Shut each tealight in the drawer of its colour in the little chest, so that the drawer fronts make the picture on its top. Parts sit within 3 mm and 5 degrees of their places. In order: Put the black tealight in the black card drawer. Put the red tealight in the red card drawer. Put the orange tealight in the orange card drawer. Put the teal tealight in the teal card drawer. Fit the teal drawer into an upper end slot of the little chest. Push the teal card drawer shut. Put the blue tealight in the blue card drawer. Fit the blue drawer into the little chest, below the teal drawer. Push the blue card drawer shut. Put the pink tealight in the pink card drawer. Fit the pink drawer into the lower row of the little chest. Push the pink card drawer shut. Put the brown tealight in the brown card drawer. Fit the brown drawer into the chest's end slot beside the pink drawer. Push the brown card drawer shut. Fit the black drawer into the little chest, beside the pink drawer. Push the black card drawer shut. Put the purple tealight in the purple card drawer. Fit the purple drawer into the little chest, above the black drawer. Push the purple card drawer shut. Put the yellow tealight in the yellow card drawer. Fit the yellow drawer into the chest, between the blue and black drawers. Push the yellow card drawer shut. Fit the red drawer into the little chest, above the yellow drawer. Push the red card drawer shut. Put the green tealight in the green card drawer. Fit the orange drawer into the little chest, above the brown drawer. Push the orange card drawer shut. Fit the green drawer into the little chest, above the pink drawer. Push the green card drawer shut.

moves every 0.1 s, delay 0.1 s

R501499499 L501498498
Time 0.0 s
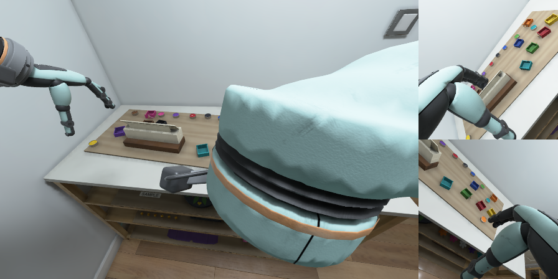C542 R511560290500600500529500596081t513490603i518589604m503590605e577500264 L434542320500600500470500405080t513510603i518411604m503411605e372538269

R501502499 L501501499
R501508500e499504499 L501509500e501510503
R501517500e499510499 L501517501e502521507
R501523501499500501500e499517503 L501523501499500500500e503529510
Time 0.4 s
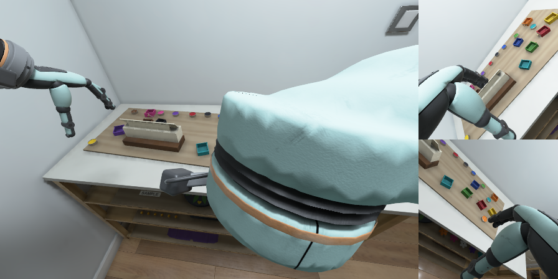C544 R510560288500600500529500596081t513490603i518589604m503590605e576497262 L433542318500600499470499404080t513510603i518411604m503411605e371538268

R501525501e498518505 L501526501e501530508
R501522499e498518506 L501521499e501527507
R501521500499500500500e501521508 L501516497e502523507
R502524503498500500500e503527512 L501515497e502523507
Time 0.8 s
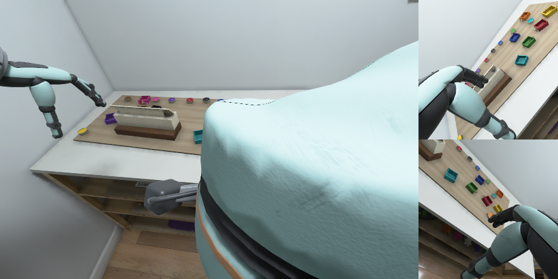C547 R508559281499600498529503596081t513490603i518589604m503590605e574492258 L431540310500600499471499404080t513510603i518411604m503411605e369537263

R504531507496500501500e505534517 L501518497e502526508
R504532508496500501500e506534517 L500517498e502525507
R503526506497500501500e505531514 L500511498e503522508
R501514502e504521508 L499503496501500500500e503514506
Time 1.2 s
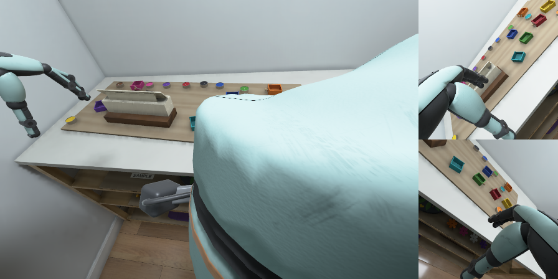C551 R507559277498600492528508596081t513490603i518589604m503590605e573493257 L428534302500600499471499404080t513510603i518411604m503411605e368534258

L499497495
R500497497 L500496495
hold
hold
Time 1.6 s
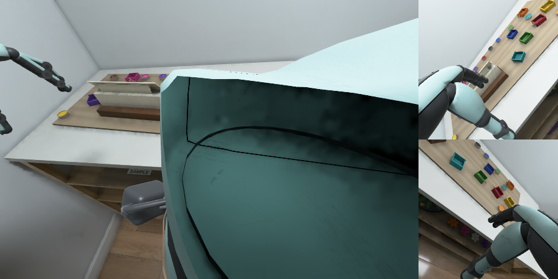C551 R507557276498600493528508596081t513490603i518589604m503590605e573493257 L428532301500600500471500404080t513510603i518411604m503411605e368535258

hold
Lm500501500
Li498500500m500513500
Li497500500m500540488
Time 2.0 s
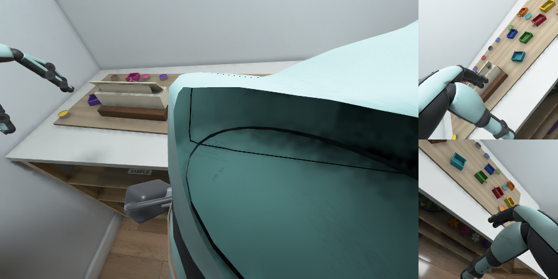C551 R507558276498600492528508596081t513490603i518589604m503590605e573493257 L428532301500600499471499404080t513510603i518411604m503413605e368534257

Li496500500m501547471
Lm502538460
Li498500500m502517468
Lm501505483
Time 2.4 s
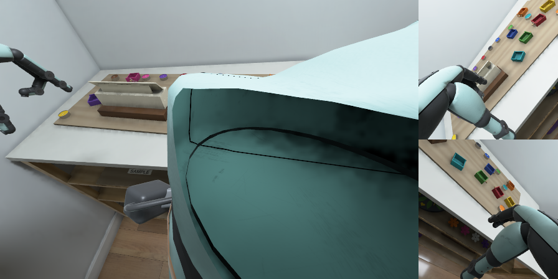C551 R507558276498600492528508596081t513490603i518589604m503590605e573493257 L428532301500600499471500404061t513510603i514411604m505463566e368535258

Lm500501494
hold
hold
L501498500501500499500
L502497503502499497500
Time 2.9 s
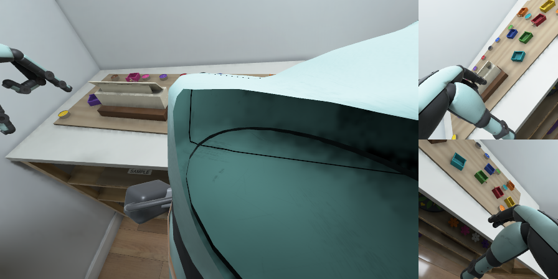C551 R507558276498600492528508596081t513490603i518589604m503590605e573493257 L428532301501600500471500404061t513511603i513411604m505463563e368535258

L503497507503498496500
L503496510504497494500
L504494513506496492500
L505492517508496490500
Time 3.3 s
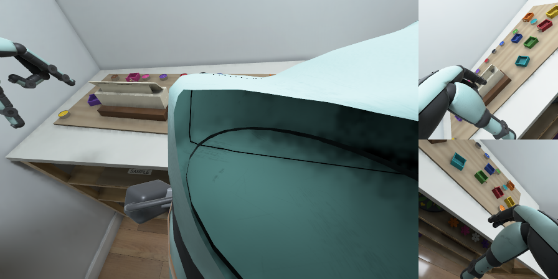C551 R507558276498600492528508596081t513490603i518589604m503590605e573493257 L429531306510599506476509403061t513511603i513411604m505463563e367536258

L506491522509497488500
L506489526511498487500
L507486529514499487500e502515510
L509483533516500488500
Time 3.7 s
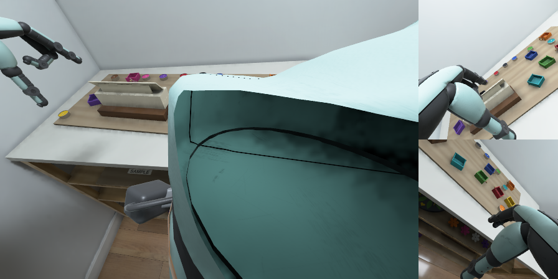C551 R507558277498600492528508596081t513490603i518589604m503590605e573493257 L432527317525595520482525405061t513511603i513411604m505463563e368541261

L511481536518502489500
L501498498500500500500
hold
hold
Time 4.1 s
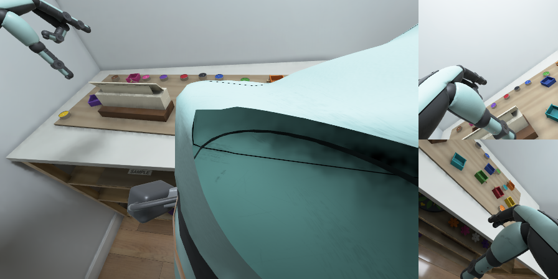C551 R507558277498600492528508596081t513490603i518589604m503590605e573494257 L434524324532590529484535408061t513511603i513411604m505463563e368542262

hold
hold
R501499500
R505499504
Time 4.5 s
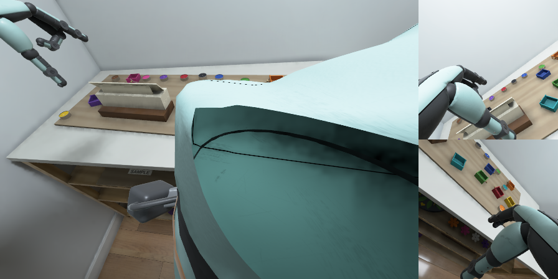C551 R507558277498600492528508596081t513490603i518589604m503590605e573494257 L434524324532590528484535408061t513511603i513411604m505463563e368542262

R511500509
R520502517
R526503524
R522502521
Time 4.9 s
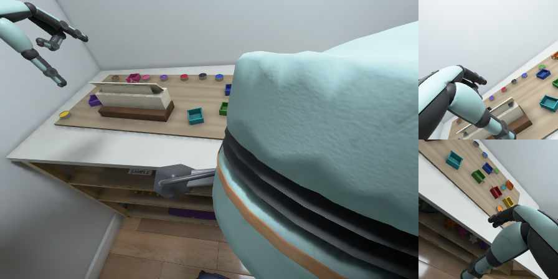C551 R513559283498600492528508596081t513490603i518589604m503590605e581497256 L434524323532590528484535408061t513511603i513411604m505463563e368542262

R516501514
R513499507501501500500
R516498502502503501500
R529496501502505502500
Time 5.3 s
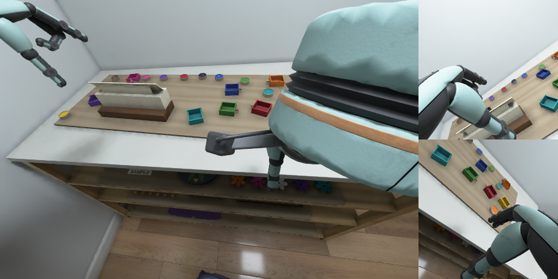C551 R520560289497600493529508595081t513490603i518589604m503590605e587498253 L434524323532590528484535408061t513511603i513411604m505463563e368543262

R543495502502508502500
R554494503503510502500
R560493504504511503500
R562494504504511503500
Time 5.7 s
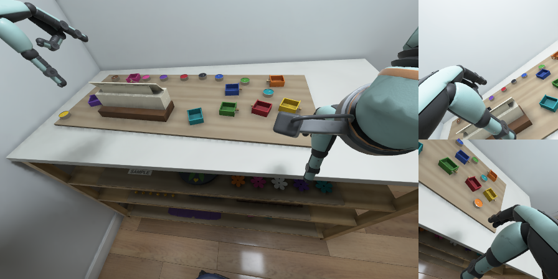C551 R543558292492600498543505590081t513490603i518589604m503590605e605503239 L434524323532590528484535408061t513511603i513411604m505463563e368543262

R561494504504511502500
R561493504504512502500
R561493504504512502500
R556494505504511501500
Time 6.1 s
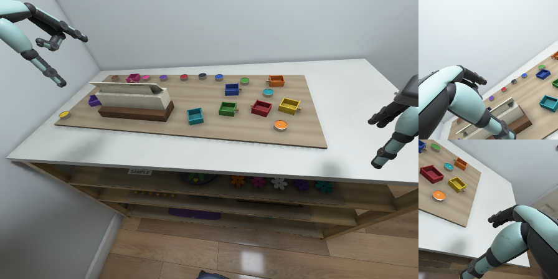C551 R570555295487599506558502582081t513490603i518589604m503590605e617510221 L434524323532590528484535408061t513511603i513411604m505463563e368543262

R549495504503509501500
R535495502503507500500
R520496501502504500500
R509498500501502500500
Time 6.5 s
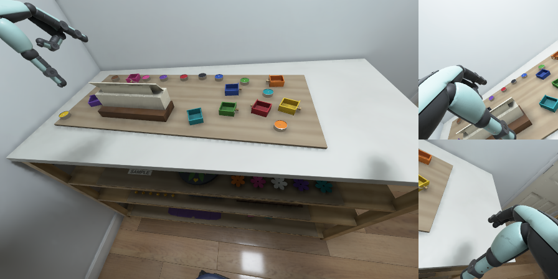C551 R586554297487598511566501575081t513490603i518589604m503590605e621514213 L434524324532591528484535408061t513511603i513411604m505463563e368543262

hold
hold
hold
hold
R500498499
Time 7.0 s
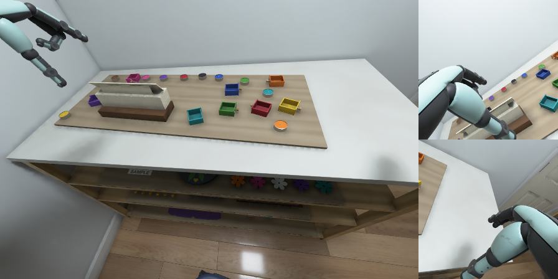C551 R587554297487598512567500575081t513490603i518589604m503590605e621514212 L434524323532591528484535408061t513511603i513411604m505463563e368543262

R500497498
R499497498
hold
hold
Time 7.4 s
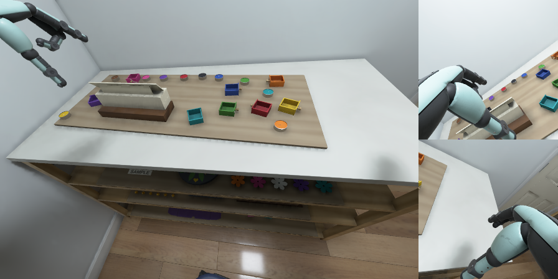C551 R587554296487598512567500575081t513490603i518589604m503590605e621514212 L434524324532591528484535408061t513511603i513411604m505463563e368543262

hold
L500498499
L501498501501500499500
L502497504502501498500
L503495507504501497500
L505493510505502495500
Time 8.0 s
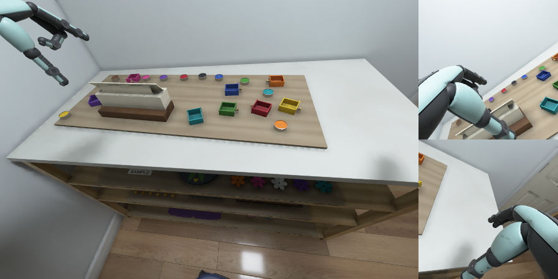C551 R587554296487598512567500575081t513490603i518589604m503590605e621514212 L434524325534589530484537408061t513511603i513411604m505463563e368543263

L506492514507503494500
L507491517509503494500
L508488520511503493500e503507510
Re500501503 L509486522513504492500e505510511
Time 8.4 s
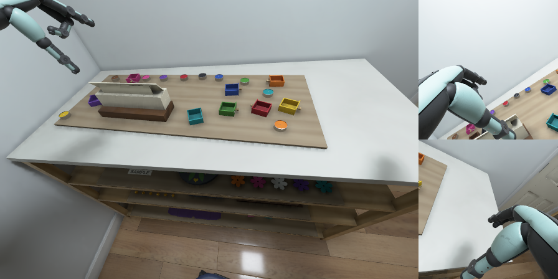C551 R587554296487598512567500575081t513490603i518589604m503590605e621514212 L438519334544580540484551415061t513511603i513411604m505463563e369545265

L510485524516504492500e505511511
Re498496501 L511483525519504492500
L513482525521505493500
L515481524524506495500
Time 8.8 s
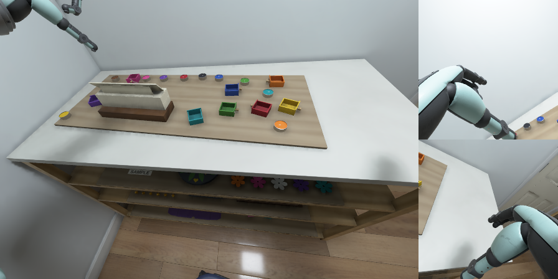C551 R587554296487598512567500575081t513490603i518589604m503590605e621514212 L443513345554565553485570430061t513511603i513411604m505463563e371549271

L517481522527506496500e510510516
L520481518529507497500e511508517
L525482512532507499500e513507519
L530485506536507502500
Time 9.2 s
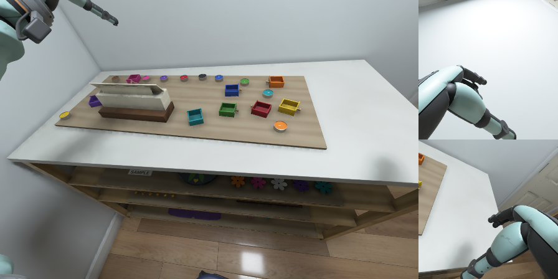C551 R587554297487598512567500575081t513490603i518589604m503590605e621514212 L453504356564532570483595472061t513511603i513411604m505463563e376552278

L536488500542507508500
L542494495550502517500
L543500492559494527500
L540505493566485535500
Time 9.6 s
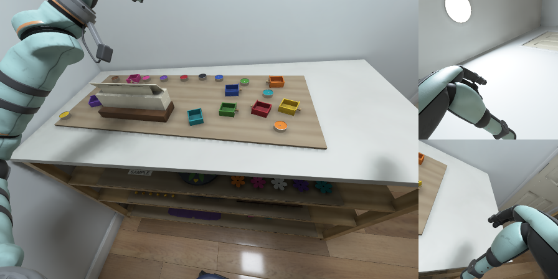C551 R587554297487598511567500575081t513490603i518589604m503590605e621514212 L468500356563498577463587533061t513511603i513411604m505463563e384552288

L534508496571478539500
L531510497575478539500
L533514495574485538500e516478514
L538523490567495538500e518476514
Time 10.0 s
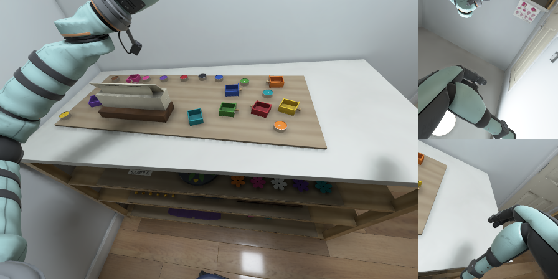C551 R587554296487598512567500575081t513490603i518589604m503590605e621514212 L486504354560445558422474557061t513511603i513411604m505463563e390545294

L543536483556508539500e524476517
L543549477543518542500e530475519
L536558477531522547500e533472517
L521560482522521551500e537468515
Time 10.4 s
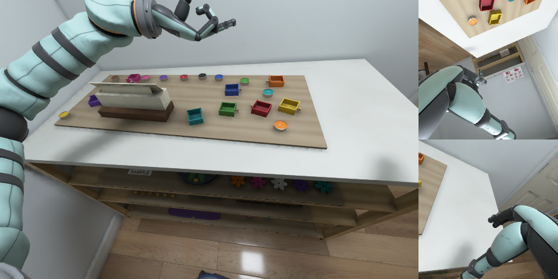C551 R587554296487598512567500575081t513490603i518589604m503590605e620514212 L503522345593464509463412528061t513511603i513411604m505463563e401533301

L502555490517516553500e538463511
L484542500515510554500
L470527508513503553500
L461512512511496550500
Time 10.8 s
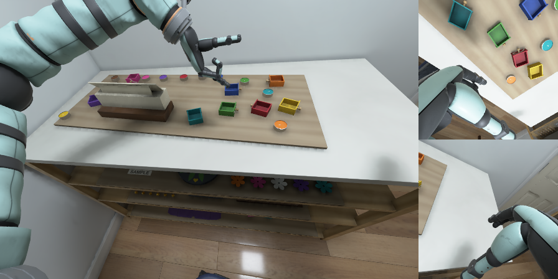C551 R587554296487598512567500575081t513490603i518589604m503590605e620514212 L499548343585551489552414503061t513511603i513411604m505463563e415517303

L458502512509491546500
L460496509506488540500
L463493505503486534500
L467493502502485528500
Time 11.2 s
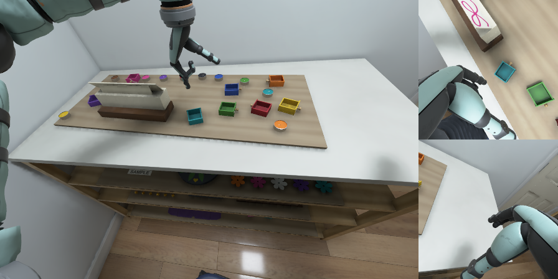C551 R587554296487598512567500575081t513490603i518589604m503590605e620514212 L482549348546589504589454507061t513511603i513411604m505463563e427503299

L471493499501485523500
L474492498501486519500
L478491498501487516500
L481490497501489513500
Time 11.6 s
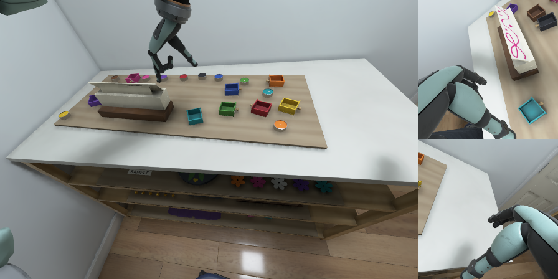C551 R587554296487598512567500575081t513490603i518589604m503590605e620514212 L467546348509599512595487530061t513511603i513411604m505463563e434496296

L484490497502490511500
L487491497502492508500
L491493498502494506500
L493495499501496504500
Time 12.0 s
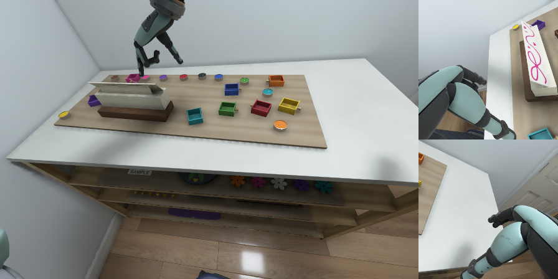C551 R587554296487598512567500575081t513490603i518589604m503590605e620514212 L461542348495599515591498541061t513511603i513411604m505463563e438493294

L496497499500498502500
hold
hold
hold
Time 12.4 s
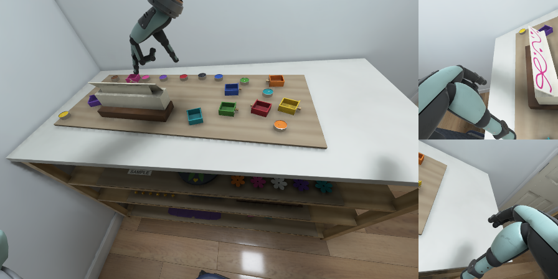C551 R587554296487598512567500575081t513490603i518589604m503590605e620514212 L460541348492599515590500543061t513511603i513411604m505463563e439492293

L499499498
L498498497
hold
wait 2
B502500499
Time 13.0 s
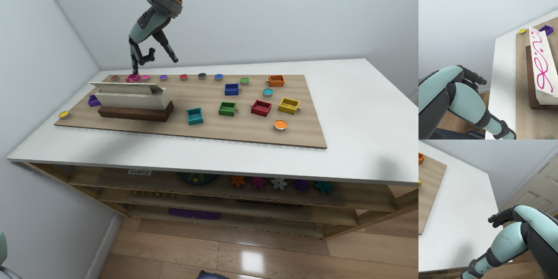C551 R587554296487598512567500575081t513490603i518589604m503590605e620514212 L460541347493599515590500543061t513511603i513411604m505463563e438492293

B510500495
B522500489
L501501503 B534500483
B543500478
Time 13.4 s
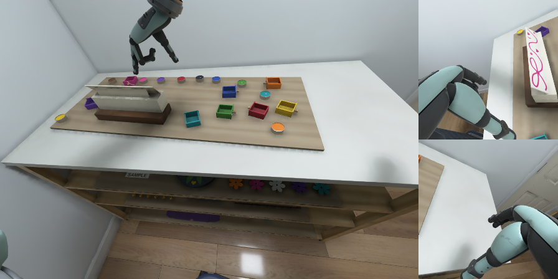C550 R587554297487598512567500575081t513490603i518589604m503590605e622514215 L460541348493598516590500543061t513511603i513411604m505463563e441493298

R501500502 B549500475
B551500474
B549500475
B543500478
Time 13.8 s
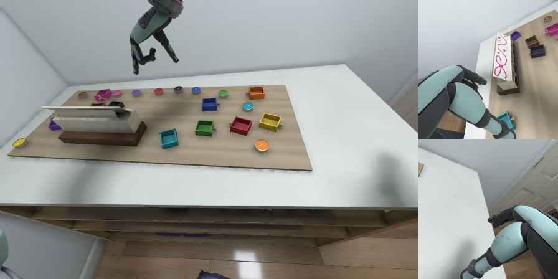C551 R587554296487598511566500575081t513490603i518589604m503590605e620513211 L460541347492599515590500543061t513511603i513411604m505463563e438492292

B534500483
B523500488
B511500494
hold
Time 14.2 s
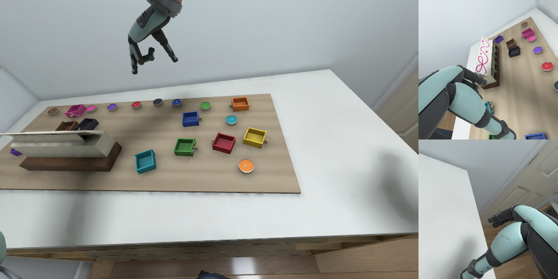C551 R586554295487598511566500575081t513490603i518589604m503590605e620513210 L459541346492599515590501543061t513511603i513411604m505463563e437491291

hold
hold
hold
hold
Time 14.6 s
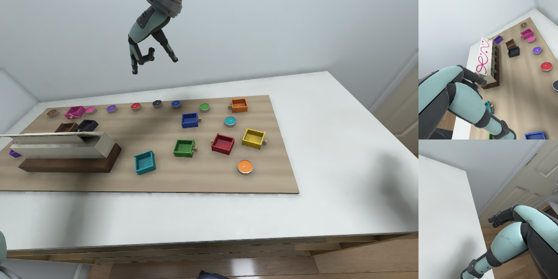C551 R587553296487598512567500575081t513490603i518589604m503590605e620514212 L460541347493599515590500543061t513511603i513411604m505463563e439492294

hold
hold
hold
hold
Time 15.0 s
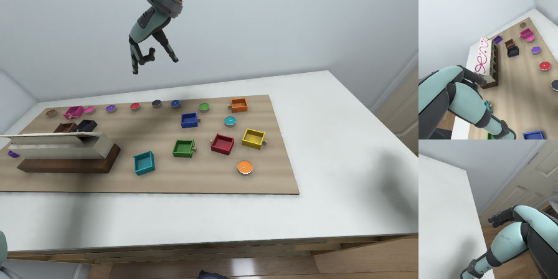C551 R587554296487598512567500575081t513490603i518589604m503590605e620514211 L460541347493599515590500543061t513511603i513411604m505463563e438492293

L498504504t500499500i500501500
L497511511t500495501i500504501
L496520520
L494530528t500496501i500504501
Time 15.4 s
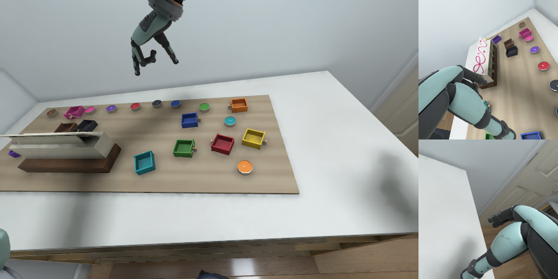C551 R587554296487598512567500575081t513490603i518589604m503590605e620514212 L459546352492599515590500543056t513507604i513414605m505463563e440497297

L493538534
L493544536
L493550532
L494552527
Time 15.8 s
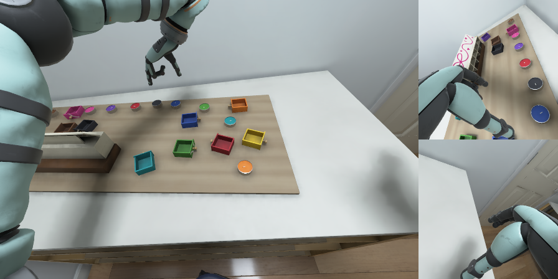C551 R587554296487598512567500575081t513490603i518589604m503590605e620514211 L456566368492599514590501543053t513505605i513417605m505463563e446514306

L495543519
L496530511
L498514504
L499503500
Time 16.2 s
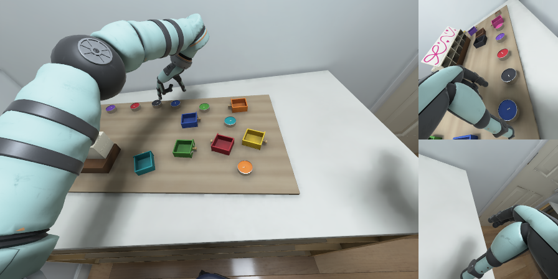C551 R587554296487598512567500575081t513490603i518589604m503590605e620514211 L455581374493599515590500543053t513505605i513417605m505463563e450526310

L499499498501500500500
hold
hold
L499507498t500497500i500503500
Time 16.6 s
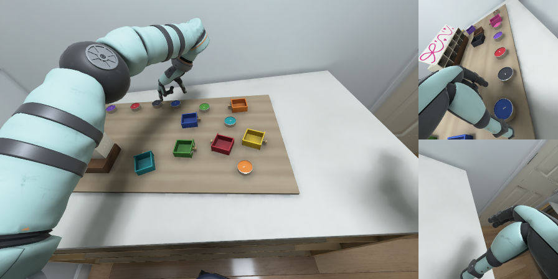C551 R587554296487598512567500575081t513490603i518589604m503590605e620514211 L455581374492598516590500543053t513505605i513417605m505463563e450527310

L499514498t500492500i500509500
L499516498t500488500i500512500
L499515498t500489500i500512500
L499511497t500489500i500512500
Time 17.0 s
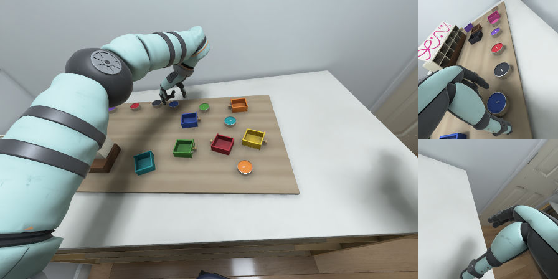C551 R587554296487598512567500575081t513490603i518589604m503590605e620514211 L455587374492598516590500543037t513495605i513427605m505463563e449530311

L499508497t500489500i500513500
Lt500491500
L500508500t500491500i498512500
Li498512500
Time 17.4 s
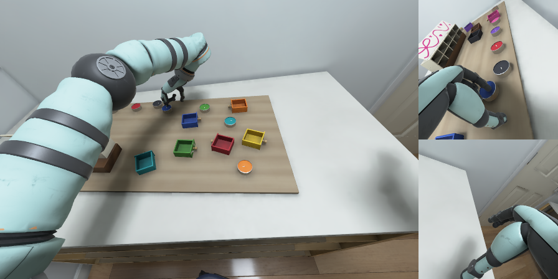C550 R587554297487598512567500575081t513490603i518589604m503590605e620514213 L455588375491598516590502543024t513484605i514430605m505463563e450531312

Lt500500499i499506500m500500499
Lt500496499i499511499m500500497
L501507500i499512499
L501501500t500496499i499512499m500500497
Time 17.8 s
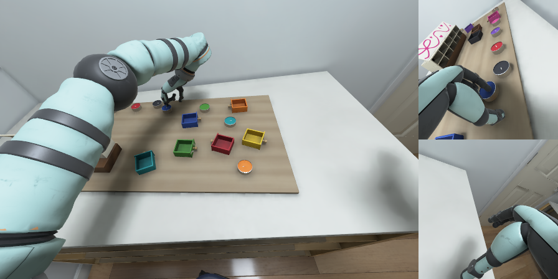C550 R587554297487598512567500575081t513490603i518589604m503590605e620514213 L454588375490598515590502543020t513480604i514430605m505463561e451532312

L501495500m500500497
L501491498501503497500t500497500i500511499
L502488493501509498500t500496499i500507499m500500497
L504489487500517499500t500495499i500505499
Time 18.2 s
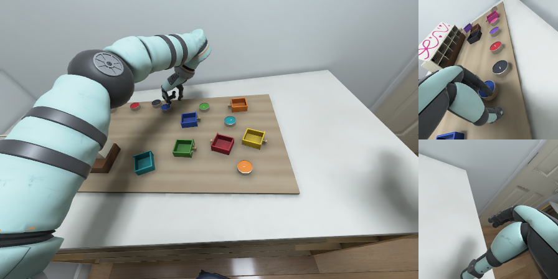C551 R587553296487598511566500575081t513490603i518589604m503590605e620513211 L456585373493598516593500537010t513476603i513443605m505463557e446525310

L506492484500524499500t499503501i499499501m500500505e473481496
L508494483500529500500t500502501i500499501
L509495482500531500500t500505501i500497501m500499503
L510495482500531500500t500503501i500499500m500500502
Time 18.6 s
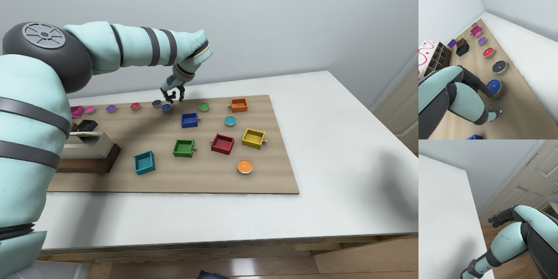C551 R587553296487598512567500575081t513490603i518589604m503590605e620514211 L459583367499598518600500501011t513477604i513443605m505463561e433516307

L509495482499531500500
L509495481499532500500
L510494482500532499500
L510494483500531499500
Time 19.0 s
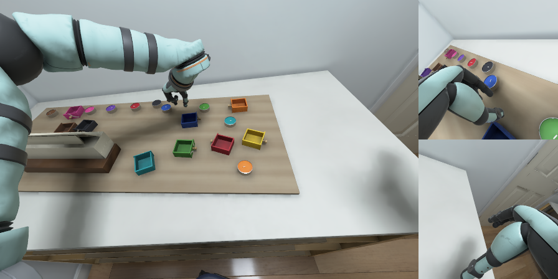C551 R587554296487598512567500575081t513490603i518589604m503590605e620514211 L464581360508598516588501453014t513480605i513442605m505464562e421511302

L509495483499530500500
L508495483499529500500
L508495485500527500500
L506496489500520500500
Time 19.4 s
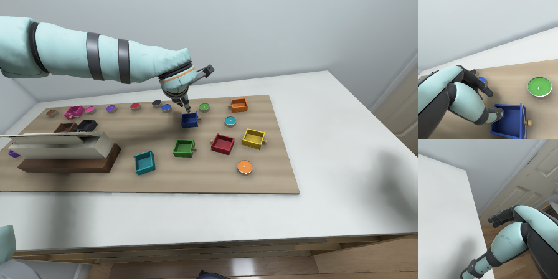C551 R587554296487598512567500575081t513490603i518589604m503590605e620514212 L469579352514598510554501416014t513480605i513442605m505464562e411510298

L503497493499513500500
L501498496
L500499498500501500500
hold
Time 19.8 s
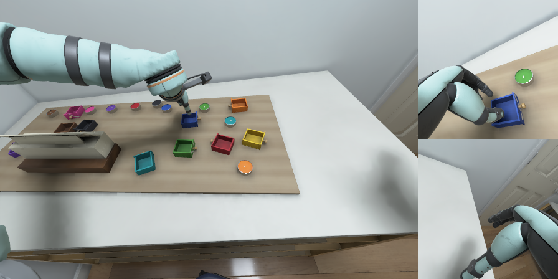C551 R587554296487598512567500575081t513490603i518589604m503590605e620514212 L471578350515599508544500410014t513480605i513442605m505464562e409510297

hold
L494499504499501502500t500505500i500495500
L486500511497503506500t500511500i500489500
L476501521495506512500t500516500i500484500
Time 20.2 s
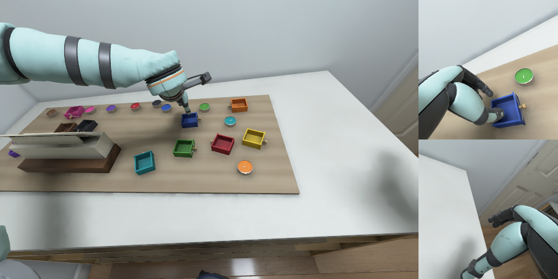C551 R587554296487598512567500575081t513490603i518589604m503590605e620514212 L469579351513599506542500409017t513481605i513440605m505464562e408511297

L467501530493508517500t500518500i500482500
L460502535493509520500t500517500i500484500
L457502537494510522500
L458502536494510522500
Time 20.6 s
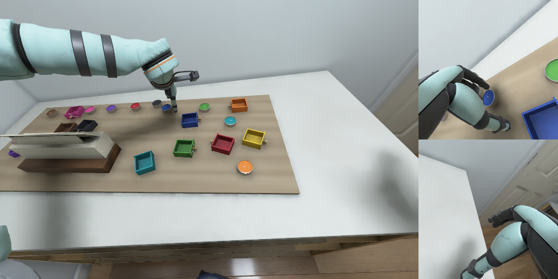C551 R587554296487598512567500575081t513490603i518589604m503590605e620514212 L450580367482598494529500404050t512504605i513417605m505464562e411511299

L463502532496509520500
L473501523498506515500
L483499513499504509500
L492499505
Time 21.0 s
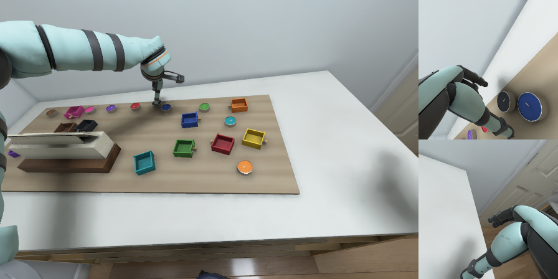C551 R587554296487598512567500575081t513490603i518589604m503590605e620514211 L437581377460591491519499402052t512505605i513416605m505464562e415514301

hold
L499498499501500501500
hold
L500499499500500500500
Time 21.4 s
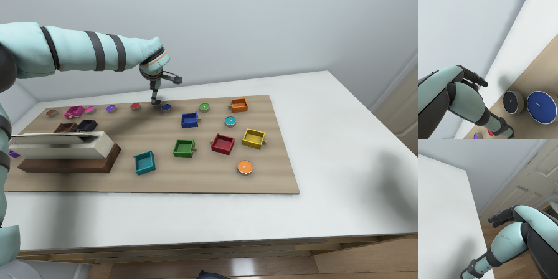C551 R587554296487598512567500575081t513490603i518589604m503590605e620514211 L436581378459591492518500402052t512505605i513416605m505464562e416514302

L500500499t500499500i500503500
L500506498t500493500i500508500
L500513498t500490500i500512500
L500516499t500490500i500511500
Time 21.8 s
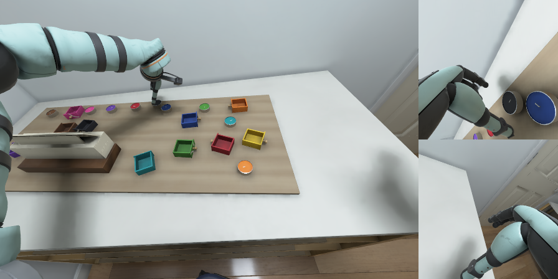C551 R587554296487598512567500575081t513490603i518589604m503590605e620514211 L436584378459591492518500402046t513501605i513422606m505464562e416515303

L500515499t500491499i500511500
L500510498t500491500i500511500
L500505498t500491500i500511500
Lt500491500i500505500
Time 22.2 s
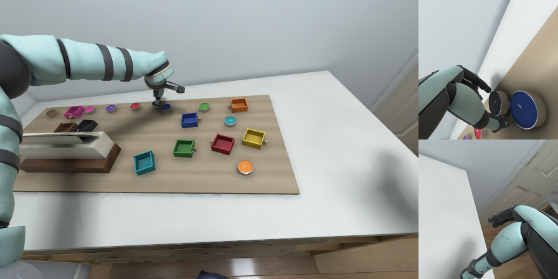C551 R587554296487598512567500575081t513490603i518589604m503590605e620514211 L436590378459591492518500402026t513489605i513437606m505464562e416518304

Lt500491500i500505500
Lt500500499i500504499
Lt501498499i501510498m500500498
Lt500497499i501511498m500500497
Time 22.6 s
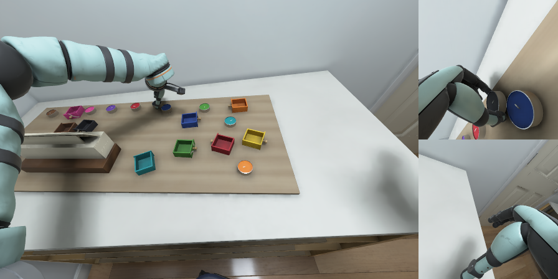C551 R587554296487598512567500575081t513490603i518589604m503590605e620514211 L436590378459591492518500402022t512486605i513439606m505464562e416518304

L500497499t501492499i501510498
L500492499t500490499m500500497
L499487498500499500500m500500497
L493486496500496500500
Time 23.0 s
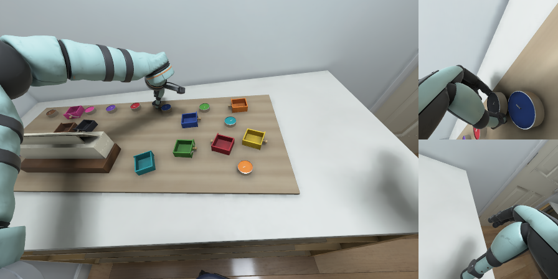C551 R587554296487598512567500575081t513490603i518589604m503590605e620514211 L436587378459591492519500402022t512487605i513442605m505464558e416516303

L486488494500493500500t501491499m500500497
L474491490500486500500
L462494485500479500500e486504496
L453494481500474500500m500500498
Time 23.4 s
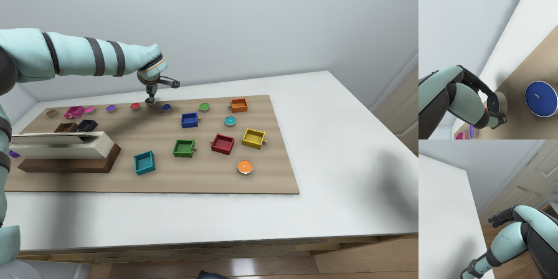C551 R587554296487598512567500575081t513490603i518589604m503590605e620514211 L425584373462591484539500408022t513487605i513442605m505464555e411515301

L447493478500471501500e482504493
L445492477499470501500e482506493
L444493477499470500500t500491499m500499499e485504493
L445494478500470500500e485507494
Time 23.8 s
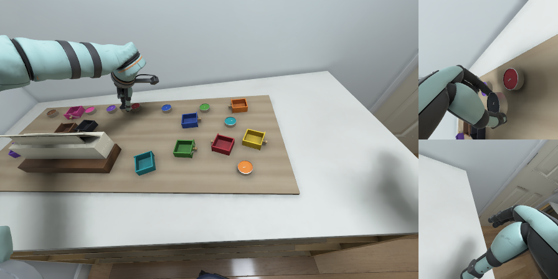C551 R587554296487598512567500575081t513490603i518589604m503590605e621514212 L405582364471591470571499430022t513487605i513442605m505464554e402516296

L446493478500470501500e486508494
L449493478499473501500
L455494481499476501500
L468494487500482501500
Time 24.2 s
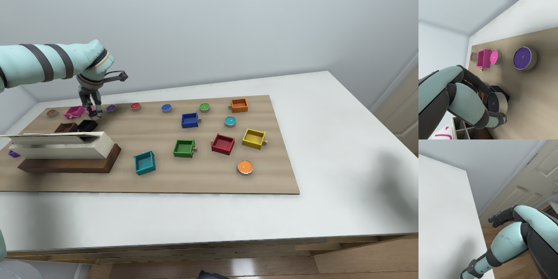C551 R587554296487598512567500575081t513490603i518589604m503590605e621514212 L383580355487591460594499466022t512487605i513442605m505463553e396519292

L482496491500490501500
L492497495500496501500
hold
hold
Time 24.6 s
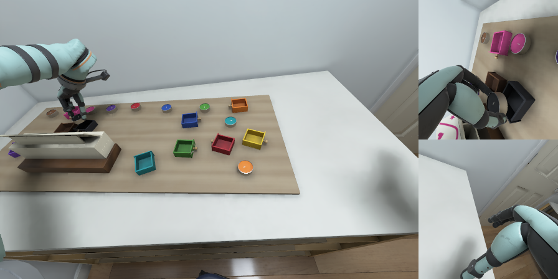C551 R587554296487598512567500575081t513490603i518589604m503590605e621514212 L376579352492591459598500480022t512487605i513442605m505463553e395519292

hold
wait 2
L501498498
hold
L501497499
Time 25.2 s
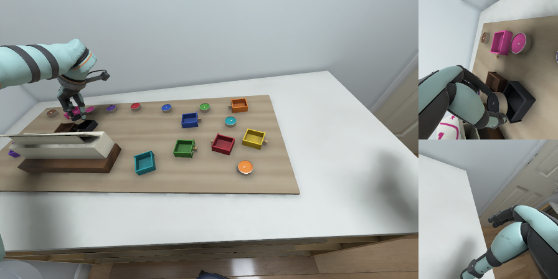C551 R587554296487598512567500575081t513490603i518589604m503590605e621514212 L376579352491591459598500480022t512487605i513442605m505463553e395519292

hold
hold
L499505499500499500500
L497512500
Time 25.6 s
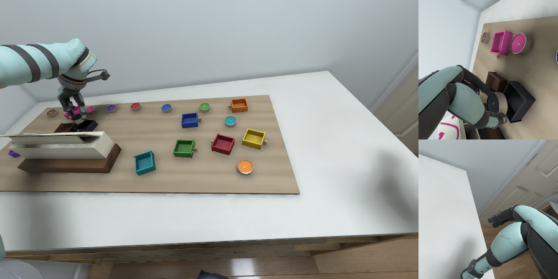C551 R587554296487598512567500575081t513490603i518589604m503590605e621514212 L376580352492591458598500480022t512487605i513442605m505463553e395520292

L497514500
L498513500
L500507499
hold
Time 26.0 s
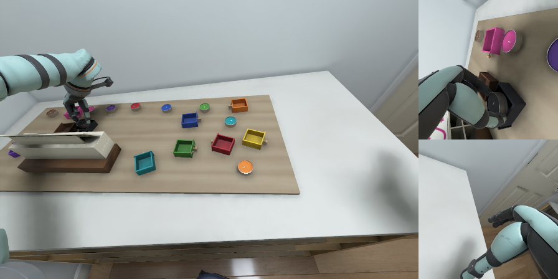C551 R587554296487598512567500575081t513490603i518589604m503590605e621514212 L375585353492591458598500480022t512487605i513442605m505463553e396522294

hold
L500499498
Lt501493499i501506499
Lt500498500i500502500
L500498498t500501500i500499500
Lt500501500i500499500
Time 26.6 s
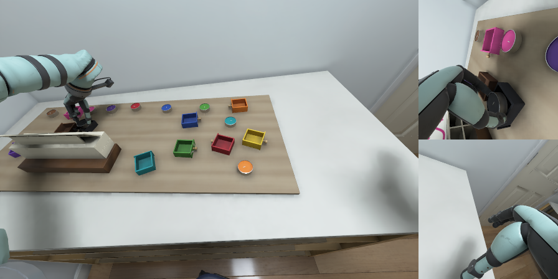C551 R587554296487598512567500575081t513490603i518589604m503590605e620514212 L375585352492591458598500480023t513488605i512441605m505463553e395522294

Lt500502500i500498500
Lt500502500i500497500
L500497499t500506500i500492500m500500501
L500492499t500510500i500483500m500501505
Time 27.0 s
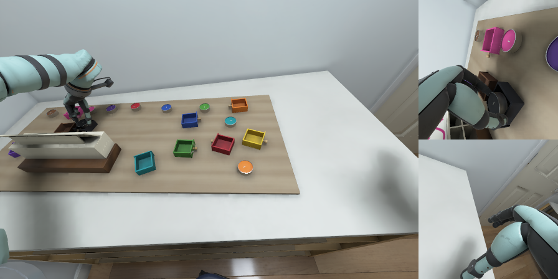C551 R587554296487598512567500575081t513490603i518589604m503590605e621514212 L375585352492591458598500480028t512491605i512438605m505463553e395522294

L501487499t500514500i500481500m500501506e499503501
L507489502501500499500t500514500i500483500m500501506e503502503
L516493507503502499500t500508500m500500505e508499506
L530495516506505499500t500502500
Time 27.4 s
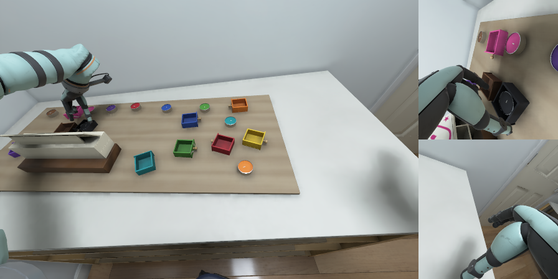C551 R587554296487598512567500575081t513490603i518589604m503590605e621514212 L378582354492591460598499479054t512507604i512416605m505464560e396522294

L542497523508506498500
L549497527509507498500
L552497528509507497500
L550497527509507496500
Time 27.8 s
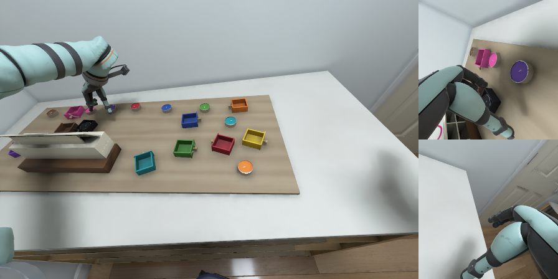C551 R587554296487598512567500575081t513490603i518589604m503590605e620514212 L399581367492596473595500469053t512505605i512416605m505464562e405522300

L544497524509507497500
L531498517507505498500
L519498509504503498500
L509498503
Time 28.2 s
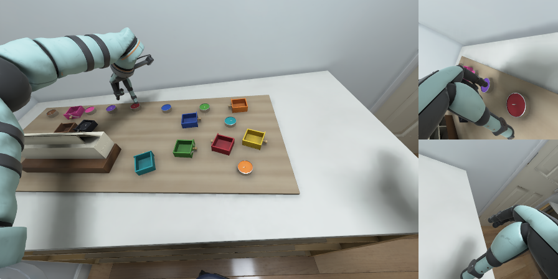C551 R587554296487598512567500575081t513490603i518589604m503590605e620514211 L413581375493598483593500462053t512505605i512416605m505464562e412523304

hold
hold
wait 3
L499498499
hold
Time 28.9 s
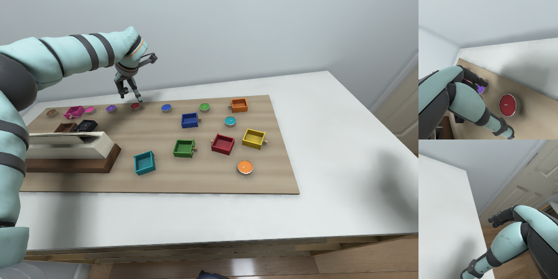C551 R587554296487598512567500575081t513490603i518589604m503590605e620514211 L414581376494598483592499462053t512505605i512416605m505464562e413523304

hold
L500506498501501500500t500499500i500502500
L501514498t500493500i500507500
L500517498t500489500i500511500
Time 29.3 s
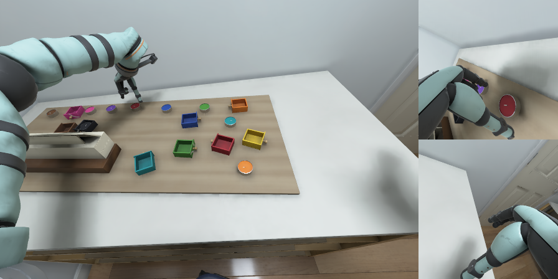C551 R587554296487598512567500575081t513490603i518589604m503590605e620514212 L414584376494599484592500461049t512503605i512419606m505464562e412525304

L500516498i500511500
L500510498t500491500i500510500
L500504499t500491500i500511500
L500501499t500491500i500511500
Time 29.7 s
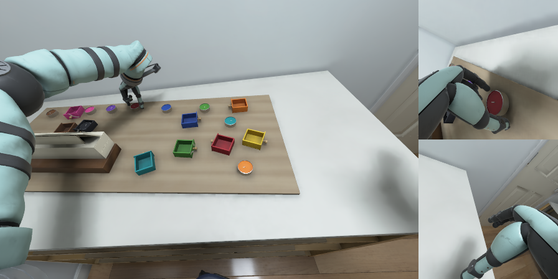C551 R587554296487598512567500575081t513490603i518589604m503590605e620514211 L414590376494599484592500461031t512492605i512432606m505464562e412527305

Lt500492500i500507500
Lt500492500i500506500
Lt500501499i500504499
Lt500498499i501509498m500500499
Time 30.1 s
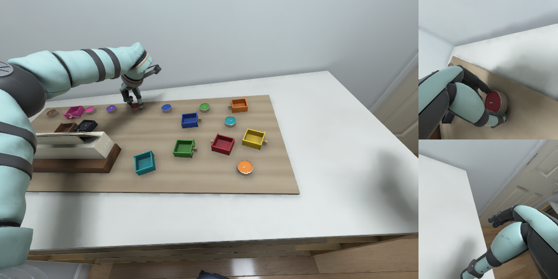C551 R587554296487598512567500575081t513490603i518589604m503590605e620514211 L414590376494599484592500461022t512485605i512438606m505464562e412527305

L500497498t501496499i502510498m500500497
L500491498t501493499i501508499
L501485498t501490499i501508499m500500497
L506486494500497500500m500500497
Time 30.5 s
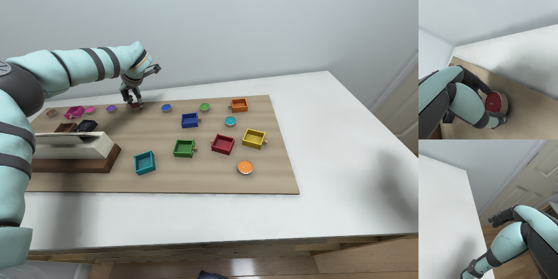C551 R587554296487598512567500575081t513490603i518589604m503590605e620514211 L415587376494599484592500461022t513487605i513441605m505464559e412526304

L514490489500492500500
L526492482500486500500i501509498m500500497
L538494474500480500500
L546494468500475500500
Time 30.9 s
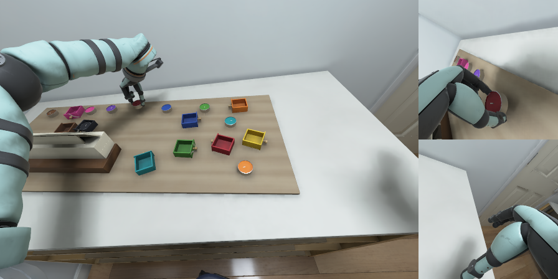C551 R587554296487598512567500575081t513490603i518589604m503590605e621514211 L426584369497599484598500481021t513487605i513441605m505463556e417522305

L549495465499472500500m500500498
L550495464499471500500
L551495464499472499500
L551495464499472499500
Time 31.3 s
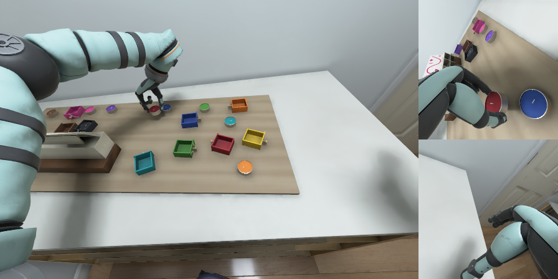C551 R587554296487598512567500575081t513490603i518589604m503590605e620514211 L445583356503599484598500518021t513487605i513441605m505463554e427520307

L550495464499471499500t501492499m500499499
L550495464499471499500
L550495464499472499500e518507504
L551495464499472499500
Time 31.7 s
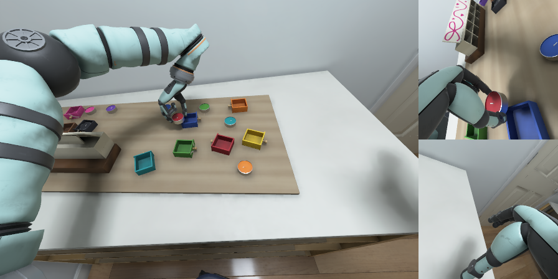C551 R587554296487598512567500575081t513490603i518589604m503590605e620514211 L471581339511599487579500562022t513487605i513441605m505463553e434521309

L550495464499472499500
L546496466499473499500
L541496470499476499500
L530497478499482499500
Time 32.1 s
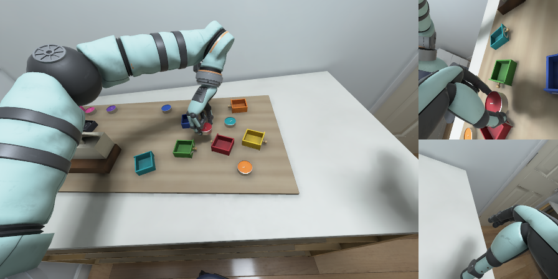C551 R587554296487598512567500575081t513490603i518589604m503590605e620514212 L492579325514599492549500587022t513487605i513441605m505463553e437531312

L518497486499489499500
L508498492500495499500
L502499497500498499500
hold
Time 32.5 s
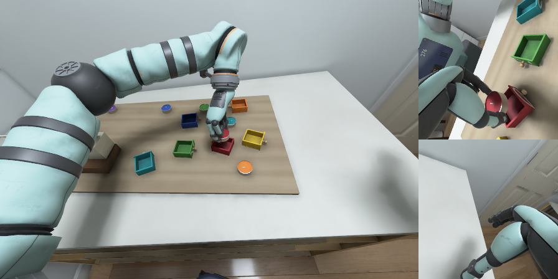C551 R587554296487598512567500575081t513490603i518589604m503590605e620514212 L497579322516599494540499592022t513487605i513441605m505463553e438534312

hold
hold
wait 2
L498499499
hold
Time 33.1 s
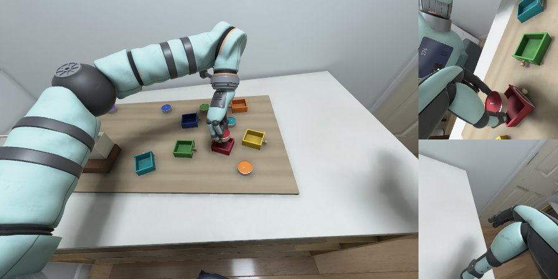C551 R587554296487598512567500575081t513490603i518589604m503590605e620514212 L497579322516598494539500592022t513487605i513441605m505463553e438534312

hold
hold
L499505499
L499512499
L499514499
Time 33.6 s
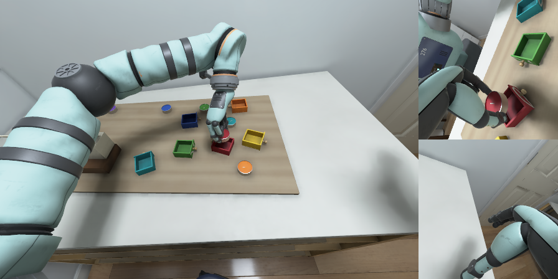C551 R587554296487598512567500575081t513490603i518589604m503590605e620514212 L497581322516598494539500592022t513487605i513441605m505463553e438536312

L499512499
L499507498
hold
L499500499
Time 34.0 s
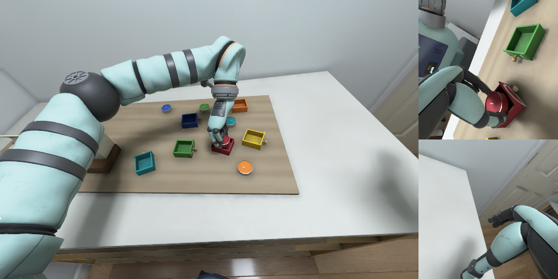C551 R587554296487598512567500575081t513490603i518589604m503590605e620514212 L497586322516598493539500592022t513487605i513442605m505463553e438538313

hold
L499500500500500500500t499494499i500506499
Lt500498500i500502500
L499499499t500501500i500499500
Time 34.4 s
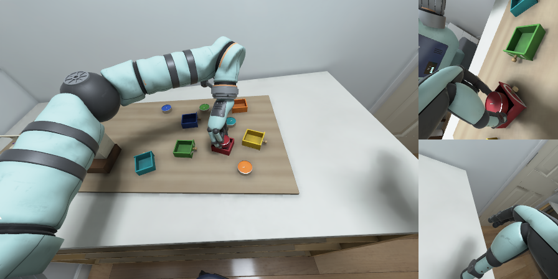C551 R587554296487598512567500575081t513490603i518589604m503590605e620514212 L497586322516598493539500592023t513488605i513442605m505463553e438538313

hold
Lt500502500i500498500
Lt500502500i500497500
L499498499t500505500i500491500m500500501
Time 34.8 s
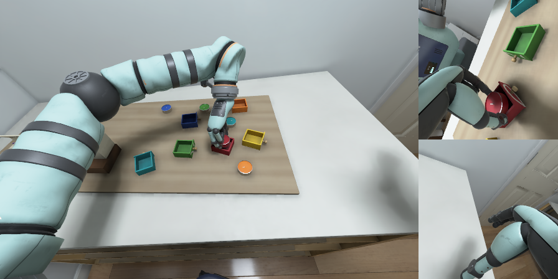C551 R587554296487598512567500575081t513490603i518589604m503590605e620514212 L497586322516598493539500592025t513490605i513441605m505463553e438538313

L499493499t500510500i501482500m500501505
L500488498t500514500i501478500m500500505
L501490496500503500500t500514500i500483500m500500505
L504493493500507500500t500508500m500500505
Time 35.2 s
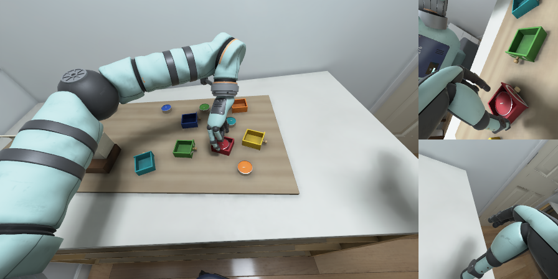C551 R587554296487598512567500575081t513490603i518589604m503590605e620514212 L497582321516599493541500591050t513503605i513418606m505463558e438536312

L509496487500515500500t500502500
L513498480500522500500t500499500m500500503
L516498477500526500500i500501500
L517498475500529500500m500500501
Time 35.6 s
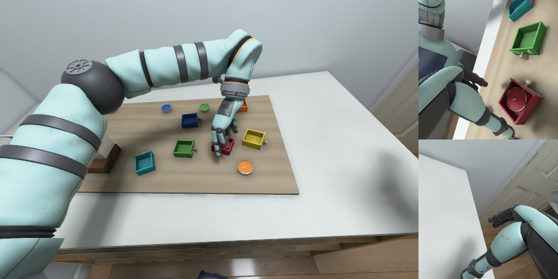C551 R587554296487598512567500575081t513490603i518589604m503590605e620514211 L502582315513599489563500578053t513505605i513416605m505463562e447531311

L517498475500528500500
L515498478500525500500
L510499484500518500500
L505499490500511500500
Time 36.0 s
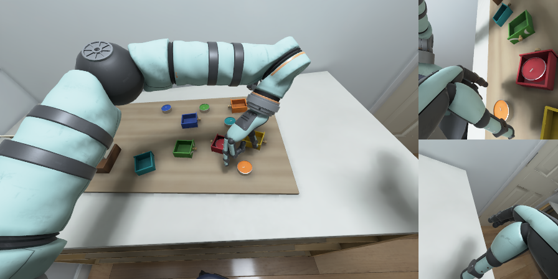C551 R587554296487598512567500575081t513490603i518589604m503590605e620514212 L509582305508599485588501547052t513505605i513417605m505463562e459526308

hold
L499499498500501500500
hold
L499498499
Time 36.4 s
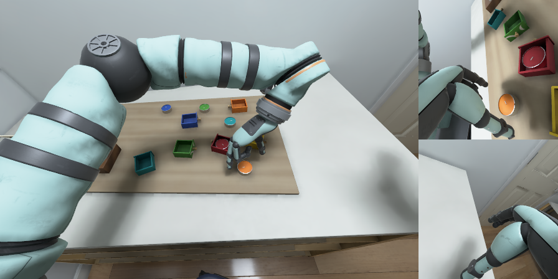C551 R587554296487598512567500575081t513490603i518589604m503590605e620514212 L510582304506599484591501541052t513505605i513417605m505463562e460525308

L499499499500500499500t500497500i500503500
L498506499t500492500i500508500
L498513499t500489500i500512500
L499515499t500489500i500511500
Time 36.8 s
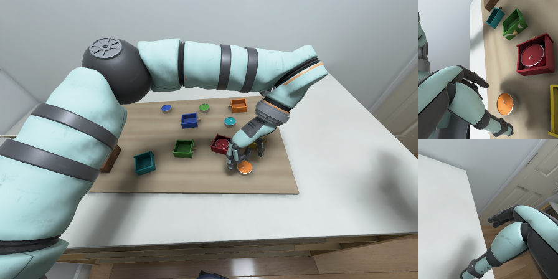C551 R587554296487598512567500575081t513490603i518589604m503590605e620514212 L510586304507598484591500541039t513497605i513426605m505463562e460527308

L499514498500501499500t500490500i500511500
L498510498t500490500i500511500e500512503
L498504499t500491500i500511500
L499501499t500492500i500505500
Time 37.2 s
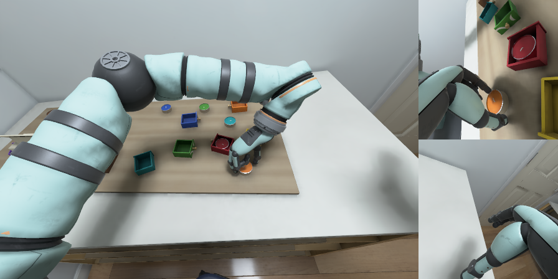C551 R587553296487598512566500575081t513490603i518589604m503590605e620514211 L510589303508598484592500540024t513487605i513437606m505463562e459531309

L499499499t500502500
Lt500499499i500505499m500500499
Lt500496499i501509498m500500497
Lt500494499
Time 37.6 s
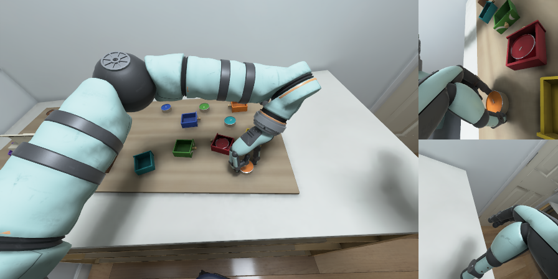C551 R587553296487598512567500575081t513490603i518589604m503590605e620514211 L510589303508598484592499540022t513487604i513440605m505463561e459531309

L499497499t501491499i501509499m500500497
L499491499i501508499m500500497
L499485500
L499479505500504500500m500500497
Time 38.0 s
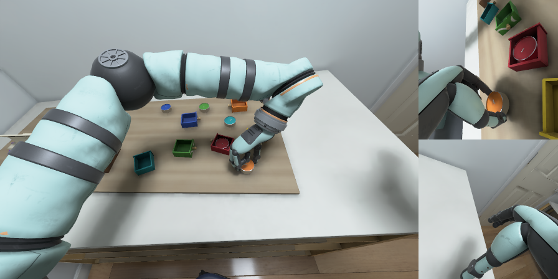C551 R587553296487598512567500575081t513490603i518589604m503590605e620513211 L510585304507598484592500539022t513486604i513441605m505463557e459529309

L499476512500509500500
L501482522500517500500
L502491533501525500500m500500498
L502496539501529500500
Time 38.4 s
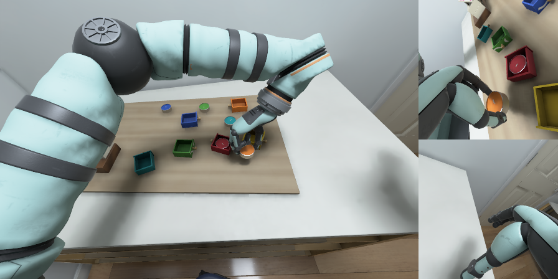C551 R587553296487598512567500575081t513490603i518589604m503590605e620514212 L511579316502598482599500510022t513486604i513441605m505463555e465518304

L502497542501531500500
L502498543501532500500m500499498
L501498542501533500500
L502498542501533499500
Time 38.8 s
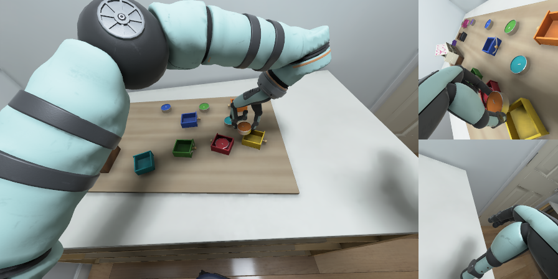C551 R587553296487598512567500575081t513490603i518589604m503590605e620513212 L512579335493598483593499462022t513486604i513441605m505462553e472515300

L502498542502532499500
L502498542502532499500
L502498542501532499500
L502499541501531500500
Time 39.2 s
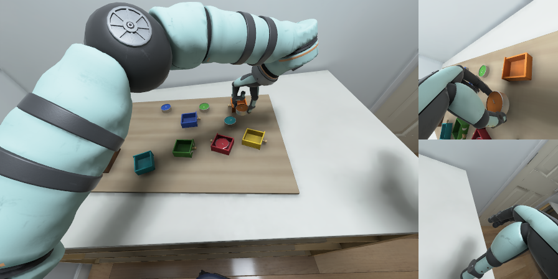C551 R587553296487598512567500575081t513490603i518589604m503590605e620513211 L513578354487598488564499423022t513486604i513441606m505462553e471518301

L501499537501528500500
L500499526501521499500
L500499516502513499500
L499499507501507499500
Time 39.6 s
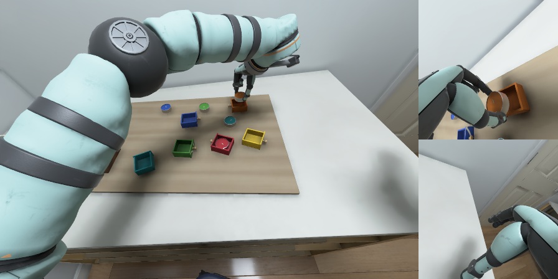C551 R587553296487598512567500575081t513490603i518589604m503590605e620513211 L513578364484598492542500409022t513486604i513441606m505462553e469520303

L499499501
hold
L499499499
L499500499
L498506500
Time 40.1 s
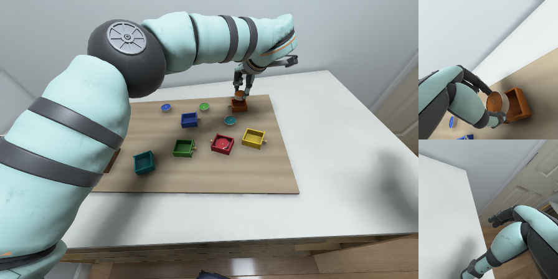C551 R587553296487598512567500575081t513490603i518589604m503590605e620514211 L514578365484598493540499408022t513486604i513441606m505462553e468521303

L496512501501499500500
L496514501e502516505
L498514500
L498508499
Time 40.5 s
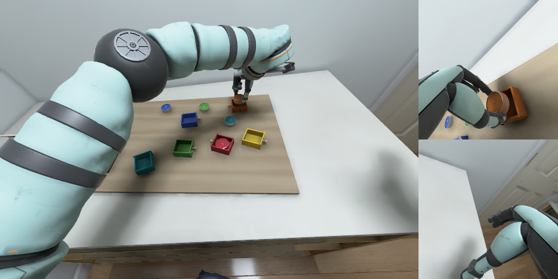C551 R587554296487598512567500575081t513490603i518589604m503590605e620514211 L513584366484599493541500409022t513486604i513441606m505462553e468525305

hold
hold
hold
Lt500494500i500506499
L498499499t500498500i500502500
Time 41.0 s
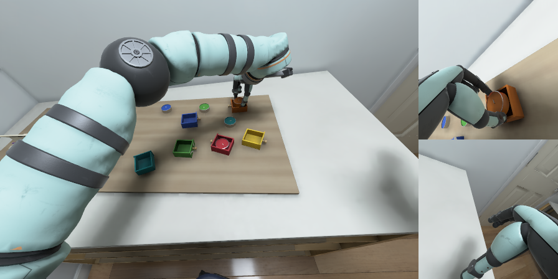C551 R587554296487598512567500575081t513490603i518589604m503590605e620514212 L513585366484599494541501409022t513486604i513441605m505462553e468526305

Lt500501500i500499500
Lt500501500i500499500
Lt500502500i500498500
L499498499t500502500i500497500
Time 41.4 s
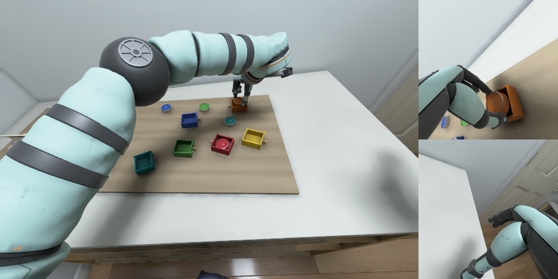C551 R587554296487598512567500575081t513490603i518589604m503590605e620514212 L513585366484599494541500409025t513489605i513440605m505462553e468526305

L499494499t500505500i500491500m500500501
L498489498t500510500i500484500m500501505
L496489495500498500500t500514500i500482500m500502506
L494492490500496500500t500515500i500484500m500501506
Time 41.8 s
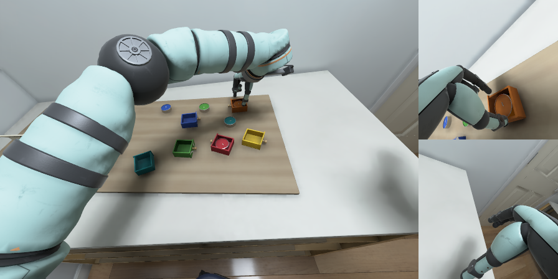C551 R587554296487598512567500575081t513490603i518589604m503590605e620514211 L513583365484599493541500409036t513495605i513429606m505463555e467523305

L490495480500491500500t500509500m500500505
L486497471499487500500t500503500
L484498467499485500500m500500503
L483497467499484500500
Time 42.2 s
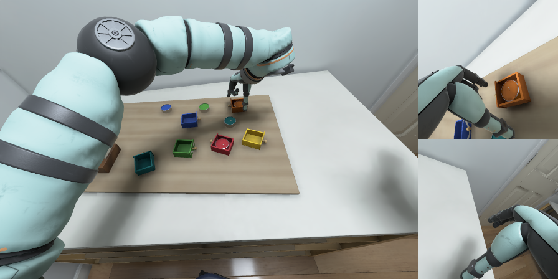C551 R587554296487598512567500575081t513490603i518589604m503590605e620514211 L508581354486599490557500418053t513506605i513416605m505464561e463517304

L487497474499488500500t500499500
L492499484499493500500
L495499492499496500500
hold
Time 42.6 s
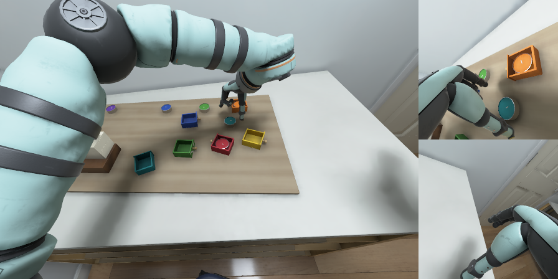C551 R587554296487598512567500575081t513490603i518589604m503590605e620514212 L504581346488599488567500425052t513505605i513416606m505464562e460514304

hold
hold
L499506499t500495500i500504500
L499514499t500489500i500509500
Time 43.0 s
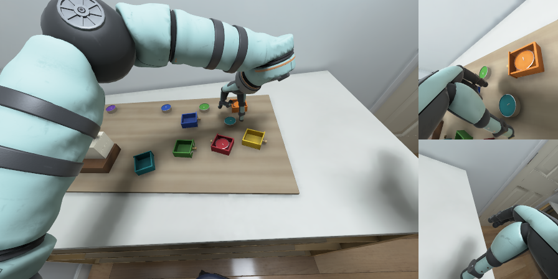C551 R587554296487598512567500575081t513490603i518589604m503590605e620514212 L504584346487598488567499426048t513502605i513419606m505464562e460515304

L499516499501500501500t500489500i500510500
L499514499t500490499i500509499
L499509499t500490500i500510500
L499505499t500490500i500510500
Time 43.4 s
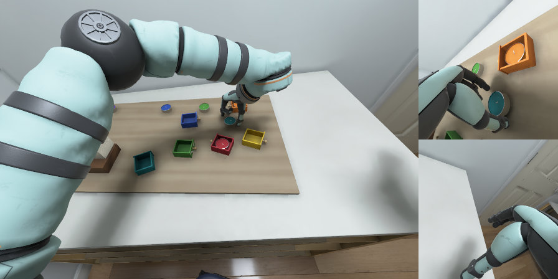C551 R587554296487598512567500575081t513490603i518589604m503590605e620514211 L504589346486598488567501426032t513491604i513430605m505464562e461518305

Lt500490500i500512500
Lt500498500i500501500
L499499499t500497499i500505499m500500499
Lt501493499i501508499m500500497
Li501510499
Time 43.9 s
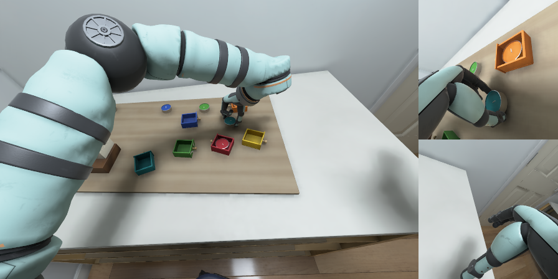C551 R587554296487598512567500575081t513490603i518589604m503590605e620514212 L504590346486598488567501426021t513485604i513437605m505464562e461519305

L498497499t500492499i501509499m500500497
L498491499t500491498m500500497
L498484499
L492477495500497500500m500500497
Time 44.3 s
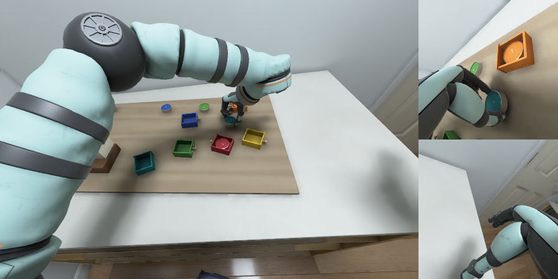C551 R587554296487598512567500575081t513490603i518589604m503590605e620514211 L504588346487598489567501426020t513484604i513439606m505464558e461517305

L484475491500492500500
L470483484500485500500
L458492477500478500500t501492499i501509498m500500498
L450496473500474500500e462496504
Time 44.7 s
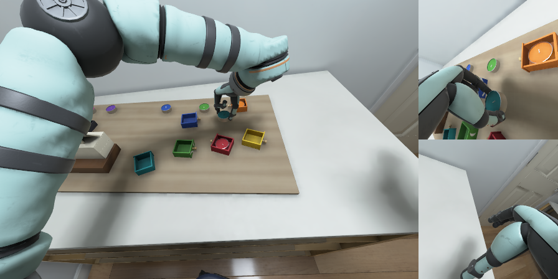C551 R587554296487598512567500575081t513490603i518589604m503590605e620514212 L495580340489599487579501438020t513484604i513439606m505464556e451510304

L446498471499472500500e458498503
L444498470499470500500m500499498e455499500
L444497469499470500500
L444498469499470501500
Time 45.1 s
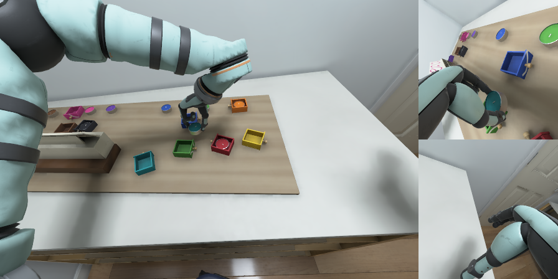C551 R587554296487598512567500575081t513490603i518589604m503590605e620514211 L472579327497599484597500477020t513484604i513439605m505463554e429508303

L445498469499471501500
L448499471499473501500
L453499474499475501500
L466498481499482500500
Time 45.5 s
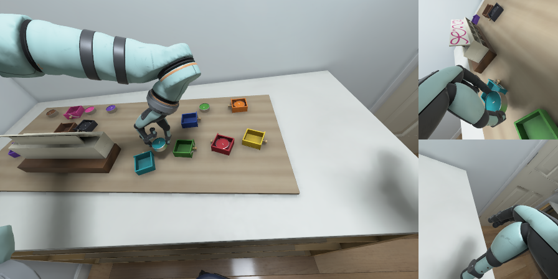C551 R587554296487598512567500575081t513490603i518589604m503590605e620514212 L450578315503599484598500519021t513484604i513439605m505463553e406511296

L480498488499489500500
L491499493499494501500
hold
hold
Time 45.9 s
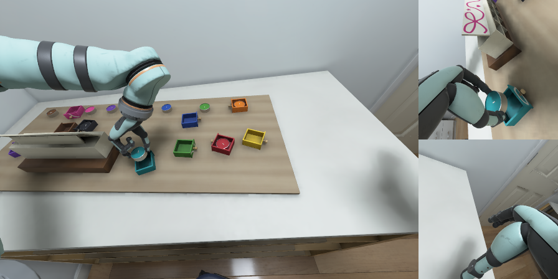C551 R587554296487598512567500575081t513490603i518589604m503590605e620514212 L442578310506599484594500533021t513484604i513439605m505463553e401512293

hold
L499506500
L498513500
L498515499
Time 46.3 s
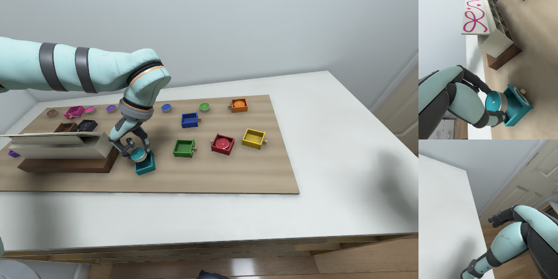C551 R587554296487598512567500575081t513490603i518589604m503590605e620514212 L442581310505598484594500533021t513484604i513439605m505463553e401513294

L499513499
L500507499
L500501499
hold
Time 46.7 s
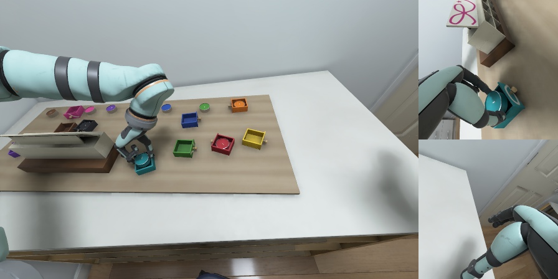C551 R587554296487598512567500575081t513490603i518589604m503590605e620514212 L442585310505598484594500533021t513484604i513439605m505463553e401515295

hold
Lt500493499i500506499
L499498499t500498500i500502500
Lt500501500i500499500
L500498499t500501500i500499500
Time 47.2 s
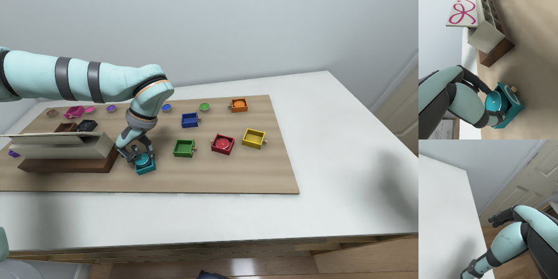C551 R587554296487598512567500575081t513490603i518589604m503590605e620514212 L442585310505598484594500533022t513485604i512439606m505463553e401515295

Lt500502500i500498500
Lt500503500i500498500
L499501500497500499500t500506500i500494500m500500501
L499503500493500497500t500510500i500489500m500501505
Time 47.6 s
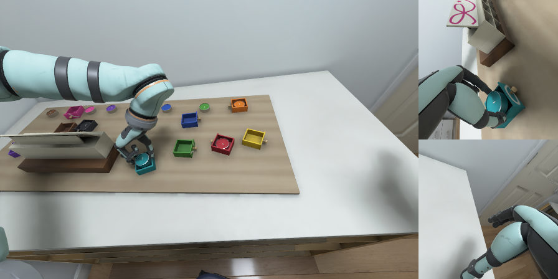C551 R587554296487598512567500575081t513490603i518589604m503590605e620514212 L442585310506598483594500533025t513487604i513436606m505463553e401516295

L499507501489500496500t500509500i500489500m500502506
L500510502486500495500t500507500m500501506
L500508501487500495500t500503500m500500505
L500505500491500496500t500501500
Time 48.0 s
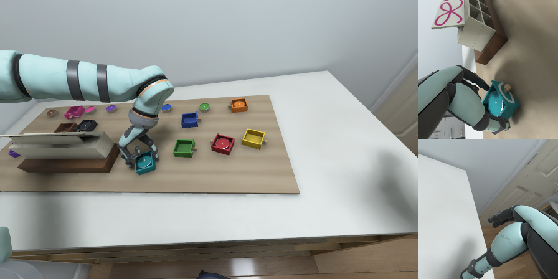C551 R587554296487598512567500575081t513490603i518589604m503590605e620514212 L442589310513592463594500533040t512497604i512425606m505464560e403518297

hold
L499499499m500499501
hold
Lm500500501
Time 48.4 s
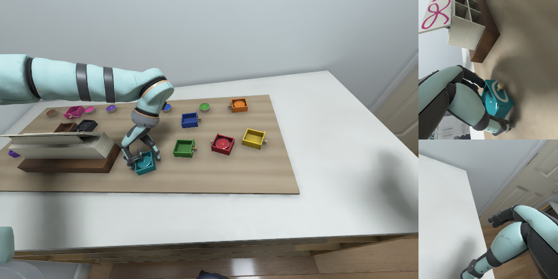C551 R587554296487598512567500575081t513490603i518589604m503590605e620514212 L442590311514591460594500533041t513497604i512425606m505463562e403519298

Lt500497500i500502500
Lt500492500i500507500
Lt500488500i500511500
Lt500489500i500511500
Lt500497500i500503500m500500499
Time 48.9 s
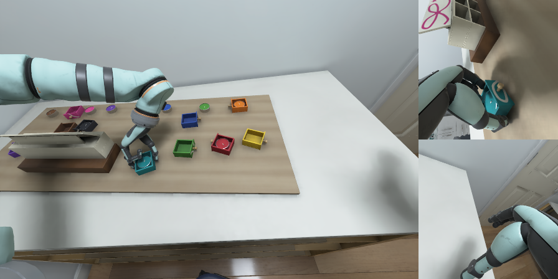C551 R587554296487598512567500575081t513490603i518589604m503590605e620514212 L442590310514591461594500533029t512489605i512432606m505464562e403519298

Lt501494499i501506499m500500498
L500497499t501491499i501509499m500500497
L500492499
L500486501t500488499i501512499m500500497
L500485510502502501500m500500497
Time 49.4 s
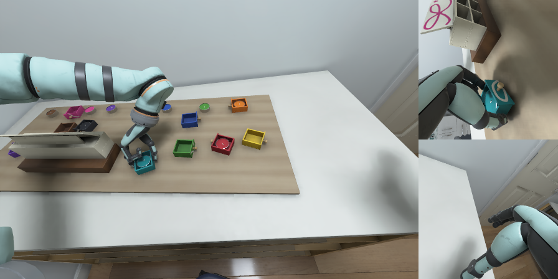C551 R587554296487598512567500575081t513490603i518589604m503590605e620514211 L442588311514591461594499533028t513489604i513433605m505464560e403517297

L499486522503505501500
L494487539503509501500m500500497
L487487551503512501500
L474486550503514501500
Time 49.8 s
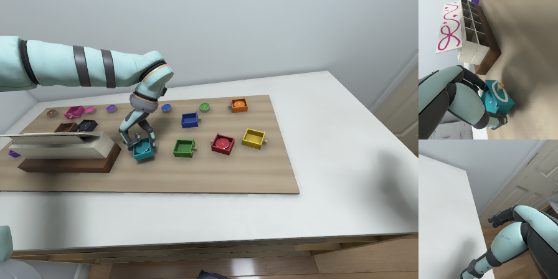C551 R587554296487598512567500575081t513490603i518589604m503590605e620514212 L439582327509592463598500522027t513489605i513433606m506464556e410513299

L461485543502516500500m500500498
L449486528500515500500
L444487515498514501500e480501490
L454491506497510501500m500499499
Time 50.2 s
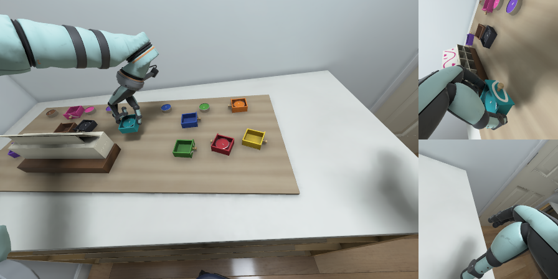C551 R587554296487598512567500575081t513490603i518589604m503590605e620514211 L421577340502592461600499502027t513489605i513433606m506463554e406510296

L469495501497506501500
L485496500498503501500
L496497499
hold
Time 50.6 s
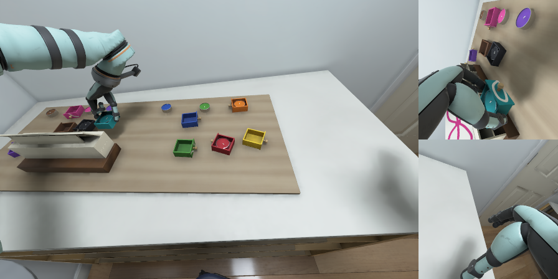C551 R587553296487598512567500575081t513490603i518589604m503590605e620514211 L410575341498591458600500495028t513489605i513433606m506463553e404510294

L500499499500501500500
hold
L500498498500499500500
L499499493500496500500
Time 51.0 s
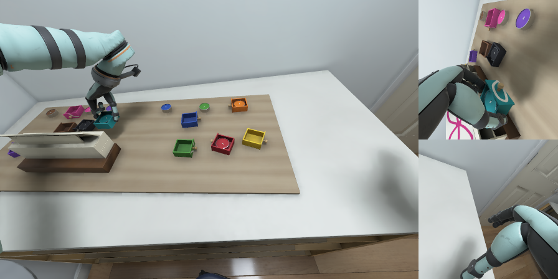C551 R587553296487598512567500575081t513490603i518589604m503590605e620514211 L410575341498590457600500495028t513489605i513433606m506463553e404510294

L498501489501493500500
L497501486501491500500
L496500485500492500500
L497499486500495500500
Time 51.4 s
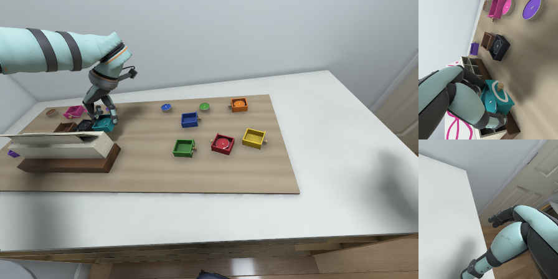C551 R587553296487598512567500575081t513490603i518589604m503590605e620514211 L409576336503591458600500506028t513489605i513433606m506463553e400510291

L499498488
L499498492500501500500
L498498495499503500500
L499498496499506500500
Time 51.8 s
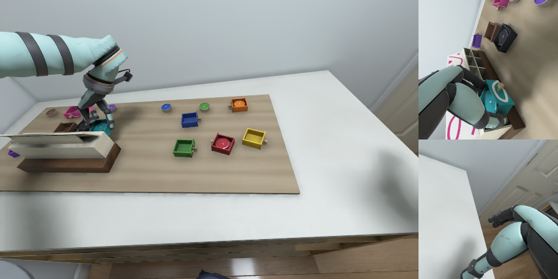C551 R587553296487598512567500575081t513490603i518589604m503590605e620514212 L408576333503591458600500506028t513489605i513433606m506463553e398510289

L501499496500509500500
L501499495500508500500
L501498493500506500500
L501498492e495503498
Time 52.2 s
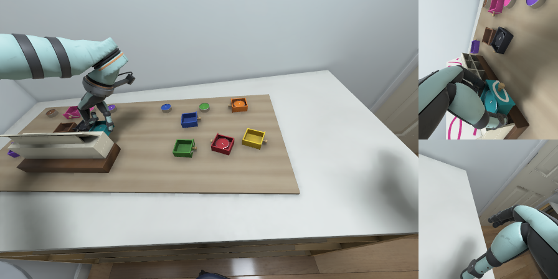C551 R587553296487598512567500575081t513490603i518589604m503590605e620514211 L409576331498591458600500495028t513489605i513434606m506463553e396509287

L500498493e495506500
hold
L500499498
hold
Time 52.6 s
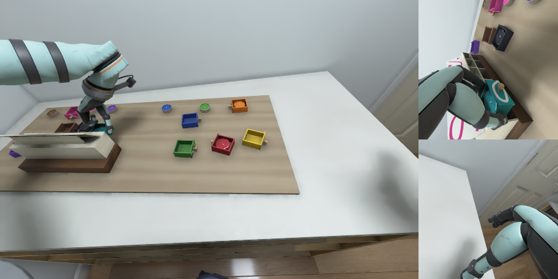C551 R587554296487598512567500575081t513490603i518589604m503590605e621514212 L409576330497591458600500493028t513489605i513434606m506463553e394511287

hold
hold
hold
hold
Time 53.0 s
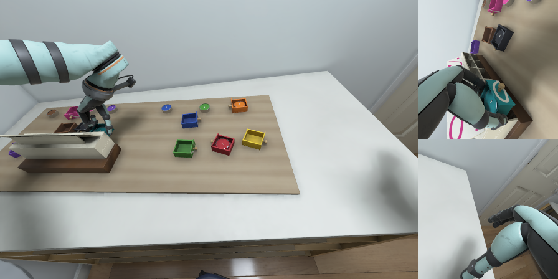C551 R587554296487598512567500575081t513490603i518589604m503590605e621514212 L409576329497591458600500493028t513489605i513434606m506463553e394511287

L501498499
hold
hold
hold
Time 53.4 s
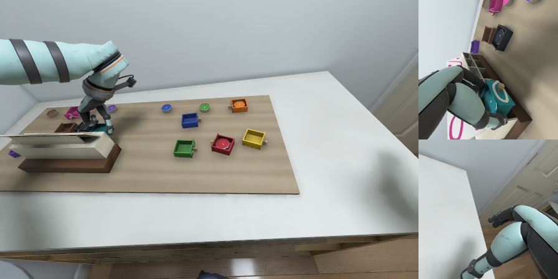C551 R587554296487598512567500575081t513490603i518589604m503590605e620514212 L409576329497591458600500493028t513489605i513434606m506463553e394511287

Lt501494499i501505499
Lt500499500i500501500
Lt500501500i500499500
Lt500502500i500499500
Lt500502500i500498500
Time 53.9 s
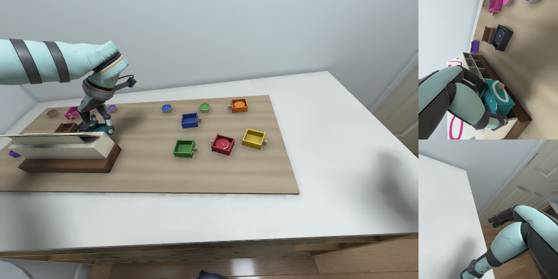C551 R587554296487598512567500575081t513490603i518589604m503590605e620514212 L409576329497591458600500493031t513491605i513432606m506463553e394511287

Lt500503500i500497500
Lt500505500i500494500m500501503
Lt500504500i500495500m500501506
Lt500502500i500497500m500501506
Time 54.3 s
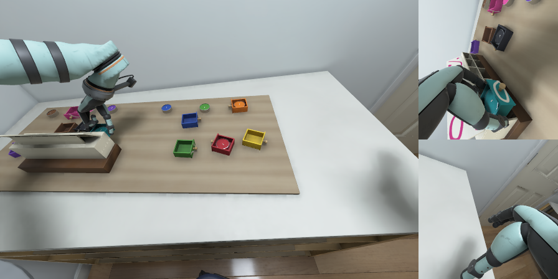C551 R587554296487598512567500575081t513490603i518589604m503590605e620514212 L409576329497591458600500493037t513495605i513427606m506464556e394511287

Lm500500505
L500498503m500500504
L500498512
L501498520
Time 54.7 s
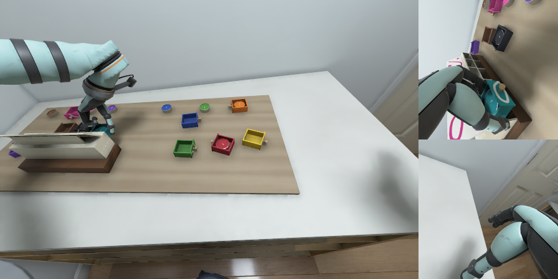C551 R587554296487598512567500575081t513490603i518589604m503590605e621514212 L409576332497591458600500493037t513495605i513426606m506464562e396511289

L502498524
L506499520
L513499511
L518498503
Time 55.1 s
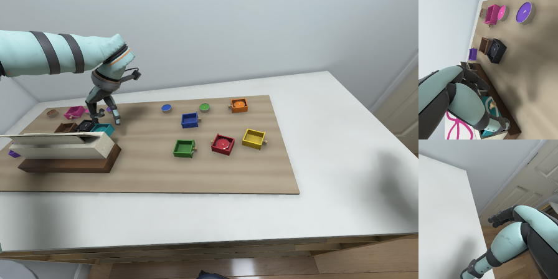C551 R587554296487598512567500575081t513490603i518589604m503590605e620514211 L411576340498590457600500494037t513495605i513426606m506464562e403512294

L519498498
L514499495
L506499492
L500498490
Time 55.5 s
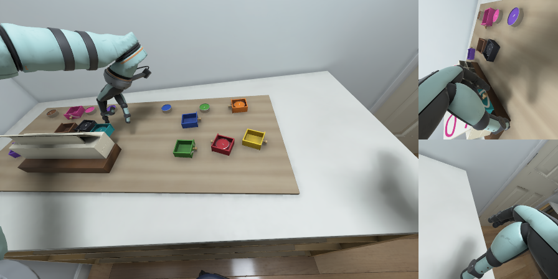C551 R587554296487598512567500575081t513490603i518589604m503590605e620514212 L418576339497591458600500493037t513495605i513426606m506464562e405511296

L498497487
L499497484
L499497484
L498498486
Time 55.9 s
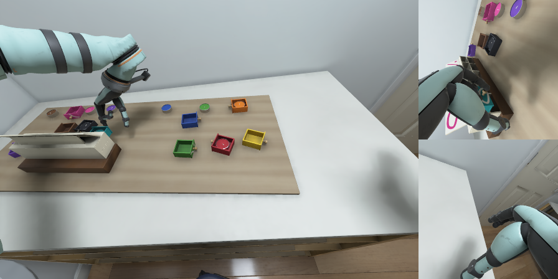C551 R587554296487598512567500575081t513490603i518589604m503590605e620514212 L418576334497591458600500493037t513495605i513426606m506464562e402510292

L499498490
L500498494
hold
hold
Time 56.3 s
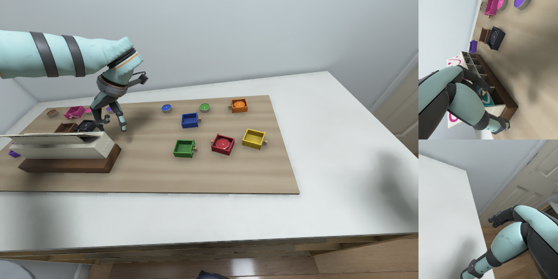C551 R587554296487598512567500575081t513490603i518589604m503590605e620514212 L418576331497591458600500493038t513495605i513426606m506464562e400510291

L500498505t500504500i499496500
L501497512t500510500i499489499
L505498517500503500500i500490499
L509499520500509500500i500494500
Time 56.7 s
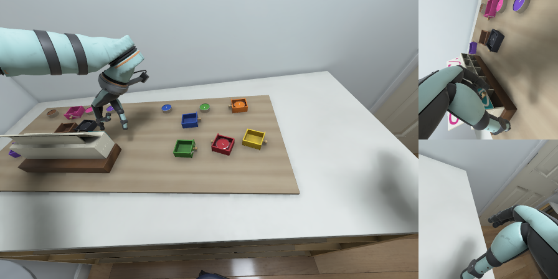C551 R587554296487598512567500575081t513490603i518589604m503590605e621514212 L419576336497591458600500491050t512503605i512417605m506464562e404510294

L517501524501517500500
L524502526501524500500
L529503529501528500500i500501500
L531504531501530500500
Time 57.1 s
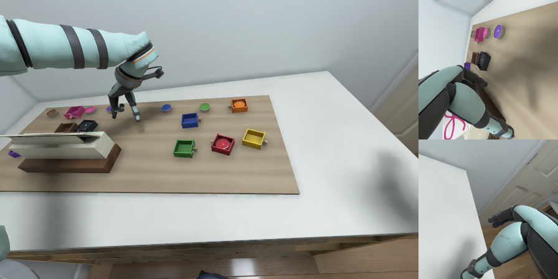C551 R587554296487598512567500575081t513490603i518589604m503590605e620514212 L428577349483591461591500459053t513505605i512416605m506464562e413511300

L531505531501531500500
L531505531501531500500
L529505530501530499500
L526504527501528499500
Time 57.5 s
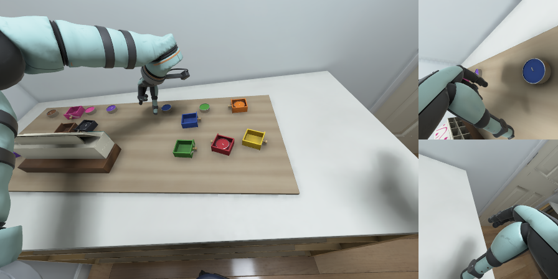C551 R587554296487598512567500575081t513490603i518589604m503590605e620514212 L440580362468590471567500426052t513505605i512416605m506464562e422514304

L519502519501521500500e507512507
L511500511501513500500
L505499505501506499500
hold
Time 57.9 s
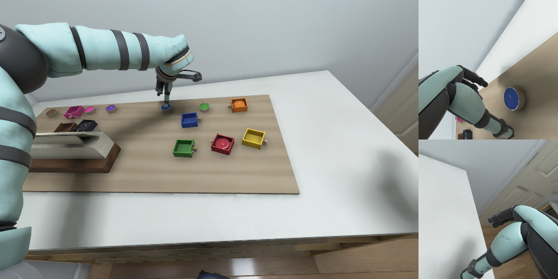C551 R587553296487598512567500575081t513490603i518589604m503590605e620514211 L447581369462590481545500411052t513505605i512416605m506464562e423516305

hold
L499506499t500497500i500503500
L499515499500501500500t500492500i500509500
L500517499t500489500i500512500
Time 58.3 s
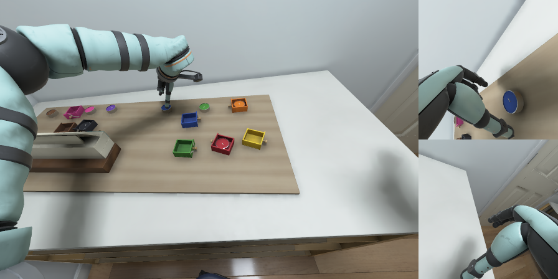C551 R587553296487598512567500575081t513490603i518589604m503590605e620514211 L447584370462591481544500410048t513502605i512420605m506464562e423518306

L500515499t500489500i500512500
L499510498t500490500i500512500
L499505498t500490500i500512500
Lt500491500i500511500
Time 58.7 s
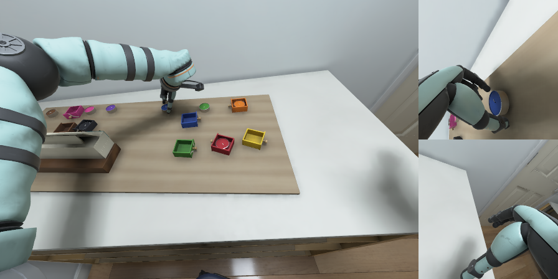C551 R587553296487598512567500575081t513490603i518589604m503590605e620514211 L447590369462591481544500410030t513491605i512433605m506464562e423521307

L500499499t500492500i500505500
Lt500502500
Lt501498499i501505499m500500499
Lt501496499i501508498m500500497
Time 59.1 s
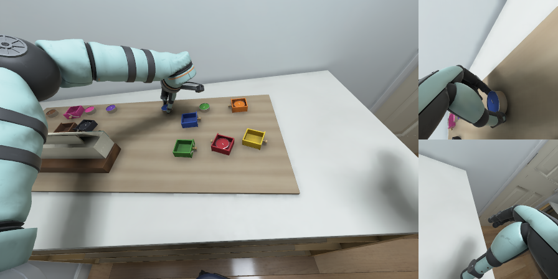C551 R587553296487598512567500575081t513490603i518589604m503590605e620514211 L447590370462591481544500410023t512487605i512439606m506464562e423521307

L499497499t501494499
L499491499t501491499i501509499m500500497
L500486498i501508499m500500497
L506485493500503500500
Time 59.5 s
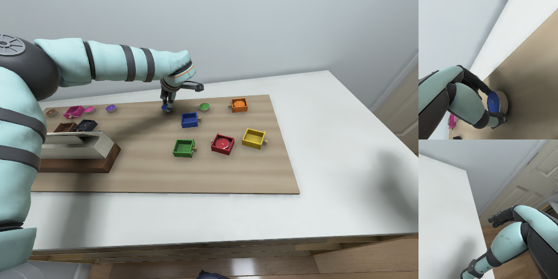C551 R587553296487598512567500575081t513490603i518589604m503590605e620514211 L447587369462591481544500410021t513487604i513441605m506464558e423519306

L513487487500507500500t500491499m500500497
L525488478500512500500
L535488470500516500500
L539488466500518500500m500500498
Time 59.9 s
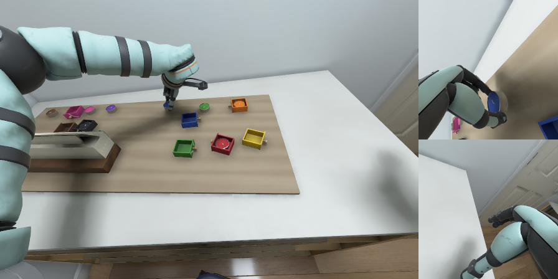C551 R587553296487598512567500575081t513490603i518589604m503590605e620514211 L458582361459591489527500404021t513487604i513441605m506464555e423514304

L537488467500518500500
L528490475499513500500
L517494484499508500500
L508497492t501491499m500499499
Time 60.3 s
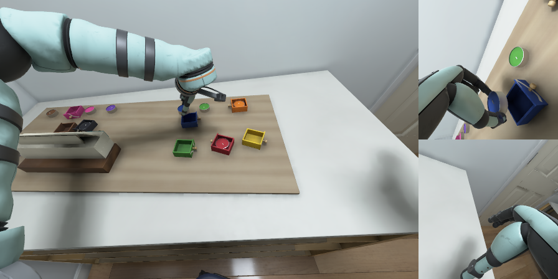C551 R587554296487598512567500575081t513490603i518589604m503590605e620514212 L470579351457590497507500400021t512487604i513441605m506464554e425509303

hold
hold
hold
hold
L498505500
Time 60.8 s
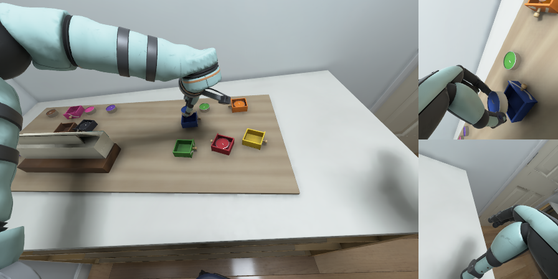C551 R587553296487598512567500575081t513490603i518589604m503590605e620514211 L471578350458591497507500400022t513486605i513441605m506463553e426509303

L498512502500501499500
L498515502
L498514500
L499508499
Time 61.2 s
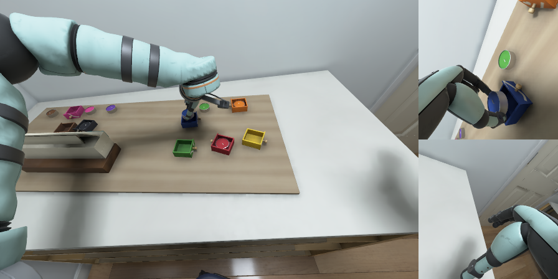C551 R587554296487598512567500575081t513490603i518589604m503590605e620514211 L471584351458591497506500400022t513486605i513441605m506463553e426513304

hold
hold
L499498499t501494499i501506499
Lt500498500i500502500
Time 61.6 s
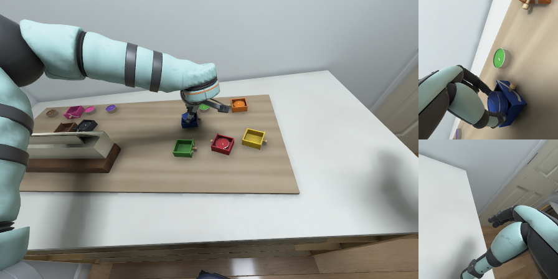C551 R587553296487598512567500575081t513490603i518589604m503590605e620514212 L470586351458591498506500400022t513487605i513441605m506463553e426513305

L499497499t500501500i500499500
Lt500501500i500499500
Lt500502500i500498500
L500499499t500502500i500498500
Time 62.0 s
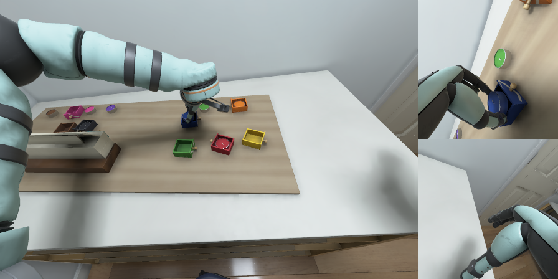C551 R587553296487598512567500575081t513490603i518589604m503590605e620514211 L470585351458591498506500400025t513488605i513439606m506463553e425513304

L500501499500500503500t500506500i500493500m500500501
L501503499500500507500t500510500i500487500m500501505
L502507499500500511500i500487500m500500505
L503510498499500514500t500504500m500500505
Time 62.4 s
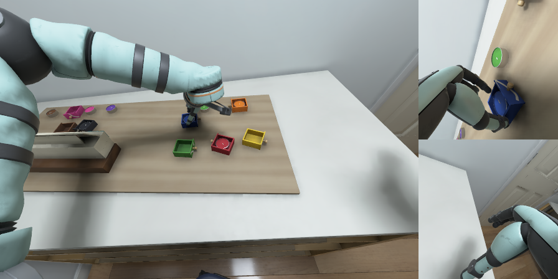C551 R587553296487598512567500575081t513490603i518589604m503590605e620514212 L471587351449586497506500400038t513496605i513428606m506463557e432513306

L503509498499500512500m500500505
L501505498500500508500
hold
hold
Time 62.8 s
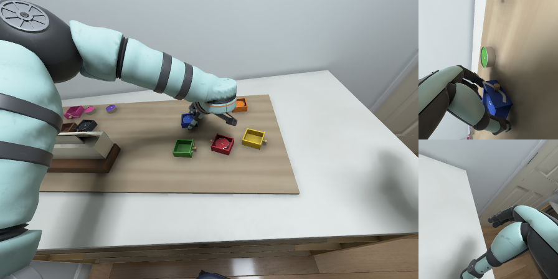C551 R587554296487598512567500575081t513490603i518589604m503590605e620514211 L471590350438579496506500400040t513497605i513424606m506464562e439514306

Lm500500501
hold
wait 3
L499499500
hold
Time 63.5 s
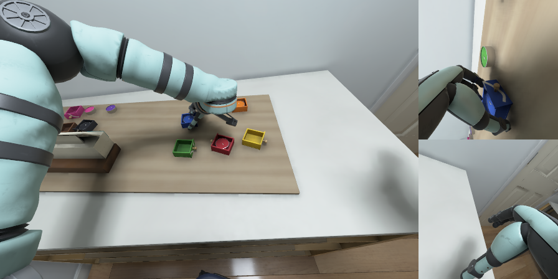C551 R587553296487598512567500575081t513490603i518589604m503590605e620514211 L471590351439579496506500400040t513497605i513424606m506464562e440514307

hold
L499499499
hold
Lt500496500i500504500
Lt500490500i500510500
Lt500489500i500510500
Lt500490500i500509500
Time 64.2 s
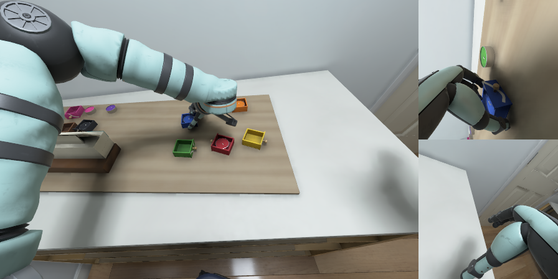C551 R587553296487598512567500575081t513490603i518589604m503590605e620514211 L471590351439579496506500400032t513492605i513430606m506464562e440514307

Lt500499500i500502500
Lt501496499i501506499m500500498
Lt501492499i501510499m500500497
Li501509499
L499495499t500487499i500511499m500500497
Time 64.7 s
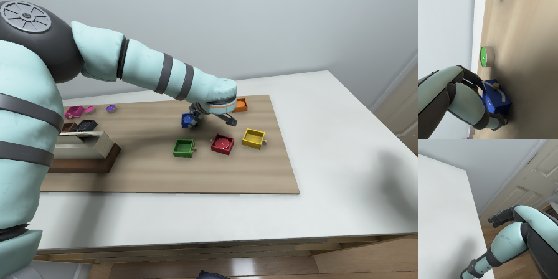C551 R587553296487598512567500575081t513490603i518589604m503590605e620514211 L471590351439579496506500400028t513490604i513434605m506463560e440514307

L499489499m500500497
L497487499500498500500i501511498
L492488498501495500500i501512498m500500497
L483490497501489500500
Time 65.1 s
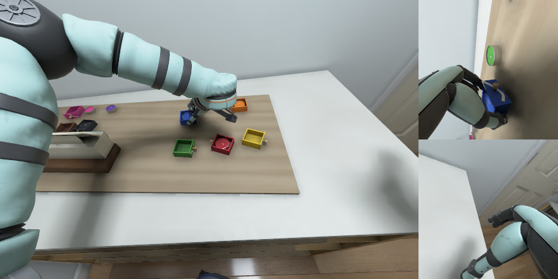C551 R587553296487598512567500575081t513490603i518589604m503590605e620514211 L470586350439579495509501400027t513489605i513434605m506463557e438511305

L471494497500481500500
L462496496500475500500m500500498e489503501
L457496495501472500500e486504501
L454496495500470501500e485504500
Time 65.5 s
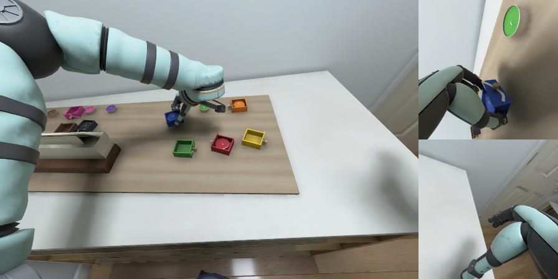C551 R587554296487598512567500575081t513490603i518589604m503590605e620514212 L455585348445579474544501410027t513489605i512434605m506463554e433511305

L453496495500470501500m500499498
L454496495500470500500
L454495494500470500500
L453495493500470501500
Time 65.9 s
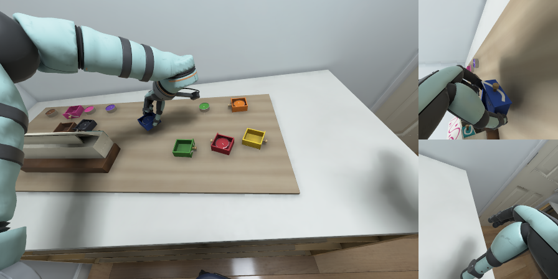C551 R587553296487598512567500575081t513490603i518589604m503590605e620513211 L432583344465579450583501444028t513489605i512434605m506462553e424511303

L453496494500471501500
L455496494500472500500
L458496494500473500500
L465497494500478500500
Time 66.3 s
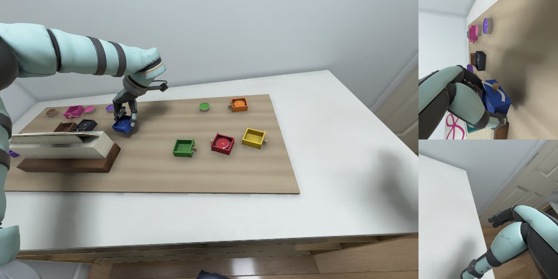C551 R587553296487598512567500575081t513490603i518589604m503590605e620514211 L414582341490579440599501484028t513489605i512434605m506462552e415513301

L477497496500486500500
L488497497500492500500
L496498498
hold
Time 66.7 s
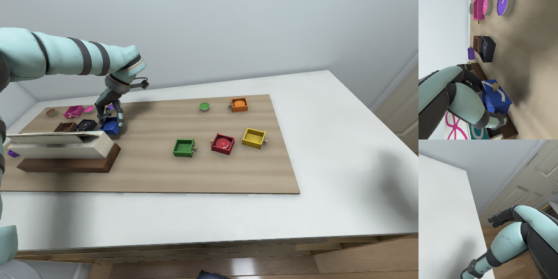C551 R587553296487598512567500575081t513490603i518589604m503590605e620513211 L409581341496579439600500495028t513489605i512434605m506462552e413514301

L500498499
hold
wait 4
L499500494500497499500
L499501489499493499500t499488498
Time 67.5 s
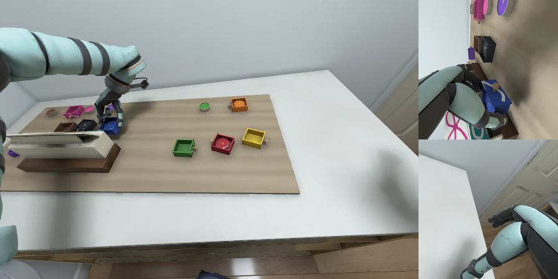C551 R587553296487598512567500575081t513490603i518589604m503590605e620513211 L409582340498579439600500496028t513489605i512434605m506462552e412514300

L498501486499492499500
L497500486500492499500
L497499487
L498499488
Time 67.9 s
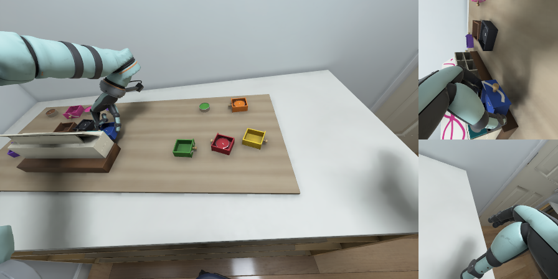C551 R587553296487598512567500575081t513490603i518589604m503590605e621513211 L409582334505579439600499506028t511489604i512434605m506462552e408514298

L498498492
L498498496500502500500e497503500
L500498496500506500500
L502498495500509500500
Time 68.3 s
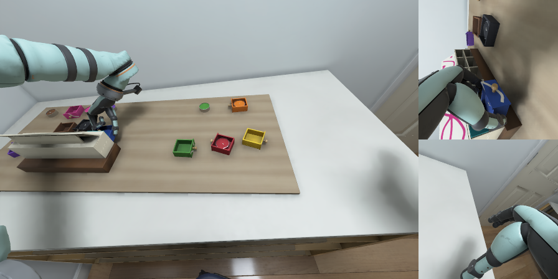C551 R587553296487598512567500575081t513490603i518589604m503590605e620514211 L408583332502579438600499502028t512489604i512434605m506462552e405514297

L502498495500509500500
L502498494500506500500
L501498493
L500498493
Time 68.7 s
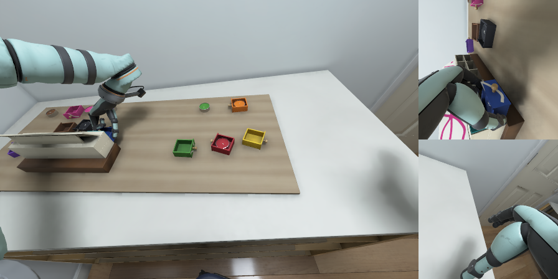C551 R587553296487598512567500575081t513490603i518589604m503590605e620514211 L409582330496579439600499493028t512489604i512434605m506462552e404512295

L500498495
hold
hold
Lt500491499i501508499
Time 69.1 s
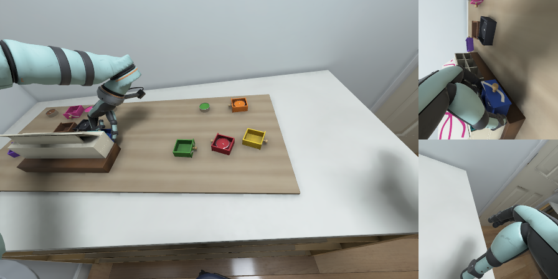C551 R587553296487598512567500575081t513490603i518589604m503590605e620514211 L409582329496579438600499493028t512489604i512434605m506462552e403512295

Lt500497500i500503500
Lt500501500i500499500
Lt500502500i500499500
Lt500502500i500498500
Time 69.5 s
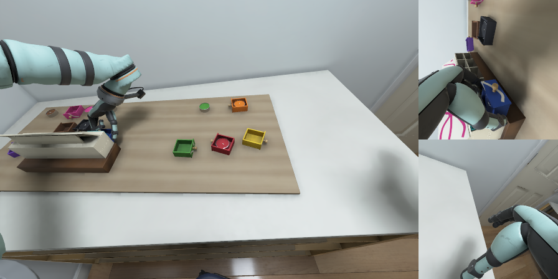C551 R587553296487598512567500575081t513490603i518589604m503590605e620514211 L409582329496579438600499493031t512491604i512432605m506462552e403512295

Lt500502500i500498500
Lt500505500i500494500m500500502
Lt500504500m500501505
Lm500502506
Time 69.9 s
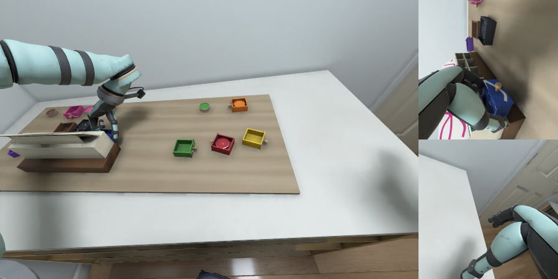C551 R587553296487598512567500575081t513490603i518589604m503590605e620514211 L409582329496579438600499493037t512495604i512427605m506463555e403512295

Lt501501500i501499500m500501506
L500499500m500500505
L501499508
L501498517m500499502
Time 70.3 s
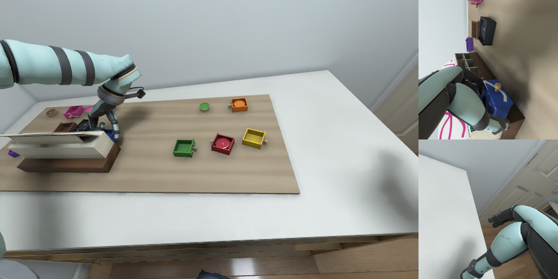C551 R587553296487598512567500575081t513490603i518589604m503590605e621514212 L409583331496579438600499493038t513495604i513426605m506464561e405513296

L501498523
L503499524
L510499516m500500501
L516499507
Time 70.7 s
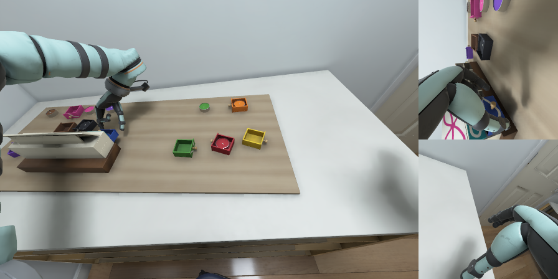C551 R587553296487598511567500575081t513490603i518589604m503590605e620513211 L412583340497578438600499493038t513495604i513426605m506463562e413515301

L518498500
L518498496
L511499493
L503499491
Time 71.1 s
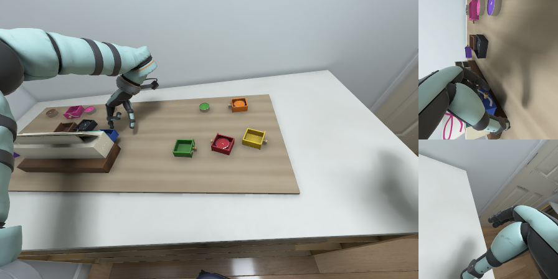C551 R587553296487598512567500575081t513490603i518589604m503590605e620514211 L418583339496579439600499493038t513495604i513426605m506463563e416515302

L499498488
L498497485
L498497484
L498497485
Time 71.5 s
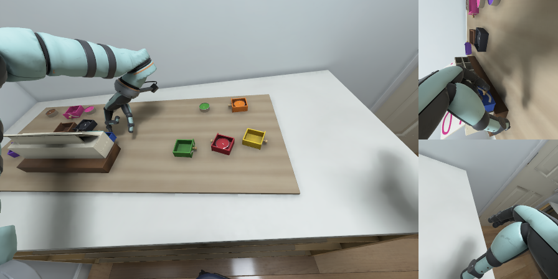C551 R587553296487598512567500575081t513490603i518589604m503590605e620514211 L418582334496579439600499493038t513495604i513426605m506463563e412513300

L499498488
L499498492
L500498496
hold
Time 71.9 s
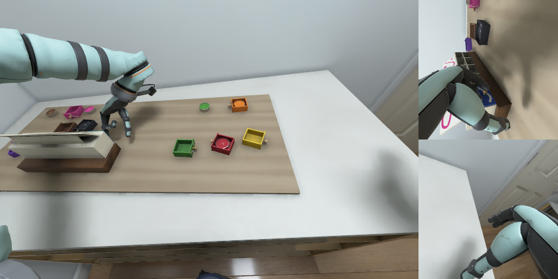C551 R587553296487598511567500575081t513490603i518589604m503590605e620513211 L418582331496579438600499493038t513495604i513426605m506463563e409512298

hold
hold
L500498505t500506500i499494500
L501497512t500510500i499488499
L506497517502502499500t500509500i499490500
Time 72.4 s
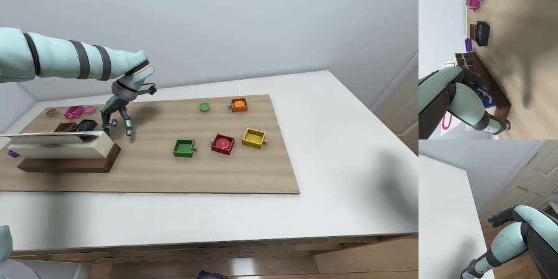C551 R587553296487598512567500575081t513490603i518589604m503590605e620514211 L418582334496579438600499493045t513500605i513421605m506463563e412512300

L512496520506506499500i500496500
L521496524511512499500
L531496527515517497500e510505506
L538496530518520495500
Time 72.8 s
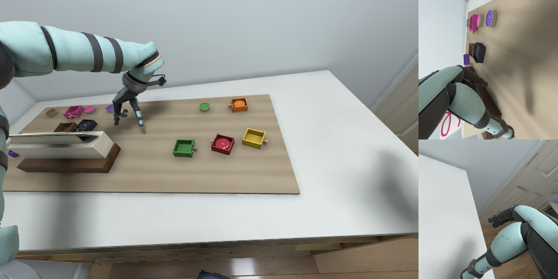C551 R587553296487598512567500575081t513490603i518589604m503590605e620514211 L427581345489587452597499476053t513505604i512417605m506463563e417513302

L541496533520522493500
L542497535520523491500
L542497536520523489500
L542497536519523487500
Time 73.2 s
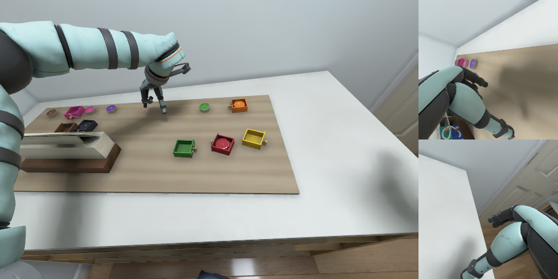C551 R587554296487598512567500575081t513490603i518589604m503590605e620514212 L446581363490598483583499444053t513505604i513417605m506463563e419516304

L540497535517523486500
L537497533515522485500
L532498529513520486500
L523498521509514489500
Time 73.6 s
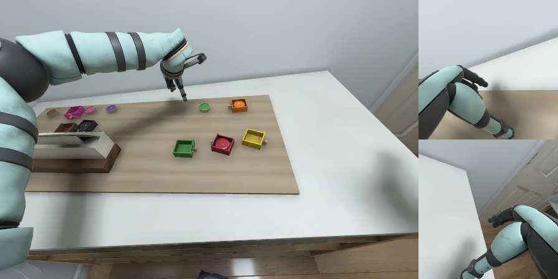C551 R587554296487598512567500575081t513490603i518589604m503590605e620514211 L463581379508600505560499420053t513505604i513417605m506463563e419522306

L514498512505508493500
L506498505503504496500
hold
hold
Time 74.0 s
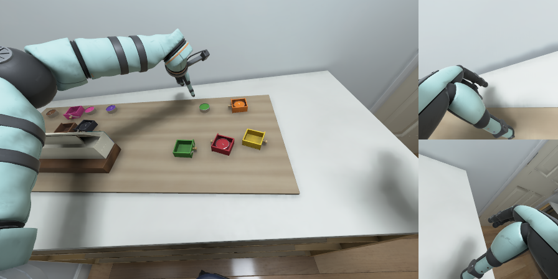C551 R587554296487598512567500575081t513490603i518589604m503590605e620514211 L467581382515598509554499416053t513505604i513417605m506463563e419524307

B500501501
B501508509
B502521524
L495500501 B503536539
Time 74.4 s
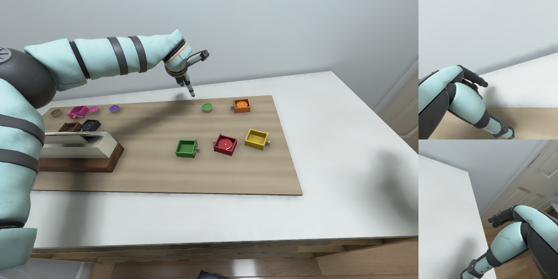C550 R586554297486598512567500575081t513490603i518589604m503590605e620514210 L466580383514598510554500416053t513505604i513417605m506463563e419524308

B503547551
B503554559
B503555561
B502552557
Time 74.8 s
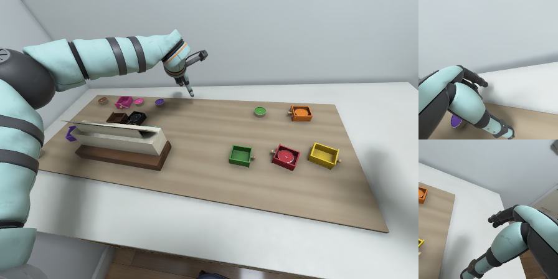C551 R586553296487599511566500575081t513490603i518589604m503590605e621513211 L467581382516598509554499416053t513505604i513417605m506463563e419524306

B502545549
B502533537
B501518522
hold
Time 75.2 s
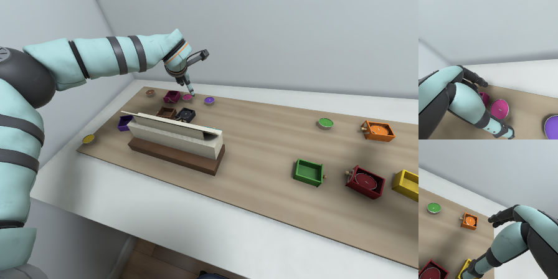C551 R588553296488599511567500575081t513490603i518589604m503590605e623514210 L468581382516598509554499416053t513505604i513417605m506463563e422524306

hold
hold
hold
hold
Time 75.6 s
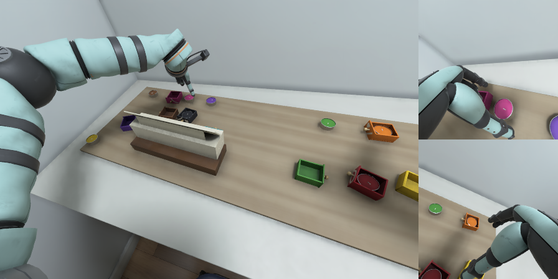C551 R587554296487598512567500575081t513490603i518589604m503590605e620514212 L467580382515598509554500416053t513505604i513417605m506463563e418524307

hold
hold
hold
hold
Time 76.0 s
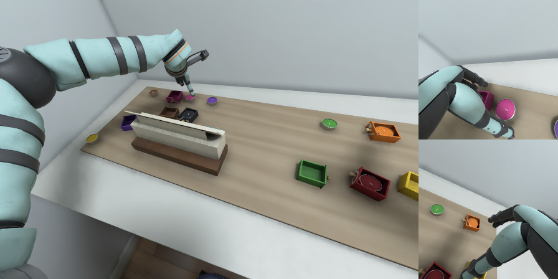C551 R587554296487598512567500575081t513490603i518589604m503590605e620514212 L467581382515598509554500416053t513505604i513417605m506463563e418524307

hold
L500507499t500495500i500505500
L501515499t500489500i500510500
L501517499500501501500t500488500i500511500
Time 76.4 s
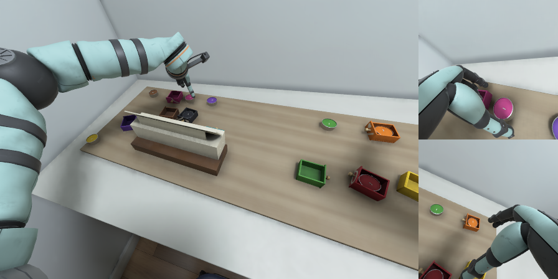C551 R587554296487598512567500575081t513490603i518589604m503590605e620514211 L467584382515598509554500416046t513501605i513422606m506463563e419526307

L501516499t500489500i500510500
L501510499t500489500i500511500
L499505499t500489500i500511500
L499501499t500491500i500511500
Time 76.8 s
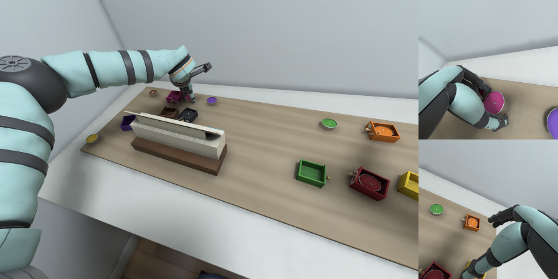C551 R587554296487598512567500575081t513490603i518589604m503590605e620514211 L468590382514599509553500415023t513486605i513436606m506463563e420528308

Lt500492500i500506500
Lt500502499i500503499
Lt501498499i501506498m500500498
Lt500495499i501509498m500500497
Lt501493499i501506499
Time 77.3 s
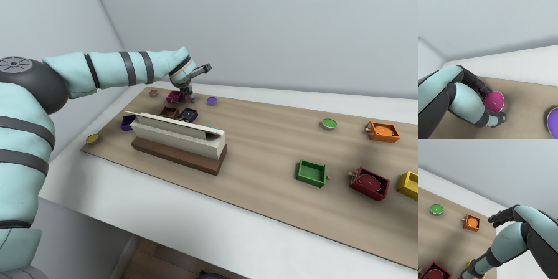C551 R587554296487598512567500575081t513490603i518589604m503590605e620514211 L468590382515599509553500415022t513487604i513440605m506463562e420528308

L500492498t501491499i501507499m500500497
L499484499500499500500m500500497
L497478499500496500500t500491499
L494475499500492500500i500508499m500500497
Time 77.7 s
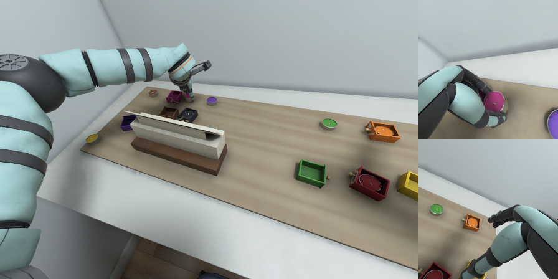C551 R587554296487598512567500575081t513490603i518589604m503590605e620514211 L467586382514599509555500416021t513486604i513440605m506463558e420526307

L489481501500484500500
L484490503500477500500
L481495503500473500500m500500498
L480496503500471500500
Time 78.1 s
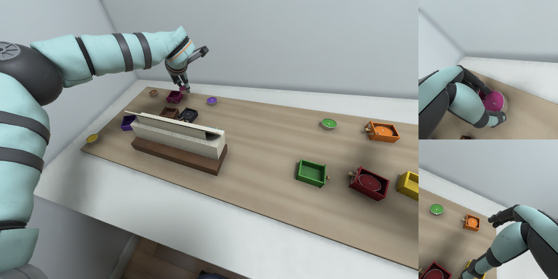C551 R587554296487598512567500575081t513490603i518589604m503590605e620514211 L461579384511598513579500439021t513485604i512440605m506463555e424523308

L481496503500471500500
L483497502500473501500m500499498
L487498501500480501500
L492498501500488500500
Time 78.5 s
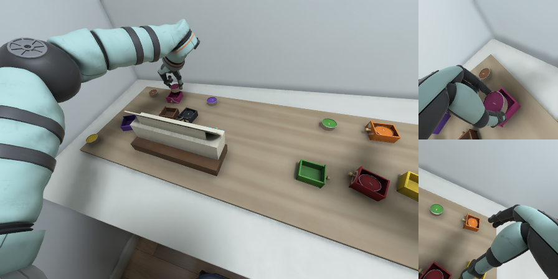C551 R587554296487598512567500575081t513490603i518589604m503590605e620514211 L454579385505599516596500471021t513485604i512440605m506463553e432524310

L495498500
L498498498501499501500
L499498498
L499499499500500500500
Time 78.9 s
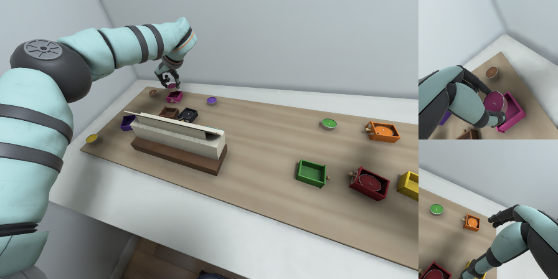C551 R587554296487598512567500575081t513490603i518589604m503590605e620514211 L452578386504598517598500478022t513485604i512440605m506462553e434524310

L499499499
L500500499
L499505499
L498511499
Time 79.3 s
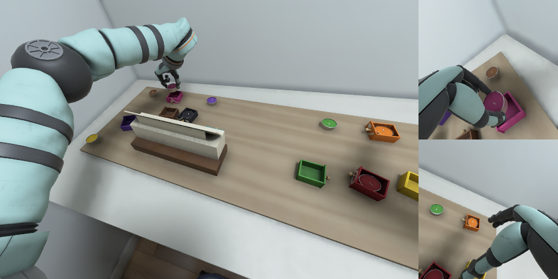C551 R587554296487598512567500575081t513490603i518589604m503590605e620514211 L452580386504599517598500478022t513485604i512440605m506462553e434525310

L499514499
L499513499
L499507499
hold
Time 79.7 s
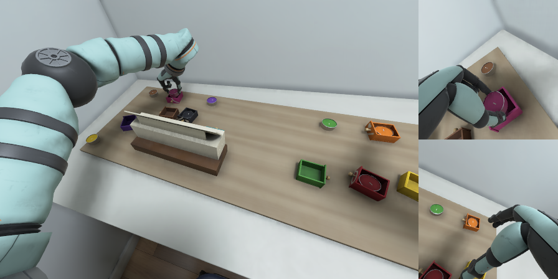C551 R587554296487598512567500575081t513490603i518589604m503590605e620514211 L452585386504598517598500478022t513485604i512440605m506462553e433528311

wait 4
L499500499
hold
hold
L499499499t500496499i501504499
Lt500500499i500501500
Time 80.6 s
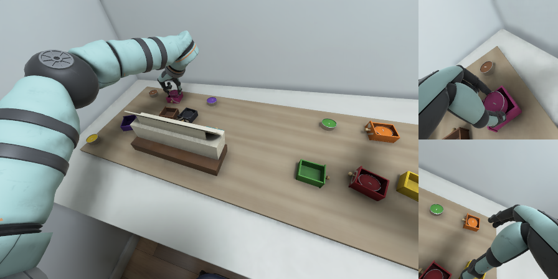C551 R587554296487598512567500575081t513490603i518589604m503590605e620514212 L452585386504598517598500478022t513485604i512440605m506462553e434528311

Lt500501500i500499500
L499498498t500501500i500498500
Lt500502500i500497500
L499499499t500502500i500497500
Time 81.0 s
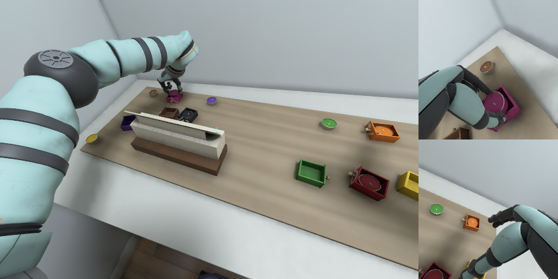C551 R587554296487598512567500575081t513490603i518589604m503590605e620514211 L452585386504599517598500478025t513488604i512438605m506462553e433528311

L499503498500500499500t500508500i500490500m500501504
L500508497t500511500i500487500m500502506
L500510498t500508500i501488500m500501507
L500509498t500504500m500500505
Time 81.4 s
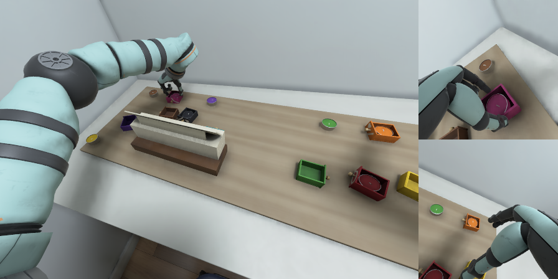C551 R587554296487598512567500575081t513490603i518589604m503590605e620514211 L452589386504598517598499478039t512497604i512426605m506464558e433530311

L500504498i500498500m500500504
L499500498
Li500501500
hold
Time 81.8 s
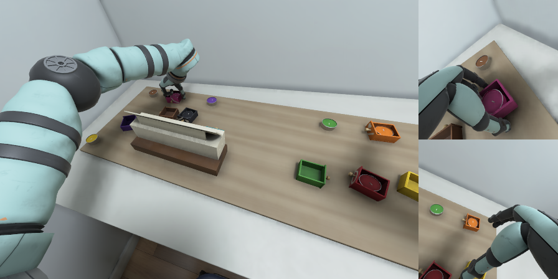C551 R587554296487598512567500575081t513490603i518589604m503590605e620514211 L452590386504598517598499478041t512498604i512424605m506464562e433530311

Lt500497500i500502500
Lt500491500i500507500
Lt500488500i500511500
Lt500489500i500511500
Lt500497500i500503500
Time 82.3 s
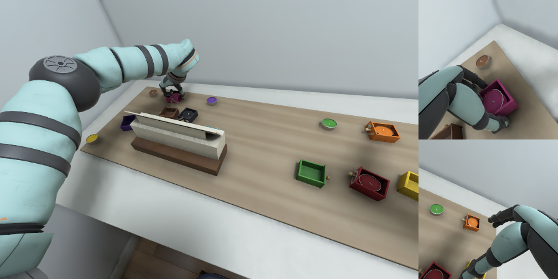C551 R587554296487598512567500575081t513490603i518589604m503590605e620514211 L452590386504598517598499478029t513490604i512431605m506464562e433530311

Lt501495500i501505500m500500498
L499497499t501491499i501509499m500500497
L499491499
L499482499t500488498i501511498m500500497
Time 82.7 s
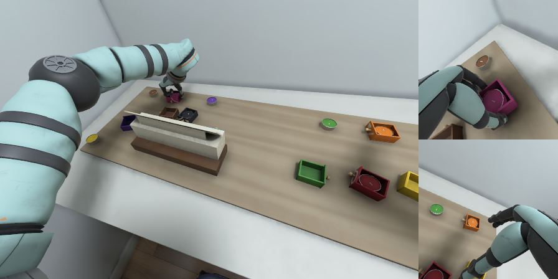C551 R587554296487598512567500575081t513490603i518589604m503590605e620514211 L452589386504598517598499478027t513488604i513433605m506464559e433530311

L500467498499500500500i501512498m500500497
L500454498499500499500
L499445498499500499500m500500497
L499441498
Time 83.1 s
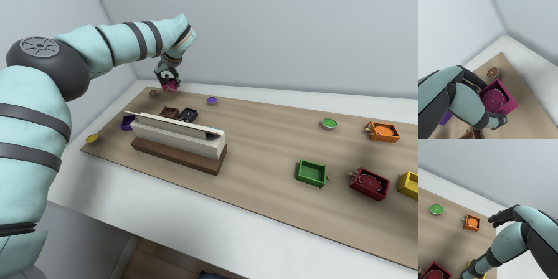C551 R587554296487598512567500575081t513490603i518589604m503590605e620514211 L452571386505599515598498478027t512488604i513433605m506464556e434520309

L500444497499499500500
L501451493500496500500t501488499i501511499m500499498
L504464482500489500500
L507477469500482500500
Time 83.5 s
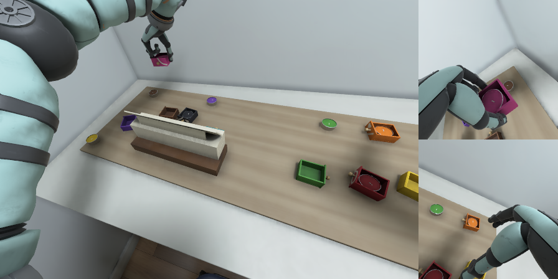C551 R587554296487598512567500575081t513490603i518589604m503590605e620514211 L453550382505599515599498486027t512488604i513433605m506463554e439511305

L511489456500475500500
L514497447500470500500
L514500445499468500500
L512503449499467500500
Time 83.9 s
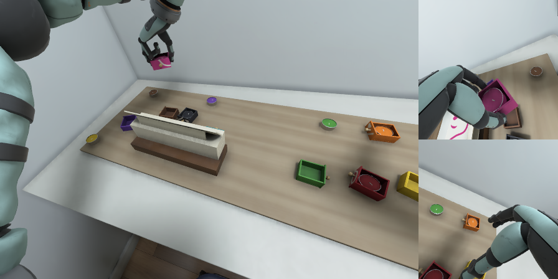C551 R587554296487598512567500575081t513490603i518589604m503590605e620514212 L460547359497599517594497534027t513488604i513433605m506463553e439502300

L509512462499467500500
L506523475498467500500
L502538487498467500500
L500549496499467500500e504536519
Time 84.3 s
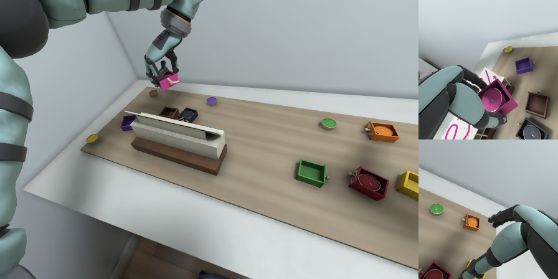C551 R587554296487598512567500575081t513490603i518589604m503590605e620514212 L462557350490599513570498571027t513488604i513433605m506463553e439506303

L498546499500467500500e503535517
L499536499500468499500
L499522498500468499500
L498510498500468500500
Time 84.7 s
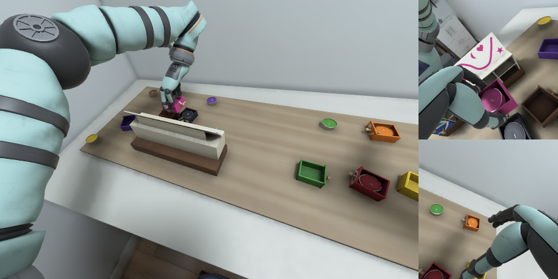C551 R587554296487598512567500575081t513490603i518589604m503590605e620514211 L462574349485599505521498598027t513488604i513433605m506463553e438520309

L499503499500468500500e497516504
L499500499500468499500
L499499499500469499500
L498499498500468500500
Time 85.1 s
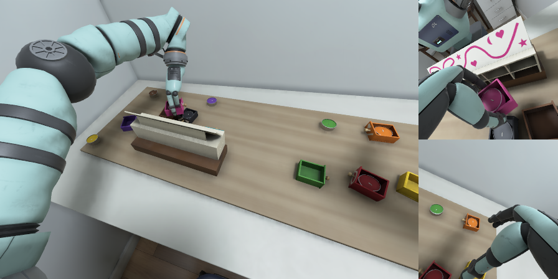C551 R587554296487598512567500575081t513490603i518589604m503590605e620514211 L462575350484599498472498596027t513488604i513433605m506463553e433526310

L499499498500468500500
L499499498500468500500
L498499498500468500500
L499500498500468500500
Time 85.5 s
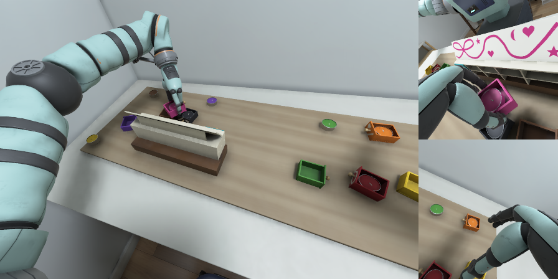C551 R587554296487598512567500575081t513490603i518589604m503590605e620514211 L462575350487599491430497571027t513488604i513433605m506463553e420532309

L499506499499469500500
L499512499499471499500
L499514499499478499500
L499512499499487499500
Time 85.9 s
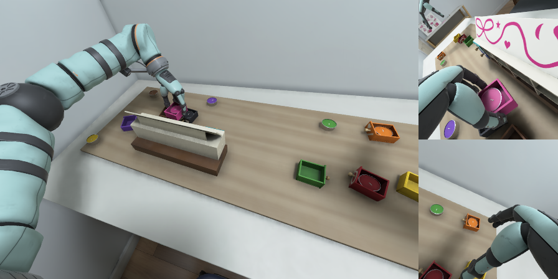C551 R587554296487598512567500575081t513490603i518589604m503590605e621514212 L462581350492599485409499540027t513488604i513433605m506463553e409539306

L500507498499494499500
hold
hold
hold
L499498499502500498500
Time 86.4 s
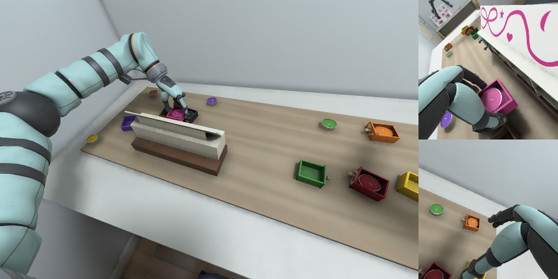C551 R587554296487598512567500575081t513490603i518589604m503590605e620514212 L462582350493599484407500537027t513488604i513433605m506463553e407540305

L498498499504500495500
L498499499503500496500
hold
L499498499
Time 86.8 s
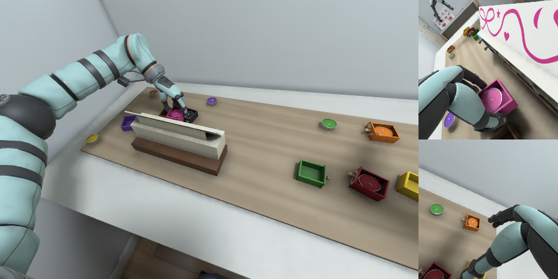C551 R587554296487598512567500575081t513490603i518589604m503590605e621514212 L462582350498599488407503537027t513488604i513433605m506463553e405541304

hold
hold
hold
hold
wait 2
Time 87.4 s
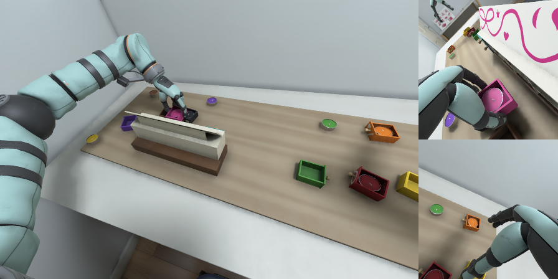C551 R587554296487598512567500575081t513490603i518589604m503590605e620514212 L462582350498599488407503537027t513488604i513433605m506463553e405541304

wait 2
L500499498499500501500
L501499499497500504500
L501498500496500506500
L501498499497500504500
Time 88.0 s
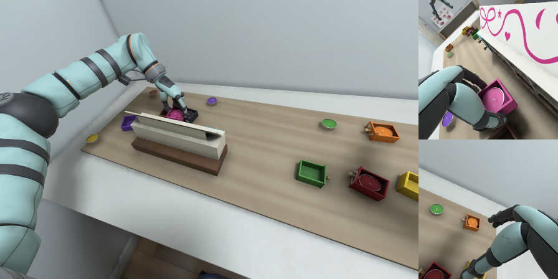C551 R587554296487598512567500575081t513490603i518589604m503590605e620514212 L462582350492598483407499537027t513488604i513433605m506463553e408540305

hold
hold
L498500494500504500500
L497501489500508500500
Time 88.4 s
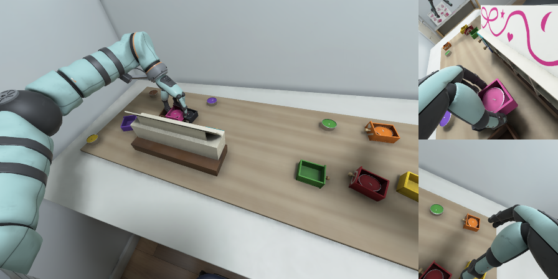C551 R587554296487598512567500575081t513490603i518589604m503590605e620514212 L462582349491598483408499540027t513488604i513433605m506463553e408540306

L497501486500509500500
L496500486500508500500
L496499487500505500500
L496498488
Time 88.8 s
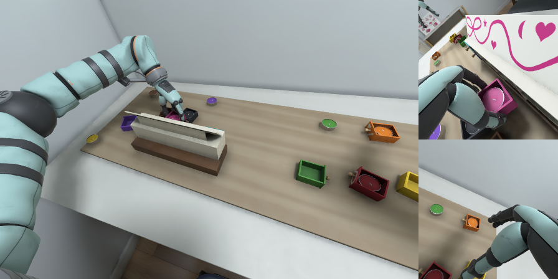C551 R587554296487598512567500575081t513490603i518589604m503590605e620514212 L460583344489598484413498550027t513488604i513433605m506463553e405539304

L498498491499499500500
L500499495499497500500
L499499497500494500500
L498498497500491500500
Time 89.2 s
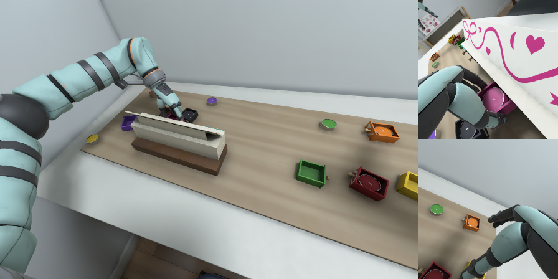C551 R587554296487598512567500575081t513490603i518589604m503590605e620514211 L459583341490598483410499544027t512488604i513433605m506463553e402540302

L497498495500491499500
L496498494500494499500
L496498493
L496499494
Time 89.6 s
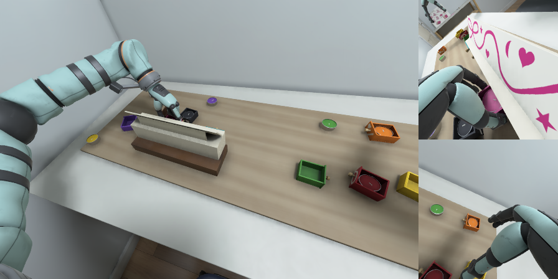C551 R587554296487598512567500575081t513490603i518589604m503590605e621514212 L458583339492598483407499537027t512488605i513433605m506463553e398540300

L498499496
hold
hold
Lt501491499i500508499
Lt500497500i500503500
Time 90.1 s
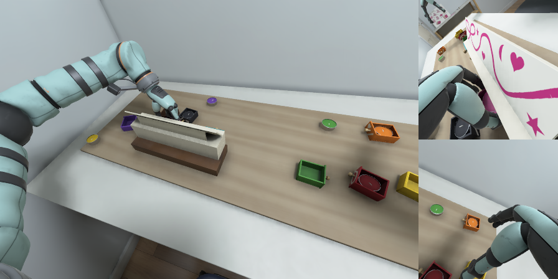C551 R587554296487598512567500575081t513490603i518589604m503590605e620514212 L457583339492598482407499537028t512488605i513433605m506463553e397540299

Lt500501500i500499500
Lt500501500
Lt500502500i500498500
Lt500502500i500498500
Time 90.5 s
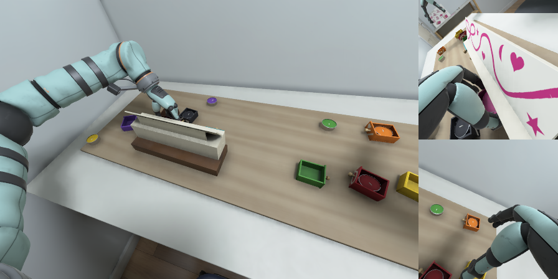C551 R587554296487598512567500575081t513490603i518589604m503590605e620514212 L457583339492598482407499537030t512490605i512431605m506463553e397540299

Lt500506500i500495500m500500501
Lt500505500m500501505
Lm500500505
Li500499500m500500505
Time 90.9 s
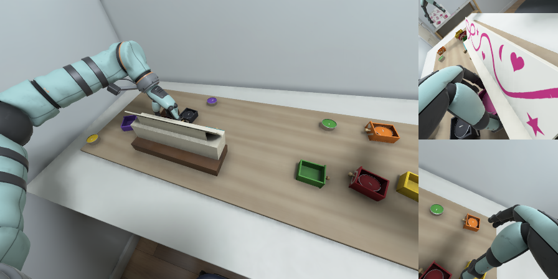C551 R587554296487598512567500575081t513490603i518589604m503590605e620514212 L457583339492598482407499537037t512495605i512426605m506464557e397540299

L500498500m500500505
L503498507
L507499516
L510499522
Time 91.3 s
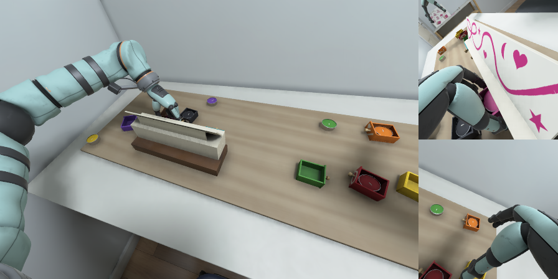C551 R587554296487598512567500575081t513490603i518589604m503590605e621514212 L458583342492598482407499537038t512496605i512426605m506464562e401540302

L509498523
L500498518
L490498513
L484498508
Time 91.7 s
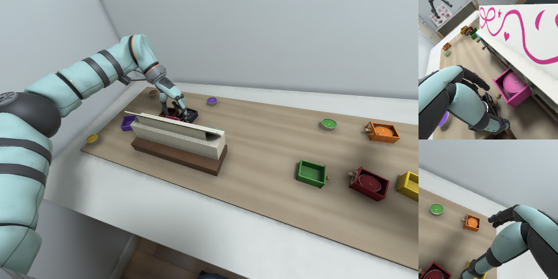C551 R587554296487598512567500575081t513490603i518589604m503590605e620514211 L459583351492598482407500537038t512496605i512426605m506464562e408540306

L483498504
L488498498
L494498493
L496498489
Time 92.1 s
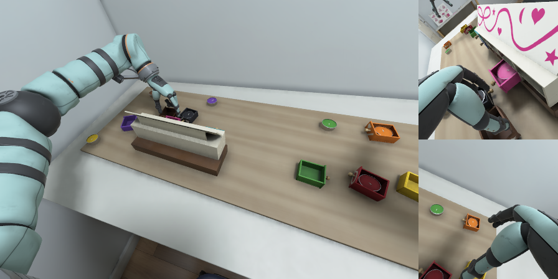C551 R587554296487598512567500575081t513490603i518589604m503590605e621514211 L454583352492598482407500537038t512496605i512426605m506464562e406540305

L495498486
L494498485
L494498485i501500500
L496498488
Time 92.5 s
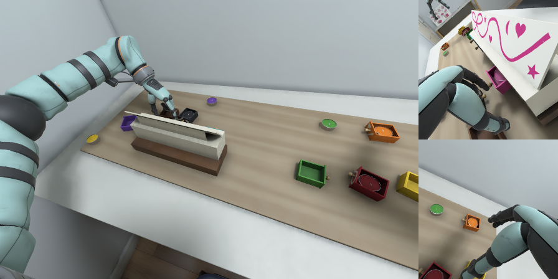C551 R587554296487598512567500575081t513490603i518589604m503590605e621514212 L451583346492598483407499537038t512496605i512426605m506464562e400539301

L497498492
L499498496t500499500
hold
hold
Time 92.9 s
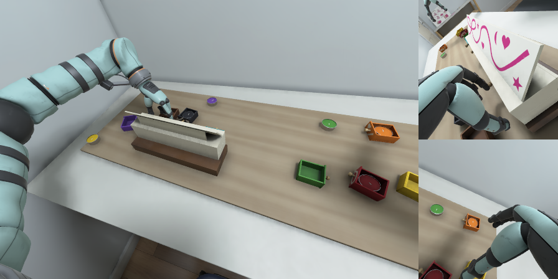C551 R587554296487598512567500575081t513490603i518589604m503590605e620514212 L451582344492598482407499537037t512495605i513426605m506464562e398539300

hold
hold
L501492500t501506500i500493500
L501485503t501510500i500488500
L498474508500504501500t500509500i500490500
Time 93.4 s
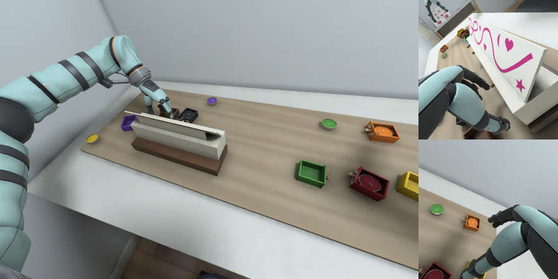C551 R587554296487598512567500575081t513490603i518589604m503590605e621514212 L451578346492598482408499538049t513502605i513417605m506464562e399538300

L494466511499508501500i500496500
L484468510498516501500
L474475508498522502500
L474484504498521502500i500501500
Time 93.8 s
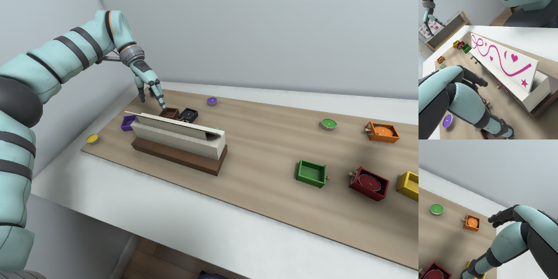C551 R587554296487598512567500575081t513490603i518589604m503590605e620514212 L442566350486597482420499560052t512505605i513416605m506464562e410530305

L478493501498518502500
L479498499499516502500
L479501499499517502500
L476506499498518502500
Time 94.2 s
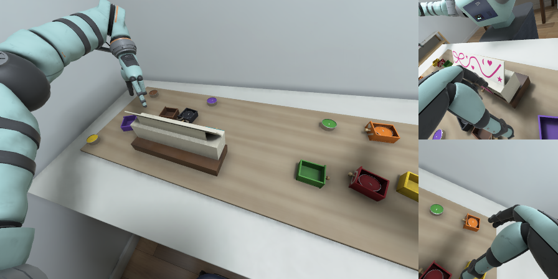C551 R587554296487598512567500575081t513490603i518589604m503590605e621514212 L433566351480597484438500579052t512505605i513417605m506464562e419523306

L474508498500519503500
L472512498500521503500
L468524499498523503500
L468532500499524503500
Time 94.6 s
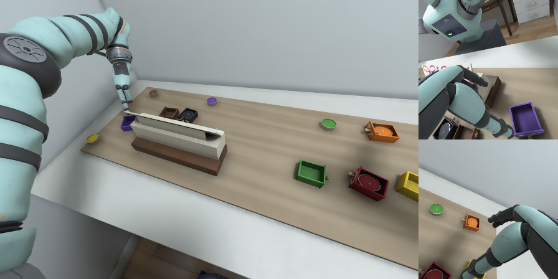C551 R587554296487598512567500575081t513490603i518589604m503590605e620514212 L419575352472596491467500594052t512505605i513417605m506464562e424522308

L475527499500518503500
L485517498500511502500
L493507497500506501500
hold
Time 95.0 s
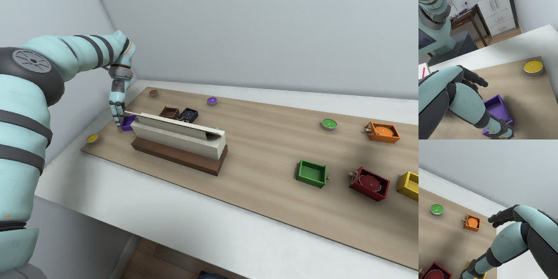C551 R587554296487598512567500575081t513490603i518589604m503590605e621514211 L413582352469595495482500598052t512505605i513417605m506464562e421525308

hold
hold
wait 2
L501499497
L501498496
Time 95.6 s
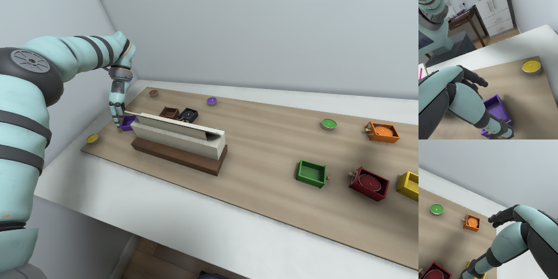C551 R587554296487598512567500575081t513490603i518589604m503590605e620514211 L413582352469595495482499598052t512505605i513417605m506464562e421525307

hold
hold
hold
B498503496
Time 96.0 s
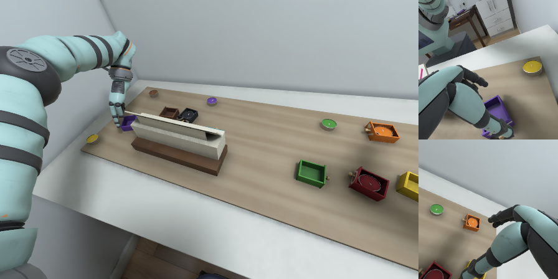C551 R587554296487598512567500575081t513490603i518589604m503590605e620514212 L413581352469595495482499598052t512505605i513417605m506464562e421524307

B495509487
B490518474
B485527462
B480535451
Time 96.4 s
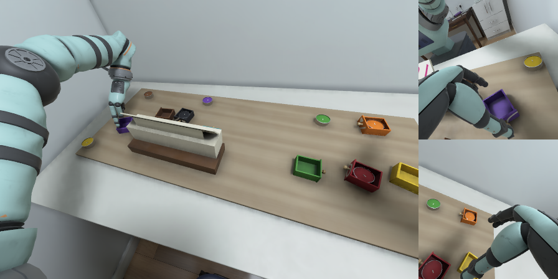C551 R586554296487598511567500575081t513490603i518589604m503590605e619513211 L413581352469595495482499598052t512505605i513417605m506464562e419524307

L497500497 B477542442
B475547434
B474550429
B473552427
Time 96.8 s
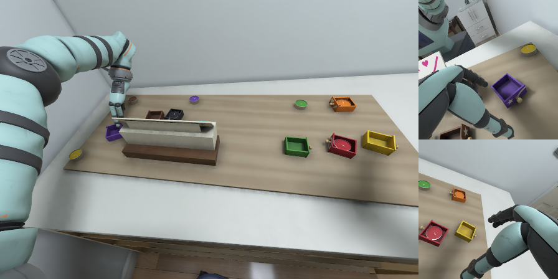C551 R587554296487598512567500575081t513490603i518589604m503590605e623514216 L413581352469595495482499598052t512505605i513417605m506464562e420524307

B473553427
B474551429
B475548433
B477542440
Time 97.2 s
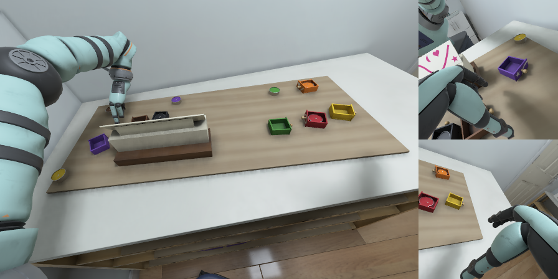C551 R587554296487598512567500575081t513490603i518589604m503590605e621514212 L414582352469595495482499598052t512505605i513417605m506464562e421525308

B481536449
B485528460
B489520472
B493511485
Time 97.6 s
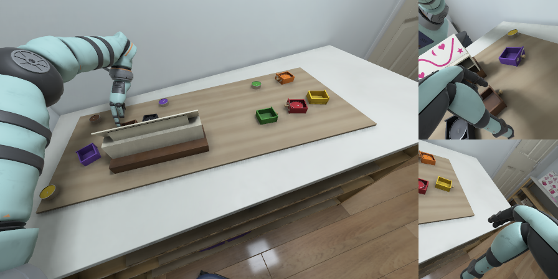C551 R587554297487598512567500575081t513490603i518589604m503590605e622514213 L414582352469595495482500598052t512505605i513417605m506464562e422525308

hold
hold
hold
hold
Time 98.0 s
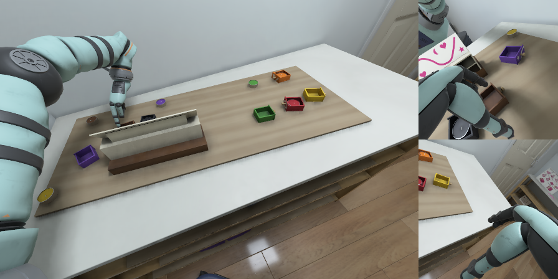C551 R587554296487598511567500575081t513490603i518589604m503590605e620514211 L413582352469595495482500598052t512505605i513417605m506464562e420524307

hold
L494499498500504500500
L489499500500509501500
L480498502500516502500e495502499
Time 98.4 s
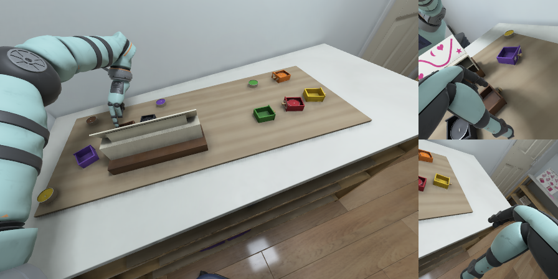C551 R587554296487598512567500575081t513490603i518589604m503590605e620514211 L410582353468595498492500600052t512505605i513417605m506464562e421524307

L471498503500523503500e487500496
L465499504501527504500e481498493
L462498505501529504500e477498491
L461498505501530503500e475498488
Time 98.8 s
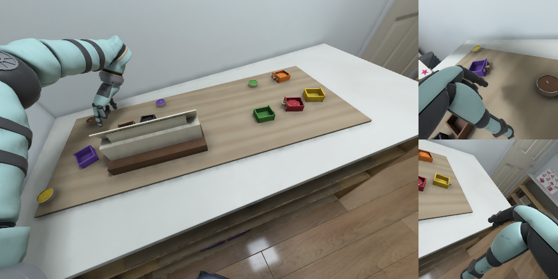C550 R587554296487598512567500575081t513490603i518589604m503590605e621514212 L394582356466593513534500594052t512505605i513417605m506464562e411522304

L462499506501529503500e471500484
L464497506502528504500
L467497505503525503500
L476498503502518502500
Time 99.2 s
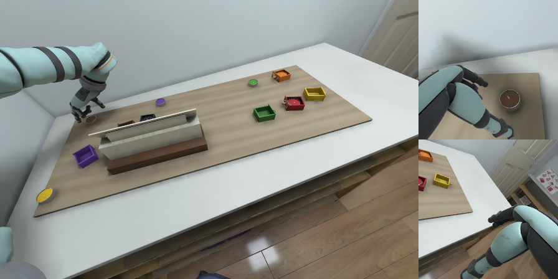C551 R587554296487598512567500575081t513490603i518589604m503590605e620514211 L380581359469591527565500576052t512505605i513417605m506464562e397521294

L485498501501512501500
hold
L499498499
hold
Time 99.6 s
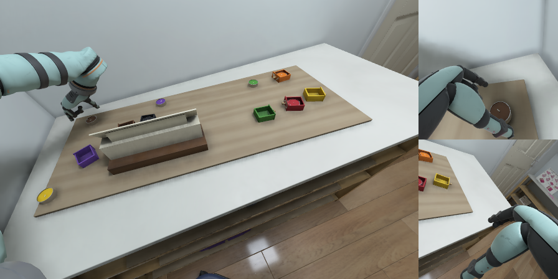C551 R587554296487598512567500575081t513490603i518589604m503590605e621514212 L376581360472591531573500568052t512505605i513417605m506464562e394521292

hold
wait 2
L501498499
L501498500
hold
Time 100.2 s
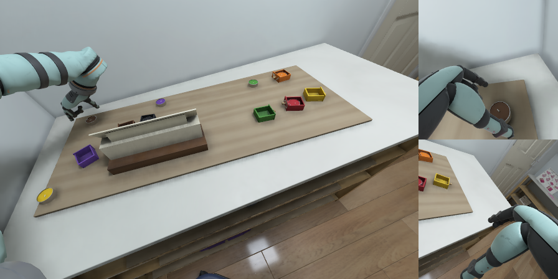C551 R587554296487598512567500575081t513490603i518589604m503590605e621514212 L376581360472591531573500568052t512505605i513417605m506464562e394521292

hold
hold
L501505498501501501500t500495500i500506500
L501513499t500489500i500511500
L500516499t500489500i500511500
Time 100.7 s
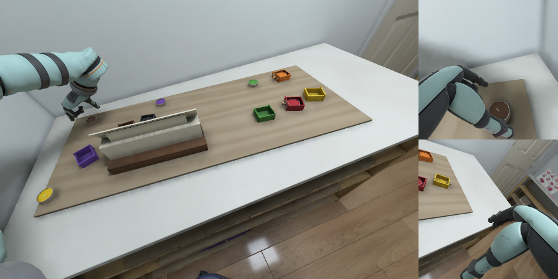C551 R587554296487598512567500575081t513490603i518589604m503590605e621514212 L376584360471590531574500568045t512500605i513422606m506464562e394522293

L500514499t500490500i500511500
L500509499t500490500i500511500
L500504499t500490500i500511500
L501501498t500491500i500510500
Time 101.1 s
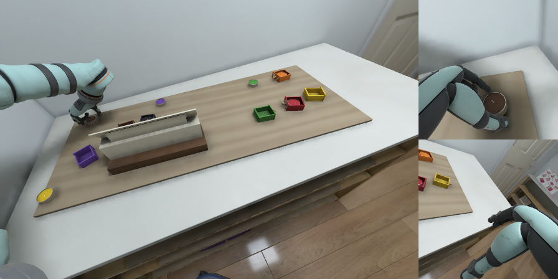C551 R587554296487598512567500575081t513490603i518589604m503590605e621514211 L376589360471590531574500568028t512490605i513434606m506464562e395524294

Lt500492500i500506500
Lt500501499i500503499
Lt501497499i501507498m500500498
Lt501496499i501508498m500500497
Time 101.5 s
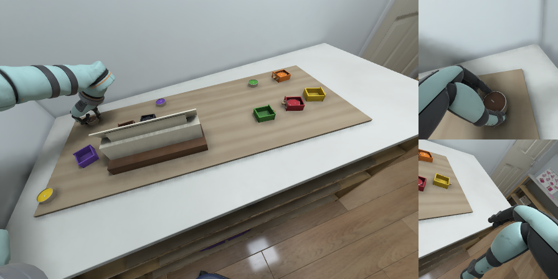C551 R587554296487598512567500575081t513490603i518589604m503590605e621514212 L377590360471590532574500568022t512486605i513439605m506464562e395524294

L500497499t501491499i501509499
L500491499m500500497
L501485498500499500500m500500497
L508485496500496500500
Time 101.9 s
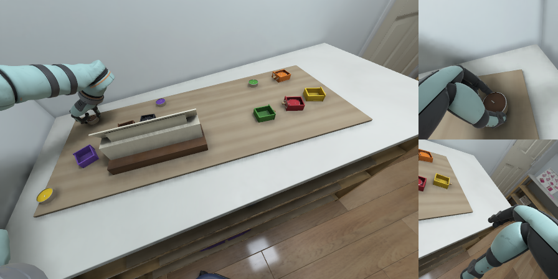C551 R587554296487598512567500575081t513490603i518589604m503590605e621514211 L377588360471591531573500568021t513486605i513441606m506463558e395523293

L516488493500491501500m500500497
L530490488500484500500
L543491484500477500500
L552490481500472500500m500500498
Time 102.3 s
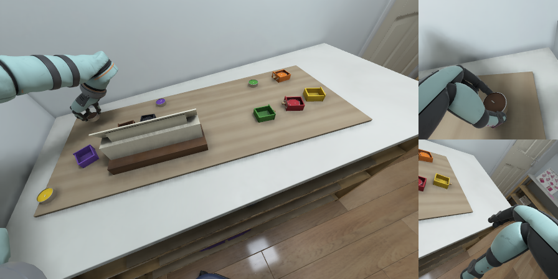C551 R587554296487598512567500575081t513490603i518589604m503590605e621514212 L386583356466590526559500580021t513486605i513441606m506463555e401520297

L556490480500470499500
L554491480500470499500
L547492482500473499500m500499499
L534494487499481499500
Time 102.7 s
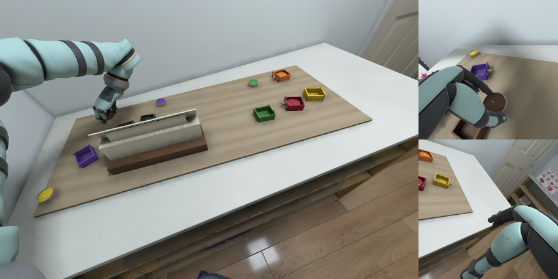C551 R587554296487598512567500575081t513490603i518589604m503590605e620514211 L412579347457590508515499599021t513486605i513441606m506463553e411519302

L520496491499488500500
L509497495500494500500
L502498498500498499500
L500499498
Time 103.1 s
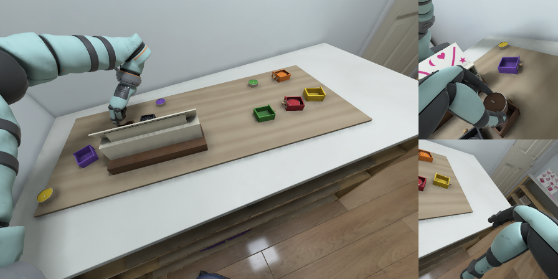C551 R587554296487598512567500575081t513490603i518589604m503590605e620514211 L417578345457590502504499600022t513486605i513441606m506462553e413519303

hold
hold
L499505498
L499512498
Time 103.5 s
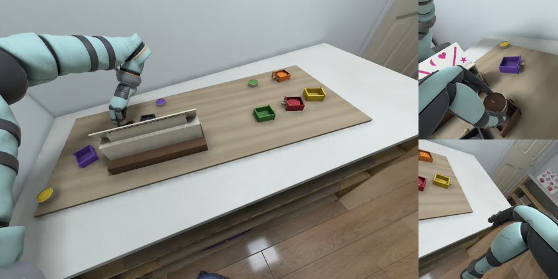C551 R587554296487598512567500575081t513490603i518589604m503590605e620514211 L418579345457590502504500600022t513486605i513441606m506462553e413520303

L499514498499499499500
L499513498
L499508498
hold
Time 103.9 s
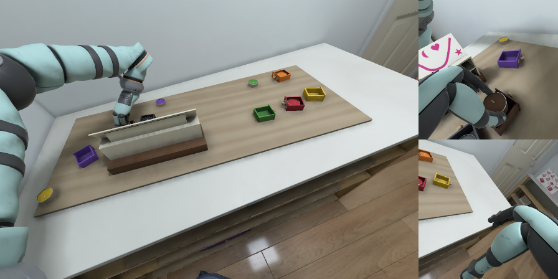C551 R587554296487598512567500575081t513490603i518589604m503590605e620514211 L417585344458591501503500600022t513486605i513441606m506462553e412524304

hold
Lt499492499
Lt499494499i500506499
L499499499t500498500i500502500
Lt500501500i500499500
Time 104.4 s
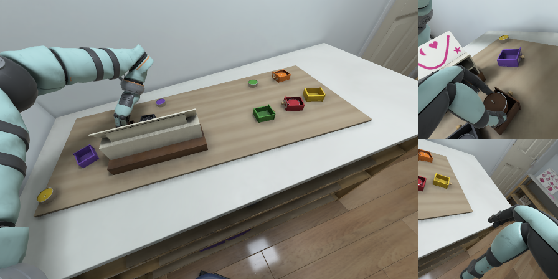C551 R587554296487598512567500575081t513490603i518589604m503590605e620514212 L417585344458591501503500600022t513487605i513441606m506462553e412524304

Lt500501500i500499500
Lt500502500i500498500
Lt500502500i500497500
L500497499t500505500i500492500m500500501
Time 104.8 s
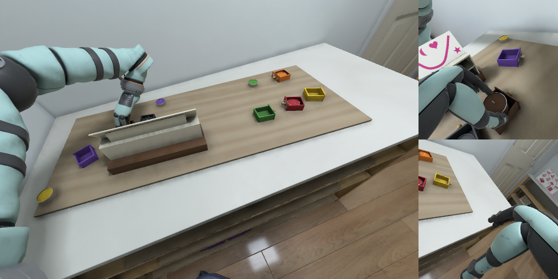C551 R587554296487598512567500575081t513490603i518589604m503590605e620514212 L417585344458591501503501600025t513489605i513440606m506462553e412524304

L499493499t500510500i500483500m500501505
L499489498m500500505
L500489498501499498500t500505500i500491500m500500505
L499491499501498494500i500498500m499500505
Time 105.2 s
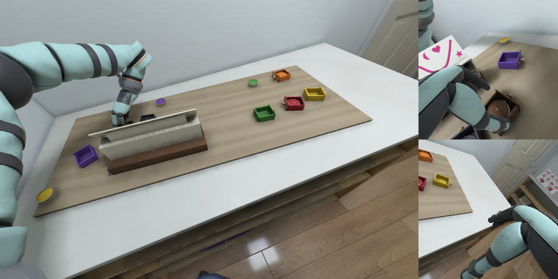C551 R587554296487598512567500575081t513490603i518589604m503590605e620514211 L417582344461592501502500600042t513498605i513423606m506463558e412522303

L497494500500495487500
L497496500500491481500
L496496499501489477500m500500502
L495495499503489474500
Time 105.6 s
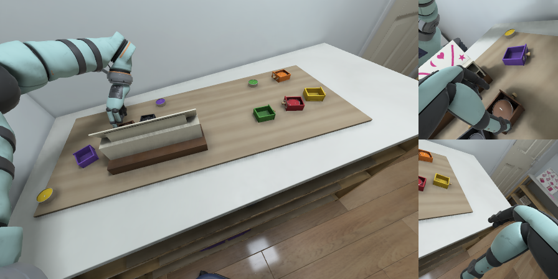C551 R587554296487598512567500575081t513490603i518589604m503590605e620514211 L417581344485599499490500600041t513498605i513424606m505463562e405523300

L495495499504489473500
L495496498505488474500
L496497498506489476500
L497497498506490478500
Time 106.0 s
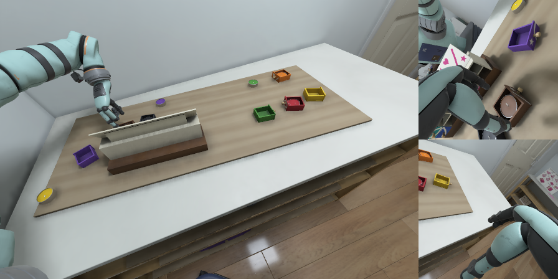C551 R587554296487598512567500575081t513490603i518589604m503590605e621514211 L416579345528596509471500596041t513498605i513424606m505463563e393527294

L498498498505493484500
L499498498503496490500
hold
L501498499501499499500
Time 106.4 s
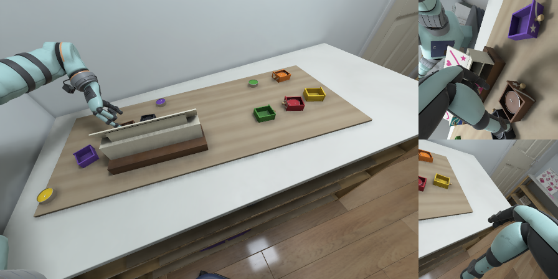C551 R587554296487598512567500575081t513490603i518589604m503590605e621514212 L416579345539591515465500594041t513498605i513424606m505463563e389529290

hold
L500499498500500500500
hold
L500504498
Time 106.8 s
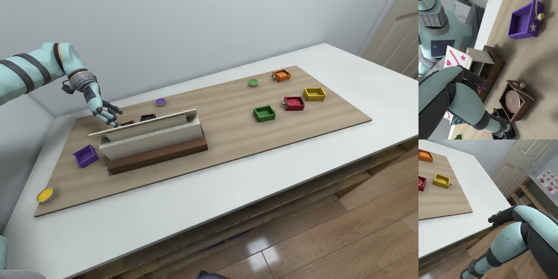C551 R587554296487598512567500575081t513490603i518589604m503590605e621514212 L416579345539591515465500594041t513498605i513424606m505463563e388529290

L501511498
L501517498
L501519498500499500500
L500517498
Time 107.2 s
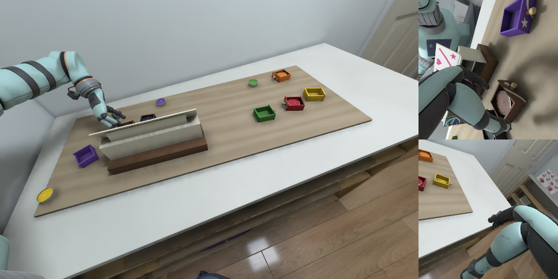C551 R587554296487598512567500575081t513490603i518589604m503590605e621514212 L416586345539591515465500593041t513498605i513424606m505463563e388532290

L500512498500500500500
L500505498
hold
hold
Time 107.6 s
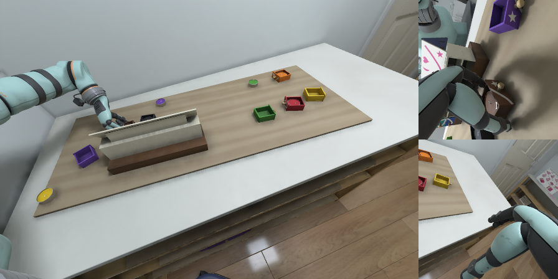C551 R587554296487598512567500575081t513490603i518589604m503590605e621514212 L416590344539591515465500594041t513498605i513424606m505463563e388533290

Lt500499500
Lt500493500i500506500
Lt500490500i500510500
Lt500490500
Lt500491500i500509500
Lt500499500i500501500m500500499
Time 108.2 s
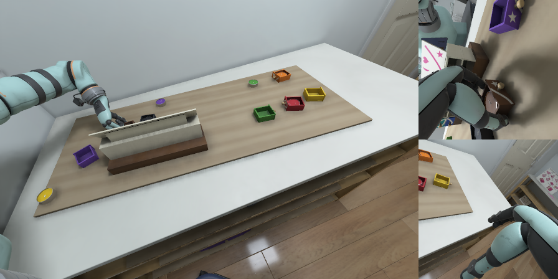C551 R587554296487598512567500575081t513490603i518589604m503590605e621514212 L416590344539591515465500594029t513489605i513432606m505463562e388533290

Lt500495499i501505499m500500497
Lt500492499i501508499
L501497499m500500497
L501492499t500488498i500512498m500500497
L500486498
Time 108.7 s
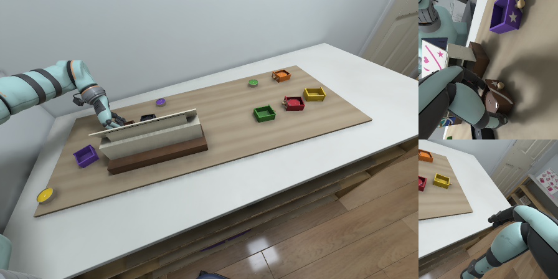C551 R587554296487598512567500575081t513490603i518589604m503590605e621514211 L416588345539591515465500593027t513488604i513433605m505463558e388533290

L500481498501503500500m500500497
L501479498501508500500
L502485498501515500500
L502493498501522500500t501488499m500500498
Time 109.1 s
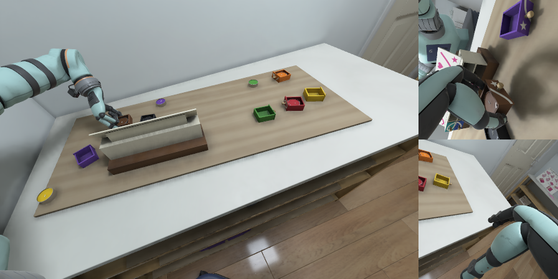C551 R587554296487598512567500575081t513490603i518589604m503590605e621514212 L417582344541590511477499597027t513488604i512433605m505463556e390530292

L502498498501527500500
L502499497501529500500
L502498497500530500500m500499498
L503498497500530500500
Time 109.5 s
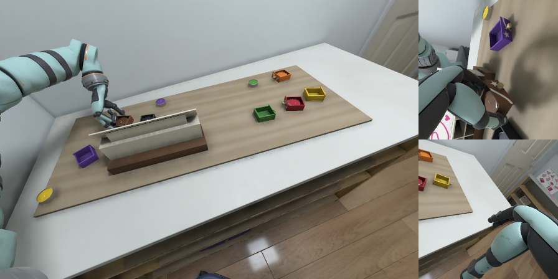C551 R587554296487598512567500575081t513490603i518589604m503590605e621514211 L417582343543590493520498598028t513488604i512433605m505463554e398527297

L503498497500530500500
L503498497500530500500
L503498497501530500500
L503498496501530500500
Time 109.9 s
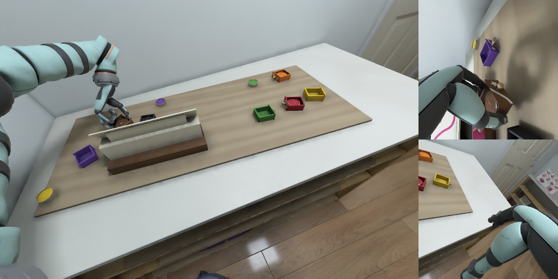C551 R587554296487598512567500575081t513490603i518589604m503590605e620514211 L418581342534590473566497575028t513488605i512433605m505462553e405522300

L503499496500530500500
L503499497500530500500
L503498497500528501500
L503498497500525501500
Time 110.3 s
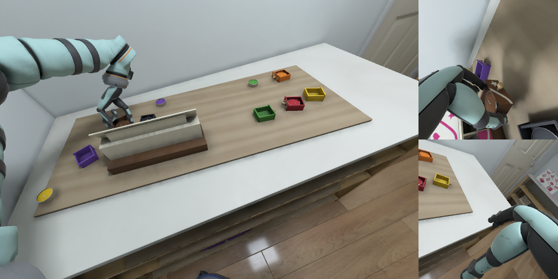C551 R587554296487598512567500575081t513490603i518589604m503590605e620514211 L419581340518590461592498539028t513488605i512433605m505462553e407518300

L503498497500518501500
L502499498500511502500
hold
L500498499501501500500
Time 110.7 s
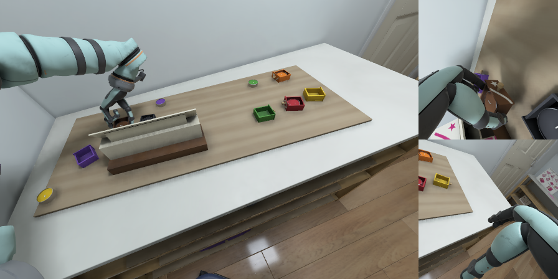C551 R587554296487598512567500575081t513490603i518589604m503590605e620514211 L419582340511591459597500525028t513488605i512433605m505462553e408516299

hold
L499498498500500500500
L499499497500499500500
L500500493500496500500t500488499i502511499
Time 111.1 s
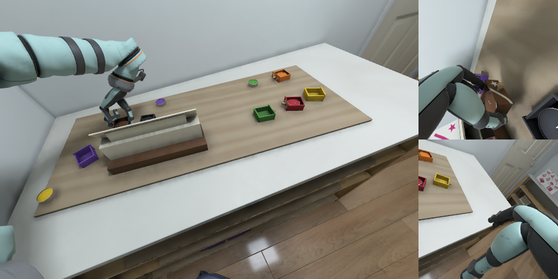C551 R587554296487598512567500575081t513490603i518589604m503590605e620514211 L419582339511591459597500526028t513488605i512433605m505462553e407516299

L500502489499492499500
L500501486499491499500
L501500485500492499500
L502499486500495499500
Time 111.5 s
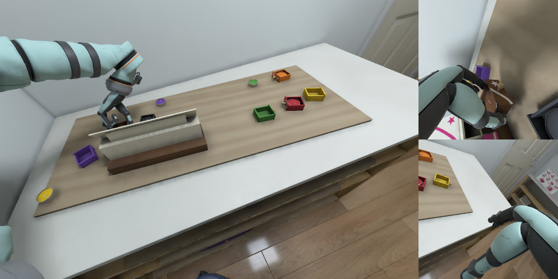C551 R587554296487598512567500575081t513490603i518589604m503590605e620514211 L420583334517590460593499536028t513488605i513433605m505462553e403517297

L501498487
L500498492500500500500
L499499496500502500500
L500499496500506500500
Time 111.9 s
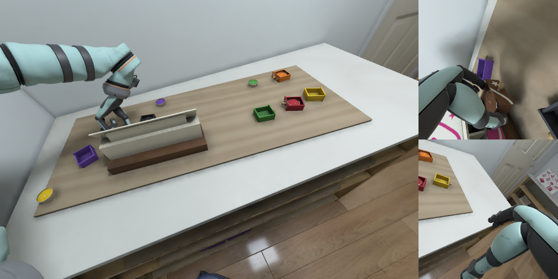C551 R587554296487598512567500575081t513490603i518589604m503590605e620514211 L420583331517590460593499537028t513489605i513434605m505462553e401517295

L502498496500509500500
L503498495500509500500
L503498494500507500500
L502498494
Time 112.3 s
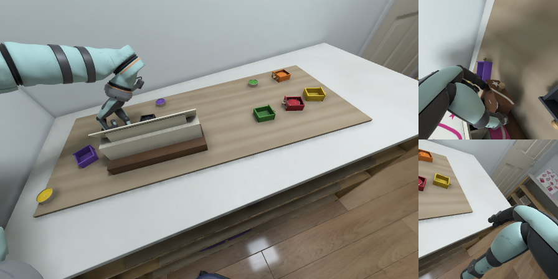C551 R587554296487598512567500575081t513490603i518589604m503590605e620514211 L421583329512590458597499524028t513489605i513434605m505462553e401516295

L502498494
L501499496500499500500
hold
hold
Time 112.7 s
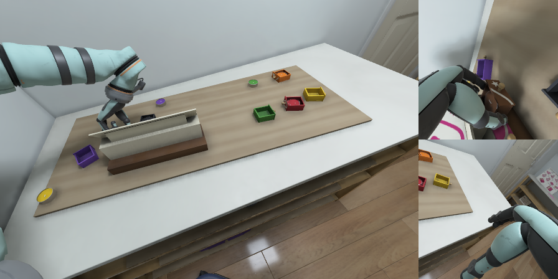C551 R587554296487598512567500575081t513490603i518589604m503590605e620514212 L422583328512590459597499525028t513489605i513434605m505462553e400516294

L500498498
hold
Lt500491499i500508499
Lt500497500i500503500
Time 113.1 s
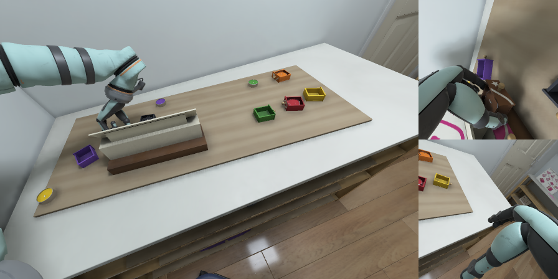C551 R587554296487598512567500575081t513490603i518589604m503590605e620514211 L422583328512590459597499525028t513489605i513434605m505462553e400515294

Lt500501500i500499500
Li500499500
Lt499502500i500498500
Lt499502500i500498500
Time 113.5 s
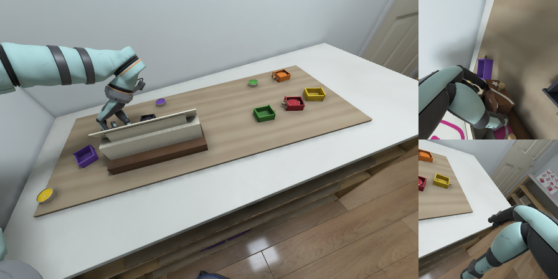C551 R587554296487598512567500575081t513490603i518589604m503590605e620514212 L422583328512590459597499525031t513490605i513431605m505462553e400515294

Lt499506500i500495500m500500501
Lm500501504
Lt499506499m500502506
Lm500501506
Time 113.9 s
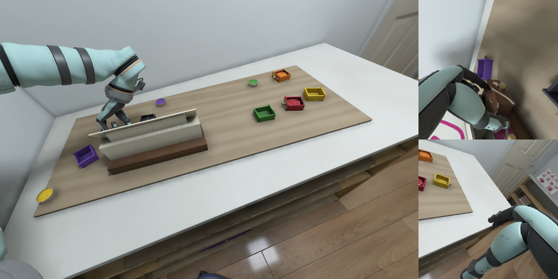C551 R587554296487598512567500575081t513490603i518589604m503590605e620514212 L422583328512590459597499525038t513496605i513427605m505464557e400515294

L499498501m500500505
L498498508m500500504
L496499516t500499500
L494499522t500498500
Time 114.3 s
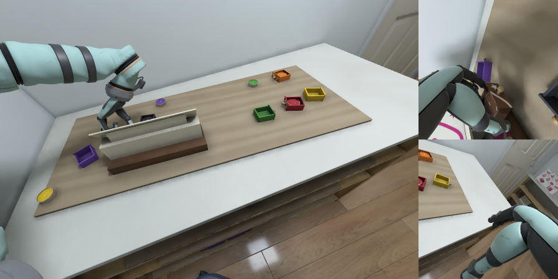C551 R587554296487598512567500575081t513490603i518589604m503590605e620514212 L421583332512590458597499525039t512497604i513427605m505464562e403516296

L495498524
L504498519
L513499512
L518499507
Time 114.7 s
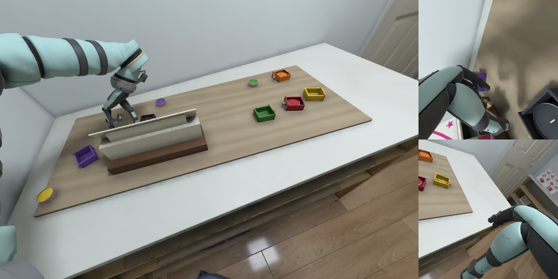C551 R587554296487598512567500575081t513490603i518589604m503590605e620514211 L423583341512590458597499525038t512496604i513427605m505464562e410517301

L518498502
L512498497
L505498492
L502498488
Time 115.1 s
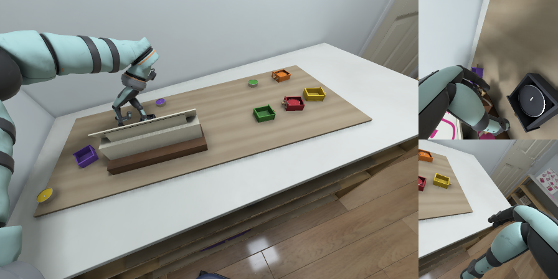C551 R587554296487598512567500575081t513490603i518589604m503590605e620514211 L428583340512590459597499525038t512496604i513427605m505464562e413517302

L502498485
L503497484i499500500
L503497485
L503498488
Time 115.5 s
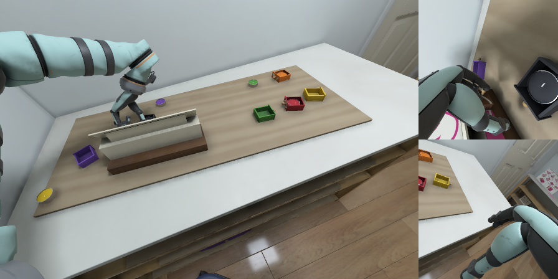C551 R587554296487598512567500575081t513490603i518589604m503590605e620514212 L429582334512590459597499525038t512496604i513427605m505464562e409516300

L501498492
L500498496
L500499498
hold
hold
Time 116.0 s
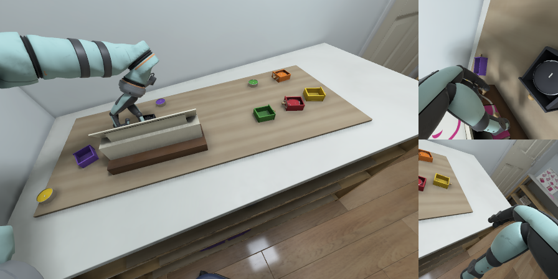C551 R587554296487598512567500575081t513490603i518589604m503590605e620514211 L430582333512590459597499525037t512495604i513427606m505464562e408515299

L498498504t501502500i500497499
L498497511
L501496515502503500500i500498500
L507496515505506501500t500501500
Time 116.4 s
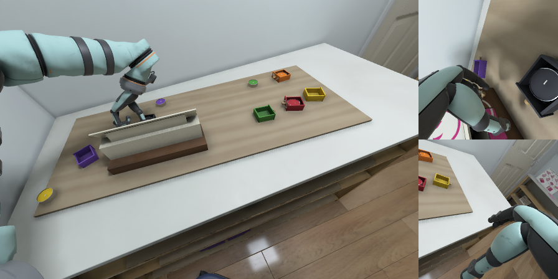C551 R587554296487598512567500575081t513490603i518589604m503590605e620514211 L429582337511591459597499523040t513497604i513424605m505464562e411515300

L519495514510511502500
L530495512514517502500e512502506
L537495512517520501500
L539495513519522499500
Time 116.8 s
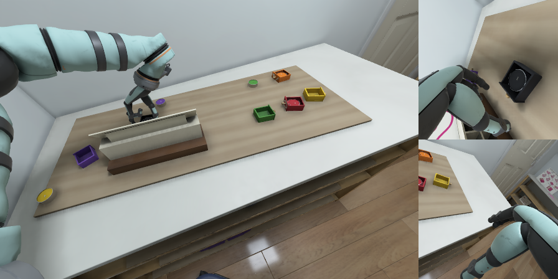C551 R587554296487598512567500575081t513490603i518589604m503590605e620514212 L441581345501597476600499500041t513498604i513424605m505464562e415515302

L540494514519523497500
L540494514519522496500
L537496513518521495500
L532496512515519494500
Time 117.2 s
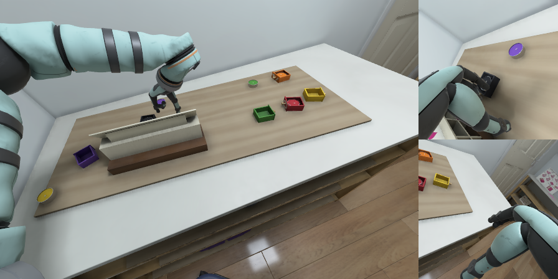C551 R587554296487598512567500575081t513490603i518589604m503590605e620514212 L459579352502600504594500465041t513498604i513424605m505464562e419515304

L523497509511514495500
L514497505507509497500
L506498502504504498500
hold
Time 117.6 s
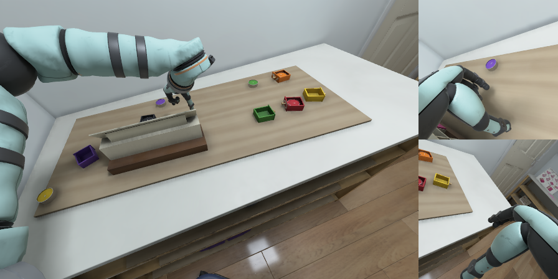C551 R587554296487598512567500575081t513490603i518589604m503590605e620514212 L467578356508598515588500452041t513498604i513424605m505464562e419516304

hold
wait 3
L498499499
hold
hold
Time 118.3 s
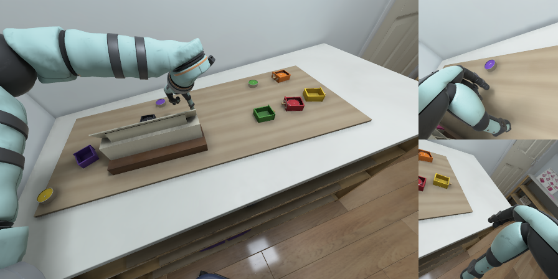C551 R587554296487598512567500575081t513490603i518589604m503590605e620514212 L466579356509598515588500452041t513498604i513424605m505464562e419517304

hold
B501498503
B505492512
B511483525
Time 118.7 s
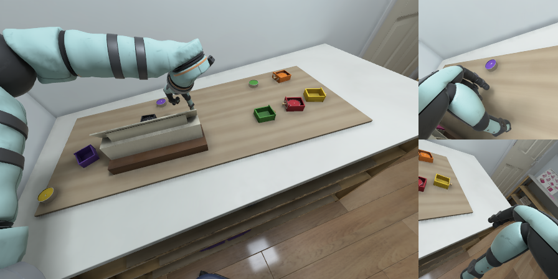C550 R587553296487598512567500575081t513490603i518589604m503590605e621514211 L467579356509598516588500452041t513498604i513424605m505464562e420517305

B517474537
B522466548
B526460558
B530456566
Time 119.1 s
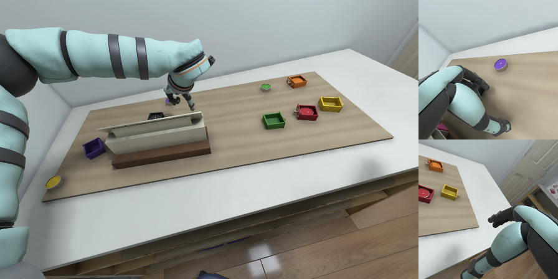C551 R587554297487598511567500575081t513490603i518589604m503590605e620514212 L466579356509598515588500452041t513498604i513424605m505464562e419517305

L499498499 B533452571
B534451573
B534451573
B533452571
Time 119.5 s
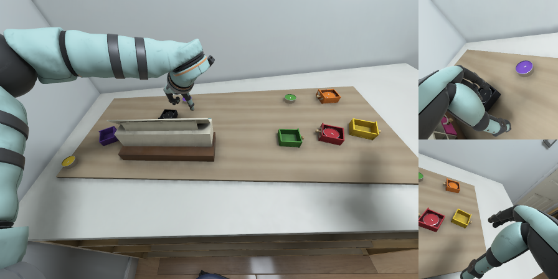C551 R587554297487598511567500575081t513490603i518589604m503590605e620514212 L466579356509598515588500452041t513498604i513424605m505464562e418517304

B530455566
B527460559
B523466550
B518473539
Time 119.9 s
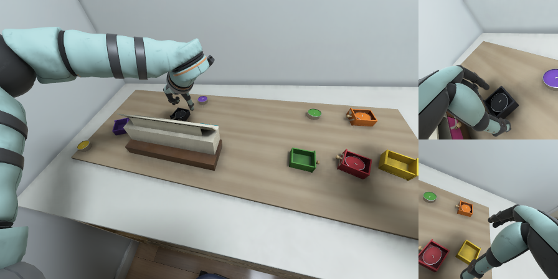C551 R586554296487598511567500575081t513490603i518589604m503590605e618513209 L466579356508598515588500452041t513498604i513424605m505464562e418516304

B512481527
B506491514
hold
hold
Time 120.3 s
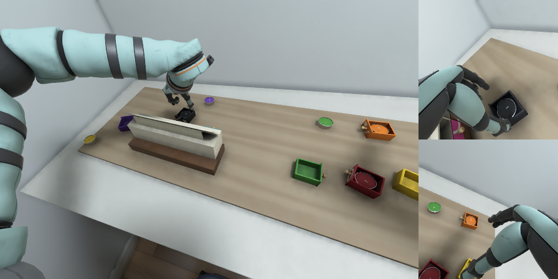C551 R586554296487598512567500575081t513490603i518589604m503590605e620513211 L466578355509598515588500452041t513498604i513424605m505464562e417516304

hold
hold
hold
hold
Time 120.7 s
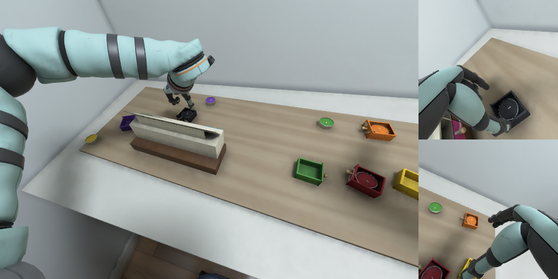C551 R587554296487598511567500575081t513490603i518589604m503590605e620514212 L466579356509598515588500452041t513498604i513424605m505464562e419517304

hold
hold
L500505500
L501512501
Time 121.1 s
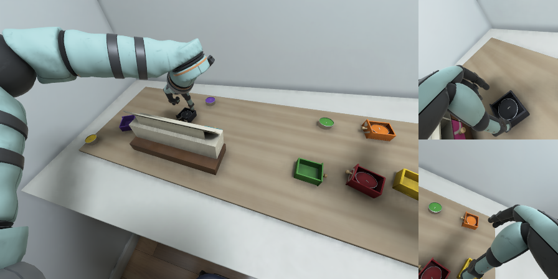C551 R587554296487598512567500575081t513490603i518589604m503590605e620514212 L466581356509598515588500452041t513498604i513424605m505464562e419517305

L502517501
L502520501
L500517500
L499512499
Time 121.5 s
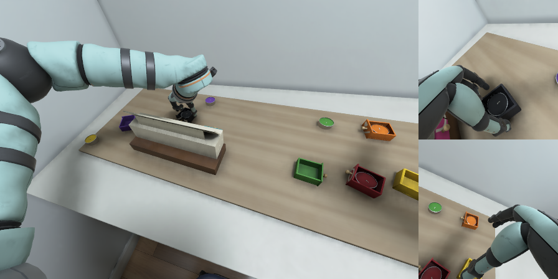C551 R587554296487598512567500575081t513490603i518589604m503590605e620514211 L467589357509598515588500452041t513498604i513424605m505464562e420522306

L500506498
hold
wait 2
Lt500493500i500505500
Lt500488500i500511500
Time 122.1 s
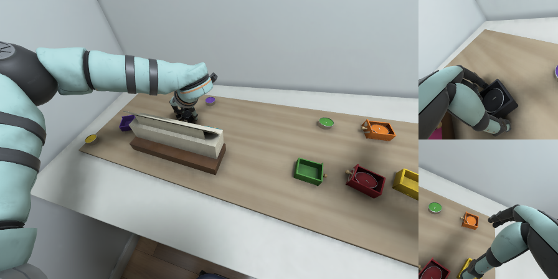C551 R587554296487598512567500575081t513490603i518589604m503590605e620514212 L467590356509598515588500452041t513497604i513424605m505464562e421523307

Lt500487500i500512500
Lt500497500i500502500
Lt500495500i501505500m500500498
Lt500491499i501509499m500500497
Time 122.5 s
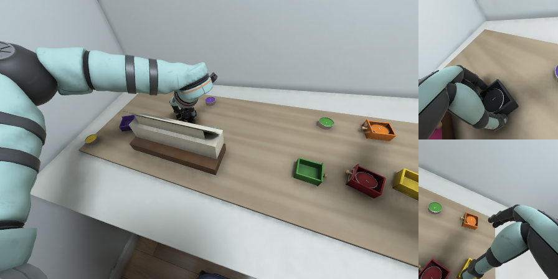C551 R587554296487598512567500575081t513490603i518589604m503590605e620514212 L467590356509598515588500452029t513489604i512431606m505464562e421523307

L499495500i501510499
L499489500t501488499i501511499m500500497
L499486499500498500500i501512499m500500497
L500488498500494500500
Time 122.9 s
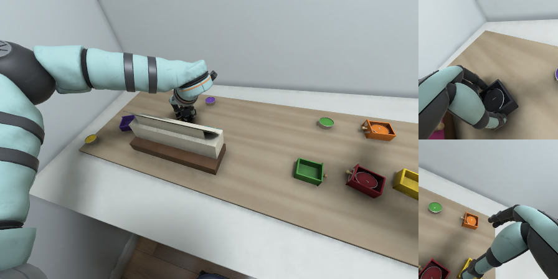C551 R587554296487598512567500575081t513490603i518589604m503590605e620514212 L467587357508598515588500453027t513488604i513433606m505464558e421521306

L501491497500487500500m500500497
L501495496500479500500
L502497496500473500500
L502497496500470500500m500500498
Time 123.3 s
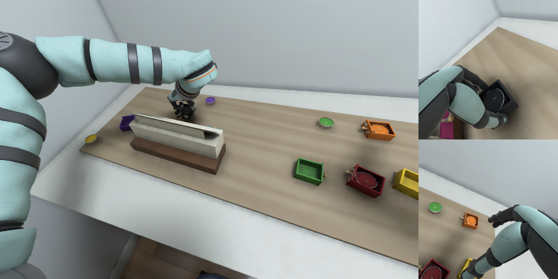C551 R587554296487598512567500575081t513490603i518589604m503590605e620514212 L467585356505598517597500476027t513488605i513433606m505464555e428520308

L502497496500469500500
L502498495500469500500
L502498495500469501500m500499499
L502497496500469501500
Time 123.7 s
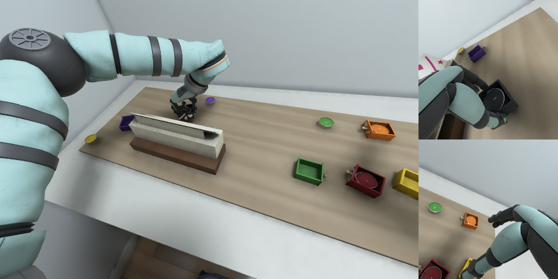C551 R587554296487598512567500575081t513490603i518589604m503590605e620514212 L468584354495598517596500530027t513488605i513433606m505463554e438522309

L502497496500469500500
L501498495500469500500
L501498495500469500500
L501498496500469500500
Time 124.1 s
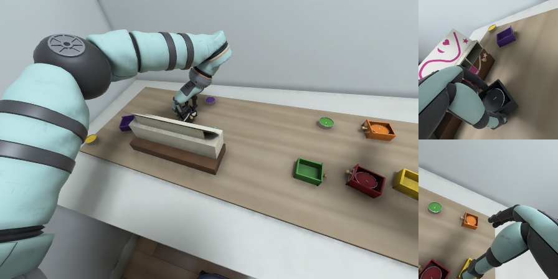C551 R587554296487598512567500575081t513490603i518589604m503590605e620514211 L469584352488598513575501567027t513488605i513433606m505463553e445525310

L501498496500469500500e515509500
L501498495500469500500e513509501
L501497496501469500500e508509501
L501497495501469500500
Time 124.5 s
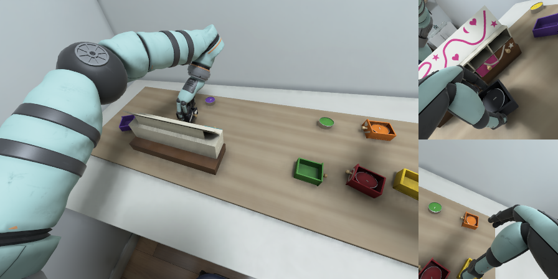C551 R587554296487598512567500575081t513490603i518589604m503590605e620514211 L470583351482598505529500596027t513488605i513433606m505463553e449528310

L500498495500469499500
L499498495500469499500
L499498494500469500500
L500498494500469500500
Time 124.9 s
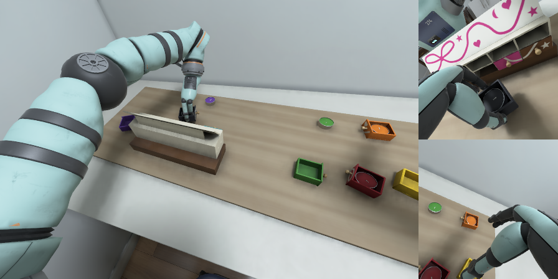C551 R587554296487598512567500575081t513490603i518589604m503590605e620514211 L471582349482598497481500598027t513488605i513433606m505463553e441532312

L500498494500469500500
L500498494499468500500
L500498495499468500500t502488498i500511498m500499499
L500498495500468500500
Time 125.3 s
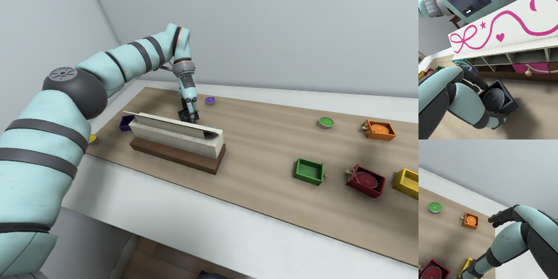C551 R587554296487598512567500575081t513490603i518589604m503590605e620514211 L472582348485598489442500582027t513488605i513433606m505463553e427538311

L501497495500469500500
L501497495500471499500
L500498496500476499500
L500498497500483500500
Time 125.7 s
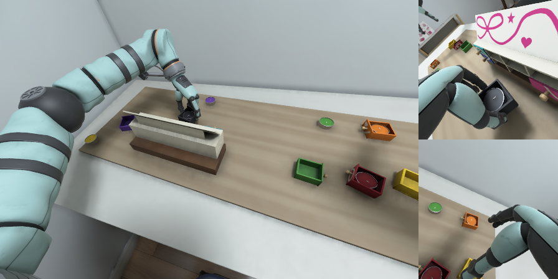C551 R587554296487598512567500575081t513490603i518589604m503590605e620514211 L473581346492598484411500545028t514488604i512433605m505462552e413543308

L500499498500490500500
L500499498
Lt500489499
hold
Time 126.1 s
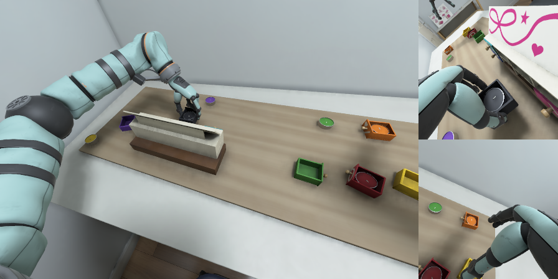C551 R587554296487598512567500575081t513490603i518589604m503590605e620514211 L473582346493598483407500536028t514488604i512433605m505462552e410544307

hold
L498500494500505500500
L497501489500510500500
L496501487500511500500
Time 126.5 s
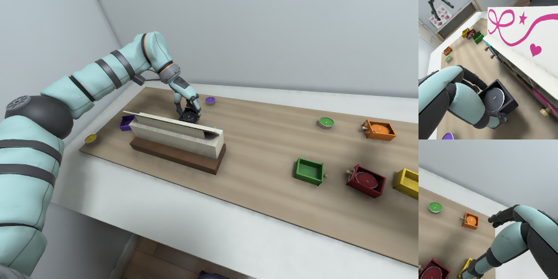C551 R587554296487598512567500575081t513490603i518589604m503590605e620514211 L472582344492598484410500543028t514488605i512433605m505462552e410544307

L496500486500510500500t499488499i502511499
L496500486500506500500
L496499487
L498498492
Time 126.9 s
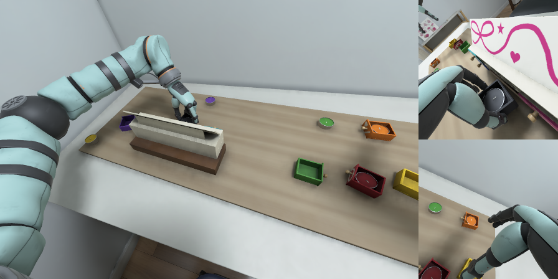C551 R587554296487598512567500575081t513490603i518589604m503590605e620514211 L471583339491598485414500552028t513488605i513433605m505462552e407543305

L501499495499498500500
L500499495500494500500
L497498496500491500500
L495498496500491500500
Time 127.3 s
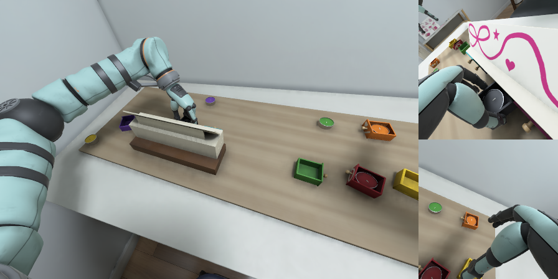C551 R587554296487598512567500575081t513490603i518589604m503590605e620514211 L470583337492598484411500545028t512488605i513433605m505462552e404544304

L496499495500493500500
L496499493
L496499493500500499500
Lt503488498
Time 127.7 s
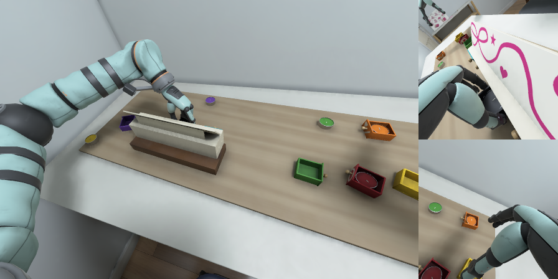C551 R587554296487598512567500575081t513490603i518589604m503590605e620514212 L469583335493598483408500539028t511488605i513433605m505462552e400544302

hold
hold
Lt501494500i500506500
Lt499500500i499500500
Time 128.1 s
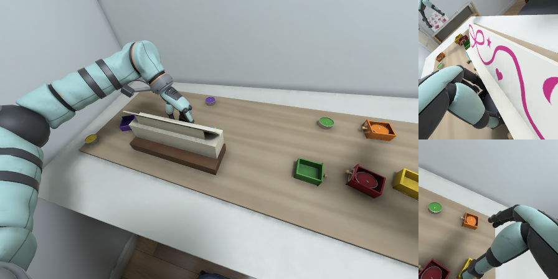C551 R587554296487598512567500575081t513490603i518589604m503590605e620514212 L468583335493598483408501540028t513488604i513433605m505462552e400544302

Lt499501500i500499500
Lt499501500i500499500
Lt499502500i500498500
Lt499503500i500497500
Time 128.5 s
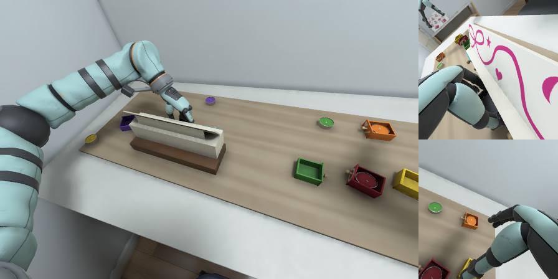C551 R587554296487598512567500575081t513490603i518589604m503590605e620514212 L468583335493598483408501540031t512490605i513431606m505462552e400544302

Lt500506500i500495500m500501504
Li500497500m500501505
Lt501503500
Lm500500505
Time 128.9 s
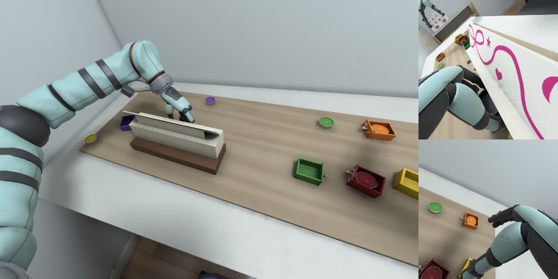C551 R587554296487598512567500575081t513490603i518589604m503590605e620514212 L468583335493598483408501540037t512495605i513426606m505463557e400544302

L502498503m500500505
L505498511
L508499519m500500503
L510499523
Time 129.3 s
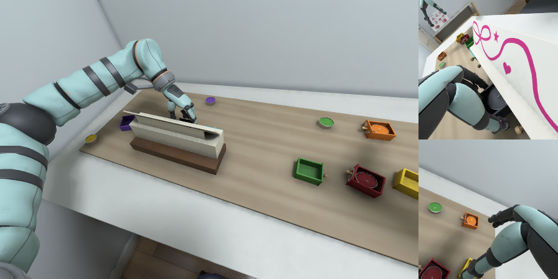C551 R587554296487598512567500575081t513490603i518589604m503590605e621514212 L470583340494598483408501540038t512495605i513426606m505463561e405545304

L504499521
L493499516
L486499510
L482499506
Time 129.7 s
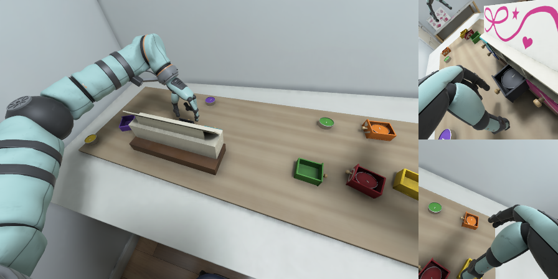C551 R587554296487598512567500575081t513490603i518589604m503590605e620514211 L468583348494598483408501540038t512495605i513426606m505463562e410544307

L485499501
L492498496
L495498491
L495498487
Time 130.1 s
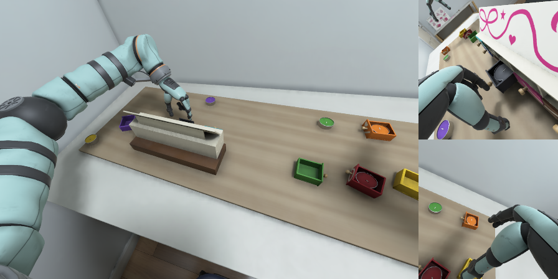C551 R587554296487598512567500575081t513490603i518589604m503590605e620514211 L464583347494598483408501539038t512495605i512427606m505463562e407543305

L494498485
L494497485
L495497487
L497498490
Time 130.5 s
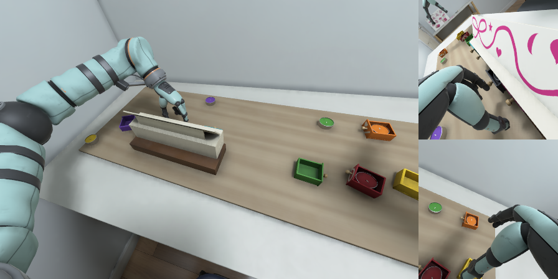C551 R587554296487598512567500575081t513490603i518589604m503590605e621514212 L462582341493598484408500539038t512495605i512427606m505463562e401543302

L499499494
hold
hold
L499498499
hold
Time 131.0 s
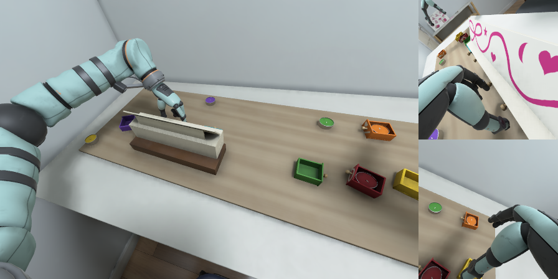C551 R587554296487598512567500575081t513490603i518589604m503590605e620514211 L461582340494598483408501539038t512495605i512427606m505463562e400543301

L500495499t501507500i501492500
L501488500t500510500i501487499
L502476502i501487499
L502463504i500495499
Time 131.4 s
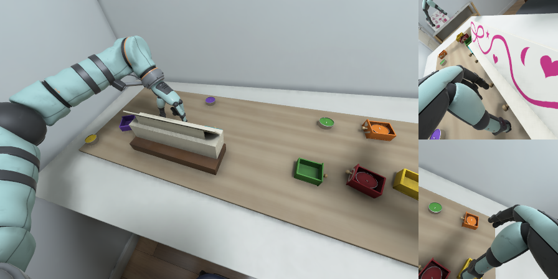C551 R587554296487598512567500575081t513490603i518589604m503590605e621514211 L462577341494598483408501540052t512504605i513415605m505463562e401541302

L503452506i499501500
L504446508
L506449505500502501500
L508458500500504500500i500498499
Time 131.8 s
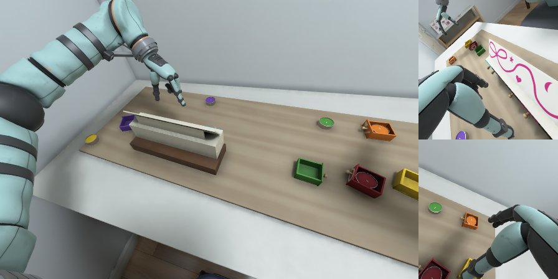C551 R587554296487598512567500575081t513490603i518589604m503590605e620514212 L464556344493598483409500541051t512505605i512419606m505463562e408531304

L515471492500510500500
L524484481500519500500
L533493471500525500500
L540498463500529500500
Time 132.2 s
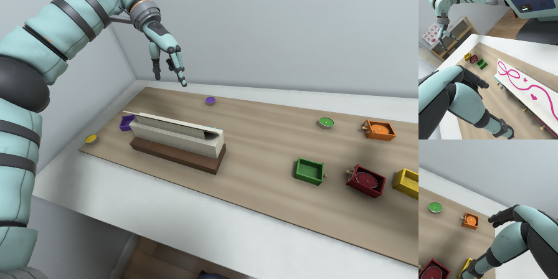C551 R587554296487598512567500575081t513490603i518589604m503590605e620514212 L474547337489598486422500563051t512505605i513420606m505463562e418525307

L544499459500531500500
L544499459500531500500
L544499459500531500500
L543499459499531500500
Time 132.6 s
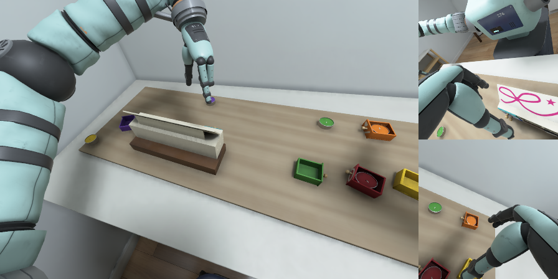C551 R587554296487598512567500575081t513490603i518589604m503590605e620514212 L494547320483598493461500592051t512505605i513420606m505463562e435522309

L538501463499531500500
L532505469500531499500
L522514477500530499500
L511527487500530499500
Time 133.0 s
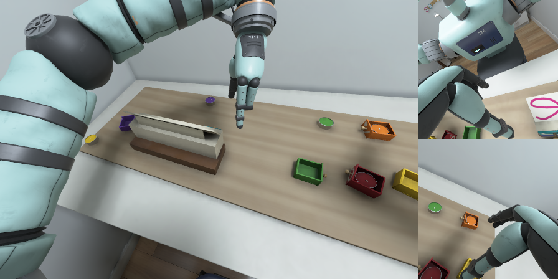C551 R587554296487598512567500575081t513490603i518589604m503590605e620514212 L508551307481598501508500600051t512505605i513420606m505463562e453517307

L503538494500531499500
L499544497500531499500
L498534498500531500500
L498513499500532500500
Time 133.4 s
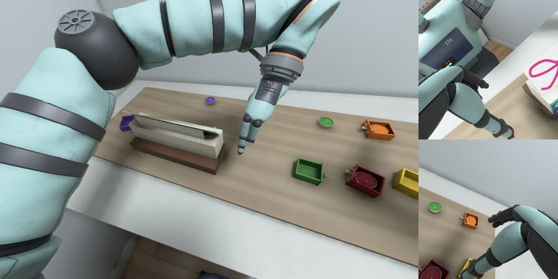C551 R587554296487598511567500575081t513490603i518589604m503590605e620514212 L509567306484598508548501588051t512505605i513420606m505463562e461518305

L499487498500532499500
L499463497500531499500e513454471
L497454501500531500500e510449464
L495457508500531500500
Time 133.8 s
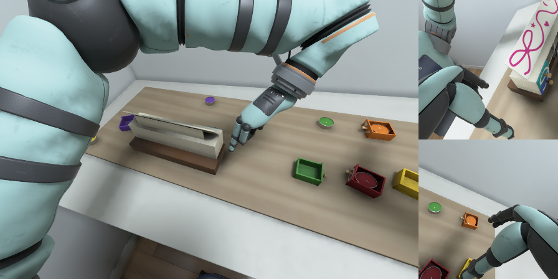C551 R587554296487598512567500575081t513490603i518589604m503590605e620513211 L509559306490598514584501555051t512505605i513420606m505463562e466500293

L492469519500531500500
L488483533500532500500
L484492545500531500500
L482497552500530500500e479504512
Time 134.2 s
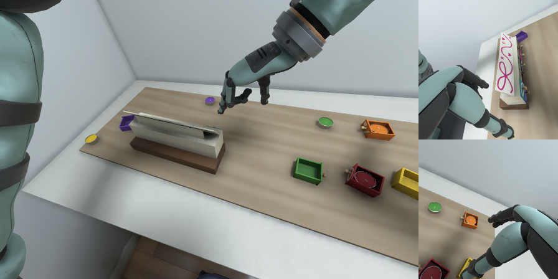C551 R587554296487598512567500575081t513490603i518589604m503590605e620514212 L506548317497599517600501509051t512505605i513420606m505463562e462491288

L482499555501526499500
L481500556501519499500
L481499556501512500500
L482499556
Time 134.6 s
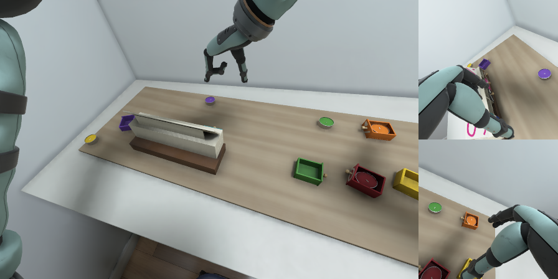C551 R587554296487598512567500575081t513490603i518589604m503590605e620514212 L497547345504599516597501474051t512505605i513420606m505463562e455494293

L482501555
L483503554
L484509548
L487520537
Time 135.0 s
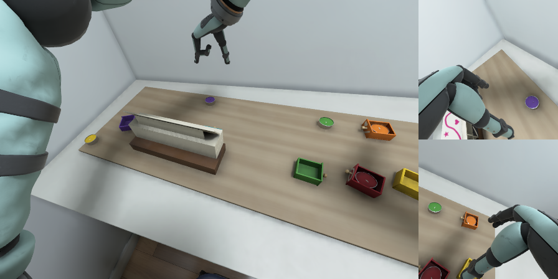C551 R587554296487598512567500575081t513490603i518589604m503590605e620514212 L491548366504599516596501473051t512505605i513420606m505463562e460505299

L491533524
L494546511
L496552503
L498550500
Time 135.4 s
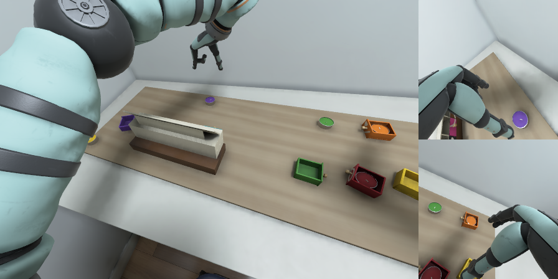C551 R587554296487598512567500575081t513490603i518589604m503590605e620514211 L488564375504599516596501473051t512505605i513420606m505463562e459516305

L499540499
L499526499
L499513498
L498505498
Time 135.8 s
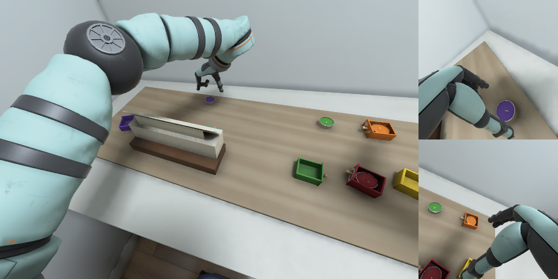C551 R587554296487598512567500575081t513490603i518589604m503590605e620514211 L488580375504598517596501473051t512505605i513420606m505463562e459522307

hold
hold
hold
L499506499500501499500t500495500i500500499
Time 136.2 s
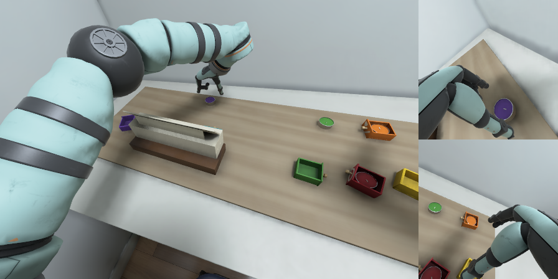C551 R587554296487598512567500575081t513490603i518589604m503590605e620514211 L488581375504598517596501473051t512505605i513420606m505463562e458522307

L499514499t500489500i500506499
L499516499t500489500i500506499
L499515499t500490499
L499510498t500490500i500505499
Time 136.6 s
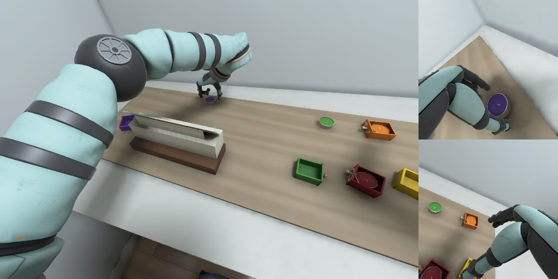C551 R587554296487598512567500575081t513490603i518589604m503590605e620514211 L488588375505598517596500472036t512494605i513427606m505463562e458526308

L498505498t500490500i500509500
L498501499t500490500i500511500
Lt500491500i500511500
Lt500499499i500503499
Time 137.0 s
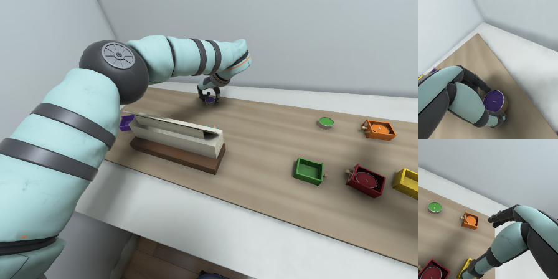C551 R587554296487598512567500575081t513490603i518589604m503590605e620514211 L488590375505598517596500472021t512484605i513436606m505463562e458527308

Lt501496499i501506499m500500498
Lt501494499i501507499m500500497
Lt501492499i501508499
L499492499t501491499m500500497
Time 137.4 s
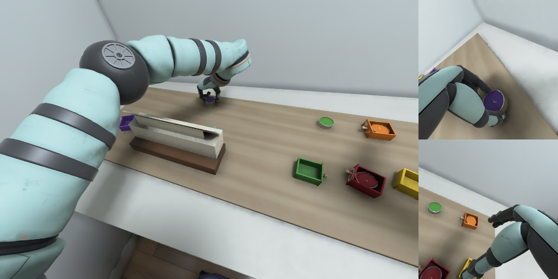C551 R587554296487598512567500575081t513490603i518589604m503590605e620514211 L488590375505598517596500472021t513484604i513438605m505463560e458527308

L498486498i500508499m500500497
L493486497500499500500
L486489495500498500500m500500497
L474492491500496500500e477493503
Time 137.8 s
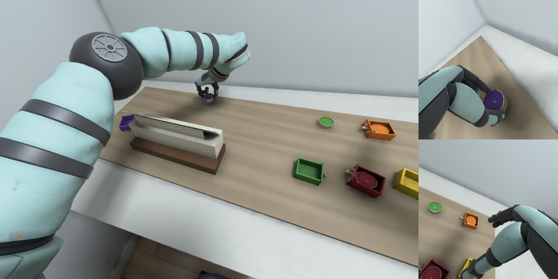C551 R587554296487598512567500575081t513490603i518589604m503590605e620514211 L485585375505598517596500474020t513483604i512438606m505463557e455522308

L462495488499494500500
L453495485499493499500m500500498
L447494483500492500500
L445494483500492500500
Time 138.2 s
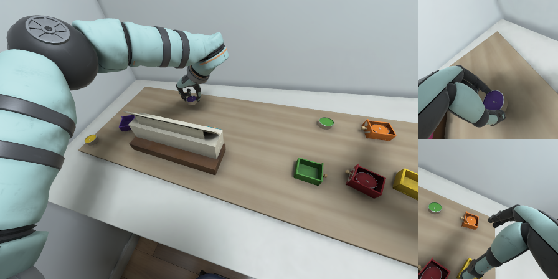C551 R587554296487598512567500575081t513490603i518589604m503590605e620514211 L463583367503598518599500485020t513483604i512438606m505463554e436516307

L445494483499491500500t500492498m500499498
L444494483499491500500
L444494483499491501500
L445494483499491501500
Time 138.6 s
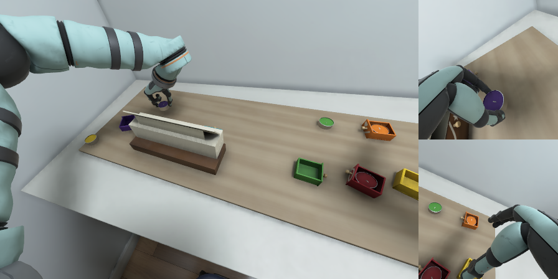C551 R587554296487598512567500575081t513490603i518589604m503590605e620514211 L442581361501598517600499496020t513483604i512438606m505462552e417512301

L446494483500491500500
L450494484500492500500
L457495486499493501500e472504485
L469496490499495501500e480508491
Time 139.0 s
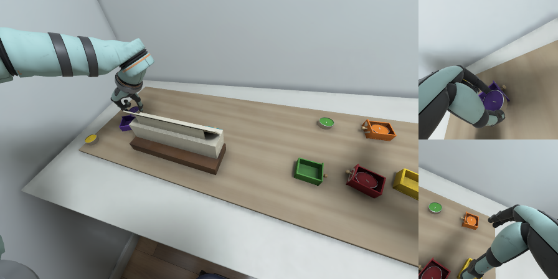C551 R587554296487598512567500575081t513490603i518589604m503590605e621514212 L420579354500598517600499508020t512483604i512438606m505462552e401512293

L482498494500497501500
L492498497
hold
L500498499
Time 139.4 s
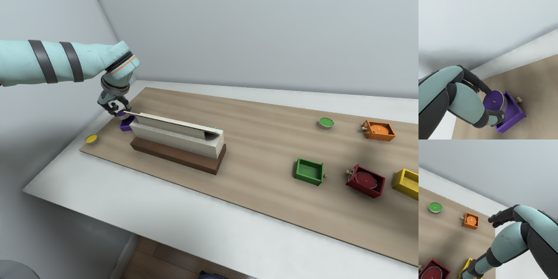C551 R587554296487598512567500575081t513490603i518589604m503590605e620514212 L415579353498598517599500511020t512483604i512438606m505462552e397513291

hold
L500500498
L500505498
L501510498500499500500
L501513498
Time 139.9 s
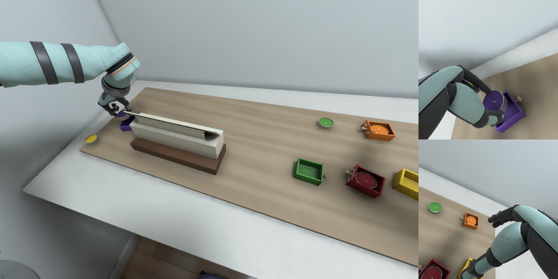C551 R587554296487598512567500575081t513490603i518589604m503590605e621514212 L416582353498598517599500512020t512483604i512438606m505462552e397514292

L500513499
L500507499
hold
hold
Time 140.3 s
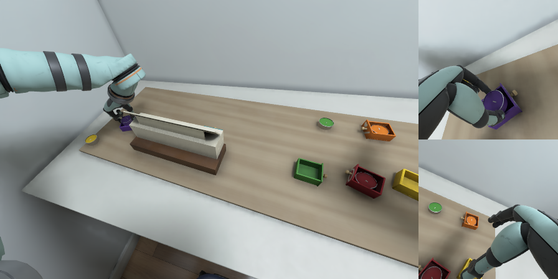C551 R587554296487598512567500575081t513490603i518589604m503590605e620514212 L416586353498599517599500512020t512483604i512438606m505462552e398516293

hold
hold
Lt499492499i502509498
Lt499494499i501507499
L500498499t500498500i500502500
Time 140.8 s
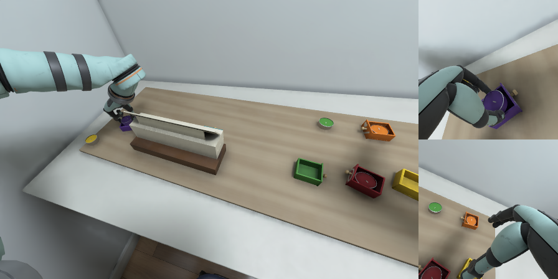C551 R587554296487598512567500575081t513490603i518589604m503590605e620514212 L416586353498599517599500512021t511483604i513438605m505462552e398516293

Lt501500500i499499500
Lt501501500i499498500
Lt501502500i500498500
Lt500503500i500498500
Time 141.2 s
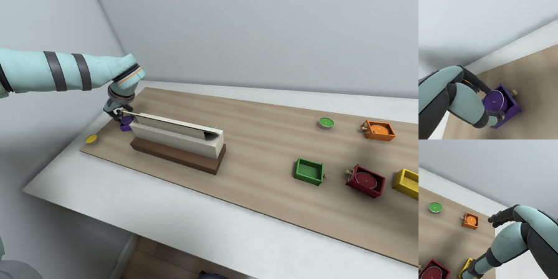C551 R587554296487598512567500575081t513490603i518589604m503590605e620514212 L416586352498599517599500512023t512485604i512435606m505462552e398516293

L499498499499500500500t500506500i500494500m500501502
L499499500496500499500t500511500i500490500m500501505
L500501501491500499500i501490500m500502506
L500503502482500498500m500501506
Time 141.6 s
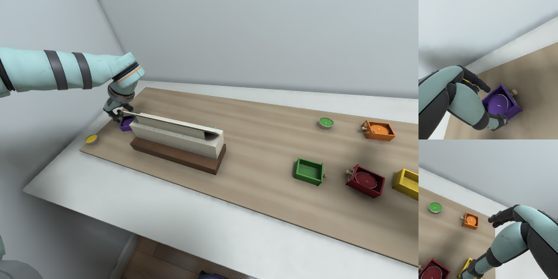C551 R587554296487598512567500575081t513490603i518589604m503590605e621514212 L416587353499600506599500512037t512494604i512426606m505464557e400516294

L499506503474500498500m500500505
L499507504472500497500t500502500e534514525
L499507504473500497500m500500502e536520524
L500505502480501497500e530519519
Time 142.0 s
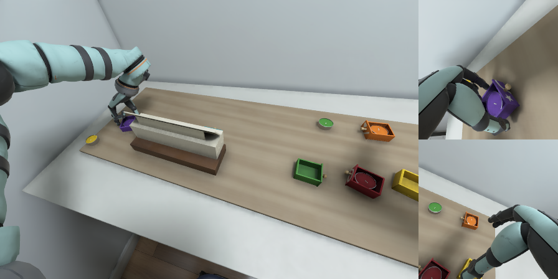C551 R587554296487598512567500575081t513490603i518589604m503590605e620514212 L415590353504595469599500512041t512497604i513424606m505463561e413520304

L501502501488501498500m500500501e520515512
L500498499494501499500
hold
hold
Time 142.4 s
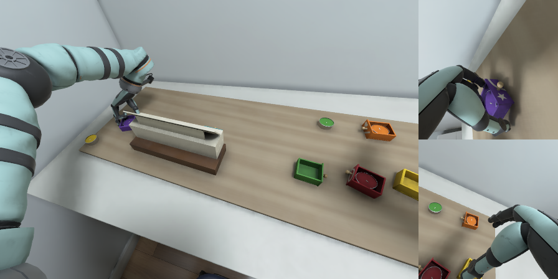C551 R587554296487598512567500575081t513490603i518589604m503590605e620514211 L416590353506590457599499511041t512497604i513424606m505463562e418524306

hold
Lt501497500i500502500
Lt501491500i500507500
Lt500488500i500511500
Lt500489500i500511500
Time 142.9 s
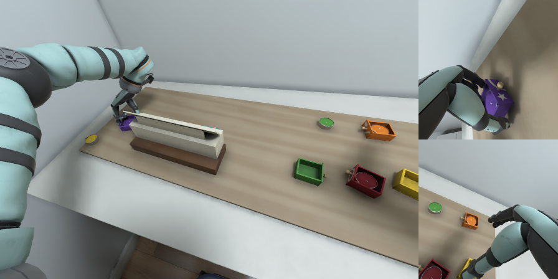C551 R587554296487598512567500575081t513490603i518589604m503590605e620514212 L416590353505590458599499511031t513491604i513430606m505463562e418523306

Lt500498500i500502500
Lt500495500i500504500m500500499
Lt501491499i501509499m500500497
hold
Lt501489498i501512498m500500497
L499492498t501488499m500500497
L501485499
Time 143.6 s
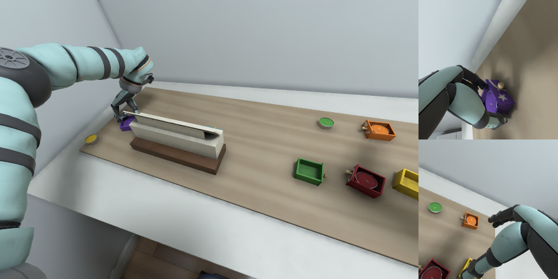C551 R587554296487598512567500575081t513490603i518589604m503590605e620514211 L416590353505590458599499511027t513488604i513433605m505463559e417523306

L509485503500501499500m500500497
L519488508500504497500
L534489514500508497500
L548489518500511498500m500500498
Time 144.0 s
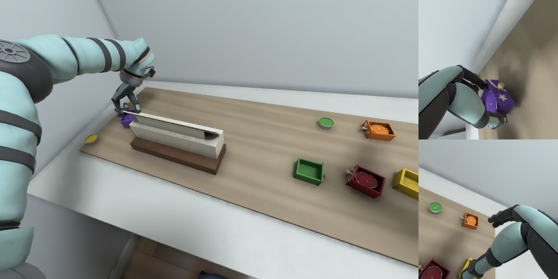C551 R587554296487598512567500575081t513490603i518589604m503590605e621514212 L422584357506590457600497507027t513488605i513433605m505463556e425522308

L558489513500513499500
L562489503500515499500
L561488490501515499500m500499498
L558488480501514500500
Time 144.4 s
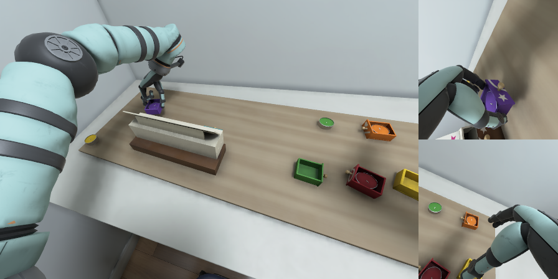C551 R587554296487598511567500575081t513490603i518589604m503590605e620514211 L447580361498590457599495486027t513488605i513433605m505463554e442520309

L552489470500513501500
L545491465500512502500e513486493
L532493471501509502500
L519495481501505502500
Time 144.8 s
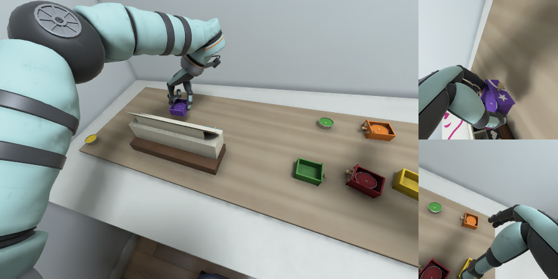C551 R587554296487598512567500575081t513490603i518589604m503590605e620514212 L471576348486591460594499465028t513488605i513433605m505462553e448513306

L508497490
L501498497500500500500
hold
L498499499
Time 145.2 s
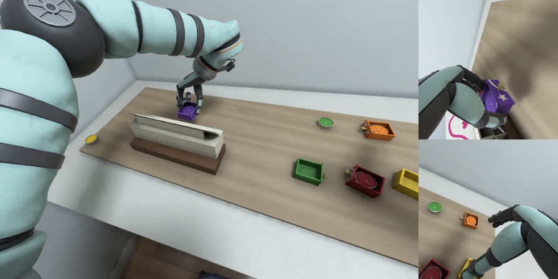C551 R587554296487598512567500575081t513490603i518589604m503590605e620514212 L473576346485591461593500463028t513488605i513433605m505462553e450512305

L498499498500499500500
L495500494499495499500
L492500491499492499500
L491500489499491499500
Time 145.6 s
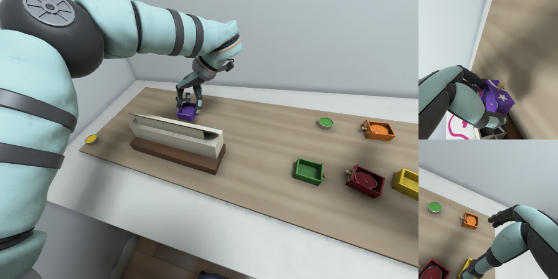C551 R587554296487598512567500575081t513490603i518589604m503590605e620514212 L472576344487590459595499468028t513488605i513433605m505462553e447512305

L491500487499491499500
L492499487499494499500
L494498489
L495498493500501500500
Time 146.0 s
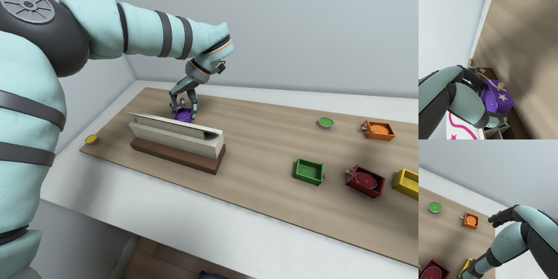C551 R587554296487598512567500575081t513490603i518589604m503590605e620514212 L469576339493590457598497478028t513488605i513433605m505462553e442511305

L496499497500503500500
L498499497500506500500
L500499496500509500500
L499499494500509500500t499488498i501510499
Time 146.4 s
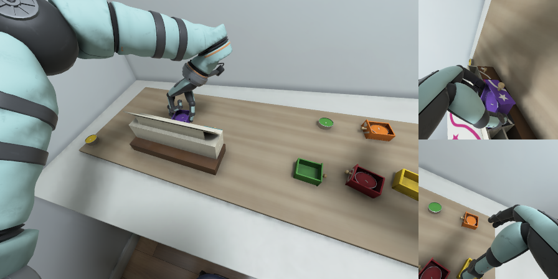C551 R587554296487598512567500575081t513490603i518589604m503590605e620514212 L468576338490590458596498472028t514488605i513433605m505462553e441509305

L498498493500506500500
L498498493
L498499494
hold
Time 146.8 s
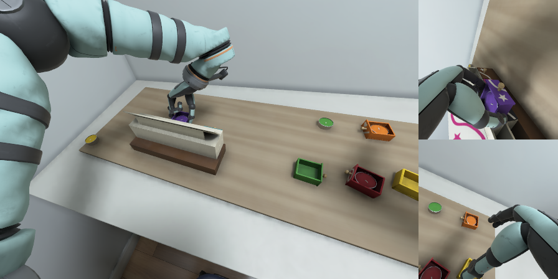C551 R587554296487598512567500575081t513490603i518589604m503590605e620514212 L468576335487590459593498465028t513488604i513433605m505462553e439508304

hold
hold
Lt500494500i500506500
Lt501500500i500501500
Lt500501500i500499500
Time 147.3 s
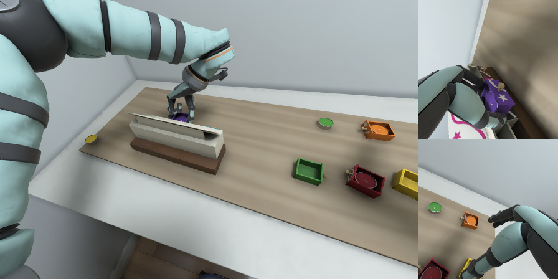C551 R587554296487598512567500575081t513490603i518589604m503590605e620514212 L468576335487590459594498465029t513489605i513432605m505462553e439508304

Lt500502500i500498500
Lt500502500i500498500
Lt500503500i500497500
Lt500505500i500495500m500501504
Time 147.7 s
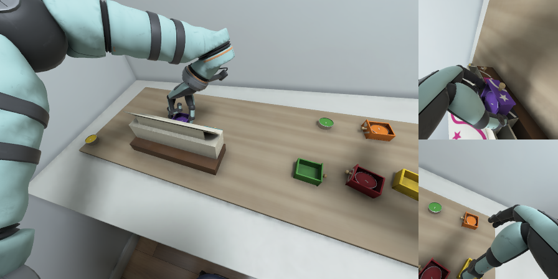C551 R587554296487598512567500575081t513490603i518589604m503590605e620514212 L468576335487590459594498465032t513491605i513430605m505462553e439508304

Li500497500m500500505
Lm500500506
Lm500500505
L501499503m500500504
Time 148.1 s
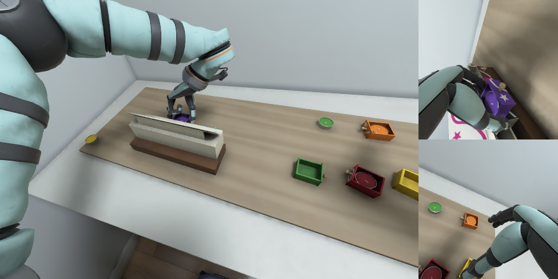C551 R587554296487598512567500575081t513490603i518589604m503590605e620514212 L468576335487590459594498465038t513495605i513427605m505463559e439508304

L504498511m500501503
L507498519
L509499524m500500502
L512500519m500500501
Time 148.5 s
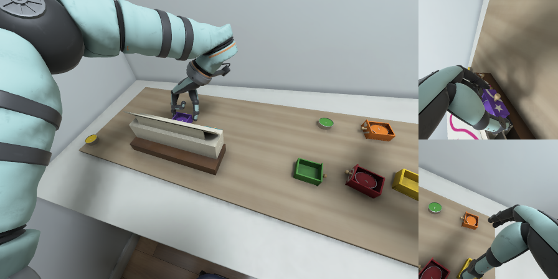C551 R587554296487598512567500575081t513490603i518589604m503590605e620514212 L471576343487590458594498465038t513495605i513427605m505464562e446511305

L516499507
L518499497
L517499492
L512499491
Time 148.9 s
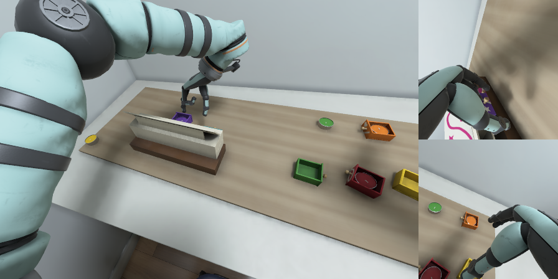C551 R587554296487598512567500575081t513490603i518589604m503590605e620514212 L479576344486590458593498465038t513495605i513427605m505463562e454513305

L503499491
L497498490
L494498487
L493498485e487500502
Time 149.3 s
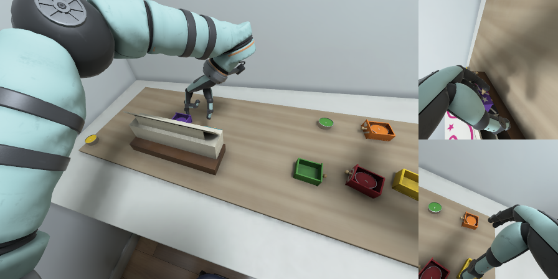C551 R587554296487598512567500575081t513490603i518589604m503590605e620514212 L479576339487590459593498464038t513495605i513427605m505463562e452511304

L493498485e488499501
L494498488e492497499
L495497491e495499500
L497499494
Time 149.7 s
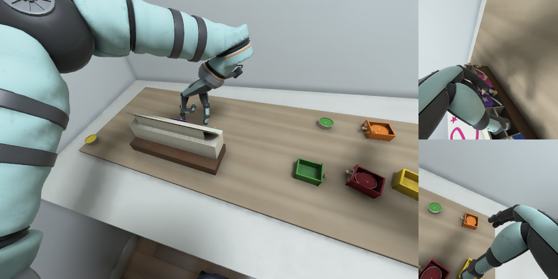C551 R587554296487598512567500575081t513490603i518589604m503590605e620514212 L477576334487590459593498464038t513495605i513427605m505463562e447510304

L498499497
hold
hold
hold
L500492502t500506500i500492500
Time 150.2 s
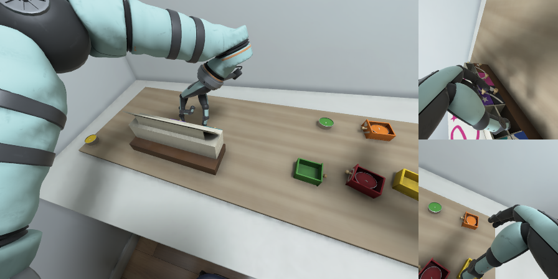C551 R587554296487598512567500575081t513490603i518589604m503590605e620514211 L477576334487590459593498464038t513495605i513427605m505463562e446509304

L500485506t500510500i500487499
L497478511500499500500i500489499
L490474516500498500500i500496500
L476479518500497500500t500501500
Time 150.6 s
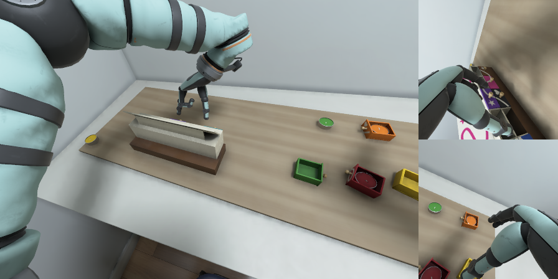C551 R587554296487598512567500575081t513490603i518589604m503590605e620514212 L477569338487590458594498466053t513505605i513415605m505463562e449506302

L461489519501495500500
L449497519501494500500
L443502518500493501500
L441503515500493501500
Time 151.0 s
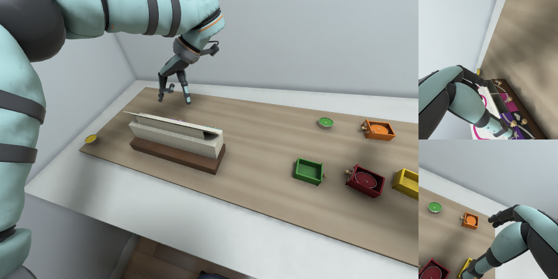C551 R587554296487598512567500575081t513490603i518589604m503590605e620514212 L459565347491590458596497474053t513505605i513416605m505463562e438505302

L441502510501493501500
L441502504501493501500e465507498
L441503498501493501500
L441503492501493501500e461506492
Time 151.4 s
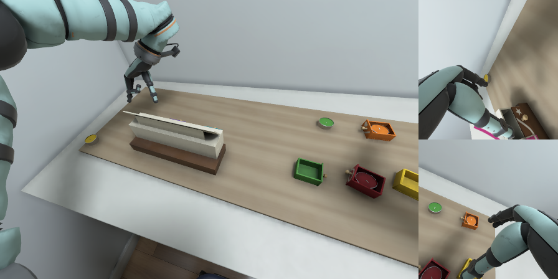C551 R587554296487598512566500575081t513490603i518589604m503590605e620514211 L429567350496590457599498486053t512505605i513416605m505463562e421506300

L441502487501493501500e459507489
L441504482500493501500
L443508479500493501500e461510483
L448517479500493501500e463517485
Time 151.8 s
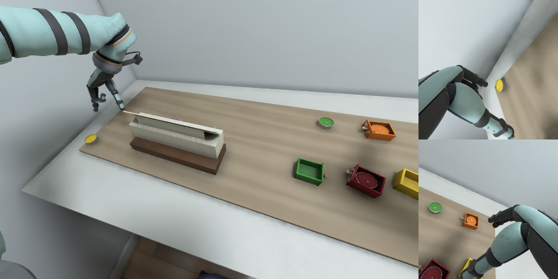C551 R587554296487598512567500575081t513490603i518589604m503590605e621514212 L406569344499591457600499496053t512505605i513416605m505463562e402509292

L455525481500494501500
L467524486500496501500
L480517491500498500500
L491507496
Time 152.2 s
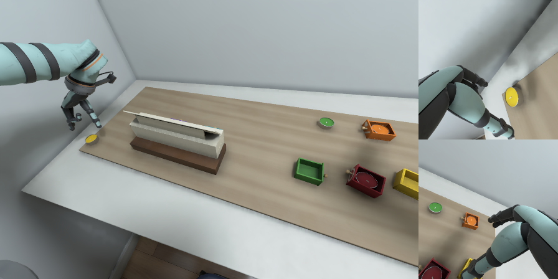C551 R587554296487598512567500575081t513490603i518589604m503590605e621514212 L389580337502590457600500504053t512505605i513416605m505463562e392516287

hold
hold
hold
hold
L501498499
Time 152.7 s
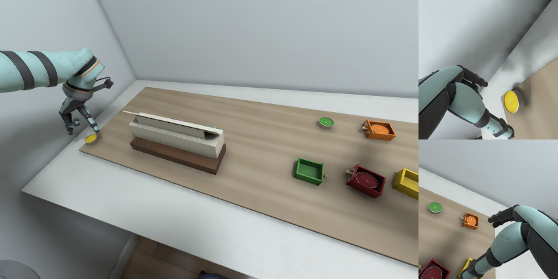C551 R587554296487598512567500575081t513490603i518589604m503590605e621514212 L388581337502591458600499504053t512505605i513416605m505463562e391516287

hold
L501498498
hold
hold
L500506499500499501500t500498500i500501500
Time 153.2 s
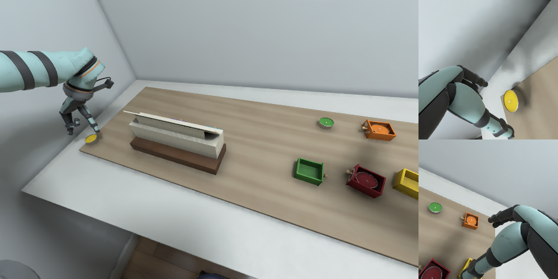C551 R587554296487598512567500575081t513490603i518589604m503590605e621514212 L388581337502591458600499504053t512505605i513416605m505463562e391516287

L501513500t500492500i500507500
L501516500t500489500i500511500
L500514499t500490500i500510500
L500509499t500491500i500510500
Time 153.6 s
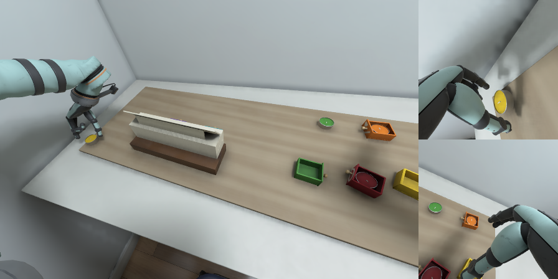C551 R587554296487598512567500575081t513490603i518589604m503590605e621514212 L388589337502590457600500505036t513494605i513427606m505463562e392519289

L500504499t500490500i500510500
L500501498t500491500i500510500
Lt500492500i500510500
L500498499t500492500i500506500
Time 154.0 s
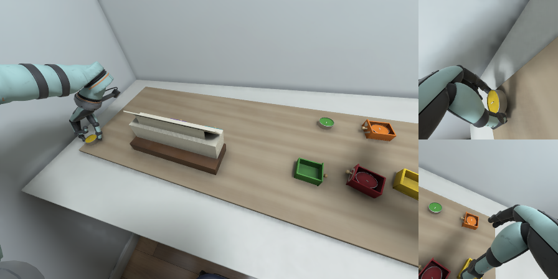C551 R587554296487598512567500575081t513490603i518589604m503590605e621514212 L388590337502590457600500505022t513486605i513437606m505463562e392520290

Lt500500499i500505499
Lt501496499i501508498m500500498
L500497499t501495499i501510498m500500497
L500491499t501491498i501509498
L501482498501501500500m500500497
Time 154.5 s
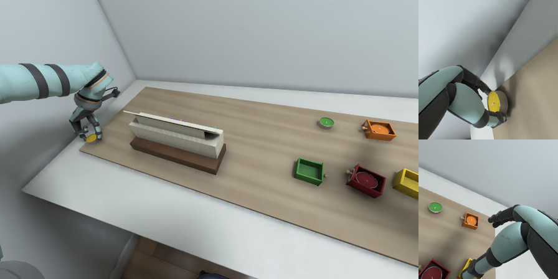C551 R587554296487598512567500575081t513490603i518589604m503590605e621514212 L388589337502590457600500505021t513486605i513441605m505463560e392519289

L507467497501504500500t500490499m500500497
L516455495500507500500t500491499
L527449492499512500500
L537448490499517501500m500500497
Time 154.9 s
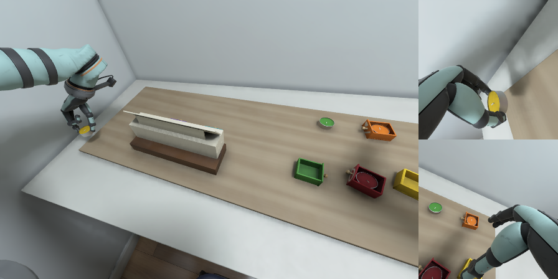C551 R587554296487598512567500575081t513490603i518589604m503590605e621514212 L393574336499591458600500496021t513486604i513441605m505463557e392511285

L544451489499521501500e512475493
L548456488499523500500
L553464487499525500500m500499498
L557472486499527500500
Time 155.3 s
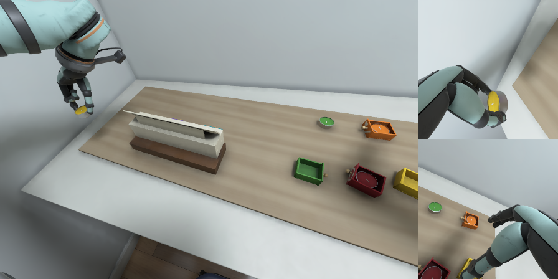C551 R587553296487598511567500575081t513490603i518589604m503590605e620514212 L413554332484591461593501464021t513486604i513441605m505463555e397499281

L559484485499528500500
L561494485499529499500
L561499485499529499500
L560500484500529499500e526497515
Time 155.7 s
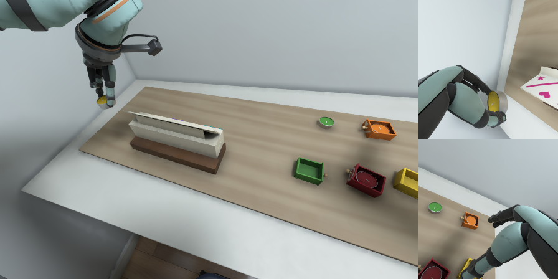C551 R587553296487598512567500575081t513490603i518589604m503590605e620514212 L442548325467590473565501424021t513486604i513441605m505462553e407494283

L560500484500529499500e528499516
L560500484499529499500
L560500484499529499500
L560500484499529499500
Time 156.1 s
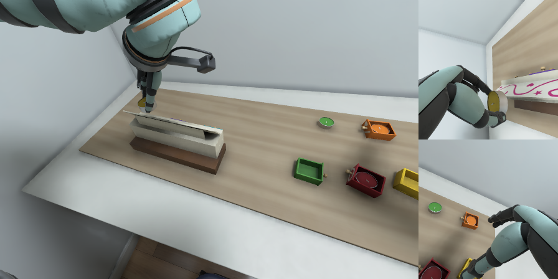C551 R587554296487598512567500575081t513490603i518589604m503590605e620514212 L468548320458590490526501403021t513486604i513441605m505462553e420492289

L559501484499529499500
L559504484499530499500
L558514485499529499500e535512516
L556524485499528498500
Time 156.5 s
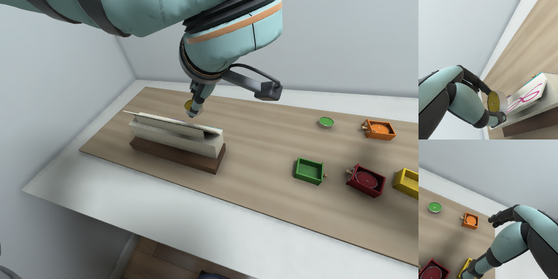C551 R587554296487598512567500575081t513490603i518589604m503590605e620514212 L491550315456590507487501401021t513486604i513441605m505462553e436492293

L552534486498526498500
L547542487499524499500
L544544488499523499500
L540542488499521498500
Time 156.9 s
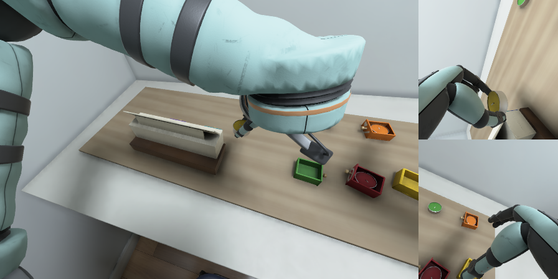C551 R587554296487598512567500575081t513490603i518589604m503590605e620514212 L513566310461590522451500413021t513486604i513441605m505462553e452502300

L530533490499516498500
L519521493499511499500
L509510496499506499500
L502503498
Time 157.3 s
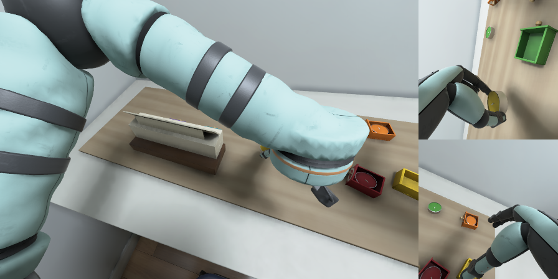C551 R587554296487598512567500575081t513490603i518589604m503590605e620514212 L525578307467590529433499425021t513486604i513441605m505462553e459509302

hold
hold
hold
hold
Le499505503
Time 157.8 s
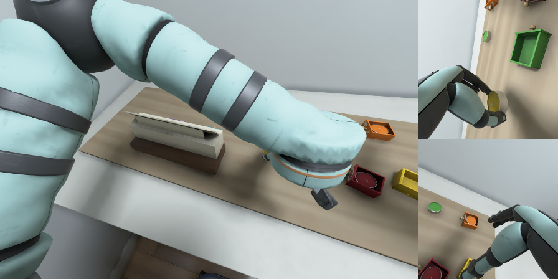C551 R587554296487598512567500575081t513490603i518589604m503590605e620514212 L526579307468590528433499426021t513486604i513441605m505462553e459510302

L498499500
hold
hold
hold
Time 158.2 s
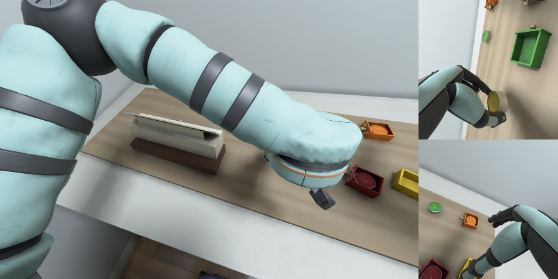C550 R587554297487598512567500575081t513490603i518589604m503590605e620514212 L526580308468590528433499426021t513486604i513441605m505462553e459511303

hold
B500494500
B500483500
B501471500
B501461499
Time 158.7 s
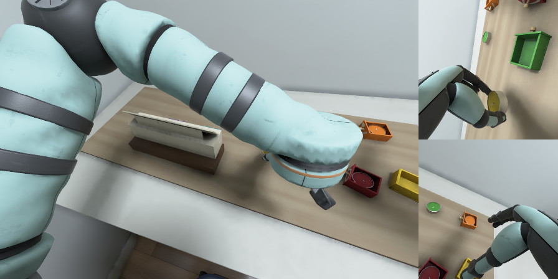C551 R587554296488599511567500575081t513490603i518589604m503590605e622514211 L526580308469591528433500426021t513486604i513441605m505462553e461511303

B501452499
B501445499
B501440499
B502437499
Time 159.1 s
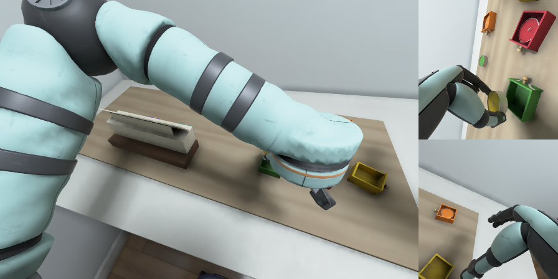C550 R587554296487598512567500575081t513490603i518589604m503590605e620514212 L526580308468590528433500426021t513486604i513441605m505462553e459511303

B502436499
B501439499
B501443499
L496498499 B501449499
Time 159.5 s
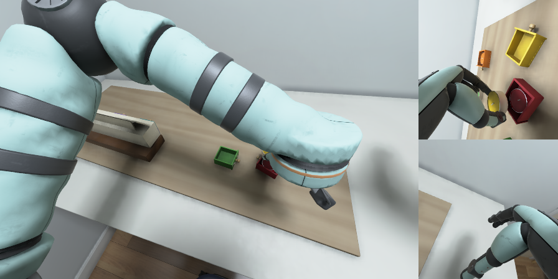C550 R587555297486598512567500575081t513490603i518589604m503590605e622514211 L525580308468590528433499426021t513486604i513441605m505462553e461511302

B501458499
B501468499
B500479499
B500490500
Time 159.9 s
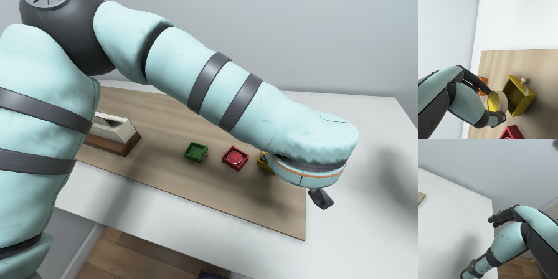C550 R586555297487598512567500575081t513490603i518589604m503590605e618513213 L525580308468590528433499426021t513486604i513441605m505462553e457511303

hold
hold
hold
hold
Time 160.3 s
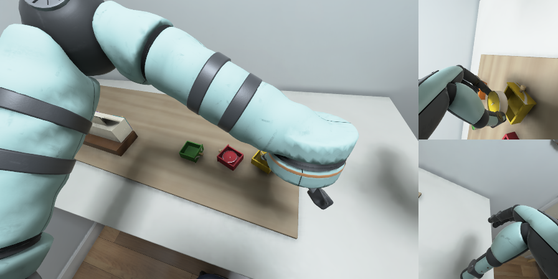C550 R586554297487598512567500575081t513490603i518589604m503590605e621514212 L525580308468591528433500426021t513486604i513441605m505462553e459511303

L500505500
L498511502
L497513502500500499500
L498511501
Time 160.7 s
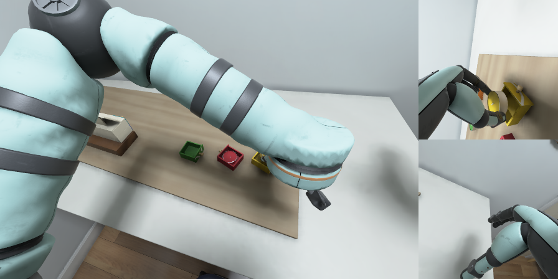C550 R587554297487598512567500575081t513490603i518589604m503590605e620514212 L525583308468590528433499426021t513486604i513441605m505462553e459513304

L499506500
L499501499
hold
hold
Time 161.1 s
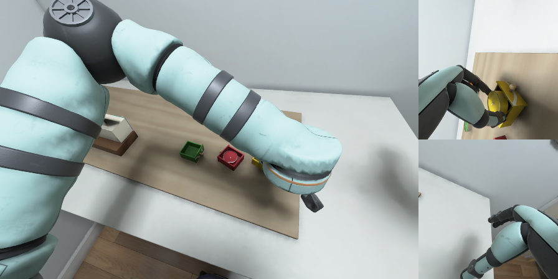C550 R587554297487598512567500575081t513490603i518589604m503590605e620514212 L525586309468591528433500426021t513486604i513441605m505462553e460515304

L498498500
hold
L498498500
hold
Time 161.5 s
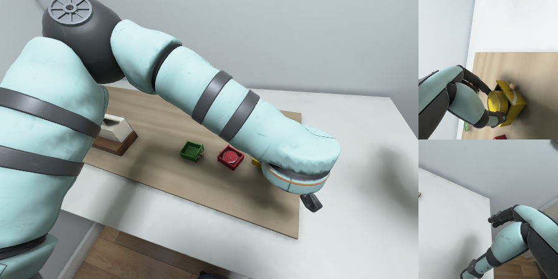C550 R587554297487598512567500575081t513490603i518589604m503590605e620514212 L525586309469591528433500426021t513486604i513441605m505462553e459514304

hold
Lt501493499i501506499
L499498500t500498500i500502500
Lt500501500i500499500
L499498499t500502500i500499500
Lt500502500i500498500
L499499499t500502500i500498500
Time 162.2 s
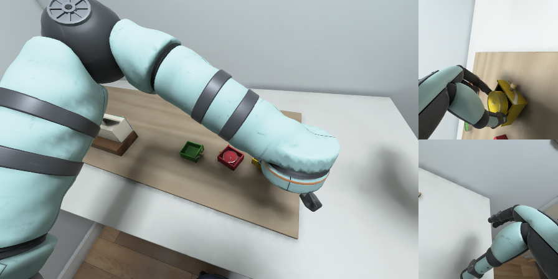C550 R587554297487598512567500575081t513490603i518589604m503590605e620514212 L525586309469591528433500426024t513488605i513439605m505462553e459514304

L499503498t500505500i500493500m500500501
L499507498t500510500i500488500m500501505
L499509497t500510500i500488500m500500505
L499510497t501508500i500491500m500500505
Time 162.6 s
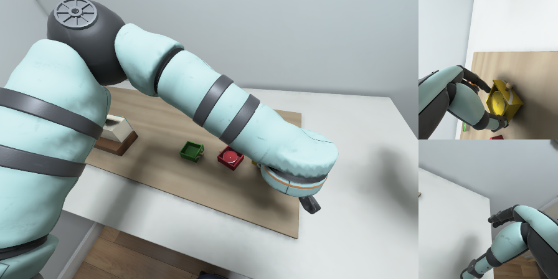C550 R587554297487598512567500575081t513490603i518589604m503590605e620514212 L525589308469591528433500426037t512496605i513428606m505463557e460516305

L499506498t500502500i500496500m500500505
hold
Lt500498500
hold
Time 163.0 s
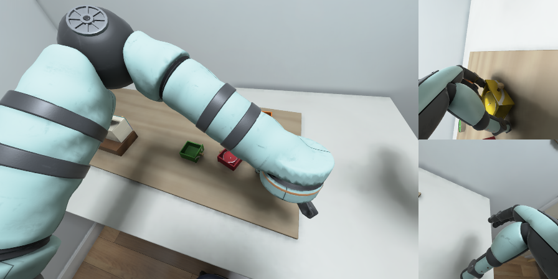C550 R587554297487598512567500575081t513490603i518589604m503590605e620514212 L525591308469591528433500426041t513497605i513424606m505463562e461517305

Lt500498500i500502500m500500501
Lt500493500i500507500
Lt500489500i500511500
Lt500490500i500511500
Lt500501500i500500499
Lt500498500i500503500m500500499
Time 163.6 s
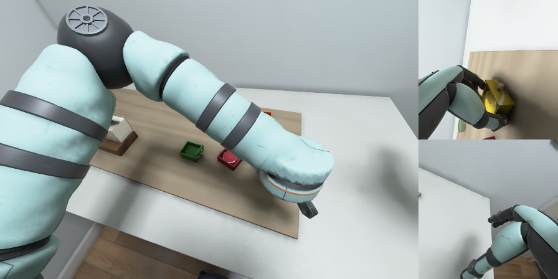C550 R587554297487598512567500575081t513490603i518589604m503590605e620514212 L525591308469591528433500426029t512490605i513433606m505463562e461517305

Lt501493499i501507499m500500497
Lt501489499i501511499
L499497500m500500497
L499491500t501488499i501512499m500500497
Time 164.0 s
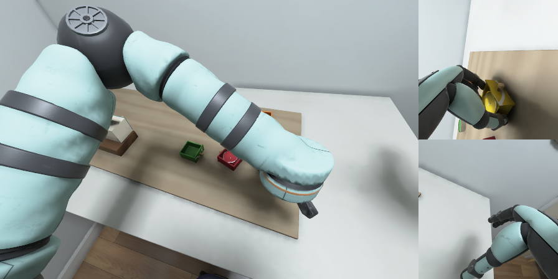C550 R587554297487598512567500575081t513490603i518589604m503590605e620514212 L525591308469591528433500426028t513489605i513434605m505463560e461517305

L498484500
L493478503501497500500m500500497
L486476509501493501500
L475483519501486501500
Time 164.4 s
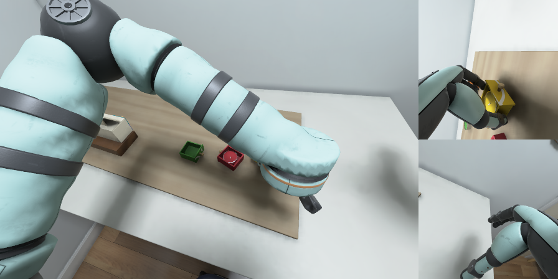C550 R587554297487598512567500575081t513490603i518589604m503590605e620514212 L523584309467590528435500424028t513489605i513434606m505463557e457511304

L465493529501480501500t500488498m500500498e479499504
L458498537501476500500e476504506
L454499542500473500500e474503505
L451499542500472501500i501512498m500499498e474503504
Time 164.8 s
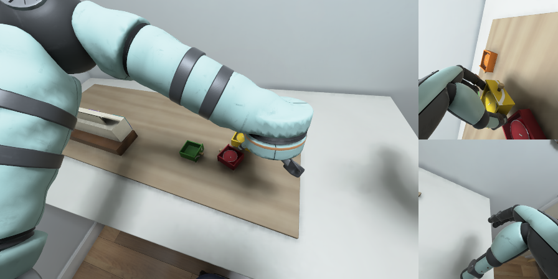C551 R587554296487598512567500575081t513490603i518589604m503590605e620513212 L507581323460590517463501407028t513489604i513434606m505463555e446510305

L450500540501473501500
L450500538501473500500
L448499535500472500500
L446499531500472501500
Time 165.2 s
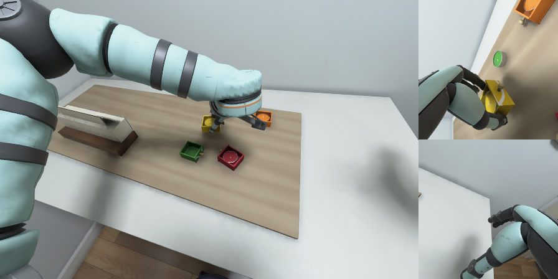C550 R587554296487598512567500575081t513490603i518589604m503590605e620514212 L485581340457590498504500400028t512489604i513434605m505462553e435512306

L444500528501473501500
L442500524501473500500
L441499521501473500500e478509500
L439499518500473501500e479511500
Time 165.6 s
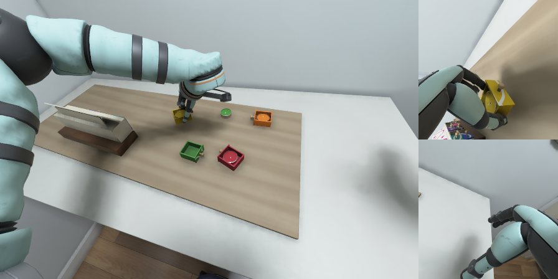C550 R587554297487598512567500575081t513490603i518589604m503590605e620514212 L457582352462590479549500413028t512489604i513434605m505462553e424514305

L437500515500473501500e481508498
L436500512500473501500e482508498
L437499511501473501500
L441499510501475500500
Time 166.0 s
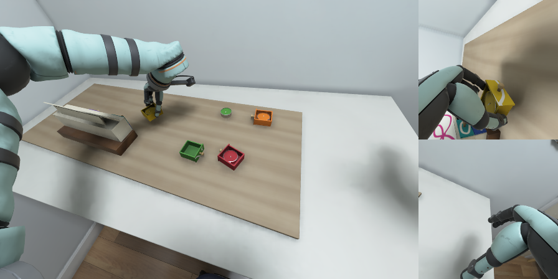C550 R587554297487598512567500575081t513490603i518589604m503590605e620513211 L433582357472590466577500437028t512489604i513434605m505462553e415517303

L448500509501478500500
L463499508501484500500
L478499505501490500500
L490498501
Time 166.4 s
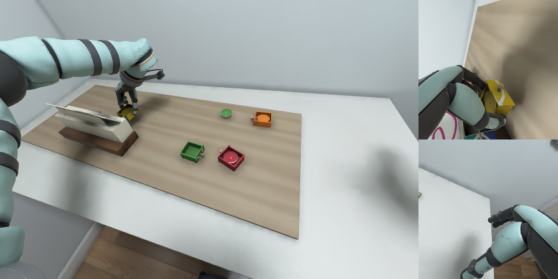C550 R587555297487598512567500575081t513490603i518589604m503590605e621514212 L413583361485590460593499464028t512489604i513434605m505462553e412521303

L497497499501499501500
hold
hold
hold
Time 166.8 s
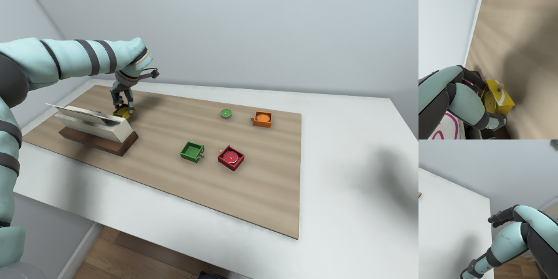C550 R587555297487598512567500575081t513490603i518589604m503590605e620514212 L413583361485590460594500465028t512489604i513434605m505462553e412521303

L500499499t502488499
hold
L501499498
hold
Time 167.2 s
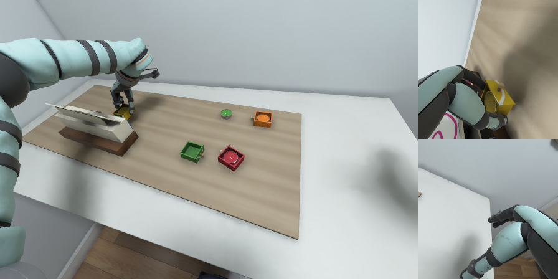C550 R587555297487598512567500575081t513490603i518589604m503590605e621514212 L413583361485590460593500464028t514489604i513434605m505462553e412521303

hold
L500498499
hold
L498498496500498500500
L495499492499495500500
L493500489499493500500
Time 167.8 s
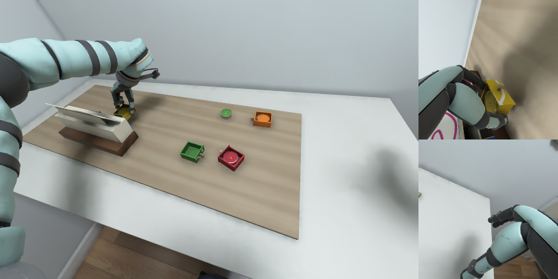C550 R587555297487598512567500575081t513490603i518589604m503590605e620514212 L412583360486590460594500467028t514489604i513434605m505462553e411521303

L492500487499492500500t500488499
L493499487499494500500
L494499487
L495499490
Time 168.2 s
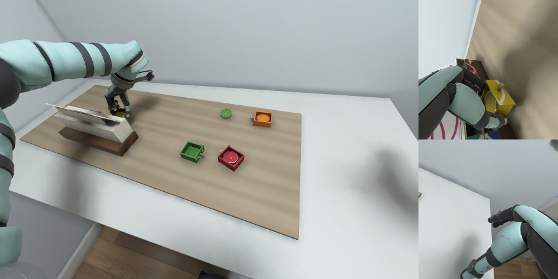C550 R587555297487598512567500575081t513490603i518589604m503590605e621514212 L410584355490590457597500476028t513489605i513434605m505462553e408520301

L496498495500501500500
L498498497500504500500
L500498497500508500500
L500498495500509500500
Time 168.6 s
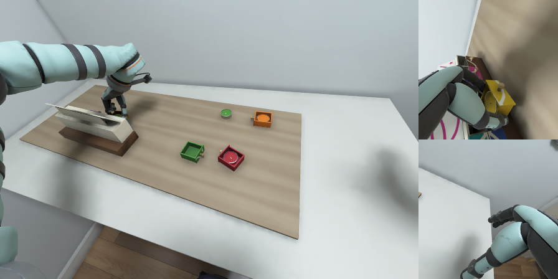C550 R587555297487598512567500575081t513490603i518589604m503590605e620514212 L408584353488590458596500471029t514490605i513435605m505462553e405519299

L500498493500507500500
L499499493500504500500
L499499494
L499498495
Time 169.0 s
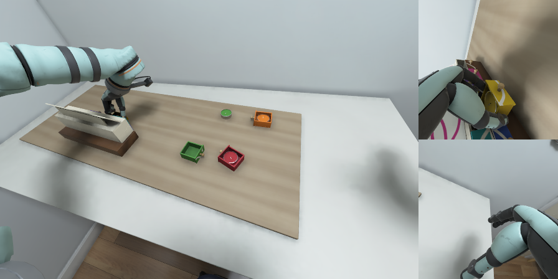C550 R587555297487598512567500575081t513490603i518589604m503590605e621514212 L408584351484590459593500463029t513490605i513435605m505462553e403518297

hold
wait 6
Lt499494499i500505499
Lt500499500i500501500
Lt500501500i500499500
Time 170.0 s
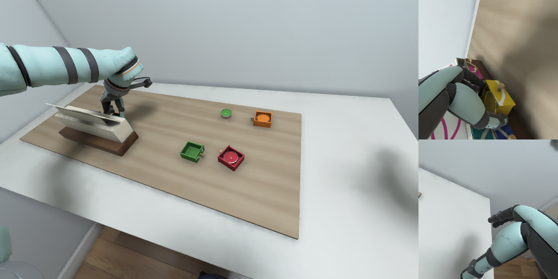C550 R587555297487598512567500575081t513490603i518589604m503590605e621514212 L408584350484590459593500463029t513490604i513434605m505462553e402518297

Lt500502500i500499500
Lt500502500i500498500
Lt500503500i500498500
Lt500505500i500494500m500501503
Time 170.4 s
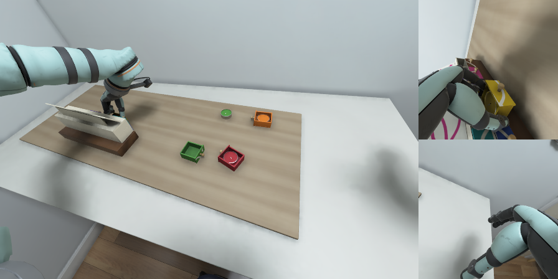C550 R587555297487598512567500575081t513490603i518589604m503590605e621514212 L408584350484590459593500463034t513493605i513431605m505462553e402518297

Lt500503500m500500505
Lm500500505
Lm500500505
L502498503m500501504
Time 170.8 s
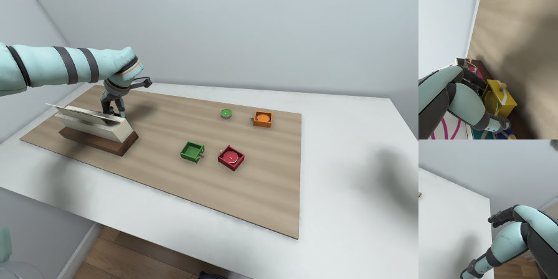C550 R587555297487598512567500575081t513490603i518589604m503590605e621514212 L408584350484590459593500463038t513496605i513427605m505462558e402518297

L505498511m500501504
L508498519t500499500
L510498523
L513499518
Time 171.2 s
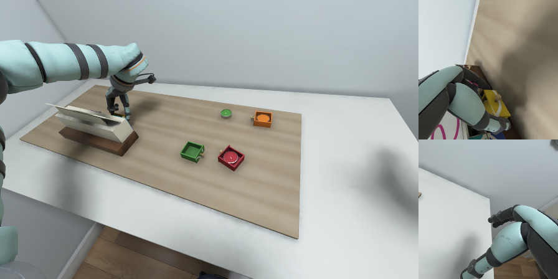C550 R587555297487598512567500575081t513490603i518589604m503590605e621514212 L411583358484590458593499463038t513495605i513427605m505464562e410520302

L517499507
L519499497
L519499491
L514499490
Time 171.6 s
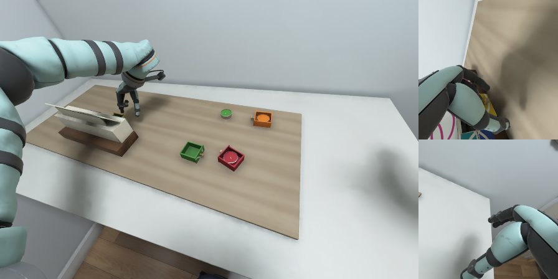C550 R587555297487598512567500575081t513490603i518589604m503590605e620514212 L419584359484590459593500463037t513495605i513427605m505463562e415520304

L504498491
L497498490
L495498487
L494497485
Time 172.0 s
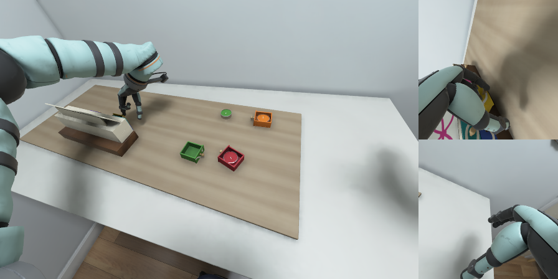C550 R587555297487598512567500575081t513490603i518589604m503590605e620514212 L420584354484590459593500463037t513495605i513426605m505463562e412518302

L493497484
L494498486
L496498490
L498498495
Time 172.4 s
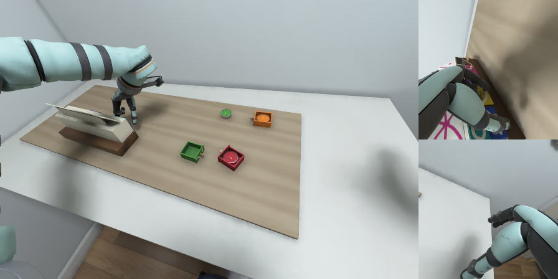C550 R587555297487598512567500575081t513490603i518589604m503590605e621514212 L418583349484590459593500463037t513495605i513426605m505463562e407517299

L499498498
hold
hold
hold
L502498505t500502500i500498500
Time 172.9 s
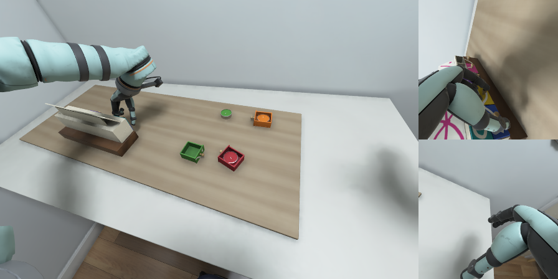C550 R587555297487598512567500575081t513490603i518589604m503590605e621514212 L418583349484590459593500463037t513495605i513426605m505463562e407516299

L506497510
L511497509500498500500
L517496504500494500500
L527496493501489500500e520504510
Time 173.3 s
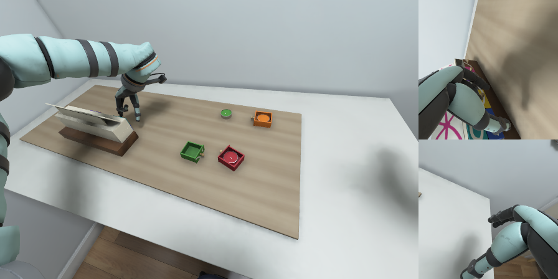C550 R587555297487598512567500575081t513490603i518589604m503590605e620514212 L424582352487590458595499469040t513497605i513425605m505463562e413517302

L536497481501484500500e519503508
L543497475500481500500e524502509
L548496473500478500500e526501508
L550496472500477500500e524504508
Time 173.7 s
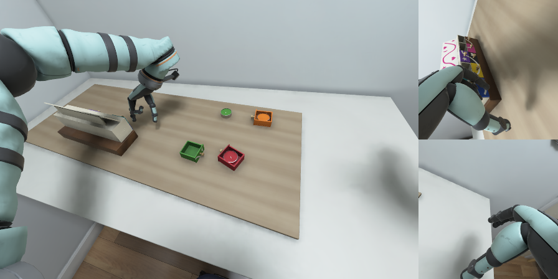C551 R587554296487598512567500575081t513490603i518589604m503590605e620514212 L441581343498590457600500495040t513497605i513425605m505463562e421517305

L551496471500477499500e524503508
L550497471500477499500e525501506
L550497471500477500500e524503505
L550497471500477500500e520509506
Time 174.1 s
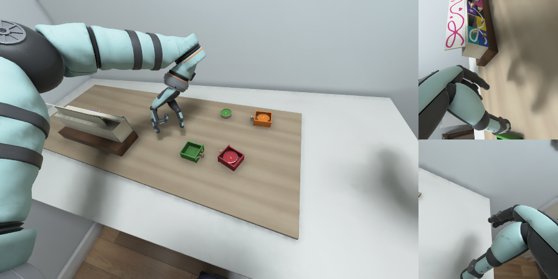C550 R587554296487598512567500575081t513490603i518589604m503590605e620514212 L465580331512591459596500529040t513497605i513425605m505463562e431517307

L550497471500477499500e515515507
L550497471500476499500e511522508
L549497471500477499500
L545497473499479499500
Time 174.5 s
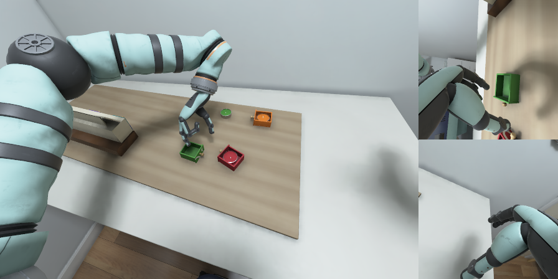C551 R587554296487598512567500575081t513490603i518589604m503590605e620514212 L490579318526591468578500563040t513497605i513425605m505463562e435525310

L540496476499481499500
L529498482500486499500
L517498489500491499500
L507498494
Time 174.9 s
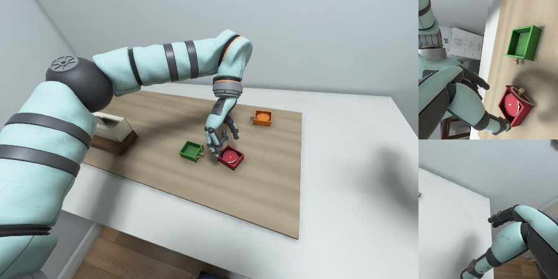C551 R587554296487598512567500575081t513490603i518589604m503590605e620514212 L501579312531591473566500575040t513497605i513425605m505463562e439532312

hold
L499499499
hold
L499499499500499500500
hold
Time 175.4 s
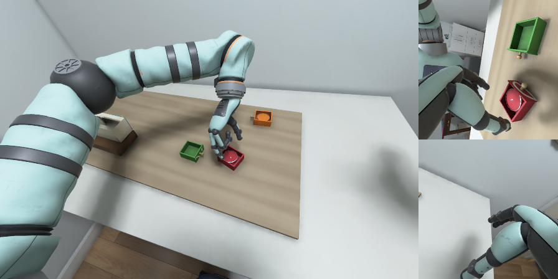C551 R587554296487598512567500575081t513490603i518589604m503590605e620514212 L502579311532591473565500576040t513497605i513425605m505463562e439533312

L499502499
L499508499
L498515499
L498520499
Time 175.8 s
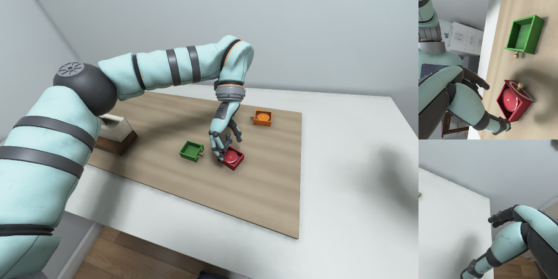C551 R587554296487598512567500575081t513490603i518589604m503590605e620514212 L502584312532591473564500577040t513497605i513425605m505463562e438535312

L499519499
L499515499
L499510498
hold
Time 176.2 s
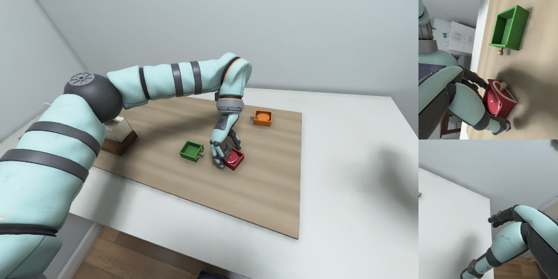C551 R587554296487598512567500575081t513490603i518589604m503590605e620514211 L502590311532591473564500576040t513497605i513425605m505463562e439540313

L499499499
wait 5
L498499499
hold
hold
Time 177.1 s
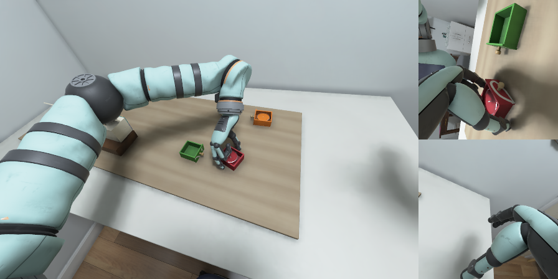C551 R587554296487598512567500575081t513490603i518589604m503590605e620514212 L501591311532591473564500577040t513497605i513425605m505463562e438540313

hold
Lt500495500i500506500
Lt500489500i500511500
L499498499t500489500i500512500
Lt500499500i500501500
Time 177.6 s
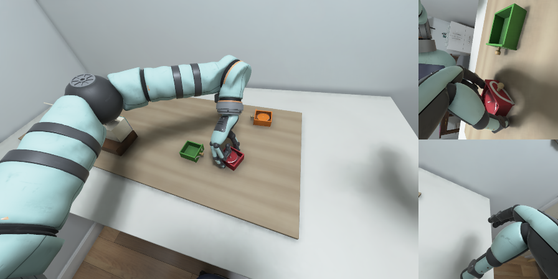C551 R587554296487598512567500575081t513490603i518589604m503590605e620514212 L501591311532591473564500576029t513490605i513432605m505463562e438540313

Lt500497500i500504500m500500499
Lt501493499i501508499m500500497
L499495499t501490499i501510499
L499489499t501488499i501512499m500500497
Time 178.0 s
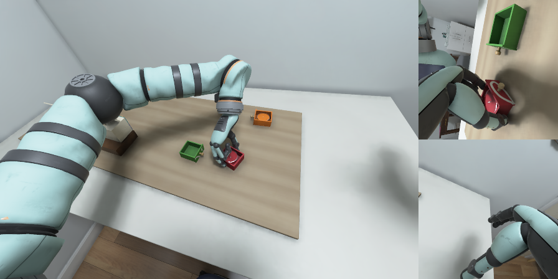C551 R587554296487598512567500575081t513490603i518589604m503590605e620514212 L501589312532591473564500577028t513489605i513434605m505463560e438539313

L497481500500501500500t500488499m500500497
L492474503500503501500
L482475509500507502500i501512498m500500497
L471483515500511502500
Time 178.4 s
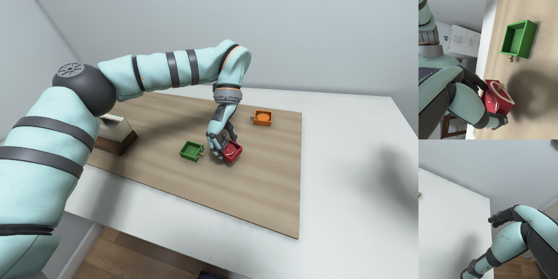C551 R587554296487598512567500575081t513490603i518589604m503590605e620514212 L496580315528591471570501571028t513489605i513434606m505463556e437532312

L462488521500515501500
L455490525501518500500m500500498
L451490526501520500500
L450490527501521501500
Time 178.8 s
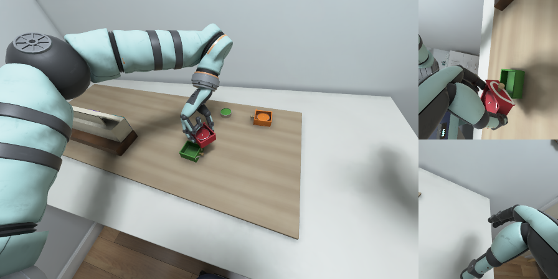C551 R587554296487598512567500575081t513490603i518589604m503590605e620514211 L478576324521591465585501553028t513489605i513434605m505463554e434519308

L450490527501520501500m500499498
L450490527501520501500
L450490528501521501500
L450489528501521501500
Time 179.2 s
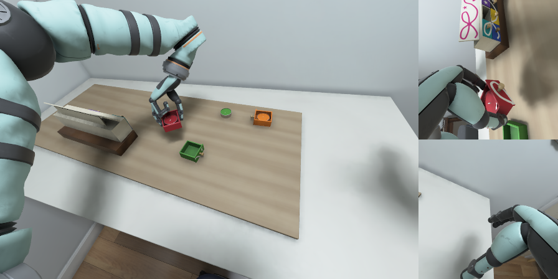C551 R587554296487598512567500575081t513490603i518589604m503590605e620514212 L456572336510592461597501525028t513489605i513434605m505462553e431510304

L450489527501521501500
R499498499 L450490527501520501500
L450491527501520501500
L450494527501521501500e479507499
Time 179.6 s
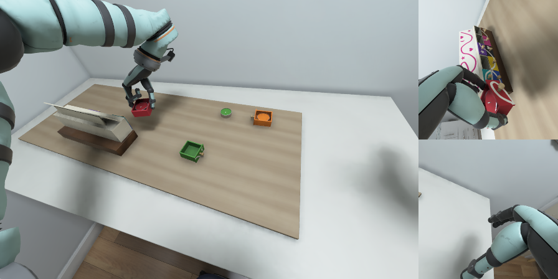C551 R587554296487598512567500575081t513490603i518589604m503590605e620514212 L434568349498592460600501495028t513489605i513434605m505462553e424506301

L453501525500520500500e475515501
L457513523500518500500
L466519519500514500500
L477516512499509500500
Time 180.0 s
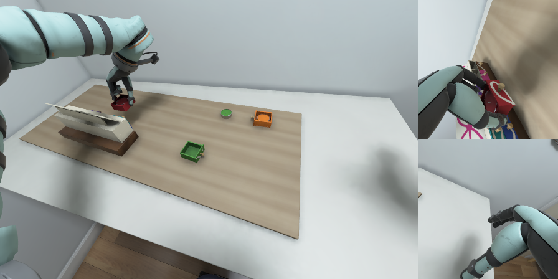C550 R587554297487598512567500575081t513490603i518589604m503590605e621514212 L416574359488591461595500470028t513489605i513434605m505462553e415513301

L488510506499506500500
hold
L499499499
hold
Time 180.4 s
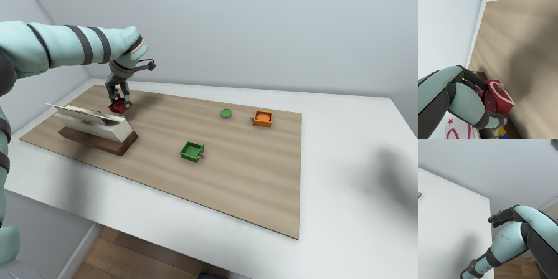C550 R587554297487598512567500575081t513490603i518589604m503590605e620514212 L412576361486591460594499465028t513489605i513434605m505462553e414515302

hold
L497500494500496501500
L494500489500492501500
L493499487501490500500
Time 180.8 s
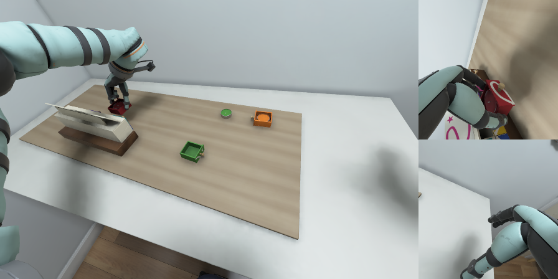C550 R587554297487598512567500575081t513490603i518589604m503590605e620514212 L411577358488591460596500472028t513489605i513434605m505462553e413515301

L493499486501491500500
L494499487500495500500e492504498
L495499489e491505498
L497499493499501500500
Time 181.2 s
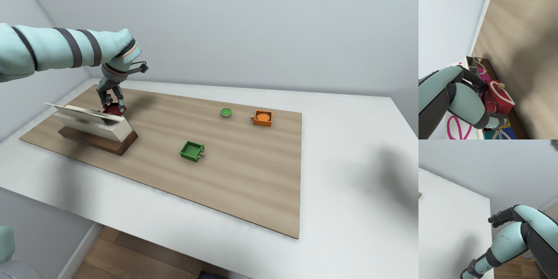C551 R587554296487598511566500575081t513490603i518589604m503590605e620514212 L409576353491591460598500479028t513489605i513434605m505462553e408514298

L497497496500502500500
L498498496500506500500
L500498495500509500500
L500498494500508500500
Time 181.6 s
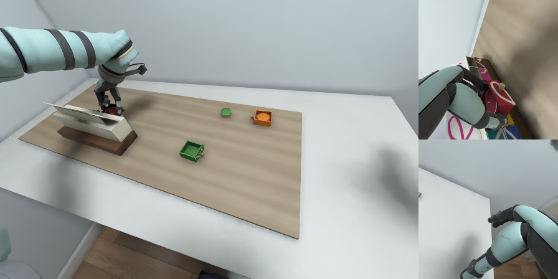C551 R587554296487598512567500575081t513490603i518589604m503590605e620514212 L408576352487591460595500469028t513490605i513435605m505462553e405514296

L499499493500506500500
L499499494
L499499494
hold
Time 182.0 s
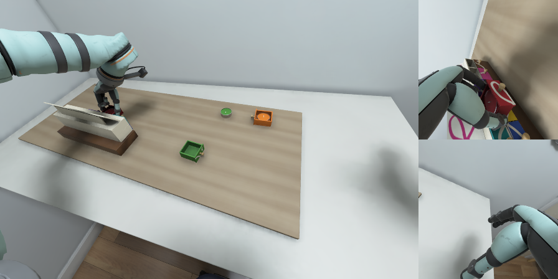C551 R587554296487598512567500575081t513490603i518589604m503590605e620514212 L408577350485591461594500465028t513490605i513435605m505462553e402513294

L500498498
hold
hold
hold
hold
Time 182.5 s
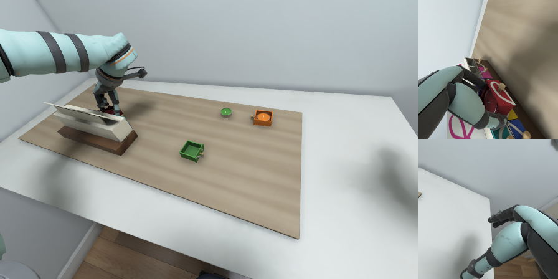C551 R587554296487598512567500575081t513490603i518589604m503590605e620514212 L408576349486591461594500465028t513490605i513435605m505462553e402513294

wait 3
Lt501494500i500505500
Lt501500500i500501500
Lt500501500i500499500
Lt499502500i500499500
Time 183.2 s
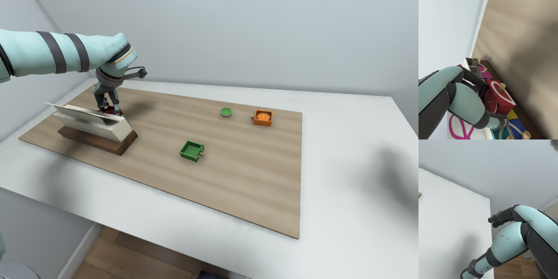C551 R587554296487598512567500575081t513490603i518589604m503590605e620514212 L408576349486591461594500465031t513491605i513433605m505462553e402513294

Lt499502500i500498500
Lt500503500i500497500
Lt500505500i500494500m500501504
Lt500503500m500500505
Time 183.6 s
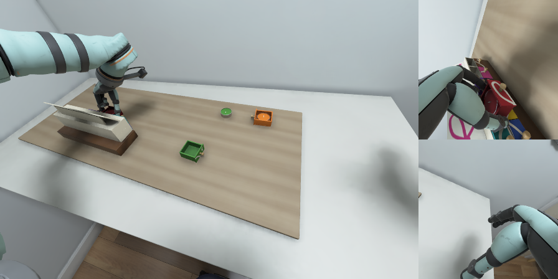C551 R587554296487598512567500575081t513490603i518589604m503590605e620514212 L408576349486591461594500465036t513495605i513429606m505463554e402513294

Lt500501500m500500505
Lm500500505
L502498503m500500505
L506498512m500501504
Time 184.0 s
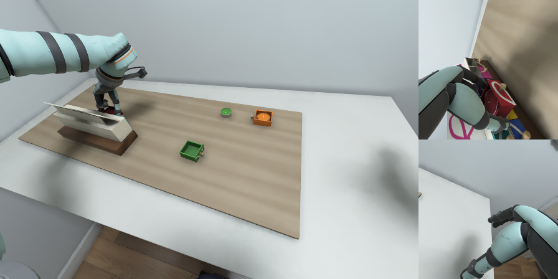C551 R587554296487598512567500575081t513490603i518589604m503590605e621514212 L409576351486591461594500466038t513495605i513427606m505463561e403513295

L508499519
L510499523
L513498518
L517498507
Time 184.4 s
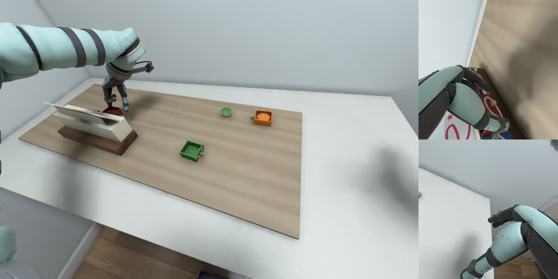C551 R587554296487598511567500575081t513490603i518589604m503590605e620514211 L413576359486591460594500466037t513495605i513427606m505464562e412515301

L519498497
L519499491
L513499490
L504498491
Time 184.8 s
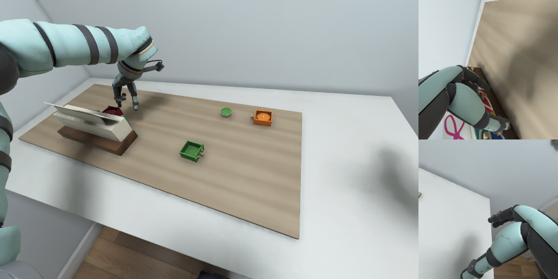C551 R587554296487598512567500575081t513490603i518589604m503590605e620514212 L420577357485591461594500465037t513495605i513427606m505464562e415514302

L498498490
L495498487
L493497485
L493497484
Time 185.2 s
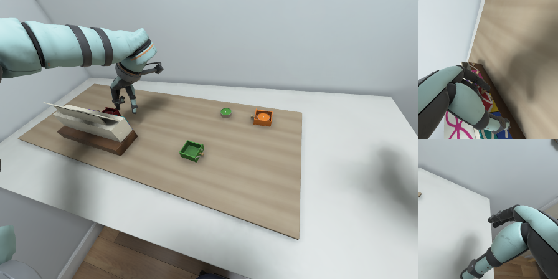C551 R587554296487598512567500575081t513490603i518589604m503590605e620514211 L419576352485591461594500465037t513495605i513427606m505464562e410512299

L495498487
L497498491
L498498494
hold
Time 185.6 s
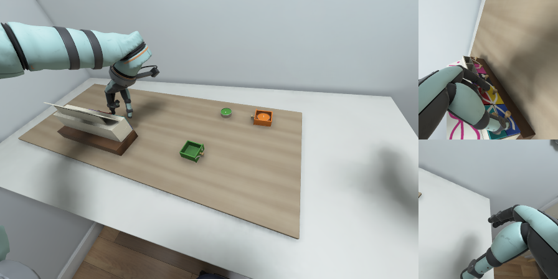C551 R587554296487598512567500575081t513490603i518589604m503590605e620514212 L418576348485591461594500465037t513495605i513427606m505464562e407511297

hold
L502497505t500504500i499495500
L506497511t500510499i499488499
L513498513500503500500t500509500i500490500
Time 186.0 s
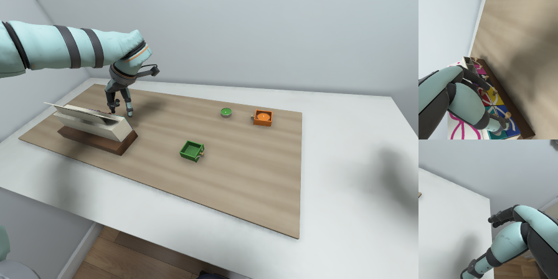C551 R587554296487598512567500575081t513490603i518589604m503590605e621514212 L419576351486591461594500466043t513498605i512422606m505464562e410512298

L520498511500507500500
L533499506500513500500
L545501501500519500500i500501500
L553502500500523500500e523503509
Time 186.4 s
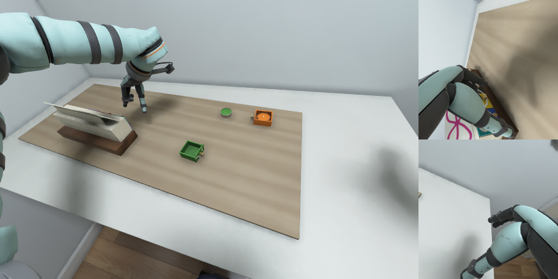C551 R587554296487598512567500575081t513490603i518589604m503590605e620514212 L436576355476591465583500444052t513505605i513416605m505464562e418511302

L558502500500525500500
L560503500500526500500
L560504500500526499500
L560503500500526499500
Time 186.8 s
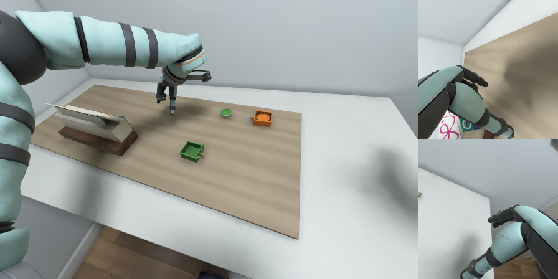C550 R587554296487598512567500575081t513490603i518589604m503590605e620514212 L459579356465590475559500419052t513505605i513416605m505464562e431513305

L560503499500526499500
L559503499500526499500
L558502500501526499500
L555502500501524499500e529513503
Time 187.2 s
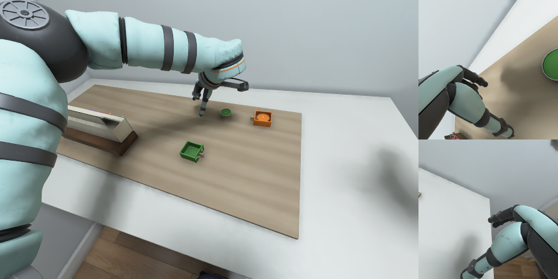C550 R587554296487598512567500575081t513490603i518589604m503590605e620514212 L485580357458590490523500403052t513505605i513416605m505464562e445514307

L548502500500521499500
L533501500500516499500
L519500500500510499500
L508499500500505499500
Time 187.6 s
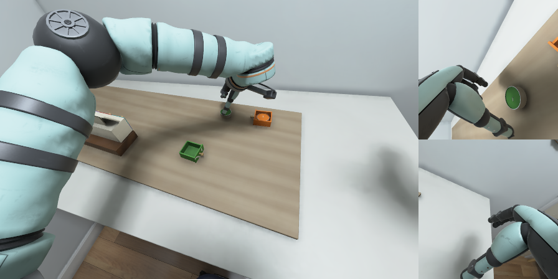C551 R587554296487598512567500575081t513490603i518589604m503590605e620514212 L502582358457590500498499400052t513505605i513416605m505464562e452518307

hold
hold
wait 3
L498498500
L497498500
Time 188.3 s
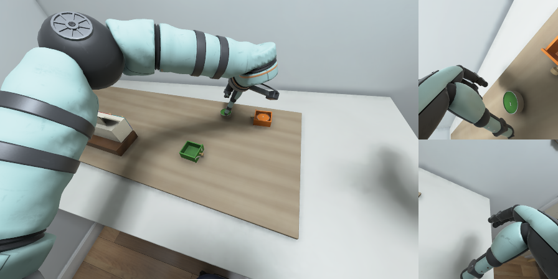C551 R587554296487598512567500575081t513490603i518589604m503590605e620514212 L502582358458591501497499400052t513505605i513416605m505464562e453518307

L498499499
hold
hold
L499506499501500500500t500498500i500503500
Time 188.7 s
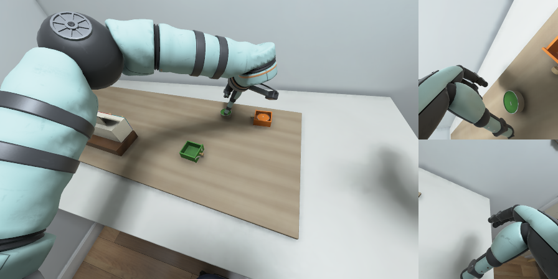C551 R587554296487598512567500575081t513490603i518589604m503590605e620514212 L502582358458591501497499400052t513505605i513416605m505464562e452518307

L499514498t500493500i500509500
L499516498t500489500i500512500
L499514499t500490500i500512500
L499510499t500491499i500512500
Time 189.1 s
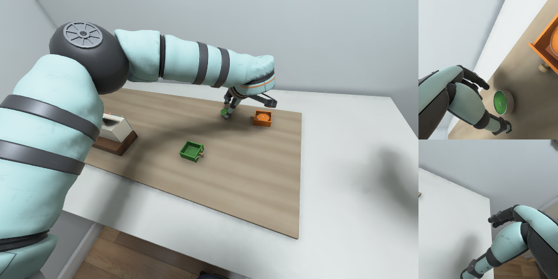C551 R587554296487598512567500575081t513490603i518589604m503590605e620514212 L502589358457591501497500400037t513495605i513428605m505464562e453521308

L499505499t500491500i500512500
Lt500491500i500511500
Lt500491500i500505500
Lt500501500
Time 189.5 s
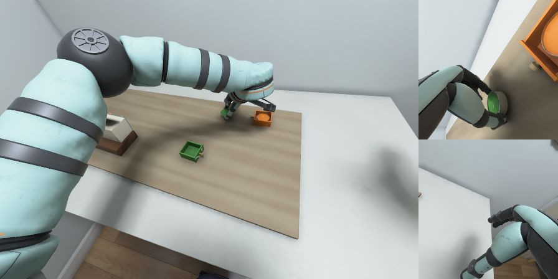C551 R587554296487598512567500575081t513490603i518589604m503590605e620514212 L502590358458591502497500400022t512486605i513439606m505464562e454522308

Lt501499499i501505499m500500499
Lt501496499i501509498m500500497
L499498499t501494499
L499493499t500491499i500508499m500500497
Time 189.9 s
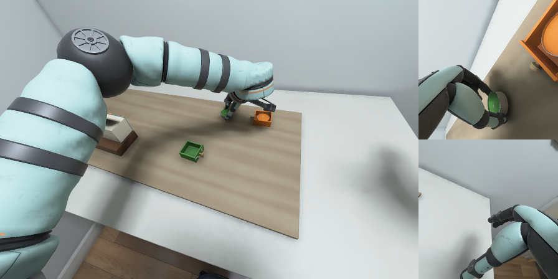C551 R587554296487598512567500575081t513490603i518589604m503590605e620514212 L502590357458591501497500400022t513487604i513441605m505464559e454522308

L498487498m500500497
L496486495t500491499
L493488490i501508498m500500497
L486490481
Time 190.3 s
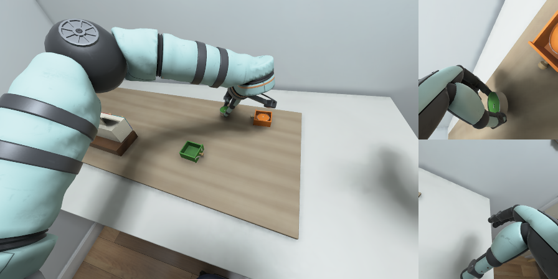C551 R587554296487598512567500575081t513490603i518589604m503590605e620514212 L501585355458591502497500400022t513487604i512441605m505464557e451518308

L479492471
L474492463m500500498e473487497
L470492458
L468492455
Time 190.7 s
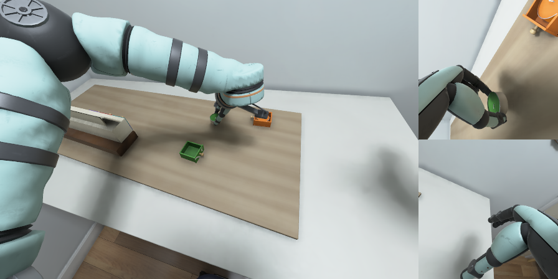C550 R587555297487598512567500575081t513490603i518589604m503590605e620514212 L491583340458591503496501400022t513487604i512442605m505464554e440512306

L468492455
L471492460m500499499
L475494465
L482495475
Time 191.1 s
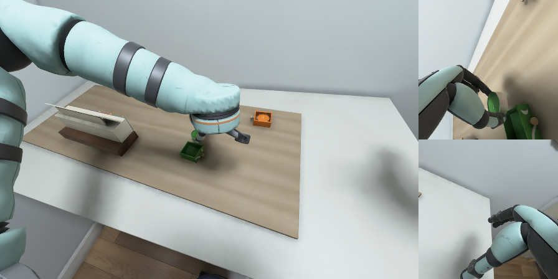C550 R587555297487598512567500575081t513490603i518589604m503590605e620514212 L478580323458591502496501400022t513487604i512442605m505463553e429506302

L489496485
L495498493
L498499497
hold
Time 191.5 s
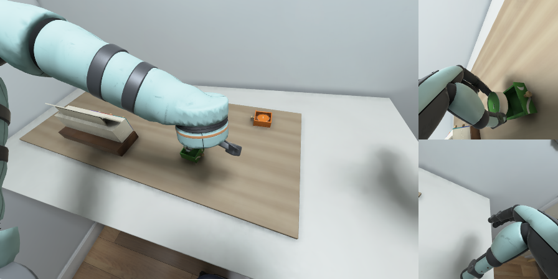C550 R587555297487598512567500575081t513490603i518589604m503590605e620514212 L476580319458591502497500400022t513487604i512442605m505463553e427504301

hold
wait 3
L500499499
hold
hold
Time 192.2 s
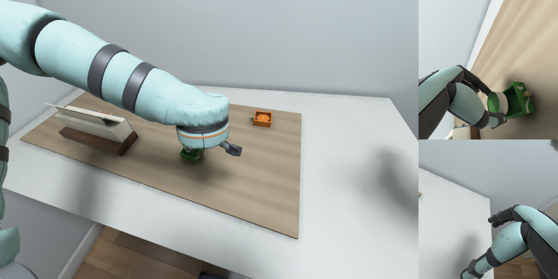C550 R587555297487598512567500575081t513490603i518589604m503590605e620514212 L476580319458591501497500400022t513487604i512442605m505463553e427504301

hold
L498505501
L498511502
L498513502
L498513501
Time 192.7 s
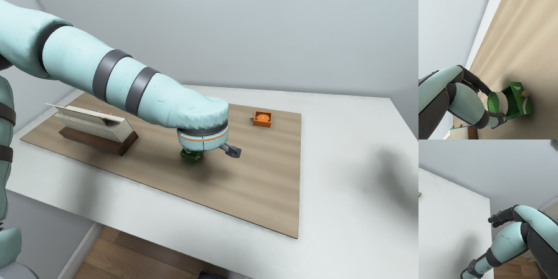C550 R587555297487598512567500575081t513490603i518589604m503590605e620514212 L475584320457591501497500400022t513487604i512442605m505463553e428507302

L499508500
hold
hold
hold
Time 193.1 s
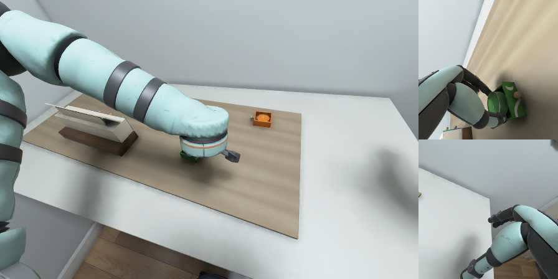C550 R587555297487598512567500575081t513490603i518589604m503590605e620514212 L475586320458591502497500400022t513487604i512442605m505463553e429508303

hold
Lt500493499i501506499
L499498499t500498500i500502500
Lt500501500i500499500
Lt500501500i500499500
Lt500502500i500498500
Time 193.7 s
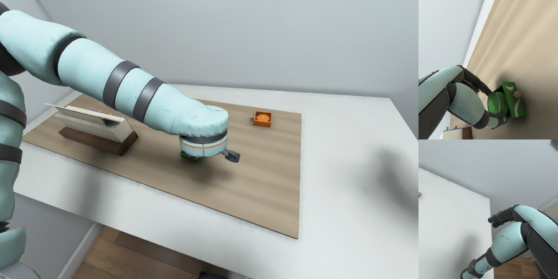C550 R587555297487598512567500575081t513490603i518589604m503590605e620514212 L475586320458591501497500400025t512489604i512440605m505463553e428508303

L499497499t500503500i500498500
L499493499t500506500i500493500m500500501
L500489500t500510500i500487500m500501505
L504489502500501498500t500508500i500487500m500501506
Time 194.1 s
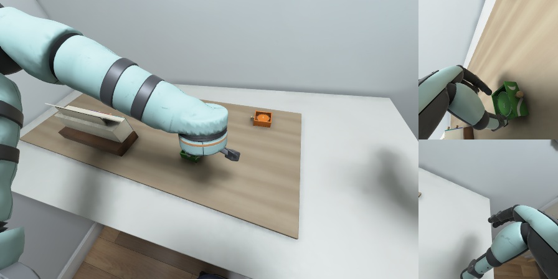C550 R587555297487598512567500575081t513490603i518589604m503590605e620514212 L475584320458591501497500400033t512494605i512434605m505463554e428507302

L509492504500501496500t500504500m500501506
L519495510500502493500m500500505e502509505
L531496516500504490500t500499500e505513508
L540496520499506487500
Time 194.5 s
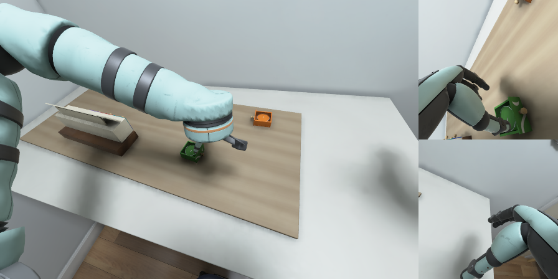C551 R587554297487598512567500575081t513490603i518589604m503590605e620514212 L487581326469595503492500400040t512498605i512425605m505464561e429509303

L545495522498507485500
L546495523498507484500m500500501
L547495525498507483500
L547496525498507483500
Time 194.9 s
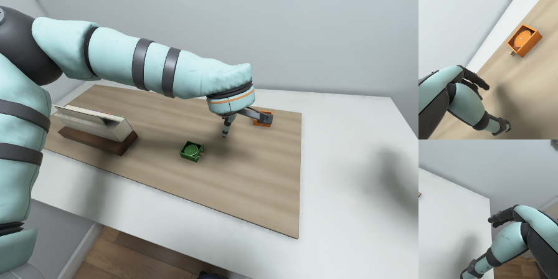C550 R587554296487598512567500575081t513490603i518589604m503590605e620514212 L506580335489599501483499401040t512497605i512425605m505464562e434516307

L546496524498507483500
L542497522497506484500
L536497519498505486500
L525497513499504490500
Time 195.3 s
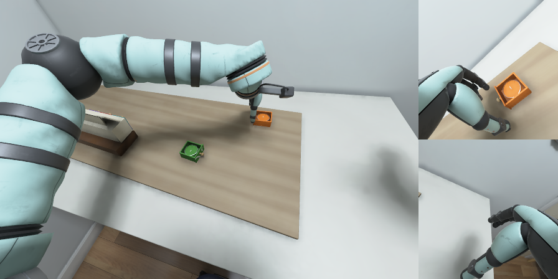C551 R587554296487598512567500575081t513490603i518589604m503590605e620514212 L525579345511599496474499403040t512497605i512425605m505464562e441525310

L515498507499502494500
L507498503500501497500
hold
hold
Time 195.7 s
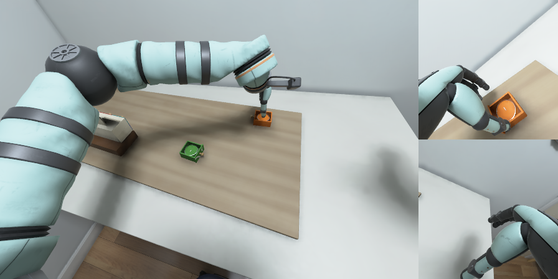C551 R587554296487598512567500575081t513490603i518589604m503590605e620514212 L530579347516599495472500404040t512497605i512425605m505464562e443527311

hold
L499505499
L499512499500500499500
L499518499
L499520499
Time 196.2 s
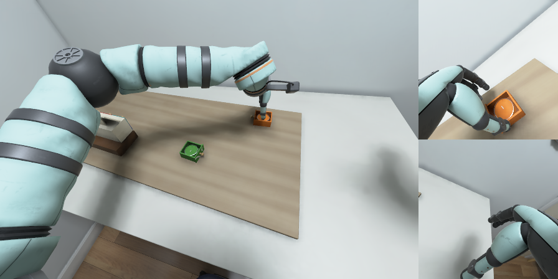C551 R587554296487598512567500575081t513490603i518589604m503590605e620514212 L530584347517598495472500404040t512497605i512425605m505464562e443530312

L498518499
L499512499
L499506499
hold
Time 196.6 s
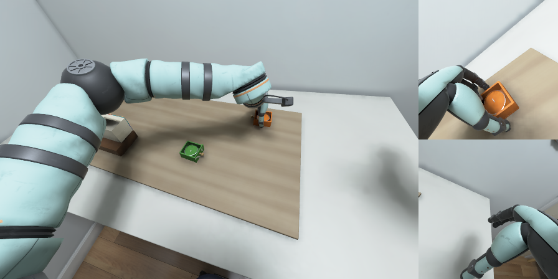C551 R587554296487598512567500575081t513490603i518589604m503590605e620514212 L530591347517598495472500404040t512497605i512425605m505464562e443534312

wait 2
Lt500495500i500505500
Lt500490500i500511500
Lt500489500i500511500
Lt500491500i500504500
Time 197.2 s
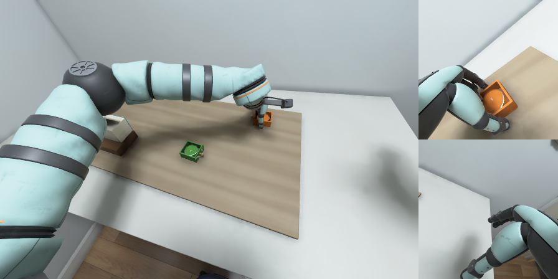C551 R587554296487598512567500575081t513490603i518589604m503590605e620514212 L530591347517598495472500404031t512491605i512431605m505464562e443534312

Lt501502500i501501500
Lt501498500i501506500m500500499
Lt501494500i502511499m500500497
Lt500490499i501511498
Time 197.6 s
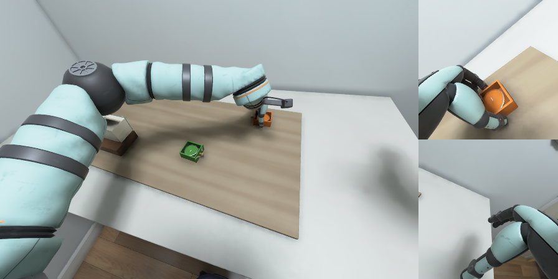C551 R587554296487598512567500575081t513490603i518589604m503590605e620514212 L530591347517598495472500404029t513491605i513434606m505464562e443534312

L499495499t500487498i501511498m500500497
L499489499m500500497
L498486499500497500500
L496488499499494500500t501489499m500500497
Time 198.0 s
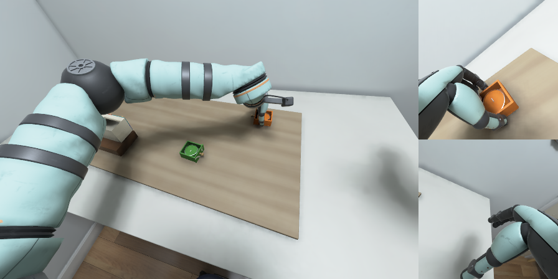C551 R587554296487598512567500575081t513490603i518589604m503590605e620514212 L530587347517598496474500403028t513490604i513435605m505464558e443532312

L492492500499487500500
L488495501499479500500
L486497501499473500500m500500498
L485497501500470500500
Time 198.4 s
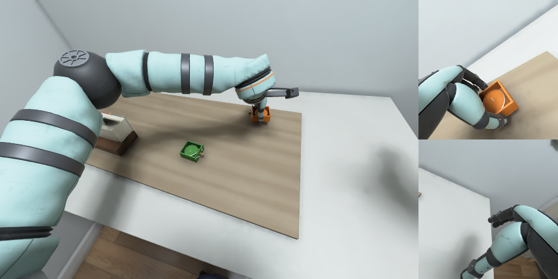C551 R587554296487598512567500575081t513490603i518589604m503590605e620514212 L526585348518598499503498400028t513490604i513435605m505464556e445528311

L484497501500468500500
L484497501500468500500m500499498
L484497501500468500500
L485497501500468501500e520501497
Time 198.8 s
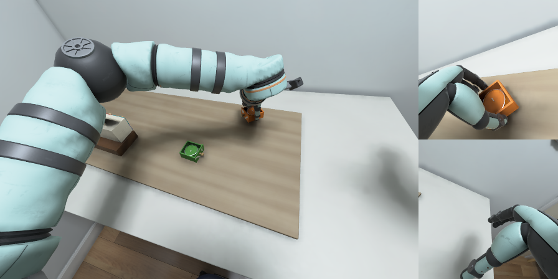C550 R587554296487598512567500575081t513490603i518589604m503590605e620514212 L520585349518598507544498410028t513490604i513435605m505463554e451524309

L484497501500468501500
L484498501500468500500
L485497502500468500500
L484497501500469501500
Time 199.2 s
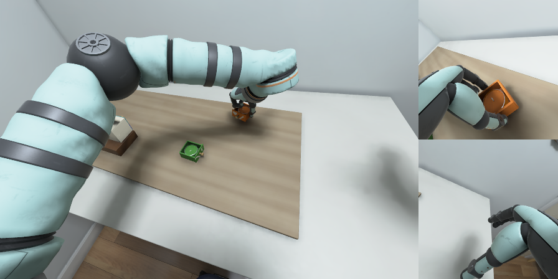C551 R587554296487598512567500575081t513490603i518589604m503590605e620514212 L513584350512598514582498443028t513490604i513435605m505463553e458524308

L484497501500469501500
L484498502500468500500
L485498502500469500500
L485497502500469500500
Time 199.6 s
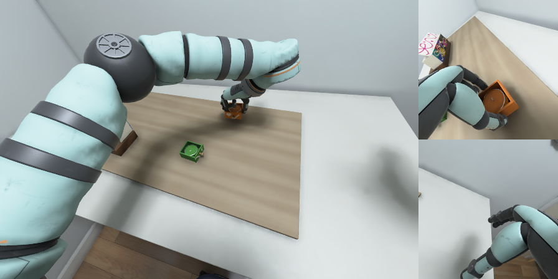C551 R587554296487598512567500575081t513490603i518589604m503590605e620514212 L505584351502598518600499494028t513490604i513435605m505463553e465525306

L484497502500470501500
L485498501500471501500
L488498500500476501500
L491498500499484501500
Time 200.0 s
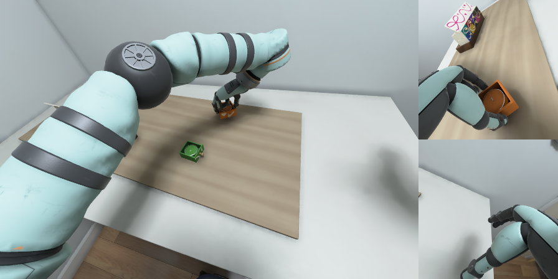C551 R587554296487598512567500575081t513490603i518589604m503590605e620514212 L500583352494598517594500534028t513490604i513435605m505463553e470528305

L494498500499491501500
hold
hold
hold
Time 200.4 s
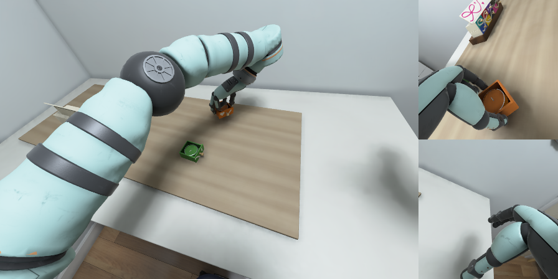C551 R587554296487598512567500575081t513490603i518589604m503590605e620514212 L498583353491598515590501544028t513490604i513435605m505463553e473530304

hold
hold
L496499497
hold
hold
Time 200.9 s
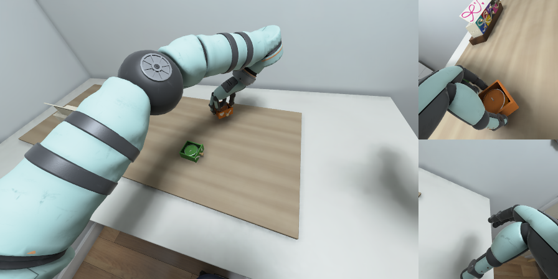C551 R587554296487598512567500575081t513490603i518589604m503590605e620514212 L498583353491598516590501544028t513490604i513435605m505463553e472529304

hold
B500502500
B500510500
B500520500
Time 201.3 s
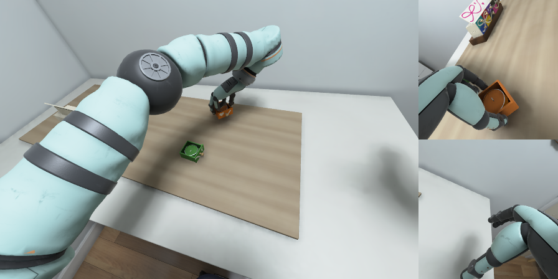C550 R586554296486598512567500575081t513490603i518589604m503590605e619514212 L497583353491598516590502544028t513490604i513435605m505463553e471529305

L494499499500500499500 B500530501
B500539502
B500548501
B500554501
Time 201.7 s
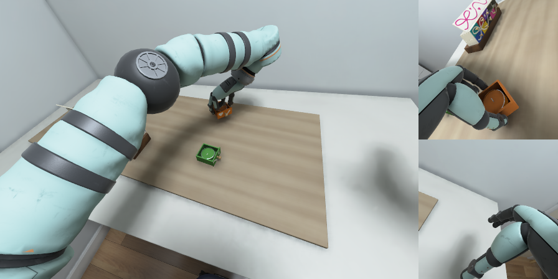C550 R586554296487598512566500575081t513490603i518589604m503590605e619513212 L497583353491598516590501544028t513490604i513435605m505463553e470529305

L498499498 B500559502
B500563502
B500566502
B500566502
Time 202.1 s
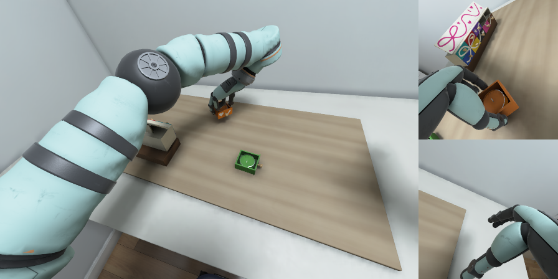C551 R586554296487598512567500575081t513490603i518589604m503590605e620514212 L497583353491598516590501544028t513490604i513435605m505463553e471529305

B500564502
B501560501
Lt502489499 B501555501
B500549502
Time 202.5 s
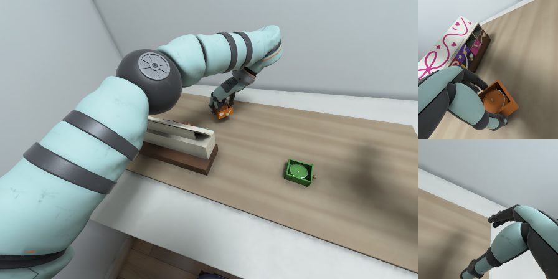C551 R587554296487598512567500575081t513490603i518589604m503590605e621514211 L498583353492598516590501544028t513490604i513435605m505463553e472529304

B500542501
B500534501
B500524501
B500513500
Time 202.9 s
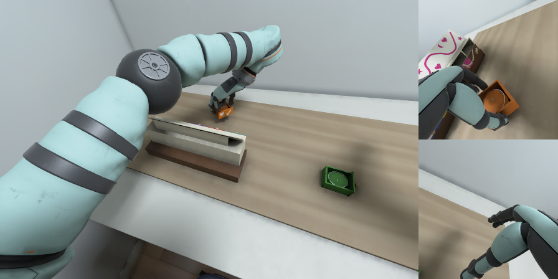C551 R587554296487599511567500575081t513490603i518589604m503590605e622514211 L498583352492598516590500544029t514490604i513435605m505463553e474529304

hold
hold
hold
hold
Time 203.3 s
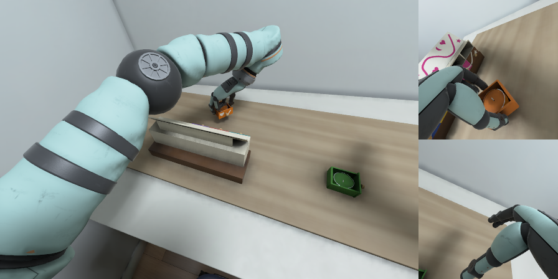C550 R587554296487598512567500575081t513490603i518589604m503590605e619514212 L498583353491598516590501544029t514490604i513435605m505463553e471529305

hold
hold
hold
hold
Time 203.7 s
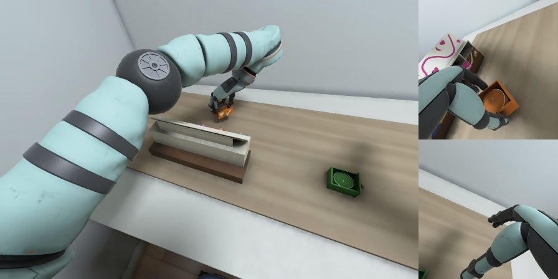C551 R587554296487598512567500575081t513490603i518589604m503590605e620514212 L498583353491598516590501544029t514490604i513435605m505463553e472529304

L498491498
L498484498501500499500
L497482498t500488499
L496483498501499499500
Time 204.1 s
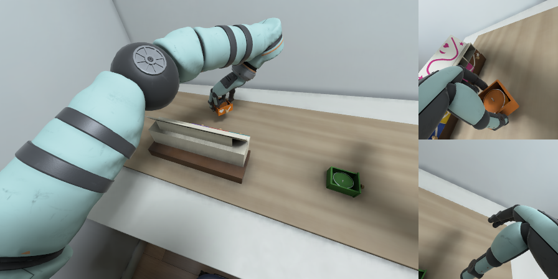C551 R587554296487598512567500575081t513490603i518589604m503590605e620514212 L498578353492598517590500544029t514490604i513435605m505463553e471526304

L492489497501496500500
L485496496500492500500
L471499495500484500500
L457499494500476500500
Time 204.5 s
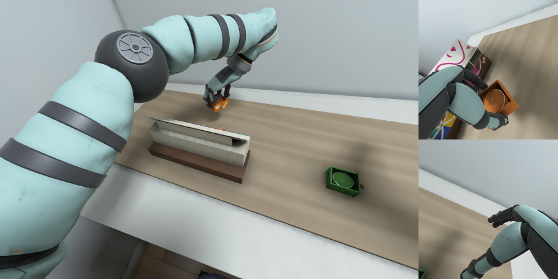C551 R587554296487598512567500575081t513490603i518589604m503590605e620514212 L488575351489598516580499560028t514490604i513435605m505463553e464522306

L449499493500471499500e460492509
L447499493500469499500
L456498494499468500500
L468499495499468500500
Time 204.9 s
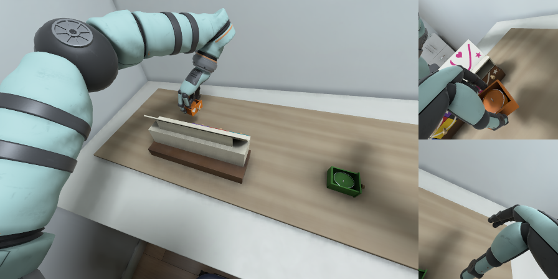C551 R587554296487598512567500575081t513490603i518589604m503590605e620514212 L469575349484598509543499590028t514490605i513435605m505463553e446520309

L482500497500468500500
L492499499500468500500e497509503
L498499499499469500500e501509502
L499499498500469500500
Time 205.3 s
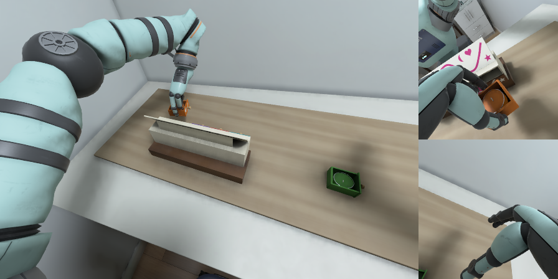C550 R587554296487598512567500575081t513490603i518589604m503590605e620514212 L466576349481598500495499600028t514490605i513435605m505463553e440523310

L499500498500469500500
L499500499500469500500
L498499499500468500500t499489499
L498499498500468500500
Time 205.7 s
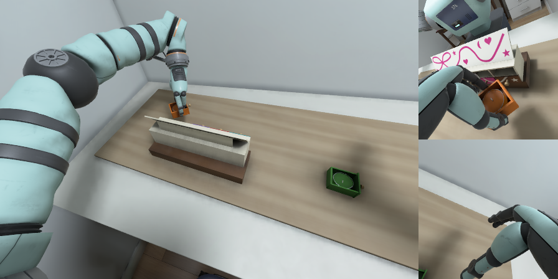C550 R587554296487598512567500575081t513490603i518589604m503590605e620514212 L465576349483598492449499586028t513490604i513435605m505463553e430529311

L499499498500469500500
L499498498500469499500
L498498499500470499500
L499499499500472499500
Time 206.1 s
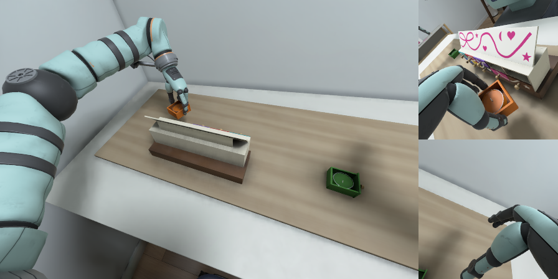C550 R587554296487598512567500575081t513490603i518589604m503590605e620514212 L466576349488598486419499559028t512490604i513435605m505463553e417534308

L499499498500479499500
L499498498500487499500
L499498499500494499500
hold
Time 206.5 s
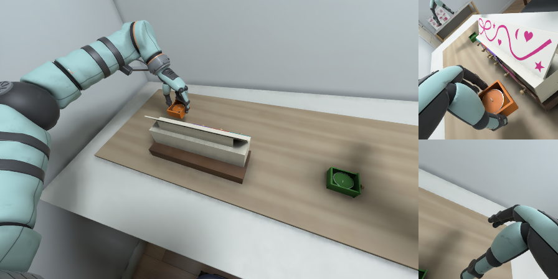C550 R587554297487598512567500575081t513490603i518589604m503590605e620514212 L465576349493598484408500539028t512490604i513435605m505463553e410536306

hold
L500499498
hold
L498500494499502500500
L497502489499505500500t502489499
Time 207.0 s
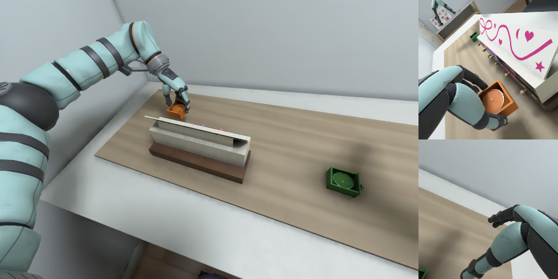C550 R587554296487598512567500575081t513490603i518589604m503590605e620514212 L465576348493598483408500540028t512490604i513435605m505463553e409536306

L497501487499507500500
L496500486499507500500
L496499487
L496498488
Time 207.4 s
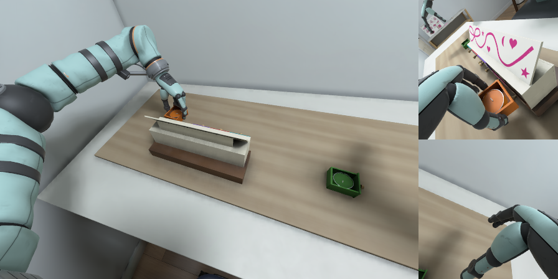C550 R587554296487598512567500575081t513490603i518589604m503590605e620514212 L463577342491598483412501548029t513490605i513435605m505463553e406536304

L498498491
L500499495500498500500
L500499496500494500500
L498499496500491500500
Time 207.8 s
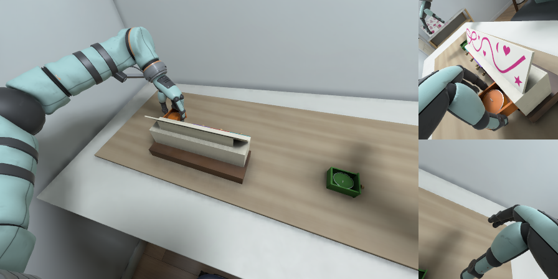C551 R587554296487598511567500575081t513490603i518589604m503590605e620514212 L463577340492598483410500544029t513491604i513436605m505463553e403536302

L497498495500491500500
L497498494500493500500
L497498494
L497499494500500500500
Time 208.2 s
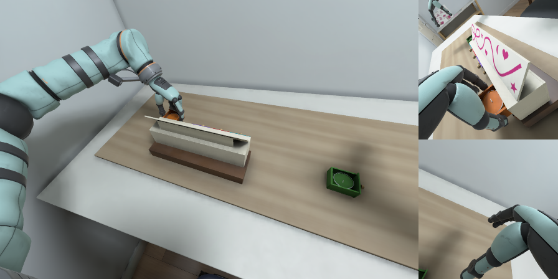C550 R587554296487598512567500575081t513490603i518589604m503590605e621514212 L462577339493598482406500535029t513491604i513436605m505463553e399537300

L498499496
hold
hold
hold
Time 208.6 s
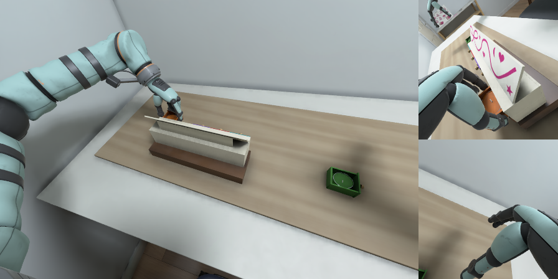C550 R587554297487598512567500575081t513490603i518589604m503590605e620514212 L461577338493598482407500536029t513491604i513436605m505463553e398536300

hold
L501499499
hold
L501498499
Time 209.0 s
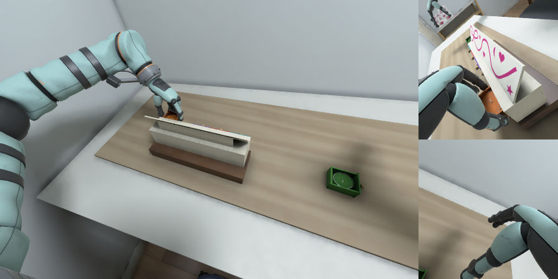C550 R587554297487598512567500575081t513490603i518589604m503590605e621514212 L461577338493598482407500536029t513491604i513436605m505463553e398536300

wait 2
Lt501491499i500507499
Lt500497500i500502500
Lt500501500i500499500
Lt500501500
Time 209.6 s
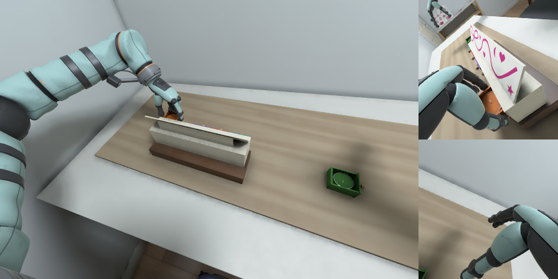C550 R587554297487598512567500575081t513490603i518589604m503590605e621514212 L462577338493598482407500536030t513492604i513435605m505463553e399536300

Lt500501500i500498500
Lt500502500i500497500
Lt500505500i500493500m500500501
Lm500501505
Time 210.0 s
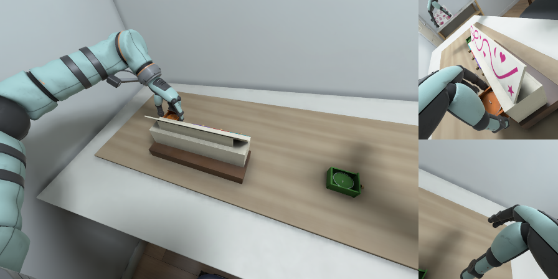C550 R587554297487598512567500575081t513490603i518589604m503590605e620514212 L462577338493598482407500536034t513494604i513433605m505463553e398536300

Lt500502500i500495500m500502506
Lt500499500m500501506
L500499500t500498500m500500505
L503499507t500498500
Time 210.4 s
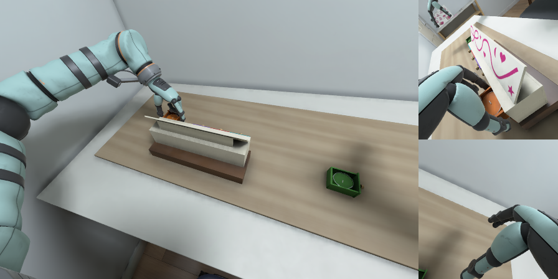C550 R587554297487598512567500575081t513490603i518589604m503590605e620514212 L462577338493598482407500536038t513497604i513427605m505464559e399537300

L507498515
L509498521
L508499523m500500501
L499499519
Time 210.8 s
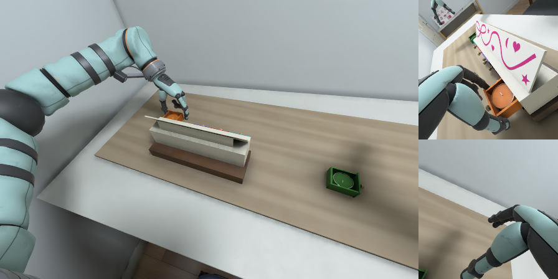C550 R587554297487598512567500575081t513490603i518589604m503590605e620514212 L465577347493598481407500536037t513495604i513427605m505464562e407537305

L488498513
L482499508
L481499505
L487498499
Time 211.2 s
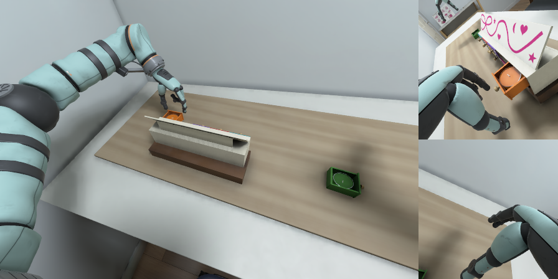C550 R587554296487598512567500575081t513490603i518589604m503590605e621514212 L458577352494598482407500536037t513495604i513427605m505464562e409537306

L494498493
L496498489
L495497486
L494498484
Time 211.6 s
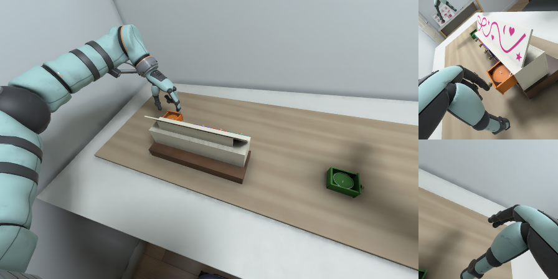C550 R587554296487598512567500575081t513490603i518589604m503590605e620514212 L456577348493598482407500536037t513495604i513427605m505464562e403536303

L494498485
L495498488
L497498492
hold
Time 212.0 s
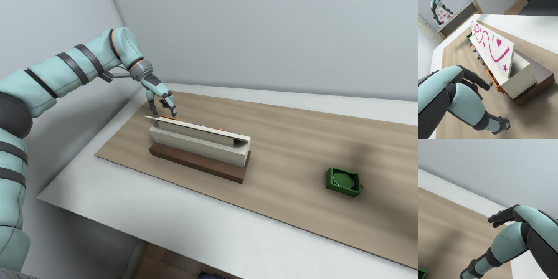C550 R587554297487598512567500575081t513490603i518589604m503590605e621514212 L454577344493598482407500536037t513495604i513427605m505464562e399536300

hold
hold
L502493503t500502500i500497500
L504488508500501500500i500498500
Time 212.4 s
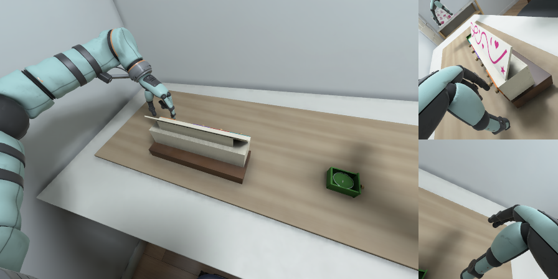C550 R587554297487598512567500575081t513490603i518589604m503590605e621514212 L454575345493598482407500536038t513496604i513425605m505464562e400536300

L508485510500505500500
L510483508501510499500
L512485499503519499500
L513488490504526498500
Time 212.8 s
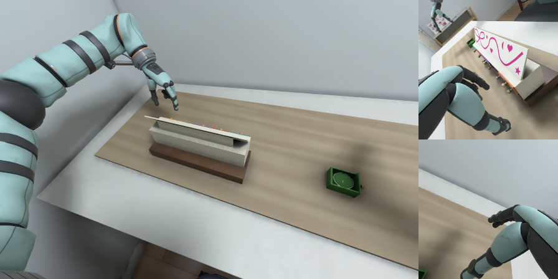C550 R587554297487598511567500575081t513490603i518589604m503590605e620514212 L458570347492598485414501551040t513497604i513425605m505464562e408533305

L514489486503530497500
L514489486503532497500
L514489486503533497500
L514489486502533497500
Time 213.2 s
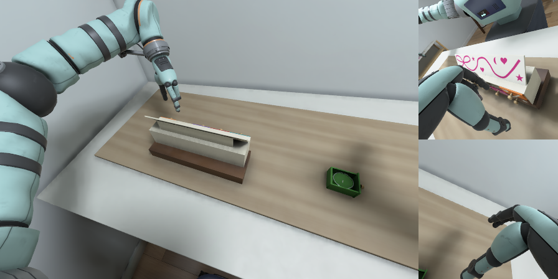C550 R587554296487598512567500575081t513490603i518589604m503590605e620514212 L465565342491599494448500586040t513497604i513425605m505464562e417527307

L514489486502532496500
L514489486501532496500
L514490486501533496500
L514490486500533495500
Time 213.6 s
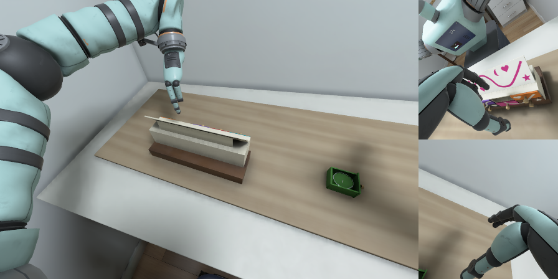C550 R587554296487598512567500575081t513490603i518589604m503590605e620514212 L471561337496600500496500600040t513497604i513425605m505464562e426518307

L513489487499532495500e528472492
L513489487499532496500e529470489
L513489487499532496500e527476490
L513489487498533496500
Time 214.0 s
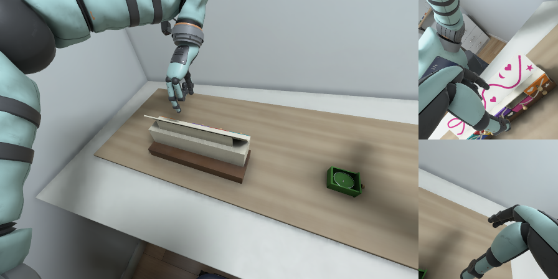C550 R587554296487598512567500575081t513490603i518589604m503590605e620514212 L477556332502600498544501590040t513497604i513425605m505464562e437506303

L513490487498533496500
L514490487497532497500
L513490488497531497500
L512490489497529497500
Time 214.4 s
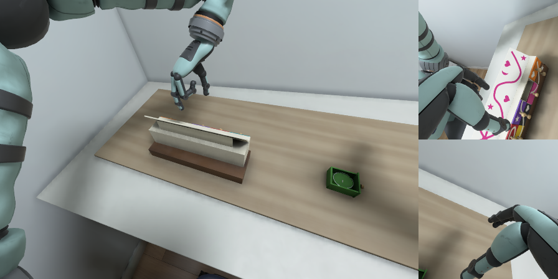C550 R587554296487598512567500575081t513490603i518589604m503590605e620514212 L484553327505600492582501558040t513497604i513425605m505464562e446498297

L508492492498521498500
L504495495499513499500
L501498497499506500500
hold
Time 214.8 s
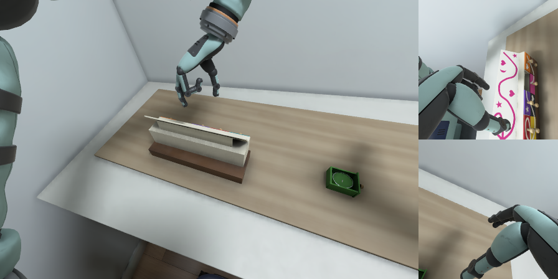C550 R587554297487598512567500575081t513490603i518589604m503590605e620514212 L487551324504599488593501537040t513497604i513425605m505464562e449495295

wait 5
L498499499
hold
hold
B500499500
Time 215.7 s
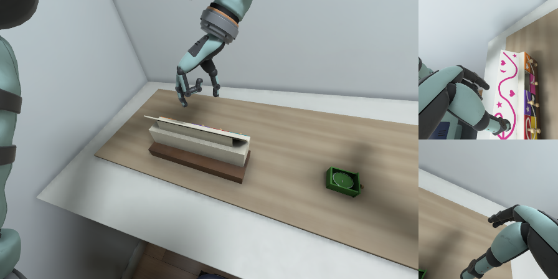C550 R587554296487598512567500575081t513490603i518589604m503590605e620514212 L487551324504599488593501538040t513497604i513425605m505464562e449495295

B500492500
B500479500
B500465500
B500453500
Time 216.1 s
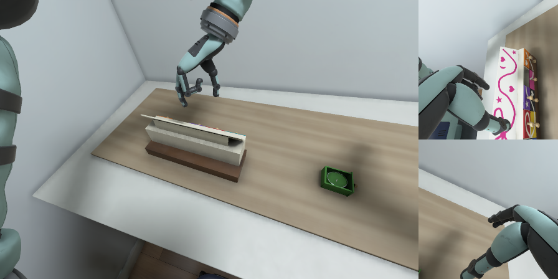C551 R587554296488599511567500575081t513490603i518589604m503590605e623514211 L487551324505599488593500538040t513497604i513425605m505464562e452495294

B499446500
B499443500
B500444499
B500450499
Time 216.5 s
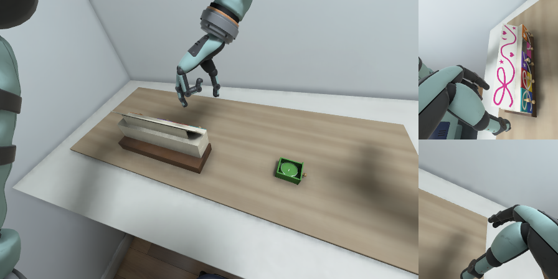C550 R587554297487598512567500575081t513490603i518589604m503590605e620514212 L487550324504599489593501538040t513497604i513425605m505464562e448495295

B500461500
B500473500
B500487500
hold
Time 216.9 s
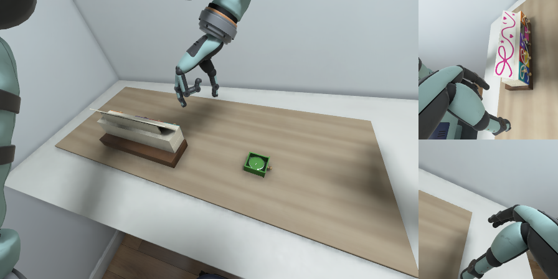C550 R586555297486598512567500575081t513490603i518589604m503590605e618513213 L486550325504599488593501538040t513497604i513425605m505464562e446495295

hold
hold
hold
hold
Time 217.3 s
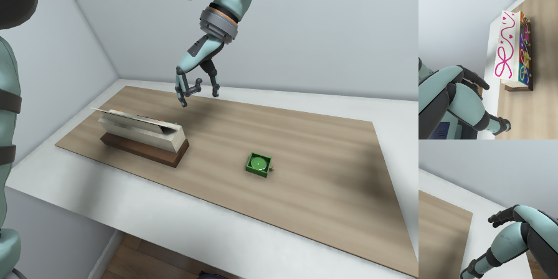C550 R587554296487598512567500575081t513490603i518589604m503590605e620514212 L487551324504599488593501538040t513497604i513425605m505464562e449495295

hold
hold
hold
hold
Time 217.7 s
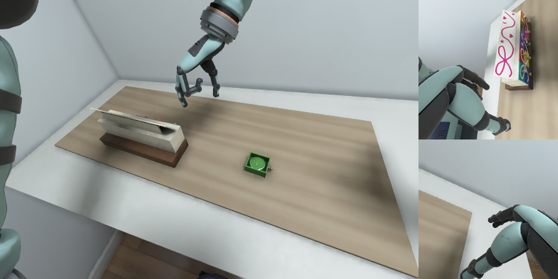C550 R587554296487598512567500575081t513490603i518589604m503590605e620514212 L487551324504599488593501538040t513497604i513425605m505464562e449495295

L501501498500505500500
L504503496499511500500
L508506494497518499500
L512510492496526499500
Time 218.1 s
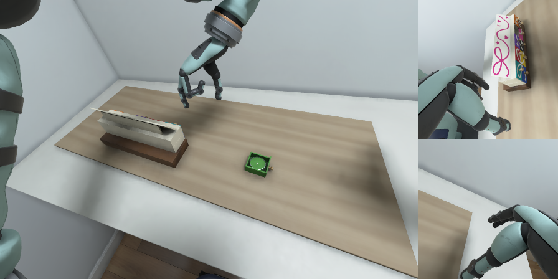C550 R587554296487598512567500575081t513490603i518589604m503590605e620514212 L489552323502599486598501522040t513497604i513425605m505464562e451495294

L514512491496530499500
L515512490496532500500
L515512490496533500500
L515512490497532500500
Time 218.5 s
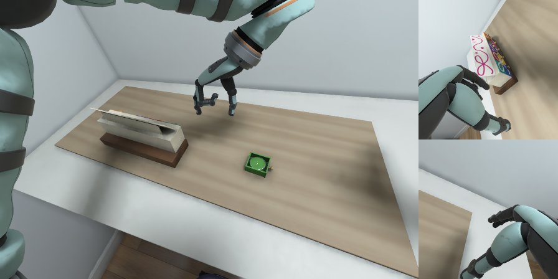C550 R587554296487598512567500575081t513490603i518589604m503590605e620514212 L496559319494598480596501473040t513497604i513425605m505464562e455495294

L515512490497532501500
L515512490496532502500
L515512490496532502500
L515511490497532502500e506505502
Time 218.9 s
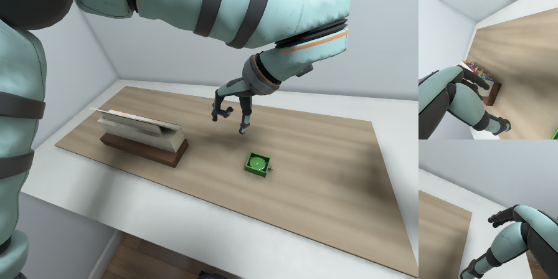C550 R587554297487598512567500575081t513490603i518589604m503590605e620514212 L503565314479596481567500425040t513497604i513425605m505464562e459495293

L515511490498532503500e507506502
L515512489498532503500
L515513489498532503500
L514512489499532504500
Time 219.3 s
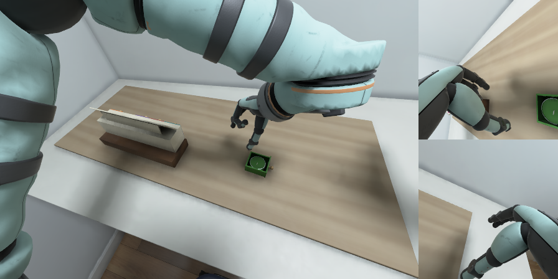C551 R587554296487598512567500575081t513490603i518589604m503590605e620514212 L510571310466594492522500403040t513497604i513425605m505464562e462497293

L514512489500532504500
L515512489500532503500
L514512489500531503500
L512510490501528503500
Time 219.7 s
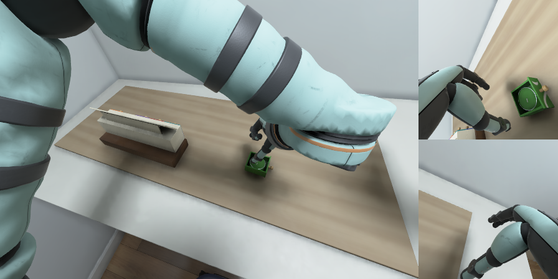C551 R587554296487598512567500575081t513490603i518589604m503590605e620514212 L517577306461591511474500404040t513497604i513425605m505464562e465498293

L508507492501521502500
L505504495500513501500
L502501497500506500500
L499499499500502500500
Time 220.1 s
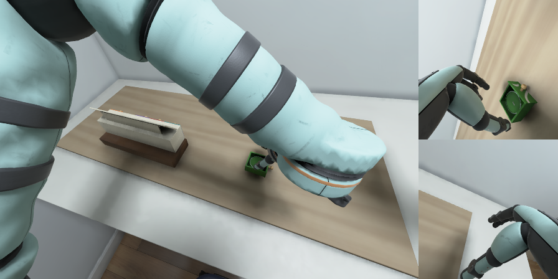C551 R587554296487598512567500575081t513490603i518589604m503590605e620514212 L520579305462591518457500410040t513497604i513425605m505464562e465498293

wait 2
L499499499
hold
L499502500
L499508500
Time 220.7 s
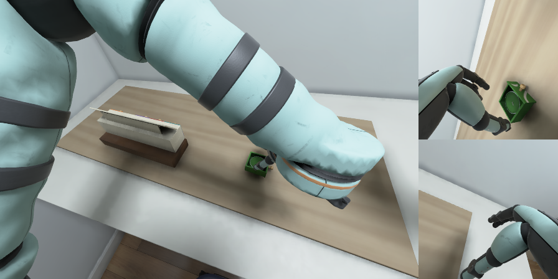C551 R587554296487598512567500575081t513490603i518589604m503590605e620514212 L519579305462591518457500410040t513497604i513425605m505464562e465499293

L499514500500499499500
L499519500
L499519500e507518509
L499515499e506515507
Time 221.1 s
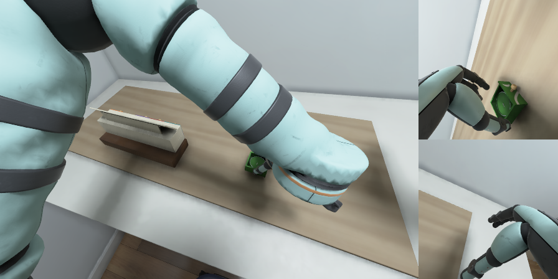C551 R587554296487598512567500575081t513490603i518589604m503590605e620514212 L520587305462591518458500409040t513497604i513425605m505464562e468504296

L499509499
L499503499
hold
hold
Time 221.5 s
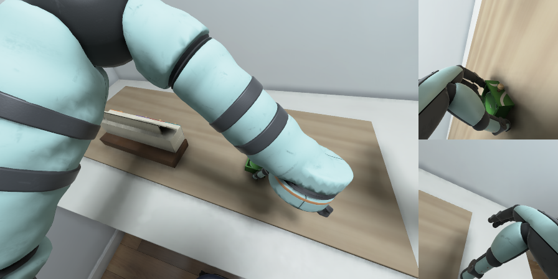C550 R587554297487598512567500575081t513490603i518589604m503590605e620514212 L520591305462591518458500409040t513497604i513425605m505464562e469506296

hold
hold
L499498500
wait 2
Lt500497500i500503500
Lt500492500i500509500
Lt500488500i500512500
Lt500499500i500501500
Lt500496500i500504500m500500499
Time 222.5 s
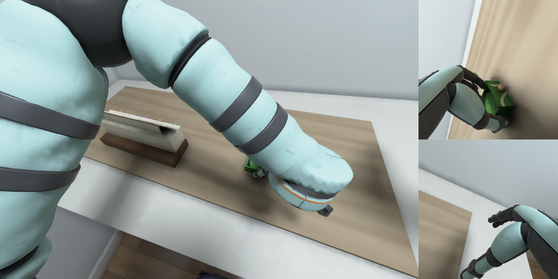C550 R587554297487598512567500575081t513490603i518589604m503590605e620514212 L520591305462591518458500409030t513491605i513431605m505464562e469506296

Lt501493499i501508499m500500497
L499498499t501489499i501511499
L499492499m500500497
L498487500500499500500t500488499i501512499m500500497
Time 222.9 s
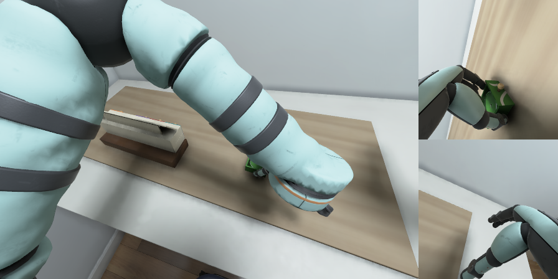C550 R587554297487598512567500575081t513490603i518589604m503590605e620514212 L520590305462591518458500409028t513489604i513434605m505464559e469505296

L495486504499497500500
L491488510499494501500m500500497
L482492521499488501500
L473494531499483501500
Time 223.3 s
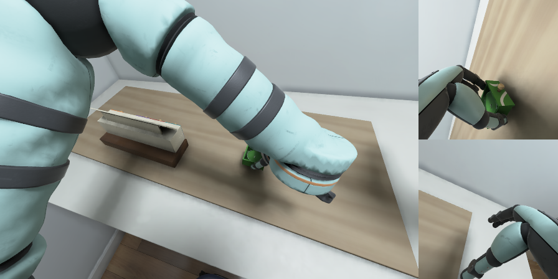C550 R587554297487598512567500575081t513490603i518589604m503590605e620514212 L515585311460591512468499405027t513489605i513434606m505464556e464503297

L466494539500478500500m500500498
L462493545501475500500
L460492545501474501500
L458492543500474500500m500499498
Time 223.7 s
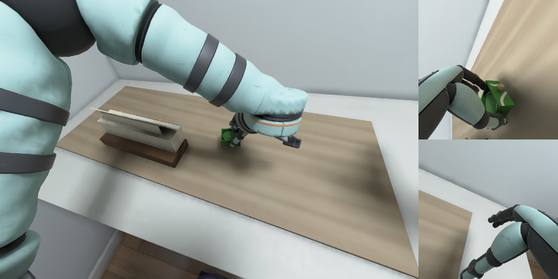C550 R587554296487598512567500575081t513490603i518589604m503590605e620514212 L497582331458591494509498400027t513489605i513434606m506464554e454503300

L456493539501474500500
L453493535501474501500
L451493531500474501500e480507506
L449493528501474500500e480508506
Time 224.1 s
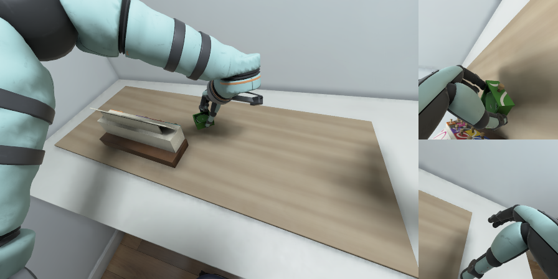C550 R587554297487598512567500575081t513490603i518589604m503590605e620514212 L479580344462590480543498410028t513489605i513434606m506463553e445505302

L446493523501474500500e480506504
L443493519500474501500e481507504
L441492516500474501500e477508503
L441493513501475501500e475512504
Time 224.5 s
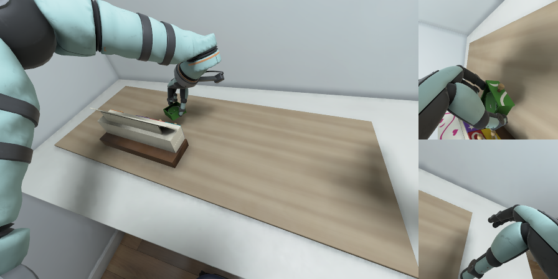C550 R587554296487598512567500575081t513490603i518589604m503590605e620514212 L455578353474590466575498434028t513489605i513434606m506463553e434508303

L445494512501477501500e478515505
L453494511501480501500e485513504
L467495507501485502500e493510503
L480497503501491502500e499507503
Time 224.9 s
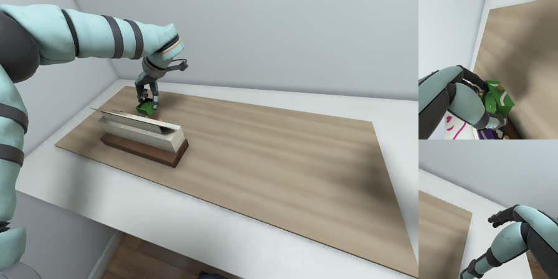C551 R587554296487598512567500575081t513490603i518589604m503590605e621514212 L435576357484591461592499460028t513489605i513434606m506463553e425512304

L491497501
hold
L500499499
hold
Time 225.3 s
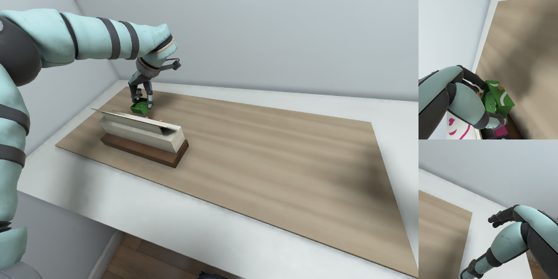C550 R587555297487598512567500575081t513490603i518589604m503590605e620514212 L433576358484591461593500463028t513489605i513434606m506463553e425513304

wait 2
L500498498
hold
L500498498
Lt502488498i500511498m500499500
hold
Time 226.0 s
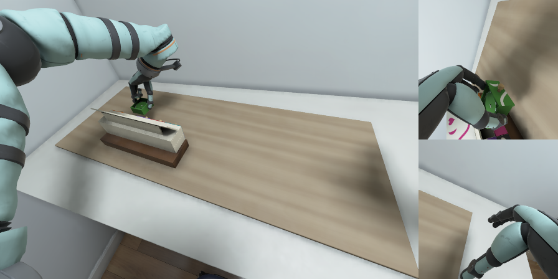C550 R587555297487598512567500575081t513490603i518589604m503590605e620514212 L433576358484591461593500463028t513489605i513434606m506463553e425512304

hold
L497500495500496501500
L494501491500492501500
L493501489500491501500
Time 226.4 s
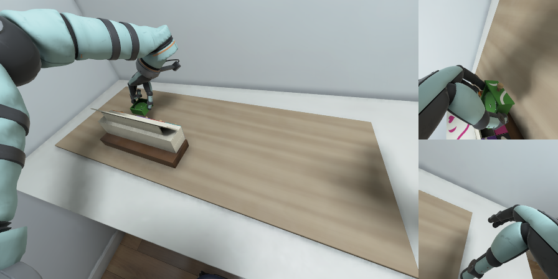C550 R587555297487598512567500575081t513490603i518589604m503590605e620514212 L432577356486590460595501469028t514489604i512434605m505462553e424512304

L493500488500491501500t499489499
L494499487
L494499489
L495498493
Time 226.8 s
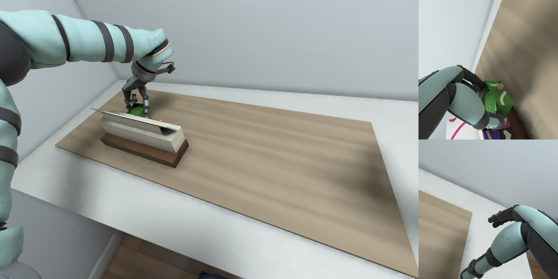C550 R587555297487598512567500575081t513490603i518589604m503590605e620514212 L429577351488590459597502476028t513489604i512434605m505462553e421511303

L497498497499502500500
L499498497499506500500
L500498495500509500500
L500499494500509499500
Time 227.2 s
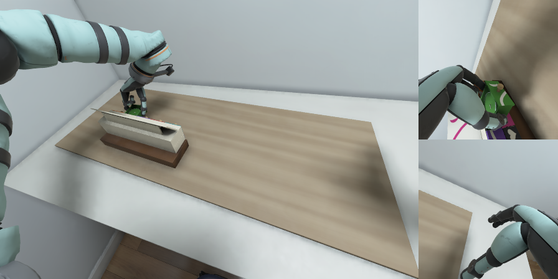C550 R587555297487598512567500575081t513490603i518589604m503590605e620514212 L429577350484590460594502467029t513489604i512434605m505462553e419510301

L499499493500506499500
L498498493
L499498494
L499499496
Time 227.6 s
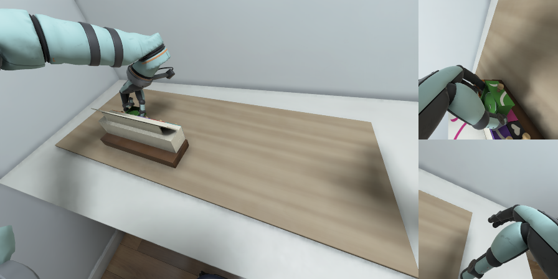C550 R587555297487598512567500575081t513490603i518589604m503590605e620514212 L429577348483590460593501463029t513489604i512434605m505462553e416509300

hold
hold
L500498498t500491499i502508499
Lt500497500i501503500
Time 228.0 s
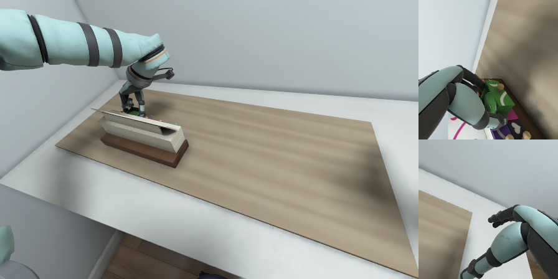C550 R587555297487598512567500575081t513490603i518589604m503590605e620514212 L429577347483590460593501463029t513489604i512434605m505462553e416509300

Lt500501500i500499500
Lt500502500i499499500
Lt500502500i499498500
Lt500502500i499498500
Lt500505500i500494500m500500501
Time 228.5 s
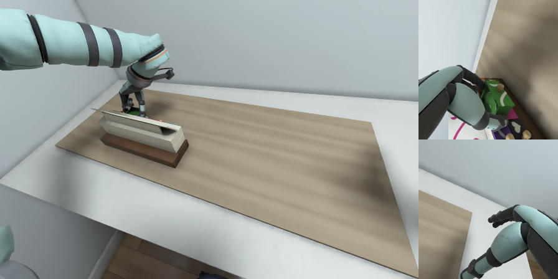C550 R587555297487598512567500575081t513490603i518589604m503590605e620514212 L429577347483590460593501464032t513492604i512432605m505462553e416509300

Lt500504500m500501504
Lt500502500m500500505
Lm500500505
L500499501m500500505
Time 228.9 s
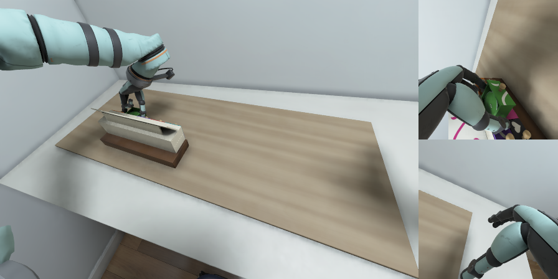C550 R587555297487598512567500575081t513490603i518589604m503590605e620514212 L429577347483590460593501464038t513495604i512426605m505462557e416509300

L503499508m500501504
L506498515m500501503
L509498520m500501502
L511499522
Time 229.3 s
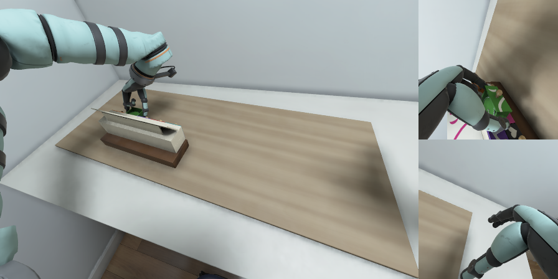C550 R587555297487598512567500575081t513490603i518589604m503590605e620514212 L431577354484590460593501464037t513495604i512426605m505463562e422511303

L515499513
L518499501
L519499493
L517499490501500500500
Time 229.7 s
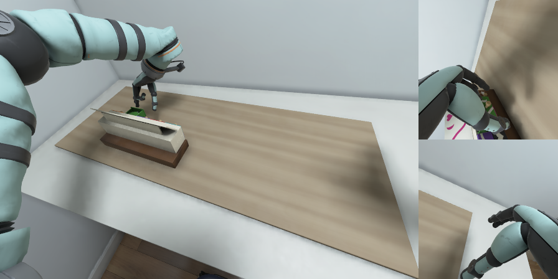C550 R587555297487598512567500575081t513490603i518589604m503590605e620514212 L439577356483590460593501463037t513495604i512426605m505464562e429512305

L508499490
L500499491
L495498489
L493498486
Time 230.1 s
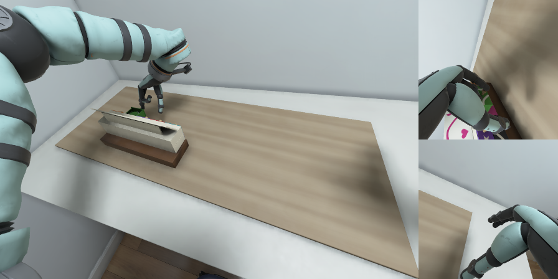C550 R587555297487598512567500575081t513490603i518589604m503590605e620514212 L440577352483590461593501464037t513495604i512426605m505464562e427511304

L493497485
L494497486
L495498489
L497498493
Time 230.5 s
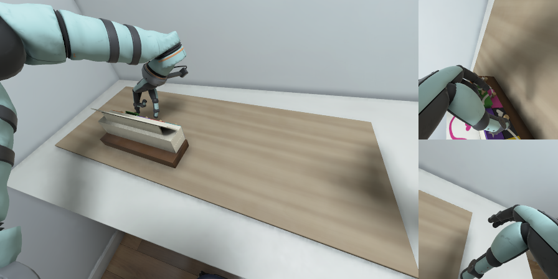C550 R587555297487598512567500575081t513490603i518589604m503590605e620514212 L438577347483590461593501463037t513495604i512426605m505464562e422508302

L498499496
hold
hold
L501491502t500503500i500497500
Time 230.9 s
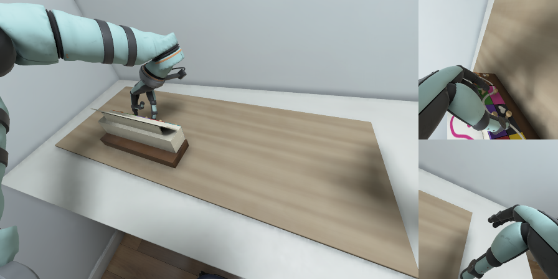C550 R587555297487598512567500575081t513490603i518589604m503590605e620514212 L438577346483590461593501464037t513495604i512426605m505464562e422508301

L502482506t500509500i501490500
L506472514t500514499i501486499
L510466524t500513498i500488498
L514470533t500508499
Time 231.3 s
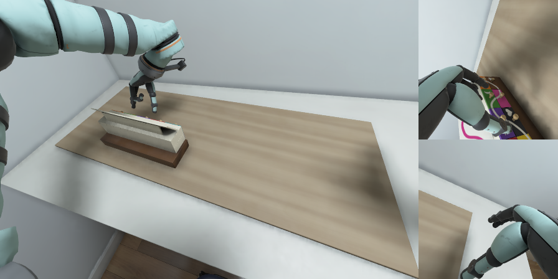C550 R587555297487598512567500575081t513490603i518589604m503590605e621514212 L440568352484590460593501464053t513505604i513414605m505464562e430505301

L515478537
L513486529
L508492518i500497499e526523510
L502496508
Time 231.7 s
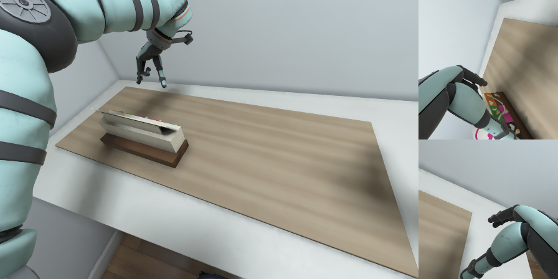C550 R587555297487598512567500575081t513490603i518589604m503590605e620514212 L446560365484590460593501464059t513510603i513414605m505464562e445512305

hold
hold
hold
hold
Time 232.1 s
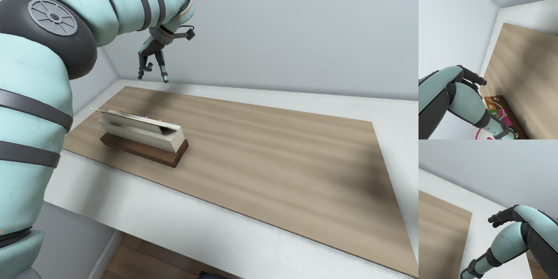C550 R587554296487598512567500575081t513490603i518589604m503590605e620514212 L446559367483590460593501464060t513510603i513412604m505464562e446513306

hold
hold
L498500497
hold
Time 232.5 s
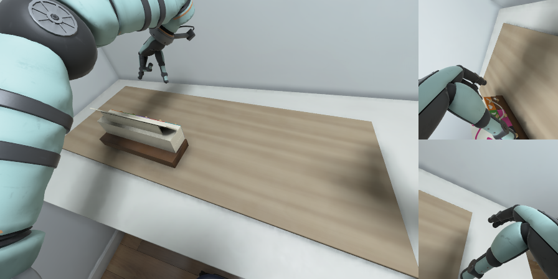C550 R587554296487598512567500575081t513490603i518589604m503590605e620514212 L446559367483590460593501464060t513510603i513412604m505464562e445513306

hold
hold
hold
hold
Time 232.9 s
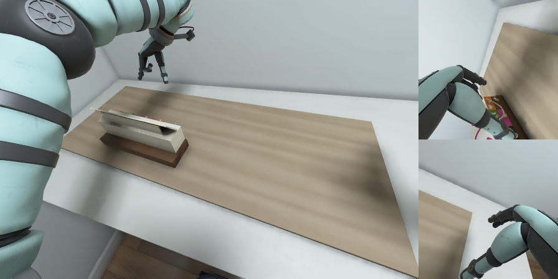C550 R587554296487598512567500575081t513490603i518589604m503590605e620514212 L446559367483590460593501464060t513510603i513412604m505464562e445513306

hold
hold
hold
hold
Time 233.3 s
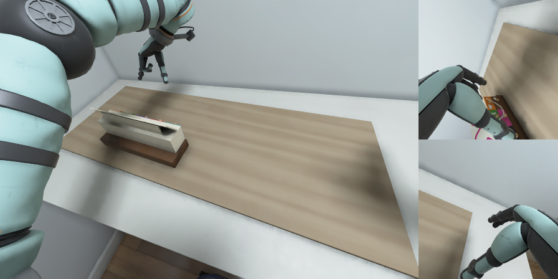C550 R587554296487598512567500575081t513490603i518589604m503590605e620514212 L446559367483590460593501464060t513510603i513412604m505464562e445513306

done
